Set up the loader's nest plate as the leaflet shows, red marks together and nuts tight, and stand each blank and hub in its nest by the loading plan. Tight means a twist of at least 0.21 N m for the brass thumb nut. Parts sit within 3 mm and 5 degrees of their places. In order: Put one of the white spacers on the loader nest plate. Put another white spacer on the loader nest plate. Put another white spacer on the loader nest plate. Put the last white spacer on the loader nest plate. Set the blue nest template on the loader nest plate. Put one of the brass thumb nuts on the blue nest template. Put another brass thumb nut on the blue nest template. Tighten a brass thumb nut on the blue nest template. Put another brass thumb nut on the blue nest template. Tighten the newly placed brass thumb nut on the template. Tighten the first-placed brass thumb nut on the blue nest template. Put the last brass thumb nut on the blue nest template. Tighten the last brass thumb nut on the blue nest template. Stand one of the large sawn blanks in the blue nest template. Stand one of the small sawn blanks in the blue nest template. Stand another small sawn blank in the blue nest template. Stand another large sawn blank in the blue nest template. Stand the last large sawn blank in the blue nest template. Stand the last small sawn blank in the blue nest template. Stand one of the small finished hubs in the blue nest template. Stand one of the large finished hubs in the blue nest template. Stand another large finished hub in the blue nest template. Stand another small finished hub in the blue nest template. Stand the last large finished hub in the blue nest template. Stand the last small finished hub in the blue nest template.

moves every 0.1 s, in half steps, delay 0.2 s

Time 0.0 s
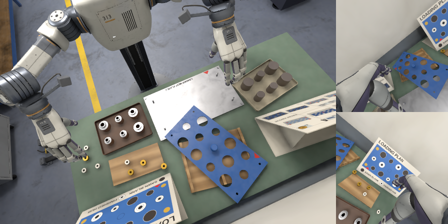C568 R409632279500600500539500408096t515488623i521606624m504606625r487607622l472604602e334628325 L527624333500600500461500592096t515512623i521394624m504394625r487393622l472396602e557616417

hold
B500504500
B500516500
B500532500
B500545499
B501554499
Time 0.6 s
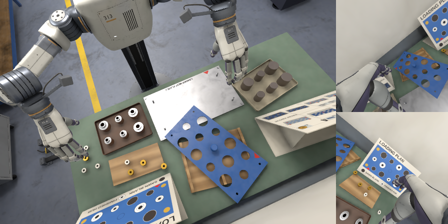C568 R411632280501600501539500408096t515488623i521606624m504606625r487607622l472604602e336628326 L529624334501600500461500592096t515512623i521394624m504394625r487393622l472396602e559616418

B501559500
B500558500
B500551499
B500541499
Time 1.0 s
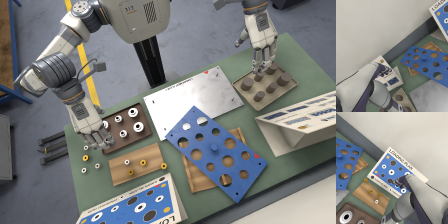C568 R437632291500600500539500408096t515488623i521606624m504606625r487607622l472604602e361628337 L555625345500600500461500592096t515512623i521394624m504394625r487393622l472396602e585616429

B500526500
hold
hold
hold
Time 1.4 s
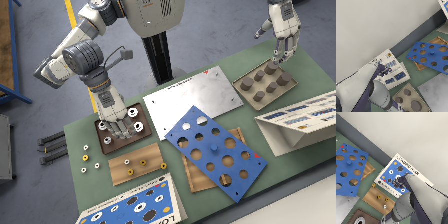C568 R449631296499600500539500408096t515488623i521606624m504606625r487607622l472604602e372628342 L567624350499600500461500592096t515512623i521394624m504394625r487393622l472396602e596616433

hold
hold
hold
hold
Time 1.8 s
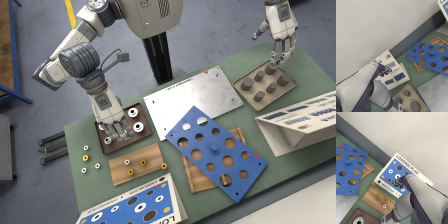C568 R447632295500600500539500408096t515488623i521606624m504606625r487607622l472604602e372628342 L565624349500600500461500592096t515512623i521394624m504394625r487393622l472396602e596616433

hold
hold
hold
hold
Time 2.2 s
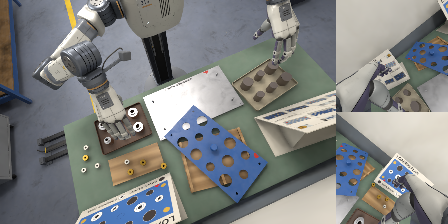C568 R447632295500600500539500408096t515488623i521606624m504606625r487607622l472604602e372628342 L565624349500600500461500592096t515512623i521394624m504394625r487393622l472396602e596616433

hold
Rr500499500
Ri501500500m501500500r500480501l501492504
Ri502500500m502500500r501448487l503463506
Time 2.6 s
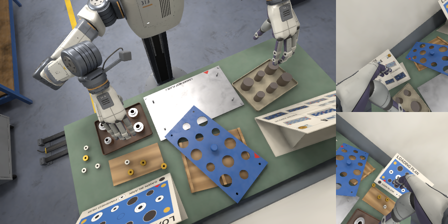C568 R448632296500600500539500408096t515488623i521606624m504606625r487607622l472604602e372628342 L566624349500600500461500592096t515512623i521394624m504394625r487393622l472396602e596616433

Ri502500500r502438457l507439486
Rr502460447l506448460
Rl504475456
Rr501499488l500497475
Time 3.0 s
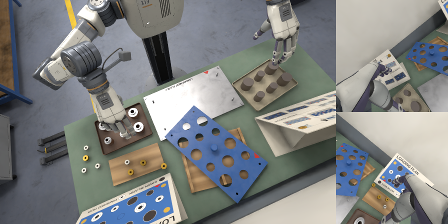C568 R448632296500600500539500408096t515488623i523605624m506606625r489540582l478542588e372628342 L565624349500600500461500592096t515512623i521394624m504394625r487393622l472396602e596616433

Rr500500498l500500492
Rr500500498l501500498
Rr500501497l500500496 Lr500502500
Rr500500498l500501497 Li501500500m501500500r500520501l501508504
Rr500500499l500500498 Li502500500r501551487l503537506
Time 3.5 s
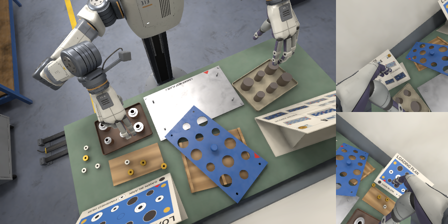C568 R448632296500600500539500408096t515488623i523606624m506606625r490540569l479538563e372628342 L565624349500600500461500592096t515512623i521394624m504394625r487393622l472396602e596616433

Li502500500m502500500r502562457l507561486
Lr502540448l506552460
Lr502514464l504525456
Lr501501487l500503475
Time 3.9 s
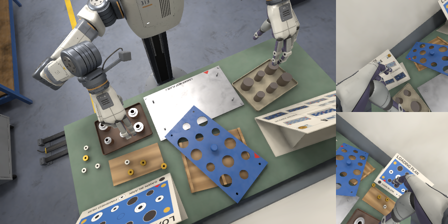C568 R448632296500600500539500408096t515488623i523606624m506606625r490540566l479539560e372628342 L565624349500600500461500592096t515512623i523395624m505394625r489447605l475437607e596616433

Ll500500492
R498504499500498500500t500505501i500493501m500494500 L502502501r500499496l500500495
R494520492500492500500t500512501i500485501m500488500 L513514509
R486540483500482500500t500513501i501486501m500488500 L530530521r500500498
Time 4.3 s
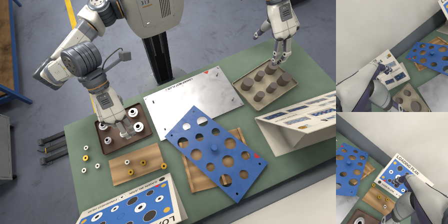C568 R448632296500600500539500408096t515488623i523605624m506606625r490540566l479539560e372628342 L565624349500600500461500592096t515512623i523394624m506394625r490460569l479462563e596616433

R478566470500470500500t500513500i501489500m500488500 L549548532
R470586461500460500500t500512500i500489500m500488500 L564562542
R464602453500454500500t500513500i500489500m500488500 L576572550
R463610449500450500500t500513500i500489500m500488500 L581578553
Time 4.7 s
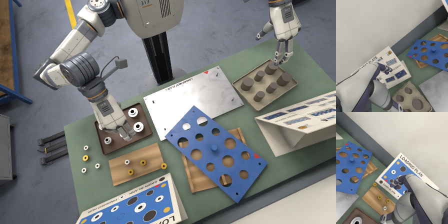C568 R444642291500600500553500415070t515504624i524587626m506590625r490540566l479539560e366634346 L572631354500600500461500592096t515512623i523394624m506394625r490460566l478462560e600621444

R463614449498450499500t500511500i500490500m500488500 L583580554
R463612449498450499500t500508500i500494500m500495500 L579580553
R460614449498448499500t500502500i500496500m500495500 L571572549
R463612449500448500500t500502500 L562562541
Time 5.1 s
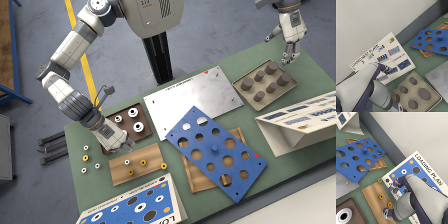C568 R437664281500600501578500438040t515519624i524574626m506575625r490540566l479539560e363642350 L589647365500600500461500592096t515512623i523394624m506394625r490460566l478462560e601627465

R466602454499454502500t500505499i500496499m500496499r500500499l500500499 L547544531
R472586459497460500500t500502500i500500499m501499500 L531530519
R478562470497470500500i500501500 L513516509
R485542481500480500500l501500500 L505506504
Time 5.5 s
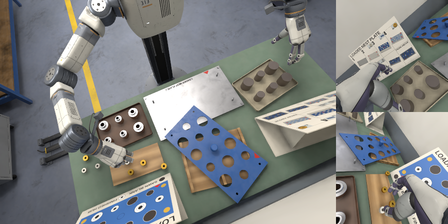C568 R430685271500600501594500467032t515523624i524570625m506571625r490540566l478539560e370649347 L600658372500600500461500592096t515512623i523394624m506394625r490460566l478462560e600628476

R492520491t500499500r500500501
hold
hold
hold
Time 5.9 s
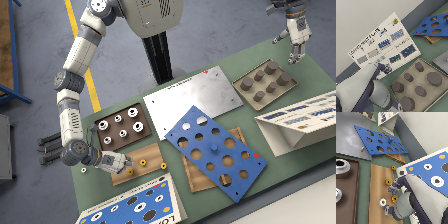C568 R427693268500600501598500479034t515522624i524571625m507571625r490540566l479539559e374651345 L601660373500600500461500592096t515512623i523394624m506394625r490460566l478462560e600628477

R500516500499498502500e497496500
R498534499e502506501
R498544499e503514505
R500544500498500499500
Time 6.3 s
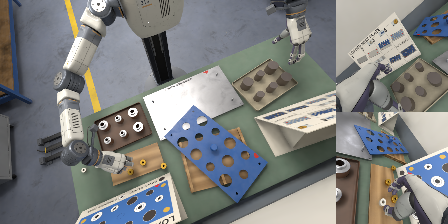C568 R427694268500600500598500479034t515522624i524571625m507571625r490540566l479539559e374651345 L601660373500600500461500592096t515512623i523394624m506394625r490460566l478462560e600628476

R500538500
R500532500
R500518500
hold
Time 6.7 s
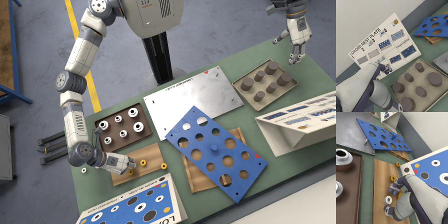C568 R427703268500600499598500480034t515522624i524571625m507571625r490540566l479539559e375654346 L601659373500600500461500592096t515512623i523394624m506394625r490460566l478462560e600628476

hold
hold
R500502500t500505500i500495500m500495500
R500500500
Ri500494500m500495500
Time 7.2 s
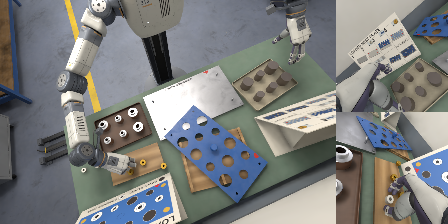C568 R427704268500600499598500480034t515522624i524571625m507571625r490540566l479539559e375654346 L601660373500600500461500592096t515512623i523394624m506394625r490460566l478462560e600628476

Rt500504500i500495500m500495500
Rt500504500i500495500m500495500
Rt500504500i500494500m500494500
Rt500504500i500494500m500494500
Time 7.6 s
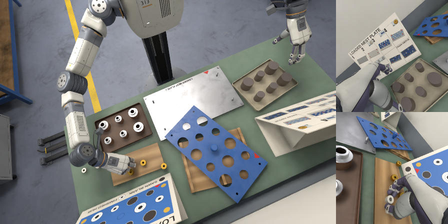C568 R427704268500600499598500480022t515527624i524564626m507564626r490540566l479539559e375654346 L601660373500600500461500592096t515512623i523394624m506394625r490460566l478462560e600628476

R500500500t500499500i500494500m500494500
Rt500503499i499498499m499498499
Rt501510497i499497498m499497497r500500498l500501499
Rt502517495i499496498m499496497r500500497l500500497
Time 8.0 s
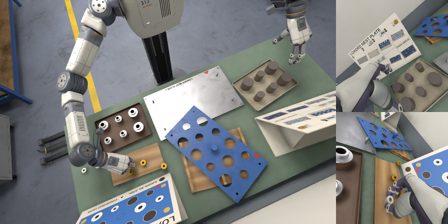C568 R427704268500600499598500480016t515527625i524558626m507559626r490540566l479539559e375654346 L601659373500600500461500592096t515512623i523394624m506394625r490460566l478462560e600628476

R500494500t501516495i499494498m500494497r500500497
R502470501t501514496r500500497l501500497
R510444506i498493498r500500497
R537430522r500500497l501501498
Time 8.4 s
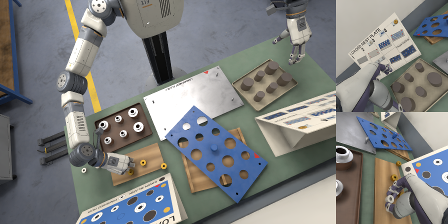C568 R427702268500600499598500480014t515531624i524559625m506560625r490540563l479539556e374654346 L601660373500600500461500592096t515512623i523394624m506394625r490460566l478462560e600628476

R568434541r500500497l500500498
R594458556e496492499
R608484562r500501497l500500498
R617498567
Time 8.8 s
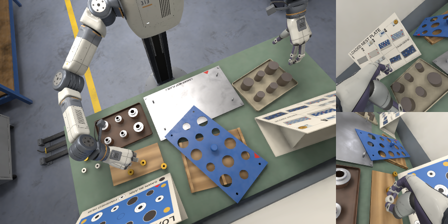C568 R439690275500600499598500479014t515530624i523560626m506559625r490540559l479539554e373651346 L601659373500600500461500592096t515512623i523394624m506394625r490460566l478462560e600628476

R617500567
R617502567r500501499l500501499
R617502567
R615500566e553510482
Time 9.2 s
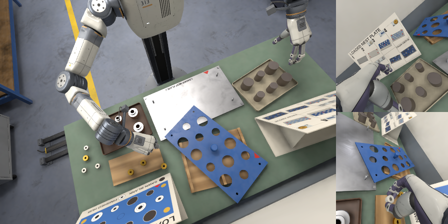C568 R459689287500600499598500479014t515530624i523560626m506559625r490541557l479540552e376653345 L601659373500600500461500592096t515512623i523394624m506394625r490460566l478462560e600628476

R617500567r499501499l500501499e560508480
R617500567
R614502567
R615500566
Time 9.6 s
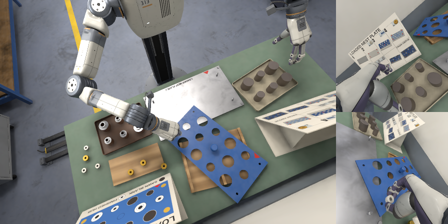C568 R486690302500600499598500479014t515530624i523560626m506559625r490542556l478541551e390656340 L601660373500600500461500592096t515512623i523394624m506394625r490460566l478462560e600628476

R614500567
R615500569
R617500567
R615500566t500513497i499492497r500501500e599498502
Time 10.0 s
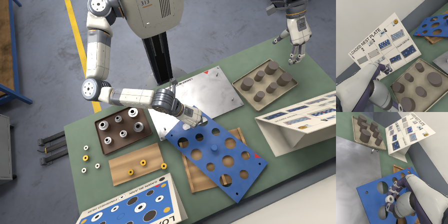C568 R509690316500600499598500480014t515530624i523560626m506559625r490542556l478541551e408658338 L601659373500600500461500592096t515512623i523394624m506394625r490460566l478462560e600628476

R614500567e603494507
R612502566e604494514
R614500567
R609500564
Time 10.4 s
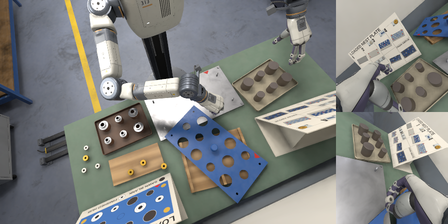C568 R533690329500600499598500480014t514530624i523559625m506559625r490543556l478541551e429658339 L601659373500600500461500592096t515512623i523394624m506394625r490460566l478462560e600628476

R600502558
R574510543
R546516527
R519514511
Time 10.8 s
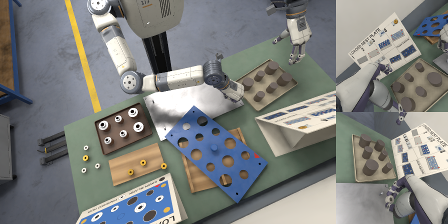C568 R551690340499600500598501480014t514530624i523558625m506559625r490543556l478541551e444657344 L601660373500600500461500592096t515512623i523394624m506394625r490460566l478462560e600628476

hold
hold
R500500500
Rt502514496i499494498
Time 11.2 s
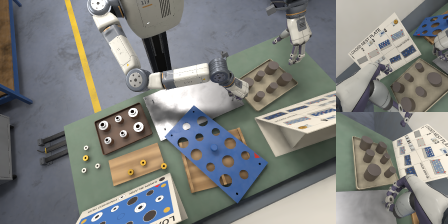C568 R555693342500600499598500480014t514530624i523558625m506559625r490543556l478541551e450657347 L601659373500600500461500592096t515512623i523394624m506394625r490460566l478462560e600628476

R501506498e501492496
R503518497e501486493
R504528495e498490496 L500500500
R501536498e499506502
R500540500e498516506
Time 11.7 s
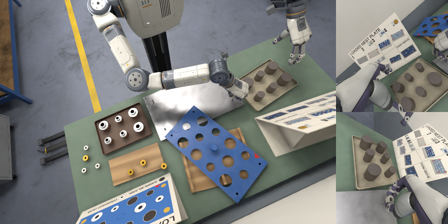C568 R556695342500600499598500480014t514530624i524559625m506559625r490543556l478541551e450656346 L601660373500600500461500592096t515512623i523394624m506394625r490460566l478462560e600628476

R500538500
R500528500
R500514500
hold
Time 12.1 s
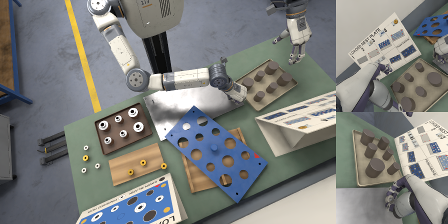C568 R556702341500600499598500480014t514530624i524559625m506559625r490543556l478541551e450659347 L601660373500600500461500592096t515512623i523394624m506394625r490460566l478462560e600628477

R500502500
hold
Rt502511497i499495498m500496498
R500502500502502501500t501504499i500498499m500499499
Rt500499500i500501500m500501500
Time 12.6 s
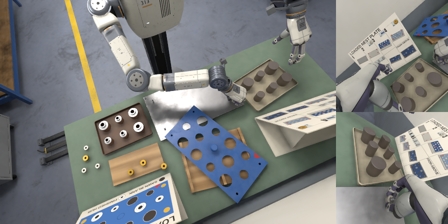C568 R556703341500600499598500480014t514530624i524559625m507560625r490543556l478541551e450659347 L601660373500600500461500592096t515512623i523394624m506394625r490460566l478462560e600628477

R500502500501504498500t500496500i500503500m500503500
Rt500495500i500505500m500505500
R500500500500502500500t501490500i500512500m500511500r500499502l500500503
R500496500t501490500i500510500m500508500r500498506l500499503
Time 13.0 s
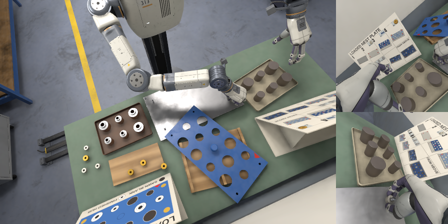C568 R556703341500600500597500478018t514528624i524561625m507562625r490543556l478541551e450659348 L601660373500600500461500592096t515512623i523394624m506394625r490460566l478462560e600628477

R497472497t501491500i500506500r500499504l501498506
R487444494498496499500t501500500l501499504
R455432479498498499500t500503500r500500502l500500503
R419440461500502500500t500504500l500500502
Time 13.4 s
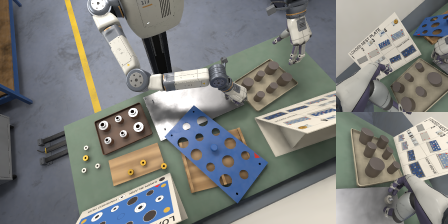C568 R555698341500600500598500478038t515518624i524571625m507571625r490541561l479540556e449657346 L601660373500600500461500592096t515512623i523394624m506394625r490460566l478462560e600628477

R390464446502506501500r500500502e398490459
R378486442r500500502e383496464
R373500439502506501500r500500502l501500501
R374500440r500500502
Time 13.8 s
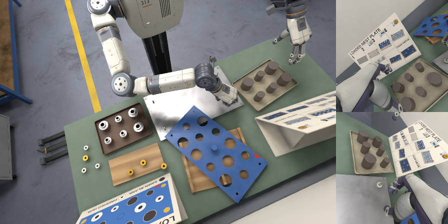C568 R538690333500600499597500476035t515522624i524571625m507571625r490541563l478540558e436655340 L601660373500600500461500592096t515512623i523394624m506394625r490460566l478462560e600628477

R373500439500506500500
R374502440500506500500r500499501l500499501
R374500440502506501500r500499501
R374500440502506501500e392486514
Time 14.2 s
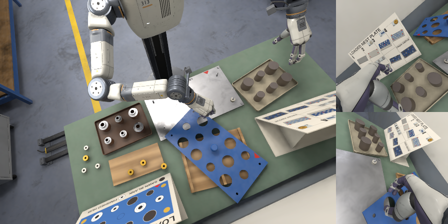C568 R509690320500600499596499472034t515522624i524571625m507571625r490541565l479539559e405656337 L601659373500600500461500592096t515512623i523394624m506394625r490460566l478462560e600628477

R374500440e392480520
R376500442500506500500
R376500442500506500500
R374500440502506501500
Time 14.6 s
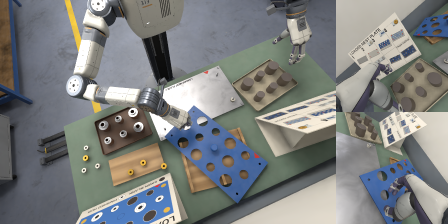C568 R484690308500600499595499468034t515522624i524571625m507571625r490540566l479539560e384652341 L601660373500600500461500592096t515512623i523394624m506394625r490460566l478462560e600628477

R374500438502506501500
R375500439500506500500
R376502442500506500500
R373502442e447478531
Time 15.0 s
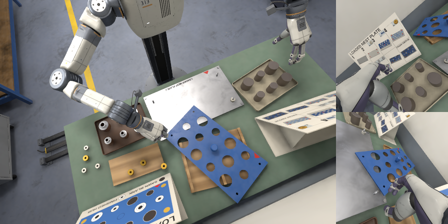C568 R459690296500600500593499464034t515522624i524571625m507571625r490540566l479539560e368649348 L601660373500600500461500592096t515512623i523394624m506394625r490460566l478462560e600628477

R374500440500506500500e455476527
R375500439500506500500
R374500440502506501500
R376500442502506501500
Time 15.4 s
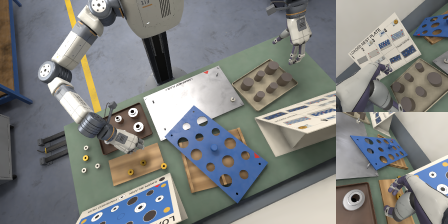C568 R436690285501600500592499461034t515522624i524571625m507571625r490540566l479539560e360646353 L601659373500600500461500592096t515512623i523394624m506394625r490460566l478462560e600628477

R376500442499506502500
R377500440499506502500
R380502443499506502500
R392504448
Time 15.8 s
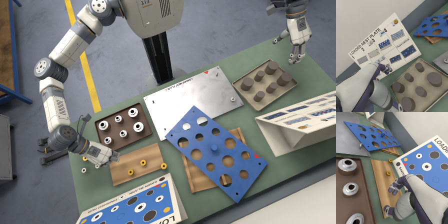C568 R410690274500600500590500457034t515522624i524571625m507571625r490540566l479539560e356644356 L601660373500600500461500592096t515512623i523394624m506394625r490460566l478462560e600628477

R425520464500504500500
R457534479
R484528491
hold
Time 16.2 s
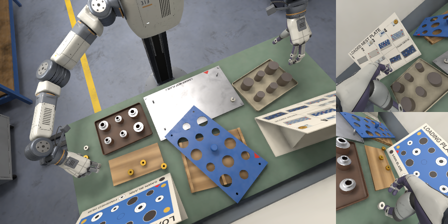C568 R390693264501600500589499454034t515522624i524571625m507571625r490540566l479539560e360645353 L601660373500600500461500592096t515512623i523394624m506394625r490460566l478462560e600628477

R500500500
hold
hold
R502518501e497496500
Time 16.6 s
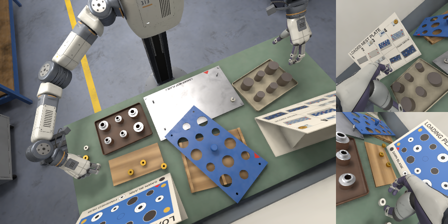C568 R390695264500600500589500454034t515522624i524571625m507571625r490540566l479539560e360646353 L601660373500600500461500592096t515512623i523394624m506394625r490460566l478462560e600628477

R500534503e499504502
R500544503502500501500
R500542500
R501538498
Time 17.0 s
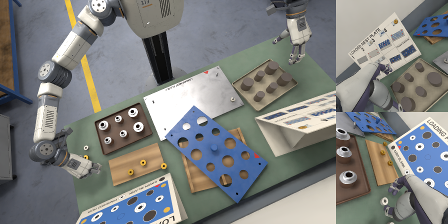C568 R390700264500600500589500454034t515522624i524571625m507571625r490540566l479539560e360647353 L601660373500600500461500592096t515512623i523394624m506394625r490460566l478462560e600628477

R500530500
R502518501
hold
hold
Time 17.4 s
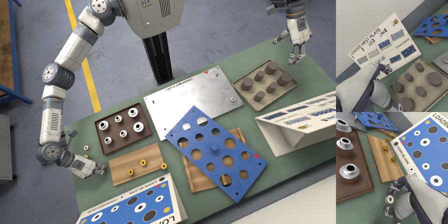C568 R390706264500600501589501455034t515522624i524571625m507571625r490540566l479539560e362649352 L601660373500600500461500592096t515512623i523394624m506394625r490460566l478462560e600628477

hold
Rt500504500i500496500m500496500
hold
Rt500504500i500496500m500495500
Rt500503500i500496500m500495500
Rt500503500i500496500
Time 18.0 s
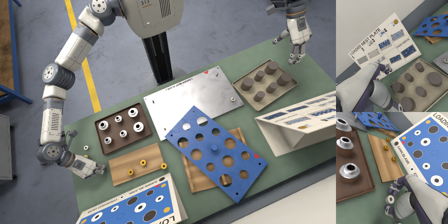C568 R390706264500600500589500454028t515525624i524568625m507568625r490540566l479539560e362649352 L601660373500600500461500592096t515512623i523394624m506394625r490460566l478462560e600628477

Rt500503500i500496500m500495500
Rt500504500i500496500m500495500
Ri500496500m500495500
Rt500499500i500495500m499500500
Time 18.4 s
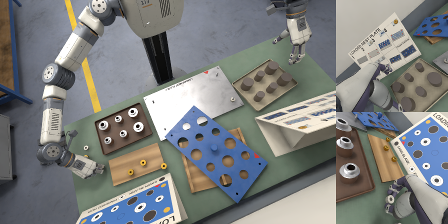C568 R390706264500600500589500454020t515528624i524563625m507562625r490540566l479539560e362649352 L601660373500600500461500592096t515512623i523394624m506394625r490460566l478462560e600628477

Ri500495500m500501500
Ri500495500
Rt500505499i499499499m500498499
Rt501512498i499498499m500495498r500500498l501501498
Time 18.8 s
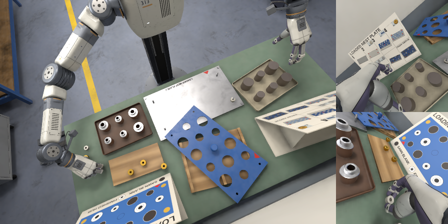C568 R390706264500600500589500454018t515527624i524559626m506561625r490540566l479539560e362649352 L601660373500600500461500592096t515512623i523394624m506394625r490460566l478462560e600628477

Rt501517496i498496498m499493497r500500497l501500497
R500496500i499494498r500500497l501500497
R502472501i499493497m500492497r500500497l501500497
R509444505i499492497m500492497r500500497
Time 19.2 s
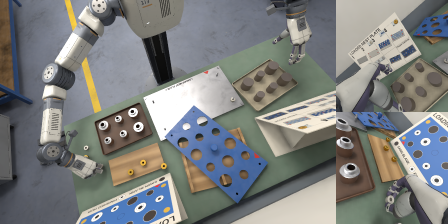C568 R390706264500600500589500454014t515530624i524559625m506560625r490540564l479539558e362649352 L601660373500600500461500592096t515512623i523394624m506394625r490460566l478462560e600628477

R530422523r500500497l500500498
R557420544t502514496i498493498r500500497l500500498
R581446563
R597476574r500501497l500501498
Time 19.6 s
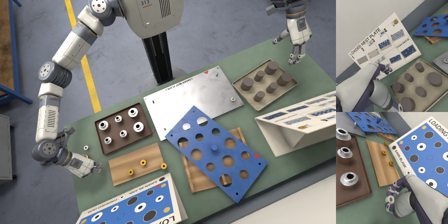C568 R394695267499600500589501454014t515530624i524558625m506560625r490540560l479539555e356644356 L601660373500600500461500592096t515512623i523394624m506394625r490460566l478462560e600628476

R605496581e471486527
R606500582e481484515
R606500582r500501499l500501499e489492509
R608500583
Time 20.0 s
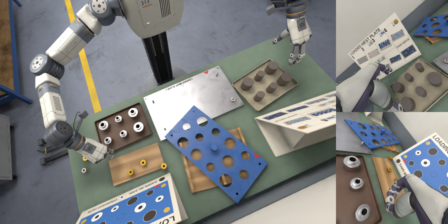C568 R413690282499600500589501454014t515530624i524558625m506560625r490541557l479540552e350641361 L601660373500600500461500592096t515512623i523394624m506394625r490460566l478462560e600628477

R606500582
R608502583t501514496r499501499l500501499
R606502582
R606502582
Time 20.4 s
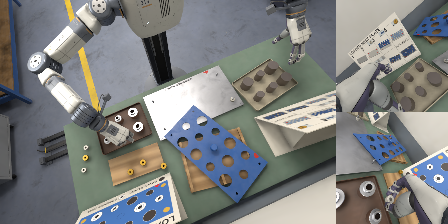C568 R435689299499600500589501454014t515530624i524558625m506560625r490541557l478541552e351643360 L601660373500600500461500592096t515512623i523394624m506394625r490460566l478462560e600628476

R607500581
R607500581
R606500582
R606500582
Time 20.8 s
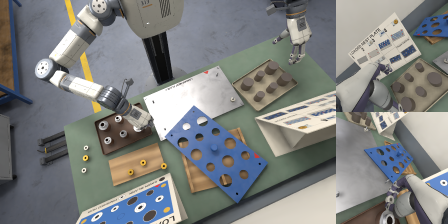C568 R457690315500600500589500454014t515530624i524558625m506560625r490542556l478542551e360649354 L601659373500600500461500592096t515512623i523394624m506394625r490460566l478462560e600628476

R608500583e591534457
R608500583e601532458
R606500582
R605500581
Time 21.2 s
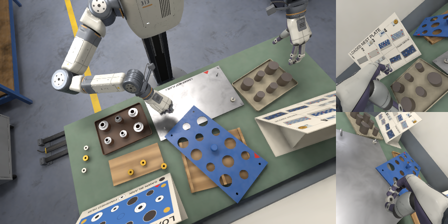C568 R478690332500600500589501454014t515530624i524558625m506560625r490542556l478542551e378656345 L601659373500600500461500592096t515512623i523394624m506394625r490460566l478462560e600628476

R606500582
R606502582
R605500581
R605500581e634512505
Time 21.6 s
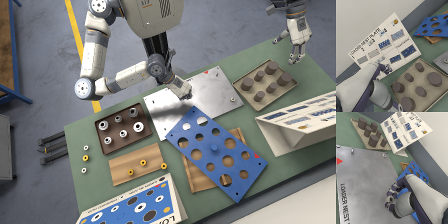C568 R500690349500600501589501454014t515530624i524558625m506560625r490542556l478542551e403663340 L601660373500600500461500592096t515512623i523394624m506394625r490460566l478462560e600628476

R608500583e634506514
R605500581
R602500578
R590502570498500499500
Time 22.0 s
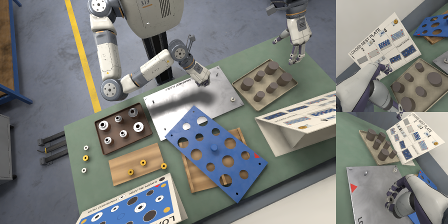C568 R522690365499600501589501454014t515530624i524558625m506560625r490542556l478542551e430665343 L601659373500600500461500592096t515512623i523394624m506394625r490460566l478462560e600628476

R567510554
R542518534
R519514514
R506506505
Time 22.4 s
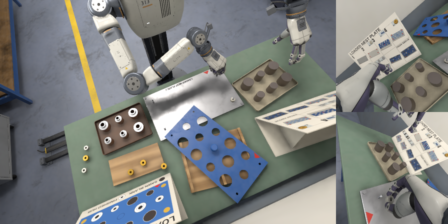C568 R538691378499600500589501454014t515530624i524558625m506560625r490542556l478542551e447666350 L601660373500600500461500592096t515512623i523394624m506394625r490460566l478462560e600628476

hold
hold
hold
R503512497
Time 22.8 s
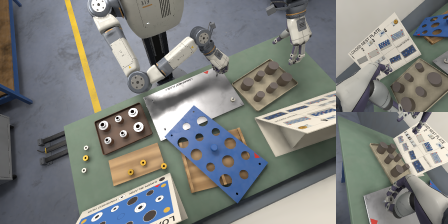C568 R540693379500600500589500455014t515530624i524558625m506560625r490542556l478542551e448666350 L601660373500600500461500592096t515512623i523394624m506394625r490460566l478462560e600628476

R504524495
R503534497
R501536498
R498538499e490510502
R500534500
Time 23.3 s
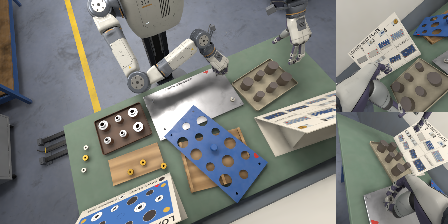C568 R540697378500600500589500455014t515530624i524558625m506560625r490542556l478542551e447668351 L601660373500600500461500592096t515512623i523394624m506394625r490460566l478462560e600628477

R500522500t500514496i499493498r500501500
hold
hold
hold
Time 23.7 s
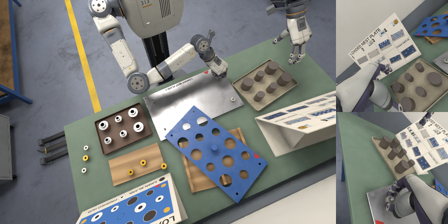C568 R540703378500600500589500455014t515530624i524558625m506560625r490542556l478542551e445670352 L601660373500600500461500592096t515512623i523394624m506394625r490460566l478462560e600628477

Rt500510497i499495498m500495498
R500502500500502500500t500504499i500498499m500498499
Rt500499500i500501500m500501500
R500502500500502500500t500497500i500503500m500503500
R500502500500502500500t500495500i500505500m500505500
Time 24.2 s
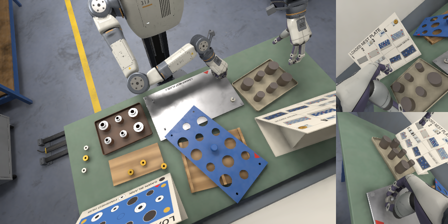C568 R540703378500600500589500454015t515530624i524559625m506560625r490543556l478542551e445670352 L601660373500600500461500592096t515512623i523394624m506394625r490460566l478462560e600628477

R498496499t500490500i501514500m500511500r500498503l501498504
R496472499500498500500t500489500i500515500m500509500r500498507l500499503
R490442494500494500500t500494500i499509500m500505500r500500505l501498505
R463424478498492499500t500501500i499501500r500500502l500500503
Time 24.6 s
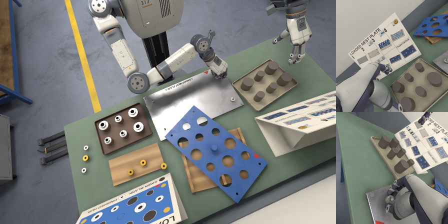C568 R540703378500600500588500453026t515525624i524565625m506566625r490542557l478541552e445670352 L601660373500600500461500592096t515512623i523394624m506394625r490460566l478462560e600628477

R432426462499492502500i500497500r500500502l500500503
R401450446499490502500t500503500l500500502
R387478438500488500500r500500502e375484457
R379496432502488501500r500500502l501500501
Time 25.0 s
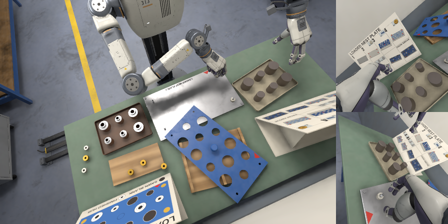C568 R533690374500600499590500457036t515521624i524573625m506572625r490541562l478540557e440665346 L602660373500600500461500592096t515512623i523394624m506394625r490460566l478462560e600628477

R378500430502488501500l501500501
R378502433502488501500
R378500433500486500500r500499501l500499501
R378500433500486500500
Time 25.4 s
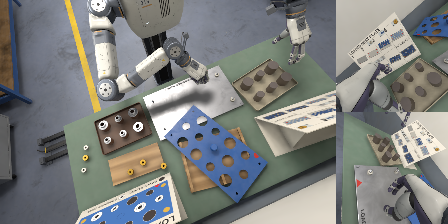C568 R507687360500600500594500466034t515522624i524571625m506572625r490541565l479540559e405662340 L601660373500600500461500592096t515512623i523394624m506394625r490460566l478462560e600628477

R379500432502488501500
R381502433502488501500
R382500434502488501500e373448551
R381500433499488502500e383442557
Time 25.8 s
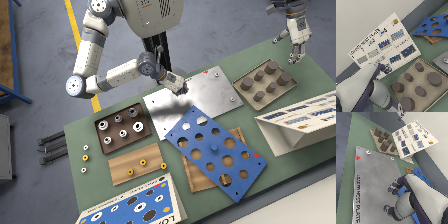C568 R482687346500600500597500474034t515522624i524571625m506572625r490540566l478539559e374655346 L601660373500600500461500592096t515512623i523394624m506394625r490460566l478462560e600628477

R381500433500488500500
R381500433500486500500
R381500433502486501500
R381500433502488501500
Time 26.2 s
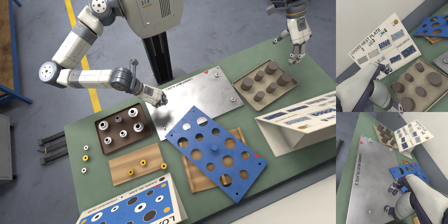C568 R457687333500600500599500483034t515522624i524571625m506572625r490540566l478539559e353644359 L601660373500600500461500592096t515512623i523394624m506394625r490460566l478462560e600628477

R379500432500488500500
R381502433499486502500
R381500433499486502500
R381500433502486501500
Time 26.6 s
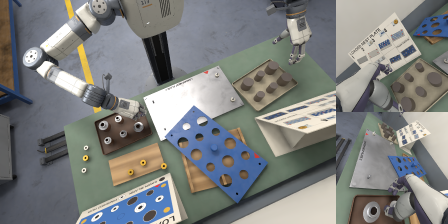C568 R433687319501600500600499491034t515522624i524571625m506572625r490540566l478539559e343637369 L601660373500600500461500592096t515512623i523394624m506394625r490460566l478462560e600628477

R379500432500488500500
R381502433499488502500
R381502433499486502500
R382500434500486503500
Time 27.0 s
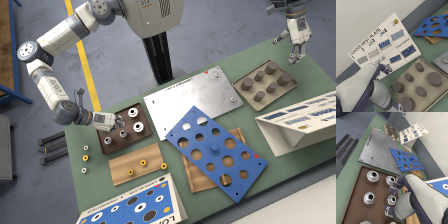C568 R411687307501600500600499499034t515522624i524571625m506572625r490540566l478539559e342635371 L601660373500600500461500592096t515512623i523394624m506394625r490460566l478462560e600628477

R382502431502488501500e530514463
R387508435500488503500
R400516442499488502500
R432534462500492503500
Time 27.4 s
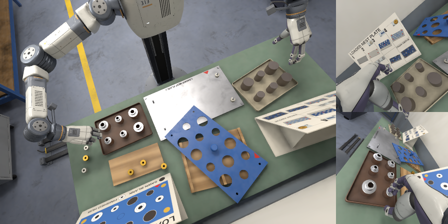C568 R384687292501600500600499509034t515522624i524571625m506572625r490540566l478539559e347638364 L601660373500600500461500592096t515512623i523394624m506394625r490460566l478462560e600628476

R469544481500496503500
R492534493
R498514499
hold
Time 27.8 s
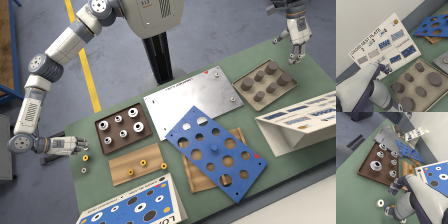C568 R372694285501600500599499514034t515522624i524571625m506572625r490540566l478539559e353642358 L601660373500600500461500592096t515512623i523394624m506394625r490460566l478462560e600628476

hold
R500516503
R500532503
R500544503
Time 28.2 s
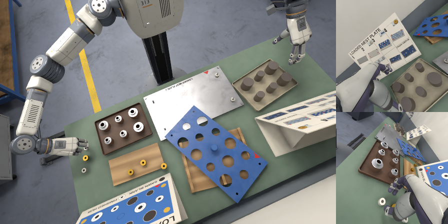C568 R372695285500600500599500514034t515522624i524571625m506572625r490540566l478539559e353642358 L601660373500600500461500592096t515512623i523394624m506394625r490460566l478462560e600628476

R500544503
R502540501
R500530500
R500516500
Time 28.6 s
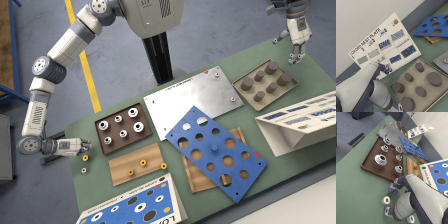C568 R372703286500600500599500514034t515522624i524571625m506572625r490540566l478539559e354645358 L601660373500600500461500592096t515512623i523394624m506394625r490460566l478462560e600628476

hold
R500500500
hold
hold
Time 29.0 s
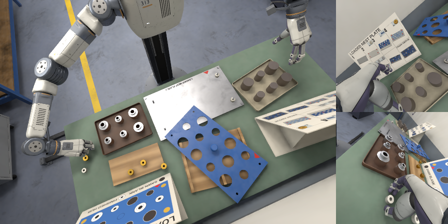C568 R372706286500600500599500514034t515522624i524571625m506572625r490540566l478539559e354646358 L601660373500600500461500592096t515512623i523394624m506394625r490460566l478462560e600628476

Rt500504500i500495500m500495500
hold
Rt500504500i500495500m500495500
Rt500504500i500495500m500495500
Ri500495500m500495500
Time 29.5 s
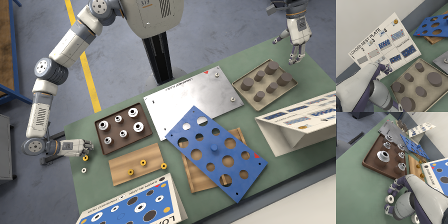C568 R372706286500600500599500514026t515526624i524566625m506567625r490540566l478539559e354646358 L601660373500600500461500592096t515512623i523394624m506394625r490460566l478462560e600628476

Rt500504500i500495500m500495500
Rt500504500i500495500m500495500
Rt500504500i500495500m500495500
Rt500501500i499499500m500499500
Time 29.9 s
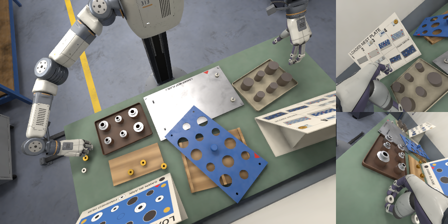C568 R372706286500600500599500514017t515529624i524561626m506561626r490540566l478539559e354646358 L601660373500600500461500592096t515512623i523394624m506394625r490460566l478462560e600628476

Rt501507498i499498499m500498498
Rt501512496i499496498m500495497r500500497l501501498
Rt501515496i499493498m500493497
R502484501r500500497l501501497
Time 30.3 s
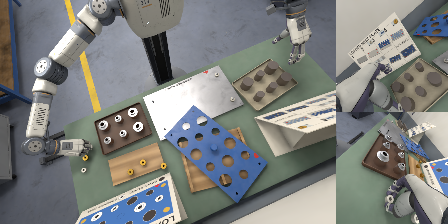C568 R372706286500600500599500514015t515530624i524560626m506561625r490540566l478539559e354646358 L601660373500600500461500592096t515512623i523394624m506394625r490460566l478462560e600628476

R506454502i498492497r500500497
R527428505500494500500l500500498
R562416511500488500500m499493497r500500497l500500498
R599432520502482501500e496478499
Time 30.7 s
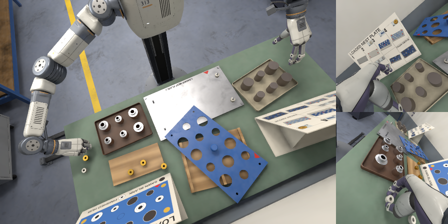C568 R374698286500600500599500515014t514530624i524559625m507560625r490540561l479540556e352643359 L601660373500600500461500592096t515512623i523394624m506394625r490460566l478462560e600628476

R624464526502480501500t502514496i499494498r500501497l500501498
R637492529500476500500
R639502529501474498500r500501498l500501498
R639502529501474498500
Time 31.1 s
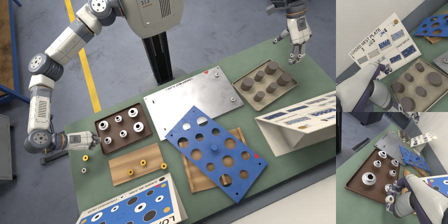C568 R397689291499600500596501529014t514531624i524559625m506560625r490541558l478541553e353642358 L601660373500600500461500592096t515512623i523394624m506394625r490460566l478462560e600628476

R638500530501476498500
R638500530500476500500r500501499l500501499e554516462
R641500530498476499500e565514456
R639500529500476497500e575518457
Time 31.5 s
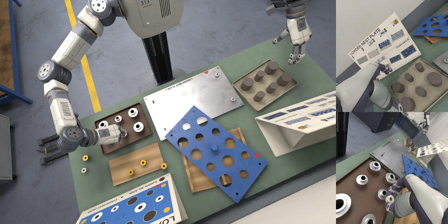C568 R425690297499600500589501545014t514531624i524559625m506560625r490541557l478541552e363646351 L601660373500600500461500592096t515512623i523394624m506394625r490460566l478462560e600628476

R641500530501476498500r499501499e586518456
R635500528500476500500
R631500527500476500500
R608506523500480500500
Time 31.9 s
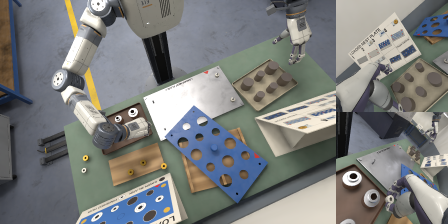C568 R450690302499600500581501558014t514531624i524559625m506560625r490542556l478542551e375649344 L601660373500600500461500592096t515512623i523394624m506394625r490460566l478462560e600628476

R578514517500486500500
R542516510
R516510503
R503504500500500497500
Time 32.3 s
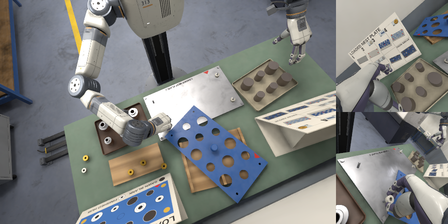C568 R470692307499600500573501568014t514531624i524559625m506560625r489543556l478542551e394652338 L601660373500600500461500592096t515512623i523394624m506394625r490460566l478462560e600628476

hold
hold
R500512500
R498526499
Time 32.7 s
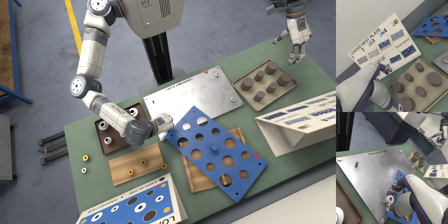C568 R471692307500600500573500568014t514531624i524559625m506560625r489543556l478542551e394652338 L601660373500600500461500592096t515512623i523394624m506394625r490460566l478462560e600628476

R498536499
R498538499
R500538500e500508503
R500536500
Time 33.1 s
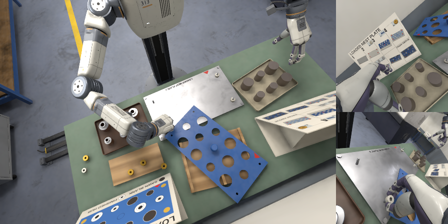C568 R471697306500600500573500568014t514531624i524559625m506560625r489543556l478542551e394654338 L601660373500600500461500592096t515512623i523394624m506394625r490460566l478462560e600628476

R500522500
hold
hold
hold
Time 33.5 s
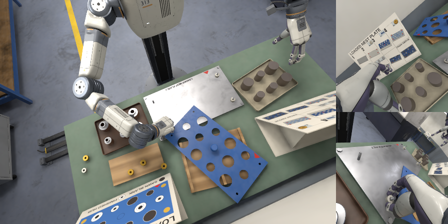C568 R471703306500600500573500568014t515531624i524559625m506560625r489543556l478542551e394656339 L601660373500600500461500592096t515512623i523394624m506394625r490460566l478462560e600628476

Rt501507498i500497499m500497499
R500502500500502500500t500501500i500499500m500499500
Rt500498500i500502500m500502500
R500500500500502500500t500496500i500504500m500504500
R498500499500502500500t500491500i500511500m500511500r500499502l500499501
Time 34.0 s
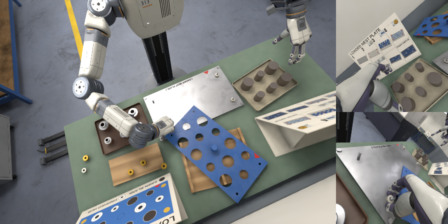C568 R471703307500600500574500568016t514529624i524560625m506561626r489543556l478542551e394656339 L601660373500600500461500592096t515512623i523394624m506394625r490460566l478462560e600628476

R498496499t501490500m500510500r501497503l501497503
R500476500m500506500r500498506l500499503
R494454498t500499500r500499504l501499505
R468444482500510500500t500502500r500500503l501499504
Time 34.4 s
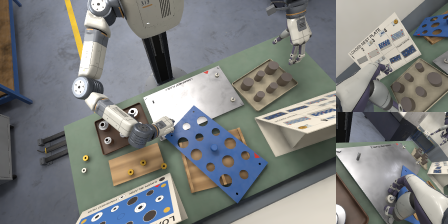C568 R471702306500600500574500567036t515520624i524571625m506571625r490540559l478540554e394655339 L601660373500600500461500592096t515512623i523394624m506394625r490460566l478462560e600628476

R434452466500526500500t500503500r500500502l501499504
R403472453501542498500r500500502
R386490445501550498500r500500502l500500502e410484530
R380500443500552500500r500500502e413484536
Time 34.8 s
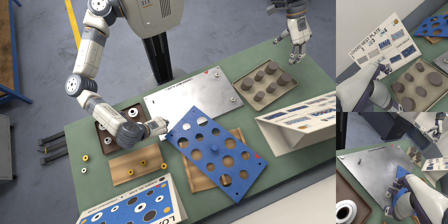C568 R459692301500600500584500554034t515522624i524571625m506571625r490540563l479539559e384651341 L601660373500600500461500592096t515512623i523394624m506394625r490460566l478462560e600628477

R378500439500554500500r500500502e420482537
R380500440500554500500e432486536
R381502441500554500500e439486537
R380500440499554502500e448484532
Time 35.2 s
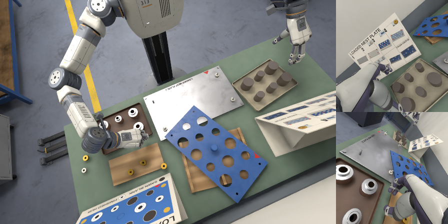C568 R435692289500600500598500520034t515522624i524571625m506571625r490540566l478539560e368648348 L601660373500600500461500592096t515512623i523394624m506394625r490460566l478462560e600628477

R378500442499552502500e455484530
R380498440500552500500e464482527
R380500440500554500500
R381502441500552500500
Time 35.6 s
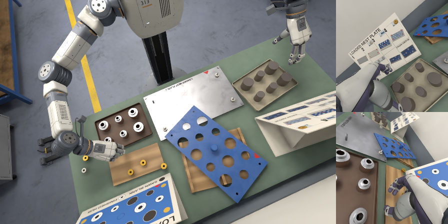C568 R413692278500600500599500487034t515522624i524571625m506571625r490540566l479539560e360646353 L601660373500600500461500592096t515512623i523394624m506394625r490460566l478462560e600628477

R381502441499552502500
R387500444499550502500
R397500447499546502500
R424510463499534502500
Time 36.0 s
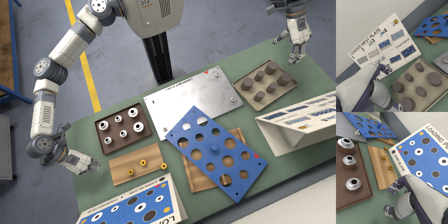C568 R386692265500600500585500448034t515522624i524571625m506571625r490540566l479539560e356643355 L601660373500600500461500592096t515512623i523394624m506394625r490460566l478462560e600628477

R454518476499522502500
R479514487
hold
R501500498500500500500
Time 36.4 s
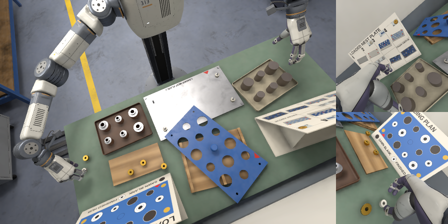C568 R374695259500600500574500433034t515522624i524571625m506571625r490540566l479539560e358644354 L601660373500600500461500592096t515512623i523394624m506394625r490460566l478462560e600628477

R502500501
hold
R499508502
R499524502
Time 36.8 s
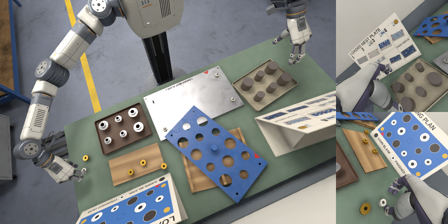C568 R374695259500600500574500433034t515522624i524571625m506571625r490540566l479539560e358644354 L601660373500600500461500592096t515512623i523394624m506394625r490460566l478462560e600628477

R499538502
R500544500
R500540500
R500534500
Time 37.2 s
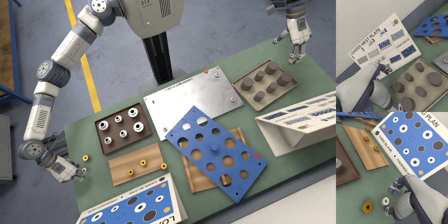C568 R374701260500600500574500433034t515522624i524571625m506571625r490540566l479539560e359646354 L601660373500600500461500592096t515512623i523394624m506394625r490460566l478462560e600628476

R500524500
R500510500
Re497494500
hold
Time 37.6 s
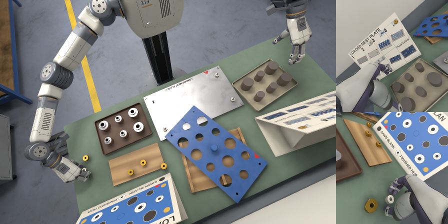C568 R374706260500600500574500433034t515522624i524571625m506571625r490540566l479539560e360648353 L601660373500600500461500592096t515512623i523394624m506394625r490460566l478462560e600628477

hold
hold
Rt500505500i500495500m500495500
hold
Rt500505500i500495500m500495500
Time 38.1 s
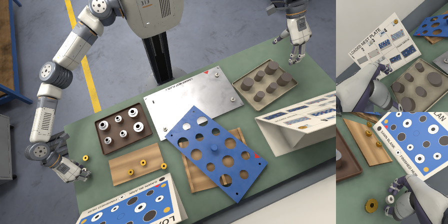C568 R374706260500600500574500433032t515523624i524570625m506570625r490540566l479539560e360647353 L601660373500600500461500592096t515512623i523394624m506394625r490460566l478462560e600628476

Rt500504500i500495500m500495500
Rt500504500i500495500m500495500
Rt500504500i500495500m500495500
Rt500504500i500495500m500495500
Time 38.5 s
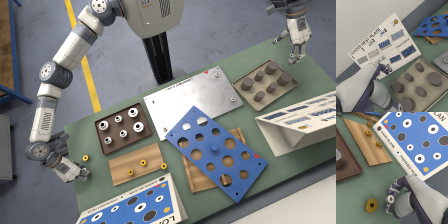C568 R374706260500600500574500433019t515529624i524563626m506563625r490540566l479539560e360647353 L601660373500600500461500592096t515512623i523394624m506394625r490460566l478462560e600628476

Rt500499500i500494500m500499500
Rt500502499i499499499m500498499
Rt500508498i499498499m500496498r500500499l500500499
Rt501514496i499497498m500494497r500500497l501500497
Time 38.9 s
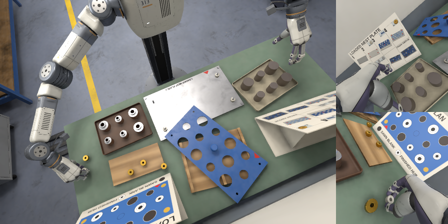C568 R374706260500600500574500433016t515529625i524559626m506561626r490540566l479539560e360647353 L601660373500600500461500592096t515512623i523394624m506394625r490460566l478462560e600628476

Rt501512497m500495498
R500496500i499495498r500500497l501501497
R502472501r500500497l501500497
R508444507m500494498l500500498
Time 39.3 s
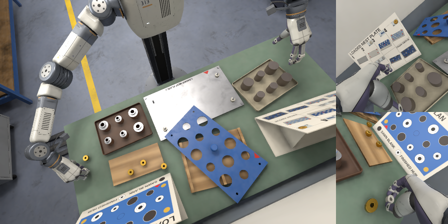C568 R374706260500600500574500433014t515531624i524560625m506561625r490540563l479539557e360647353 L601660373500600500461500592096t515512623i523394624m506394625r490460566l478462560e600628476

R526422525500494500500t501511497i499495499r500500497l500500498
R546422548500486500500
R567444572500480500500r500501497l500501498
R582474588500476500500t501513496i499494498l500501498
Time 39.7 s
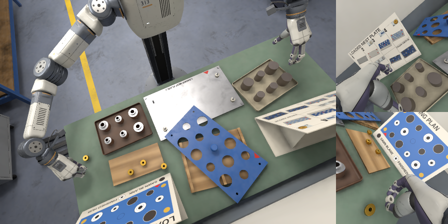C568 R377695263500600500576500435014t515531624i524560625m506561626r490540560l479540554e356644356 L601660373500600500461500592096t515512623i523394624m506394625r490460566l478462560e600628476

R590496595501476498500t501514496m499493497l500501498
R593500594501474498500t501515496i499493498r500501499
R591502593501474498500l500501499
R593502594501474498500t501514496r500501499
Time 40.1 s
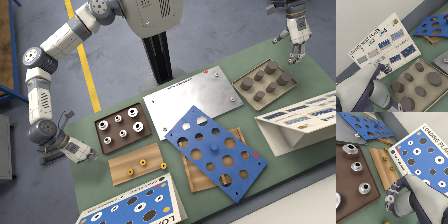C568 R396689282499600499587500450014t515531624i524560625m506561626r490541557l478541552e344638368 L601660373500600500461500592096t515512623i523394624m506394625r490460566l478462560e600628477

R591502596501474498500e487482515
R591500596501474498500
R591500593501474498500r499502499
R593502594501474498500
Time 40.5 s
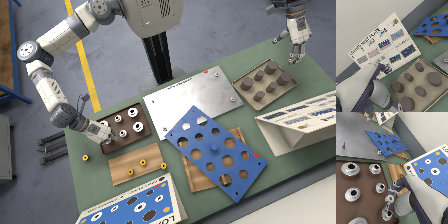C568 R415689301499600499594500466013t516532624i524560626m506561626r490542556l478542551e341635371 L601660373500600500461500592096t515512623i523394624m506394625r490460566l478462560e600628476

R591502593501474498500
R591500596501474498500
R590500595500476500500
R590500595500476500500
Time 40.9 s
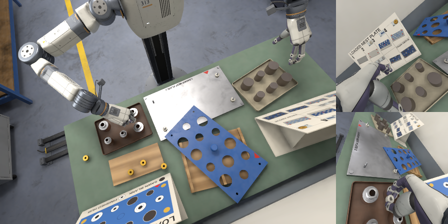C568 R433689321500600500599500484013t516532624i524560626m506561626r490543556l478542551e343637369 L601660373500600500461500592096t515512623i523394624m506394625r490460566l478462560e600628476

R587500589500476500500
R579502580501478498500
R556510557501484498500
R535518536501490498500e520516483
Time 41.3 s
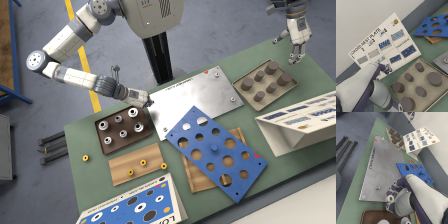C568 R449689337500600499600500499013t516532624i524560626m506561626r490543556l478542551e347642364 L601660373500600500461500592096t515512623i523394624m506394625r490460566l478462560e600628476

R517514517
R506506505500498500500
hold
hold
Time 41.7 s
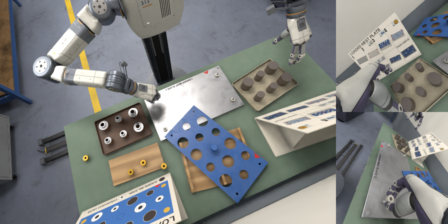C568 R456692344500600500600500505013t516532624i524560626m506561626r490543556l478542551e352646360 L601660373500600500461500592096t515512623i523394624m506394625r490460566l478462560e600628476

hold
R498510499
R498520499t500514496
R498526499
R498526499
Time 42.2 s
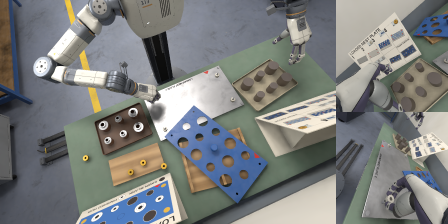C568 R455694343500600500600500505013t515532624i524560626m506561626r490543556l478542551e352647360 L601660373500600500461500592096t515512623i523394624m506394625r490460566l478462560e600628477

R500528500
R500532500
R500530500
R500526500
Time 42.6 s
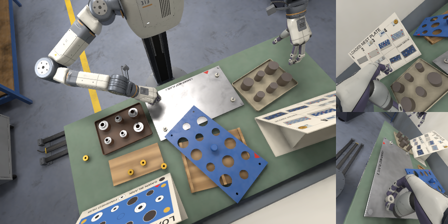C568 R455700343500600500600500505013t515532624i524560626m506561626r490543556l478542551e353648361 L601660373500600500461500592096t515512623i523394624m506394625r490460566l478462560e600628477

R500516500
hold
hold
R500502500500502500500t500507498i499497499m500496499 L486508485t500489501i500515501m500512500
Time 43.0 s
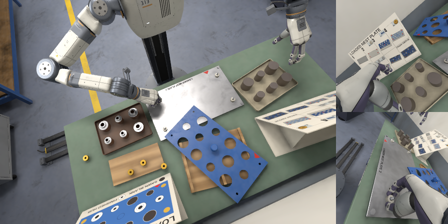C568 R455703343500600500600500505013t515531624i524559626m506561626r490543556l478542551e353650361 L601659373500600500461500592096t515512623i523394624m506394625r490460566l478462560e600628477

Rt501500500i500500501m500499500 L468514470
R498502499500502500500t500498500i500502500m500502500 L447524451t500486501i501512500m500512500e508510448
R498502499500502500500t500496500i500504500m500504500 L435528441t500488500i501511500m500512500e507510434
R498502499500504500500t500491500i501514500m500511500r500499502l500499501 L421534429t500488500i500512500m500512500e504514413
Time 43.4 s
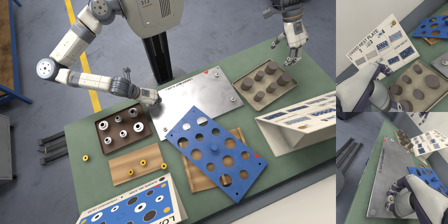C568 R455703343500600500600500504016t515530625i524559626m506561626r490543556l478542551e353650361 L597661369500600500461500592080t515502624i523409625m506405625r490460566l478462560e600629474

R500496500t500486499i500515499m500513499r501496503l500500503 L417536422t500489500i500512500m500512500
R501472498500500500500t500487500i500516499m500509500r500499505l500499504 L414538419t500489500i500511500m500512500
R508444494500498500500t500496500i499506500r500499504 L415538423t500490500i500505500m500511500
R530420475500502500500t500502500i499500500r500501505l501498505 L423534433t500492500i500504500m500505500
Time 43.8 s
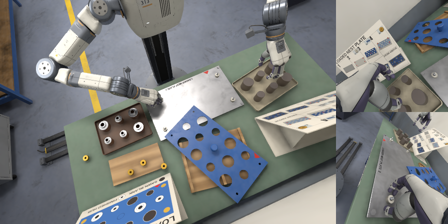C568 R455701343500600500600500503043t515517624i524576625m506574625r490540559l478541554e352649361 L579669353500600500461500592047t515486625i524424626m506422625r490460566l478462560e601633452

R552416455500512500500i500496500r500499505 L435528443t500497500i500502500m500503500
R578438432500522500500i500497500 L456520456t500501500i500501500e485508444
R594470420500526500500t500501500r500500502l500500501e593518436 L470514471t500495499i500504499m500504499r500499499l501499499
R603490412500528500500r500500501l500500501 L486506485t500499500i500501500m500501500r500499500l501499500
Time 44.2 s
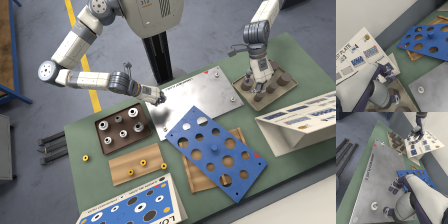C568 R462687337500600500600500498042t515518624i524575625m506575626r490540564l478539558e357648356 L567675342500600500461500592036t515479625i524428626m506428625r490460566l478462560e598637439

R603496409500530500500 Lt500499500
R602500411500530500500
R603502412498528499500 Li500499500m500499500
R605502411498530499500
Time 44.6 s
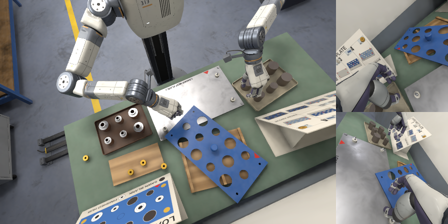C568 R485685317500600501597500476041t515519624i524574625m506575626r490540566l478539559e384653341 L564676339500600500461500592033t515478624i524429625m506429625r490459566l479461560e596637434

R603500409498530499500 Lr500501500
R603500409497530500500e621482481 L500500500
R602502411497528500500e624478489
R598502415497528500500e623474499
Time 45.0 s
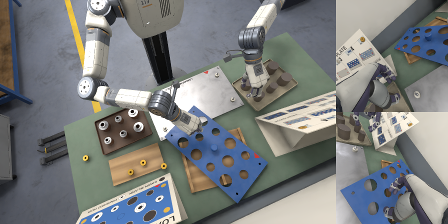C568 R506685299500600501590501457041t515519624i524574625m506575626r490540566l478539560e408652336 L564676339500600500461500592034t515478624i524429625m506429625r490460566l479461560e596637434

R590504422497526500500
R567510439496520499500
R543518460496514499500
R517516480
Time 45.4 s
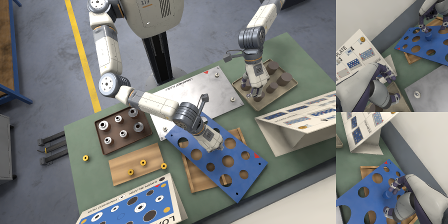C568 R524686284500600501582501442041t515519624i524574625m506575626r490540566l478539560e432646336 L564676339500600500461500592034t515478624i524429625m506429625r490460566l479461560e596637434

hold
hold
R500502500
hold
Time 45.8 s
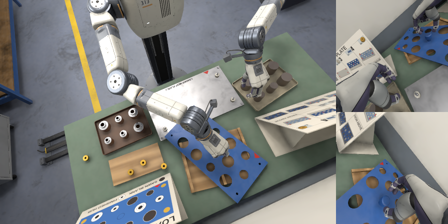C568 R526687281500600500580500440041t515519624i524574625m506575626r490540566l478539560e436646337 L564676339500600500461500592034t515478624i524429625m506429625r490460566l479461560e596637434

R503510500
R501524498
R501538498
R503544500
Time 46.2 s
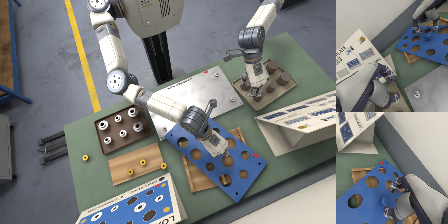C568 R526690281500600500580500440041t515519624i524574625m506575626r490540566l478539560e436647338 L564676339500600500461500592034t515478624i524429625m506429625r490460566l479461560e596637434

R502542501
R500534500
R498524499
R500512500
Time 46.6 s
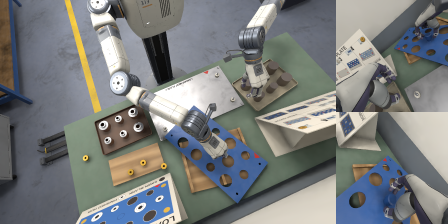C568 R526698281500600500580500440041t515519624i524574625m506575626r490540566l478539560e437651339 L564676339500600500461500592034t515478624i524429625m506429625r490460566l479461560e596637434

hold
hold
hold
Rt500511500i500489500m501487499
Ri500488500
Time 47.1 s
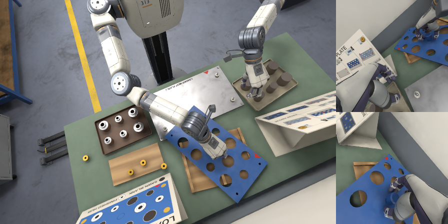C568 R526699281500600500580500440041t515519624i524574625m506575626r490540566l478539560e437652339 L564676339500600500461500592034t515478624i524429625m506429625r490460566l479461560e596637434

Rt500511500i500488500m500488500
Rt500498500i500495500
Rt500505499i500498499m500498499
Rt502518495i499493498m500493496r500500498l501500498
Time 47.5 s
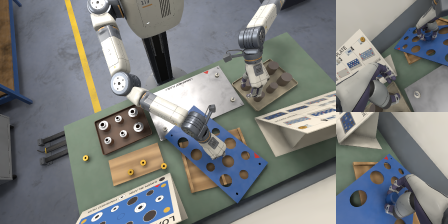C568 R526699281500600500580500440021t515526625i524562626m506562626r490540566l478539560e437652339 L564676339500600500461500592034t515478624i524429625m506429625r490460566l479461560e596637434

Rt503530489i498488495m499489493r500500497
Rt503532487i498487495m499487493r500500497l501500497
R502480501t503530488i497485494m499485493r500500497
R500452506t503527489i497484494r500500497l501500497
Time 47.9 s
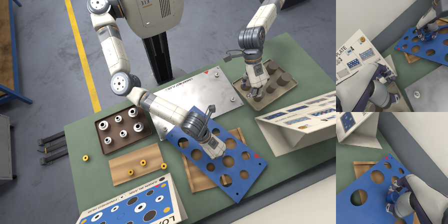C568 R526700281500600500580500440014t515532623i524561625m506561624r490540564l479539558e437652339 L564676339500600500461500592034t515478624i524429625m506429625r490460566l479461560e596637434

R492426527r500500497
R479416561r500500497l500500498e438482480
R467436596500496500500r500501497l500500498e419496483
R460464616500490500500e416512490
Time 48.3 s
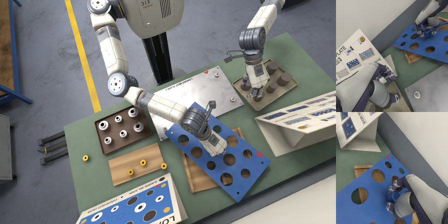C568 R525690286500600500580500440013t515533623i524561625m506560625r490540560l479539554e431649337 L564676339500600500461500592034t515478624i524429625m506429625r490460566l479461560e596638434

R460488619503478500500r500501498l500501498e423518497
R463494609503464500500e433516500
R467494593502454501500e445512502
R473494580500448500500t502526490r499501499l500501499e458508503
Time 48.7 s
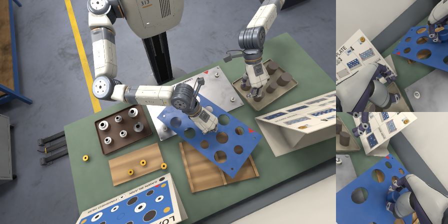C568 R518686306500600499585499448012t516533623i524561625m506559625r490541557l479540552e418652336 L564676339500600500461500592034t515478624i524429625m506429625r490460566l479461560e596638434

R477494565500448500500e467502501
R481494558501448498500e476500500
R482496554502448501500t502525490r500502499l500501500e483500501
R484492552502448501500e489500501
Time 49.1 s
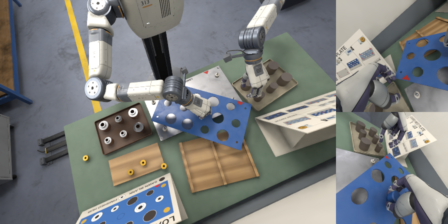C568 R512686323500600499599500485012t515533623i524561625m506559625r490542556l478541551e408654336 L564676339500600500461500592034t515478624i524429625m506429625r490460566l479461560e596638434

R482492554500448500500t502523491i497485495m500487494e493502502
R482494554501448498500e496504502
R482494551501450498500m499488494e499502502
R483494546502456501500t502522492i497486495e503502500
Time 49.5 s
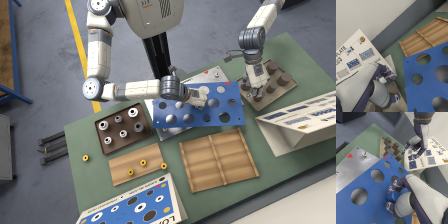C568 R508686334500600499598500521012t515533623i524561625m507560625r490543556l478542551e406654337 L564676339500600500461500592034t515478624i524429625m506429625r490460566l479461560e596637434

R487494539500464500500t502520493e506502500
R492494527500474500500i497487495m500489494e506500500
R495494517502484501500t503519493e503498500
Ri498487495e503498500
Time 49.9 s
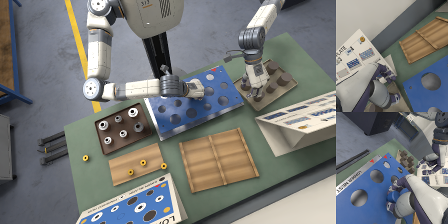C568 R506686341500600499589500546013t514532623i523561625m505560625r490543556l478542551e406655337 L564676339500600500461500592034t515478624i524429625m506429625r490460566l479461560e596638434

Rt503521492m500489494
Rt503522492i498486495m500488494
Rt503523491i497485494m500488493
L497500500
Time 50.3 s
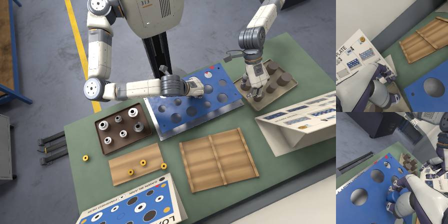C568 R505686342500600500588500548012t515532623i524560625m506559625r490543556l478542551e407655337 L564676339500600500461500592034t515478624i524429625m506429625r490460566l479461560e596637434

L481504494
L462512486502500501500
L442518478502500504500
L433522473502500504500
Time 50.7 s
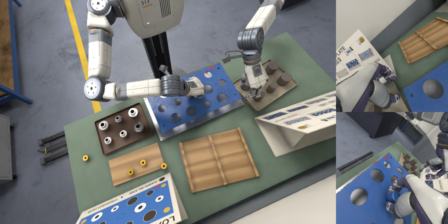C568 R506686342500600500588500548012t515533623i523560625m507559625r490543556l478542551e407655337 L561677338499600501461499592034t515478624i524429625m506429625r490460566l479461560e595638431

L430526474502500504500
L438530477
L454538483502500501500
L472542489502500501500e484516478
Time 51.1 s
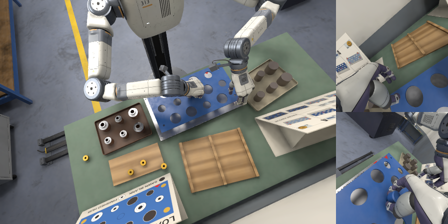C568 R505686342500600500588500548012t515533623i523560625m507559625r490543556l478542551e407655337 L549682333497600502461497592034t515478624i524429625m506429625r490460566l479461560e591641423

L487542497e492514493
L496534499
L499520502
hold
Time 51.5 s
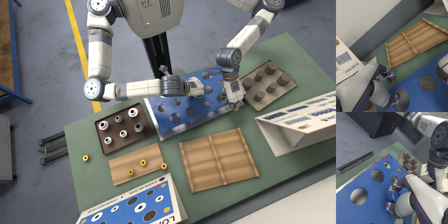C568 R506686342500600500588500548012t515533623i523560625m507559625r490543556l478542551e407655337 L543690331496600503461496592034t515478624i524429625m506429625r490460566l479461560e588645418

hold
Rt502524491m499487493
hold
hold
L500498503
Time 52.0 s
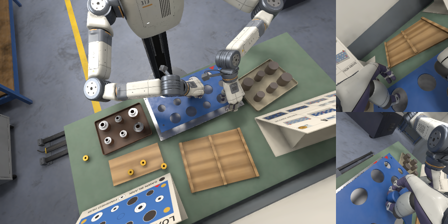C568 R505686342500600500588500548012t515533623i523560625m507559625r490543556l478542551e407655337 L543692331496600503461496592034t515478624i524429625m506429625r490460566l479461560e588646418

Rt502523492i498486495m498487493
hold
hold
Rt502521492m500488494 Lt500495500i500505500m500505500
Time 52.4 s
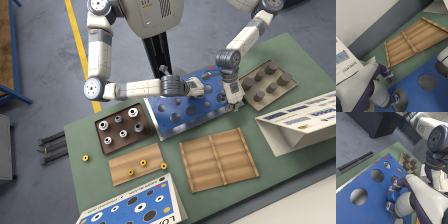C568 R505686342500600500588500548012t515533623i524560625m506559624r490543556l478542551e407655337 L543692331496600503461496592034t515478624i524429625m506429625r490460566l479461560e588646419

hold
Lt500495500i500505500m500505500
Rt502519493i497487495m499489494 Lt500496500i500505500m500505500
Lt500496500i500505500m500505500
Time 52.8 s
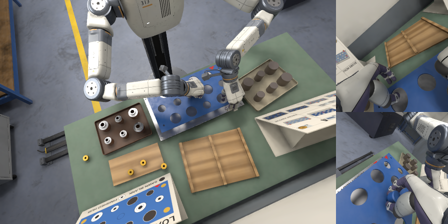C568 R506686342500600500588500548011t515533623i524560625m507559625r490543556l478542551e407655337 L544692331496600503461496592025t515474624i524433625m506433625r490460566l479461560e588646419

Lt500496500i500505500m500505500
Lt500496500i500506500m500505500
Rt503520493 Lt500496500i500506500m500505500
Lt500496500i500506500m500499500
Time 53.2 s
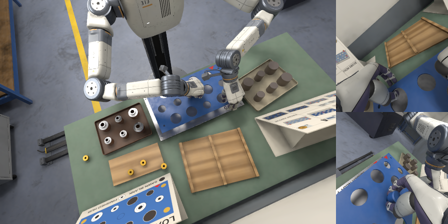C568 R505686342500600500588500548012t515533623i524560625m506559624r490543556l478542551e407655337 L544692331496600503461496592016t515470624i524438626m506438625r490460566l479461560e588646419

Lt500498500i500503500m500498500
Lt500496499i499503499m500503499r500500499
Lt500492497i498505497m500506498r500500497l500500498
Lt501489496i498507497m500507497
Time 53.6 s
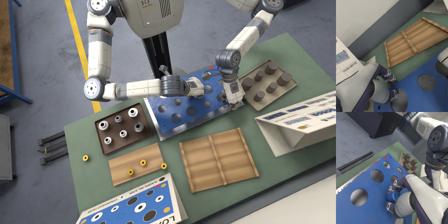C568 R505686342500600500588500548012t515533623i524560625m506559624r490543556l478542551e407655337 L544691331496600503461496592011t515467625i525442626m506440626r490460566l479461560e588646419

Lm500505498r500500497l500500497
R499494502500500497500 L499500502t501489497r500500497
R499498502 L499502502498500499500r500500497l501500498
R499504502498500496500 L496502502497500497500r500500497l501499498
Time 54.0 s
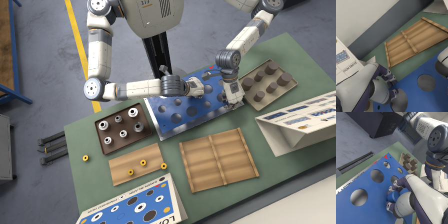C568 R506686342500600500588500548012t515533623i524560625m506559624r490543556l478542551e407655337 L544692331496600503461496592007t515466624i524443625m506443625r490460563l479460557e588646419

R499508502497500495500 L496504502497500495500
R497510503495500493500 L496506502495500493500r500500497l500500498
R496512502495502493500 L497508500497500492500
R497510500497502495500 L499508502497500495500r499499498l500500498
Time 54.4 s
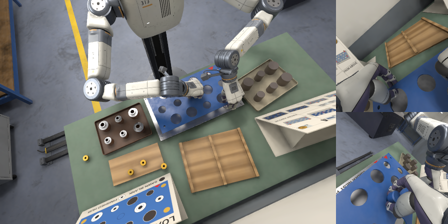C568 R505688342503600499587498548012t515533623i524560625m506558624r490543556l478542551e405657338 L543692331499600501461499592007t515465624i524443626m506443625r491460560l479460554e587647418

R497504500498500496500 L499504502498500496500
R499500502498500496500 L499502502
R500498503 L499500502500500497500r500499499l500499499
R500498503
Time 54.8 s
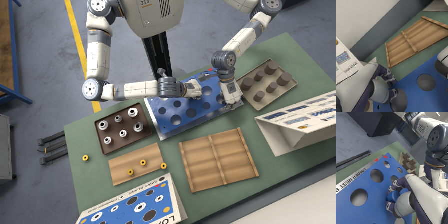C568 R505691342506600496588496548011t515533623i524560625m506558624r490543556l478542551e403659339 L543694331502600499461502592007t515465624i524443626m506443625r490460557l479460552e587647418

hold
Lr500498499l500499499
hold
hold
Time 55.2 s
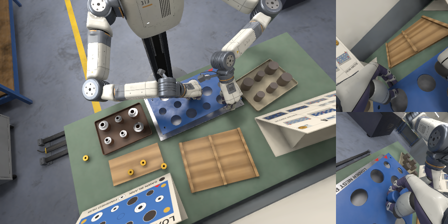C568 R505692342507600496588496548012t515533623i524560625m506558624r490543556l478542551e403659339 L543694331503600499461502592007t515465624i524443626m506443625r490459557l478459552e587647418

hold
hold
R499492502
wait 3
R500496500 L497502500
L498504499499502502500
R500498500500502500500 L498508499
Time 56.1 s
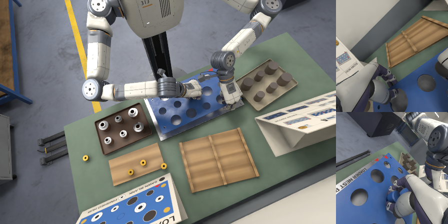C568 R505692342507600496588496548012t515533623i524560625m506558624r490543556l478542551e402659339 L543694331503600499461502592007t515465624i524443626m506443625r490457556l478458551e587647418

R500500500 L498508499499502502500
R499504502500502500500 L498510499
R499504502 L497510500
R500504503 L499510502
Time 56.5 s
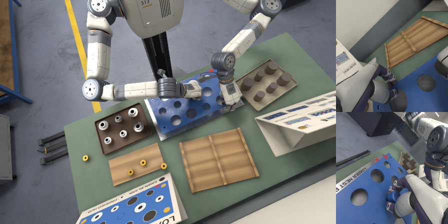C568 R505693342507600496588496547011t515533623i524560625m506558624r490543556l478542551e402660339 L543695330502600498462503593007t515465624i524443626m506443625r490457556l478458551e587648418

R500504503 L500510503
R502502501 L500508503
Rt502520493i497486495m500489494
hold
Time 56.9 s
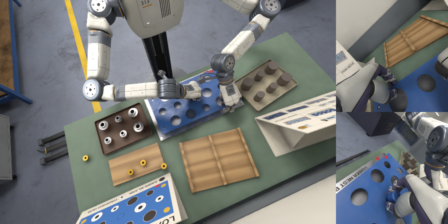C568 R505695342507600496588496547011t515533623i524560625m506558624r490543556l478542551e402661340 L543698330502600498462503593007t515465624i524443626m506443625r490457556l478458551e586650418

hold
R499500502 L499504502
R499508502 L499512502
R499512502 L499516502
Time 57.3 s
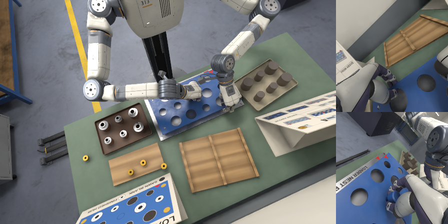C568 R505695342507600496588496547012t515532623i523560625m506558624r490543556l478542551e402661340 L543698330502600498462503593007t515465624i524443626m506443625r490457556l478458551e586650418

R499508502 L499512502
R499502502 L499508502
L499502502
R500496500499500502500
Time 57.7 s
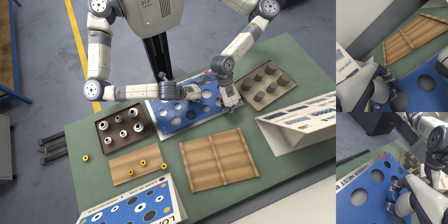C568 R505698342507600496588496547012t515532623i523560625m506558624r490543556l478542551e402662341 L543701330502600498462503593007t515465624i524443626m506443625r490457556l478458551e586651419

R500496500
hold
R500502500t501510497i499493498m500495497 Lt501495499i500503499m500503499
Rt500501500i500499500m500499500 L500500500500502500500t499500500i500501500m500501500
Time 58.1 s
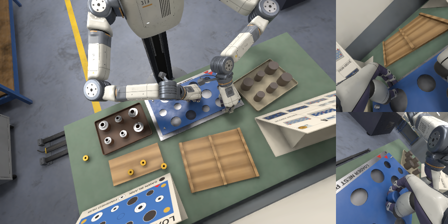C568 R505698342507600495588496547012t515532624i523560625m506558624r490543556l478542551e402662340 L543701330502600498462503593007t515465624i524443626m506443625r490457556l478458551e586651419

Rt500498500i500502500m500502500 Lt500502500i500498500m500498500
Rt500496500i500504500m500504500 L500502500500504500500t500504500i500496500m500496500
Rt500489500i500511500m500513500r500499502l500499501 Lt500510500i500490500m500489500r500501502l500501501
R499500502500502500500t500486501i500513500m500516500r500496503l501498505 Lt500510500i500488500m500489500r500503503l501502505
Rt500486500i500509500m500511500r500499505l500499503 L500496500t500506500i500492500r500502506l500501503
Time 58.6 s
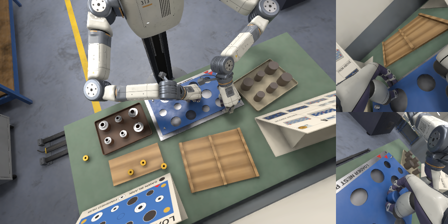C568 R505698342506600495588497547018t515530623i523564625m507562625r490543556l478542551e402662340 L543701330502600498464503593014t515469624i524439626m507439625r490457556l478458551e586651419

R498502499500502500500t501489500m500504500r500499503l501498503 L500490500500498500500r500501504l501501505
R498502499501502498500m500499500r500501505l501498503 L500484500500496500500l500501504
L500480500r500500502
R500488500t500498501r500501503 L500468500r500500502l500501502e504480495
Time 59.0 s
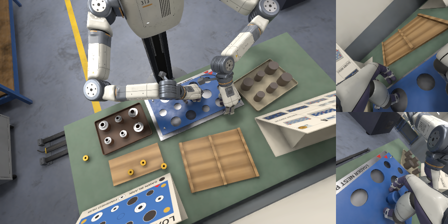C568 R505698342506600495589497546044t515516624i523574625m507575625r490541560l478540555e402662340 L543700330502600498464503593032t515477624i524430626m507430625r490460561l478460555e586651419

R500464500500498500500t500500501m500500501r500500502l500500502 L500450500r500500502e507472495
R492438491t500505501e498466485 L509426505r500500502l501500501e511462499
R479424476500504500500t500506500 L521404516r500500502e518452510
R457434449502514501500t500505500r500499501l500501501 L543404533r500500502
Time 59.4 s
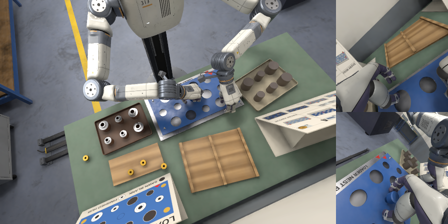C568 R505695342507600496589496546047t515512624i523575625m507574625r490541564l479538558e402661340 L543694330502600498463503593032t515477624i524430626m507430625r490460564l478461559e587647418

R434464421502524501500 L572426555
R417490401503530503500 L595458570502498501500
R412500397503530503500 L603482577
R412500394503530503500 L607496581
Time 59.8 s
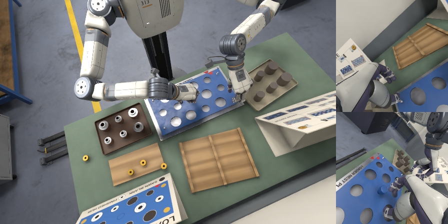C568 R494683330506600495593496535041t515519625i523575625m507574626r490540566l478539560e391654339 L554676338503600498462503593032t515477624i524430626m507430625r490460566l479461559e595638431

R414502395502530501500 L607502581502500501500e525476626
R414500395502530501500 L607500581
R411500395502532501500e461482511 L609500579
R412500397503530503500e469480508 L600500574502500501500
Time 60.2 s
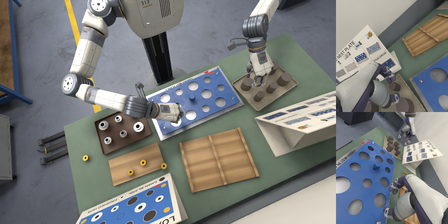C568 R479683312504600496598496518041t515519625i523575625m507574626r490540566l478539560e382652341 L572674352502600498462502592032t515477624i524430626m507430625r490460566l479461559e600636450

R414498395503530503500e480482504 L592500567
R414500395500530503500e489484501 L575500555502498501500
R412500394500532503500 L555500540502498501500
R412500394502530501500 L531502522
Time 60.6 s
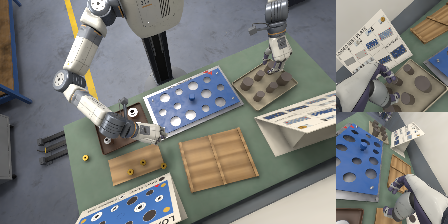C568 R461683291503600498600497496041t515519625i523575625m507574626r490540566l478539560e376649343 L593674368501600499462501592032t515477624i524430626m507430625r490460566l479461559e600631472

R414500395502530501500 L513502509
R418508402502528501500
R431522415500526503500 L500500500
R452536439500518503500
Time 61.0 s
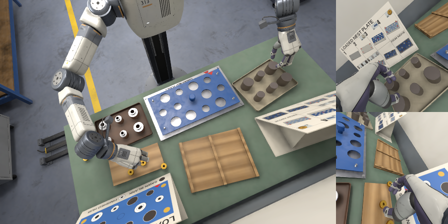C568 R441683267501600499596499472041t515519625i523575625m507574626r490540566l478539560e379645341 L601674373500600500461501592032t515477624i524430626m507430625r490460566l479461559e599629479

R478544470
R495538493
hold
R500506500
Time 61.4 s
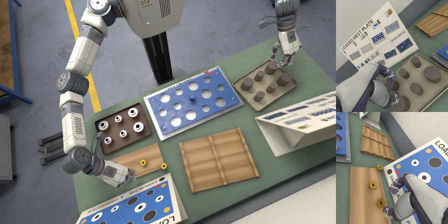C568 R432689257501600500593500462041t515519625i523575625m507574626r490540566l478539560e383646340 L601674373500600500461500592032t515477624i524430626m507430625r490460566l479461559e599629479

hold
hold
hold
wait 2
R501500498 L501502498
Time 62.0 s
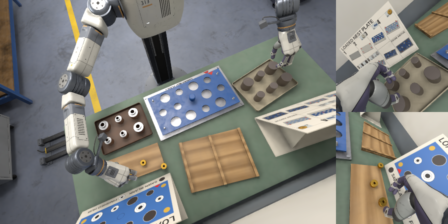C568 R432692257500600499593500462041t515519625i523575625m507574626r490540566l478539560e383647340 L601674373500600500461500592032t515477624i524430626m507430625r490460566l479461559e599629479

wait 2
L500500500
hold
R499504502
R499516502
R497532503
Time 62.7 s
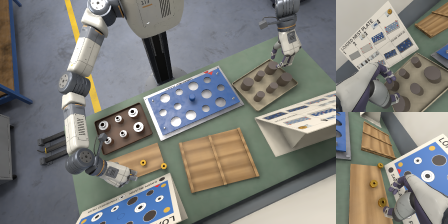C568 R432692256500600499593500463041t515519625i523575625m507574626r490540566l478539560e383647340 L601675373500600500461500592032t515477624i524430626m507430625r490460566l479461559e599629479

R500540503
R499542502
R500538500
R500528500
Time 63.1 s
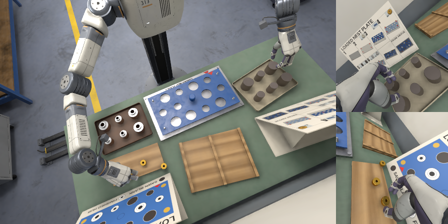C568 R432697257500600500593500462041t515519625i523575625m507574626r490540566l478539560e383649340 L601675373500600500461500592032t515477624i524430626m507430625r490460566l479461559e599629479

R500516500
R500506500e498496499
hold
hold
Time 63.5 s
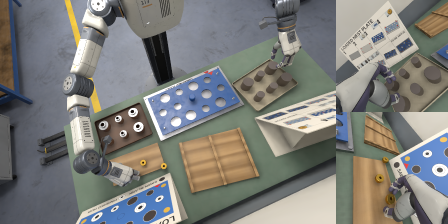C568 R432703257500600500593500462041t515519625i523575625m507574626r490540566l478539560e385652341 L601675373500600500461500592032t515477624i524430626m507430625r490460566l479461559e599629479

hold
Rt500505500i501496500m500494500
hold
Rt500505500i500496500m500494500
Rt500505500i500496500m500494500
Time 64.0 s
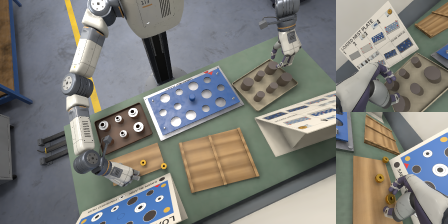C568 R432703257500600499593500463036t515521625i524572625m507571626r490540566l478539560e384651340 L601675373500600500461500592032t515477624i524430626m507430625r490460566l479461559e599629479

Rt500505500i500496500m500494500
Rt500505500i500496500m500494500
Rt499500499i500495500m500499499
hold
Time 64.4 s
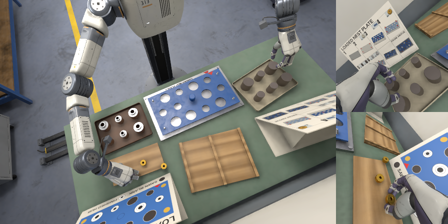C568 R432703257500600499593500462025t516526625i524568625m507565626r490540566l478539560e384651341 L601675373500600500461500592032t515477624i524430626m507430625r490460566l479461559e599629479

Ri500495500
Ri500495500
Rt500501500i499500500
Rt501508499i499498499m500497499r500500499l501500499
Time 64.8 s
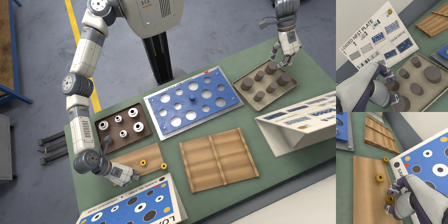C568 R432703257500600500593500462024t515525624i524563625m507565625r490540566l478539560e384651341 L601675373500600500461500592032t515477624i524430626m507430625r490460566l479461559e599629479

Rt502513497i499496498m499494498r500500497l501500497
Ri499495498
R502484501r500500497l501500497
R503454503i499494498m500494498r500500497l501500497
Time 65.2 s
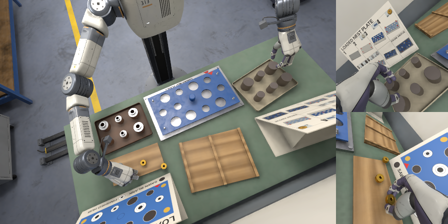C568 R432703257500600500593500462021t515527624i524563625m506564625r490540564l479539558e384651341 L601675373500600500461500592032t515477624i524430626m507430625r490460566l479461559e599629479

R514424515500498500500t500510498r500500497
R531406538500494500500r500500497l500500498
R554418563500490500500r500500497l500500498
R574448586500488500500t501512497e465492512
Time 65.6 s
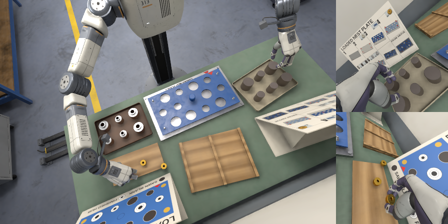C568 R434693259500600499593500463021t515527624i523562625m506563625r490540560l479539555e380647341 L601675373500600500461500592032t515477624i524430626m507430625r490460566l479461559e599629479

R588480600503486500500t501514497i499493499m500494498r499501498l500501498e473500513
R591496603503486500500t501516496i499492498m500493497
R592500602501486498500m500492497l500501499
R592500604501484498500r500501499l500501499
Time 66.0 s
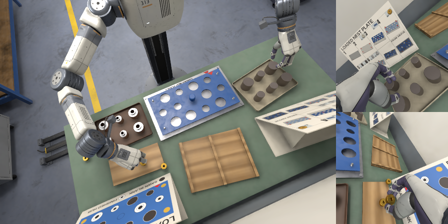C568 R449684276500600499596500472020t515527624i524562625m506563625r490540558l479540552e375647343 L601675373500600500461500592032t515477624i524430626m507430625r490460566l479461559e599629479

R592500604501484498500
R591500603500484500500e524508491
R592500604500486500500r500502499l500501500e532508488
R592500604500486500500e540508485
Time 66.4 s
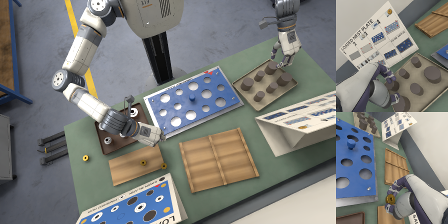C568 R468684297500600500598500482020t514527624i524562625m506563625r490541556l478541551e377649343 L601675373500600500461500592032t515477624i524430626m507430625r490460566l479461559e599629479

R592500604503484500500t501514496i499493498m500493498e550510482
R591500603501484498500t501511497i499495498m500495498
R591498603500486500500t501512497m499494498
R591500603500486500500t501511497
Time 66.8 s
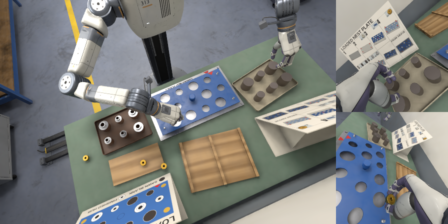C568 R486684318500600500600500492020t514527624i524562625m507563625r490543556l478542551e387651340 L601675373500600500461500592032t515477624i524430626m507430625r490460566l479461559e599629479

R591500603501484498500
R592500604501484498500
R592500604500484500500
R592498604500486500500
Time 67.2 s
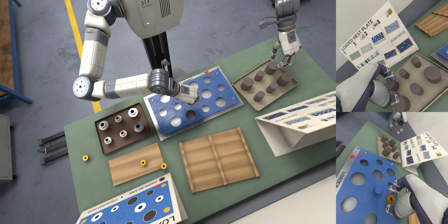C568 R503684337500600500600500501020t514527624i524562625m506563625r490543556l478542551e399654337 L601675373500600500461500592032t515477624i524430626m507430625r490460566l479461559e599629479

R591500603500486500500
R592498604501486498500e611498512
R588504600500486500500
R583510594498486499500t501513497i499494499
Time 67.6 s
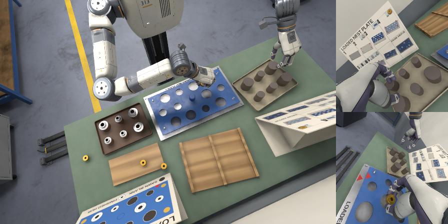C568 R524684361500600500599500513020t514527624i524562625m506563625r490543556l478542551e425655338 L601675373500600500461500592032t515477624i524430626m507430625r490460566l479461559e599629479

R565524575500488497500t501515496i499493498m500493497
R537540543501494498500t502516496i499492498m500492497
R512540516
R502522504t501513496i499493498m500493497
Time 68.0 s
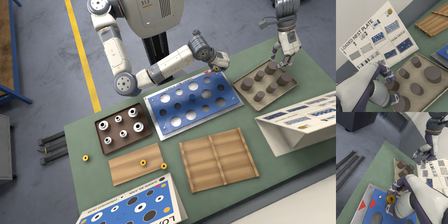C568 R538686377500600500598500522020t514527624i524562625m506563625r490543556l478542551e440656342 L601675373500600500461500592032t515477624i524430626m507430625r490460566l479461559e599629479

Rt501510497i499495498m500494497
hold
Rt501511497m500495498
R498502499
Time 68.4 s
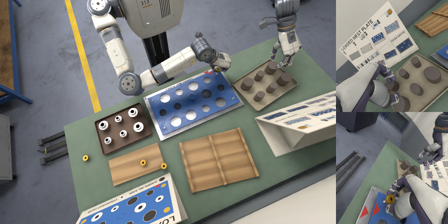C568 R540691379500600500598500522020t514527624i524562625m506563625r490543556l478542551e441659344 L601675373500600500461500592032t515477624i524430626m507430625r490460566l479461559e599629479

R500512497498498499500
R501522498
R503528500
R502526501499508502500
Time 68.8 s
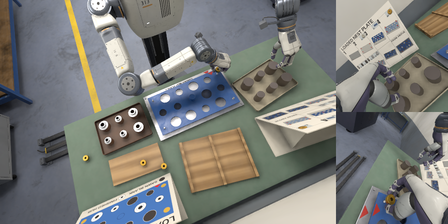C568 R540693379501600500597499523020t514527624i524562625m506563625r490543556l478542551e441660344 L601675373500600500461500592032t515477624i524430626m507430625r490460566l479461559e599629479

R500516500499542502500
R500506500500580500500
R500500500501604498500t501513497i499494499m500494498
R501500498501612498500t502514496i499493498m500493497e553518536
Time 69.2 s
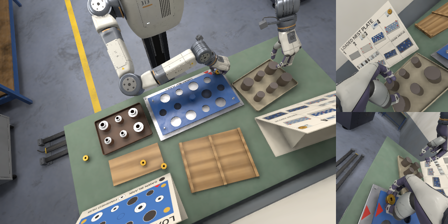C568 R540697379500600499600500505020t514527624i524562625m506563625r490543556l478542551e441664346 L601675373500600500461500592032t515477624i524430626m507430625r490460566l479461559e599629479

R501500498498590499500t502516496i498492498m500492497e553494522
R500500500497550500500t503516496
R500500500
Rt503513497i499494498m500493498
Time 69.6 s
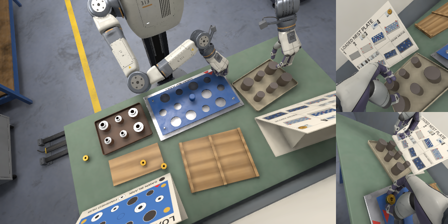C568 R540697378501600500582499442020t513527624i524561625m506563625r490543556l478542551e449665351 L601675373500600500461500592032t515477624i524430626m507430625r490460566l479461559e599630479

Rt503511497i499495498m500494498
Rt502508499i500496499m500496499
Rt500503500i500498500m500498500e501488496
R500500500500502500500t500499500i500501500m500501500
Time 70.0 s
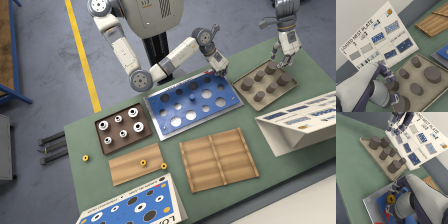C568 R540697378500600499580499440020t514527624i523562625m507563625r490543556l478542551e450665351 L601675373500600500461500592032t515477624i524430626m507430625r490460566l479461559e599630479

Rt500497500i499503500m500503500e502486494
R500502500500504500500t500496499i499505499m500505499
R500500500t501492500i500513500m500511500r500498504l501498502
R500494500t501495500i500510500m500508500r500499504l500499503
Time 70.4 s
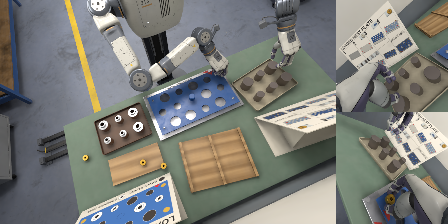C568 R540697378500600499580499439024t514525624i524563625m507565625r490543556l478542551e450663350 L601675373500600500461500592032t515477624i524430626m507430625r490460566l479461559e599629479

R496470499500498500500r500498507l500498505
R487444491500494500500i500501500r500500504
R454438470500494500500r500500503
R420448449502494501500r500500502l501500502
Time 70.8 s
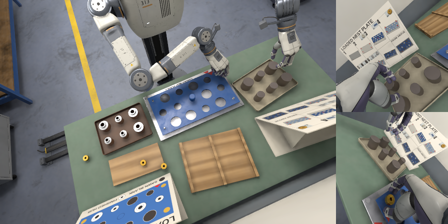C568 R540693378500600499579499439040t514519624i523575625m507574625r490541562l478540555e450661349 L601675373500600500461500592032t515477624i524430626m507430625r490460566l479461559e599629479

R395470432502494501500r500500502e386484448
R384490426500492500500r500500502l500500502
R383500424500492500500l500500502
R383500424502494501500r500499501
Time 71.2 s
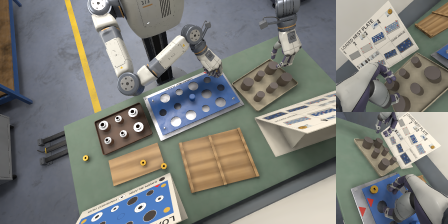C568 R523685367500600499582499443041t515519624i523575625m507575625r490541565l479539558e429658340 L601675373500600500461500592032t515477624i524430626m507430625r490460566l479461559e599629479

R383500424502494501500
R383500424500492500500e343476509
R381500423500492500500e343468522
R383500424500494500500e352466535
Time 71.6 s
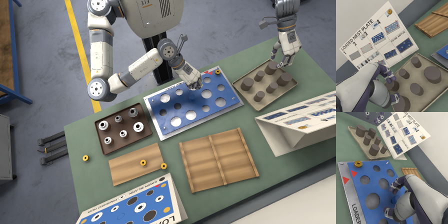C568 R499685352501600500585499447041t515519624i523575625m507575625r490540566l478539560e397656338 L601675373500600500461501592032t515477624i524430626m507430625r490460566l479461559e599629479

R382502426502494501500e357462548
R381500423500492503500
R381500423500492500500
R383500424500494500500
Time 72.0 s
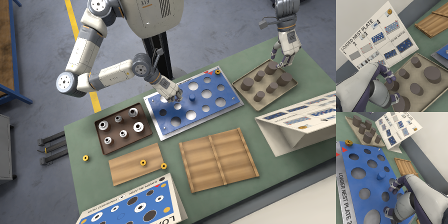C568 R475685337500600500587500451041t515519624i523575625m507575625r490540566l478539560e368648347 L601675373500600500461501592032t515477624i524430626m507430625r490460566l479461559e599629479

R381500423500494500500
R384500426500492500500
R383500424500492500500
R381500423499492502500
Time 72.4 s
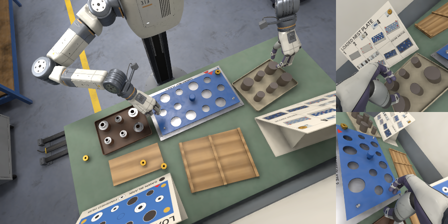C568 R451685322500600500590499456041t515519624i523575625m507575625r490540566l478539560e350640361 L601675373500600500461500592032t515477624i524430626m507430625r490460566l479461559e599629479

R381500423499492502500
R384500426500492500500
R383500424502494501500
R383500424502494501500
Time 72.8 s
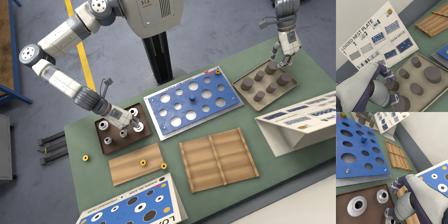C568 R427684306500600499592499461041t515519624i523575625m507575625r490540566l478539560e343634369 L601675373500600500461500592032t515477624i524430626m507430625r490460566l479461559e599629479

R381500423499492502500
R381500423499492502500
R383502424499492502500e520510475
R384502426500492500500e530510463
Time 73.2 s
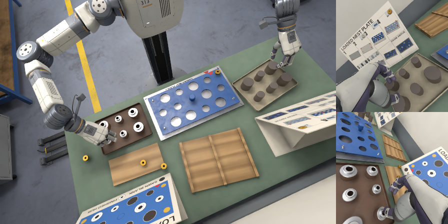C568 R403684291501600500594499465041t515519624i523575625m507575625r490540566l478539560e343635368 L601675373500600500461500592032t515477624i524430626m507430625r490460566l479461559e599629479

R392514429499494502500
R406528437500494503500
R439546460500496503500
R472552481
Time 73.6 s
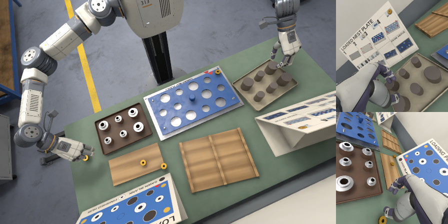C568 R380686276501600499595499470041t515519624i523575625m507575625r490540566l478539560e351638360 L601675373500600500461500592032t515477624i524430626m507430625r490460566l479461559e599629479

R491538495
hold
hold
hold
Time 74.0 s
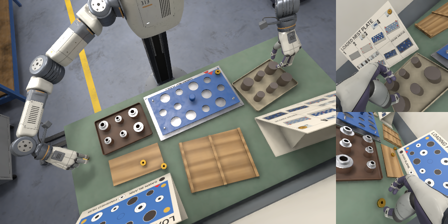C568 R375694273501600500596499471041t515519624i523575625m507575625r490540566l478539560e354641357 L601675373500600500461500592032t515477624i524430626m507430625r490460566l479461559e599629479

hold
R497516503
R495532506
R496544505
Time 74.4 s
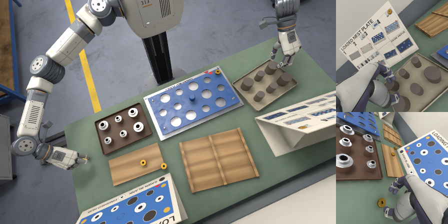C568 R375694273500600499596500471041t515519624i523575625m507575625r490540566l478539560e354641357 L601675373500600500461500592032t515477624i524430626m507430625r490460566l479461559e599629479

R499544502
R500540500
R500530500
R502518501
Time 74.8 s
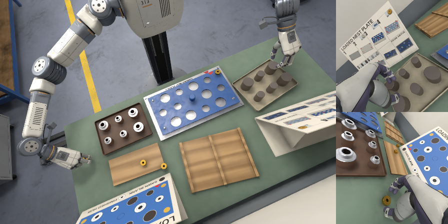C568 R374703273500600500596500471041t515519624i523575625m507575625r490540566l478539560e355644357 L601675373500600500461500592032t515477624i524430626m507430625r490460566l479461559e599629479

hold
hold
hold
Rt500505500i500495500m500495500
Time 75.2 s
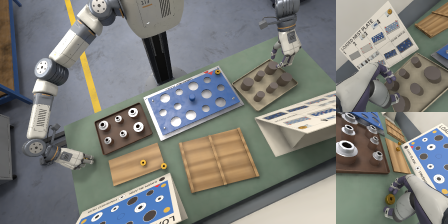C568 R374706274500600499596500471041t515519624i523575625m507575625r490540566l478539560e355645357 L601675373500600500461500592032t515477624i524430626m507430625r490460566l479461559e599629479

hold
Ri500495500m500495500
Rt500504500i500495500m500495500
Ri500495500m500495500
Rt500504500i500495500m500495500
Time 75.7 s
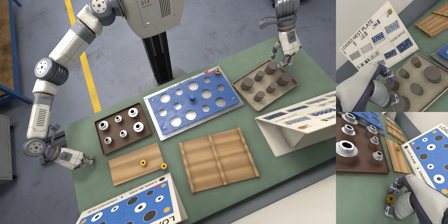C568 R374706274500600499596500471030t515524624i523569625m507569625r490540566l478539560e355645357 L601675373500600500461500592032t515477624i524430626m507430625r490460566l479461559e599629479

Rt500504500i500495500m500495500
Rt500499500i500495500m500499500
Rt501505499i500498499m500498499
Rt501513497i499496498m499495498r500500497l500500498
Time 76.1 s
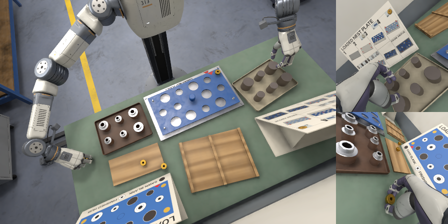C568 R374706274500600499596500471023t515525625i524564626m507564626r490540566l478539560e355645357 L601675373500600500461500592032t515477624i524430626m507430625r490460566l479461559e599629479

Rt502516496i499495498m499494497l501500497
Rr500500497
R500484500t501514496i499492498m500492497r500500497l501501498
R504456501r500500497l501500498
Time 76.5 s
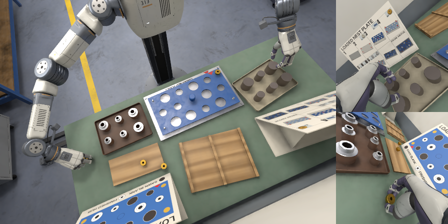C568 R374706274500600499596500471021t516528624i524564625m506563625r490540563l479539557e355645357 L601675373500600500461500592032t515477624i524430626m507430625r490460566l479461559e599629479

R522428508500498500500t500514496r500500497l500500498
R554416520500496500500e470464522
R587430534500494500500t500515496i499492498r500501497l500500498e470468522
R611462544501492498500t500516496l500501498
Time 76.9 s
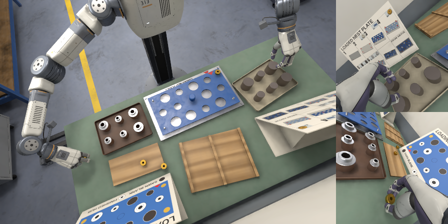C568 R377696275500600500596500472020t515528624i524564625m506563625r490540560l479540555e353643358 L601675373500600500461500592032t515477624i524430626m507430625r490460566l479461559e599629479

R624488547501490498500l500501498
R628498548501488498500i499492497r499501498l500501498
R628500548500488500500
R629500549500488500500
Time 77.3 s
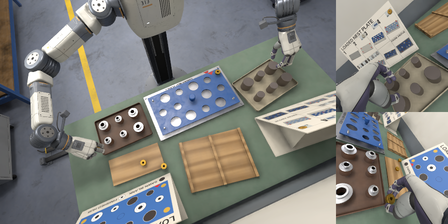C568 R403689284500600500598500479020t515528624i524563625m506563625r490541557l478541552e349639362 L601675373500600500461500592032t515477624i524430626m507430625r490460566l479461559e599629479

R629500549501490498500t501516495r500502499l500501499e523506477
R629500549500490497500e529510473
R628500548498490499500e535512469
R627500550500490500500
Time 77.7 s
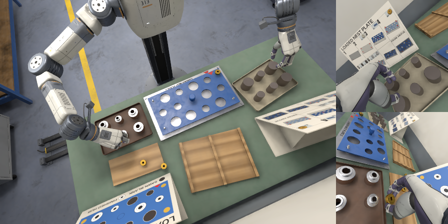C568 R429689294500600500599500486020t515528624i524563625m506563625r490543555l478542551e353641357 L601675373500600500461500592032t515477624i524430626m507430625r490460566l479461559e599629479

R628498548500490500500
R628498548501488498500
R628498548501488498500
R627500550500490500500
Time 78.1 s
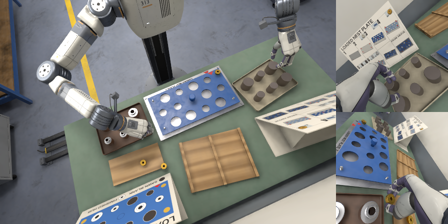C568 R452689303500600500600500492020t515528624i524563625m506563625r490543555l478542551e361644351 L601675373500600500461500592032t515477624i524430626m507430625r490460566l479461559e599629479

R628500551500490500500e584514459
R629500549498490499500e592510461
R628500548498488499500e600510465
R628500551498488499500e606510470
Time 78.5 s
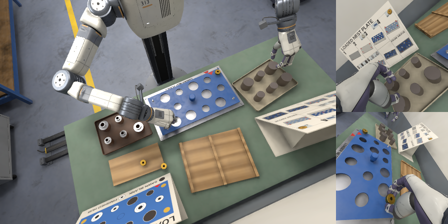C568 R477689313500600500600500500020t515528624i524563625m506563625r490543555l478542551e377648343 L601675373500600500461500592032t515477624i524430626m507430625r490460566l479461559e599629479

R627500550500490500500e610510477
R628498548500490500500e615504484
R628498548500490500500e617502491
R628500551498490499500e620500499
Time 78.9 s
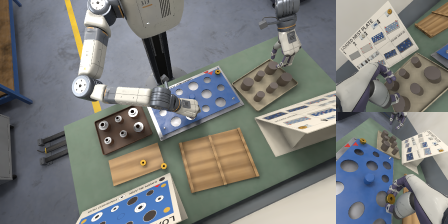C568 R503689322499600500600501508020t515528624i524563625m506563625r490543555l478542551e398650336 L601675373500600500461500592032t515477624i524430626m507430625r490460566l479461559e599629479

R628500551498490499500e621498507
R628498548500490497500e623496517
R621500547501490498500e622490524
R619500546498490499500
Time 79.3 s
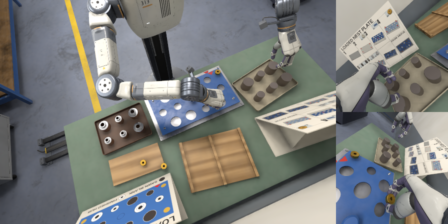C568 R533689333500600500599500516020t515528624i524563625m506563625r490543555l478542551e429649337 L601675373500600500461500592032t515477624i524430626m507430625r490460566l479461559e599629479

R599504539498492499500
R567514527498494499500
R535516512e535494515
R513510503
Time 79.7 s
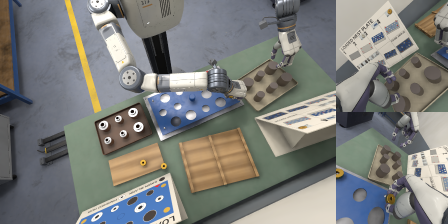C568 R553690341499600500598501522020t515528624i524563625m506563625r490543555l478542551e450648343 L601675373500600500461500592032t515477624i524430626m507430625r490460566l479461559e599629479

hold
Rt502516495
hold
R500502500
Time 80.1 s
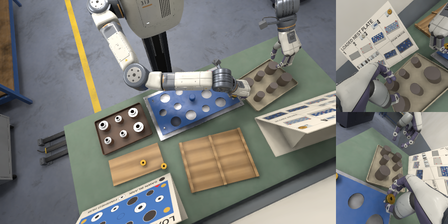C568 R555692342500600500598500522020t515528624i524563625m506563625r490543555l478542551e451647344 L601675373500600500461500592032t515477624i524430626m507430625r490460566l479461559e599629479

R501512498
R503522497500498500500i498491497e502500501
R501526498e503498500
R501524498500504500500e496498499
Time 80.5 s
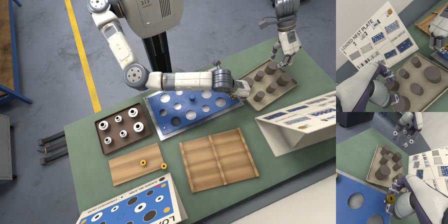C568 R555693342500600500597500522020t515528624i524563625m506563625r490543555l478542551e451648344 L601675373500600500461500592032t515477624i524430626m507430625r490460566l479461559e599629479

R500514500500532500500e487492491
R500506500500562500500
R500500500500580500500
R502500501501586498500
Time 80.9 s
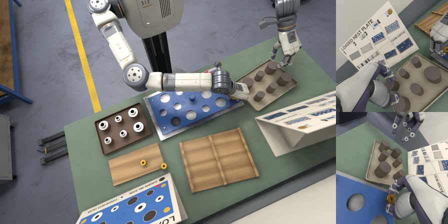C568 R555697341500600500600500509020t515528624i524563625m506563625r490543555l478542551e451647344 L601675373500600500461500592032t515477624i524430626m507430625r490460566l479461559e599629479

R502500501500588500500
R502500501498578499500
R502500501498548499500
hold
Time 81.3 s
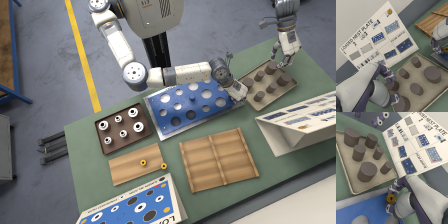C568 R555697341500600500585500447020t514528624i524563625m506563625r490543555l478542551e452644343 L601675373500600500461500592032t515477624i524430626m507430625r490460566l479461559e599630479

R500500500500504500500
hold
hold
Rt503515496i498493498m500493498 Lt500502500i500498500m500498500
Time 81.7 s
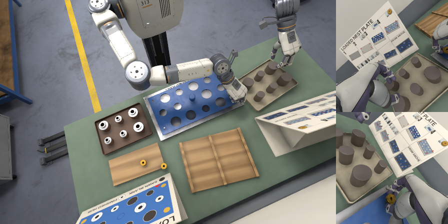C568 R555697341501600500580499440020t514528624i524563625m506563625r490543555l478542551e453644344 L601675373500600500461500592032t515477624i524430626m507430625r490460566l479461559e599630479

R502500501502502501500t501507498i499497499m500497499 Lt500503500i500497500m500497500
Rt500499500i500501500m500501500
R500500500500502500500t500497500i501502500m500502500
R500500500500502500500t500496500i500504500m500504500
R498496499t501492500i500509500m500510500r500499502l500499501 L497500497
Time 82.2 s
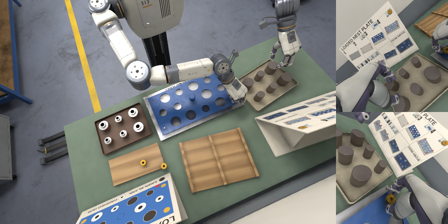C568 R556697341500600500579500439023t514526624i523564625m506564625r490543555l478542551e453644344 L601675373500600500461500592037t515479624i524427626m507427625r490460566l479461559e599630479

R492474493500498500500t501494500r500498506l501498505 L482504487500492500500
R479454482500494500500r500498504l500498504 L463510473500482500500
R450458454500492500500m500501500r500499507l501498504e445474468 L438516456500470500500
R423478427500490500500i500501501l501499504e418480460 L417520443500460500500
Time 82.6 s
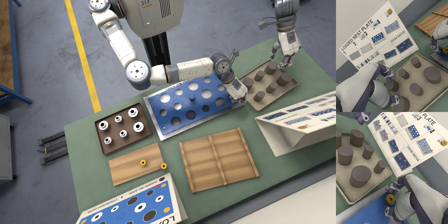C568 R555694341500600500580500440039t515519624i524573625m506574625r490541559l478540554e451642343 L599675372500600500458500591037t515479624i524427626m507427625r490460566l479461559e600631475

R405494409500488500500r500499505l501500504e397490460 L403522431500452500500
R399500403500488500500r500500502e396498467 L396524425500448500500
R399500403502488501500r500500501e396498476 L394524423500448500500
R399500406502488501500l500500501e403500484 L396524428500450500500
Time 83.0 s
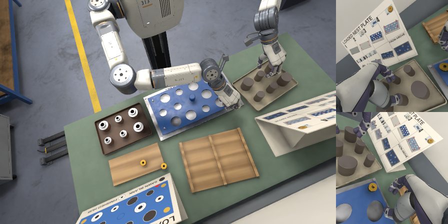C568 R542690329500600500583499445040t515519624i524574626m506574625r490540565l479539558e438640337 L585679362500600500437500578038t515479624i524427626m507427625r490460566l479461559e601635459

R400500407500488500500e409496489 L408522435500454500500
R400500407500488500500 L420520446501460498500
R400498405500488500500 L442514460501470498500
R402498406500488500500 L461508474500480500500
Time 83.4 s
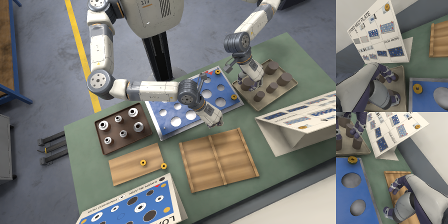C568 R521690310500600500588500452040t515519624i524574626m506574625r490540566l479539559e417639333 L564683347500600499414500552038t515479624i524427626m507427625r490460566l479461559e593642428

R400502407500488500500 L482506487
R402500409500488500500
R400500407500488500500 L500500500
R400500405499488502500e479498503
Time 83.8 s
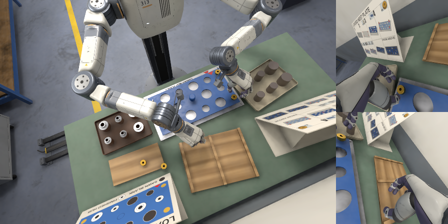C568 R498690288500600500592500460040t515519624i524574626m506574625r490540566l479539560e401641334 L555686341500600499407500538038t515479624i524427626m507427625r490460566l479461559e585646414

R403502410499488502500e492496501
R412502418500490500500
R435510441500492500500
R458516460499494502500
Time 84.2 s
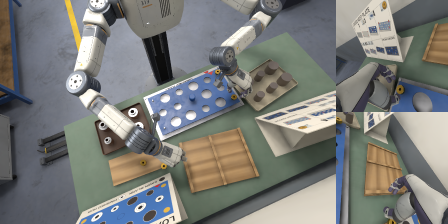C568 R478690270500600500595500468040t515519624i524574626m506574625r490540566l479539560e399641334 L555686341500600499407500538038t515479624i524427626m507427625r490460566l479461559e585646414

R482514481
hold
R500500500500500500500
hold
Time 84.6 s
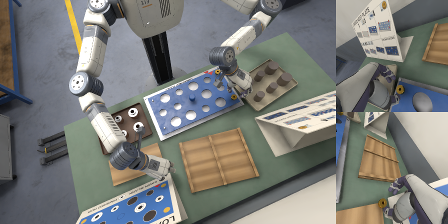C568 R470692263500600500596500471040t515519624i524574626m506574625r490540566l479539560e401642334 L555686341500600499407500538038t515479624i524427626m507427625r490460566l479461559e585646415

hold
R499516502 L501524498t500499500i500501500m500501500
R496532502 L501548498502498501500
R496544502 L501558498e496518502
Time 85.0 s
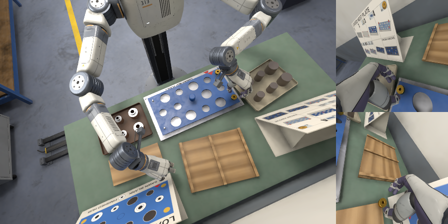C568 R470692263500600500596500471040t515519624i524574626m506574625r490540566l479539560e401642334 L555686341500600499407500538037t515479624i524427626m507427625r490460566l479461559e585646415

R497542500500502500500 L501546498
R500536500 L500526500
R500528500 L500512503
R502516501
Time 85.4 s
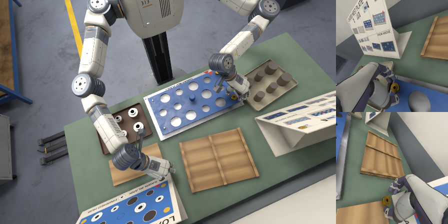C568 R470699263500600500596500471040t515519624i524574626m506574625r490540566l479539560e401645335 L555695341500600500407500537036t515479624i524428626m507427625r490460566l479461559e585649415

L500500500
hold
hold
Rt500504501i500493500m500495500 L500500500501502498500t500495500i500507500m500505500
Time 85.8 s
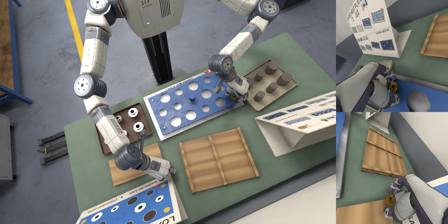C568 R470703263500600500595500470040t515519624i524574626m506574625r490540566l479539560e402647335 L555697341500600500407500537036t515479624i524428626m507427625r490460566l479461559e585650415

hold
Rt500505500i500493499m500495500 L500500500500502500500t500495500i500507499m500505500
Rt500506500i500493500m500495500 Lt500496500i500507499m500505500
Rt500505500i500494500m500495500 L500500500500502500500t500496500i500506500m500505500
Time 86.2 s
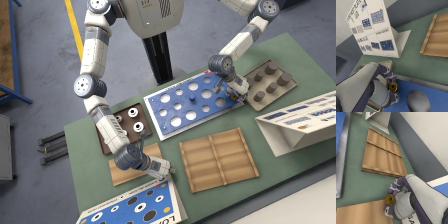C568 R470703263500600500595500470031t515522625i524567626m506569625r490540566l479539560e402647335 L555697341500600501408500538025t515474624i524434626m507432625r490460566l479461559e585649415

Rt500505500i500494500m500495500 L500500500500504500500t500501500i499500500m500505500
Rt500501500i500499500m500495500 Lt500496499i499502499m500501499
Rm500495500 L500500500500506500500t501489497i499505498m499503498r500500498l500500499
Rt500505499i499495499m500499499 L499500502500518500500t501486496i499507498m499504498r500500497l500500497
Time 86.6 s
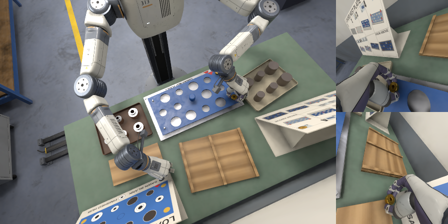C568 R470703263500600500595500470022t515526625i524563626m506564626r490540566l479539560e402647335 L555697341500600500408500540023t515474625i524436626m507436626r490460566l479461559e585649416

Rt501512497i499492498m500497498r500500498l500500498 L500500500500536500500t501487497m500505498
Rt501516496i499491497m500495497r500500497 L500500500500568500500r500500497l501500497
R500496500l501500497 L500500500500598500500i499507498r500500497e548474579
R502476501500498500500r500500497 L502500501499616502500l501499498
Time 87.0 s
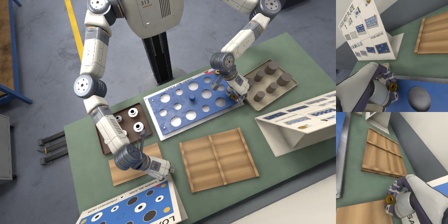C568 R470703263500600500595500470020t514527624i524562626m506563625r490540564l479539558e402647335 L555697341500600501422500562020t515472624i524437625m506436625r490460563l479461556e589648421

R500454503500494500500r500500497l501501498 L502500501499618502500t501486496i499507498m500505498r500500497l500500498
R501444514500480500500t502514496r500500497l501500498 L500498500499606502500t500485496i499508498m500506498l500500498e530458560
R499446526500466500500r500500497l500500498 L500500500499594502500t500483495i498509497m499507497r500499497l500500498e521436531
R499454531500458500500 L500500500499584502500l500499498e512434511
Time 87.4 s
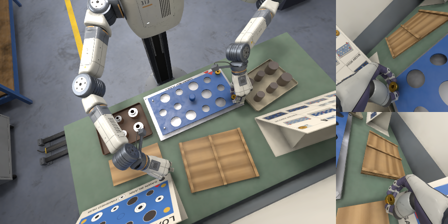C568 R470696264500600500597500476020t514527624i525561626m506563625r490540561l479540555e401644335 L555697341501600501489499599020t515471624i524437625m506436625r491460559l479460554e596642436

R499468534500454500500t503516496i498491497m500494498r500501497l500500498e507480495 L502498501499580502500r499499498
R501486535500452500500t503518495i498490497m499493497l500501498 L503498500499576502500m500507498r499499499l500499499
R501492538502450501500t503519495i498489497m499492497 L503498500500576503500
R501496541502446501500r499501499l500501499 L501498498502580501500
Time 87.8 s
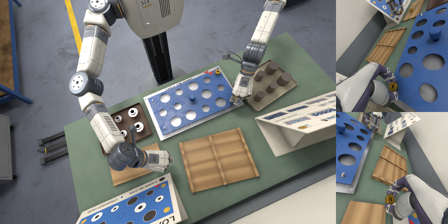C568 R470690270500600499600500503020t515527624i525561626m506563625r491541558l479540553e401642334 L555697341501600500538500593019t515471624i523436625m505436625r490459557l479459552e598633437

R503498542500442500500r499501499l500501499 L501500498502584501500t500484495i499510497r500498499l500499499e483520456
R500500545500438500500 L501500498500592500500
R501500551502432501500 L500498500500604500500
R501502557502426501500i497489496r500501499 L500500500502614501500e453514405
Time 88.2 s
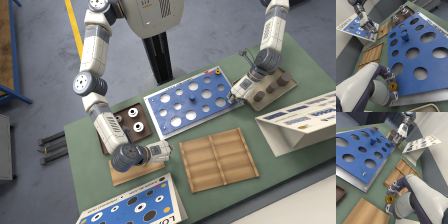C568 R470689280501600499589500546019t515528624i525561626m506562625r490542557l478541552e407641333 L555697341501600500586499551019t515471624i524436625m506436625r490457556l478458551e595637429

R502502558502422501500 L501500498502622501500
R501500559500420503500 L500498500503622500500
R501498559500420503500e527492500 L500498500503620500500e424490402
R501500559502420501500e520492501 L500498500503606500500
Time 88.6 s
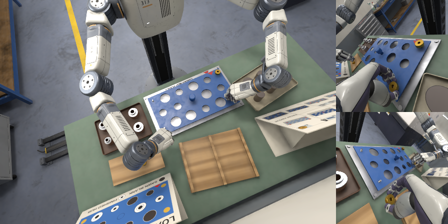C568 R470689291500600499553500585019t515527624i524562626m506562625r490543556l478541551e413641333 L556697341500600499596500472019t515471624i524436625m506436625r490457556l478458551e584639411

R501500557502424501500e516492500 L500498500501566498500
R501504554502430501500e513486498 Lt499485496
R503510542500446500500e505480497 Lt499486496
R502516525500466500500e504486498 Lt498490497i499507498m500505498
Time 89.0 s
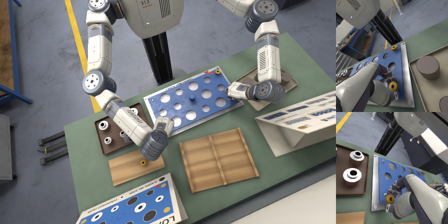C568 R470689303500600500502500600019t515527624i524562626m506562625r490543556l478541551e416639333 L555697341500600499571500430019t515471624i524436625m506436625r490457556l478458551e575637400

R499514513502484501500e507494498 L500498500t499490497
Re502496501
Lt500489497
hold
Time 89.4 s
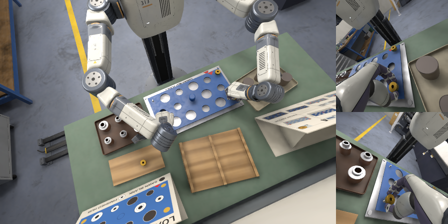C568 R471691306500600500486500599019t515527624i524562626m506562625r490543556l478541551e417636333 L556697341500600500571500430020t514471624i524437625m506436625r490457556l478458551e575637400

R500500500500500500500
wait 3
L500496500
hold
hold
R499510502
R500522503
R500528503 L500498500
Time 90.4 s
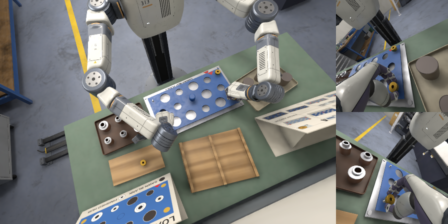C568 R471692306500600500486500599019t515527624i524562626m506562625r490543556l478541551e417637333 L556697341500600500571500430020t514471624i524437625m506436625r490457556l478458551e575637400

R500524500500508500500
R500516500498546499500
R500506500498588499500
R500502500498612499500e396514507
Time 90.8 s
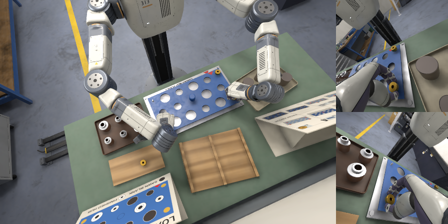C568 R471697306500600500498500600019t515527624i524562626m506562625r490543556l478541551e415640333 L556697341500600500571500430020t514471624i524437625m506436625r490457556l478458551e575637400

R501502498501618498500 Lt501489497i498507498
R501502498501618498500
R501502498500620497500t501519495m500494498e386500528
R501502498498614499500
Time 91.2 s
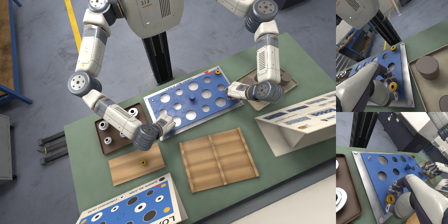C568 R471697306499600500570501571019t515527624i524562626m506562625r490543556l478541551e394643336 L556697341500600500571500430020t514472624i524437625m506436625r490457556l478458551e575637400

R500502497498610499500
R500502497500598497500
R500502497500586497500
R500502497498580499500
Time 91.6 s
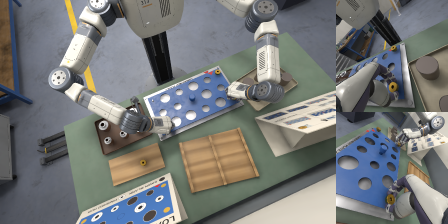C568 R471697306499600500599501511019t514527625i524561626m506562625r490543556l478541551e379641340 L556697341500600499571500430020t514472624i523437625m506436625r490457556l478458551e575637400

R498502499500580500500
R498502499500580500500
R498502499500582500500
R500502497498590499500
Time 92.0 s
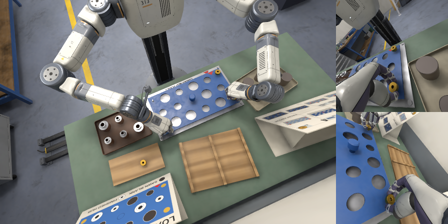C568 R471697306500600500590500456019t514528625i524561626m506562625r490543556l478541551e372638343 L556697341500600500571500430020t514472624i523437625m506436625r490457556l478458551e575637400

R500502497498598499500
R498502499500608500500
R497502497500614500500t504519494m500493497e580524472
R497502497500620500500
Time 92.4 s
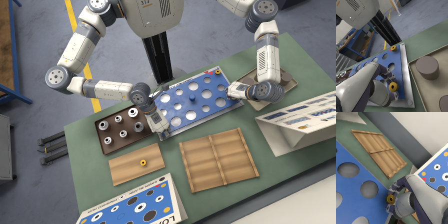C568 R471697306500600500538500407019t513528625i524561626m506563625r490543556l478541551e379642341 L556697341500600500571500430020t514472624i524437625m506436625r490457556l478458551e575637400

R498502499500618500500e606526476
R498502499500590503500
R500500500500546503500
hold
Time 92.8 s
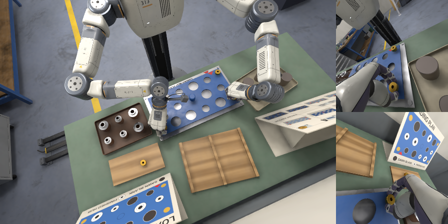C568 R471697306501600499463500407019t513527624i524561626m506562625r490543556l478541551e396647336 L556697341500600500571500430020t514472624i524437625m506436625r490457556l478458551e575637400

Rt504516496i498490497m500494498
Rt504514497i499491498m500495499
Rt503510498i499494498m500497499 Lt501492498i499505498m500504498
Rt500503499i500498499m500499499 Lt500498500i500501500m500501500
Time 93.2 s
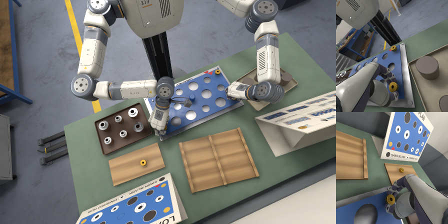C568 R471697306500600499458499409020t514527625i524561626m506563625r490543556l478541551e398648336 L556697341500600500571500430020t514472624i524437625m506436625r490457556l478458551e575637400

R502502501500498500500t499499500i499501500m500501500 L500498500500498500500t500501500i500499500m500499500
R502502501500494500500t500497500i499503500m500503500 L500498500500496500500t500503500i500497500m500497500
R500500503500482500500t500495500i500506500m500505500r500500501 L500498500500484500500t500505500i500494500m500495500
R500500500502446501500t501493500i500512499m500509500r500497503l500499504 L500500500500448500500t501506500i500492500m500493500r500501502l500501501
R500500500502408501500t501497500i500509499r500498506l500499503e419474514 L500502500500412500500t501504500i500494500m500495500r500502506l501502505e554508563
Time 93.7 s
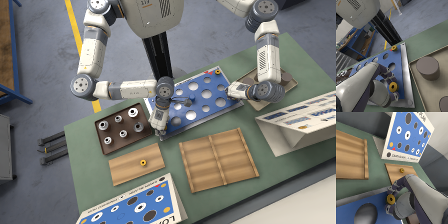C568 R471697306500600499462499407027t514524625i524565626m506566625r490543556l478541551e397647336 L556696341500600500574500433027t514475624i524433625m506432625r490457556l478458551e576637401

R499498502500388500500i500504500m500504500r500499504l501498506 L500502503500394500500i500498500r500501504l500502504
R499496504500384500500t501501500r500500503l501499504 L500500503500390500500r500503504l501501506
R500498503501386498500i500499500r500500502l501499504e420470528 L499500502499390502500m501500500r500502504e560496598
R500500500501390498500r500500502l500500502e442448518 L500500500499394502500l501501504
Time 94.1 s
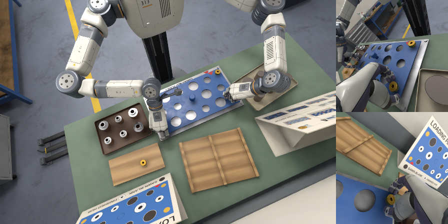C568 R471697306499600500522500402038t514520625i524573625m506573625r490540561l479539556e385644338 L556697341501600500599499484036t515479624i524428625m506427625r490459561l478460555e584639411

R498498499500402497500r500500502e462436510 L500500500499408502500l500500502
R498496499500416497500r500500502l500500501e486440501 L499500502499420502500r500499502l500500501
R500496497501424498500r500500502 L497500500499428502500
R500498497501428498500r500500502e507484495 L498500499499430502500
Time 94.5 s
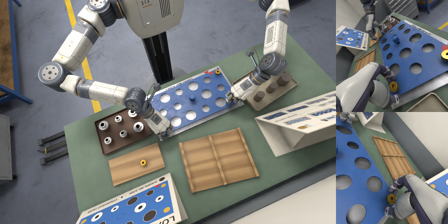C568 R471697307499600500585501447037t515521625i524572625m506573625r490540564l478539559e373632342 L556696341501600501583499556036t515479624i524428625m507427625r490460565l479461559e595636430

R501500498501428498500 L498500499497432500500
R500498497498428499500 L500500500497432500500
R500498500500424500500 L499502502500430500500
R500500500500422500500 L499502502502424501500
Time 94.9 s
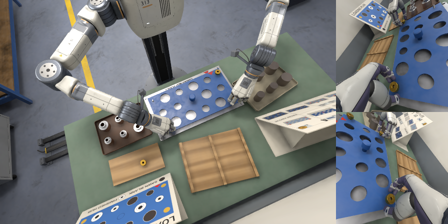C568 R471697306499600500599501488037t515521625i524572625m506573625r490540566l478539560e374630341 L555697341501600500552500585036t515479624i524428625m507427625r490460566l479461559e597633435

R502500501501420498500 L498500499500422500500
R500500500500412500500e568512477 L500500497500416500500
R500500500500402500500 L500500497498406499500
R501500498499392502500 L501500498498398499500
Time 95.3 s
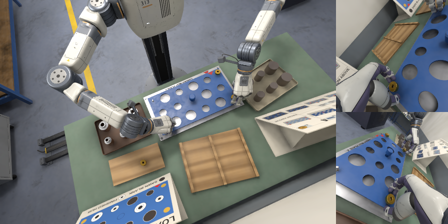C568 R471697306500600500587500549037t515521625i524572625m506573625r490540566l479539560e385636337 L555697342500600501495499600036t515479624i524428625m507427625r490460566l479461559e597632435

R501502498500388503500e616500479 L501500498500394500500
R501500498500384503500 L501500498500388500500
R500500497500382503500 L501502498501386498500
R498498499499406502500e585488497 L500502500501410498500
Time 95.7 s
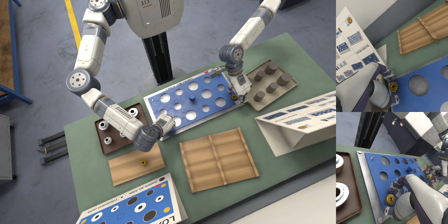C568 R471697306501600500538500593037t515521625i524572625m506573625r490540566l479539560e401637333 L555697341499600500437500578036t515479624i524428625m507427625r490460566l479461559e594635427

R498498499497450503500 L499500502501454498500
R497498500497486503500 L499500502503486500500
L497500503503498500500
hold
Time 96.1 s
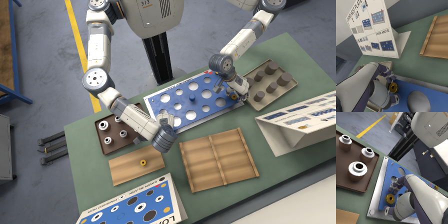C568 R471697306501600500486500599037t515521625i524572625m506573625r490540566l479539560e418635332 L555697341500600499407500537036t515479624i524428625m507427625r490460566l479461559e586640414

R500502497
hold
L501502498
hold
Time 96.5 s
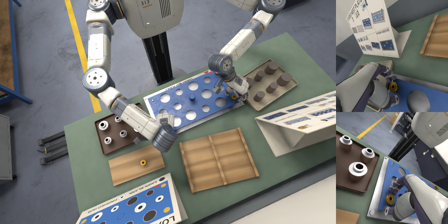C568 R471697306500600500486500599037t515521625i524572625m506573625r490540566l479539560e418635332 L555697341500600500407500537036t515479624i524428625m507427625r490460566l479461559e586640414

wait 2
Rt500506500i500495500m500495500 Lt500495500i500505500m500505500
R500500500502502501500 L499500502500502500500
Rt500505500i500495500m500495500 Lt500495500i500506500m500505500
R502500501500502500500t500505500i500495500m500495500 L500500500500502500500t500496500i500506500m500505500
R502500501500502500500t500505500i500495500m500495500 L500500500500502500500t500496500i500506500m500505500
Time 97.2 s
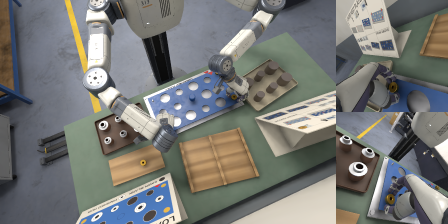C568 R471697306500600500487500599029t515525625i524569625m506569625r490540566l479539560e418636332 L555697341500600500407500538029t515475624i524432626m507431625r490460566l479461559e586640414

R500500500500504500500t500500499i500495500m500495500 L500500500500504500500t500501500i500506500m500505500
Rt500502500i500499500m500499500 Lt501496499i500502499m500502499
R500500500500506500500t500509498i499497499m500497499r500500499l500500499 L500500500500506500500t501489497i499505498m499504498r500500498l500500498
R500500500500516500500t501516496i499495498m500495497r500500497l501500497 L499500502500518500500t501482495i498507497m499506497r500500497
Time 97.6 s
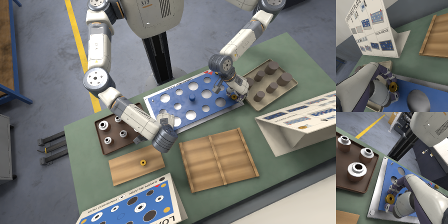C568 R471697306500600500488500599022t515527625i524564626m506564626r490540566l479539560e418636332 L555697341500600500408500539022t515474625i524437626m507435626r490460566l479461559e586640414

R500500500500534500500t502520494i499492497m500492496 L499500502500536500500i498508497m499507497r500500497l501500497e519486527
R499500502498566499500r500500497l501501497 L500500500500568500500t501483495i499509497m500508497r500500497
R499500502498594499500i498491498m500491497r500500497l501500497e411506502 L500500500500600500500r500500497l501499498
R499498502501608498500r500500497l500500498 L500500503500616500500r500500497l500500498
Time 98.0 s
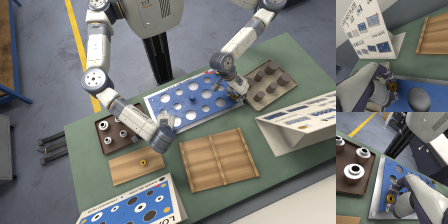C568 R471697306499600500506500600020t515529624i524564625m506564625r490540563l479539557e412637332 L555697341500600500417500556020t515472624i523437625m506436625r490460563l479461557e590638419

R502498501501608498500r500500497l500500498e391500516 L500500503499618502500r500500497l500500498e535476584
R502500501500598497500 L502500501499606502500e524466558
R500500503498586499500r500501497l500501498 L500500503499592502500r500499498l500499498
R499500502498576499500 L500500503499582502500
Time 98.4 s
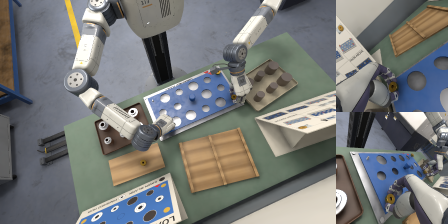C568 R471697306499600500571501571020t515529624i524564626m506563625r490540560l479540554e391637335 L555697341501600501480499598019t515471624i524437625m506436625r490460559l479460554e597633434

R500500500501572498500 L502500501499576502500
R502498501501568498500r500501499l500501498e454480516 L502498501499572502500r499499498l500499498
R502498501498566499500e463462512 L500498500502570501500
R502500501498566499500 L500500500502572501500e493510478
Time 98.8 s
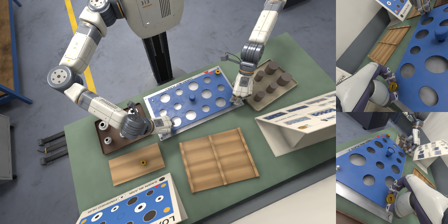C568 R471697306499600500595500531020t515529624i524563626m506563625r490541557l479540552e381636338 L555697341501600500530500595019t515471624i524437625m506436625r491459558l479459553e598630437

R500500500500566500500r499501499l500501500 L502498501502574501500t501484496r500498499
R500500500500566500500 L500498500500574500500
R502500501500568500500e496466502 L500500500500574500500
R500500503500568500500 L502500501500574500500
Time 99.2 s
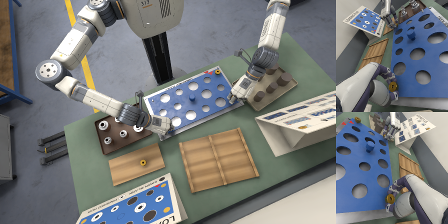C568 R471697306500600500599500485020t515529624i524563626m506563625r490542557l478542551e375629341 L555697341501600500572499570019t515471624i524437625m506436625r490458556l478459551e597632433

R502500501500568500500 L500500500500574500500
R502500501500570500500 L500500500500574500500
R502500501500582500500e526510488 L502500501500586500500e458502426
R502500501500594500500t504518495r500501499 L502500501500600500500
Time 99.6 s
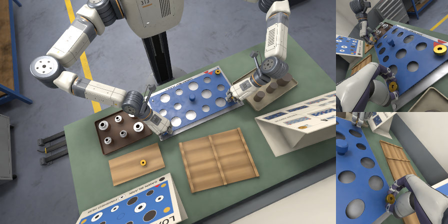C568 R471697306500600500578500438020t514529624i523563626m506564625r490542556l478542551e375626341 L555697341500600500598500519020t515471624i524437625m506436625r490457556l478459551e590637420

R501498498500604500500 L500500500501610498500
R501498498500610500500e584512470 L500500500501614498500e428492416
R503498500500614503500 L500498500501584498500
R502498501500610503500 L500498500501538498500
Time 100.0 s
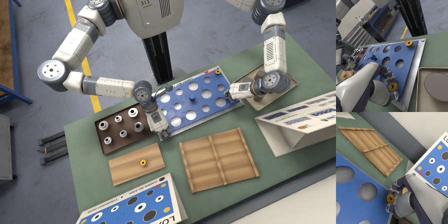C568 R471697306501600500523500403020t515529625i523563626m506564625r490543556l478542551e386628336 L555697341500600499587500451020t515471624i524437625m506436625r490457556l478459551e578637403

R502498501500578503500e571510485
R502498501500536503500
hold
hold
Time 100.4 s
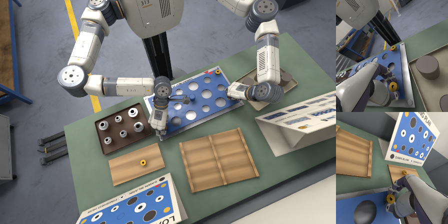C568 R471697306500600500462500407020t514529625i523563626m506564625r490543556l478542551e399630333 L555697341500600500571500429019t515471624i524437625m506436625r490457556l478459551e575636399

hold
hold
L502498501
hold
hold
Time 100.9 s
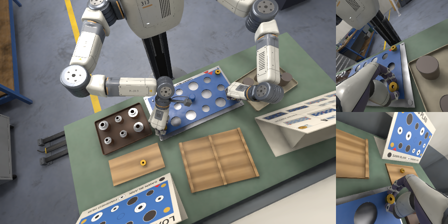C568 R471697306500600500461500408020t515529625i523563626m506564626r490543556l478542551e400630333 L555697341500600500571500429020t515472624i524437625m506436625r490457556l478459551e575636399

Rt503511497i499495498m500495498 Lt500490497i499506498m500505498
R502498501500498500500t500502500i500499500m500499500 L502498501500498500500t500498500i500501500m500501500
R502498501500496500500t500498500i500502500m500502500 L502498501500496500500t500502500i500498500m500498500
R500500500500488500500t500496500i500503500m500504500 L502498501500486500500t500504500i500496500m500496500
R500500500500452500500t500493499i500508499m500507499r500499501l500499501 L502500501500452500500t500507500i500492500m500493500r500501501l500501501
R500502500500412500500m500507500r500499502l500500503 L499500502500416500500m500493500r500501502l501502503e552502559
R499500502500388500500t500497500i500505500r500498506l500499504 L499500502499394502500t500503500i499495500m500496500r500502506l501502505
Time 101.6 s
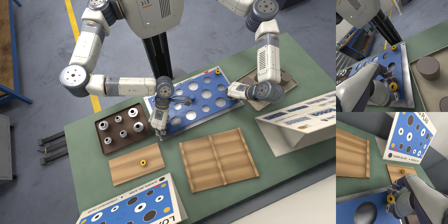C568 R471697306500600500467500406026t515525625i524566626m506567626r490543556l478542551e397630333 L556697341501600500576500435026t515475624i525434625m506433626r490457556l478459551e577637402

R497498503500384500500m500501500r500499504l501498506e406482529 L499498502499390502500r500501504
R497500503500392500500r500499507 L499498502499396502500r500503504
R499500502501400498500l500500502e448476521 L499498502499404502500r500502503l500500502e548486585
R498502499501410498500r500499503l500500502 L500500500499414502500r500501503
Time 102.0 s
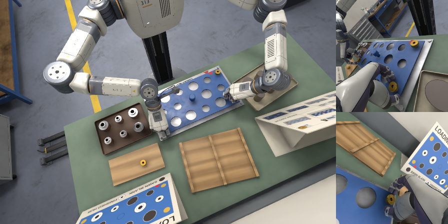C568 R471697306499600500532501405037t514521624i524573625m506573626r490541561l478541555e383627337 L556697342501600500600499492036t515479625i524428625m506427626r490459561l479461555e587637415

R498498499500424497500r500500501e484476510 L498500499499426502500l500500502
R498500499501432498500r500500501l501499502 L498500499499434502500r500500502e520480547
R500500497501436498500l501499501 L497500500499438502500r500500502l500500502
R500500497501434498500 L500500500497438500500r500499501e512466529
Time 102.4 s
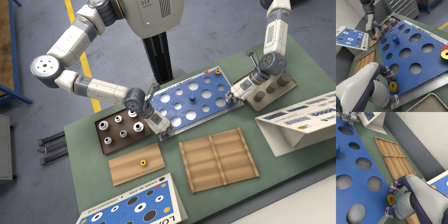C568 R471697307499600500582501442036t515521625i524573625m506572625r490540565l478540559e375623341 L556697342501600501587499550037t515479624i524427625m506427626r490461564l478461557e595634428

R498502499500434500500 L500502500500438500500r500499501
R498500499498434499500 L500500500500438500500
R499500502501432498500 L497502500500436500500
R502500501501428498500e536526486 L499500502500432500500e503504508
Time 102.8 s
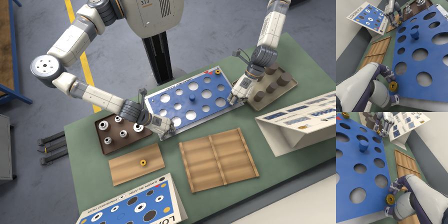C568 R471697306499600500599501489036t515521625i524573625m506572625r490540566l479539560e377626340 L556697342500600500553499585037t515479624i524427625m506427626r490460566l478461559e597627435

R502500501500426500500 L500498500500428500500
R500500500500420500500 L501500498500422500500
R500500500500410500500 L500500497498412499500
R501502498500398500500e595514477 L500500497498402499500e483516453
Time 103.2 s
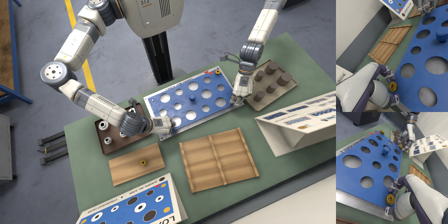C568 R471697306500600500592500538036t515521625i524573625m506572625r490540566l479539560e385631336 L555697342500600501508499600037t515479624i524427625m506427626r490460566l478461559e597629435

R501502498499390502500 L500500497498394499500
R501500498499386502500e617500485 L503500497500390500500e463514417
R500500500500384503500 L501500498500388500500
R498500499500394503500 L500500500501398498500
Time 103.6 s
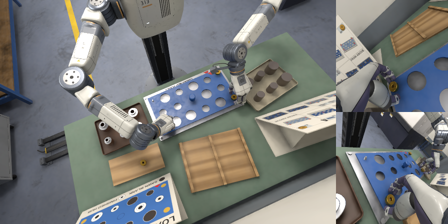C568 R471697306501600500545500589036t515521625i524573625m506572625r490540566l479539560e405634332 L555697341500600500443500582037t515479624i524427625m506427626r490460566l478461559e593632423

R498500499500434503500 L497500500501436498500
R498500499499472502500e527492500 L497500500
hold
hold
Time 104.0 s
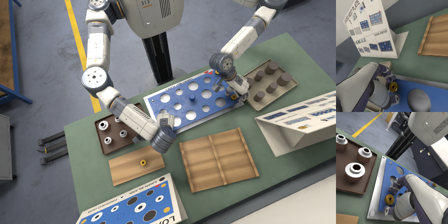C568 R471697306501600501487499599036t515521625i524573625m506572625r490540566l479539560e418633332 L555697341500600499408500538037t515479624i524427625m506427626r490460566l478461559e586635413

R500500500499500502500
hold
hold
L500502500
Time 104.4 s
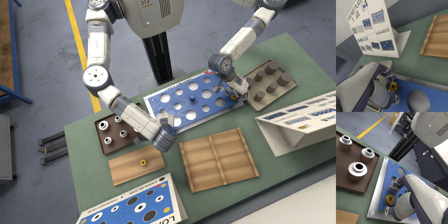C568 R471697306500600500486500599036t515521625i524573625m506572625r490540566l479539560e418633332 L555697341500600499408500538037t515479624i524427625m506427626r490460566l478461559e586635413

R500500500 L500502500500498500500
hold
hold
Rt500502500i500499500m500498500 Lt500498500i500501500m500502500
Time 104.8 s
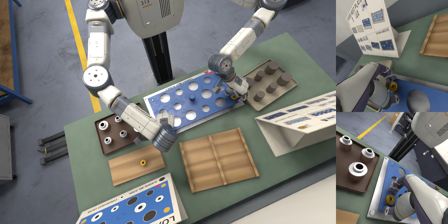C568 R471697306500600500486500599036t515521625i524573625m506572625r490540566l479539560e419633332 L555697341500600500407500537037t515479624i524427625m506427626r490460566l478461559e586635413

Rt500506500i500495500m500495500 L501500498502502501500t500494500i500505500m500506500
R500500500500502500500i500495500m500495500
Rt500505500i500495500m500495500 L501500498500502500500t500495500i500505500m500506500
R500502500500504500500t500505500i500495500m500495500 L500500500500502500500t500495500i500505500m500506500
Rt501500500i500495500m500495500 L500500500500502500500t500501500i500505500m500506500
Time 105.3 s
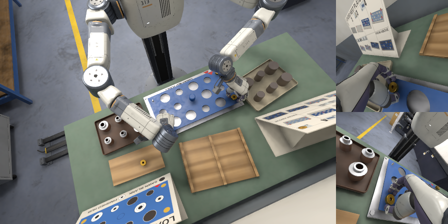C568 R471697306500600500486500599028t515526625i524569625m506568625r490540566l479539560e419633332 L555697341500600500408500538028t515475625i524431625m506432626r490460566l478461559e586635413

R500500500t500499500i500495500m500494500 L500500500500502500500i500505500m500501500
R500500500500502500500t500502500i500499500m500499500 L500500500500504500500i500506500m500500499
R500500497500506500500t501510498i500497499m500497498r500500499l500500499 L499500502500506500500t501492498i500502499m500504498e503490503
R500500497500518500500t501517496i499495498m500494497r500500497l500500497 L499500502500518500500t501486497i499504498m500508497r500500498l501500498
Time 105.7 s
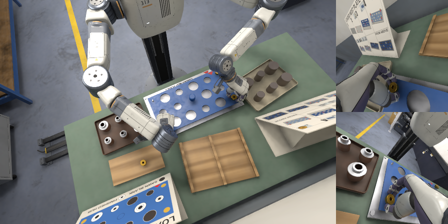C568 R471697306500600500488500599023t515526625i524564626m506563626r490540566l479539560e418633332 L556697341500600500408500539024t515475625i524437626m506436626r490460566l478461559e586635413

R498500499500536500500t502520494i499491497m500491496l501500497 L497500500500536500500t501488498m500507498r500500497
R499500502498566499500t502518495i498491497r500500497 L500500500500568500500t500488497i499506498m500507497r500500497l501499497
R499500502498592499500i498491497m499490496r500500497l501501497e411500502 L500500500500598500500t500487497i499507498m499508497r500500497e542484574
R499500502501606498500 L499500502500614500500r500500497l501500498
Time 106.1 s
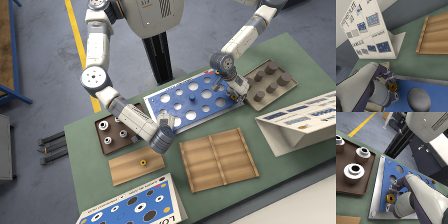C568 R471697306499600500506500600020t514529624i524564625m507564626r490540563l479539557e412634332 L555697341500600500417500555021t516473624i524437625m506437626r490460564l479461558e590633418

R500500500501606498500r500500497l500500498e395492514 L499500502499616502500t500484496i499508498m500508497r500500497l500500498e535478581
R500500500501594498500t503518494r500501497l500500498 L502500501499602502500t500483495m500509497r500500497l500500498e524470558
R500498500498580499500 L502500501499586502500t500483495i498509497r500500497l500500498
R500500500498572499500 L500500500500578503500m500510496l500499498
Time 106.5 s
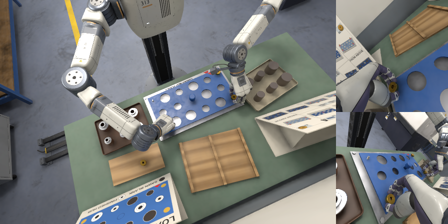C568 R471697306499600500564500577020t514529625i524563625m506563625r490540561l479540555e397633334 L555697341500600501470499595020t516472624i524437625m506437625r490460561l479460555e596630430

R500500500498568499500r500501498l500501498e445484518 L500500500500574503500r500499498l500499498
R500498500500566497500 L502500501499570502500
R500498500500564497500e461472514 L502500501499568502500
R500500500500564500500r499501499l500501499e472458510 L502500501500568500500t499483495r499499499l500499499e500514494
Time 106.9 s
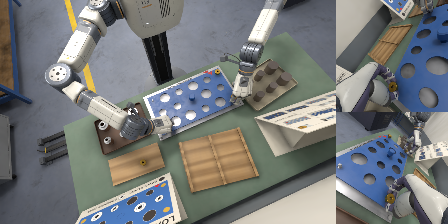C568 R471697306499600500596501529020t515529624i524563625m506563625r490541557l479540552e381630338 L555697341500600501532499595020t516472624i524437625m506437625r491460557l479459552e597625435

R500500500500562500500 L502500501500568500500
R500498500500560500500 L500500500500568500500
R500500500500560500500 L502500501500566500500r500498499
R500500503500560500500e497476503 L502500501500566500500
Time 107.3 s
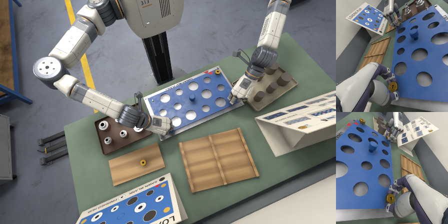C568 R471697306500600500599500485019t515529624i524564625m506563625r490542556l478542551e376622340 L555697341500600500572500570020t516472624i524437625m506437625r490459556l478458551e596630431

R500500503500562500500e496510502 L503500500500568500500
R502500501500564500500e487540502 L503500500500570500500
R500500500500568500500 L502498501501572498500
R500498500500580500500 L503500500501584498500
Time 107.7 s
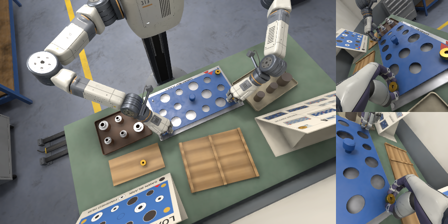C568 R471697306500600500584500446019t514529624i524564625m506564625r490542556l478542551e375622341 L555697341500600500595500530020t516472624i524437625m506437625r490457556l478458551e592634422

R501498498500594500500 L503500500501598498500e443502416
R501498498500606500500 L503500500500612500500
R501498498500610500500 L503500500500616500500e426492414
R501498498500612500500 L501498498501584498500t498484495i499509498
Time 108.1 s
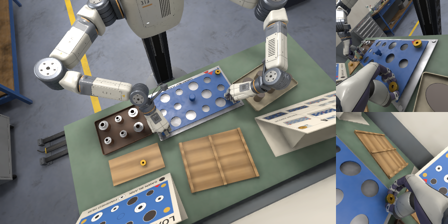C568 R471697306500600500541500409020t515529624i524564625m506563625r490542556l478542551e382627338 L555697341500600500595500470020t516472624i524437625m506437626r490457556l478458551e581635406

R501498498499610502500t501518495r500501499e598516476
R502498501500578503500 L503498500500508497500
R502498501500538503500
hold
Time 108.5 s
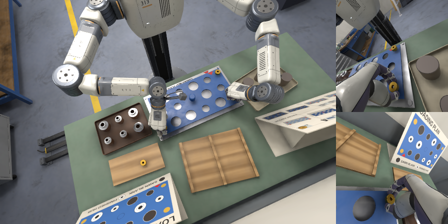C568 R471697306501600499469500405020t514528624i524563625m506563625r490543556l478542551e398631333 L555697341499600500571501430020t515472624i524437626m506437626r490457556l478458551e574635399

hold
hold
hold
hold
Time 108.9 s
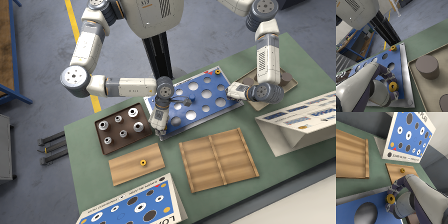C568 R471697306500600500461500408020t513529624i524563625m506564625r490543556l478542551e400631333 L555697341500600500571500429020t514471624i524437626m506436626r490457556l478458551e574635399

R500496503
hold
hold
Rt503515496i499492498m500491497 Lt500486496i498507497m499510496
R500496500500498500500t501506499i500497500m500496499 L500500500500498500500t500494499i499503499m500504499
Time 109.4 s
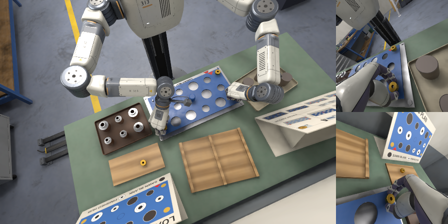C568 R471697306500600500461500408020t514529624i524564625m506564626r490543556l478542551e400631333 L555697341500600500571501429020t514471624i524437626m506436626r490457556l478458551e574635399

R500498500500496500500t500499500i500501500m500501500 L500500500500494500500t500501500i500499500m500499500
R500498500500486500500t500497500i500503500m500503500 L500498500500486500500t500503500i500497500m501497500
R500498500500450500500t500496499i500505499m500505499 L500500500498452499500t500504500i500496500m500495500
R500500500500412500500t500493499i500507499m500508499r500498504l500499503e425482516 L500500500498416499500t500507500i500491500m500492500r500502504l500502502e555502559
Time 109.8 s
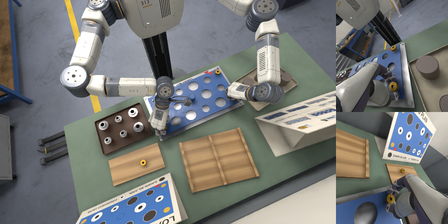C568 R471697306500600500463500407023t514527625i524565626m506565626r490543556l478542551e399631333 L555697341500600501573501431023t514473624i524435626m506435626r490457556l478458551e575635400

R499500502500390500500t501495500i500505500m500506500r500499504 L502500501500394500500t501504500i500493500m500494499r500501504l501503503
R499500504500386500500m500503500r500498507l501498506 L500498503500390500500i500496500m500497499r500502507l501502506e567496593
R497500503500392500500l501500503 L500500503500396500500
R499502502501400498500r500500503l500500503e446474522 L500500500499404502500i500501500r500500503l500500503e548486582
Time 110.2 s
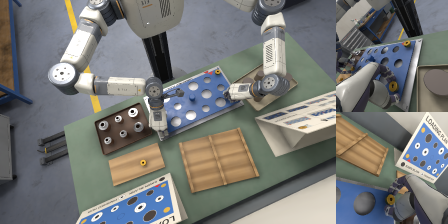C568 R471697306500600500512500401035t514522624i524571625m506572625r490541559l478541553e387628336 L556697341501600500596499472036t514479624i524428626m506428626r490458559l478460553e584635409

R500502500501412498500r500500502l500500502 L498500499499414502500r500500502l500500502
R498500499501424498500r500500502 L500500500499426502500r500500502l500500502
R497500500501432498500r500500502e493484505 L499500502499436502500e520476547
R498500499500436497500r500500502l501500501 L500500500497438500500r500500501
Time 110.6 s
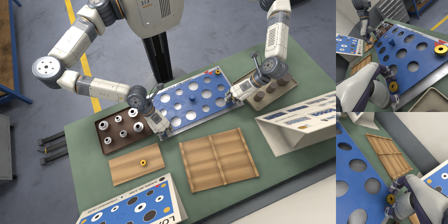C568 R471697307499600500578501437036t515521624i524572625m506573625r490541564l478540558e375623341 L555697341500600501589499545036t515479624i524428626m506427625r490459564l479461558e595632428

R500500497498436499500 L500500500498438499500e512460526
R500502497500434500500 L500500500500436500500
R501500498500432500500l500499501 L500500500500436500500
R499502502501432498500 L499502502500436500500
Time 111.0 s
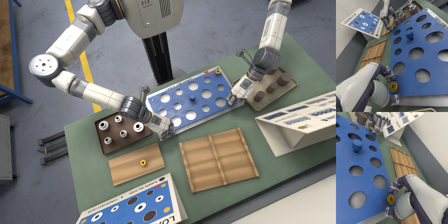C568 R471697306500600500597500478036t515521624i524572625m506573625r490541566l479540559e376624340 L556697341501600500562499579036t515479624i524428626m506427625r490459565l479461559e597625433

R500500500501432498500e530526487 L497500500500436500500e502502504
R502500501500432500500 L498498499500436500500e503530505
R502500501500430500500 L501500498500432500500
R500500500500418500500 L503498497500420500500
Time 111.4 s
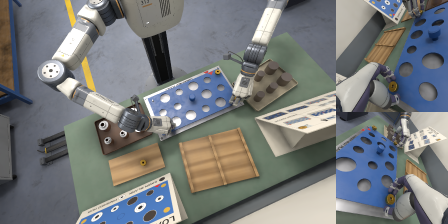C568 R471697306500600500597500524036t515521624i524572625m506573625r490540566l479539560e382630338 L555697341500600501522499597036t515479624i524428626m506427625r490459565l479461559e597625435

R498502499500404500500 L500500497498406499500
R500502497499392502500e608508477 L498500496498396499500e476516439
R501502498499386502500 L500500497500392500500
R501500498499384502500 L501500498500388500500e457514415
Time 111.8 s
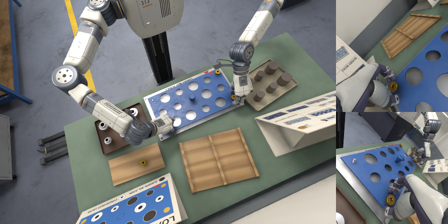C568 R471697307501600500573500569036t515521624i524572625m506573625r490540566l478539560e392633335 L555697341500600501473499596036t515479624i524428626m506427625r490459565l479461559e596628431

R500500500500388503500e610494495 L502502501501390498500
R498500499500420503500 L499500502503422497500
R498498499499464502500
R498500499497492503500 L499500502501492498500
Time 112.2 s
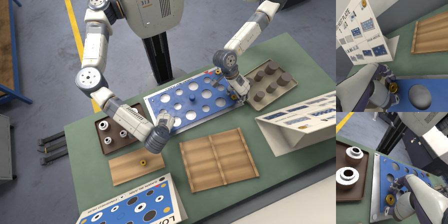C568 R471697307501600501502499600036t515521624i524572625m506573625r490540566l478539560e414633332 L556697341499600499414500551036t515479624i524428626m506427625r490459565l479461559e588631416

hold
hold
Rt500505500i500495500m501495500 Lt500495500i500506500m500505500
L500500500502502501500
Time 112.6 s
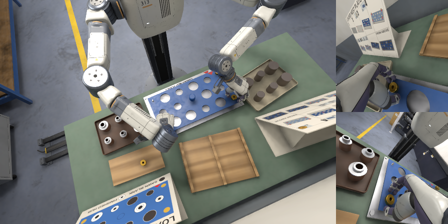C568 R471697306500600500486500599036t515521624i524572625m506573625r490540566l478539560e418633332 L555697341500600500407500538036t515479624i524428626m506427625r490459565l479461559e586632412

R500500500500502500500t500505500i500495500m500495500 Lt500495500i499506500m500505500
R500500500500504500500t500504500i500495500m500495500 L502500501500502500500t500496500i499506500m500505500
Rt500504500i500495500m500495500 L502500501500504500500t500496500i500506500m500505500
R500500500500502500500t500499500i500495500m500495500 Lt500501500i500504500m500505500
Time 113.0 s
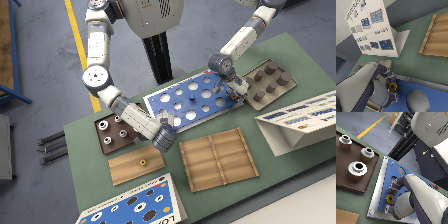C568 R471697306500600500487500599026t515526624i524566625m506567625r490540566l478539560e418633332 L555697341500600500408500538025t515474624i524434626m506433625r490459565l479461559e586632412

R500500500500502500500t500501500i499499500m500499500 Li500501499m500505500
R500500500500506500500t501508499i499497499m500497499r500500499l500500499 L500502500500504500500t500492498i499505498m500502499
R498500499500518500500t501515496i499494498m500495497r500500497l501500497 L497502500500518500500t501485497i499508498m500504498r500500497l500500498
R500500500500534500500t502519494i499491497m499492496 L497500500500536500500t501482495i499509497m500505497l501500497
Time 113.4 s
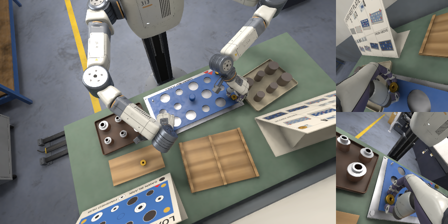C568 R471697306500600500489500599023t515526625i524564626m507564626r490540566l478539560e418633332 L556697341500600500408500540023t515475625i524437626m506437626r490459565l479461559e587632413

R500500500498566499500t502517495r500500497l501501497e442498500 L500500500500570500500t500487497i499508498m500504498r500500497e535484552
R500500500498592499500t503518495i498491497m499491497r500500497l501501497 L500500500500600500500r500500497l501499497
R499498502498606499500r500500497 L499500502499614502500t501487496m499505498e541480584
R500500500501606498500r500500497l500500498 L499500502499614502500t502484495i498509497m499506497r500500497l500500498
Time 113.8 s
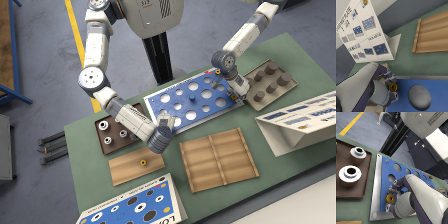C568 R471697306499600500514500599020t515528624i524563625m506563625r490540563l479539557e412633332 L555697341500600501422499562020t515472624i524438625m507437625r490459563l479461557e590631418

R500500500501594498500e408494518 L500500503499600502500t502483495i498510497m500507497r500500497l500500498e521472558
R500498500500578497500t502518495r500501497l500500498 L502500501499584502500l500500498
R500498500498570499500 L502500501500576503500r500499498l500499498
R499500502498566499500e446484516 L500500503502572501500
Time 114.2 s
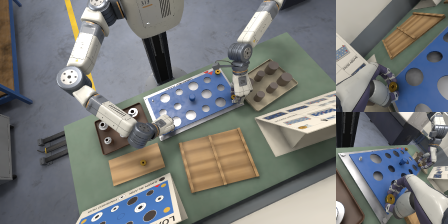C568 R471697306499600500579501561020t515528624i524563625m506563625r490540560l479540553e389632335 L555697341500600501494499600019t515471624i524437626m506436625r490459559l479460553e597625434

R500500500498564499500r500501498l500501499 L502500501500568500500
R500498500498562499500e461470514 L500500500499568502500i498511496r499499499l500499499
R500498500500562500500 L500500500499568502500
R500500500500562500500r499501499l500501499e481452510 L502500501500566503500
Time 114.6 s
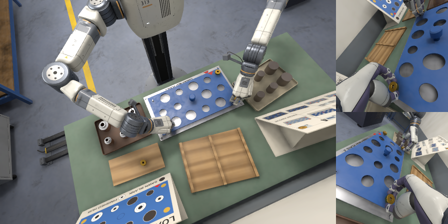C568 R471697306499600499598501520020t515528624i524563625m506563625r490542557l479540552e379628339 L555697341501600501542499591019t516471624i524437626m507436625r490459557l479459552e597625434

R500500500500562500500 L502500501502566501500e491526476
R499500502500560500500 L502498501500566500500
R500500503500560500500e497478503 L500498500500566500500
R500500503500562500500e493512502 L502500501500568500500
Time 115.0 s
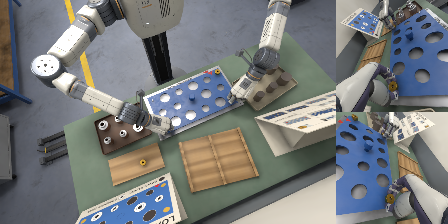C568 R471697306499600500597501477020t515528624i524563625m506563625r490542556l478542551e377619340 L555697341500600500578500563019t516471624i524437626m507436625r490458557l478458551e595630430

R500500503501564498500e487540502 L502498501500568500500
R500500500500566500500e493548499 L502498501500570500500
R500500500500576500500 L502500501500582500500
R502500501500592500500 L502500501500598500500
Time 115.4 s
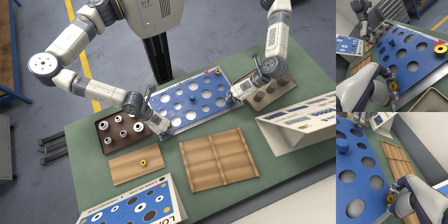C568 R471697306499600500582501443020t514529624i524563625m506564625r489543556l478542551e375621340 L555697341500600500597500526019t516471624i524437626m507436625r490458557l478458551e592633422

R500500500498604499500e558518476 L502500501500610500500t500490497i498509497m499506498r500499499e433502410
R500498500499610502500 L502500501501616498500t500489497
R502498501499612502500 L502498501501590498500t501488497i498509498
R503498500500612500500e598520476 L500498500501544498500t501486497i499510498m500507498
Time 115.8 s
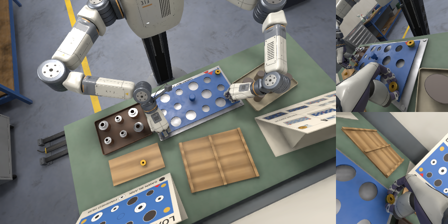C568 R471697306501600500527500404020t514529624i524563625m506563625r489543556l478542551e385628336 L555697341499600500588501453020t515472624i524437625m506436625r490457556l478458551e578634403

R502498501499588502500 Lt501484496i499511497m500507497
R502498501500544503500
L502500501500500500500
R499498502502502501500 Lt502483495
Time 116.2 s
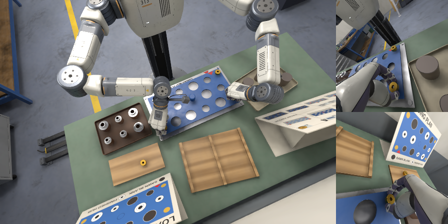C568 R471697306500600499462499407020t514529624i524563625m506564626r489543556l478542551e399631333 L555697341500600501571501429019t515471624i524437626m506437625r490457556l478458551e574634399

hold
hold
Rt503516495 Lt502484495
Rt501508498i499496499m500496498 Lt501492498i499505499m500503499
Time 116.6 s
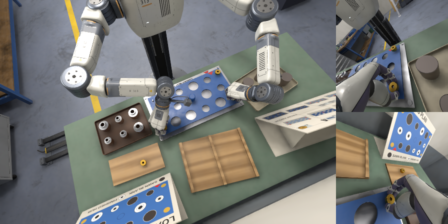C568 R471697306500600499461499408020t514529624i524563625m506563626r489543556l478542551e400631333 L555697341500600501571501429019t515471624i525438626m506436625r490457556l478458551e574634399

R502500501500498500500t500499500i500501500m500501500 L502498501500498500500t500501500i500499500m500499500
R502500501500496500500t500498500i500502500m500502500 L502500501500496500500t500502500i500498500m500498500
R500500500500486500500t500496500i500504500m500504500 L500500500500486500500t500504500i500496500m500496500
R500500500500450500500t500493500i500508500m500508500r500499502l500499502 L500500500500452500500t500508500i500490499m500492500r500501502l500501502
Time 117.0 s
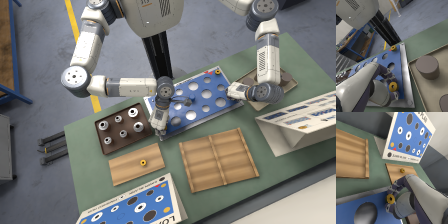C568 R471697306500600499462499408022t514527624i524564625m505565626r489543556l478542551e399631333 L555697341500600501571501430022t515473624i525436626m506435625r490457556l478458551e574634399

R500500500502412501500t501495500m500508500r500499504l500499503e423482515 L500500500498416499500t500506500i499492499r500501504l500501503e555502559
R499500502502390501500i500504500m501504500r501497505l501498506 L502500501498394499500t500503500m500497500r500503505l501503504
R499498504500386500500r500499506l501500504e406480529 L500498503500390500500i499499500r500501506l501501505
R497500503498392499500l500500502 L499500502499396502500t500499500
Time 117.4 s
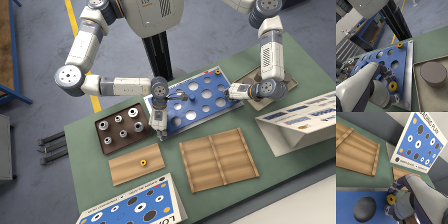C568 R471697306499600500492500400035t514522624i524572626m506572626r490542558l478541552e392630334 L556698341500600501589500454036t515479624i524428625m506428625r490458558l478459553e580634405

R499500502501400498500r500501503l500500502e448470523 L497500500499404502500r500499503l500500503e548488582
R498502499501412498500r500500502 L497500500499414502500i500501500r500500502
R500498497501422498500r500500502 L500498500499426502500l500500502
R498500499501432498500l501500501 L500500500499434502500r500501501e520474544
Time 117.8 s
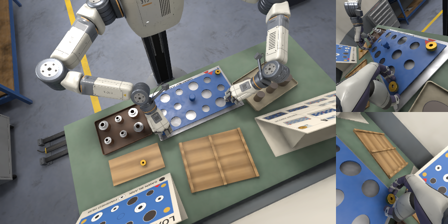C568 R471698307498600500562501422037t515521624i524572625m507573626r490540564l478540557e377626339 L556698341501600501597499524036t515479624i523427625m506428625r490459564l479461558e592634422

R500500497501436498500 L500500500497438500500
R498500499500436500500l500500501 L500500500498438499500r500500501e513458525
R501500498500434500500l500499501e511516494 L500500500500438500500e506474511
R500500500500434500500 L498498499500438500500e502458510
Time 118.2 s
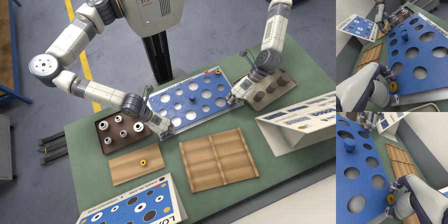C568 R471697307499600500592501461037t515521624i524572625m507573626r490540566l479540558e375622340 L556697341500600501574499567036t515479624i524428625m506428625r490460565l478461560e596628431

R500500500501434498500e521528492 L499502502500438500500
R500500503501434498500 L497500500500438500500e503496508
R503498500501432498500 L497498500500436500500e505534507
R502502501500430500500 L503502500500432500500
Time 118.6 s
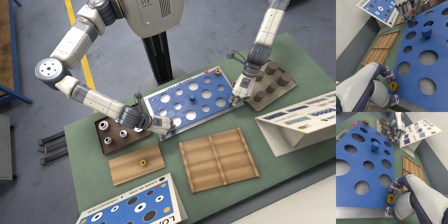C568 R471697306499600500599501512037t515521624i524572625m507573626r490540566l478539559e380628338 L555698342500600501534499594035t515479624i524428625m506428625r490460566l478461560e597621434

R501502498500418500500 L503500497498420499500
R498502499499406502500 L500500497498408499500
R498502499499394502500e605510477 L500500497498396499500e479518442
R500502500500388503500 L500500497500390500500
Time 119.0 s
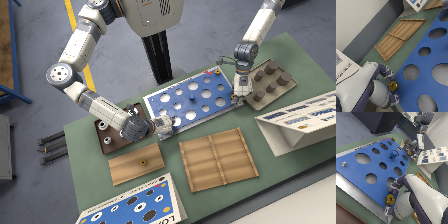C568 R471697306500600500580500560037t515521624i524572625m507573626r490540566l478539559e392633335 L555698342500600501484499599035t515479624i524428625m506428625r490460566l478461560e596627431

R501500498500384503500 L501500498501390498500e457516415
R501500498500384503500 L500500500501390498500
R500498497500416503500 L500500500501418498500e460512436
R498500499500460503500 L497500500501460498500
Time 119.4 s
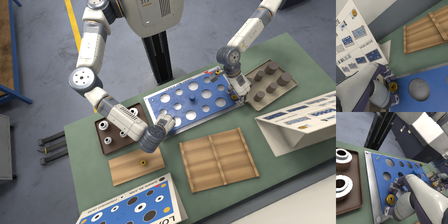C568 R471698307501600500513500599037t515521624i524572625m507573626r490540566l478539559e414633332 L556697341499600500421499561035t515479624i524428625m506428625r490460566l478461560e589631416

L499500502
hold
hold
hold
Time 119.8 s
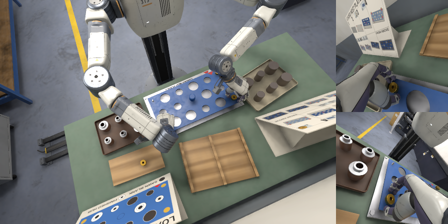C568 R471698306500600500486500599037t515521624i524572625m507573626r490540566l478539559e419633332 L555697341500600500407500537035t515479624i524428625m506428625r490460566l478461560e586632412

hold
R500502500
hold
R501502498
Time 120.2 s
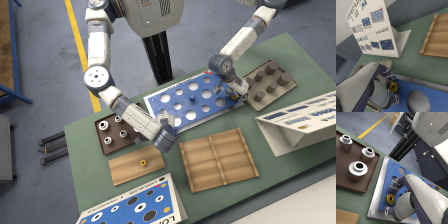C568 R471698306499600500486500599037t515521624i524572625m507573626r490540566l478539559e419633332 L555698341500600500407500537035t515479624i524428625m506428625r490460566l478461560e586632412

hold
hold
hold
R499500502498502499500t500505500i500495500m500494500 Lt500495500i500505500m501505500
R496500502 L500500500500502500500
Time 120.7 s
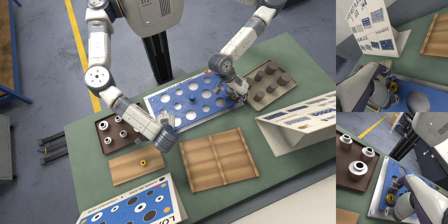C568 R471698306499600500486500599037t515521624i524572625m507573626r490540566l478539559e419633333 L555698341500600500407500537035t515479624i524428625m506428625r490460566l478461560e586632412

Rt500505500i500494500m500494500 Lt500495500i500505500m500505500
R500500500500502500500t500504500i500494500m500494500 L500500500500504500500t500496500i500505500m500505500
R500500500500504500500t500501500i500494500m500494500 Lt500496500i500505500m500505500
R500500500t500499500i500494500m500494500 Lt500501500i500505500m500502500
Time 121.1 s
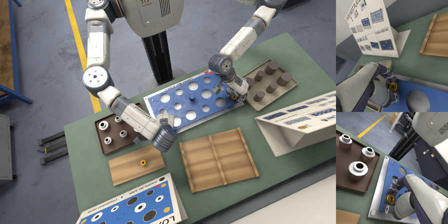C568 R470698306500600499487501599024t515526624i524565626m507565626r490540566l478539559e418633332 L555697341500600500408500539024t515474624i524434625m506434625r490460566l478461560e586632412

Rt500503499i500498499m500497498e501492498 L500500500500502500500t500497499i500501499
R501500498500504500500t501511497i499497498m499495497r500500499l501500499 L500500500500506500500t501489497i499503498m500504498r500500498l501500498
R500500497500518500500t502518496i499494498m499493497r500500497l501500497 L497500500500518500500t501483495i499506498m500507497r500500497
R500498500501536498500t502518495i498492497m499491496 L500500500500536500500t501482495i499508498m499508497r500500497l501500497
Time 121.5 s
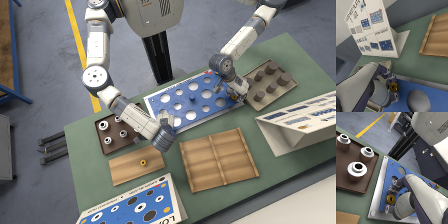C568 R471698306500600499489501599022t515526624i524563625m506564626r490540566l479539559e418632332 L555698341500600500409500541022t515473624i524436625m506435625r490460566l479461559e586632413

R500500500500566497500r500500497l501500497 L500500500500570500500r500500497e533484553
R499500502498592499500i498491497m500490496r500500497l501501497e411502502 L500500500500598500500r500500497l500500498
R499498502500608500500 L499500502500616500500m500507497r500500497l500500498
R500498500501608498500r500500497l500500498e391494516 L500500503499618502500r500500497l500500498
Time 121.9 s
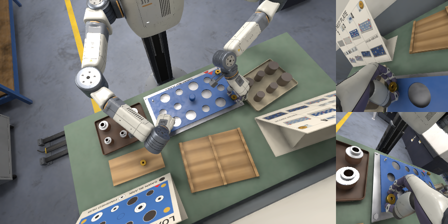C568 R471698306500600499531501595020t515528624i524563625m506563625r490540562l479539555e407633332 L555698341500600501435500576020t515472624i524437625m506436625r490460562l479461556e592629422

R500498500501596498500i499492498l500500498 L502500501499604502500e524472558
R500498500500580497500r500501497 L502500501499586502500r500499497l500499498
R500500500500570497500 L500500500500574503500
R499498502500566497500r500501498l500501499 L502500501500572503500
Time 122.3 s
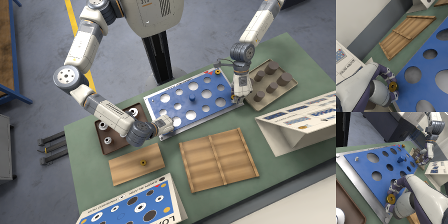C568 R471698306500600500583501555020t515528624i524563625m506563626r490540559l479540553e389631336 L555698341501600501501499600020t515471624i524436625m506436625r490460559l479460554e597624433

R499498502500562500500 L500500500499568502500m500508497r500499499l500499498
R500498500500560500500 L500500500500566500500
R500498500500560500500r499501499l500501499e474458509 L500498500500566500500e498516487
R499500502498560499500 L500498500499564502500i498508498r499499499
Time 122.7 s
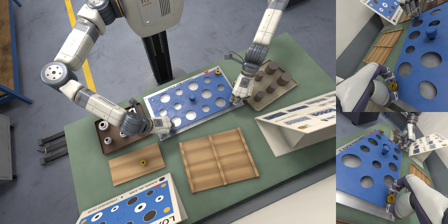C568 R471698306500600500598500519020t515528624i524563625m506563626r490541557l479541552e381630338 L555698341500600501542500591020t515471624i524436625m506436625r490459557l478459552e597623434

R499500502497560500500 L500498500499564502500
R499500502500558500500e500452503 L500500500500564500500
R499500502500558500500e500470503 L500500500500566500500e483518464
R499500502500560500500e492508503 L500500500500566500500
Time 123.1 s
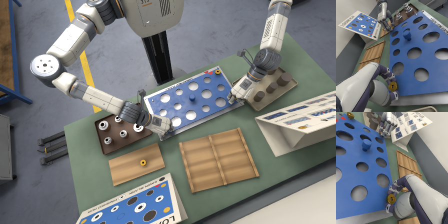C568 R471698306500600499597500477020t515528624i524563625m506563626r490542556l478542551e376622340 L555698341500600500577500564020t515471624i523436625m506436625r490458556l478459551e596628431

R499500502500562500500e490540502 L500498500500568500500t500485495i499509497r500499500
R499500502500564500500e496548499 L500498500500568500500
R499500502500576500500 L500500500498580499500
R500498500500590500500 L502500501498596499500
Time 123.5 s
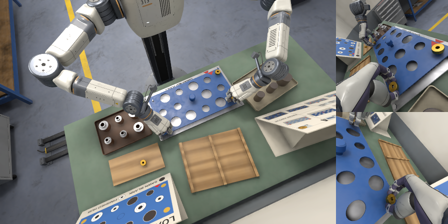C568 R471698306501600500576500436020t514529624i524563625m506564626r490542556l478542551e375624341 L555698341499600501599501516020t515471624i523436625m506436625r490457556l478459551e591632420

R500498500500602500500 L500500500500608497500e434504408
R500498500499608502500 L500500500501614498500
R500498500500612503500e592518471 L500498500501594498500
R500498500500612503500 L500498500501552498500
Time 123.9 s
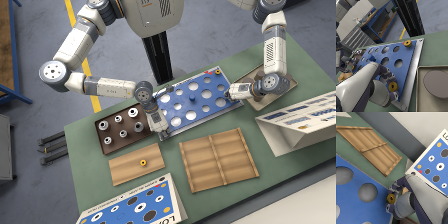C568 R471698306501600500529500404020t515529624i524563625m506564626r490542556l478542551e380628338 L555698341500600500590500456020t515471624i523437625m506436625r490457556l478459551e583634408

R499498502500590503500e581514483
R500498503499548502500
hold
R499498502500502503500
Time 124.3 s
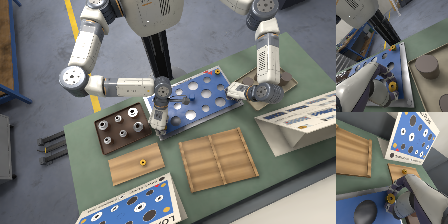C568 R471698306501600499462500408020t515528624i524563625m506564626r490542556l478542551e398632333 L555698341499600500571501429020t515472624i523437625m506436625r490457556l478459551e574633399

hold
hold
hold
hold
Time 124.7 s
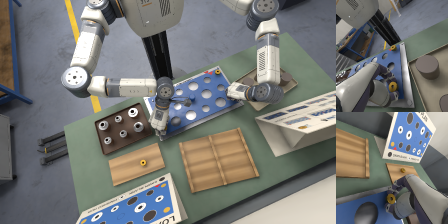C568 R471698306500600499461499408020t515528624i524563625m506563626r490542556l478542551e399632333 L555698341500600500571500430020t515472624i523437625m506436625r490457556l478459551e574633399

L502496501t499484496
hold
hold
hold
Rt501512497i499493498m500493497r500501500 Lt501488497i499506499m500506498
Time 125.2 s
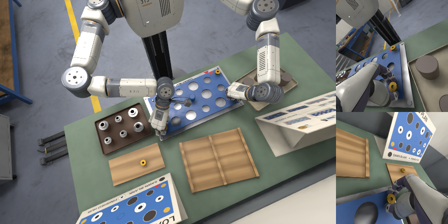C568 R471698306500600499461499408020t515528624i524563625m506563626r490542556l478542551e399632333 L556698341500600500571500430020t513471624i523437625m506436625r490457556l478459551e574633399

R499498502500498500500t500504499i500498499m500497499 L499496502500498500500t500496499i500502499m500502499
R499498502500496500500t500499500i500501500m500501500r500499500 L499496502500496500500t500501500i500499500m500499500
R500498503500486500500t500497500i500503500m500503500r500499500 L499498502500486500500t500503500i500497500m500497500
R502498501500450500500t500495500i500505500m500505500 L500498500500452500500t500505500i500495500m500495500
R500498500500412500500t500493500i500509500m500509499r500500503l500499504e422478517 L502500501500412500500t501506500i500493500m500493500r500502503l500500503e558500564
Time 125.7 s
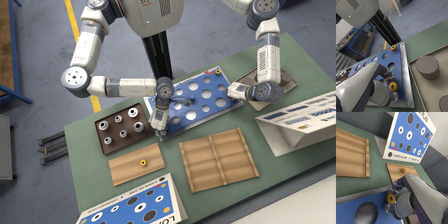C568 R471698306500600499463499407023t515527624i524564626m506565626r490542556l478542551e398632333 L555697341500600500573500431023t513473624i524435625m506434626r490457556l478459551e575633400

R499498502500388500500t500496500i499507500r500499504l500499503 L500500503500390500500m500495500r500501503l500501503
R500498503500384500500t500499500i499503500m500503500r500499507l501498506 L500498503500386500500t501502500r500502506l501502506e570492599
R499498502500390500500l500500503 L499498502499394502500t501500500r500500504l501501503
R497500500501400498500r500500504l500500503e446470522 L500500500499402502500r500500504l500500503e547484580
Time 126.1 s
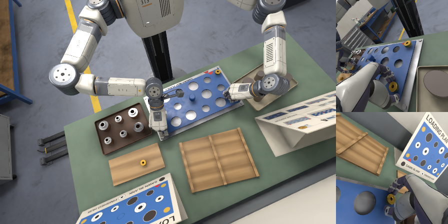C568 R471698306499600500523500403037t515521624i524573626m506574625r490541560l478540554e382629337 L555697341501600501599499484036t514479624i524428625m506428626r490458559l478459554e587633414

R498500499501410498500r500500502l500500502 L500502500499412502500r500500502l500500502
R500498500500424497500r500500502 L500500500499424502500r500500502
R500498500500434497500 L499502502499434502500r500500502e518470540
R500498497498438499500l501500501 L499500502498438499500l501500501
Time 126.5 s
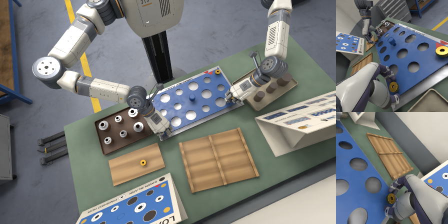C568 R471698307499600500579501438036t515521624i523572625m506573626r490540565l478540558e375624341 L555697341500600501588499548036t515479624i524428625m506427626r490459564l478460558e595630428

R498500496500438500500 L500500500498438499500r500501501
R501500498500436500500e505536497 L500500500500438500500e504456514
R502500501500436500500e507558498 L500502500500440500500
R500500500500436500500e514562496 L499500502500440500500e502482507
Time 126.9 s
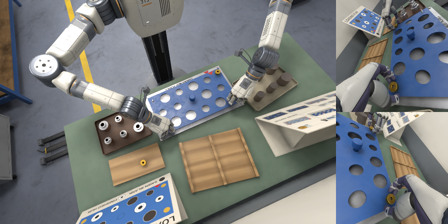C568 R470698306500600500597500477036t515521624i523572625m506573626r490540566l479540559e375625340 L555697342500600500559499581036t515479624i524428625m506427626r490459566l479460559e597622433

R498500499500434500500e527558494 L497500500500438500500e504520511
R500500500500432500500 L500502500500432500500e506548508
R502500501500430500500 L503500497500430500500
R500500500500416500500 L503500497500416500500
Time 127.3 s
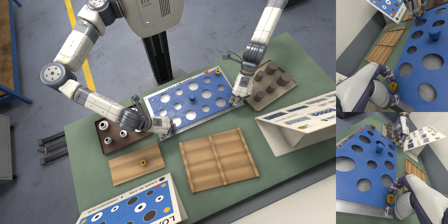C568 R470697306500600499599500516036t515521624i523572625m506573626r490540566l479540559e378635340 L555697342500600501526499597036t515479624i524428625m506427626r490460566l479460559e597620434

R500502500500400500500 L500500497498402499500e483558461
R501500498500418500500 L498498499498420499500
L500500500498460499500
R500496500499490502500
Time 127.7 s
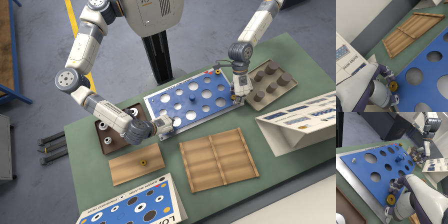C568 R471698307501600500567499574036t515521624i523572625m506573626r490540566l479540559e395639335 L555697341500600500462500592036t515479624i524428625m506427626r490460566l479460559e595632429

hold
R497500500
hold
hold
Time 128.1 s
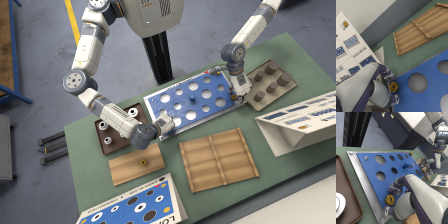C568 R471697307501600500560500580036t515521624i523572625m506573626r490540566l479540559e396639334 L555697342500600500453500588036t515479624i524428625m506427626r490460566l479460559e595632428

R500502497 L501502498
L501502498
hold
L500502500
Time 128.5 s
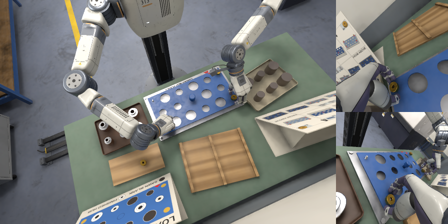C568 R471698306501600500560500580036t515521624i523572625m506573626r490540566l479540559e397639334 L555697341500600500453500588036t515479624i524428625m506427626r490460566l479460559e595633428

hold
hold
R500500503502502501500t500507501i500491500m500491500 Lt500492500i500508500m500509500
Rt500511501i500488500m500488500 L500500500500502500500t500488500i500512500m500512500
R502500501500502503500t500506500i500495500m500495500 Lt500497499i500501499m500502499
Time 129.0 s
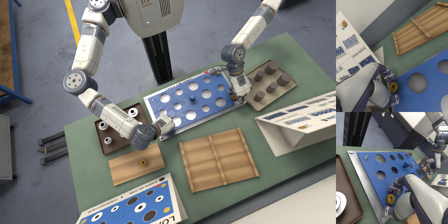C568 R471698306501600500560500580035t515522624i523572626m506572626r490540566l479540559e397639334 L555698341500600500453500588035t515478624i524428625m506428626r490460566l479460559e595633428

Rt500509498i500497499m500497498r500500499l500500499 L500500500499502502500t501488496i499504498m500504497r500500498l500500499
R500500500500502500500t502520493i499492497m499491495r500500497l500500498 L500500500499502502500t503476491i498510496m500509495r500500497l500500497
R500500500t503530488i498486495m499486493l500500497 L500500500500502500500t504469488i498514496m500514494r500500497
R502500501500504500500t503530487m499486494r500500497 L501498498500502500500r500500497l501500498
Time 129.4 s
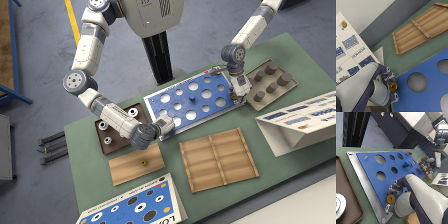C568 R471698306499600500561501579022t515528625i524564625m506565625r490540565l479540559e397639334 L555698341500600500454500589021t515471623i523435624m506435624r490460565l479460558e595633429

R503498500500506500500t503531488i498485495m500484494r500500497l501501498 L501498498500506500500i498513496r500500497l501499498
R503498500500518500500t503531488r500500497l501501498 L501498498500518500500l501499498
R503498500500534500500r500500497l501501498 L501498498500534500500r500500497l500500498
R502500501498558499500t502531487i497487495r500501497l500500498e443494514 L500500500500558500500t503471488m499512495l500500498e512484529
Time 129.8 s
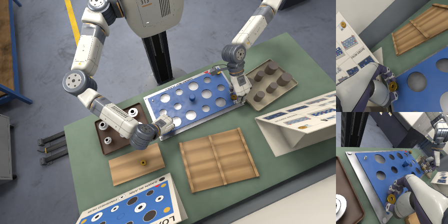C568 R470698306499600500564500577019t516529624i524562625m506564625r490540562l479540556e395639335 L555698341500600500458500591019t515470623i523436624m506436624r490460561l479460555e595633430

R502500501498576499500t501524491i497491497m499488495l500500498 L498500499500578500500r500499497l500500498e514472533
R500498500498582499500t501521493i497492497m499490496r500501497l500500498 L498500499500582500500
R501500498500576500500l500501498 L500500500499576502500t501472489l500499498e505476512
R501500498501570498500r500501498 L500500500499570502500
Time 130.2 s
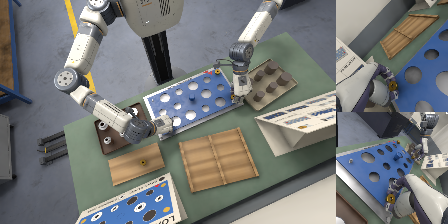C568 R471698307499600500587501550019t516529624i524562625m507564625r490541559l479541553e386638337 L555698342500600501492499600019t516470623i523435624m506436624r490460558l479460553e597630434

R501500498500568497500t502523492m499489495 L500500500500568500500i499514496r500499499
R500500500498570499500e470470511 L500500500500568500500
R500498500500570500500 L498500499500570500500e493520481
R500498500500566500500t502524491i499489496m500488495r499501499e482492508 L497498500499566502500r499499499
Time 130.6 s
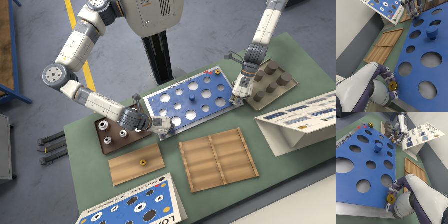C568 R471698307500600500600500495019t515529624i523562625m506564625r490542556l478542551e375634341 L555698342500600500546500589018t516470623i524436625m505436624r490458557l478459551e597627435

R498500499500554500500t503525491m500487495 L497498500499556502500
R498500499500544500500 L497500500500544500500
R498500499500538500500t506522492i498491497m499488495 L497500500500540500500e490508475
R498500499500538500500t506524492m499487495 L496500502500538500500
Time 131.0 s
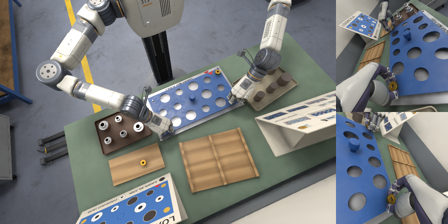C568 R471698307499600500591500458019t513529624i524562625m506565625r490543556l478542551e372633342 L556698341499600500576501565018t516470623i524436625m505436624r490458556l478459551e596631432

R497500497500538500500t507527490i497489496m499485493 L496500502500538500500
R497500497500538500500t507530489i497487496m500484493 L497500503501538498500t499472489m500511496r500499500
R497500497500538500500t508531487i497486495 L497500503501538498500
R497500497500538500500m500484493 L497500503501538498500
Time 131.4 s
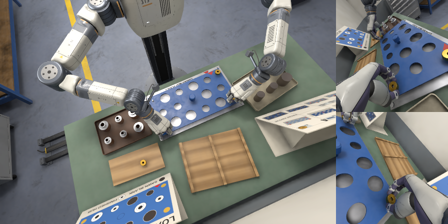C568 R471698307500600500575500434018t513530624i524562625m506564625r489543556l478542551e373635342 L556698341499600499592501540018t518470624i524436625m505437624r490458556l478459551e593634425

R497500497500538500500 L497502503500540500500
R497500497499538502500 L497502503501540498500t497472489i497514495m501511495
R497500497499540502500 L497502503501538498500e482498469
R496502499500540500500 L497502503501538498500
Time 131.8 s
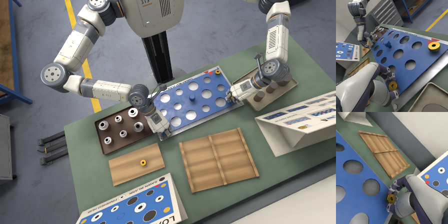C568 R471698307500600500555500417018t513530624i524562625m507565625r489543556l478542551e376637341 L556698341499600499599501515018t518469624i524436625m505437624r490457556l478459551e590635419

R496502499500540500500t510530488 L499502504501540498500
R496502499502538501500 L499502504501540498500t495472489
R496502499502538501500t512529489i497488496 L499504504501540498500
R496502499502540501500e530504489 L499504504501540498500t493472488m501510496
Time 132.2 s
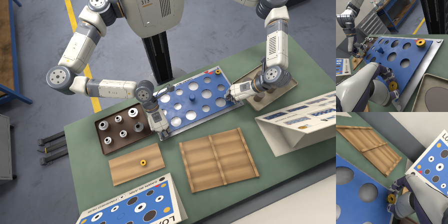C568 R471698307501600500535499406018t511530624i524561625m507565625r489543556l478542551e379639340 L556698341499600499600501493018t519469624i523435625m505437624r490457556l478459551e587635415

R494502500500540503500t514528489m498484493 L499504504501540498500
R494502500500540503500 L500504506503540497500
R494504500502540501500t515527490 L500504506503540497500t490472488i499515495
R494504500502538501500m499485493e535502491 L500504500500538497500
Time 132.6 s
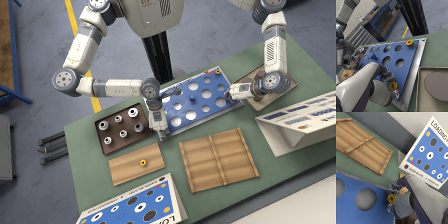C568 R471698306500600500507500400018t510530624i525561625m507565625r489543556l478542551e387640337 L555698341499600499593501464018t520470624i522435625m506437624r490457556l478459551e582636407

R496504502502538501500t516526490e536494489 L498504499500540497500i499511496m500513494
R496504502502540501500 L498504499500540497500
R494504500502542501500 L498504499501540498500t489474488e473492471
R490506502503534503500t502523491i497487495m499480491 L494502495501534498500t489476489i499508497m499516493
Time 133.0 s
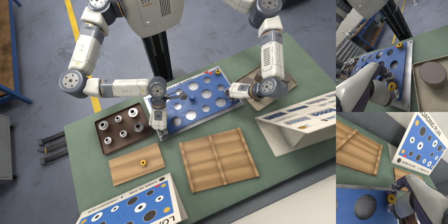C568 R472698306501600499481499402018t517531624i524561625m507566625r489543556l478542551e394640335 L556698342499600500581501441015t519468623i523439624m506435625r490457556l478459551e577636402

R489504506503520503500t491516493i498491496m499484494 L493502496500520497500
Rt491508497i498490496m498485494 Lt488478491m500517493
Rt491506498i499491497m498487495
Rt491503499i499493497m499488495 Lt487479491
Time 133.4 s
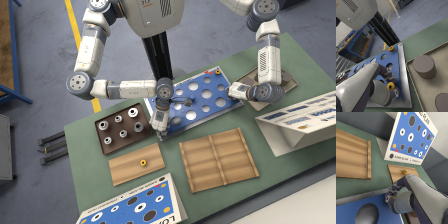C568 R472698305500600499463499407000t527549618i523557624m507563625r489543556l478542551e398642335 L557698342499600501569501428013t520465622i523440623m505434625r490457556l478459551e575635399

Rt490500500i499495498m500489496
R498504509t490496502i499497499m500491497
R506504505t489494503m499492498
R506504505t490493503i500498499 Lt486478490i499507498
Rt491495502i500496499
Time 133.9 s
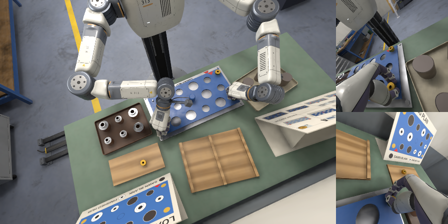C568 R472698305500600499462499408000t526549618i523558624m507563625r489543556l478542551e399642334 L557698342499600500569501428014t520466623i523440623m506434625r490457556l478459551e575635399

R502506507t491494503i500497500
hold
hold
R499506507503500500500t493494502i500499499m500494497r500500501 L491502495500504500500t495487495i499503499m500511496
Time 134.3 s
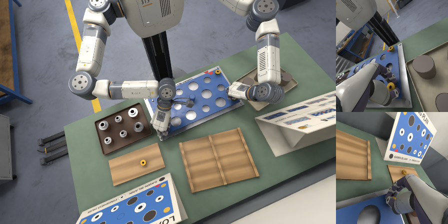C568 R473698304500600499462499408000t524546620i523557625m506563626r489543556l478542551e400642334 L557698342499600500569501428014t520466623i524440624m506434625r490457556l478459551e575635399

R499506507503502500500t492487504i501505500m500499499r500499503l501499502 L491502495500506500500t498498500i500501500m500502500
Rt492479504i501512500m501507499r501498508l501499503 Lt499502500i500498500m500498500
R499506510t492475504i501513501m501510500r500499505l500499505 Lt498504500i500497500m500496500
Rt491474504i500511501m500510500r500499503l500499504 Lt496509500i500492500m500492500r500501501l500501501
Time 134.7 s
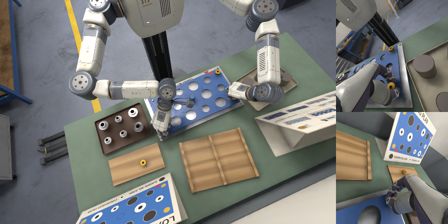C568 R473698304500600499461499408000t523545620i523559625m506563626r490542557l478541552e400642334 L556698342499600500568501427015t522467623i524439624m507434625r490457556l478459551e574635399

Rt495486501m500505500r500500502 Lt493511501i500490501r500500503l501502503
Rt499496500l500500502 L500502500500500497500t492510501i500491501m500497500r500501504l501502505
Rt501501500r500500502l500500502 Lt496505501i500496501r500501503l500501503
Rt501502500r500500502 Lt497503500m500501500r500503504l500500502
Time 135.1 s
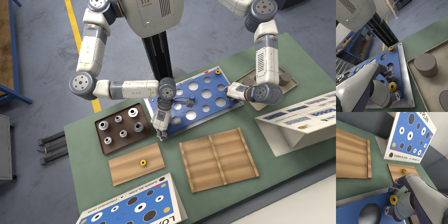C568 R473698306500600500460500408039t514519625i524573626m506573625r490540563l478540557e400642334 L555698341499600500567501426031t519476624i524431624m506426625r490458557l478460552e573635398

Rt501502500 Lr500502504l500499503
Rr500500501 Lt499502500r500502503
Rl501499501 Lt500501500r500500502l500500503
R503500500t501502500 Lt501499500r500500502
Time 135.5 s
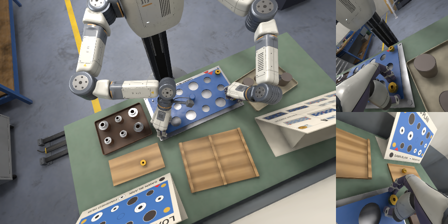C568 R473698306500600500461500408039t515520624i524573626m506574625r490541565l478540559e400642334 L556698342500600500567500426039t514481624i524427625m506427625r490460563l478460557e574635398

Li499499500
Lr500499501l501500501
R500500500t500499500
Rt500499500 Lt501499500
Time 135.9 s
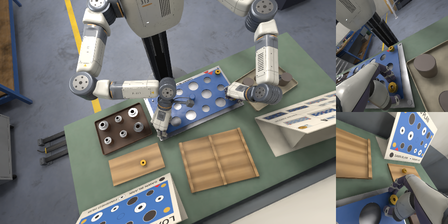C568 R473698306500600500461500408037t515521624i524573626m506574625r490540566l479539560e401642334 L556698342500600500567500426039t514481624i523427625m506427625r490460566l478461559e574635398

R500498500e501488498 L500498500
R500486500e501480498 L500488500t501498500e500486500
R500470500e500470500 L500472500t500499500i501500500e500470500
R499458502e500460500 L500456500e500458500
R500446500e500452500 L500444500e502450501
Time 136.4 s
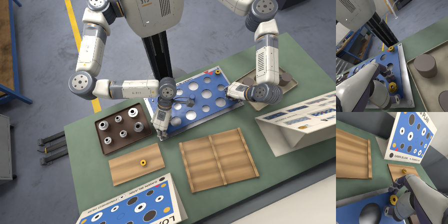C568 R473696306500600500461500408038t515520624i524573626m506574625r490540566l479539560e400639334 L556697342500600500567500426038t515480624i523426625m506427625r490460566l479460560e574632398

R500444500e500450500 L500444500e502450501
R500448500e500450500 L500448500e500450500
R500450500e500450500 L500450500e500450500
R500452500e500452500 L500452500e500452500
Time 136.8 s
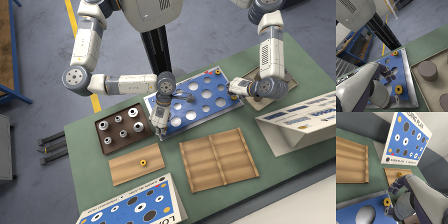C568 R473686306500600500461500408038t515520624i524573626m506574625r490540566l479539560e400629334 L556686342500600500567500426037t515479624i524426625m506427625r490460566l479460560e574622399

R500454500e500452500 L498452499e500452500
R500458500e500456500 L500456500e498456499
R500456500e500456500 L500456500e500456500
R500458500e500456500 L500460500e500456500
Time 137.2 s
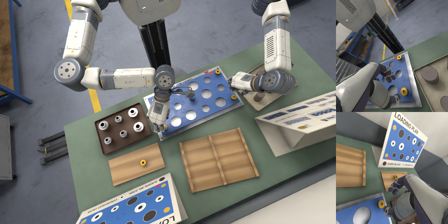C568 R473676306500600500461500408038t515520624i524573626m506574625r490540566l479539560e400619334 L556676342500600500567500426037t515479624i524426625m506427625r490460566l479460560e574612398

R500466500e500460500 L500468500e498462499
R500482500e502474501 L500480500e497474497
hold
hold
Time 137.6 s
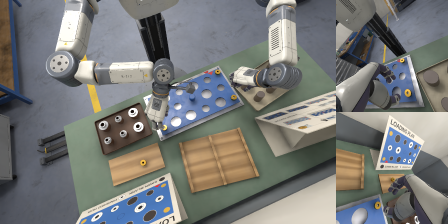C568 R473668306500600500461500408038t515520624i524573626m506574625r490540566l479539560e400611334 L556668342500600500567500426037t515479624i524426625m506427625r490460566l479460560e574604398

hold
hold
hold
R491506486500484500500t500499500i500501500m500501500 L496502507500480500500
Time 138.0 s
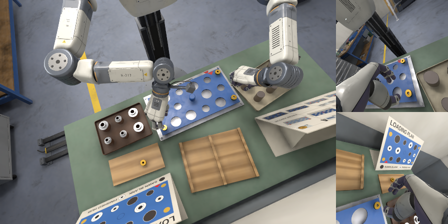C568 R473668306500600500461500408038t515520624i524573626m506574625r490540566l479539560e401611334 L556668342500600500567500426037t515479624i524426625m506427625r490460566l479460560e574604398

R478516470500464500500 L494508516500458500500
R466528454500442500500 L490512526500434500500
R459534443500428500500 L486514531500420500500e568506586
R453538435500420500500e410488527 L485512532499414502500e569502595
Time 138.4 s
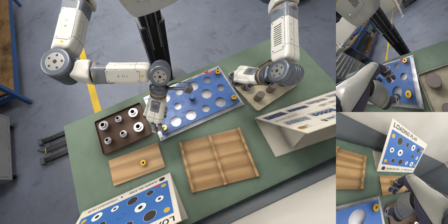C568 R471671302499600500476500403039t515520624i524574626m506574625r490540566l479539560e392611336 L555669344500600500580500440037t515479624i524426625m506427625r490460566l479460560e580606405

R452540434498416499500e420486528 L485514535499414502500e562500599
R455538436500420497500e439486524 L486512531499418502500e552498596
R456536441501424498500e461484514 L488514529499420502500e541496589
R462530446500434497500e482482505 L489512525499430502500e532494579
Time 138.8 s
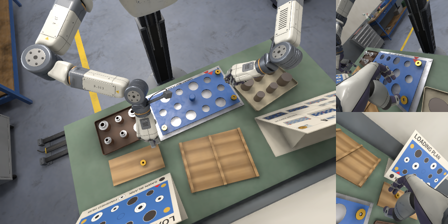C568 R462679289499600500531501405040t515520624i524574626m506574625r490540566l479539560e377608341 L552672350501600500600499494037t515479624i524426625m506427625r490460566l479460560e592606424

R467524453497446497500 L492510522499442502500e523494562
R473522458498454499500 L491508519499450502500e516490549
R473522461500456500500 L493508518500454500500e513488540
R473522461500454500500 L494508519500450500500e511486539
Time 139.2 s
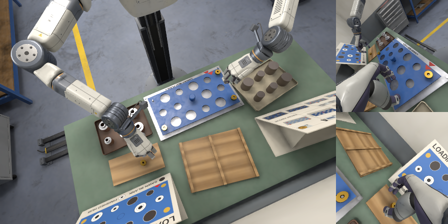C568 R454684279499600500568501427040t515520624i524574626m506574625r490540566l479539560e375606341 L550674355500600500592500540037t515479624i524426625m506427625r490460566l479460560e598604437

R473522461498454499500e520554501 L493510520500446500500e513484540
R478520462498452499500e531564501 L490510523499442502500e505482536
R478520470498460499500e535554499 L489510525499440502500e507492535
R486514480498470499500 L489510525502440501500e505508534
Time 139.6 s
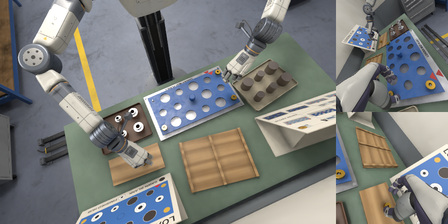C568 R450688272499600500585501448040t515520624i524574626m506574625r490540566l479539560e378612341 L549676358501600500575499566037t515479624i524426625m506427625r490460566l479460560e599602443

R489510485500480500500 L490510523502440501500
R494506492500488500500 L489512525500434500500
R497502497 L489512525500428500500
L488512526500422500500
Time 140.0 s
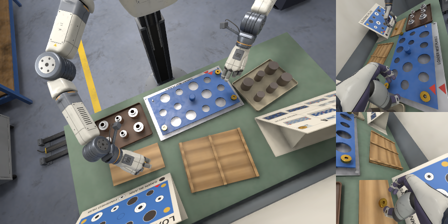C568 R446692267500600500595500469040t515520624i524574626m506574625r490540566l479539560e386620340 L546679364500600501537500593037t515479624i524426625m506427625r490460566l479460560e600604451

L488512526498416499500
L485514529498412499500e485550463
L485516529498412499500e481552449
L486516531500412500500e473552437
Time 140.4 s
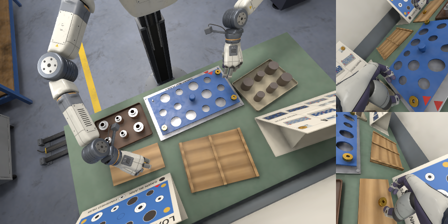C568 R446692267500600500595500470040t515520624i524574626m506574625r490540566l479539560e386620340 L544681370500600500483500598037t515479624i524426625m506427625r490460566l479460560e599614449

L486516531501414498500
L488514526501424498500
L490512523503442500500
L494508516503462500500
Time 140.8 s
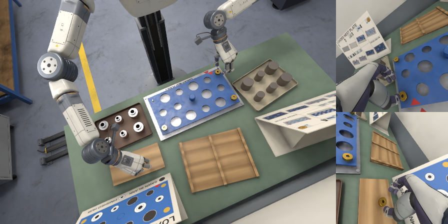C568 R446692267500600500595500470040t515520624i524574626m506574625r490540566l479539560e386620340 L541684376499600499430501571037t515479624i524426625m506427625r490460566l479460560e593625437

hold
L499502502501494498500
hold
hold
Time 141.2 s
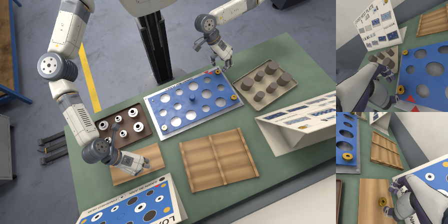C568 R446692267500600500595500470040t515520624i524574626m506574625r490540566l479539560e386620340 L540685378499600499416500554037t515479624i524426625m506427625r490460566l479460560e590629434

hold
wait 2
R500498500 L499498502
hold
hold
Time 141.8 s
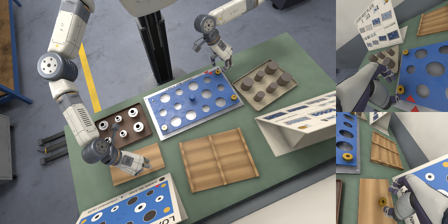C568 R446692267500600500595500470040t515520624i524574626m506574625r490540566l479539560e386620340 L540685379500600499415500553037t515479624i524426625m506427625r490460566l479460560e590629434

hold
R500516500 L501518498t500498500i500501500m500501500
R500534500500498500500 L503534497503500500500t500493499i499504499m500504499r500500498l500500498
R500546503 L503544497t500498500i500501500m500501500r500501500l500501500e496510499
R500544500 L500542497t500502500r500500501
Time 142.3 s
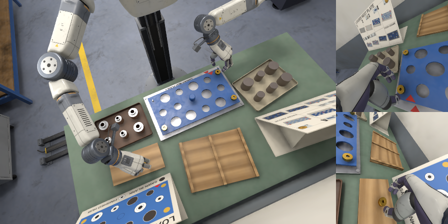C568 R446692267500600500595500470040t515520624i524574626m506574625r490540566l479539560e386620340 L540686378500600499415500553037t515479624i524427625m506427625r490460566l479460560e590629434

R502540501 L500538500
R500530500 L499532502
R500518500 Lm500499500
L500506500
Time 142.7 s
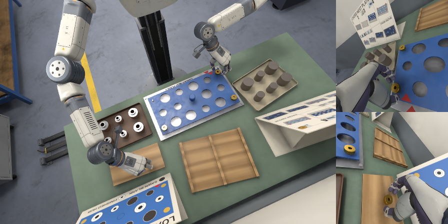C568 R446701267500600500596500471040t515520624i524574626m506574625r490540566l479539560e390625341 L540695378500600501415500553035t515478624i524428625m506428625r490460566l479461560e588632434

hold
hold
hold
Rt500505500i500494500m500495500 L500500500500502500500t500496500i500505500m500505500
hold
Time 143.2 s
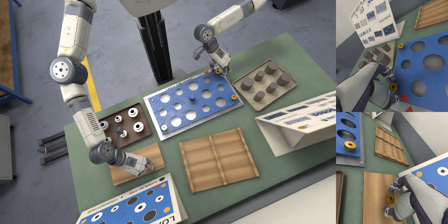C568 R446704267500600500596500471040t515520624i524574626m506574625r490540566l479539560e392627341 L540697378500600501415500553036t515479624i524428625m507427625r490460566l479461560e588633434

Rt500505500i500493500m500495500 L500500500500502500500i500505500m500505500
Rt500504500i500493500m500495500 L500500500500502500500t500497500i500505500m500505500
Rt500504500i500493500m500495500 L500500500500504500500t500497500i500505500m500505500
Rt500504500i500493499m500495500 Lt500497500i500505500m500505500
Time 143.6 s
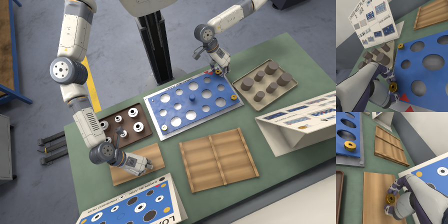C568 R446704267500600500596500471027t515525624i524566626m506568625r490540566l479539560e392627341 L540697378500600501416500554026t515475624i524434625m507434625r490460566l479461560e588633435

Rt499500500i500498499m500495500 Lt500500501i500503500m500499500
Rm500495500 L499500502500504500500t500495499i499502499m500502499r500500499l500499499
Rt501506499i499496499m500499499 L499500502500518500500t501488497i499505498m499506497r500500497l501499498
Rt501513497i499494499m500498498r500500498l500500498 L500500500500536500500t501486496i499506498m499507497l501500497
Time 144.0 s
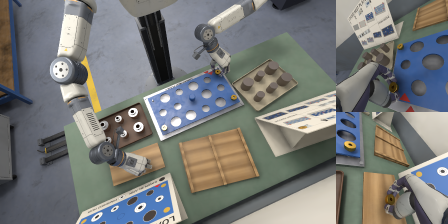C568 R446703267500600500596500471023t515525625i524563625m506563626r490540566l479539560e392627341 L540697378500600501417500556023t515474625i524437626m507435625r490460566l478461559e588632435

Rt502516496i499493498m500496498r500500497 L500500500500570500500t500491497m500506498r500500497l501500497e536452544
R502494501t501514496l501500497 L500500500499600502500t500489497i499507498m500506498r500500497
R502472504500498500500t502513497i499492498m499494498r500500497 L502498501499616502500t500488497i499507498m500507498r500500497l501500498e545418576
R502446510499492502500r500500497l501501497 L500498503499618502500t500486497i498508498r500500497l500500498
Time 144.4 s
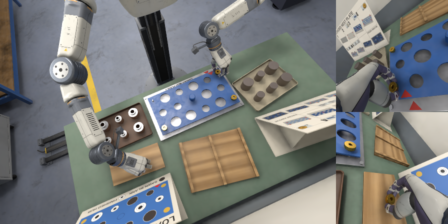C568 R446703267500600500596500471020t515528624i524562626m507564625r490540563l479539557e391626341 L540697378500600501450499586020t516472624i524437625m506437625r490460562l479461556e594624443

R502434531500474500500r500500497 L500500503500612500500t500484496m500508498r500500497l500500498
R505438558500456500500 L500500503502606501500i498509497m500508497l500500498
R507456556500456500500t502515496i498491497r500501497l500500498e472476502 L502500501500582503500r500499498l500499498e511438488
R505478536502470501500t502517495m500493497l500500498 L502498501499548504500r500499498
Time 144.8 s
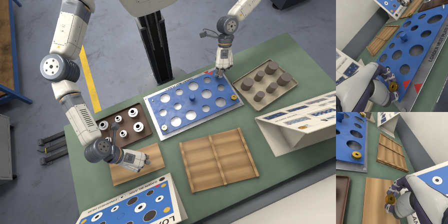C568 R446693271500600499598500483020t515528624i524562626m506563625r490540560l479540554e386622341 L540697378501600501517499598019t516471624i524437625m506436625r490460559l479461554e599613452

R503494521503482500500t502518495i498489497r500501497l500500498 L500498500499526502500
R501500517503488500500l500501498 L500500500500518500500
R501500517501488498500r499501499 L500500500500518500500r499499499l500499499
R501498517500488500500i498490496r499501499 L502498501502518501500
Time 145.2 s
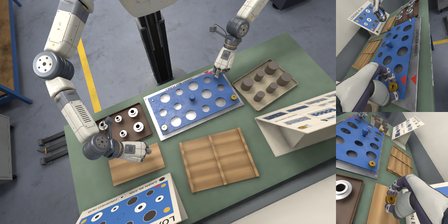C568 R447689279500600500600500503019t514528624i524562626m506563625r490541557l479540552e382619341 L540697378500600500550500586019t515471624i524437625m506437625r490459557l479460552e600603448

R502500515500488500500 L502498501502518501500
R502500515500488500500 L500500500500518500500r500498499
R502498515500488500500 L500500500500518500500e497472473
R501498517500488500500 L500498500500518500500
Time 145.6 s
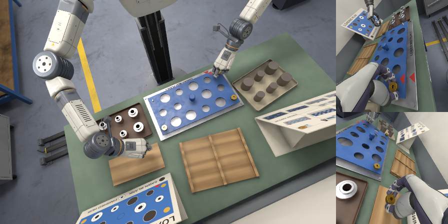C568 R448689282500600500599500512019t514528624i524562626m506563625r490542556l479541551e382619341 L540697378500600500561500579019t515472624i524437625m506437625r490458556l478459551e600597443

R500498516500488500500 L499500502500518500500e490464462
R501500514500488500500 L500500500501516498500e489462461
R502498515500488500500 L502500501501516498500e489474470
R503500518500486500500e500502500 L502500501500518500500e495488485
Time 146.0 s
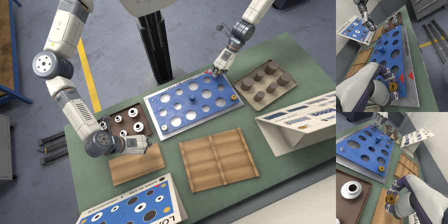C568 R448689285500600500598500520019t514528624i524562625m506563625r490542556l479541551e381619342 L540697378500600500570500571019t515472624i524437625m506437625r490457556l478459551e598591436

R503498521500484500500e500498500 L503500500500522500500e500508506
R504500522500482500500e501498498 L502500501500526500500e509532524
R505498525502482501500 L502498501500528500500
R505500525502480501500t504518495r500501499l500501500 L502500501500530500500
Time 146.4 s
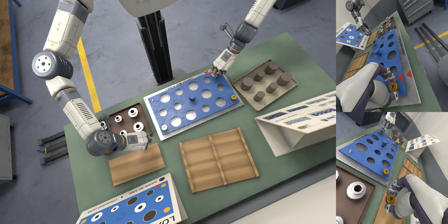C568 R448689289500600499595500531019t514528624i524562625m506563625r490542556l479541551e381619342 L540697378501600500580499561019t516472624i524437625m506437625r490457556l478459551e598592436

R503498524500480500500 L502500501500530500500t499485496
R503500524500480500500 L502498501500528500500
R502500525500482500500 L502498501500528503500
R503500527500480500500 L502498501502528501500
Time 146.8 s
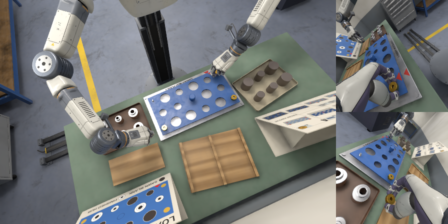C568 R449689294500600500590500544019t515528624i525562626m506563625r490543556l478542551e381619342 L540697378500600500590499543019t515471624i524437625m506437625r490457556l478459551e599599440

R506500545500466500500 L502500501500552500500
R509500574502442501500 L502500501498586499500e482522447
R512500598502424501500 L503500500500612500500
R513498604500416500500e511496494 L501500498500620500500e463514409
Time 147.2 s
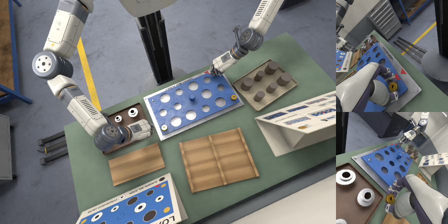C568 R450689301500600499580500559019t516528624i525562626m506563625r490543556l478542551e381620342 L540697378500600500599500517019t515471624i524437625m506436625r490457556l478459551e598602438

R511500606502416501500e514494493 L501500498500620500500
R511500606502416501500e521498492 L501498498500620500500
R513500604503418500500e525504493 L501498498501592498500
R512500601503420500500e529504491 L500498500501546498500
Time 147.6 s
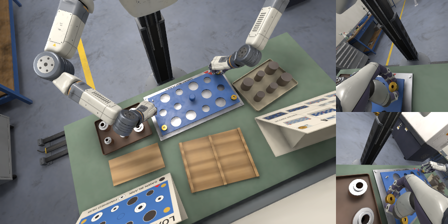C568 R452689322500600499535501594019t516528624i525562626m506563625r490543556l478542551e383619341 L540697378499600499579500439019t514471624i524437625m506436625r490457556l478459551e592605422

R509504584502434501500
R509514563502452501500
R505516534502474501500t501518495i497489497
R501510514
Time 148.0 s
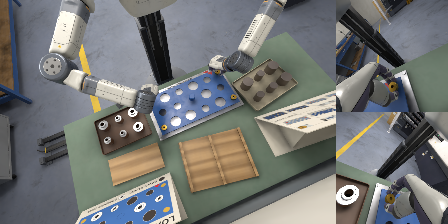C568 R455690342500600500482500598019t516528624i525562626m506563625r490543556l478542551e389621339 L540697378499600500557500418020t514472624i524437625m506436625r490457556l478459551e586605413

R499502502500498500500
hold
hold
hold
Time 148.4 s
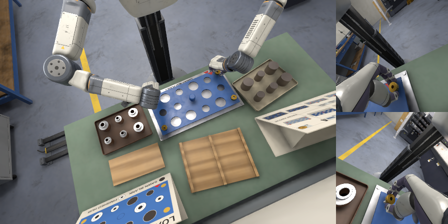C568 R455692343500600500477500597020t515528624i523562626m506563625r490543556l478542551e390621339 L540697378500600500557500418020t514472624i524437625m506436625r490457556l478459551e586605413

hold
hold
L500496500
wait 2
R502512501
R502522501
R502528501
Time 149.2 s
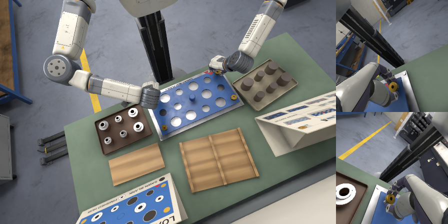C568 R455692343500600500477500597020t515528624i523562626m506563625r490543556l478542551e390622339 L540697378500600500557500418020t514472624i524437625m506436625r490457556l478459551e586605413

R503524500498508499500
R502516501498546499500
R500506500498588499500e434504524
R500502500498612499500
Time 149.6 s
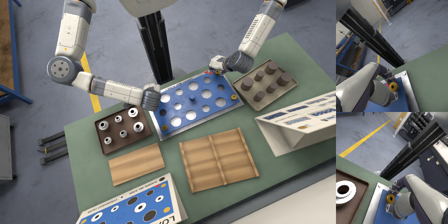C568 R455697343500600500482500598020t515528624i523562626m506563625r490543556l478542551e391624340 L540697378500600500557500418020t514472624i524437625m506436625r490457556l478459551e586605413

R500502500500618497500e406492540 Lt502484495i499508498
R500500500500618497500
R500500500501616498500
R500502500500606497500 L500498500
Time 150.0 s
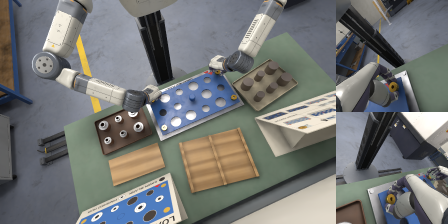C568 R455697343500600499563501577020t514528624i523562626m506563625r490543556l478542551e371623348 L540697378500600500557500418019t514471624i524437625m506436625r490457556l478459551e586605413

R500502500498592499500e445478532
R500502500498584499500
R500502500500582500500e464508535
R499502502500580500500e466536548
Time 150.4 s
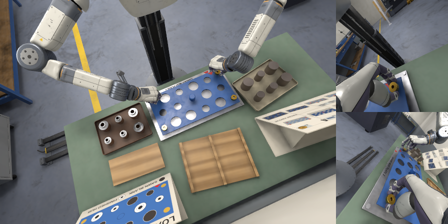C568 R456697343499600500598501520019t514528624i523562626m506563625r490543556l478542551e359620355 L540697378500600500557500418019t515472624i524437625m506436625r490457556l478459551e586605413

R500502503500580500500e475558556
R500502500500586500500e484570558
R500502500500592500500
R500502500498602499500
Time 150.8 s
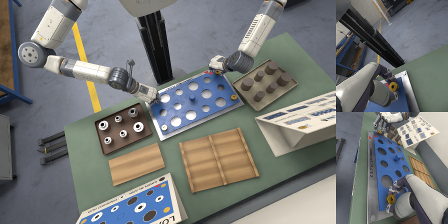C568 R456697344500600500596500472019t513528624i523561626m506563625r490543556l478542551e355626363 L540697378500600500557500418019t515471624i524437626m506436625r490457556l478459551e586605413

R500502500497612500500t505518495i499489496
R498502499499618502500
R498502499502620501500
R500502500502622501500e613606532
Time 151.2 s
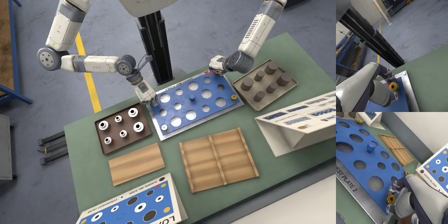C568 R456697343501600500554499416019t513528624i524561626m506563625r490543556l478542551e357642372 L540697378500600500557500418019t515471624i524437626m506436625r490457556l478459551e586605413

R500502500500620503500
R500500503500586503500
R500500503500542503500
Rt506518495
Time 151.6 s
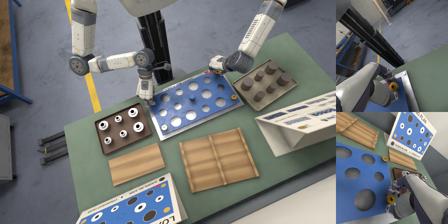C568 R456697343501600499471500404019t513528624i524561625m506563625r490543556l478542551e381665380 L540697378500600500557500418019t515471624i524437626m506436625r490457556l478459551e586605413

hold
hold
hold
Rt504517495m500494498 Lt501486496m500508497
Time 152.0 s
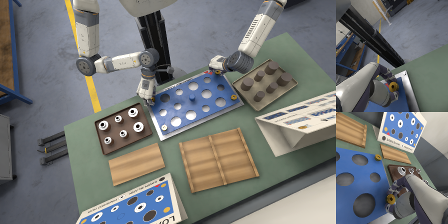C568 R455697343500600499466500406019t515528624i525561626m506563625r490543556l478542551e383666381 L540697378500600500557500418019t515471624i524437626m506436625r490457556l478459551e586605413

R500500503502498501500t502507498i499495498m500497499 L500498500500498500500t501494499i499504499m500504499
R500500503500494500500t500499500i500501500m500501500 L500498500500496500500t500501500i500499500m500499500
R502500501500486500500t500497500i500502500m500502500 L500498500500488500500t500502500i500497500m500497500
R502500501500450500500t500495500i500504500m500504500 L500498500500452500500t500504500i500496500m500496500
R500500500500410500500t500492500i500510500m500508500r500499502l500499501e406432471 L500500500500414500500t500507500i500491500m500492500r500501502l500501502e538500563
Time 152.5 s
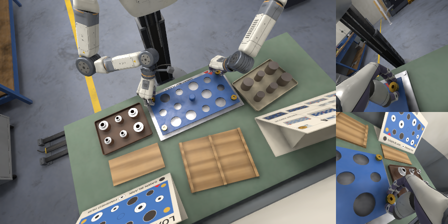C568 R456697343500600499470500405023t514526624i525564626m506565625r490543556l478542551e382665380 L540697378500600500560500420023t515473624i524435626m506434626r490457556l478459551e587605414

R499500502500390500500t500496500i499509500m500508500r500498506l501498505 L500500503500394500500t500505500i499491500m500494500r500502506l501502505
R499498502500384500500i499505500m500504500r500499504l500499504 L500500503500390500500i500496500r500501504l500501504e541490587
R499498502500382500500t501501500r500498504l501498504 L500500503500388500500r500503504
R497498500501384498500r500499505l501498503 L500500500500390500500r500502504l500500502
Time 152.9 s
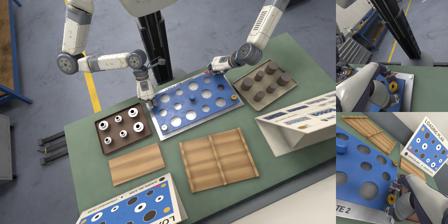C568 R456698343499600500538500407037t514520624i524573626m506573625r490541560l478540555e363650374 L540697378500600501597500474037t514479624i524426626m506427626r490459561l478460555e594605428

R498498499501402498500l501499503 L500500500499406502500e520480560
R500496497500420497500 L500500500497422500500
R500498497501428498500r500500502l500500501 L500500500498432499500r500499502l500500502e505454507
R500498497501442498500l500500501e501456469 L497500500500444500500
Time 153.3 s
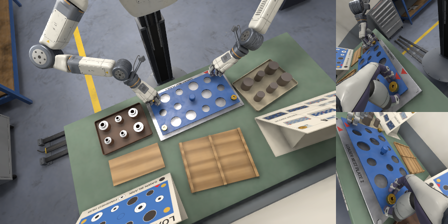C568 R456697344499600499588500453036t515521624i524573626m506573625r490540565l479539558e354633368 L540697378500600501592499540037t514479624i524427626m506427626r490461564l478460557e599600440

R500498497501458498500 L497498500499462502500
R498500499501470498500 L500500500500472500500l501500501e495470482
R498500499500474500500 L497500503502476501500
R500500500500476500500 L497500503502476501500
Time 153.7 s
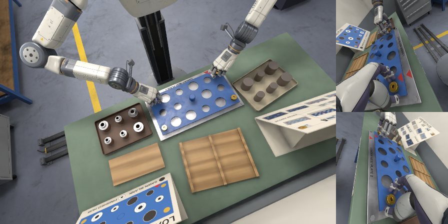C568 R456697344500600500599500485036t515521624i524573626m506573625r490540566l479539559e355626363 L540697378500600500575500566037t514479624i524427626m506427626r490460566l478460559e598591437

R502500501500476500500 L502500501500476500500
R500500500500474500500 L503500500498476499500
R500498500500474500500 L503500500498476499500l500501500
R498500499500476500500 L501500498500476500500
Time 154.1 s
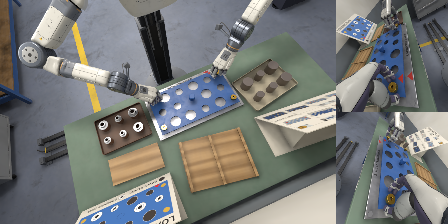C568 R456697344500600499600500502036t515521624i524573626m506573625r490540566l479539559e356625361 L540697379500600501563500577037t514479624i524427626m506427626r490460566l479460559e600600445

R500500500500464500500 L501500498500464500500
R500502500502440501500 L499502502500442500500
R501498498502418501500 L502502501500422500500
R501498498500402500500e561512458 L501500498498408499500e486562507
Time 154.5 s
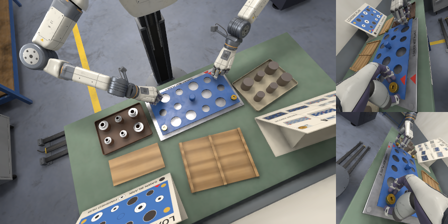C568 R455697344500600500597500523036t515521624i524573626m506573625r490540566l479539559e357625360 L540697378500600501547499588037t514479624i524427626m506427626r490460566l479461559e600606451

R501498498500392500500 L501498496498396499500
R501500498500384500500 L498498496498390499500
R500500500500382503500 L497500497498388499500e466574433
R500500500500382503500e596500454 L498502499500388497500
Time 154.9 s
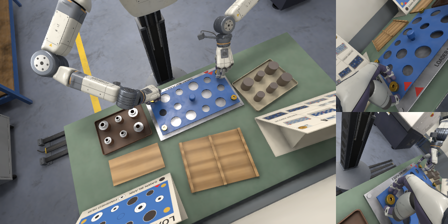C568 R455697343501600500552500585036t515521624i524573626m506573625r490540566l479539559e373629350 L540697378499600500473499596037t514479624i524427626m506427626r490460566l479461559e596622452

R500500497500386503500e593486457 L498502499501392498500
R500500497499418502500 L499502502503424500500
R500500497499462502500 L496500502501464498500
R497500500
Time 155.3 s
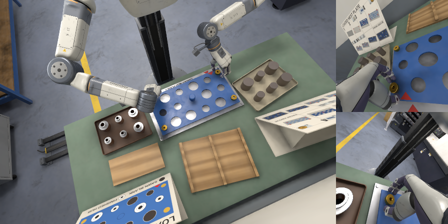C568 R456697343501600500481500598036t515521624i524573626m506573625r490540566l479539559e390628342 L540697378499600499417500556037t514479624i524427626m506427626r490460566l479461559e588635439

L496500502501500498500
hold
hold
hold
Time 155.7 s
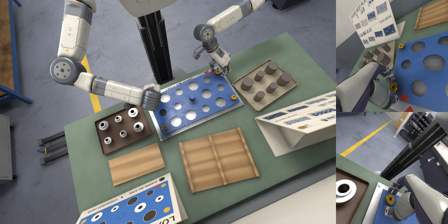C568 R455697343501600500478500597036t515521624i524573626m506573625r490540566l479539559e391628342 L540696378500600500415500553037t514479624i524427626m506427626r490460566l479461559e587636438

L501502498
hold
L500502500
L500502500
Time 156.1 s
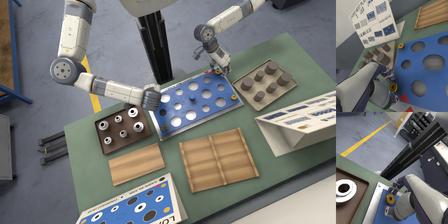C568 R455697343500600500478500597036t515521624i524573626m506573625r490540566l479539559e391628342 L540697378500600500415500553037t514479624i524427626m506427626r490460566l479461559e587636437

hold
hold
Rt500505500i500494500m500495500 Lt501495500i500506500m500506500
R500500500500502500500 L499500502500502500500
Rt500505500i500493500m500495500 Lt500495500i500507500m500506500
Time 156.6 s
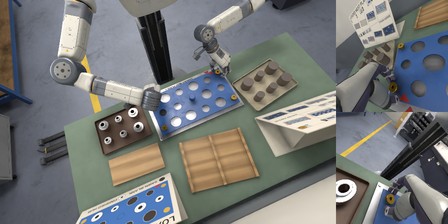C568 R455697343500600500478500597034t515522624i524571626m506572625r490540566l479539559e391628342 L540697378500600500415500553034t515478624i524429626m506429626r490460566l479461559e587636437

R500500500500502500500t500504500i500493500m500495500 L500500500500504500500t500496500i500507499m500506499
R500500500500502500500t500504500i500493500m500495500 Lt500496500i500507499m500506499
R500500500500504500500t500499500i500498499m500495500 Lt500501500i499502500m500501500
Rm500498500 L499500502500502500500t500493498i499503499m500502499r500500499
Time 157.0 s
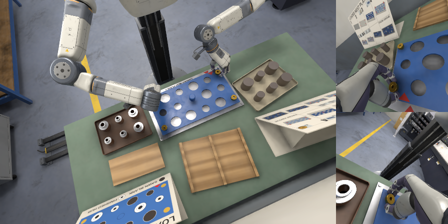C568 R455697343500600500479500598022t515527625i524564626m506565625r490540566l479539559e390628342 L540697378500600500417500555022t515474625i524437625m506436625r490460566l479461559e587636438

R500502500500504500500t500508498i499494498m500498499r500500499 L499500502500506500500t501487496i498506498m500505497r500500497l501499498
R500500500500516500500t501514497i498490498m500495498r500500497l500501498 L499500502500518500500t501482495i499509497m500508496
R500500500500536500500l501500497 L500498500500536500500t501484496r500500497l501499497
R500500500500566500500m500495498r500500497l501501497 L500498500500570500500i499510497m500508497r500500497
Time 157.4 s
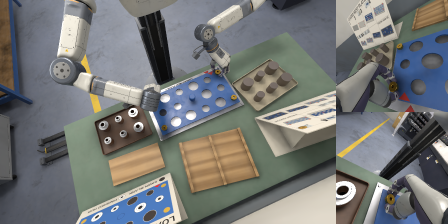C568 R455697343500600500484500599021t515527624i524563626m506564625r490540565l479539559e389628342 L540697378500600500420500559020t516472624i524436625m506436625r490460564l479460558e588635439

R500500500500592500500r500500497l501501498e428496528 L500500500500598500500r500500497l500500498e547430562
R500500500500608500500r500500497l501500498 L500500500499616502500r500500497l500500498
R500500500498610499500t502514496i499491497m500494497r500500497l500500498 L499498502500618503500
R500500500498600499500t503516496i498490497r500500497l500500498 L500498503500610503500i498508497r500499497l500499498
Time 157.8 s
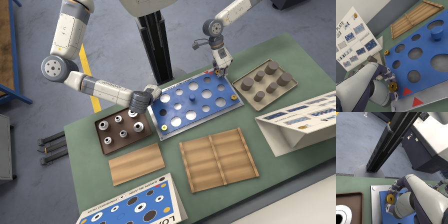C568 R455697343499600500532500595020t514528624i524562626m506563625r490540562l479540555e381628345 L540697378501600501459500591020t515472624i525437625m507436625r490460561l479460555e594628446

R500500500500592497500t503518495i498489497m500493497l500500498 L500500503499600502500e518432513
R500500500500576497500r500501498l500501498 L499500502499582502500m499508497r500499498l500499498
R500500500500552497500t504518495r500501498 L500498500499556502500
R500500500498532499500i498489496l500501499e481486510 L500498500500536503500r499499499l500499498
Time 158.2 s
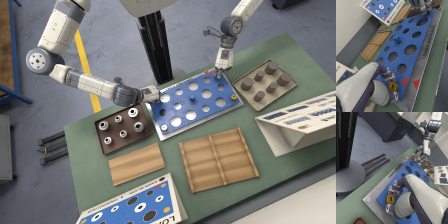C568 R455697343499600500588500548019t514528624i524562626m506563625r490540558l479540552e363626355 L540697378501600500537500593020t515471624i524437625m506436625r490459558l478459552e600610453

R500500500500524500500t504512497i498492497m499495498r500501499l500501499 L500498500502528501500
R499500502500524500500 L500498500500526500500
R499500502500524500500r499501499 L499498502500526500500r500499499
R499500502500524500500m500496499r499501499e487504512 L499498502500526500500
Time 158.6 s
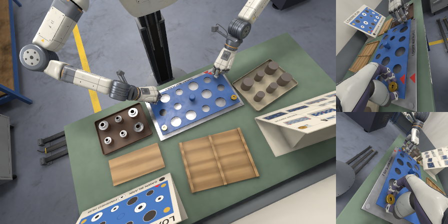C568 R456697343500600500595500531020t515528624i524562626m506563625r490541557l478541551e360624356 L540697378500600500555500583020t515471624i524437625m506436625r490458557l478458551e600605450

R499500502500524500500 L499500502500526500500
R499500502500524500500e487512518 L497498503500526500500e488444441
R499500502500524500500e494510513 L500498500500524500500e483444440
R499500502500522500500e490514518 L503500500501524498500e489470464
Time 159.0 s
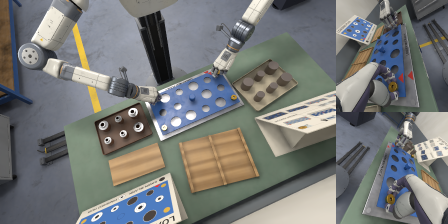C568 R455697343500600500599500512020t515528624i524562626m506563625r490542556l478542551e357625360 L540697378500600500571500570020t515471624i524437625m506436625r490457556l478458551e599594439

R499500502498522499500t503513496i499491497m500495498r500501500 L500498500501524498500e498508496
R499500502497522500500e491514519 L499498502500526500500
R500500500499522502500t503515496i498489497m500494498 L502498501499524502500
R502500501500522500500e493518518 L502498501499524502500
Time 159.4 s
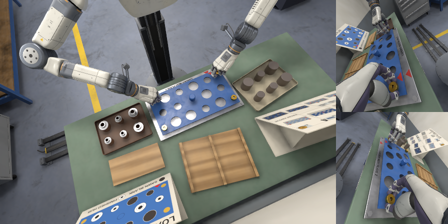C568 R455697343500600500600500496020t515528624i525562626m506564625r490543556l478542551e355627363 L540697378500600500582499557020t516471624i524437625m506436625r490457556l478458551e598593437

R499500502500524500500t503517495m500493497 L500498500500524500500
R499500502500524500500i498489496e494520519 L500498500500526500500
R500500500500522500500t504517495 L500498500500526500500
R500500500500522500500e497524521 L500498500500524500500
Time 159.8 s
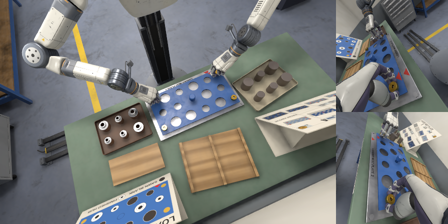C568 R455697343500600500598500480019t514528624i524562626m506563625r490543556l478542551e354630366 L540697378500600500590500543020t516471624i524436625m506436625r490457556l478458551e599599439

R499500502500532500500e499536531 L499498502500536500500
R500500503500560500500 L500498500500564500500
R500500503499586502500 L502500501500592500500
R500500500499600502500 L502500501500608500500e469518420
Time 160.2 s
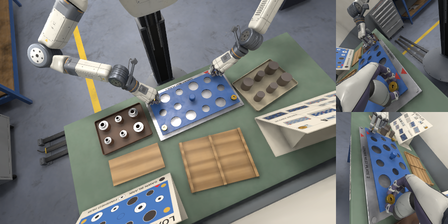C568 R455697343500600500593500462019t515528624i525562626m506563625r490543556l478542551e354634370 L540697378500600500597500522020t516471624i524436625m506436625r490457556l478458551e598601438

R500500500500608500500 L500498500500616500500t500485495
R500500500500612500500 L500498500501620498500e452502403
R500498500499612502500 L500498500501612498500
R502498501499614502500 L500498500501574498500
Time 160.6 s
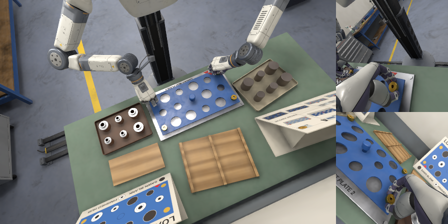C568 R455697343500600501546500411019t515528624i525562626m506563625r490543556l478542551e360650379 L540697378500600499586500449020t515471624i524436625m506436625r490457556l478458551e593605424

R502498501499606502500
R502498504499570502500 L502498501500506500500
hold
hold
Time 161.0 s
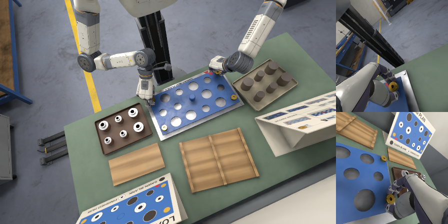C568 R455697343501600500471500404019t515528624i525562626m506563625r490543556l478542551e385671390 L540697378500600500557500418020t515471624i524437625m506436625r490457556l478458551e586606413

hold
R502498501t502509498i499494498m500497499 L500498500500498500500t500492498i499505499m500504499
R502498501502496501500t499500500i500499500m500500501 L500498500500496500500t500499500i500500501m500500501
R502498501502494501500t500498500i500502500m500502500 L500498500500494500500t500502500i500498500m500498500
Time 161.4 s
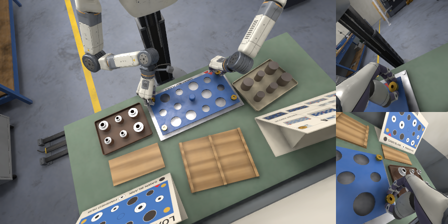C568 R455697343500600500468500405020t515528624i525562626m506564625r490543556l478542551e386671390 L540697378500600500557500418020t514471624i524436625m506436625r490457556l478458551e586606413

R502500501500486500500t500496500i500504500m500504500 L499498502500488500500t500504500i500496499m500496499
R502500501500450500500t500492500i500510499m500508499r500499502l500499501 L499500502500454500500t500506500i500493499m500493499r500501502l500501501e519498530
R500500500500412500500t500495500i499509499m500508499r500499504l501497503 L500500503500416500500t500506500r500503503l501502505
R499500502500390500500i499505500m500504500l501498505e379412456 L502500501500392500500t501503500r500502506l500501504e544494581
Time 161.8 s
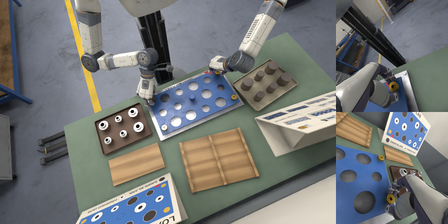C568 R456697343500600500476500403027t515525624i525566626m506567625r490543556l478542551e385671390 L540697378500600500563500422026t514474624i524433625m506432625r490457556l478458551e587606414

R500500503500384500500r500499506l500499503 L500500503500388500500r500501504l501502504
R499500502500382500500r500499505l500500502 L500500500500388500500r500500503l501501504e537484588
R499500502501386498500r500499505l500500502 L500500500500390500500r500500502l501501504
R498500499501402498500r500500502 L500500500499404502500r500500502e519474557
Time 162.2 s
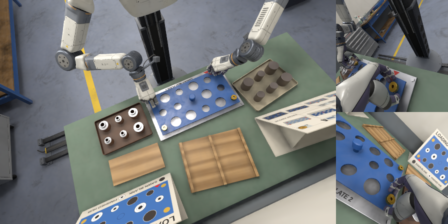C568 R456697344499600500558500418037t515521624i524573626m506573625r490541563l478539556e360651379 L540697378500600501600500493036t515479624i524428625m506427625r490460562l479461556e596604432

R498498499503420497500i500499500r500500501l501500502 L499500502499422502500i499500500r500500502
R498498499501428498500 L500500500498432499500r500500502l500500501
R498500496501442498500l500500502 L500500500498446499500r500500502
R498500496501460498500e502470473 L497498500499462502500
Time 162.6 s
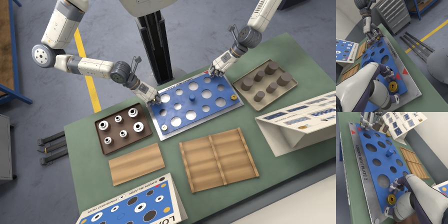C568 R456697344499600500594501466037t515521624i524572626m506573625r490540566l479539558e354636370 L540697378501600501586499550036t515479624i524428625m506427625r490460565l479461559e599598439

R500500497501472498500l500500501 L499498502502474501500e495468482
R500500500500476500500e504478480 L499500502502478501500
R502500501500478500500 L499500502500478500500
R500500500500478500500e506480481 L500500500500478500500
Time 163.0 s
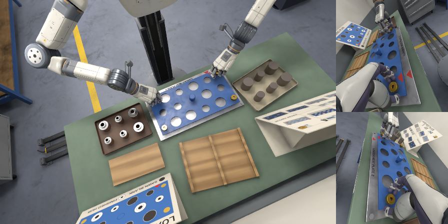C568 R455697343500600500599500488036t515521624i524572626m506573625r490540566l478539559e354632367 L540697378500600501575499566036t515479624i523428625m506427625r490460566l479461560e598591436

R500500500500476500500 L504500501500476500500
R498500499500476500500 L503500500498478499500
R500500500502478501500 L501500498498478499500
R500500500502478501500 L498500499500478500500
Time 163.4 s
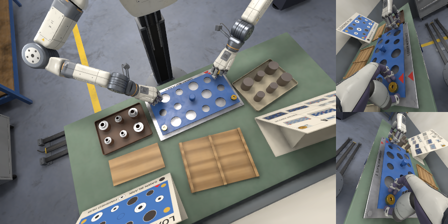C568 R455697343500600499600500506036t515521624i524572626m506573625r490540566l478539559e356628363 L540697379500600501562500579036t515479624i523428625m506427625r490460566l479461560e600601446

R500500500500462500500 L500500500500462500500
R500500500500436500500 L499502502500438500500
R500500500500416500500 L502500501500420500500
R500500500500402500500e565514456 L501500498498404499500e486562504
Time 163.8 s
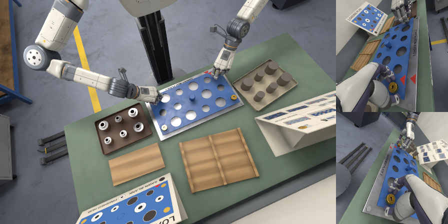C568 R455697343499600499594501533036t515521624i524572626m506573625r490540566l478539559e360629360 L540697379500600501538499592036t515479624i523428625m506427625r490460566l479461560e600610454

R500500500502390501500 L501500496498394499500
R500500497502386501500 L498500496498390499500
R501502498502384501500 L498500499500390500500e462576435
R501502498500384503500 L497500500500388500500
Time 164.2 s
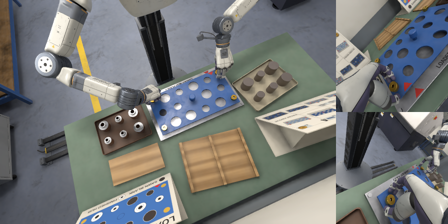C568 R455697344500600500548500588036t515521624i524572626m506573625r490540566l478539559e374632351 L540697378500600500469500595036t515479624i523428625m506427625r490460566l479461560e596624451

R500500500500390503500e585494463 L498500499501396498500e448570426
R498500499500428503500 L497502500503432497500
hold
L497500503
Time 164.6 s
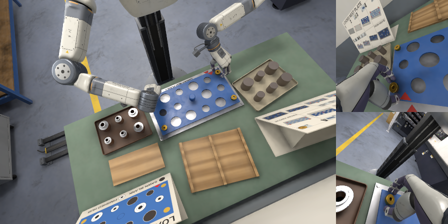C568 R456697343500600500479500598036t515521624i524572626m506573625r490540566l478539559e390632344 L540697378499600499416500555036t515479624i523428625m506427625r490460566l479461560e587637439

hold
hold
R501500498 L500502500500500500500
hold
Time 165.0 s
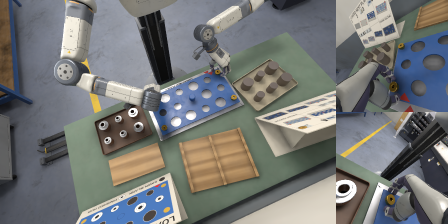C568 R455697343500600500478500597036t515521624i524572626m506573625r490540566l478539559e391632344 L540697378500600500415500553036t515479624i523428625m506427625r490460566l479461560e587637438

R501500498
hold
hold
Rt500505500i500494500m500495500 L501500498t500496500i500503500m501505500
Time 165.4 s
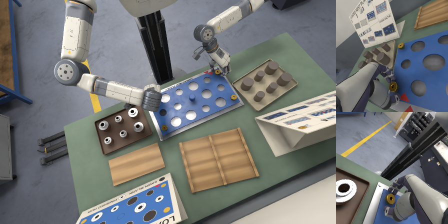C568 R455697343499600500478500597036t515521624i524572626m506573625r490540566l478539559e391632343 L540697378500600500415500553036t515479624i523428625m506427625r490460566l479461560e587637438

R500500500498502499500 L500500497500502500500
Ri500493500m500495500 Lt500496500i500503500m500505500
Rt500504500i500493500m500495500 L500500500500504500500t500497500i500503500m500505500
R500500500501502498500i500493500m500495500 Lt500497500i500503500m500505500
R500500500501504498500t500504500i499498499m500495500 Lt500497500i500503500m500505500
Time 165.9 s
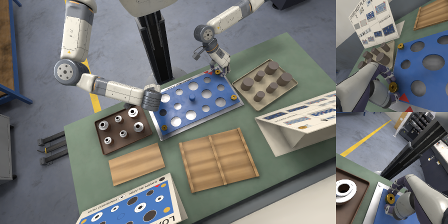C568 R455697343500600499478501598026t515526624i524565626m506567625r490540566l478539559e390632344 L540697378500600500416500554027t515474624i523431625m506433625r490460566l479461560e587637438

R501500498500504500500t500499500m500495500 L500500500500502500500t500502500i500503500m499500500
R501500498500504500500t500504499i499494498m500498499 L500500500500506500500i500503500
R501500498500516500500t501510497i499490498m500496497r500500498l501500498 L500500500500518500500i500503500m500499499
R500500497500536500500t501516495i498488497m500493496r500500497 L500500500500536500500t500497500i501500500m500502499
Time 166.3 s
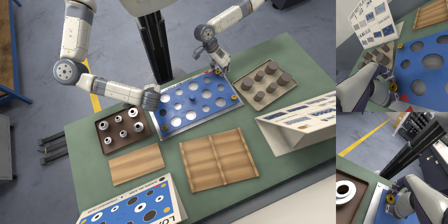C568 R455697343500600500480500598022t515526625i524564626m506564626r490540566l478539559e390632344 L540697378500600500417500555024t515474624i523435625m506435626r490460566l479461560e587637439

R500500500500566500500t502517495i498488496m500492496l501501497 L500500500502568501500t500490498i500503499m500506498r500499498l500500498e537450543
R500500500500594500500r500500497 L500500500502598501500t501484496i499505498m500508497r500500497l501500497
R500500500498608499500r500500497l501500498 L500500500499616502500i499506498m500507498r500500497
R500500500500610497500i497489497r500500497l500500498e409488543 L500498503499620502500t500484496m500507498r500500497l501499497e537418564
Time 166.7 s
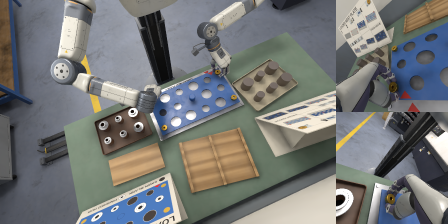C568 R455697343500600500513500599019t514528624i525562626m506563625r490540563l479540556e381633348 L540697378500600501441499580021t516473624i524436625m506437625r490460565l479461559e593628446

R500500500500602497500r500500497l500500498 L500498503499610502500t500485496r500500497
R500500500501594498500 L500500500500602503500m500508497r500500497l500500498
R500498500501578498500t504517496m499493498r500501497l500501498 L500500500500582503500i499507498r500500497l500500498e514440491
R500498500500556497500t503514496i498490497m499494498l500501498 L500498500497558503500
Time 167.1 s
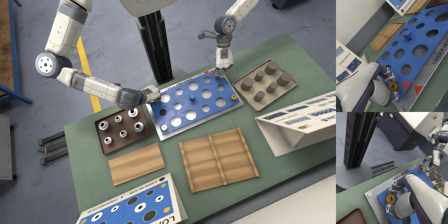C568 R455697343500600499571501571020t514528624i524562626m507563625r490540560l479540554e368631354 L540697378501600501507499600020t516471624i524436625m506436625r490460561l479460555e598617454

R500500500500536497500t504516496i498489497m500493498 L500498500499538502500t499489497i499505499m500507497r500499497l500499498
R500500500500528500500t503512497i499491497m500495498r500501499l500501499 L500498500500532500500t499492498i499504499m500506498l500499498
R500500500500526500500l500501499 L500498500500530500500
R500500500500526500500r499501499 L498500499500530500500r500499499l500499499
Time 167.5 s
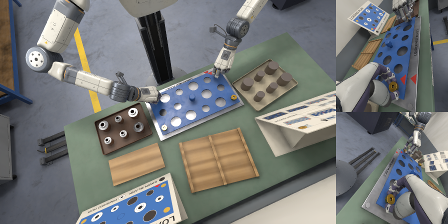C568 R456697343501600500594499533020t515527624i524562626m506563625r490541557l478541552e359629360 L540697378500600500552500585020t516471624i524436625m506436625r490459558l479460553e600606451

R499500502500526500500m500496498r499501499 L497500500502530501500i499504499
R499500502500528500500 L499498502502530501500
R500500500500528500500e493498508 L503500500500528500500t499490497r499499499e488452450
R499498502498528499500e489510519 L501500498500528497500
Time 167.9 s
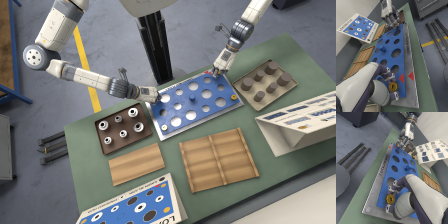C568 R456697343500600500599500515020t514527624i525561626m506563625r490542556l478542551e357628362 L540697378499600500569500572020t516472624i524436625m506436625r490458556l478459551e599595441

R499500502498528499500 L500500500498530499500r499499499
R500500500500528500500t503513496m500495498e489520525 L500498500500532500500t498488497i499505499
R500498500500530500500t504515496i498490497m500493497 L502498501502534501500t498489497r500499500e505546525
R500500500500530500500e495526527 L500500500500534500500t498490498i499504499
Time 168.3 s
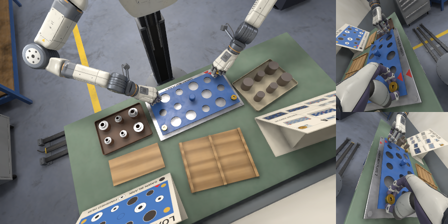C568 R456697343501600500600499498020t514528624i525562626m506563625r490543556l478542551e355630364 L540697378501600500581500559020t516472624i524436625m506437625r490458556l478459551e599595439

R500500500500530500500t504517496 L500500500500532500500t498491498i500504499e499532507
R502500501500530500500t503512497i498492497m499495498e498534530 L500498500500532500500
R500500503500548500500t504513496i497491497e502552544 L502500501500552500500
R500500503500576500500t504513497 L502500501500582500500
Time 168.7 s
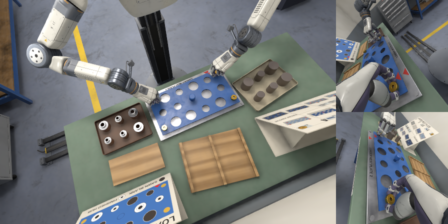C568 R456697343501600500597499474020t515528624i525562626m506563625r490543556l478542551e354635370 L540697378500600500593500537020t516472624i524436625m506437625r490457556l478458551e599604441

R502500501500598500500t504515496m500494498 L500500500500606500500t498490497e475514425
R502500501500606500500t504516496i498489497m500493498 L501500498500614500500t498489497i499505499m500508497
R502500501500612500500t504517495 L501500498500620500500e458502402
R502498501500612500500 L501500498501620498500t499487496i499505498
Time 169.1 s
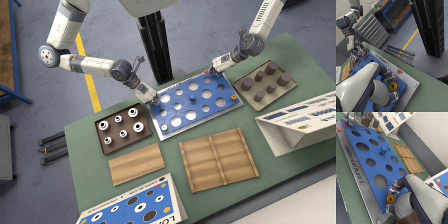C568 R456697343501600500570500428020t515528624i524562626m506563625r490543556l478542551e359651382 L540697378500600500598500479020t515472624i524436625m506436625r490457556l478458551e594607429

R502500501500612503500m500493497 L501498498501596498500t499486496i499506498m500509496
R502500501500612503500 L501498498501552498500t500486496i499505498
R503498503500588503500
R503498503500546503500 Lt499489497i499504499m500507497
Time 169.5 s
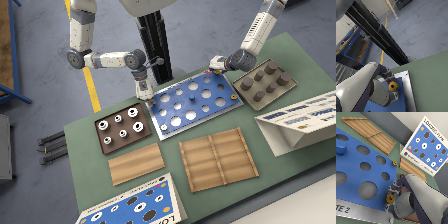C568 R455697343501600500499500400019t516527624i524562626m506562625r490543556l478542551e381671394 L540697378499600500559501420020t515471624i524436625m506436625r490457556l478458551e587608415

R503500503502514501500 Lt499491497i499503499
Lt500489497i499504499m500508497
Rt502515496m500494498 Lt500488497i499505499
Rt501512497i499491497m500495498 Lt500491498i499504499m500506498
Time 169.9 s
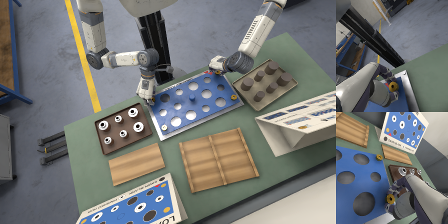C568 R455697343501600500468500405019t516528624i524562626m506563625r490543556l478542551e389674396 L540697378500600500557501418020t515471624i524436625m506436625r490457556l478458551e587608414

R503498500500498500500t501504499i500497499m500498499 Lt500497499i500501499m500502499
R503498500500496500500t500499500i500501500m500501500 L500498500500498500500t500501500i500499500m500499500
R503500500500494500500t500497500i499503500m500503500 L500500500500496500500t500503500i500497500m500497500
R502500501500486500500t500495500i499505500m500505500 L500500500500486500500t500505500i500495500m500495500
R502500501500450500500t500492500i499511499m500509500r500500503l500498504e438470480 L502500501500452500500t500506500i500493500m500493499r500502503l500501501e519496533
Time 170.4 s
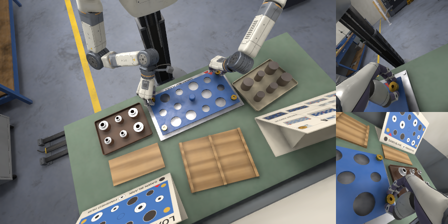C568 R455697343501600500469500405022t515527624i525563626m506564625r490543556l478542551e389674396 L540697378500600500558500418022t515472624i524435625m506435625r490457556l478458551e587608415

R500500500499412502500t500496500i500508499r500499504l500499503 L500500503500414500500t500504500i500495500m500495500r500503504l501502505
R497500500499388502500t500499500i500504499m500504500r500498507l501498505 L499500502500394500500r500500505l500501504e542494582
R497500503500384500500r500499504l501500503 L499500502500390500500r500501503l500501503
R499498502501382498500m501499500r500501503l500500503 L500500500500388500500r500500502l500500502e536488590
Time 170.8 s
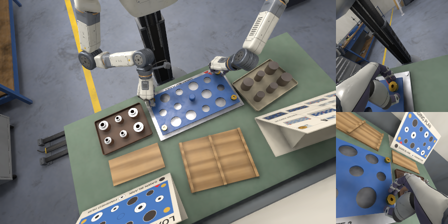C568 R456697343500600499511499401038t515520624i524573625m506573625r490542559l478540554e372664390 L540697378500600500585500448035t515478624i524428625m506428625r490459559l478460554e593608425

R500500500501386498500r500500502l500500502 L500500500499390502500r500500502
R498500499501404498500r500500502 L500500500499406502500r500500502l501500502e521476564
R498498499501420498500l501500501 L500500503497422500500r500500502
R498498499501432498500r500500501l501500501 L499500502498434499500r500500502l500500502
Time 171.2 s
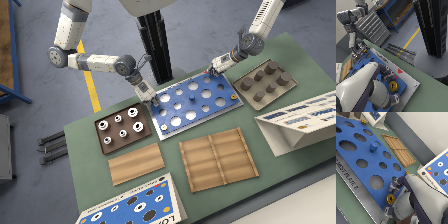C568 R456697344499600500579500438037t515521624i524573625m507572625r490541564l478540558e356644377 L540697378500600501598500521036t515478624i524428625m506427625r490459563l478460557e598605440

R498498499500438497500r500499501e496452459 L499500502500440500500r500500502l500500502
R498500499500446497500e501456459 L497498500499450502500e502486513
R500500497501452498500l500499501e506460460 L496498502499456502500r500501501e505516531
R500500497500456500500e512470465 L499500502500458500500
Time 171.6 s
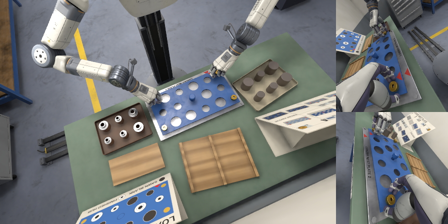C568 R456697344500600499598500480036t515521624i524573625m507572625r490541565l479540559e354635369 L540697378501600500579499562036t515479624i524428625m506427625r490459565l478461559e600599443

R500500500500456500500 L502500501500458500500
R500500500500450500500 L503502500500450500500
R500500500502436501500 L501500498500438500500
R500500500500424500500 L500500497500426500500
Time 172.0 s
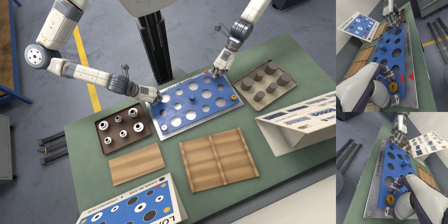C568 R456697343500600499599500512036t515521624i524573625m507572625r490540566l479539560e357631363 L540697379500600500557500582036t515479624i524428625m506427625r490460566l478461560e600608452

R500500500500412500500 L500500497498414499500
R498500499500398500500 L500500497498400499500e482562487
R501500498499388502500 L500500497498392499500
R501500498499384502500 L500500497498388499500
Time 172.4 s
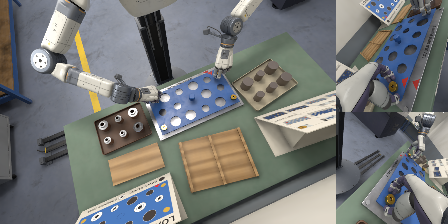C568 R455697344501600500578500563036t515521624i524573625m507572625r490540566l479539560e368634356 L540697378500600501507499600036t515479624i524428625m506427625r490460566l478461560e597620456

R501500498500384503500e596502451 L498500499500388500500e457580431
R500500497500382503500 L498500499501388498500
R500500497499408502500 L500500500501414498500
R498500499499452502500 L497502503501454498500
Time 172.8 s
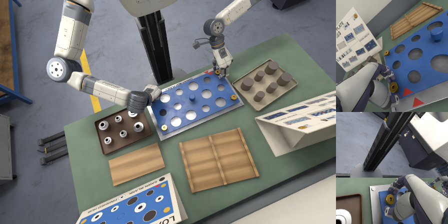C568 R456697343501600500509500600036t515521624i524573625m507572625r490540566l479539560e386635347 L540697378499600499435500576036t515479624i524428625m506427625r490460566l478461560e589635444

hold
R499500502499498502500
L498500499
hold
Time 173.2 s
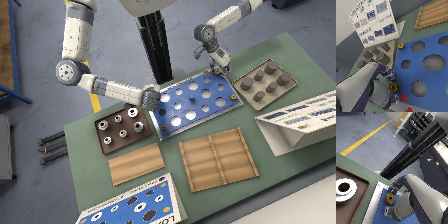C568 R455697343501600500477500597036t515521624i524573625m507572625r490540566l479539560e390635345 L540697378499600499415500553036t515479624i524428625m506427625r490460566l478461560e586640441

hold
Rt500504500i500496500m500495500 Lt500496500i500504500m500505500
R500500500500502503500 L500500500503502500500
Rt500504500i500496500m500495500 Li500504501m500505500
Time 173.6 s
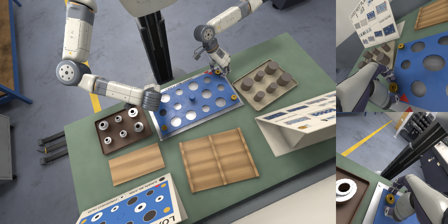C568 R455697343501600500477500597036t515521624i524573625m507572625r490540566l479539560e390635345 L540697378500600500415500553036t515478624i524428625m506427625r490460566l478461560e586640440

R500500500500504500500t500503500i500496500m500495500 L500500500501502498500t500497501i500504501m500505500
Rt500503500i500496500m500495500 L500500500500502500500t500497500i500505500m500505500
R500500500500502500500t500503500i500496500m500495500 L500500500500504500500t500496500i500507500m500505500
R500500500500502500500t500504500i500496500m500500499 Lt500501500i500507500m500501500
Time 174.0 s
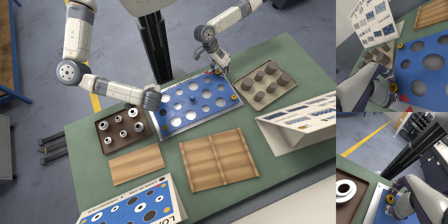C568 R455697343500600500479500598025t515526624i524567625m507565626r490540566l479539560e390635345 L540697378500600501416500554025t515474625i524433626m506434626r490460566l478461560e586640440

R501500498500506500500t500499500i500496500 L500500500500506500500t500499499i500502499m500502499
R500502497500518500500t500503500i499499500m499496499 L499500502500518500500t500492498i499503498m500504498r500500499l501500499
R498502499500536500500t500509498i499496499m499492498r500500498l501501498 L499500502500536500500t501485496i499505497m500507497r500500497l501500497e521472518
R500500500500566500500t501513497i499494498m499491498r500500497 L499500502500568500500i499506498
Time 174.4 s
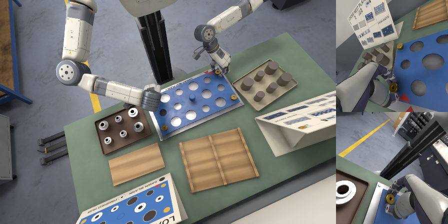C568 R455697343500600500481500598023t515527624i524564626m507565625r490540566l479539560e390635345 L540697378500600501417500556023t515475625i524438626m506436626r490460566l478461560e586639440

R500500500500592500500t501514496i499493498m500491497l501500497e428496528 L500500500502600501500i499507498r500500497l501500497
R500500500498608499500t501515496i499493498r500500497l501500497 L500498500500618503500t500485496i499508498m499508497r500500497
R500500500498610499500t501516495m500491496r500500497 L499498502500620503500t500484496l500500498e540414561
R500500500498602499500r500500497l500500498 L500498503499610502500t500483496i498508498m499509497r500500497l500500498
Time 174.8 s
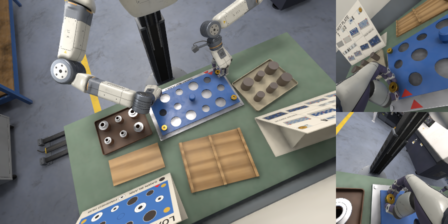C568 R455697343499600500531500595020t515528624i524564625m506563626r490540563l479539557e377635350 L540697378501600502458499591020t516472624i524437625m507436625r490460562l479461556e595626451

R500500500500592497500r500500497l500500498 L500500503499598502500l500500498
R500500500500578497500 L502500501500584503500i498509497r500499497l500499498
R500498500498562499500r500501497l500501498 L502500501500568503500e510446477
R500498500500548500500 L501500498500554503500
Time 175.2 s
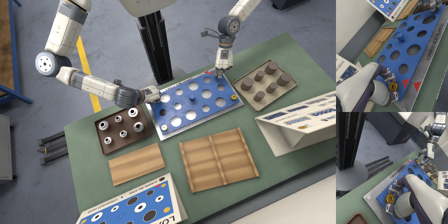C568 R455697343499600500584500554020t515528624i524563625m506563625r490540559l479539554e363633359 L540697378501600501530499595020t515471624i524437626m506436626r490460559l479460554e599613455

R500500500500542500500 L500500500500546503500t501484495r500499499l500499498
R502500501498540499500r500501499l500501499 L502500501500544500500
R502498501498542499500 L503500500500544500500e497462458
R500498503500542500500e483510525 L503500500500544500500r499499499e497486473
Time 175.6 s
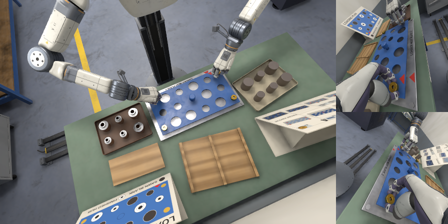C568 R455697343499600500598501522020t515528624i524563625m506563625r490541557l478540552e358631363 L540697378500600501563499578020t515472624i524437625m505436626r490459557l478459552e600604448

R502498501500544500500r500501499l500501499e485524532 L503500500500546500500e498516493
R502500501500544500500e488534538 L503500500500550500500e497538503
R502498501500546500500e491538540 L500498500502552501500e495546503
R502500501500550500500e498548548 L501498498502554501500
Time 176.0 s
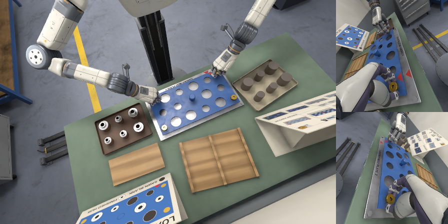C568 R455697343500600500600500496020t515528624i524563625m506563625r490542556l478541551e355633366 L540697378501600501581499558020t516471624i524437625m506437626r490458556l478459551e600602445

R502500501500570500500e507566562 L503500500500574500500e486534467
R502500501499590502500 L503500500500598500500t499484495i499510497r500499499
R502500501499604502500 L503500500500614500500
R502500501500610500500t503516496r499501500 L501500498502620501500e464512402
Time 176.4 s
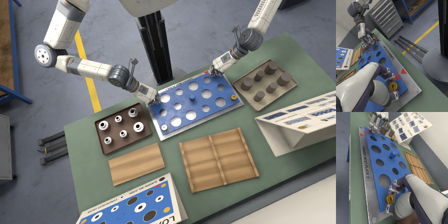C568 R455697343500600500588500452020t514528624i524563625m506563625r490542556l478542551e356647380 L540697378501600500599499511020t516471624i524436625m505436626r490458556l478459551e597612439

R500500500500614500500 L501498498502622501500
R500498500499614502500 L501498498501616498500e454498404
R502498501499614502500 L501498498501580498500
R503500500500606503500
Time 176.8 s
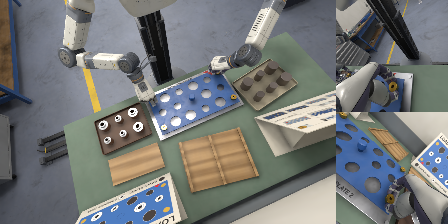C568 R455697343501600500530500405020t515528624i524563625m506563625r490543556l478542551e373667394 L540697378499600500576501435019t515472624i524437625m506436626r490457556l478459551e589614421

R503498503500574503500
R503498503500532503500
hold
hold
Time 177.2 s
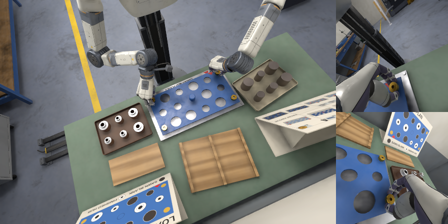C568 R455697343500600500472500404020t515528624i524563625m506563625r490543556l478542551e390675400 L540697378500600501558501418019t515471624i524437625m506436626r490457556l478459551e587613417

hold
hold
hold
R503498503
hold
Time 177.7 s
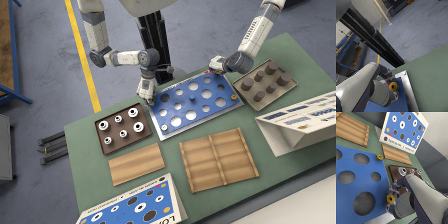C568 R455697343499600500469500405020t515528624i524563625m506563625r490543556l478542551e391676400 L540697378500600501558501418019t514471624i525437625m506436626r490457556l478459551e587613417

hold
R502498501t502512496i499494498m500492497 Lt501487497i498508498m500508497
R502498501500498500500t501505499i499498499m500497499 Lt500495499i499503499m500503499
R502498501500494500500t500499500i500501500m500501500 L501500498500496500500t500501500i500499500m500499500
R502498501500486500500t500497500i500503500m500503500 L501500498500486500500t500503500i500497500m500497500
R502500501500450500500t500495500i500504500m500504500e438476480 L500500500500452500500t500505500i500496500m500496500
R500500500500412500500t500493500i500507500m500508499r500499502l500499501 L499500502498416499500t500507500i500492499m500492499r500502503l501502502
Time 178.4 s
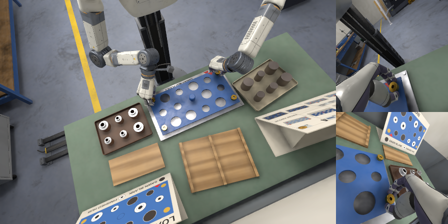C568 R456697343499600500473500404024t515527624i524566625m506566626r490543556l478542551e390675400 L540697378500600501561501421024t514473624i525435626m506434626r490457556l478459551e588614418

R499500502502390501500t500496500m500507499r500498506l501498505 L500500503498394499500t500504500i499493499m500494499r500502506l501502505e540496582
R499500502501384498500m500504500r500499504l501498504 L500500503500388500500i499496500r500501504l500501504
R499500502501384498500m500500501l501499505 L500500503500388500500t501500500m501500500r500499505l500499504
R499500502501386498500m500499500r501498504l500499504 L502500501499390502500r500500505l500500504e527486587
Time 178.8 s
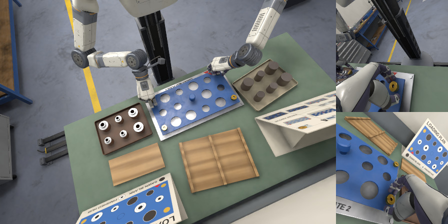C568 R456697344499600500540500408036t515521624i524572625m506574625r490541561l478540555e368663391 L540697378501600501597499475036t514479624i524427625m506427625r490459561l479461555e595613432

R498500499501400498500l500499504 L500500500497404500500i500501500l501501504
R497500497501416498500r500499503l500500502 L499502502498418499500e514470544
R497498497501426498500r500500502l501500501 L499500502500428500500
R498498499501430498500 L499498502499434502500
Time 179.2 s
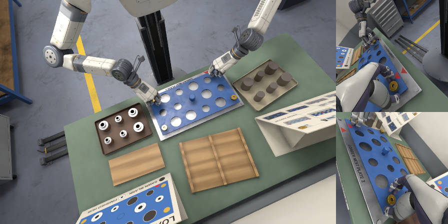C568 R456697344499600500590501457036t515521624i524573625m506572625r490539564l478539559e355644377 L540698378501600501591498542036t515479624i524428625m507427625r490459565l479461559e599609446

R500500497501434498500r500501501e505456449 L496500502499440502500e504508535
R501500498501438498500e512456447 L496500502499442502500e500534545
R500500497501438498500 L500500500500438500500e494554553
R498500499502430501500 L503500500498432499500e486564552
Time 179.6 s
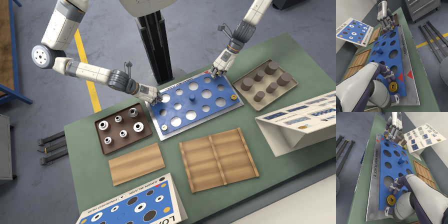C568 R456697344499600499600501497036t515521624i524573625m506572625r490540566l479539559e355637370 L540697378500600501569499573036t515479624i524428625m507427625r490459566l479461559e600608450

R498500499502422501500 L503500500498424499500
R498500499500414500500 L501500498498416499500
R500502500500402500500 L501500496498404499500
R501502498502390501500 L498502496498394499500
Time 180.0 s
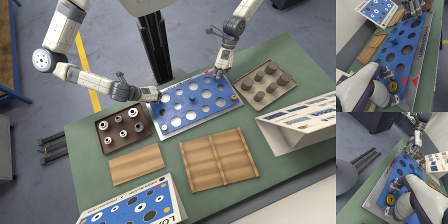C568 R455697344500600499585501552036t515521624i524573625m506572625r490540566l479539559e364635360 L540697379500600501519499598036t515479624i524428625m507427625r490459566l479461559e597622461

R501500498502384501500e593506446 L500500497500388497500e460584454
R501500498502384501500 L500500497501386498500
R500500497500384503500 L500500500501386498500e441586427
R500500497500400503500 L499502502501404498500e446568431
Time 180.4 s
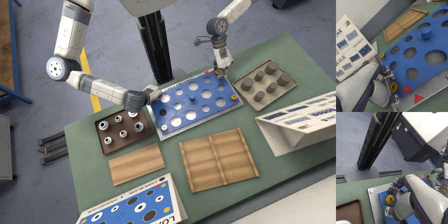C568 R456697344501600500524500597036t515521624i524573625m506572625r490540566l479539559e381637350 L540697378499600500446499584036t515479624i524428625m507427625r490459566l479461559e589638454

R498500499499442502500 L497500500503446497500
R498500499499478502500 L497500500503480497500
R499500502
hold
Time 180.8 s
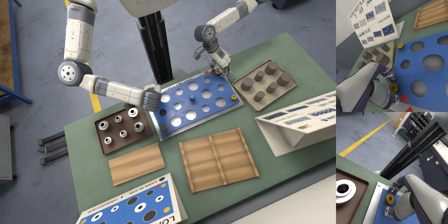C568 R455697343500600500478500597036t515521624i524573625m506572625r490540566l479539559e390637346 L540697378500600500415500553036t515479624i524428625m507427625r490459566l479461559e582647445

L500502500
hold
hold
R498502499
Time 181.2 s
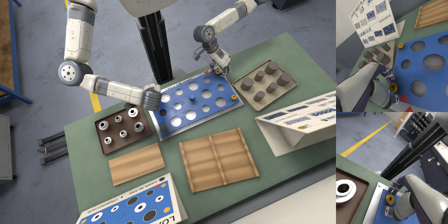C568 R455697343500600500477500597036t515521624i524573625m506572625r490540566l479539559e391637346 L540697378500600500415500553036t515479624i524428625m507427625r490459566l479461559e582647445

hold
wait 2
R500500500500502500500t500505500i500495500m500495500 Lt500495500i500505500m500505500
L499500502497502500500
R500500500500502500500i500495500m500495500 Li500505500m500505500
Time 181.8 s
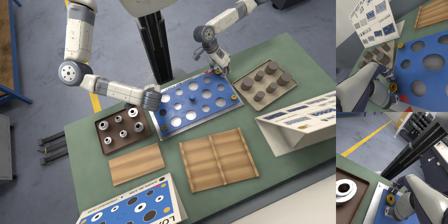C568 R455698343500600500478500597036t515521624i524573625m506572625r490540566l479539559e391637346 L540697378500600501415500553035t515478624i524428625m507428625r490459566l479461559e582647445

R500500500500502500500t500504500i500494500m500495500 L502500501500504500500t500496500i500505500m500505500
R500500500500504500500i500495500m500495500 Li500505500m500505500
Rt500499500i499494500m500495500 Lt500501500i500505500m500505500
R500500500500502500500t500501500i499499500m500499500 L500500500500502500500t500496499i500501499m500501499
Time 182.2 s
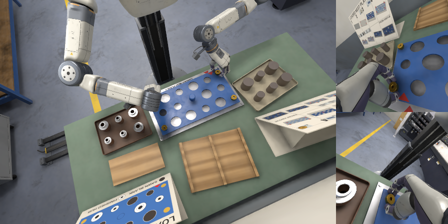C568 R455697343500600500479500598024t515527624i524565626m506565625r490540566l479539559e390637346 L540697378500600500416500555024t515474624i524435625m507434626r490459566l479461559e583646446

R500500500500504500500t501508498i499496498m500498498r500500499l500500499 L499500502500506500500t500489498i499503499m499504498r500500498l500499498
R500500500500518500500t502515496i499494497m500495497r500500497l500500497 L499500502500518500500t501482495i499506498m499506497r500500497l501500497
R500500500500536500500t502518495i499492497m500493497 L500500500500536500500t501483495i499508498m499508497l501500497
R500500500500566500500r500500497l501500497 L501500498500568500500t501483495i499510497m500509497r500500497l501500497e544442541
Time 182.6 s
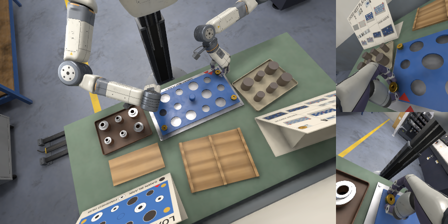C568 R455698343500600500483500598022t515527624i524563625m506564625r490540565l479539559e389637347 L540697378500600500418500557022t516472624i524435625m506435625r490459564l479461558e584645447

R500500500498594499500r500500497l501501498 L503500500500600500500t500484495r500500497
R499500502498606499500m499493498l501501498 L502500501500616500500i499508498l500500498
R499500502500608497500r500500497l500500498e411492544 L502500501499618502500t499483495r500499497l500500498
R500500500501600498500 L502500501499608502500
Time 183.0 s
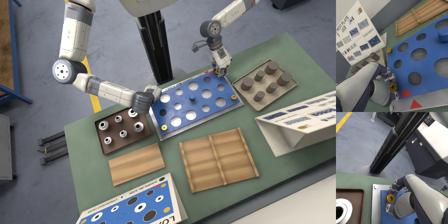C568 R455698343499600499532501595020t514528624i524563625m507564625r490540561l479540555e377638353 L540697378501600501458500591020t517472624i524437625m506436625r490459561l479461555e593632456

R500500500501590498500m500493497r500501497l500500498 L502500501499596502500r500499497l500499498e525432511
R500500500500580500500 L502500501500586503500
R500498500498570499500 L502500501500576503500
R500498500498560499500r499501499l500501499 L500500500499566502500r500499499l500499499e511452467
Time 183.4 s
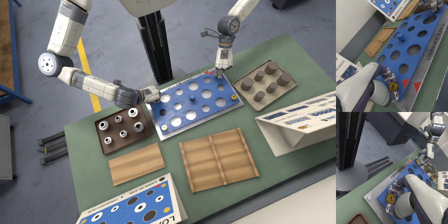C568 R455698343499600500584500554020t514529624i524563625m506564625r491541558l479540553e363635360 L540698378501600500529499596020t516471624i524437625m506436625r490458558l479460552e598618459

R502498501498556499500 L500500500500560500500
R502498501498554499500e475510534 L503500500500560500500
R502498501500556497500r500501499l500501499e479528545 L503500500500562500500
R502500501501558498500e485542553 L503500500500564500500e495506472
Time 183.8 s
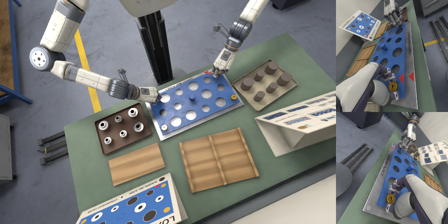C568 R455698343499600500598501519020t514529624i524563625m506564625r490542557l479541552e358634364 L540697378501600500565500576020t516471624i524437625m506436625r490458557l478459551e600611454

R502498501500558500500e494552559 L500500500500564500500e492530479
R502500501499568502500e503562566 L500500500502574501500
R502500501499588502500 L503500500502594501500
R502500501500604500500e540590582 L501500498500612500500
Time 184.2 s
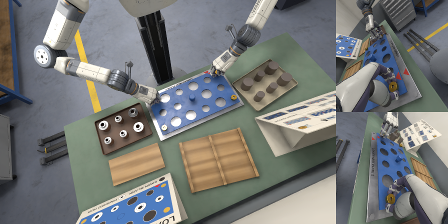C568 R455698343500600500598500479020t514529624i524563625m506564625r490542556l478542551e355641374 L540697378501600500591500542020t516471624i524437625m506436625r490458557l478459551e599611448

R500500500500610500500 L500500500500620500500
R500498500500612500500 L500500500501620498500
R500498500499614502500 L500500500501620498500e458502402
R500500500499614502500 L500498500501600498500
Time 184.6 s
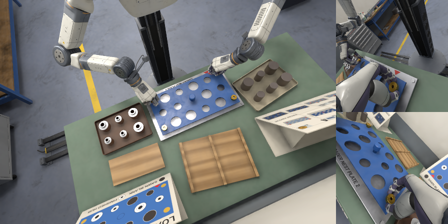C568 R455698343500600501564500423020t514529624i524563625m506564625r490542556l478542551e362658390 L540697378500600499596500471020t516471624i524437625m506436625r490458557l478459551e594616434

R500500500500612503500 L500498500501558498500
R502498501500592503500e619542527
R502498501500550503500
R502498501
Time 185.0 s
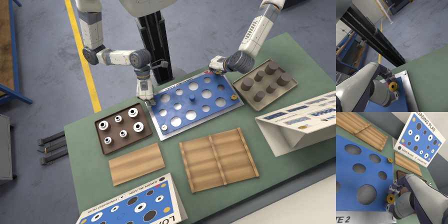C568 R455698343501600500482500402020t515528624i524563625m506563625r490542556l478542551e392677405 L540697378499600500557500418020t516471624i524437625m506436625r490458557l478459551e587616419

R500498500500502500500
hold
hold
hold
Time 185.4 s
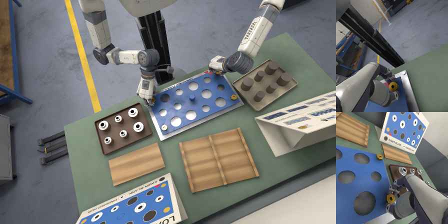C568 R455698343500600500468500405020t515528624i524563625m506564625r490542556l478542551e394677405 L540697378500600500557500418020t516471624i524437625m506436626r490458557l478459551e587616419

hold
hold
R500496500 L499496502
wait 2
Rt502513497i499494499m500494498 Lt499487496i498507497m500507497
R499496502500498500500t501505499i500498499m500498499 L499498502500498500500t500495499i499503499m500503499
R499496502500496500500t500499500i500501500m500501500 L499498502500496500500t500501500i500499500m500499500
R500498500500486500500t500497500i500503500m500503500 L499498502500486500500t500503500i500497500m500497500
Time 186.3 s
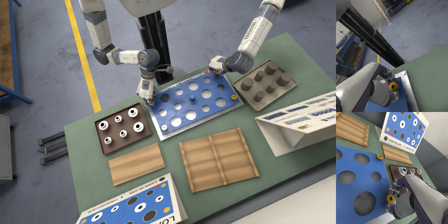C568 R455698343500600500469500405021t515528624i524564625m506564625r490542556l478542551e394677405 L540697378500600500558500418021t515472624i524437625m506436626r490458557l478459551e587616419

R500498500500450500500t500495500i500505500m500505500 L499498502500452500500t500504500i500495500m500495500
R500500500500410500500t500494500i500507500m500507500r500498503l500499501 L499500502500414500500t500507500i500491500m500492500r500501504l501502502e533498566
R499500502500388500500t500496500m500505500r500498506l501498505 L502500501498390499500t500504500i500493500m500494500l500502505
R497500503500382500500r500498506l500499504e365414433 L500500500498384499500t500502500i500497500m500497500l500500504
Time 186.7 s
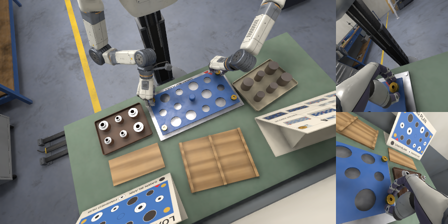C568 R456697343500600500491500400029t515524624i524568625m506568625r490542556l478542551e390676404 L540697378500600500574500433029t515476624i524433625m506432626r490458557l478459551e589617422

R499500504500382500500i499501500r500500503l500499503 L500500500499384502500r500502504l500500503
R499500502501384498500r500500502l500500502 L500500500499386502500e527480590
R500500500501400498500r500500502 L502500501499400502500r500501503l500500502
R498500499501416498500r500500502l500500502 L500500500497418500500r500500502l500500502
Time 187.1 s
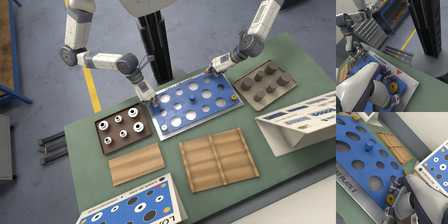C568 R456697344499600499573501432036t515521624i524572625m506572625r490540562l478540556e360655387 L540697379501600501599499516037t515479624i524428625m506427626r490460563l478461556e597615444

R499502502501424498500r500500502 L500500500497426500500
R497500500501428498500r500500502l500500502 L499500502499430502500r500500502l501500502
R498500499501430498500e505462451 L497500500499434502500e499522544
R498500499503432500500l501500501 L497500500499434502500r500499501e491548553
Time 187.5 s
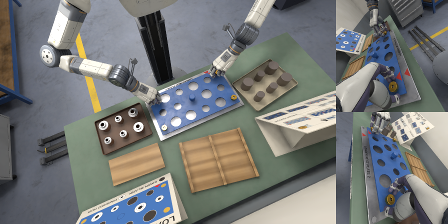C568 R455697344499600499598501481036t515521624i523572625m506572625r490540565l478540558e355643375 L540697378501600500576499565037t515479624i524428625m506427626r490460565l478461559e599612453

R498502499503430500500 L500500500500432500500e485560553
R500500500503424500500 L501500498500424500500e480562544
R500500500500418500500 L501500498498418499500
R500500500500406500500 L501500498498406499500
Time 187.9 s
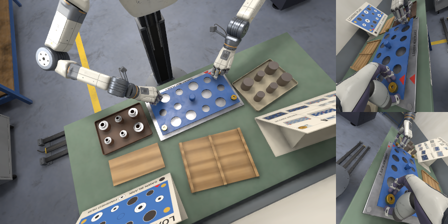C568 R455697343500600500595500530036t515521624i523572625m506572625r490540566l479540559e360640367 L539697379500600501538499593037t515479624i524428625m506427626r490460566l479460559e597622463

R500502500500394500500 L501500496498396499500
R501500498502414501500 L503500497498416499500
R501500498502456501500 L501500498498456499500
hold
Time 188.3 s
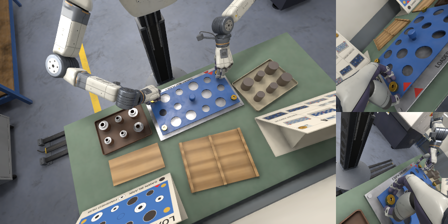C568 R455697343501600500557500582036t515521624i523572625m506572625r490540566l479540559e373642358 L540697378499600499475500597037t515479624i524428625m506427626r490460566l479460559e591636463

L497500500501498498500
L499500502
hold
hold
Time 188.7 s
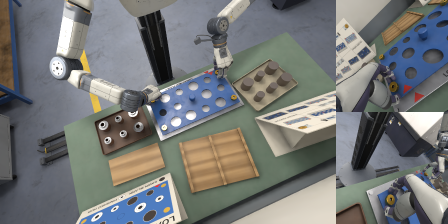C568 R455697344500600500553500585036t515521624i523572625m506572625r490540566l479540559e374642357 L540697378500600500469500595037t515479624i524428625m506427626r490460566l479460559e590638462

hold
L500502500
R500502500
hold
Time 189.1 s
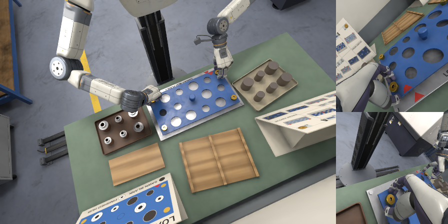C568 R455697343500600500553500585036t515521624i523572625m506572625r490540566l479540559e374642357 L540697378500600500469500595037t515479624i524428625m506427626r490460566l479460559e590638462

hold
hold
Rt500507500i500493500m500493500 Lt500493500i500507500m500508500
Rt500512500i500489500m500489500 L498500499499502502500t500488500i500512500m500513500
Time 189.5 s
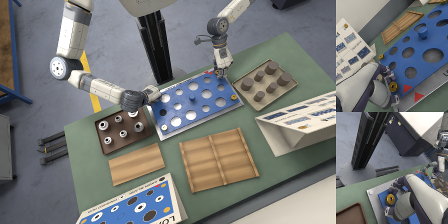C568 R455698343500600500553500584036t515521624i523572625m506572625r490540566l479540559e375642357 L540698378500600500469500595037t515479624i524428625m506427626r490460566l479460559e590638462

R500500500498502499500t500504500i500497500m500498500 Lt500497499i499501499m500502499
Rt501508498i500498499m500498499r500500499 L500500500500502500500t501488496i499505498m500505497r500500498l500500499
R500500500500504500500t502519493i499494497m500493496r500500497l500500498 L500500500500504500500t502476492i498510497m500510495r500500497l500500497
Rt503526490i499489496m500489495 Lt503469488i498515496m499515494
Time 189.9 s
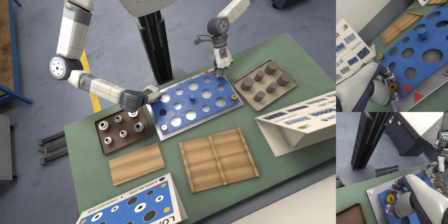C568 R455698343500600499554500584024t515527624i523566625m506566625r490540566l479540559e374642358 L540698378500600499470500595023t516472624i523435624m506434625r490460566l479460559e590637462

Rt503527489i498488496m499488495r500500497l501500497 L501498498500502500500t502478493i499510497m499511496r500500497l501500497
R502498501500504500500t503528489i498488496m499488495r500500497 L500498500500504500500t501477492r499500497
R503498503500518500500t503527489r500500497l501501498 L500500500500518500500t502474490i498511496m500511495l500500498
R503498503500536500500r500500497l500500498 L500500500500536500500t501479493i498508498m500508497r500500497l500500498
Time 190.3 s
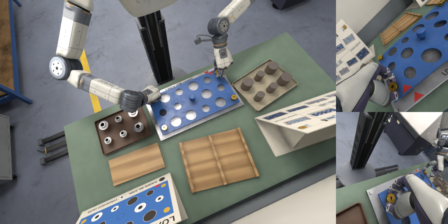C568 R455698343500600500556500583019t515530623i523564624m505565624r490540562l479540556e374642358 L540698378500600500473500596019t516471624i524437625m505436624r490460562l479460556e590637463

R503498503500562500500r500500497l500500498 L500500500500562500500l500500498
R503498503500586500500 L502500501500586500500r500499497l500499498
R503498503500590497500r500501498l500501498 L502500501500590500500t501476492i499510497m500510496l500499498
R503498503500584497500 L502500501500582500500t502474490i499512496m500512495r500499498e523442480
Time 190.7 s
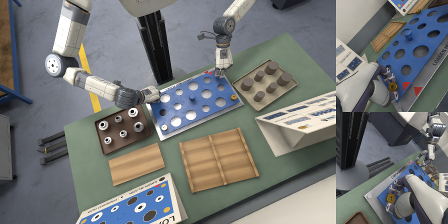C568 R455698343499600500584501555019t515530623i523564624m505565624r490540559l479540553e366641363 L540698378500600500512500599019t516471624i523436625m505436625r490460559l479460553e594628465

R503498500500576497500 L500500500500576503500t502471488i499513495m500513494l500499499
R504498501498572499500t503527489r499501499l500501499e470504537 L501500498500572503500t502474490i498512496m500512495r500499499l500499499
R504498501498570499500e484530552 L501500498500568500500t501480493i499508497m501509496
R504498501498568499500e494550564 L501500498500568500500t501476491i498511496m501511496r499499499
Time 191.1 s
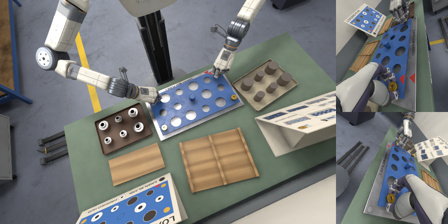C568 R455698343499600500600501504019t515530623i523564624m505565624r490541557l479541552e357640371 L540698379500600500562500578019t516470624i524437625m505436624r490459557l478459551e598618460

R503498500500560497500r500501499l500500499 L500500500500560500500t501473489i498513495m500512495r499499499
R503498497498548499500 L500500500499548502500t501471488m499513494
R503498497500542500500 L498500499500540500500
R503498497500540500500 L497500500500538500500i498514495r500499500
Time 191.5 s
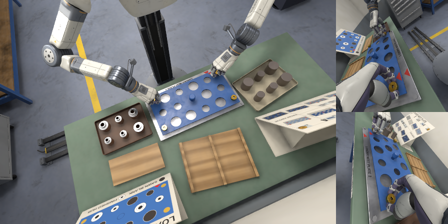C568 R455698344500600500593500463019t513530623i523564624m505565624r490542556l478542551e356648382 L540698378500600499588500548019t516470624i523436625m505436625r490458556l478458551e598617454

R501498496500538500500 L497500500502538501500e495506472
R501498496498538499500 L497500500502538501500
R501500496498538499500t507527490r500501500 L497500500501540498500
R500500494499538502500 L499500502501540498500t498472489m501512495
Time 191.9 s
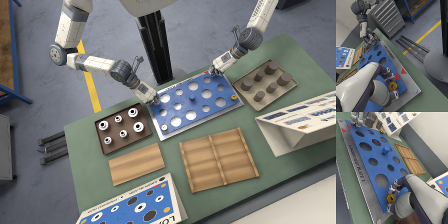C568 R455698344500600500580500440019t512530623i523563624m506565624r490542556l478542551e358654388 L540698379499600499597501524018t518470624i523436625m505436624r490457556l478458551e597619449

R500500494499538502500 L498502499500538500500
R498500496500540500500 L498502499500538500500
R498500496500540500500t509527489m500488495 L499502502500538500500
R498500496499540502500 L499502502501538498500t496472488e492498464
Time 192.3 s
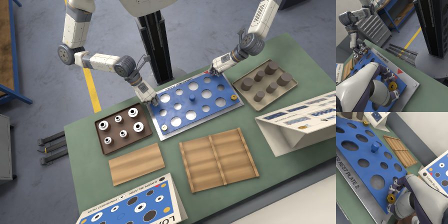C568 R455698344500600500563500422019t511531623i524563624m506565624r490543556l478542551e364661394 L540698378499600499600500498018t519470624i523436624m506436624r490457556l478458551e596620443

R498500496499540502500 L497502500501538498500
R498500496500538500500 L498502499501540498500
R498502496500538500500 L498502499503540500500t495473489
R498502496500540500500t511527489i498489496m499487494 L498502499503538500500
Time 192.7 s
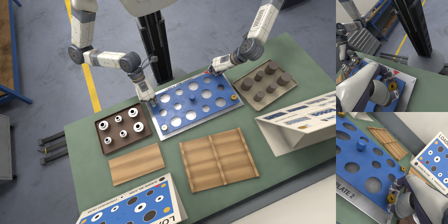C568 R456698344500600500543500410018t511531623i524563624m506565624r490543556l478542551e369666398 L540698379500600499597500475018t519469624i523437624m506436624r490457556l478458551e594620438

R497502497499540502500 L500502500500538500500
R497502497499540502500t514527489 L499502502500538500500t493473489
R497502497502540501500 L497504500501540498500
R497502497502540501500 L498504499501540498500
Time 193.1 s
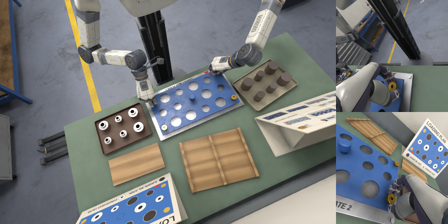C568 R456698344501600499516499401018t509531623i525563624m506566624r490543556l478542551e380673405 L540698379499600499585501448017t520469623i523437624m506436624r490457556l478458551e591621431

R495502496500540500500t515527489i497489496m500486494 L498504499500540500500t490473488i499512496
R497502497499540502500 L500504500500538500500
R497502497502540501500t517527489i496488496 L495502496498538499500e485496466
R501502498500538500500 L494502495498538499500t489475489i499508497m500514494
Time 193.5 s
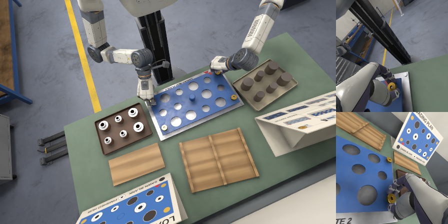C568 R456698344500600499493499400018t509531623i525563624m506565624r490543556l478542551e387676408 L541698379499600500571501430015t520468623i523440624m506435624r490457556l478458551e589622426

R501502498500528500500 L494502495500528500500
Rt517527489i497485495m499490496 Lt487475489
hold
Rt518528488m499489496
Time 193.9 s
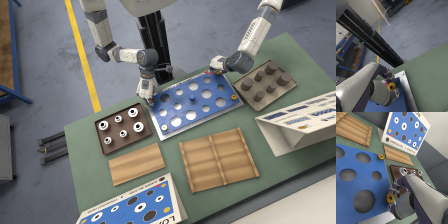C568 R455698344500600499471499404018t510531623i524565625m506564623r490543556l478542551e396678410 L541698379500600500555500416015t521467623i523440623m506435625r490457556l478458551e587621421

Rt511528488 Lt488476490i499504499m499515494
Rt506517494i498491497m500493497 Lt496486495i500502499m499510496
Rt493500500i500499500m500499500 L488502495500502500500t499498500i500501500m500502500
R497502500500504500500t493494501i501503500m500502500 Lt500502500i500498500m500499500
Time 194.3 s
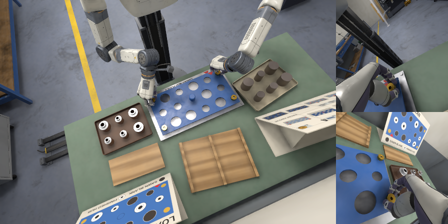C568 R456698343500600499471499404016t525533623i523564624m506564624r490543556l478542551e397678410 L542698379500600500555500416013t518467623i523443623m507434625r490457556l478458551e587621421

Rt492492501i501505500m500504500 L491502495498504499500t498504500i500496500m500497500
Rt493490500i500508500m500507500r500499501l500499501 L491500495t497509500i500491501m500492500r500501501l500501501
R497502500501502498500t494491501i500508501m501508501r500498504 L493500496500502500500t495523500i501475502m500481500r500500503l500500503
R498490499t497495501i500504501m501504501l501498505 L498490499500498500500t495525500i501474501m500481500r500501504l500501504
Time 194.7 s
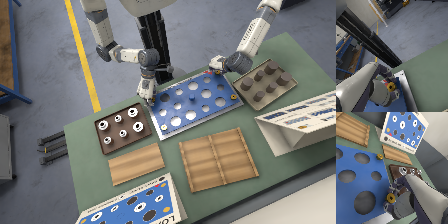C568 R455698343500600499469499405029t518525623i524569624m506569624r490543556l478541551e397679410 L540698379500600500552500415024t519473623i524436623m506430625r490457556l478458551e587621420

R503468497500494500500r500499507l501499504e501498480 L507468501500494500500t497515500i500484500m500490500r500501503l501503504
R508448488500480500500e495494461 L524446497500480500500t499503500i499497500r500503504l501502505
R512442471500456500500r500500504l501499503 L553442491500460500500r500502504
R518452455502436501500r500500502 L580456485500440500500m500501500r500502503
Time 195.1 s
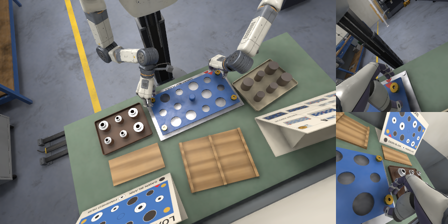C568 R456693342500600499474500403038t515520624i524573625m507573625r490540563l479540555e397678407 L542693378500600500557500418065t515494624i524413625m507414625r490459561l478461556e589619422

R523470443499424502500r500500502l500499502 L601476482500428500500r500500502l500500502
R526488440500420500500l500500502 L609494481502422501500r500500502e527484563
R524498442500420500500 L612500481500420500500e522484557
R524500442501420498500 L611500480500420500500r500499501l501500500
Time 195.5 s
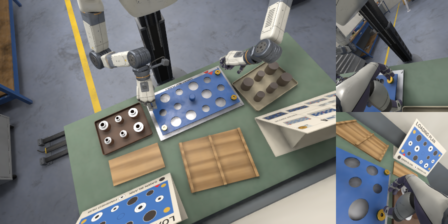C568 R460686332499600500523500403038t515520624i524573625m507573625r490540566l479538558e389673393 L560687375500600500588500452062t515492624i524415625m507414625r490460565l478461560e595615434

R524500442501420498500 L608500480500420500500
R524500442500420497500 L608502480498422499500
R524500442500422497500 L609502481498422499500
R524502442500422497500 L612502481498420499500e508494528
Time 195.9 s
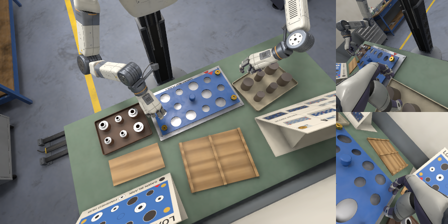C568 R465686321499600500571501430038t515520624i524573625m507573625r490541566l479539559e382664378 L582686371500600500600500507062t515492624i524415625m507414625r490460566l479461560e598613444

R523500443500426500500 L611500480500420500500e504494522
R519500451500434500500 L608500480500422500500e504494517
R516500463501450498500 L605500480498424499500
R510502477500468497500 L592504482498434499500
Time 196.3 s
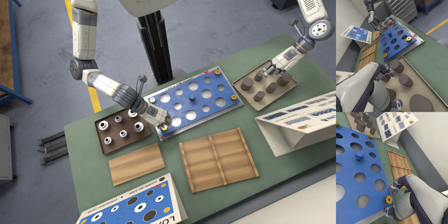C568 R469686311499600500595501469038t515520624i524573625m507573625r490541566l479539559e383657367 L602687367499600500585501553062t515492624i524415625m507414625r490460566l479461560e599613448

R505500491 L566512488498452499500
R500500497500496500500 L535518493500472497500
L514512496500488497500
R500502500500500500500
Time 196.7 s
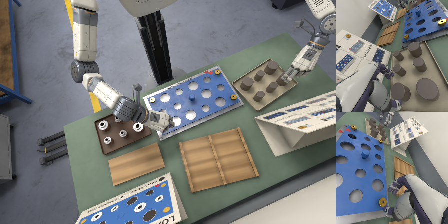C568 R471686307500600499599500488038t515520624i524573625m507573625r490541566l479539559e388654360 L619688364499600500556501583062t515492624i524415625m507414625r490460566l479461560e599613449

R500500500 L500502500500500500500
hold
hold
L498500499
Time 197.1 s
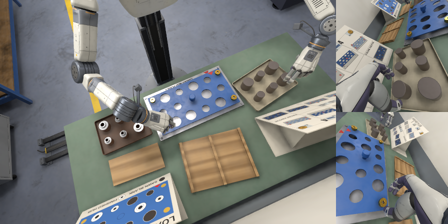C568 R471686306500600500599500488038t515520624i524573625m507573625r490541566l479539559e388654360 L620689364500600500553500585062t515492624i524415625m507415625r490460566l479461560e599614449

hold
L497498497
hold
hold
hold
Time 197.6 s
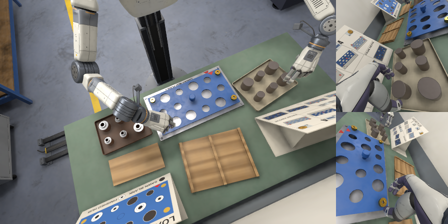C568 R471686306500600500599500488038t515520624i524573625m507573625r490541566l479539559e388654360 L620689363500600500553500585062t515492624i524415625m507414625r490460566l479461560e598614449

R500518500t500501500i500499500m500499500 L502516501
R498534499 L500532503
R500544500 L500544503
R500542500 L500542500
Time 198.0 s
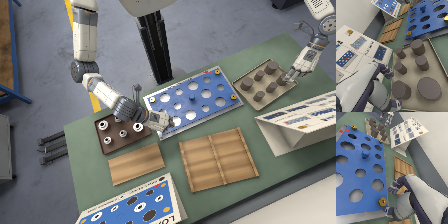C568 R471687306500600499599500488037t515520624i524573625m507573625r490541566l479539559e388654360 L620690364500600500553500585062t515492624i524415625m507414625r490460566l479461560e598614449

R500540500 L500538500
R500530500 L500530500
R500518500 L499518502
hold
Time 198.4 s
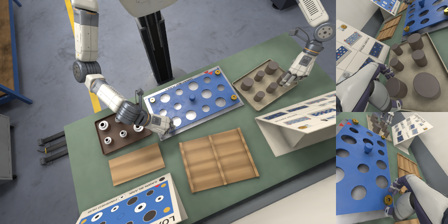C568 R471696306500600500599500488036t515521624i524572625m507572625r490541566l479539559e389656363 L620699364499600500553500585062t515492624i524415625m507414625r490460566l479461560e596620446

hold
hold
hold
hold
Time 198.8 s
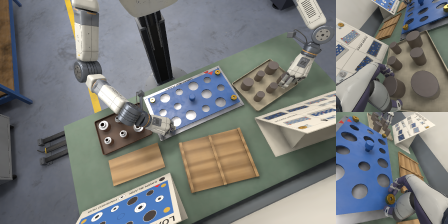C568 R471698306500600500599500488036t515521624i524572625m507572625r490541566l479539559e389657363 L620700364500600500553500585062t515492624i524415625m507414625r490460566l479461560e596620446

L503500500
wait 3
R500500500500502500500t500512500i500488500m500489500
hold
R500500500500502500500t500503500i499498500m500499500
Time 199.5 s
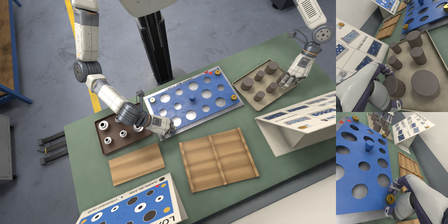C568 R471698306500600500599500488031t515524625i524569626m507570625r490541566l479539559e389657363 L620700364500600500553500585062t515492624i524415625m507414625r490460566l479461560e596620445

R500500500500502500500t501512496i499496498m499496498r500500498l500501499
R500500500500504500500t502524491i498490496m499490495r500500497l500500498
Rt503531487i498486495m499486494l501500497
R503498500500502500500t503529488i498486495r500500497l501501497
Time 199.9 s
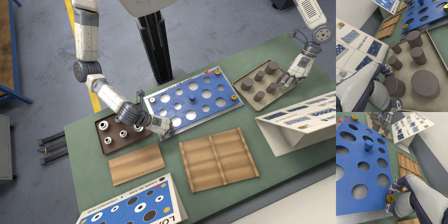C568 R470698306500600500599500486020t515529624i524564625m506565625r490541565l479539558e388657363 L620700364500600500553500585062t515492624i524415625m507415625r490460566l479461560e596620445

R503498500500504500500t503530488i498484495m500486494r500500497l501501497 L502500501
R503498500500514500500r500500497
R501498498500522500500r500500497l500500498
R501500498500528500500i497486495l500500498
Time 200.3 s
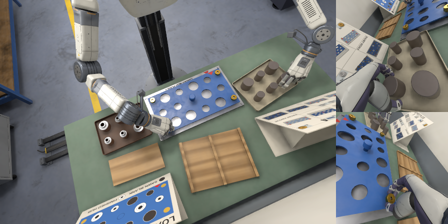C568 R470698306500600500599500483019t515530624i524563625m506564624r490541561l479540555e388657364 L620700364500600500553500585062t515492624i524415625m507415625r490460566l479461560e596620445

R501500498500530500500r500501497l500500498
R500500497500532500500
R501502496500530500500
R500502494498530499500t509530488m499485494r499501498l500501499
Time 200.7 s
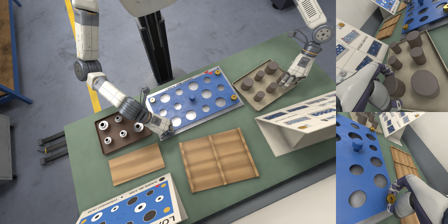C568 R471698307500600500593500462018t511530624i524562625m507565624r490541558l479540552e387659367 L620700364500600500553500585062t515492624i524415625m507414625r490460566l479461560e596620445

R500502494498532499500
R500502494500532500500
R500502494500530500500t513530488r500501499l500501500
R498502493499520502500
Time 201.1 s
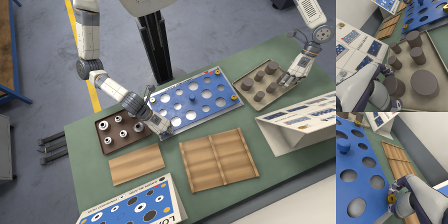C568 R471698307501600500583500444018t508531623i524561625m507565625r490542556l478541551e388662371 L620700364500600500553501585062t515492624i524415625m507414625r490460566l479461560e596620445

Rt516531487m498484493
hold
Rt517531487
hold
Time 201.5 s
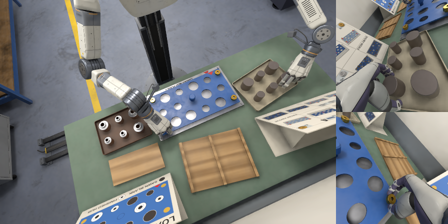C568 R471698307500600500579500438017t507531623i524561624m506565625r490543556l478542551e389663372 L620700364500600500553500585062t515492624i524415625m507414625r490460566l479461560e596620445

R497502495500504500500t510516496i498494498m500492497 Lt500493500i500506500m500505500
Rt499500500i500499500m501500500
Rt499498500i500502500m501503500 Li500505500m500505500
R498502496502506501500t500496500i500504500m500504500 Lt500496500i500505500m500505500
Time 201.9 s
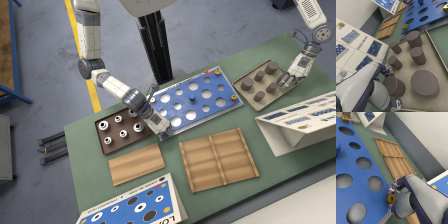C568 R471698307501600500578499438018t508530623i525562625m505565625r490543556l478542551e389663372 L620700364500600500553500585056t515489624i524418625m507417625r490460566l479461560e596620445

Rt503489500i500510500m500511500r500499502l500499501 Lt500496500i500505500m500505500
R500502500500504500500t506485500i500516500m500511500r500497503l500499503 Li500505500m500505500
R494486500499500502500t506490500i499512500r500498506l500499503 Lt500501500i500499500m500505500
R487462499499496502500i499505500r500499504l501499505 Lt501494500i500502500m500502500
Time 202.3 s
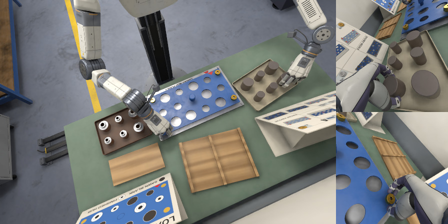C568 R471698306500600500576500435040t510519624i525573625m506576625r490541558l478541552e389664372 L620700364500600500553500585046t515484624i524423625m506423625r490460566l479461560e596620445

R461450493500494500500t503500500r500500503l500500503 Lt501482498i499509499m500507498r500500498l500500498
R421462484t502500501r500500502l500500503 Lt502471493i499515497m499513495r500500497
R388480476r500500502 Lt502470492i498516497m499515495r500500497l501500497
R371492475500498500500r500500502 Lt503469491i498518496m499517495r500500497
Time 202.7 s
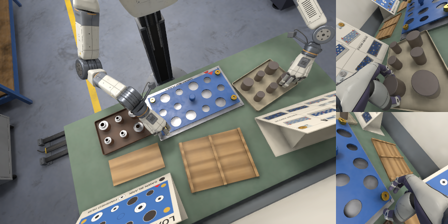C568 R466691305500600500578500437048t514515624i524578625m506579625r490540562l478540556e386661371 L620700364500600500553501585043t515482624i524423625m507424625r490460565l479461559e596620445

R368498475r500500502l501500501e417464525 L498484499r500500497l501499497
R368500475500498500500r500500502e425462528 L496456499m500516495r500500497e511468518
R371500475500498500500r500500502 L481426491498498499500r500500497l500500498
R365498475500498500500l500499501 L452406482r500499497l500500498
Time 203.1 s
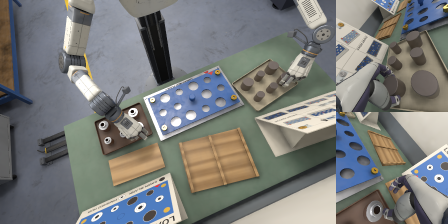C568 R437690300500600500579500438048t515515625i524578625m506579625r490540565l479540558e365653376 L620698364500600500553500585042t515482624i523424625m506425625r490460560l479460555e597618447

R369500476 L414414470500496500500
R381500478500498500500 L390442459r500499498l500499498
R408502481 L378474454500496500500e502484494
R435502486 L375492452500496500500e500488479
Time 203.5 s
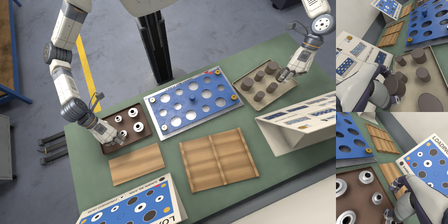C568 R411689295500600500580500439048t515515625i524578625m506579625r490540566l478539559e354644380 L606683359500600500551500586042t515482624i524424625m506425625r490459558l479460553e600610452

R463500494 L375494452499494502500t502469491r499499499l500499499e498490466
R483500498 L375494455e496490456
L372492455499496502500
L371494453500494500500
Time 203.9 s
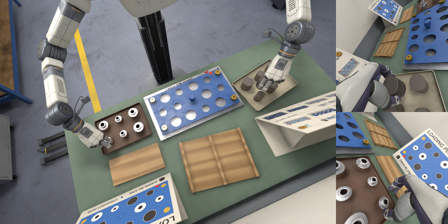C568 R402690293500600500580500440048t515515625i524578625m506579625r490540566l478539559e351642381 L584683351500600500549500587042t515482624i524424625m506425625r490458556l478459551e599608449

L371494453
L374494453499494502500
L375494455e471502421
L374494456499494502500e463506417
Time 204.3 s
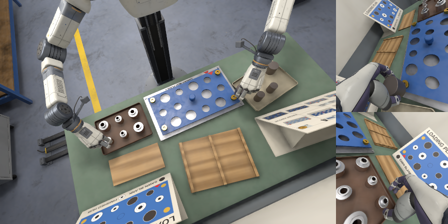C568 R402690293500600500580500440048t515515625i524578625m506579625r490540566l478539559e351642381 L554683340500600500546500589042t515482624i524424625m506425625r490458556l478458551e596608433

L372492455e454512412
L372494455500494500500e447518414
R499500502 L375494455500494500500e440520416
L372494455e432522417
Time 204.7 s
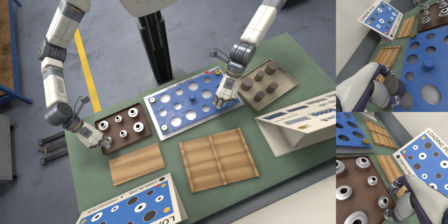C568 R402690293500600500580500440048t515515625i524578625m506579625r490540566l478539559e351642381 L529683331500600500543500590042t515482624i524424625m506425625r490458556l478458551e587610416

L374494456499496502500e425522419
L375494455497494500500e418520423
L378498457498494499500e412518428
L384506460500496500500e408518435
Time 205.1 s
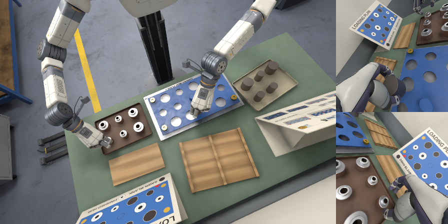C568 R402690293500600500580500440048t515515625i524578625m506579625r490540566l478539559e351642381 L507683322500600500540500592042t515482624i524424625m506425625r490458556l478458551e576614403

L412520471e423522454
L451534483e450528478
L484534494497498500500e477522493
hold
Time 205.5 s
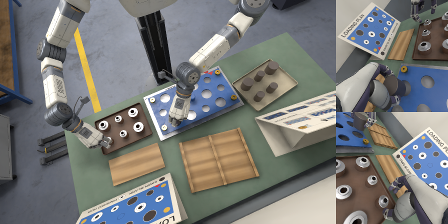C568 R402690293500600500580500440048t515515625i524578625m506579625r490540566l478539559e351642381 L485688315500600501538499592042t515482624i524424625m506425625r490458556l478458551e556620390

hold
L500494503
hold
hold
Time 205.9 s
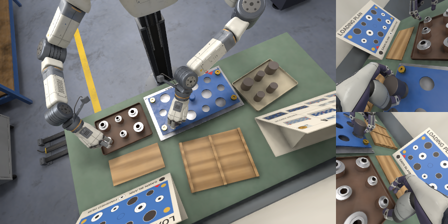C568 R402690293500600500580500440048t515515625i524578625m506579625r490540566l478539559e351642381 L485690314500600500537500593042t515482624i524424625m506425625r490458556l478458551e555621390

hold
R500498503
L500494503
hold
hold
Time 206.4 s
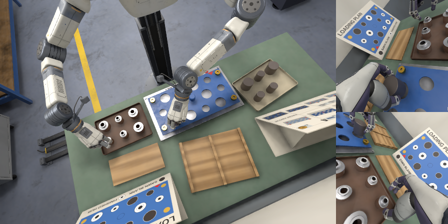C568 R402690293500600500580500440048t515515625i524578625m506579625r490540566l478539559e351642381 L485691314500600500537501593042t515482624i524424625m506425625r490458556l478458551e555621390

hold
L499504502501500498500
L497514503
L496520505
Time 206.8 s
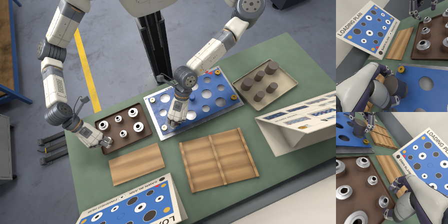C568 R402690293500600500580500440048t515515625i524578625m506579625r490540566l478539559e351642381 L485691315500600500537500593042t515482624i524424625m506425625r490458556l478458551e556621390

L497518503
L499518502
L497522503
hold
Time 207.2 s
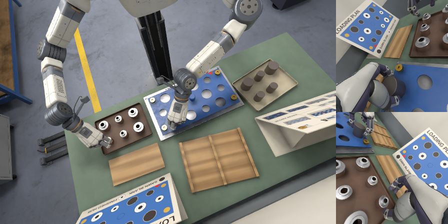C568 R402690293500600500580500440048t515515625i524578625m506579625r490540566l478539559e351642381 L484696315500600500537500593042t514482624i524424625m506425625r490458556l478458551e554624390

L499498502
hold
hold
L499498502500502500500t501484497i499509499m500508498
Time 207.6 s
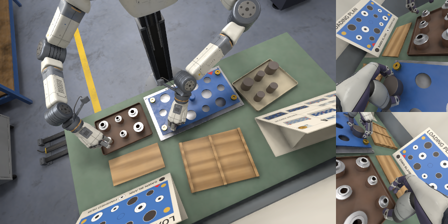C568 R402690293500600500580500440048t515515625i524578625m506579625r490540566l478539559e351642381 L484698315501600500537500593042t514482624i524424625m506425625r490458556l478458551e553625390

Lt500501500i500501500m500501500
L499496502500502500500t500502500i500498500m500498500
L500496503500502500500t500504500i500496500m500496500
L500498503500502500500t501509500i500491500m500491500r500501502l500501501
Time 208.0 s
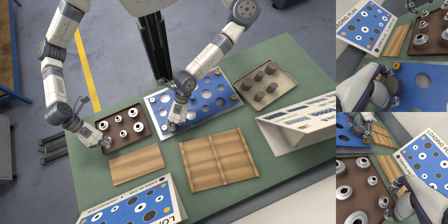C568 R402690293500600500580500440048t515515625i524578625m506579625r490540566l478539559e351642381 L484698315500600500538500592046t513484624i524423626m506424626r490458556l478458551e553625390

L503498500500502500500t501507500i500493500r501503503l500501504
R500500500 L506474500500498500500t501503500i500497500m500497500r500501506l500501503
L516448503500496500500r500500504l501501505
L543434514500494500500i500501500r500501503l501501504e549458514
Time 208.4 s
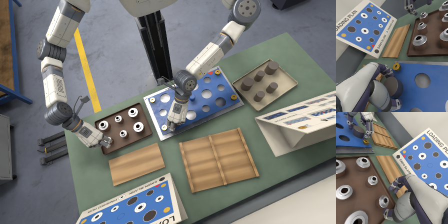C568 R402690293500600500580500440048t515515625i524578625m506579625r490540566l478539559e351642381 L484697315500600500540500592060t514491625i524416626m506416626r490460559l478460554e554625390

L575440523500494500500t500499500r500500502l501501504e572456531
L607462530500494500500r500500502l500500502e582462545
L623484533502494501500r500500502e586476562
L630498534503494500500r500500502l500500501e583484572
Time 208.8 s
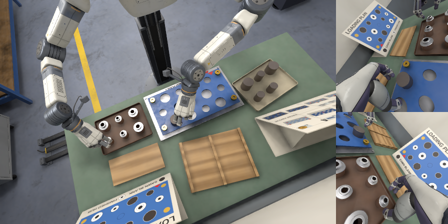C568 R402690293500600500580500440048t515515625i524578625m506579625r490540566l478539559e351642381 L498684319500600499535501594059t515490624i524416626m506416626r490460564l479461559e567616396

L629500535503494500500e573484572
L626500535500494500500e567482575
L629500535500494500500e562482578
L627500537500494500500e553480576
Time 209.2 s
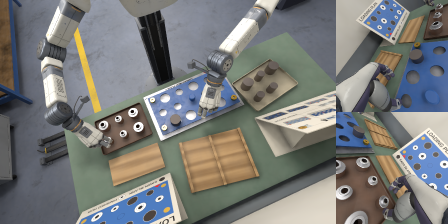C568 R402690293500600500580500440048t515515625i524578625m506579625r490540566l478539559e351642381 L524684326500600500531500595058t515490624i524416626m506416626r490460565l478461560e583613410

L629500535500494500500e546478572
L627500534500494500500
L629500535503494500500
L627500534503494500500
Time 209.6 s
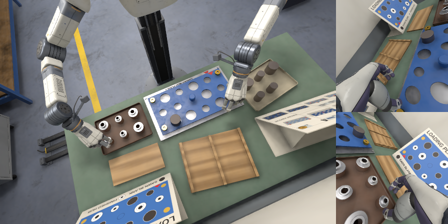C568 R402690293500600500580500440048t515515625i524578625m506579625r490540566l478539559e351642381 L550684333500600499527501596058t515490624i524416626m506416626r490460565l478461560e593609426

L627500534500494500500
L623502533500494500500e518488553
L608504531500494500500
L575518520
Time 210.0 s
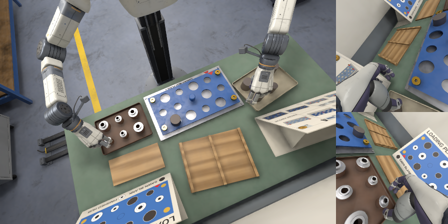C568 R402690293500600500580500440048t515515625i524578625m506579625r490540566l478539559e351642381 L573684339500600500523500597058t515490624i524416626m506416626r490460565l478461560e597607436

L540532511
L516528503
hold
L498502499
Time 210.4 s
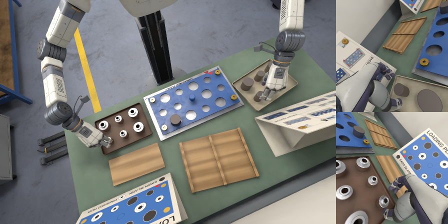C568 R402689293500600500580500440048t515515625i524578625m506579625r490540566l478539559e351642381 L587688343500600500521500598058t515490624i524416626m506416626r490460565l478461560e598609441

hold
hold
hold
hold
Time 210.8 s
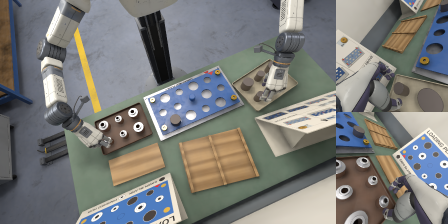C568 R402689293500600500580500440048t515515625i524578625m506579625r490540566l478539559e351642381 L586689343500600500521500598058t515490624i524416626m506416626r490460565l478461560e598609441

L500500497
hold
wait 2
L497516500500498500500t500495500i500505500m500505500
L497534500
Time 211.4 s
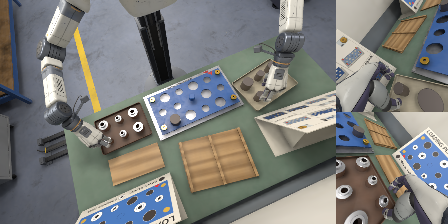C568 R402689293500600500580500440048t515515625i524578625m506579625r490540566l478539559e351642381 L586689342500600500521500598058t515490624i524416626m506416626r490460565l478461560e598609441

L497546500
L500544500t501493500i500503500m500504499l501500499
L500538500t500501500i500501500m500501500l501500500
L500530500t500501500
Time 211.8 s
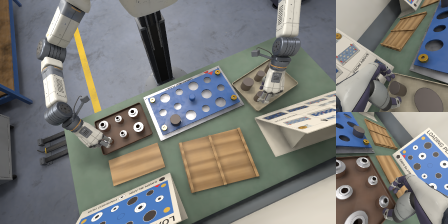C568 R402690293500600500580500440048t515515625i524578625m506579625r490540566l478539559e351642381 L586696342500600500521500598047t515484625i524422626m506422625r490460565l479461560e597613439

L500516500t500502500
hold
hold
Lt500495500i500505500m500506500
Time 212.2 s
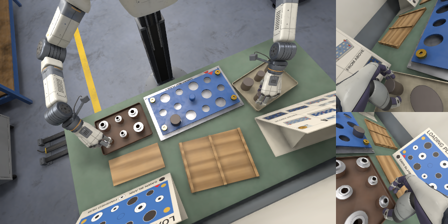C568 R402689293500600500580500440048t515515625i524578625m506579625r490540566l478539559e351642381 L586700342500600500521500598048t515485625i524422626m506422626r490460566l479461560e596615438

hold
Lt500495500i500505500m500506500
Lt500495500i500506500m500506500
Lt500496500i500506500m500506500
Lt500495500i500506500m500506500
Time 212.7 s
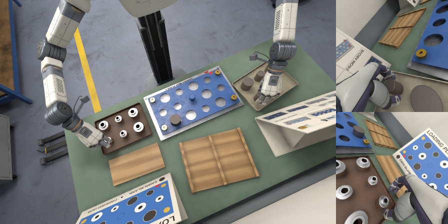C568 R402689293500600500580500440048t515515625i524578625m506579625r490540566l478539559e351642381 L586700342500600500521500598036t515480625i524428626m506429626r490460566l479461560e596615438

Lt500500499i500506500m500501500
Lt500492498i499504499m500505498l500500499
Lt501482495i499507497m500508496r500500498l500500497
Lr500500497
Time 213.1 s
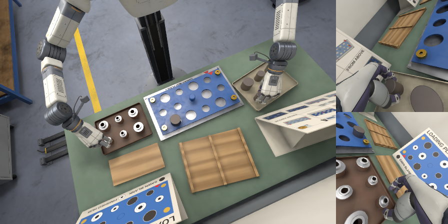C568 R402690293500600500580500440048t515515625i524578625m506579625r490540566l478539559e351642381 L586700342500600500521500598030t515478624i524433626m506433626r490460566l479461559e596615438

L500496500t501483496i499507498r500500497l501500497
L500472500m500508497r500500497l501499498
L496440499r500500497l501499498e509468514
L479406497497498500500t502482496i499509498m500509497r500500497l500500498e514450517
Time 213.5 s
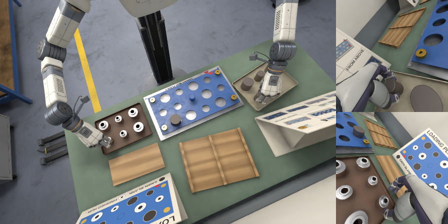C568 R402690293500600500580500440048t515515625i524578625m506579625r490540566l478539559e351642381 L586699343500600501521499598028t515476624i524433625m506433625r490460562l479460556e596614439

L452390498500498500500t502480495i499510497m499510496r500500497l500500498
L416410493500496500500t502478494i498511497m499512496l500500498
L384442489500494500500i498511497r500499498l500499498
L365476488502494501500m500511496
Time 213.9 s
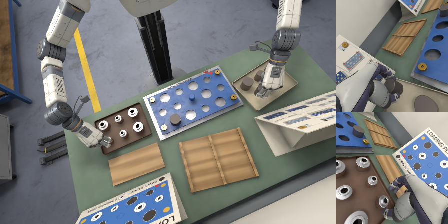C568 R402689293500600500580500440048t515515625i524578625m506579625r490540566l478539559e351642381 L577681342500600500519500598028t515476624i524433625m506433625r490460559l479460553e599605441

L362490485500492500500l500499499
L360498487500492500500r499499499l500499499e477518438
L360498487500492500500e470522428
L359496488502494501500e462524422
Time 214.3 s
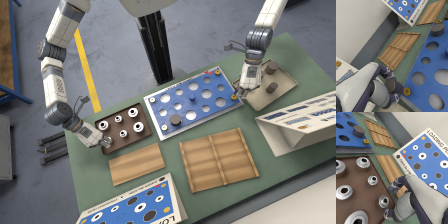C568 R402690293500600500580500440048t515515625i524578625m506579625r490540566l478539559e351642381 L550678339501600500514500599028t515476624i524433625m506433625r490459557l478459552e595607432

L362498488500494500500r500498499e452532418
L362498488499494502500e443530416
L360498487499492502500e432530411
L362498488500492500500e422526410
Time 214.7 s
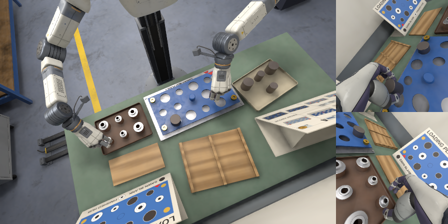C568 R402689293500600500580500440048t515515625i524578625m506579625r490540566l478539559e351642381 L525678337501600500510500599028t515476624i524433625m506433625r490458556l478458551e589611419

L363502489500494500500e413526414
L380520491500494500500
L403544492
L439558497500496500500
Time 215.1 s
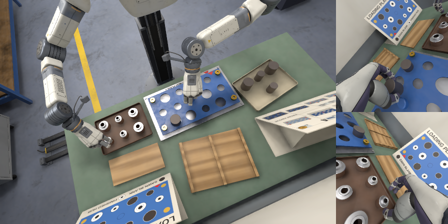C568 R402690293500600500580500440048t515515625i524578625m506579625r490540566l478539559e351642381 L497679335500600500505500600028t515476624i524433625m506433625r490457556l478458551e574617402

L474556499
L499534502
L502510501
hold
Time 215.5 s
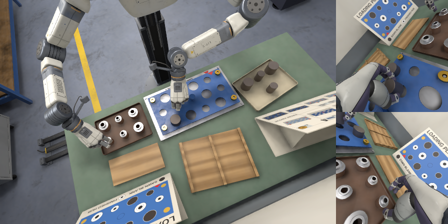C568 R402690293500600500580500440048t515515625i524578625m506579625r490540566l478539559e351642381 L487690334500600500503500600028t515476624i524433625m506433625r490457556l478458551e561627396

hold
L497508503500502500500e500500500
L498518506e499504502
L499524504e497510503
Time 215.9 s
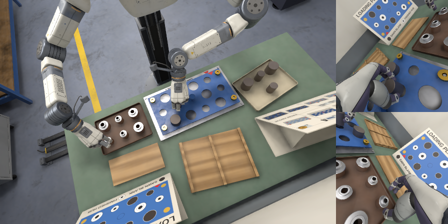C568 R402690293500600500580500440048t515515625i524578625m506579625r490540566l478539559e351642381 L486691334500600500503500600028t515476624i524433625m506433625r490457556l478458551e561627396

L500522503e497510503
L499522502e497510503
L499522502
L499514502
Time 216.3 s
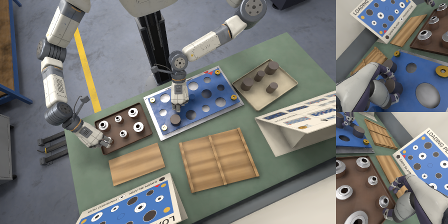C568 R402690293500600500580500440048t515515625i524578625m506579625r490540566l478539559e351642381 L487696335500600500504500600028t515476624i524433625m506433625r490457556l478458551e561629396

hold
hold
L500500500500502500500t501483496i499508498m500508497
Lt500494499i500503499m500503499
L499500502500502500500t500501500i500499500m500499500
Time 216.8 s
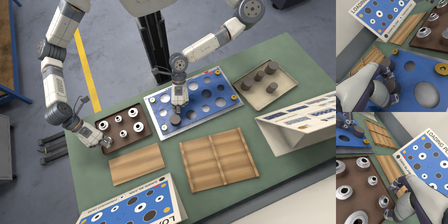C568 R402690293500600500580500440048t515515625i524578625m506579625r490540566l478539559e351642381 L487698335500600500504500600028t515476624i524433625m506433625r490457556l478458551e560630397

L499500502500502500500t500503500i500497500m500497500
Lt500505500i500495500m500495500
L502494501500502500500t500509500i500490500m500489500r500500503l501502502
L504470501500500500500t500506500i500492500m500489499r500501504l501503503
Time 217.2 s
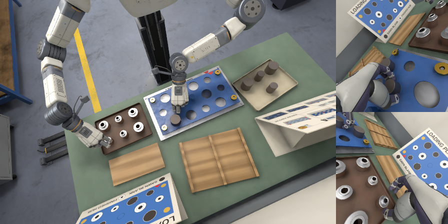C568 R402689293500600500580500440048t515515625i524578625m506579625r490540566l478539559e351642381 L486698335500600500505500600033t515479624i524430625m506430626r490457556l478458551e560630397

L514444505500496500500t500503500m500494500r500502507l500502505
L546432514m501500500r500501504e548456515
L583438527500500500500m500502500r500499503l500500502e576450540
L612460536r500500502l501500502e592458567
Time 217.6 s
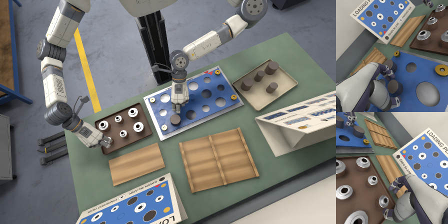C568 R402690293500600500580500440048t515515625i524578625m506579625r490540566l478539559e351642381 L488691336500600500504500600049t515485624i524422625m506420625r490459562l478461555e565625398

L625484543500504500500r500500502e595466589
L632498546l500500502e590468600
L631502545500504500500r500501501l500500502e579464604
L631502545r500501501
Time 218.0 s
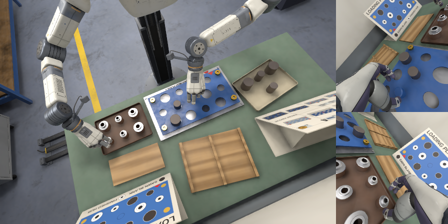C568 R402689293500600500580500440048t515515625i524578625m506579625r490540566l478539559e351642381 L511684343500600499506501600048t515485624i524422625m506422625r490459564l479461558e584617414

L632498544500504500500r500501501
L631500545
L632500544503502500500
L631500545503502500500e526458595
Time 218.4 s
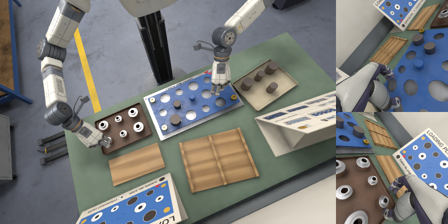C568 R402689293500600500580500440048t515515625i524578625m506579625r490540566l478539559e351642381 L537684352500600499508501600048t515485624i524422625m506422625r490460566l479461560e597610437

L631500545500504500500e519456591
L631500545
L628500542500502500500
L623502541500504500500
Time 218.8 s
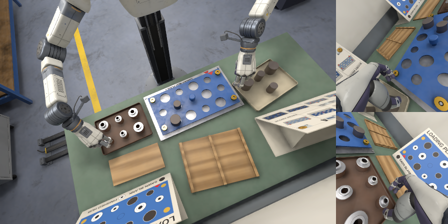C568 R402689293500600500580500440048t515515625i524578625m506579625r490540566l478539559e351642381 L564684361500600499510501599048t515485624i524422625m506422625r490460566l479461560e601602456

L613504538
L583520527
L546534517
L516530506
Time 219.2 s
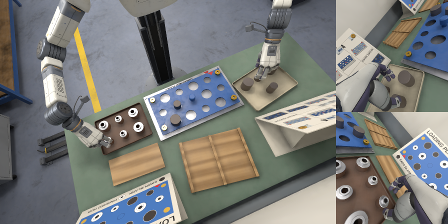C568 R402689293500600500580500440048t515515625i524578625m506579625r490540566l478539559e351642381 L588685369500600499512501599048t515485624i524422625m506422625r490460566l479461560e601600466

hold
hold
hold
hold
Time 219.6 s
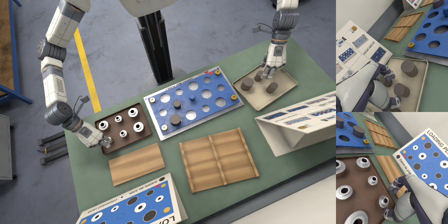C568 R402690293500600500580500440048t515515625i524578625m506579625r490540566l478539559e351642381 L592689370500600499512501599048t515485624i524422625m506422625r490460566l479461560e601601466

hold
L500516500
L500532503503500500500
L499544504
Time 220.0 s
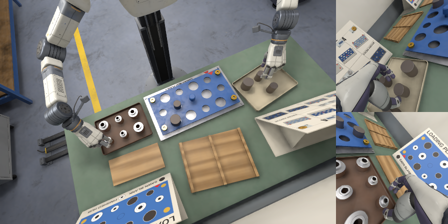C568 R402689293500600500580500440048t515515625i524578625m506579625r490540566l478539559e351642381 L592689370500600499512501599048t515485624i524422625m506422625r490460566l479461560e601601465

L500542503
L499536502
L500528500
L500516500
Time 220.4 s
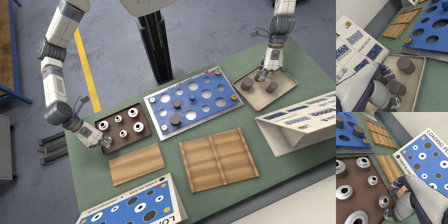C568 R402689293500600500580500440048t515515625i524578625m506579625r490540566l478539559e351642381 L592697371500600501512499599048t515485624i524422625m506422625r490460566l479461560e601604462

hold
hold
hold
hold
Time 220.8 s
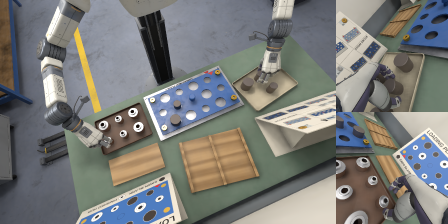C568 R402689293500600500580500440048t515515625i524578625m506579625r490540566l478539559e351642381 L592700371500600500512500599048t515485624i524422625m506422625r490460566l479461560e601605461

Lt500495500i500505500m500505500
hold
Lt500495500i500505500m500505500
Lt500496500i500505500m500505500
Lt500496500i500505500m500504500
Lt500496500i500505500m500505500
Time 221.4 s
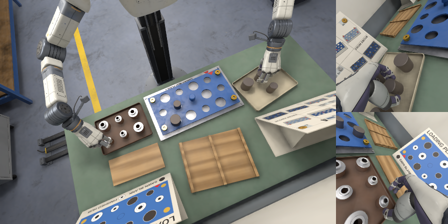C568 R402689293500600500580500440048t515515625i524578625m506579625r490540566l478539559e351642381 L592700371500600500512500599038t515480624i524427625m506427625r490460566l479461560e601605461

Lt500496500i500505500m500505500
Lt500501500i499500500m500502500
Lt501492498i499504499m500503499r500500499l500500499
Lt501483496i499508498m500506498r500500497l501500497
L500496500t502476493i499512497m500510496
L497470497t502478494r500500497l501499497e502484507
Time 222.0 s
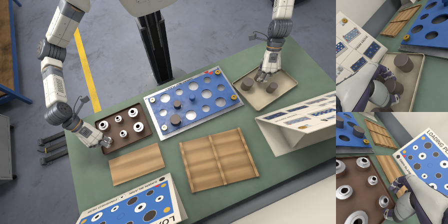C568 R402690293500600500580500440048t515515625i524578625m506579625r490540566l478539559e351642381 L592700371500600500512500599030t515477624i523431626m506432625r490460565l479461559e601605461

L490438494t502478494i498513497m500511496r500500497l501500497e502472515
L463414476l500500498e502472513
L432412462r500500497l500500498
L403438444
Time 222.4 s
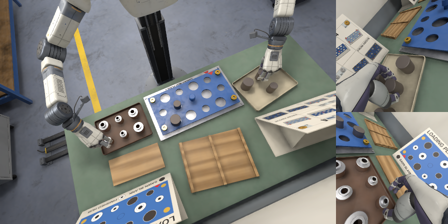C568 R402690293500600500580500440048t515515625i524578625m506579625r490540566l478539559e351642381 L591695370500600501512499599028t515475624i524432626m506432625r490460562l479461555e601602463

L386470433r500499497l500499498
L377492427
L377498427e485520396
L378498430r499499499l500499499e477520392
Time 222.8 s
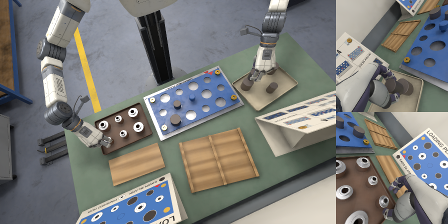C568 R402689293500600500580500440048t515515625i524578625m506579625r490540566l478539559e351642381 L571683359500600501512499599028t515476624i524432626m506432625r490459558l479460553e601602451

L375496430e469524390
L378496430e459532392
L379498429r500499499l500499499e450530393
L383506433e442528396
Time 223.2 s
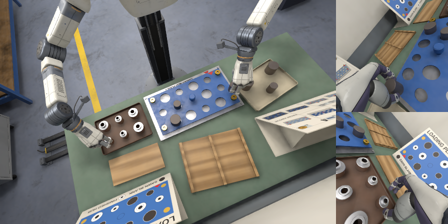C568 R402689293500600500580500440048t515515625i524578625m506579625r490540566l478539559e351642381 L546683345500600501512499599028t515476624i524432626m506432625r490459557l478459552e594607429

L394512439e438526406
L429528462e453528441
L466540484e473530473
L493532496e488520492
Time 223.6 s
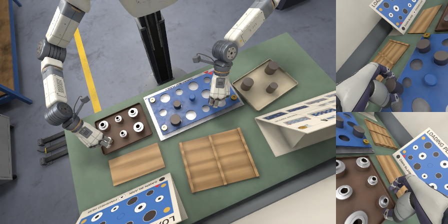C568 R402690293500600500580500440048t515515625i524578625m506579625r490540566l478539559e351642381 L523685331500600501512499599028t515475624i524432626m506432625r490458556l478458551e583613411

Le497510500
hold
hold
hold
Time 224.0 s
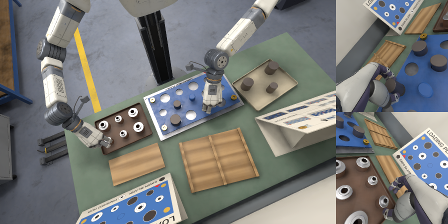C568 R402689293500600500580500440048t515515625i524578625m506579625r490540566l478539559e351642381 L521691330500600501512499599028t515475624i524432626m506432625r490458556l478458551e581616410

hold
hold
hold
hold
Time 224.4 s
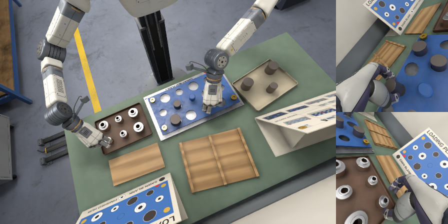C568 R402690293500600500580500440048t515515625i524578625m506579625r490540566l478539559e351642381 L521691330500600501512499599028t515475624i524432626m506432625r490458556l478458551e581616410

hold
L499506502498500499500
L499516502
L499524502
L500522500
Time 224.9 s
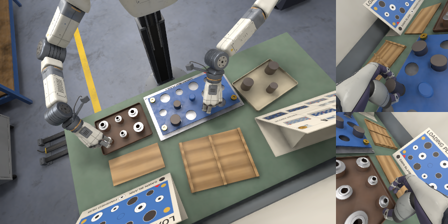C568 R402690293500600500580500440048t515515625i524578625m506579625r490540566l478539559e351642381 L521691330500600500512500599028t515475624i524432626m506432625r490458556l478458551e581617410

L499522502499502502500
L499520502e496508499
Le497502497
L499502502
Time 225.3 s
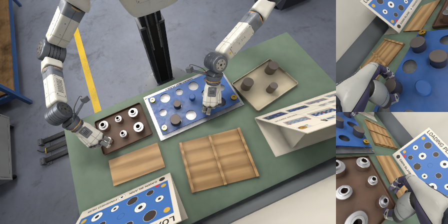C568 R402690293500600500580500440048t515515625i524578625m506579625r490540566l478539559e351642381 L521696330500600500513500599028t515475624i524432626m506432625r490458556l478458551e580620410

hold
hold
hold
L500500500t502483496i499509497m499508497r500499500
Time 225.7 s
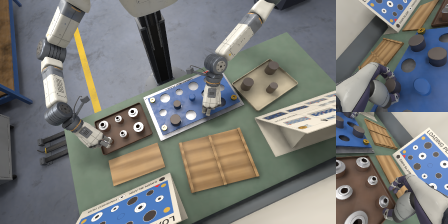C568 R402690293500600500580500440048t515515625i524578625m506579625r490540566l478539559e351642381 L521698330500600499513501599028t515475624i524432626m506432625r490458556l478458551e580620410

Lt501494499i500503499m500503499
L499498502500502500500t500501500i500499500m500499500r500501500
Lt500503500i500497500m501497500r500501500
L500498500500504500500t500505500i500495500m500495500
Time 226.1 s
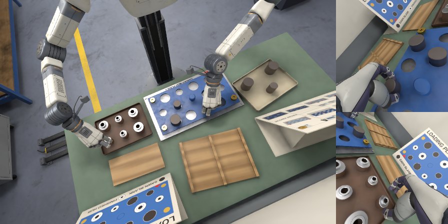C568 R402689293500600500580500440048t515515625i524578625m506579625r490540566l478539559e351642381 L521698330500600499513501599030t515477624i524431626m506431625r490457556l478458551e580620410

L500496500t500516500i499483500m500483500r500501504l500502504
L504476501500498500500t500514500i500485500l500501503
L510454506500494500500t500509500m500490500r500501507l501502505
L537444522i500498500m500498500l501500503
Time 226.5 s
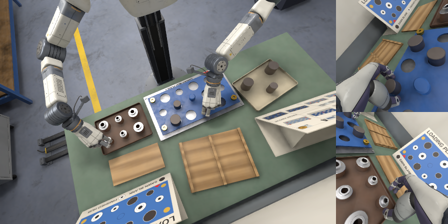C568 R402690293500600500580500440048t515515625i524578625m506579625r490540566l478539559e351642381 L521697330500600499515501599052t515487625i524419626m506420626r490459558l478459553e580620410

L566450539r500500504l500500503e549456553
L591468551i500501500r500500502l500500502e556456573
L604488557r500500502
L607500559l500500501
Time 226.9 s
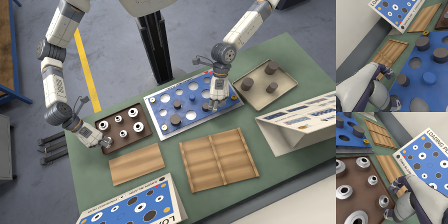C568 R402690293500600500580500440048t515515625i524578625m506579625r490540566l478539559e351642381 L533686337500600499512501599062t515492625i524414626m506414626r490460565l478460557e589611420

L607502559l500500501
L607502559e533468590
L605500560
L600498556
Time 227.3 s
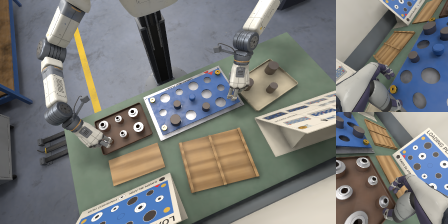C568 R402689293500600500580500440048t515515625i524578625m506579625r490540566l478539559e351642381 L555687349500600499513501599062t515492625i524415626m506414626r490460566l478460559e598606439

L590502549l501501501
L565510535
L540518521
L518516510
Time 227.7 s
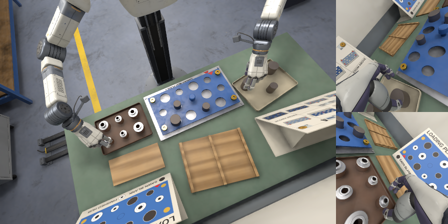C568 R402689293500600500580500440048t515515625i524578625m506579625r490540566l478539559e351642381 L573687359500600499513501599062t515492625i524415626m506414626r490460566l479461560e601602453

hold
hold
hold
L500516500
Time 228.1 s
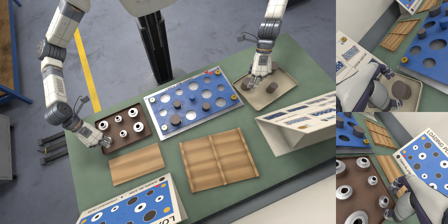C568 R402690293500600500580500440048t515515625i524578625m506579625r490540566l478539559e351642381 L575689360500600499513501599062t515492625i524415626m506414626r490460566l479461560e601602454

L498532499501500498500
L497542500
L498542499
L502536501
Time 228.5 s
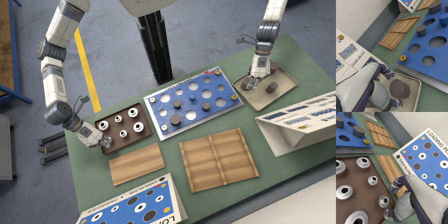C568 R402689293500600500580500440048t515515625i524578625m506579625r490540566l478539559e351642381 L575694360500600500513500599062t515492625i524415626m506414626r490460566l479461560e600605452

L499528502
L500516500
hold
hold
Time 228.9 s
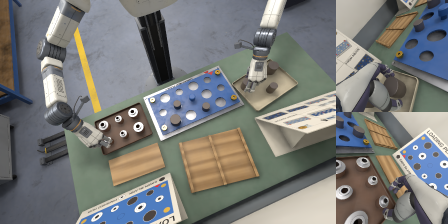C568 R402689293500600500580500440048t515515625i524578625m506579625r490540566l478539559e351642381 L575700360500600500513500599062t515492625i524415626m506414626r490460566l479461560e600607450

hold
Lt500495500i500504500m500505500
hold
Li500504500m500505500
Lt500496500i500505500m500505500
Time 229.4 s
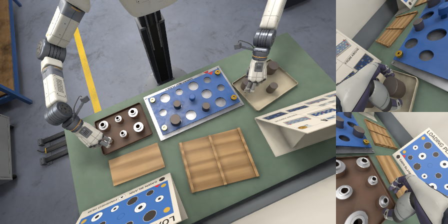C568 R402689293500600500580500440048t515515625i524578625m506579625r490540566l478539559e351642381 L575700360501600500513500599057t515490625i524417626m506417626r490460566l479461560e600608450

Lt500496500i500505500m500506500
Lt500496500i500505500m500506500
Lt500496500i500506500m500506500
Lt500501500i500503500m500501500
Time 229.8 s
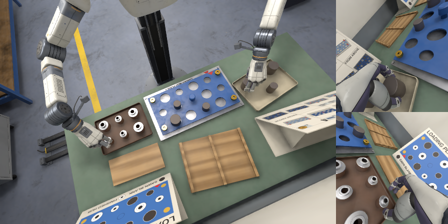C568 R402689293500600500580500440048t515515625i524578625m506579625r490540566l478539559e351642381 L575700360501600500513500599046t515485625i524424626m506424626r490460566l479461560e600608450

Lt501489499i499506499m500506498r500500499l500500499
Lt502476495i499511497m500511496r500500497l500500497
L499496502t503467491i498515496m499515494l501500497
L496472502m499515495r500500497e503482505
L484446500t503468491i498517496m499517494r500500497l501499497e505474512
L452428498m500517495e503478508
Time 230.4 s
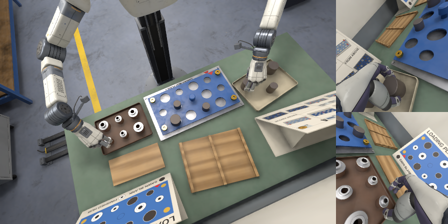C568 R402690293500600500580500440048t515515625i524578625m506579625r490540566l478539559e351642381 L575700360501600500513500599042t515483624i524425625m506426625r490460563l479461557e600607451

L414432502i499518496r500500497l500500498e500492497
L384454502r500500497l500500498e496512480
L371478502e490528460
L365494502e485534441
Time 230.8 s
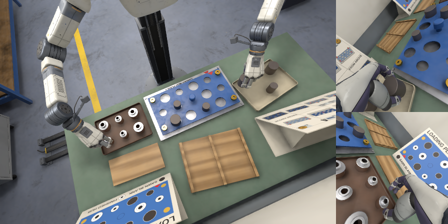C568 R402689293500600500580500440048t515515625i524578625m506579625r490540566l478539559e351642381 L563689361501600500512500599042t515483624i524426625m506426626r490460560l479461554e600605451

L368496502r500499498l500499499e479540433
L366496505e474542427
L367496506e463544417
L373494506r499499499l500499499e457542415
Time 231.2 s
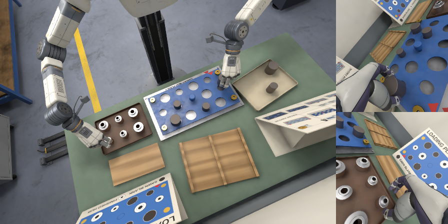C568 R402689293500600500580500440048t515515625i524578625m506579625r490540566l478539559e351642381 L537688361501600500512500599042t515483625i525426625m506426626r491459557l479460552e596614438

L387498505e454542422
L415506503e459536440
L445512502r500498499e469528462
L477510502e485514484
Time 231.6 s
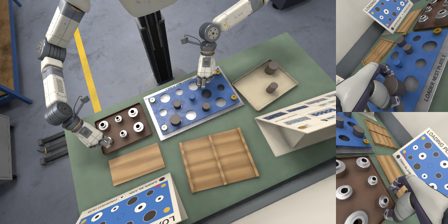C568 R402690293500600500580500440048t515515625i524578625m506579625r490540566l478539559e351642381 L512688362501600500512500599042t515483625i525426625m506426626r490458556l478459551e587622422

Le497502495
hold
hold
hold
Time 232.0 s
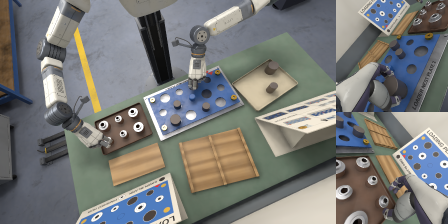C568 R402690293500600500580500440048t515515625i524578625m506579625r490540566l478539559e351642381 L508691362501600500512500599042t515483625i525426625m506426626r490457556l478458551e585624420

L499504502
L497512503500498503500
L497520503
L499520502
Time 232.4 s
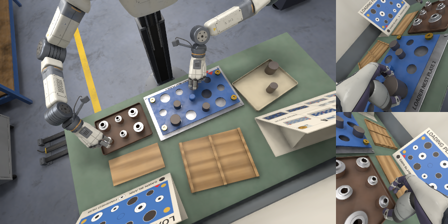C568 R402690293500600500580500440048t515515625i524578625m506579625r490540566l478539559e351642381 L508692362501600500512500599042t515483625i525426625m506426626r490457556l478458551e585625421

L499520502
L497522503
L496520505
Lt507467491i498515497
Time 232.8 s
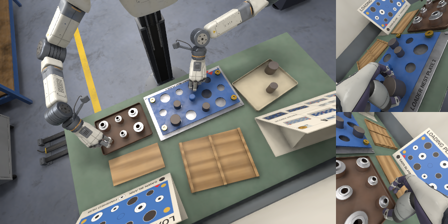C568 R402689293500600500580500440048t515515625i524578625m506579625r490540566l478539559e351642381 L508695362499600499511501599042t512484624i524427625m506426626r490457556l478458551e585627422

hold
hold
hold
L497498503500502500500t503483497i498509498m500509497
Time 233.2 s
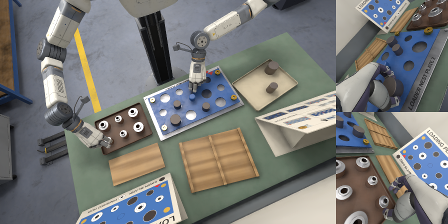C568 R402690293500600500580500440048t515515625i524578625m506579625r490540566l478539559e351642381 L508698362500600500512500599042t513483624i525426626m506426626r490457556l478458551e584629422

Lt499500500i500501500m500501500
L496498502500502500500t499502500i500498500m500498500
L499496502500502500500t499504500i500496500m500496500
L500498503500504500500t501508499i500490499m500490499r500501502l500501501
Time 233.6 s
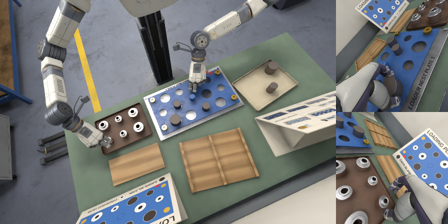C568 R402689293500600500580500440048t515515625i524578625m506579625r490540566l478539559e351642381 L508698362500600500512500599043t514484624i524425626m506426626r490457556l478458551e584629422

L503496503t502508500i500490500m500489500r500504503l501503503
L507472501500498500500t502504500m500493500r500501505l500502505e508480499
L520446501500494500500i499498500m500498500r500501503l500501503e519464506
L557444510t500499500r500499505l500500502e540450540
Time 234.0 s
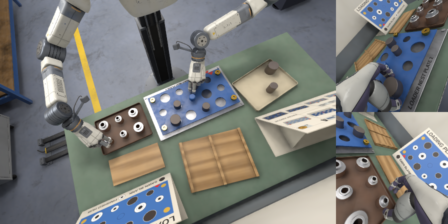C568 R402689293500600500580500440048t515515625i524578625m506579625r490540566l478539559e351642381 L508697363500600500514500599063t514493624i525415626m506414626r490459558l479461553e585627422

L598460522t500499500m500501500l501500502e558442583
L625478527e560440608
L637492529r500500502l501500502e549442617
L638500528l500500502
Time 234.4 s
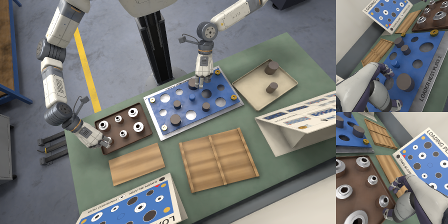C568 R402690293500600500580500440048t515515625i524578625m506579625r490540566l478539559e351642381 L521687365500600499512501599063t515492624i524414625m506414626r490459564l479461557e595616436

L639500526r500501501
L639500526r500501501l500500501
L639500526l500500501
L638502528
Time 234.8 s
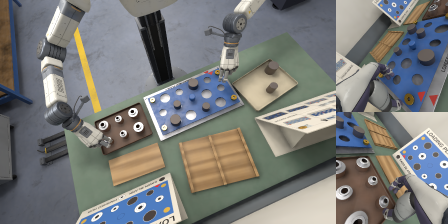C568 R402690293500600500580500440048t515515625i524578625m506579625r490540566l478539559e351642381 L549687371500600500512500599062t515492624i524414625m506415626r490459565l479461559e601606458

L639500526
L641500527
L638500528
L634502526
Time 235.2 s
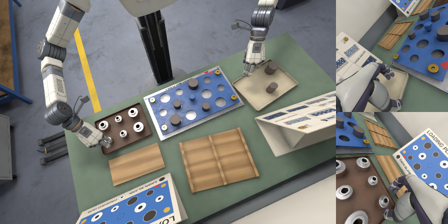C568 R402689293500600500580500440048t515515625i524578625m506579625r490540566l478539559e351642381 L578687376499600500512501599062t515492624i524414625m506415626r490460566l478461560e600600472

L621502523
L591510518
L557516510e502502491
L526514504e503496487
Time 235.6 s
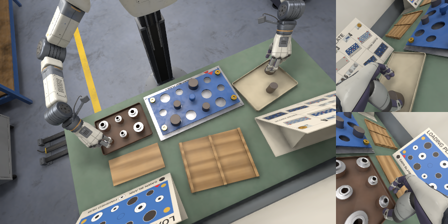C568 R402689293500600500580500440048t515515625i524578625m506579625r490540566l478539559e351642381 L604687381499600500511501599062t515492624i524414625m506415626r490460566l478461560e600600476

Le500498497
L500500500
hold
hold
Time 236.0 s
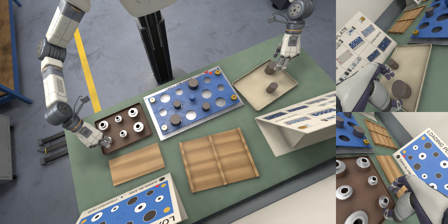C568 R402690293500600500580500440048t515515625i524578625m506579625r490540566l478539559e351642381 L609689382500600500512500599062t515492624i524414625m506415626r490460566l478461560e600600475

L497518500
L496532499
L496542499
L500542500
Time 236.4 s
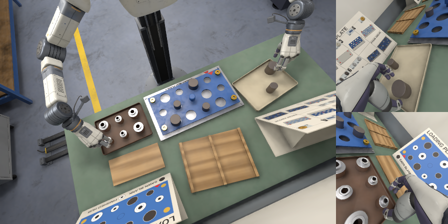C568 R402689293500600500580500440048t515515625i524578625m506579625r490540566l478539559e351642381 L609691382500600500512500599062t515492624i524414625m506415626r490460566l478461560e600601473

L500538500
L500528500
L500516500
hold
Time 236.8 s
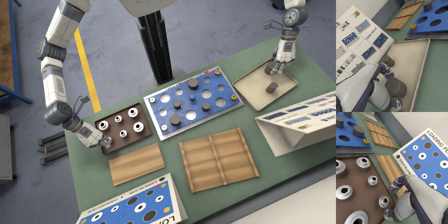C568 R402689293500600500580500440048t515515625i524578625m506579625r490540566l478539559e351642381 L608699382500600500512500599062t515492624i524414625m506415626r490460566l478461560e600603470

hold
hold
Lt500494500i500505500m500505499
hold
Lt500495500i500505500m500505500
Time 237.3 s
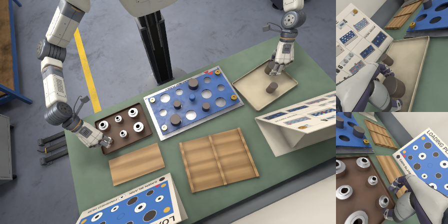C568 R402689293500600500580500440048t515515625i524578625m506579625r490540566l478539559e351642381 L608701382500600500512500599060t515491624i524416625m506416625r490460566l478461560e600604470

Lt500496500i500505500m500504500
Lt500496500i500505500m500505500
Lt500496500i500505500m500505500
Lt500496500i500505500m500505500
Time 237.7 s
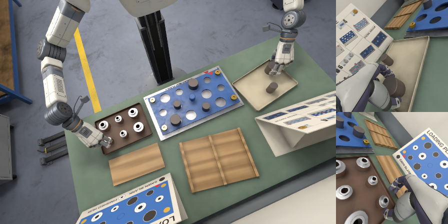C568 R402689293500600500580500440048t515515625i524578625m506579625r490540566l478539559e351642381 L608701382500600500512500599047t515485624i524422625m506422625r490460566l478461560e600604470

Lt500495500i500503500m500502500
L500500500501502498500t501482497i499508499m500507498r500500498l501499498
Lt502471493i499513497m500512496r500500497
L498484499500500500500t502469491i498515496m500514495r500500497l501500497
L497454497t502468491i498517496m500516495r500500497l500500498
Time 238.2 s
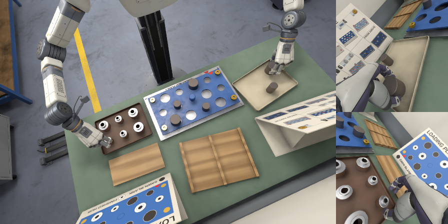C568 R402689293500600500580500440048t515515625i524578625m506579625r490540566l478539559e351642381 L608700382500600500513500599042t515482624i524425626m506424625r490460564l479460558e600604470

L479422484r500500497l500500498
L448400468r500500497l500500498e501466517
L416416448m500516495r500500497l501499498e503474487
L396450433e505488454
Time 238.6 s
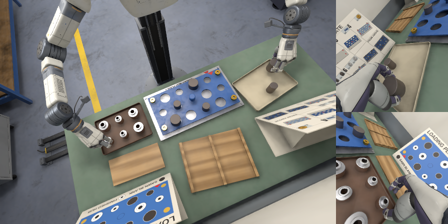C568 R402689293500600500580500440048t515515625i524578625m506579625r490540566l478539559e351642381 L604689379500600500512500599042t515482624i524425625m506425625r490460561l479460555e600599473

L383482424r500499497l500499498e507496429
L380494422e504500413
L381494423
L380494424r499499499l500499498
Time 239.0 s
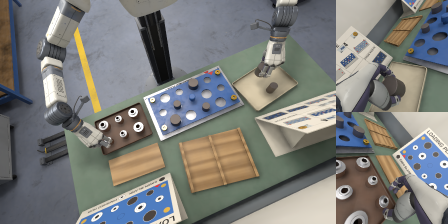C568 R402690293500600500580500440048t515515625i524578625m506579625r490540566l478539559e351642381 L585683367500600500512500599042t515482624i524425625m506425625r491459558l479459553e601598465

L379492426
L379494426
L384498426t504468490r500498499
L392504429e462522395
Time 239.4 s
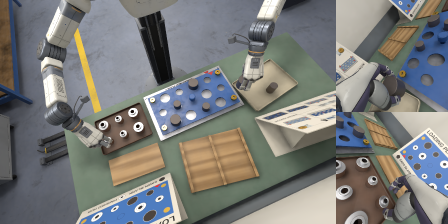C568 R402689293500600500580500440048t515515625i524578625m506579625r490540566l478539559e351642381 L561683351500600500512500599042t515482624i524425625m506425625r490458557l478458551e600601445

L414518446
L447534470
L481538491
L497518500
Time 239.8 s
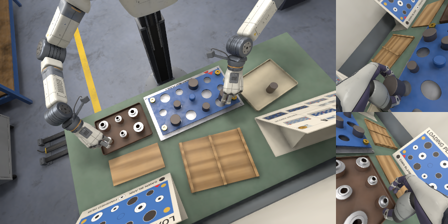C568 R402690293500600500580500440048t515515625i524578625m506579625r490540566l478539559e351642381 L540688338500600501512499599042t516482624i524425625m506425625r490457556l478458551e591608423

hold
hold
hold
hold
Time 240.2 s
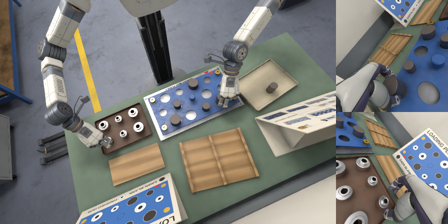C568 R402689293500600500580500440048t515515625i524578625m506579625r490540566l478539559e351642381 L540691338500600500512500599042t516482624i524425625m506425625r490457556l478458551e591610422

hold
L502506501
L502516501
L502522501
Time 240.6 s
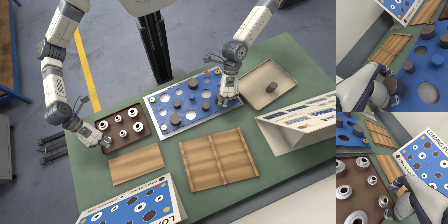C568 R402690293500600500580500440048t515515625i524578625m506579625r490540566l478539559e351642381 L540691338500600500512500599042t516482624i524425625m506425625r490457556l478458551e591611422

L500520500
L499520502
L497518500t502469491
L497508500
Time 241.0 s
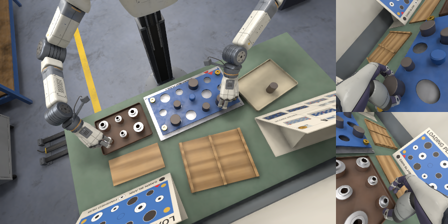C568 R402690293500600500580500440048t515515625i524578625m506579625r490540566l478539559e351642381 L540697338500600500512500599042t516482624i524425625m506425625r490457556l478458551e590614422

hold
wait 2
L500502503500502500500t501484497i499509499m500508498
Lt501500500i500501500m500501500
L500500503500502500500t500502500i500498500m500498500
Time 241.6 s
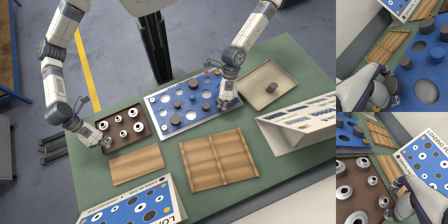C568 R402690293500600500580500440048t515515625i524578625m506579625r490540566l478539559e351642381 L540698338500600500512500599042t515482624i524425625m506425625r490457556l478458551e589615422

L500500500500502500500t500504500i500496500m500496500
Lt500509500i500491500m500491500r500501502l500501501
L502496501500502500500m500491500r500500504l501503503
L503474503500500500500t500504500i500497500m500497500r500501504l501502505e507478504
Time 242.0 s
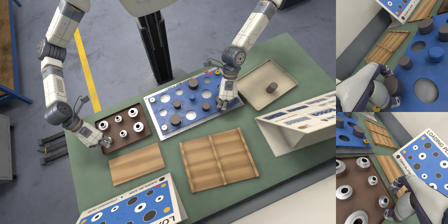C568 R402690293500600500580500440048t515515625i524578625m506579625r490540566l478539559e351642381 L540698338500600500514500599047t516485624i524422626m506422625r490457556l478458551e589615422

L514452505500496500500t499500500r500503504l500501503e513462509
L546440511500498500500t500498500r500503504l500500502e523452528
L581450520r500501505l500499503
L607468527500504500500t500499500
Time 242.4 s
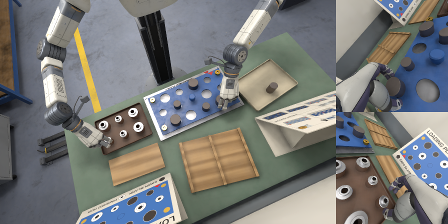C568 R402690293500600500580500440048t515515625i524578625m506579625r490540566l478539559e351642381 L541692338500600500513500599060t515491625i524416626m506416625r490459561l478461555e592609424

L623488530500506500500r500500502l500500503
L627500531r500500501
L628500530500504500500e516470549
L625500530500506500500e513478546
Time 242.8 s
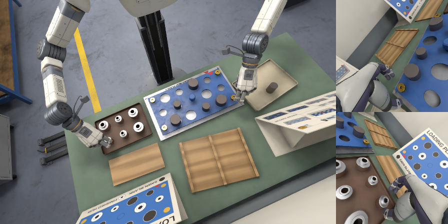C568 R402689293500600500580500440048t515515625i524578625m506579625r490540566l478539559e351642381 L563687344500600500516500599059t515490625i524416626m506416625r490460566l478460559e598601437

L625498530
L618500529500504500500
L610500527500506500500
L581512520
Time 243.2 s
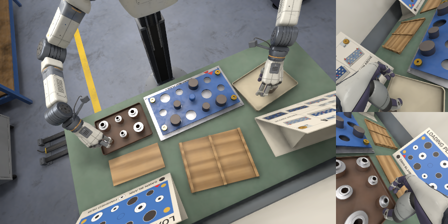C568 R402690293500600500580500440048t515515625i524578625m506579625r490540566l478539559e351642381 L589686350500600499518501598059t515490625i524416626m506416625r490460566l478460559e600600446

L548518512
L522514506
hold
L500500500
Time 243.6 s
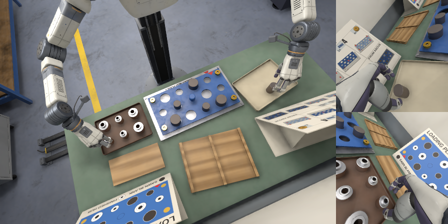C568 R402689293500600500580500440048t515515625i524578625m506579625r490540566l478539559e351642381 L603689353500600499521501598058t515490625i524416626m506416625r490460566l478460559e600605449

hold
hold
L497516497t500495500i500505500m501505500
L494532498
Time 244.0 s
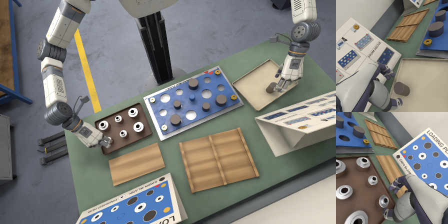C568 R402689293500600500580500440048t515515625i524578625m506579625r490540566l478539559e351642381 L604689353500600499521501598058t515490625i524416626m506416625r490460566l478460559e600605449

L493544499m500504500
L497544500501500498500t500493499i499503499m500504499r500500499l501500500
L500540500t500501500i500501500m500501500r500500501
L500530500t500501500r500500501
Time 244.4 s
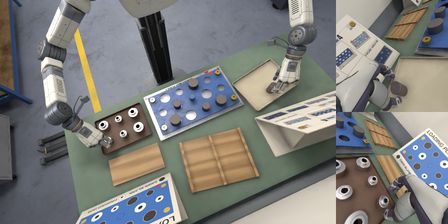C568 R402690293500600500580500440048t515515625i524578625m506579625r490540566l478539559e351642381 L603695353500600500521500598049t515485625i524421626m506421625r490460566l478460559e599609447

L500516500
hold
L500500500
hold
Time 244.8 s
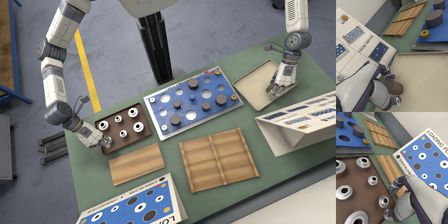C568 R402689293500600500580500440048t515515625i524578625m506579625r490540566l478539559e351642381 L603700353501600500521500598048t515485624i524422626m507422625r490460567l479460559e599611446

hold
R500516500 Lt500495500i500506500m500505500
R503532500
R502544501 Lt500495500i500506500m500505500
R503542500 Lt500496500i500506500m500505500
R500536500500498500500 Lt500496500i500506500m500505500
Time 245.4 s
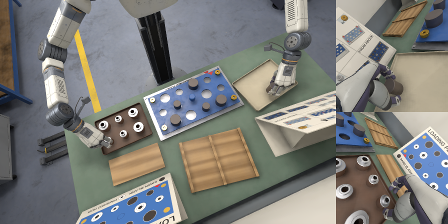C568 R402694293500600500580500440048t515515625i524578625m506579625r490540566l478539559e352645381 L603701353501600500521500598039t515481624i524427626m506426625r490460567l479460559e599611446

R500528500 Lt500496500i500506500m500505500
R500516500 Lt500499500i500501500m500506500
Lt500495499i499504499m500503499r500500499
R500500500 Lt501486497i499508498m500505498r500500497l500500498
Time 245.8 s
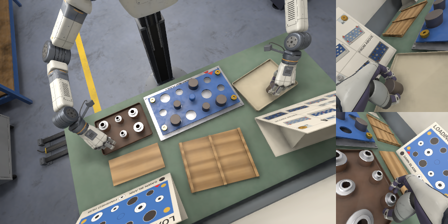C568 R402701293500600500580500440048t515515625i524578625m506579625r490540566l478539559e354647382 L603700353501600500521500598031t515478625i524432626m507431626r490460567l479460559e599611446

Lt501479495i498511497m499508496
Lt501484496i499509497m499507497r500500497l500500497
L500494500t501483496i499511497m500509497r500500497
L497472500r500500497l501499498
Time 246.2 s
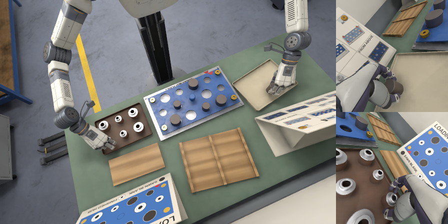C568 R402701293500600500580500440048t515515625i524578625m506579625r490540566l478539559e354647382 L603701353500600500521500598029t515476624i524433626m506432625r490460564l479460557e599611446

L489444501t501482495i498511497m500509497r500500497l501499498
L459424507499504502500t502479494i498512497m499510496r500500497l500499498e510446525
L425422516500506500500t502477494i498513497m499511496l500500498e509446532
L392446523500508500500t503477493i498513496r500499497l500500498e507454525
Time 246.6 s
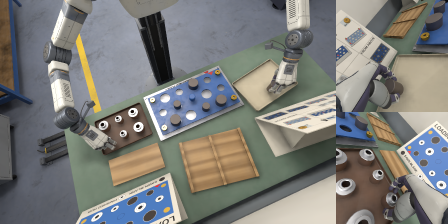C568 R402701293500600500580500440048t515515625i524578625m506579625r490540566l478539559e354647382 L601694353500600500521500598028t515477624i524433625m506432625r490460560l479459554e600605449

L376476527500508500500l500499498
L369496529502508501500
L370496527500508500500r499499499l500499499
L369498529500508500500
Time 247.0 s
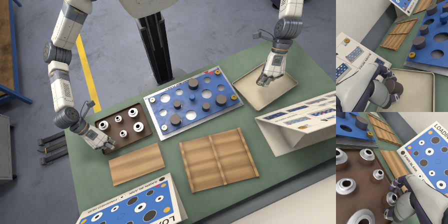C568 R402701293500600500580500440048t515515625i524578625m506579625r490540566l478539559e354648382 L583686358501600500526500597028t515476624i525434626m506433625r490459557l479459552e601599452

L369498529500508503500
L370498527500508503500r500498499
L370498527500508500500
L374498525500508500500
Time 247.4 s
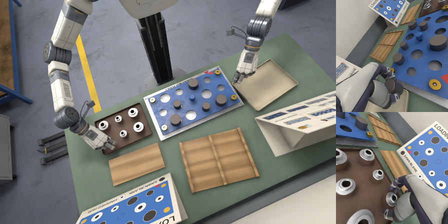C568 R402701293500600500580500440048t515515625i524578625m506579625r490540566l478539559e354647382 L553686364500600500532500595028t515476624i525434626m506433625r490458556l478458551e601602449

L390502523500508500500
L423518518
L457530510500502503500
L483526504
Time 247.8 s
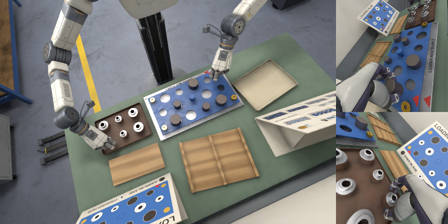C568 R402701293500600500580500440048t515515625i524578625m506579625r490540566l478539559e354647382 L530686369501600500537500593028t515476624i525434626m506433625r490457556l478458551e598610441

hold
hold
hold
hold
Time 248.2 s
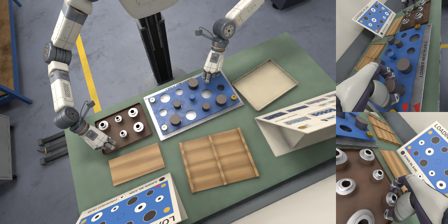C568 R402701293500600500580500440048t515515625i524578625m506579625r490540566l478539559e354647382 L526691370499600500537500593028t515476624i525434626m506433625r490457556l478458551e597613440

hold
Re504490501 L502510501498502499500e497500497
L500520503
L500526503500500497500
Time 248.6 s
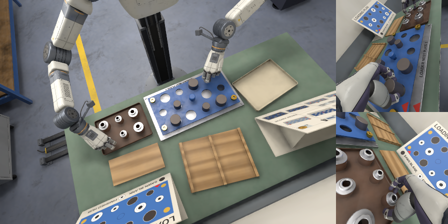C568 R402701293500600500580500440048t515515625i524578625m506579625r490540566l478539559e354647382 L526691370500600500537500593028t515476624i525434626m506433625r490457556l478458551e597613440

L500526503
L500522500
L500522500
L500512500
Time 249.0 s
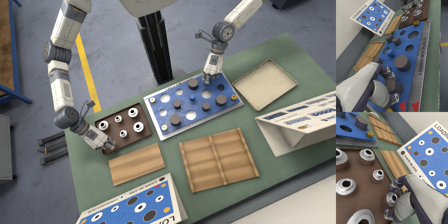C568 R402701293500600500580500440048t515515625i524578625m506579625r490540566l478539559e354646382 L526696370501600500538500593028t516476624i525433626m506433625r490457556l478458551e596616439

hold
hold
hold
Rt500505500i499495501m501496501 L502502501500502500500t501488497i498507498m500505498
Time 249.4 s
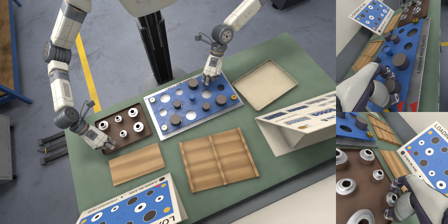C568 R402701293500600500580500440048t515515625i524578625m506579625r490540566l478539559e354646382 L526698370501600499538500593028t515476624i525434625m506433625r490457556l478458551e596617439

Lt500499500i500499500m500501500
Rt500505500i500495500m500496500 L502502501500502500500t500502500i500498500m500498500
Rt500505500i500493500m500494500 Lt500504500i500496500m500496500
Rt500504500i500493500 L500502500500502500500t500507500i500491500m500491500r500501502l500501501
Rt500504500i500494500m500495500 L500498500t500508500i499490500m500492500r500503503l501502505
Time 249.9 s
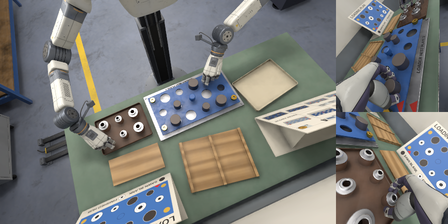C568 R402701293500600500580500440036t515521625i524571626m506573625r490540566l478539559e354646382 L526698370501600499539500592032t515479624i525431625m506430625r490457556l478458551e596616439

Rt500500499i500498500m500494500 L500476500500500500500i499491500r500501505l500501503
Ri500499499 L502446501500496500500t500501500i499497500m501498500r500501503l501502503
Rt500505499i499495499m500499499 L514410499t500498500i500501500m501500500r500500502l501502503e515442516
Rt501515498i499492498m500497498r500500498l501500498 L533394502500498500500i500503500m500501500r500500502
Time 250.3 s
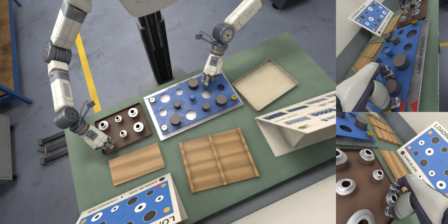C568 R402701293500600500580500440032t515521624i524568626m506568626r490540566l478539559e354646382 L527693370501600499538500592049t515486624i523421625m506422626r490459560l478460555e597614440

Rt501518497i499491498m500495498r500500497 L571408504501498498500t500498500r500500502l500500502
R500496500m500494498r500500497l501500497 L605438507503496500500r500500502l500500502
R502472501i499490498r500500497 L628468506502496501500r500500502
R504442501m499493497r500500497l501500498 L638486503499496502500r500500502
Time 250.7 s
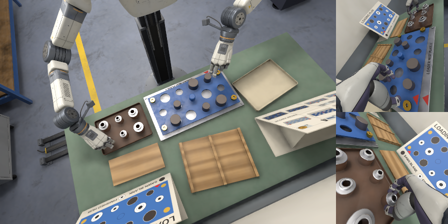C568 R402701293500600500580500440029t515524624i524567626m507568625r490540564l479539557e354646382 L539676371501600500537500593044t516483624i523424625m506423626r490459563l479461558e601600452

R520410507500502500500t502518495i498489497m499492497r500500497l500500498 L638498506500494500500r500500502l500499501
R541394520t503520495i498488497m499491497r500500497l500500498 L641498506
R573412535500502500500t503521494i498488496r500500497l500500498 L639500508500496500500
R601446548500504500500r500501497l500501498 L638500506500496500500
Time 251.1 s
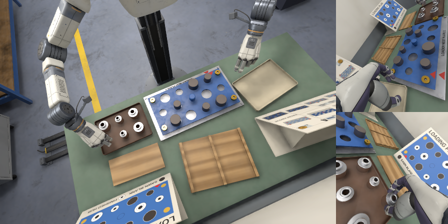C568 R406685295500600500580500440029t514524624i524567626m506568625r490540560l479539554e350641381 L567674372501600500533500594044t516483624i523424625m506423626r490459565l479461559e601597467

R623476557l500501498 L629500507500496500500e500496518
R626490557500504500500 L612500505500496500500
R624498558500504500500r500501499l500501499e554550484 L584500504
R624498558501506498500e565558483 L557500502
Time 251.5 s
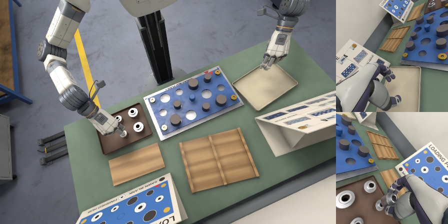C568 R428678305500600500578500438028t515524624i524567626m506568625r490541557l479540552e354644379 L593674373500600500530500595044t516483624i523424625m506423626r490459566l479461560e601596472

R624498558 L528498501
R624498558500504500500r499501499l500501499
R626498560500504500500
R626496560498504499500
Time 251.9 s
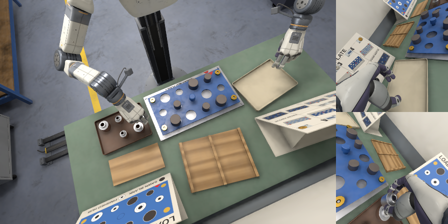C568 R453679317500600500576500435028t515524624i524567626m506568625r490541557l478541551e369655375 L601674373500600500530500595044t516483624i523424625m506423626r490459566l479461560e601597471

R625498561498504499500
R626498562500504500500
R626498560500504500500
R624498558500504500500
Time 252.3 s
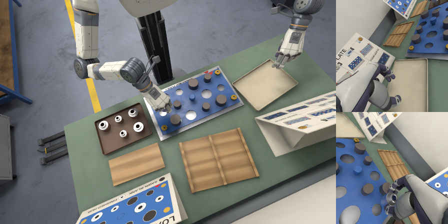C568 R476678328500600500574500433028t515524624i524567626m506568625r490542556l478542551e384662372 L601674373500600500530500595044t516483624i523424625m506423626r490459566l479461560e601597471

R626498560500504500500
R625496561500504500500e613504498
R623498560500504500500e607490493
R622498558500504500500e608486501
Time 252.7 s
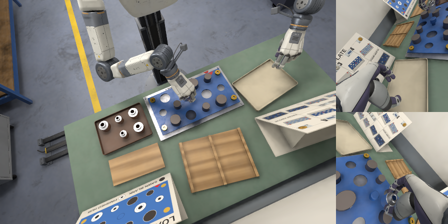C568 R501678339500600500572500431028t515524624i524567626m506568625r490542556l478542551e408667372 L601674373500600500530500595044t516483624i523424625m506423626r490459566l479461560e601597471

R624498558500504497500e613486516
R623502560500504497500e607478511
R607522554498504499500e582466492
R586544541e557462478
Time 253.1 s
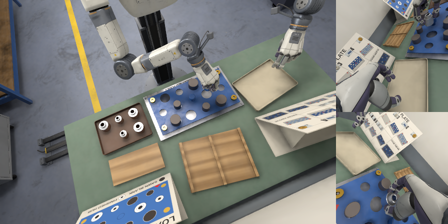C568 R530679353500600500570500428028t515524624i524567626m506568625r490542556l478542551e436664373 L601674373500600500530500595044t516483624i523424625m506423626r490459566l479461560e601597471

R551558523500502500500e525472477
R521558510e504484480
R502538501e492494488
Re492498493
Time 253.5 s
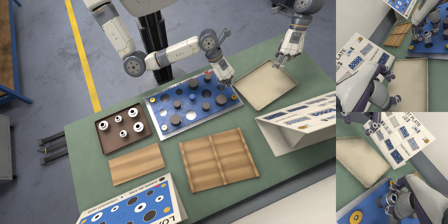C568 R542689359499600500569500427028t515524624i524567626m506568625r490542556l478542551e444658369 L601674373500600500530500595044t516483624i523424625m506423626r490459566l479461560e601597471

hold
Rt501520495r500501500
hold
hold
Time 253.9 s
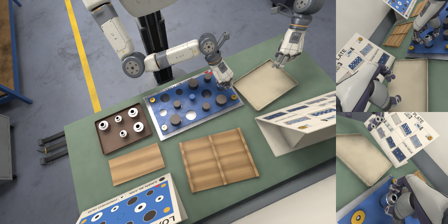C568 R542691359500600500569500427028t515524624i524567626m506568625r490542556l478542551e443657368 L601674373500600500530500595044t516483624i523424625m506423626r490459566l479461560e601597471

L500500500
R498498499
hold
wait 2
R503510497e500498497
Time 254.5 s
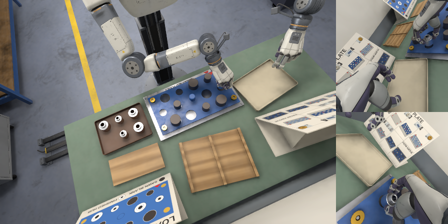C568 R542691358500600500569500427028t514524624i524567626m506568625r490543556l478542551e443657368 L601674373500600500530500595044t516483624i523424625m506423626r490459566l479461560e601597471

R505522497500502500500e500496494
R504528498e499494492
R502524501e498494490
R500524500e495494490
R500522500e497494492
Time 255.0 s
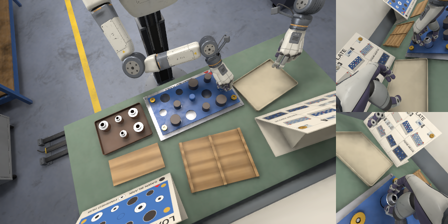C568 R543695358500600500568500427028t514524624i524567626m506568625r490543556l478542551e443656367 L601674373500600500530500595044t516483624i523424625m506423626r490459566l479461560e601597471

R498514499e497496495
hold
Rt503521495
hold
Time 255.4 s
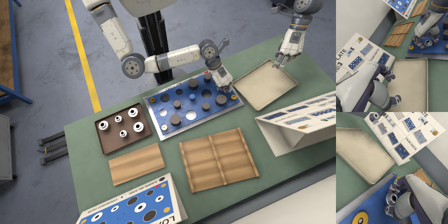C568 R543698358500600500568500427028t514524624i524567626m506568625r490543556l478542551e443656365 L601674373500600500530500595044t516483624i523424625m506423626r490459566l479461560e601597471

hold
Rt501511498i499494499m500495499e500496497
R500504500500502500500t499500500i500499500m500499500e499492492
Rt500498500i500502500m500502500e502490489
R499504502500502500500t500496500i500504500m500504500
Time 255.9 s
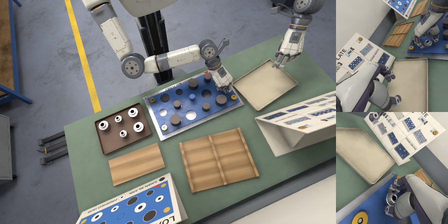C568 R543698358500600500568500426030t514523625i524567626m506568626r490543556l478542551e443655365 L601674373500600500530500595044t516483624i523424625m506423626r490459566l479461560e601596471

R499504502500502500500t501490500i500512500m500511500r500499502l500499501
R499500502t501482499i500520499m500517499r500497503l501497503
R496474499t501482499i499520498m500515499r500498506l500499504
R487444494500496500500t501491500i499511499r500499504l500499503
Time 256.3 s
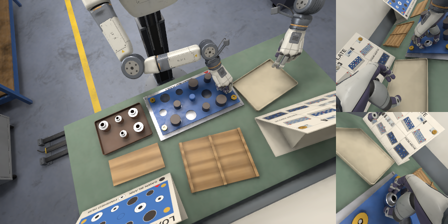C568 R543698358500600500567500425051t515513625i524580626m506579625r490541558l478541552e443654364 L601674373500600500530500595044t516483624i523424625m506423626r490459566l479461560e601597471

R453430478t500501500i500499500m500501500r500500503l501499506
R418436460r500500502
R390462446t500504500r500500502
R375484439i500498500r500500502e377494464
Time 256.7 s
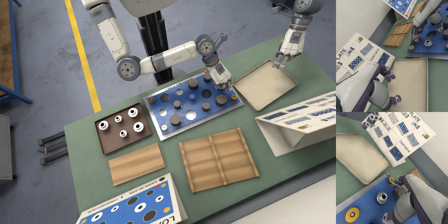C568 R534687354501600500568499427065t515506624i524587625m506586625r490540563l479539558e435652358 L601674373500600500530500595044t516483624i523424625m506423626r490459566l479461560e601597471

R370500439r500500502e368490472
R373500439r500500502e365482481
R373502439e366478489
R371502438e367470498
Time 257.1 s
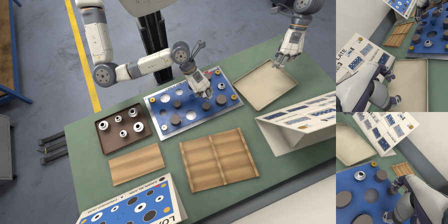C568 R509684342501600500568499427062t515508624i524585625m506586625r490540565l479539559e409650352 L601674373500600500530500595044t516483624i523424625m506423626r490459566l479461560e601597471

R368502438e367462506
R370500436e371452514
R371500438e377444520
R373500439
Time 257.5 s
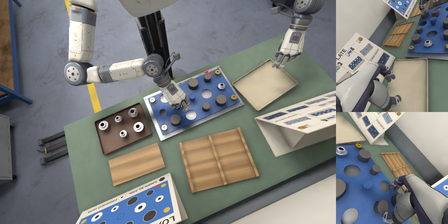C568 R483685329501600500568500427062t515508624i524585625m506586625r490540566l479539559e382643353 L601674373500600500530500595044t516483624i523424625m506423626r490459566l479461560e601597471

R373500439
R373500439
R378502442
R390506446
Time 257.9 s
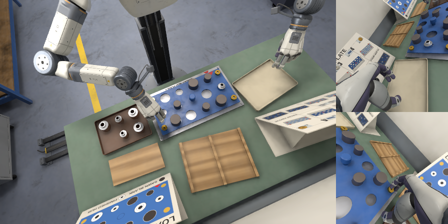C568 R456685317500600500568500427062t515508624i524585625m506586625r490540566l479539559e360630360 L601674373500600500530500595044t516483624i523424625m506423626r490459566l479461560e601597471

R418520460
R454532476
R482528493
hold
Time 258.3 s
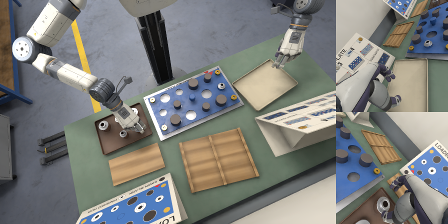C568 R439688309501600500568500427062t515508624i524585625m506586625r490540566l479539559e351622365 L601674373500600500530500595044t516483624i523424625m506423626r490459566l479461560e601597471

R500502500
hold
hold
R502516501499500502500
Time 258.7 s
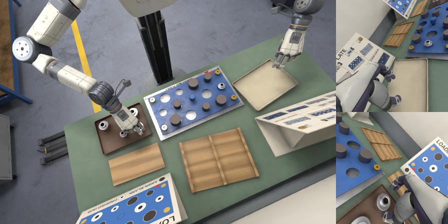C568 R439690309500600500568500427062t515508624i524585625m506586625r490540566l479539559e351623365 L601674373500600500530500595044t516483624i523424625m506423626r490459566l479461560e601597471

R502532501
R502542501
R500542500
R500536500
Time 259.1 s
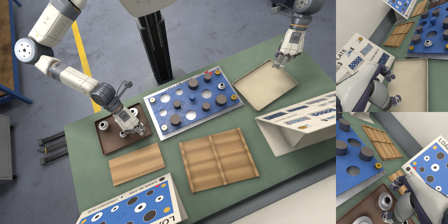C568 R439695309500600500568500427062t515508624i524585625m506586625r490540566l479539559e352625365 L601674373500600500530500595044t516483624i523424625m506423626r490459566l479461560e601597471

R500528500
R502516501
hold
hold
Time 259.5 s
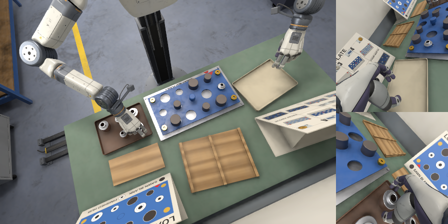C568 R439701309500600500568500427062t515508624i524585625m506586625r490540566l479539559e353628365 L601674373500600500530500595044t516483624i523424625m506423626r490459566l479461560e601597471

hold
R498500499t500506500i500494500m500495500
hold
Ri500494500m500495500
Rt500504500i500495500m500495500
Rt500504500i500496500
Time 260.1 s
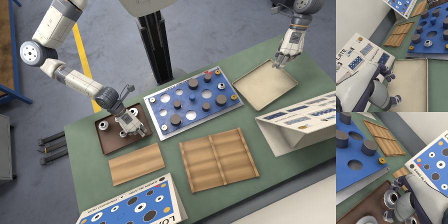C568 R439701309500600500568500427054t515512624i524581625m506582625r490540566l479539559e353628365 L601674373500600500530500595044t516483624i523424625m506423626r490459566l479461560e601597471

Rt500504500i500495500m501496500
Rt500504500i500501500m501496500
Rt500499500m500496500
Rt500506500i500497500m500498500
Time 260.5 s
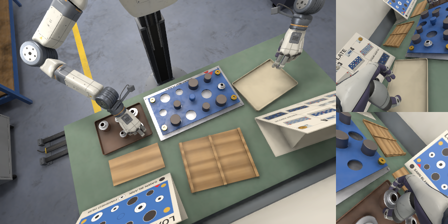C568 R439701309500600500568500427045t515516624i524577625m507577625r490540566l479539559e353628365 L601674373500600500530500595044t516483624i523424625m506423626r490459566l479461560e601597471

Rt501517497i499491499m500493498r500501498l500501498
Rt502527494i499486498m500488497r500500497l501500497
Rt502528493i499486498m499487496r500500497l501500497
R500486500t502529492i498485497m499485496r500500497l501500497
R502460501i498485497r500500497e492474493
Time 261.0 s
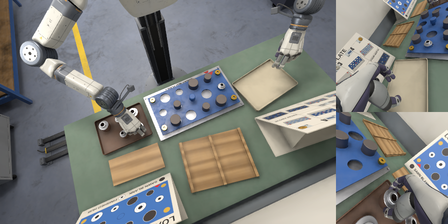C568 R439701309500600500568500427042t515518624i524575625m506575625r490540563l479539557e353628365 L601674373500600500530500595044t516483624i523424625m506423626r490459566l479461560e601597471

R511426502r500500497l500500498e489464491
R526394512500502500500r500500497l500500498e496470489
R553398528500506500500e513492482
R584424544500510500500r500501498l500501498
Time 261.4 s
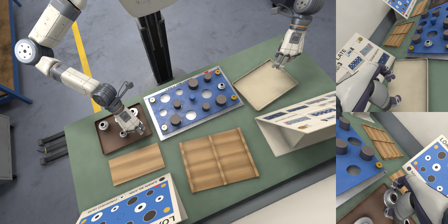C568 R441689310500600500567500426041t515519624i524575625m505575625r490540559l479539554e352623364 L601674373500600500530500595044t516483624i523424625m506423626r490459566l479461560e601597471

R610458554500512500500
R620480557500514500500
R623494560500514500500r500501499l500501499
R620498560500514500500e618566465
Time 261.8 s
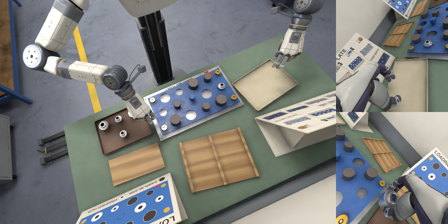C568 R457679318500600499562500422041t515519624i524575625m505575625r490541558l479540552e359627359 L601674373500600500530500595044t516483624i523424625m506423626r490459566l479461560e601597471

R620496560500514500500e627558470
R622496561500514500500r499501499l500501499e636552478
R620498560500514500500e640546489
R622498561500514500500e642538499
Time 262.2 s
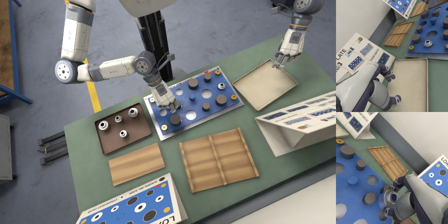C568 R485679331500600500553500415041t515519624i524575625m505575625r490542557l478541551e389644351 L601674373500600500530500595044t516483624i523424625m506423626r490459566l479461560e601597471

R620498560500514500500e642528507
R619496561498514499500e640520516
R610510556498512499500e624516526
R591534548500510500500e597516535
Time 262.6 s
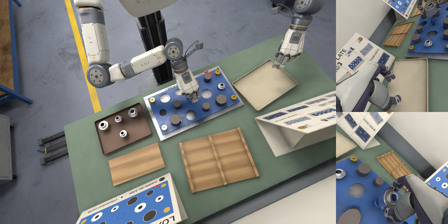C568 R510679343500600500544500410041t515519624i524575625m505575625r490542556l478542551e418650352 L601674373500600500530500595044t516483624i523424625m506423626r490459566l479461560e601597471

R563554534e563518534
R532560518500504500500e526518525
R509544505
R498522499
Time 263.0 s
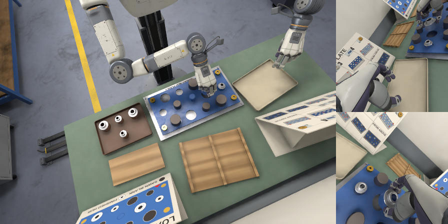C568 R524688350499600500539500408041t515519624i524575625m505575625r490542556l478542551e433654359 L601674373500600500530500595044t516483624i523424625m506423626r490459566l479461560e601597471

hold
hold
hold
R499506502
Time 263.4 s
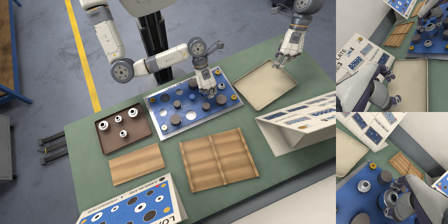C568 R524691350500600500539500408041t515519624i524575625m505575625r490542556l478542551e432655360 L601674373500600500530500595044t516483624i523424625m506423626r490459566l479461560e601597471

R499516502
R499524502
R500522500
R499522502
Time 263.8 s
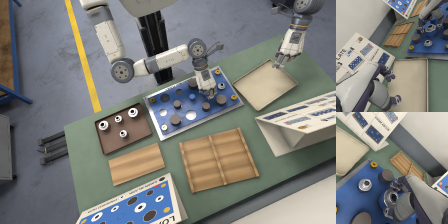C568 R524695350499600500539500408041t515519624i524575625m505575625r490542556l478542551e432656360 L601674373500600500530500595044t516483624i523424625m506423626r490459566l479461560e601597471

R499520502
hold
R500502500498500499500
hold
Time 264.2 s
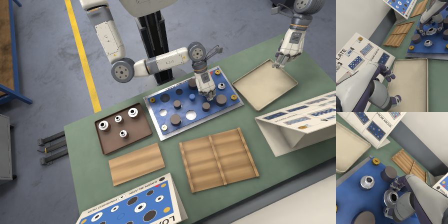C568 R524698350500600500539500408041t515519624i524575625m505575625r490542556l478542551e431657362 L601674373500600500530500595044t516483624i523424625m506423626r490459566l479461560e601597471

hold
R500504500t501522495i498488498m501489497r500501500
R500504500500502500500t500507499i499496499m500496499r500501500
Rt500499500i500501500m500501500r500499500
R500502500500502500500t500497500i500503500m500503500r500499500
R500502500500502500500t500495500i500505500m500505500
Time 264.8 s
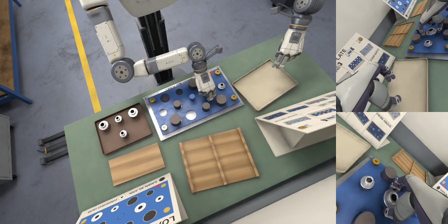C568 R524698350500600500538500408043t515518624i524576625m506575625r490543556l478542551e431657362 L601674373500600500530500595044t516483624i523424625m506423626r490459566l479461560e601597471

R499498502t500489500i500511500m500512500r500499504l500498504
R494474500t500489500i500507500m501512500l500499503
R487446497500496500500t500494500m501507500r500499507l501498505e490482478
R457430489500492500500t501500500m501499500l501499503e462478464
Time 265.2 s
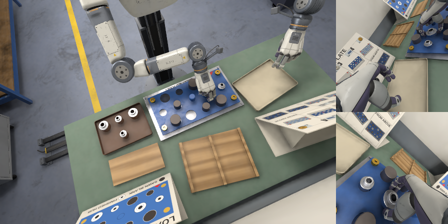C568 R524698351500600500537500407060t515510624i524584626m506585625r490541558l478541553e431657362 L601674373500600500530500595044t516483624i523424625m506423626r490459566l479461560e601597471

R422434480500490500500t500502500m500497500r500500504e425480461
R389458472500490500500t500502500r500500502l500500502e389484469
R373482469500490500500r500500502e365484478
R366500468502490501500l500500502e353480489
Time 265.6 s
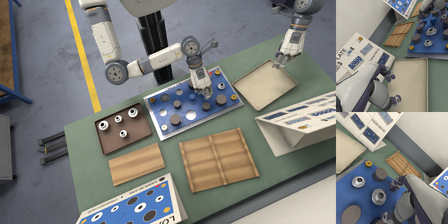C568 R513685348501600500542499409063t515507624i524586625m506586625r490540564l479539556e418653355 L601674373500600500530500595044t516483624i523424625m506423626r490459566l479461560e601597471

R367502466502490501500e350468499
R369500468500490500500e349456509
R369500468500488500500l501500501e348444519
R368502469502488501500e353432528
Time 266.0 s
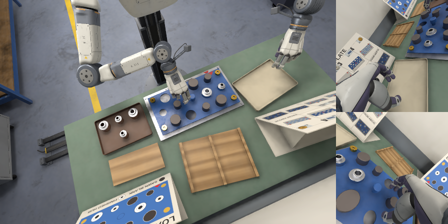C568 R486684341500600500549500413063t515508624i524586625m506586625r490540566l478539559e387647354 L601674373500600500530500595044t516483624i523424625m506423626r490459566l479461560e601597471

R367500466502490501500e358416538
R367500466500490500500e369404547
R367500466500490500500
R375502470500490500500
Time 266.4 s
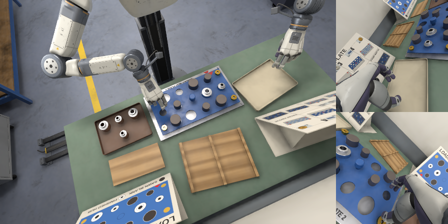C568 R459684335500600500555500417063t515508624i524586625m506586625r490540566l479539559e359631362 L601674373500600500530500595044t516483624i523424625m506423626r490459566l479461560e601597471

R386504472500490500500
R418518479
R454534489
R484528497500498500500
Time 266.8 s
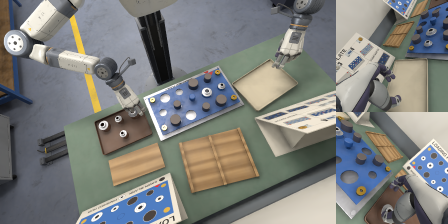C568 R435685329500600499561499421063t515508624i524586625m506586625r490540566l479539559e342613372 L601674373500600500530500595044t516483624i523424625m506423626r490459566l479461560e601597471

hold
hold
hold
hold
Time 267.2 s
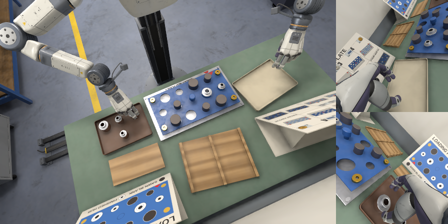C568 R431689328500600499562499421063t515508624i524586625m506586625r490540566l479539559e342613373 L601674373500600500530500595044t516483624i523424625m506423626r490459566l479461560e601597471

hold
R500516497
R497532497502502501500
R496544499
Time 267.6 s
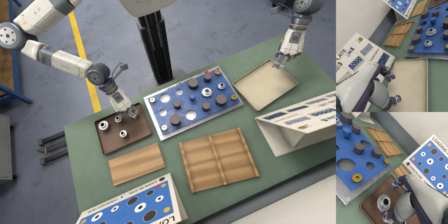C568 R431689328500600499562499421063t515508624i524586625m506586625r490540566l479539559e342613373 L601674373500600500530500595044t516483624i523424625m506423626r490459566l479461560e601597471

R497544500
R499538502
R502530501
R500518500
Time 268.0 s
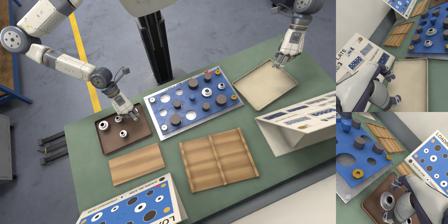C568 R431698328500600500561500421063t515508624i524586625m506586625r490540566l479539559e343617372 L601674373500600500530500595044t516483624i523424625m506423626r490459566l479461560e601597471

hold
hold
hold
Rt500505500i500495500m500495500
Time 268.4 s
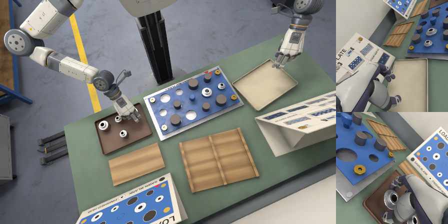C568 R431701328500600500561500421063t515508624i524586625m506586625r490540566l479539559e344619372 L601674373500600500530500595044t516483624i523424625m506423626r490459566l479461560e601597471

hold
Rt500505500i500495500m500495500
Rt500504500i500495500m500495500
Rt500504500i500495500m500495500
Rt500504500i500495500m500495500
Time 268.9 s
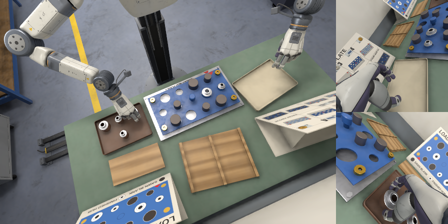C568 R431701328500600500561500421052t515513624i524580625m506580625r490540566l479539559e344619372 L601674373500600500530500595044t516483624i523424625m506423626r490459566l479461560e601597471

Rt500504500i500495500m500495500
Rt500499500i500499500m500499500
Rt501510498i499495499m500495498r500500499l500500499
Rt501522496i498490498m500490497r500500497l500500497
Rt502529493i498486497m500486496
Rr500500497l501500497
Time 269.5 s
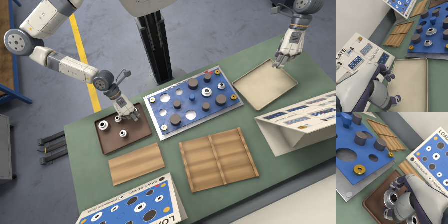C568 R431701328500600500561500421045t515516624i524575625m506576625r490540566l479539559e344619372 L601674373500600500530500595044t516483624i523424625m506423626r490459566l479461560e601597471

R501484498t502529493i498485497m500485496r500500497
R503456500l501501498
R518424497r500500497l500500498
R542400497
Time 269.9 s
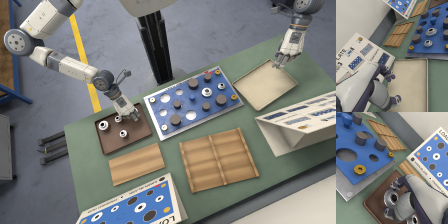C568 R431700328500600500561500421042t515518624i524574625m506575625r490540561l479540555e343617372 L601674373500600500530500595044t516483624i523424625m506423626r490459566l479461560e601597471

R576408495r500501497l500500498
R607440493e565552440
R625472490
R634488490r500501498l500501499
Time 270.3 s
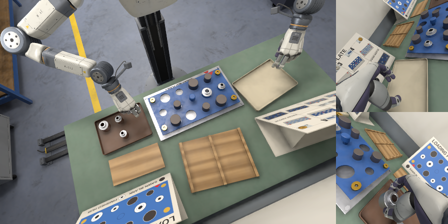C568 R438684327500600500561500421042t515518624i524574625m506575625r490540559l479540553e345617369 L601674373500600500530500595044t516483624i523424625m506423626r490459566l479461560e601597471

R635494491
R634496492
R634496492r499501499l500501499e631546453
R633496491e631532460
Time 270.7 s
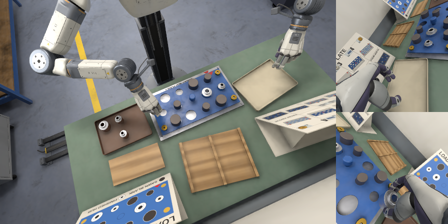C568 R468681325499600500561501421042t515518624i524574625m506575625r490542556l478541552e373636353 L601674373500600500530500595044t516483624i523424625m506423626r490459566l479461560e601597471

R630504491e626526472
R614520494e613526487
R583538496e581524499
R544548498e543522508
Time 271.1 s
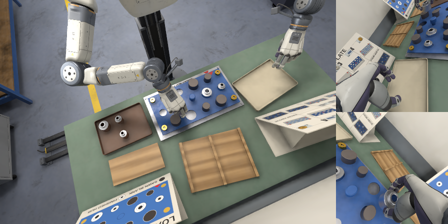C568 R491681323499600500561501421042t515518624i524574625m506575625r490542556l478542551e393640348 L601674373500600500530500595044t516483624i523424625m506423626r490459566l479461560e601597471

R514540499
R499522502
hold
R497498500
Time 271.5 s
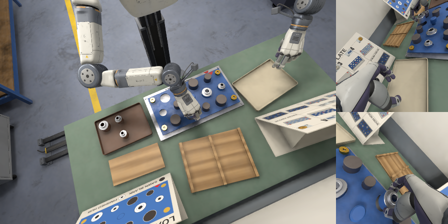C568 R503691322499600500561501421042t515518624i524574625m506575625r490542556l478542551e405645349 L601674373500600500530500595044t516483624i523424625m506423626r490459566l479461560e601597471

hold
R500498500
R499508502
R500518503498498499500
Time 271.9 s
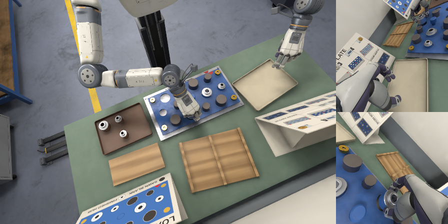C568 R503691322500600500561500421042t515518624i524574625m506575625r490542556l478542551e405645349 L601674373500600500530500595044t516483624i523424625m506423626r490459566l479461560e601597471

R500522503
R500522500
R500522500
R502522501
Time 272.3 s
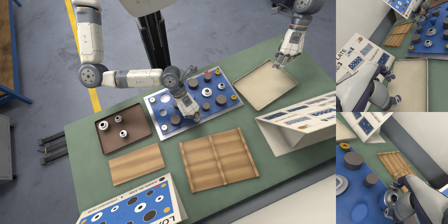C568 R503694322500600499562499421042t515518624i524574625m506575625r490542556l478542551e404647350 L601674373500600500530500595044t516483624i523424625m506423626r490459566l479461560e601597471

R500512500
hold
hold
hold
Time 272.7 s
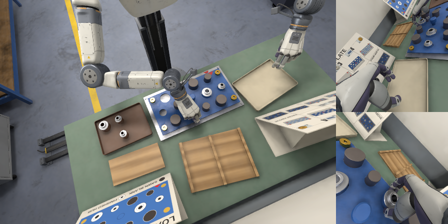C568 R503698322500600500562500421042t515518624i524574625m506575625r490542556l478542551e405648351 L601674373500600500530500595044t516483624i523424625m506423626r490459566l479461560e601597471

R499504502500502500500t501515497i499493499m500492498
Rt500501500i500500501m500500501
R499504502500502500500t500498500i500502500m500502500
R500504500500502500500t500496500i500504500m500504500
Rt500492499i500509499m500509499r500499502l500499501
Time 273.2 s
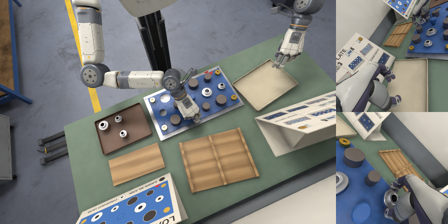C568 R503698323500600500561499421044t515516625i524574626m506575626r490542556l478542551e405648351 L601674373500600500530500595044t516483624i523424625m506423626r490459566l479461560e601597471

R500500500500502500500m500510500r501497503l501497503
R496476502500500500500m500508500r500499506l501498505
R487448499500496500500t500499500i500501500r500499504
R457430497500494500500t500502501m500498500l500500502e453464480
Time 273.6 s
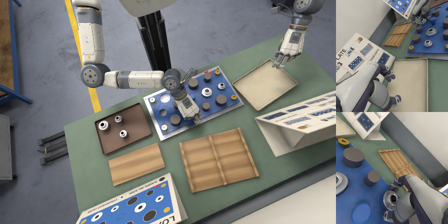C568 R503698323500600500560500420060t515509624i524583625m506585625r490540558l478540553e405648351 L601674373500600500530500595044t516483624i523424625m506423626r490459566l479461560e601597471

R425434498500494500500r500500502l500500503e422458485
R394456497500494500500m500497500r500500502
R375482497502492501500r500500502
R368498496503492500500r500500502l500500502
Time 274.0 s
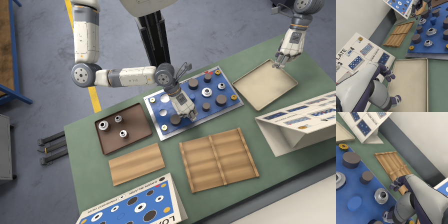C568 R493685322500600499563499422059t515510624i524583625m506585625r490540563l478539557e391641349 L601674373500600500530500595044t516483624i523424625m506423626r490459566l479461560e601597471

R369500495501492498500r500500502
R369500495500492500500r500500502l501500501
R368500496502494501500
R368502496502494501500
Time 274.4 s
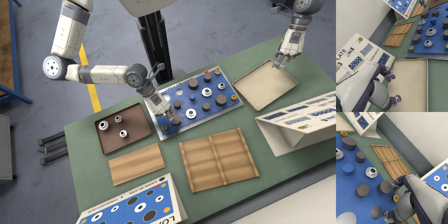C568 R466684321501600499567499426058t515510625i524583625m506584625r490540565l478539559e365631357 L601674373500600500530500595044t516483624i523424625m506423626r490459566l479461560e601597471

R368502496500492500500
R369502495500492500500
R371500496502494501500
R378502497502494501500
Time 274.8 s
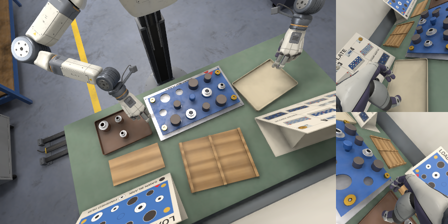C568 R439685321500600499571499430058t515510625i524583625m506584625r490540566l479539560e345614369 L601674373500600500530500595044t516483624i523424625m506423626r490459566l479461560e601597471

R388506495500494500500
R422520495
R457534497500498500500
R484528500
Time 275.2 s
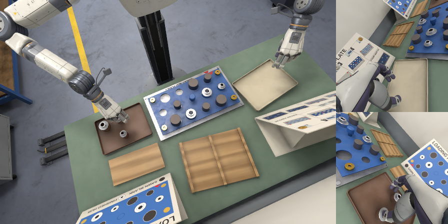C568 R416685320500600499574499433058t515510625i524583625m506584625r490540566l479539560e337600379 L601674373500600500530500595044t516483624i523424625m506423626r490459566l479461560e601597471

hold
R502502501
hold
hold
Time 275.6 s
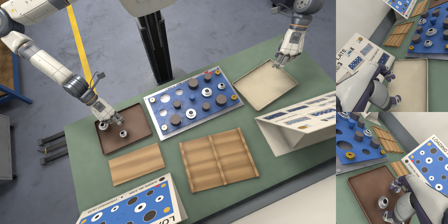C568 R412690320500600499574499433058t515510625i524583625m506584625r490540566l479539560e337601379 L601674373500600500530500595044t516483624i523424625m506423626r490459566l479461560e601597471

R500516500t500504500i500495500m500495500
R500532503503500500500
R500542503t500504500
R499542502t501504499i500498500m500498499
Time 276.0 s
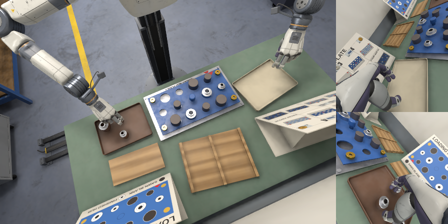C568 R412692320500600500574500433054t515512625i524581625m506581625r490540566l479539560e337602378 L601674373500600500530500595044t516483624i523424625m506423626r490459566l479461560e601597471

R500536500t501511499i499494500m500494499r500500498l500500498
R500528500t500502500i500498500m500498500r500501500l500499500
R500516500t500498500i500502500m500501500r500500501l500500501
Rr500500501l500500501
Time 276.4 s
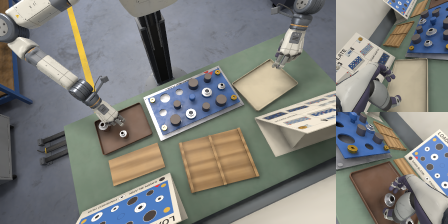C568 R412699321500600501574500433041t515520624i523575625m506576625r490540565l479539559e339606376 L601674373500600500530500595044t516483624i523424625m506423626r490459566l479461560e601597471

Rt500497500i500502500m500502500
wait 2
Rt500505500i500495500m500496500
hold
Rt500505500i500495500m500496500
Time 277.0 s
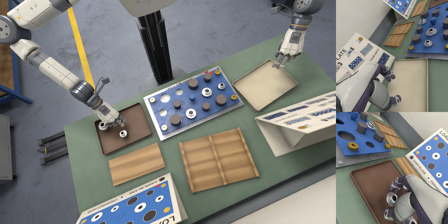C568 R412701321500600500574500433048t515515624i524578625m506578625r490540566l479539560e339607376 L601674373500600500530500595044t516483624i523424625m506423626r490459566l479461560e601597471

Rt500504500i500495500m500496500
Rt500504500i500496500m500496500
Ri500495500m500496500
Rt500504500i500495500m500496500
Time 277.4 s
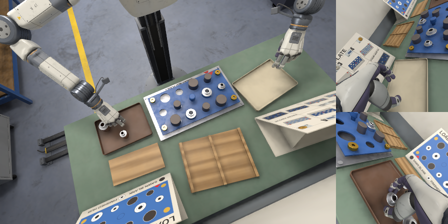C568 R412701321500600501574500433035t515522624i524571625m506572625r490540566l479539560e339607376 L601674373500600500530500595044t516483624i523424625m506423626r490459566l479461560e601597471

Rt500499500i500495500m500501500
Rt500504499i500499499m500499499
Rt501512497i499496498m500495498r500500498l500500498
Rt501515496i499495498m500494498r500500497l501500497
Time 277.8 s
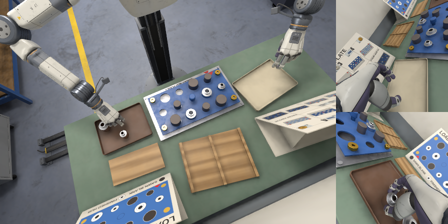C568 R412701320500600500574500433031t515523625i524567626m506570625r490540566l479539560e339607376 L601674373500600500530500595044t516483624i523424625m506423626r490459566l479461560e601597471

Rt501511498i499495499m500495499r500500497
R503484500t501512498i499494499m500494499r500500497l501501497
R506454502r500500497
R528430511t501514497i499492499m500493498r500500497l500500498
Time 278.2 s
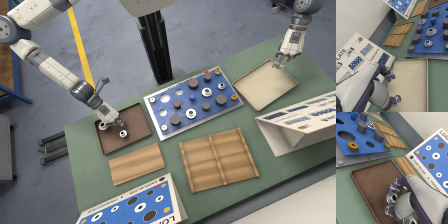C568 R412701321500600501574500433029t515525624i524568625m506570624r490540563l479539557e339607376 L601674373500600500530500595044t516483624i523424625m506423626r490459566l479461560e601597471

R561422527t501516496i499491498m500492497r500500497l500500498
R595440546t501518495m500491497l500500498
R617466552t501519495i499491497r500501497l500501498e529548464
R627490555t501520494i499489497m499489497l500501498
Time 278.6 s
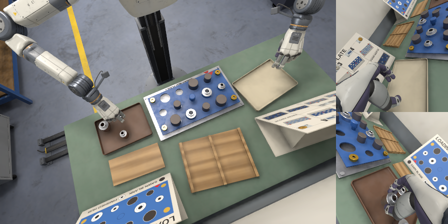C568 R420688324500600500574500433028t515525624i524567625m507569625r490540559l479540554e338605376 L601674373500600500530500595044t516483624i523424625m506423626r490459566l479461560e601597471

R631498556
R629500559r499501499l500501499
R626498560
R627496561e607598450
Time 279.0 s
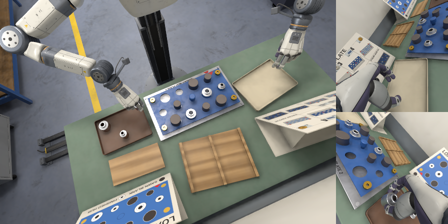C568 R443686334500600501574500433028t515525624i524567625m506569625r490541557l478541552e346617369 L601674373500600500530500595044t516483624i523424625m506423626r490459566l479461560e601597471

R630498561r500502499e622594455
R627498558e631584463
R620500554e630572476
R598508546e608556488
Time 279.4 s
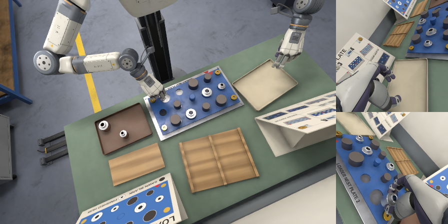C568 R472686347500600501574500433027t515525624i524567625m506569625r490543556l478542551e373641357 L601674373500600500530500595044t516483624i523424625m506423626r490459566l479461560e601597471

R560526529
R527530515
R508518507
R502504501
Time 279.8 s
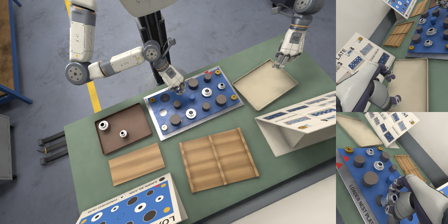C568 R489689355500600501574501433027t515525624i525567625m506569625r490543556l478542551e389650357 L601674373500600500530500595044t516483624i523424625m506423626r490459566l479461560e601597471

hold
Rt503520495i498490497
R500500500
R498510499
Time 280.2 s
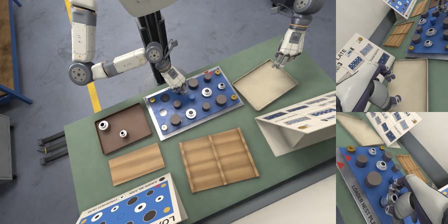C568 R490691355500600501574500433027t515525624i525567625m506569625r490543556l478542551e389651357 L601674373500600500530500595044t516483624i523424625m506423626r490459566l479461560e601597471

R498522499497500500500
R500528500
R502526501
R500524500
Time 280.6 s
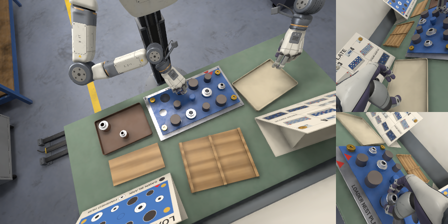C568 R489694355500600500574500433028t516525624i524567625m506568625r490543556l478542551e389652358 L601674373500600500530500595044t516483624i523424625m506423626r490459566l479461560e601597471

R500524500
hold
R500506500
hold
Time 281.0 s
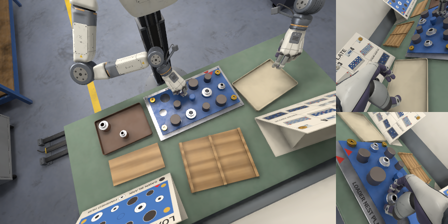C568 R490698355500600499574500433028t516525624i524567625m506568625r490543556l478542551e388653360 L601674373500600500530500595044t516483624i523424625m506423626r490459566l479461560e601596471

hold
Rt500510498i499495499m500495498
R500506500500502500500t500501500i500500501m500499500
R500506500500504500500t500498500i500502500m500502500
Rt500496500i500504500m500504500
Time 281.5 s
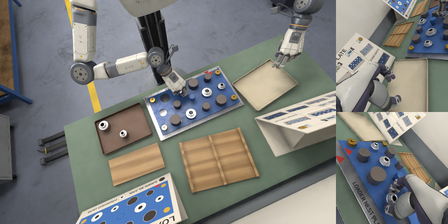C568 R490698355500600500574500433028t516525624i524567625m506569625r490543556l478542551e388653359 L601674373500600500530500595044t516483624i523424625m506423626r490459566l479461560e601597471

Rt500492500i500509500m500508500r500499502l500499501
R497502500500502500500t500491500i500509500m500508500r500496503l500499504
R493480499500500500500t500492500i499508499m501505500r500499505l500499503
R482458493499496502500t500495500i499505499r500499503l501499505
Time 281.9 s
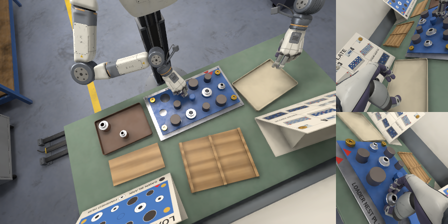C568 R490698355500600500573500432038t515521624i524573626m506575626r490542557l478541552e389653360 L601674373500600500530500595044t516483624i523424625m506423626r490459566l479461560e601597471

R453450478499492502500t500501500i499500500m500499500r500500502l501499504e449454479
R418462463500494500500i500498501r500501504l501499504e411436489
R393480452500494500500m500498500r500501504l500500502e384424505
R383494448501494498500t500501500r500500502
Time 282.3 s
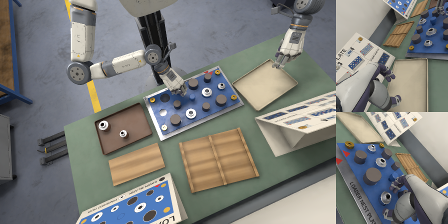C568 R486692353500600499575500434049t515515624i523579625m506578626r490541561l478540557e385649358 L601674373500600500530500595044t516483624i523424625m506423626r490459566l479461560e601597471

R382498447500494500500i500499500r500499501l500500501
R382500447500494500500r500499501
R384500447502494501500
R383500446502494501500r500500501
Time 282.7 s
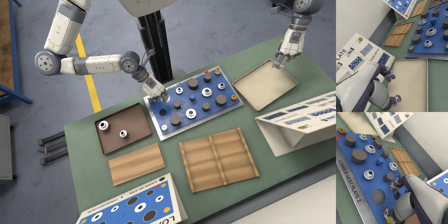C568 R463689343500600499577499437045t515517624i523577626m506576626r490541564l478539559e361633361 L601674373500600500530500595044t516483624i523424625m506423626r490459566l479461560e601596471

R383500446500494500500
R380500446500494500500
R382500447500494500500
R383500446500494500500
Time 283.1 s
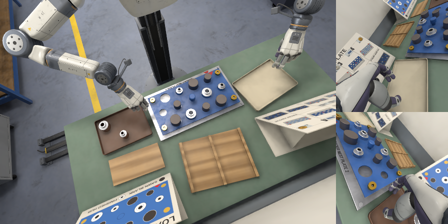C568 R436689331500600499581500441044t515517624i523577626m506576626r490540566l478539560e342611372 L601674373500600500530500595044t516483624i523424625m506423626r490459566l479461560e601596471

R383500446500494500500
R386500448500494500500
R395500453500494500500
R411500459
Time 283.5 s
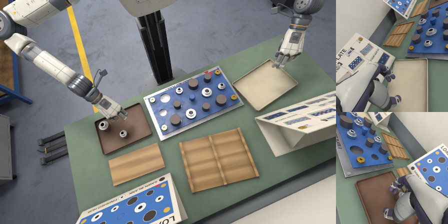C568 R415689322500600499583500444044t515517624i523577626m506576626r490540566l478539560e337601378 L601674373500600500530500595044t516483624i523424625m506423626r490459566l479461560e601596471

R436500470500496500500
R456500480500496500500
R478500492
hold
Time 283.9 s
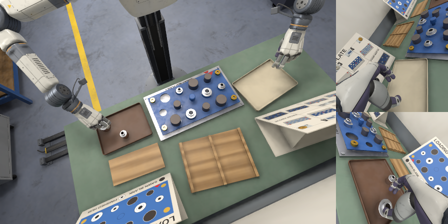C568 R396689313500600499584499446044t515517624i523577626m506576626r490540566l478539560e335597381 L601674373500600500530500595044t516483624i523424625m506423626r490459566l479461560e601596471

R500500500
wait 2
Rt500492500i500509500m500509500
hold
Rt500493500
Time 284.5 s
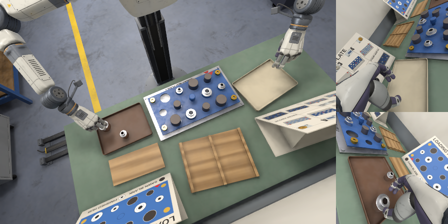C568 R394689312500600499585500447045t515517624i523577626m506576626r490540566l478539560e335597381 L601674373500600500530500595044t516483624i523424625m506423626r490459566l479461560e601596471

hold
hold
hold
R500510500
R499524502
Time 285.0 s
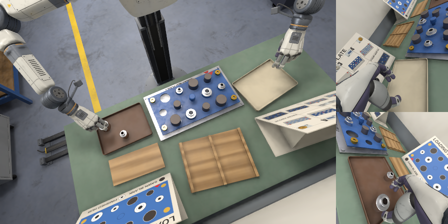C568 R394689312500600499585500447061t515509624i523585626m506585625r490540566l478539560e335597381 L601674373500600500530500595044t516483624i523424625m506423626r490459566l479461560e601596471

R500538503503500500500
R499544502
R500544500
R500536500
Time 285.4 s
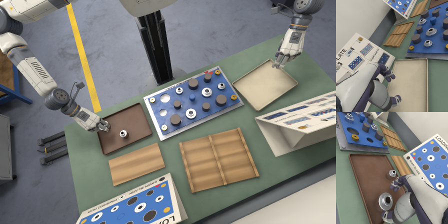C568 R394696312500600500585500447061t515509624i523585626m506585625r490540566l478539560e337600379 L601674373500600500530500595044t516483624i523424625m506423626r490459566l479461560e601596471

R500522500
R499510502
hold
hold
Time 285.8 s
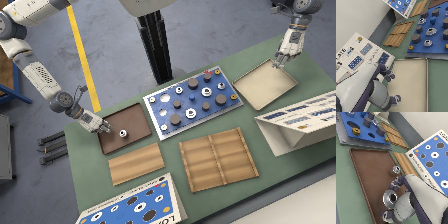C568 R394701312500600500585500447061t515509624i523585626m506585625r490540566l478539560e337603377 L601674373500600500530500595044t516483624i523424625m506423626r490459566l479461560e601596471

R500500500
Rt500507500i500497500m500495500
hold
Ri500496500m500495500
Rt500504500i500496500m500495500
Rt500504500i500496500m500495500
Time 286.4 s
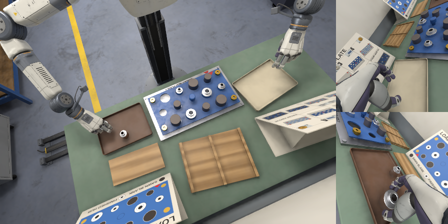C568 R394701312500600500585500447052t515514624i523583626m506581626r490540566l478539560e338603377 L601674373500600500530500595044t516483624i523424625m506423626r490459566l479461560e601596471

Ri500495500m500494500
Rt500499500i500495500m500499500
Ri500494500
Ri500494500
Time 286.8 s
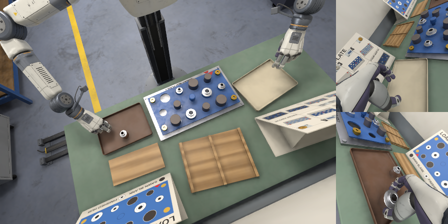C568 R394701312500600500585500447046t515516625i523577626m506576626r490540566l478539560e338603377 L601674373500600500530500595044t516483624i523424625m506423626r490459566l479461560e601596471

Rt500511499i500495499m500494499r500500499l501500499
Rt501522496i499490498m500489497r500500497l501500497
Rt502530492i499486496m499485495
R500496500r500500497l501500497
R502474501t502529492i498484496m499484495r500500497l501500497
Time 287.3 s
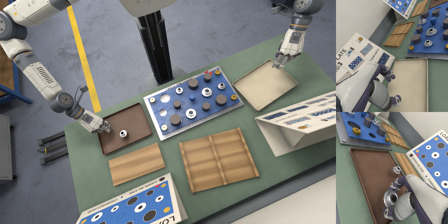C568 R394701312500600500585500447042t515518624i524574626m506575625r490540563l479539557e338603377 L601674373500600500530500595044t516483624i523424625m506423626r490459566l479461560e601596471

R507444504m500484495
R529418512498498499500r500500497l500500498
R557410526498494499500
R588432539500492500500r500501497l500500498
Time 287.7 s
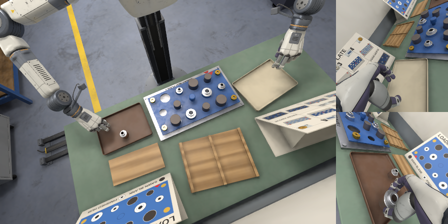C568 R396692313500600500585500447041t515518624i524574625m506574625r490540560l479539554e336598380 L601674373500600500530500595044t516483624i523424625m506423626r490459566l479461560e601596471

R605462547500490500500
R615488550500488500500
R617494552500488500500r499501499l500501499
R619498556500490500500e528550458
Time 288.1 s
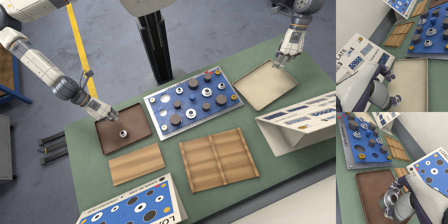C568 R415683322500600500589500454041t515518624i524574625m506574625r490541557l479539553e337599379 L601674373500600500530500595044t516483624i523424625m506423626r490459566l479461560e601596471

R619496556500490500500e536554452
R618496553500488500500r500501499l500501499e545560449
R617496554501488498500e552566450
R616496553500490497500e562570450
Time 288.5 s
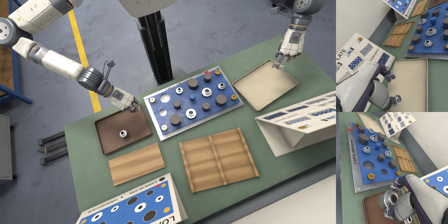C568 R439683333499600500592501461041t515518624i524574625m506574625r490542557l478541552e344611369 L601674373500600500530500595044t516483624i523424625m506423626r490459566l479461560e601597471

R614498552498490499500e572570448
R608504549500490500500
R594514545500490500500
R562530530
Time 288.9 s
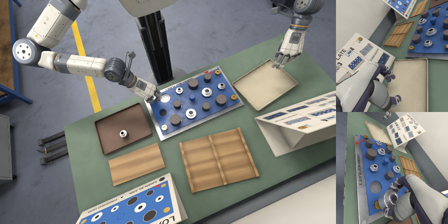C568 R460684342500600500594500467041t515518624i524574625m506574625r490542556l478541551e354622361 L601674373500600500530500595044t516483624i523424625m506423626r490459566l479461560e601597471

R529538515500496500500
R505528504
R499510502
hold
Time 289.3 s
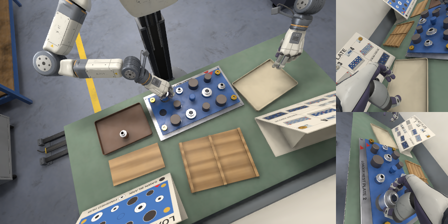C568 R471690347499600500596501471041t515518624i524574625m506575625r490542556l478541551e365632357 L601674373500600500530500595044t516483624i523424625m506423626r490459566l479461560e601597471

hold
hold
hold
R500508503498500499500
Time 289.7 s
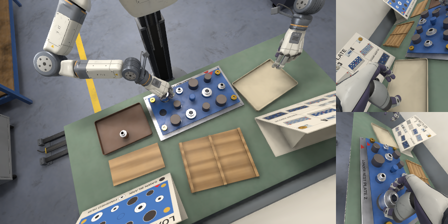C568 R471691347500600500596500471041t515518624i524574625m506574625r490542556l478541551e365633357 L601674373500600500530500595044t516483624i523424625m506423626r490459566l479461560e601597471

R500518503
R500524503
R500522500
R502524501
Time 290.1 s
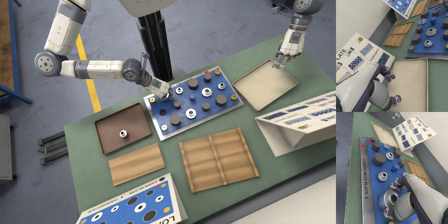C568 R471694347500600500596500471041t515518624i524574625m506574625r490542556l478541551e366634358 L601674373500600500530500595044t516483624i523424625m506423626r490459566l479461560e601597471

R500522500
R500512500
R500502500
hold
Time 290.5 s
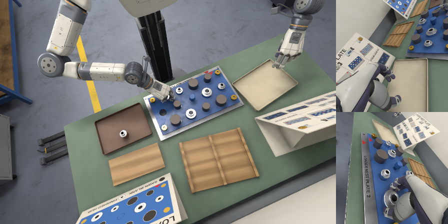C568 R471698347501600500596499471041t515517624i524573625m506574625r490542556l478541551e366636359 L601674373500600500530500595044t516483624i523424625m506423626r490459566l479461560e601597471

hold
R500504500500502500500t500515497i499492499m500492498
Rt500501500i500500501m500499500
R499504502500502500500t500498500i500502500m500502500
R497504500500502500500t500497500i500505500m500505500
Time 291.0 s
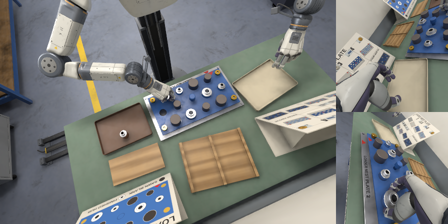C568 R471698347500600500595500470043t515516624i524573626m506574625r490542556l478541551e366636359 L601674373500600500530500595044t516483624i523424625m506423626r490459566l479461560e601597471

R498504499500504500500t500492500i500511500m500510500r500499502l500499501
R498500499i500511500m500510500r500497503l501497503
R495478496500500500500i500509500m500508500r500499506l501499505
R485454487500498500500i500502500r500499504l501499503
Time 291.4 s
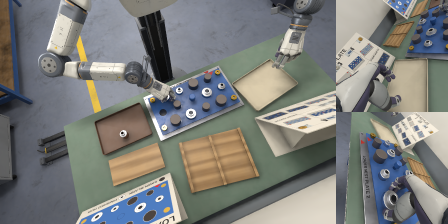C568 R471698347501600500595499468058t515510624i524583626m506583625r490541558l478540552e366637359 L601674373500600500530500595044t516483624i523424625m506423626r490459566l479461560e601597471

R458450460500502500500t500501500i500498500m500498500r500500503l500500502
R431466437500508500500t500503500r500500502l500500502
R409482418500512500500i500498500m500497500r500500502l500500502
R405494411500514500500r500500502
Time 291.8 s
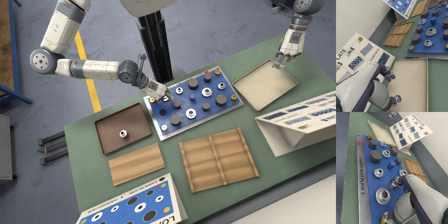C568 R463690340500600499594499467061t515509624i524584626m506585625r490540562l478539556e359628359 L601674373500600500530500595044t516483624i523424625m506423626r490459566l479461560e601597471

R402500409500514500500r500500502l501500502
R402500409500516500500r500500502
R402500409500516500500
R403500410500514500500r500500501l500500501
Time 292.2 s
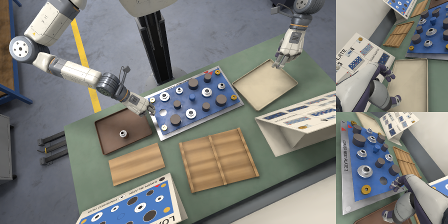C568 R444689322501600499591499458058t515510624i524584626m506584625r490540565l479539559e350618364 L601674373500600500530500595044t516483624i523424625m506423626r490459566l479461560e601597471

R412500418500512500500
R423498427500512500500
R444500446500510500500
R462500464e498490499
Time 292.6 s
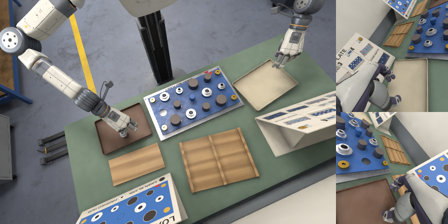C568 R426689306501600500586499449058t515510624i524584626m506584625r490540566l479539560e346613367 L601674373500600500530500595044t516483624i523424625m506423626r490459566l479461560e601597471

R482500484499502502500
R494500495
hold
hold
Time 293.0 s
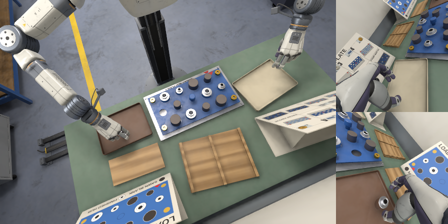C568 R421689301501600499585499447058t515510624i524584626m506584625r490540566l479539560e346612367 L601674373500600500530500595044t516483624i523424625m506423626r490459566l479461560e601597471

R500500500
R500508500t500505500i500496500m500495500
R499524502502500501500
R499538502i500496500m500496500
R500544500t500507499i500497499m500497499r500500499l500500499
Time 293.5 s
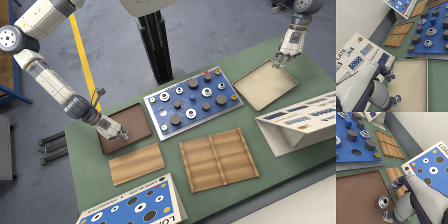C568 R420690301500600499585499447054t515513624i524582626m506581626r490540566l479539560e346613367 L601674373500600500530500595044t516483624i523424625m506423626r490459566l479461560e601597471

R500542500t500499500i500499500m500499500r499500500l500501500
R499534502t500499500r500500501l501500500
R500522500r500500501l500500501
hold
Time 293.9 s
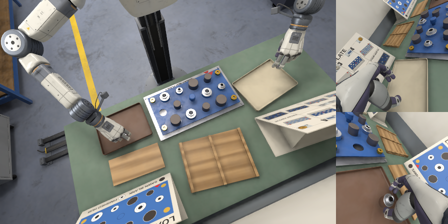C568 R420699301500600500585500447047t515516624i524579625m506578625r490540566l479539559e348616366 L601674373500600500530500595044t516483624i523424625m506423626r490459566l479461560e601597471

R500502500
hold
hold
R500500500t500505500i500495500m500495500
hold
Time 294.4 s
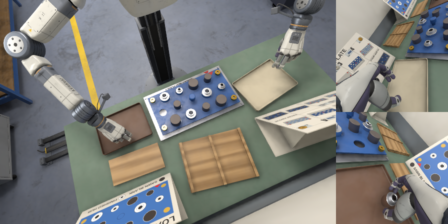C568 R420701301500600500585500447048t515515624i524579626m506578625r490540566l478539560e348617365 L601674373500600500530500595044t516483624i523424625m506423626r490459566l479461560e601597471

Rt500505500i500494500m500495500
Rt500504500i500494500m500495500
Rt500504500i500494500m500495500
Rt500504500i500494500m500495500
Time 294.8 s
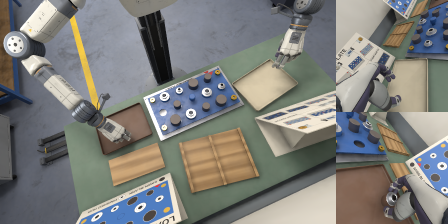C568 R420701301500600500585500447036t515521624i524572626m506572625r490540566l478539560e348617365 L601674373500600500530500595044t516483624i523424625m506423626r490459566l479461560e601597471

Rt500504500i500494500m500499500
Rt500503499i500497499m500498499l501500499
Rt501510498i499495498m500494498r500500498l501500498
Rt501517496i499492497m500491497r500500497l501500497
R500496500t501513497i499493498m500493498r500500497
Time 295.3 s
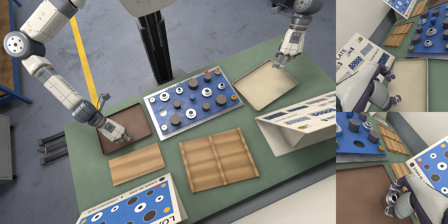C568 R420701301500600500585500447030t515523624i524568626m506569625r490540566l479539560e348617365 L601674373500600500530500595044t516483624i523424625m506423626r490459566l479461560e601597471

R504472501500502500500t501514497i499492499m500493498r500500497l501500497
R513444506r500500497
R544434523500506500500t501516496i499492498m500492497r500500497l500500498
R575442542500512500500t502518495i498491497m500491497r500500497l500500498
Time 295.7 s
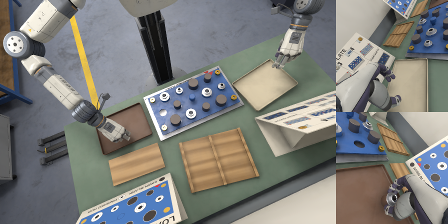C568 R421698301500600500584500446028t515524624i524567626m506568625r490540562l479539556e347615366 L601674373500600500530500595044t516483624i523424625m506423626r490459566l479461560e601597471

R602464557501516498500t502520495i498490497l500500498
R613484562500518500500r500501497l500501498
R619498564500518500500l500501498
R618498563500520500500m500490496e560560465
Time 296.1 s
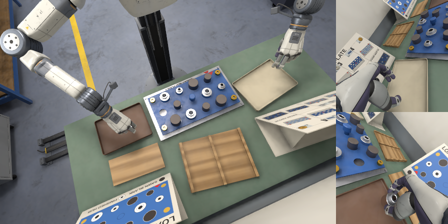C568 R434688308500600500581500441028t515524624i524567626m506568625r490540560l479539554e348615365 L601674373500600500530500595044t516483624i523424625m506423626r490459566l479461560e601597471

R612498561500518500500e567562466
R601498554500516500500r500501499l500501499e572560470
R575508542500512500500e560550480
R547516528500508500500
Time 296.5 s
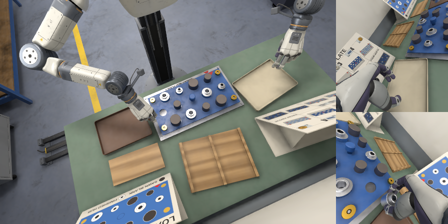C568 R457688321500600500573500431028t515524624i524567626m506568625r490541557l479540552e360627358 L601674373500600500530500595044t516483624i523424625m506423626r490459566l479461560e601597471

R521514513r499501499l500501500
hold
hold
hold
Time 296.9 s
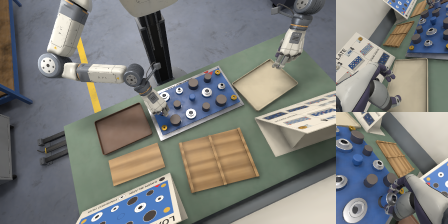C568 R469691327499600500568501427028t515524624i524567626m506568625r490542556l478541551e369635355 L601674373500600500530500595044t516483624i523424625m506423626r490459566l479461560e601597471

hold
R502510501498500499500
R502522501
R500528500
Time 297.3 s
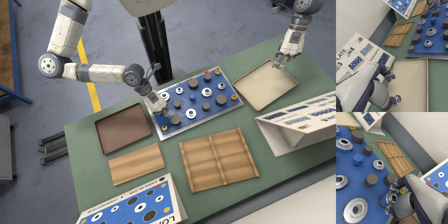C568 R469691327500600500568500427028t515524624i524567626m506568625r490542556l478542551e369635356 L601674373500600500530500595044t516483624i523424625m506423626r490459566l479461560e601597471

R500524500
R500524500
R502522501
R500512500
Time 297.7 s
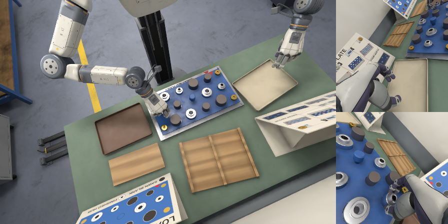C568 R469696327500600500568500427028t515524624i524567626m506568625r490542556l478542551e370638357 L601674373500600500530500595044t516483624i523424625m506423626r490459566l479461560e601597471

R500504500
hold
hold
Rt501510498i499495499m500495499
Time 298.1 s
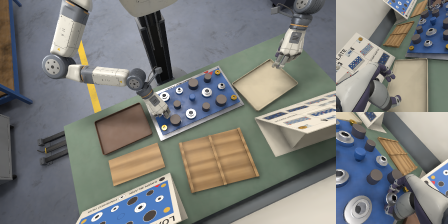C568 R469698327500600500568500427028t515524624i524567626m506568625r490542556l478542551e370638357 L601674373500600500530500595044t516483624i523424625m506423626r490459566l479461560e601597471

R500504500500502500500t500501500i500500501m500499500
Rt500498500i500502500m500502500
R499504502500502500500t500496500i500504500m500504500
R499504502500502500500t500493499i500511499m500508499r500499502l500499501
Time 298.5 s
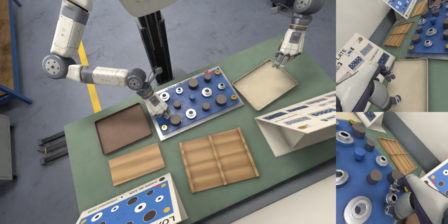C568 R469698327500600500567499426030t515522625i524567626m506569626r490542556l478542551e370638357 L601674373500600500530500595044t516483624i523424625m506423626r490459566l479461560e601597471

R499500502t500492500i500511500r501497503l501498505
R499476502t500493500i500509499m500504500r500499506l500499503
R496446499500496500500i500502499r500500504l501498503
R487410491t500501500i500498500r500499503l501498503
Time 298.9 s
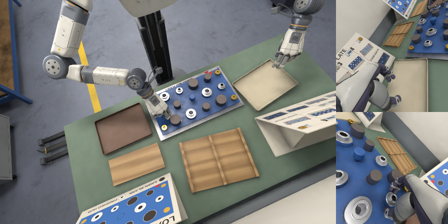C568 R469698327500600500567500426046t515516624i524578626m506576625r490540559l478540554e370639357 L601674373500600500530500595044t516483624i523424625m506423626r490459566l479461560e601597471

R470394482t500503500r500500502
R441408464r500500502
R411434444i500499500r500500502l500500502e429420518
R390468431r500500502
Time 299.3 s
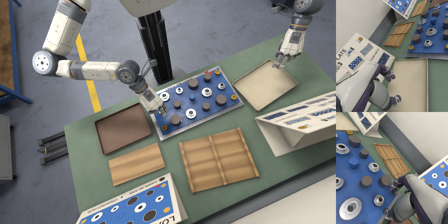C568 R463678324500600499568499427045t515517624i524577625m507577625r490540564l479538557e363628356 L601674373500600500530500595044t516483624i523424625m506423626r490459566l479461560e601597471

R383488427
R382500429l500501501
R380500427
R392500432r500500501
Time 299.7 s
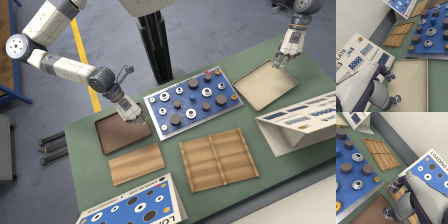C568 R440674309500600500568499427045t515517624i524577625m507577625r490540565l479538559e349614363 L601674373500600500530500595044t516483624i523424625m506423626r490459566l479461560e601597471

R404500440
R426500454
R448500468
R475500483
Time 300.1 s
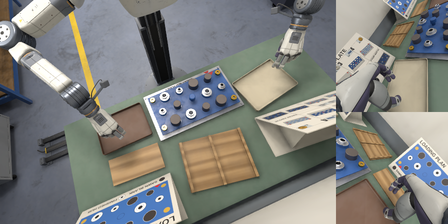C568 R420674297501600500568499427045t515517624i524577625m507577625r490540566l478539560e343608369 L601674373500600500530500595044t516483624i523424625m506423626r490459566l479461560e601597471

hold
R500500500
hold
hold
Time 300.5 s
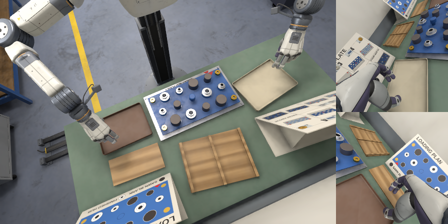C568 R417674295501600500568499427045t515517624i524577625m507577625r490540566l478539560e343607369 L601674373500600500530500595044t516483624i523424625m506423626r490459566l479461560e601597471

hold
hold
hold
hold
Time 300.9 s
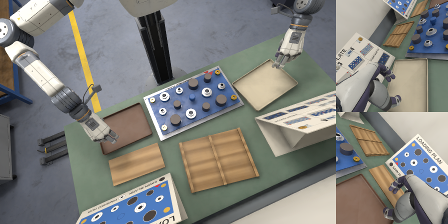C568 R416674295500600500568499427045t515517624i524577625m507577625r490540566l478539560e343607369 L601674373500600500530500595044t516483624i523424625m506423626r490459566l479461560e601597471

hold
hold
hold
hold
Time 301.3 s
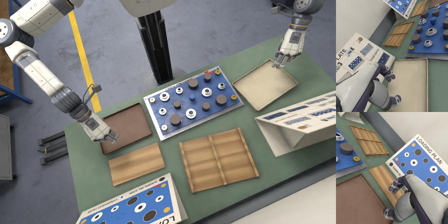C568 R417674295500600500568499427045t515517624i524577625m507577625r490540566l478539560e343607369 L601674373500600500530500595044t516483624i523424625m506423626r490459566l479461560e601597471

done
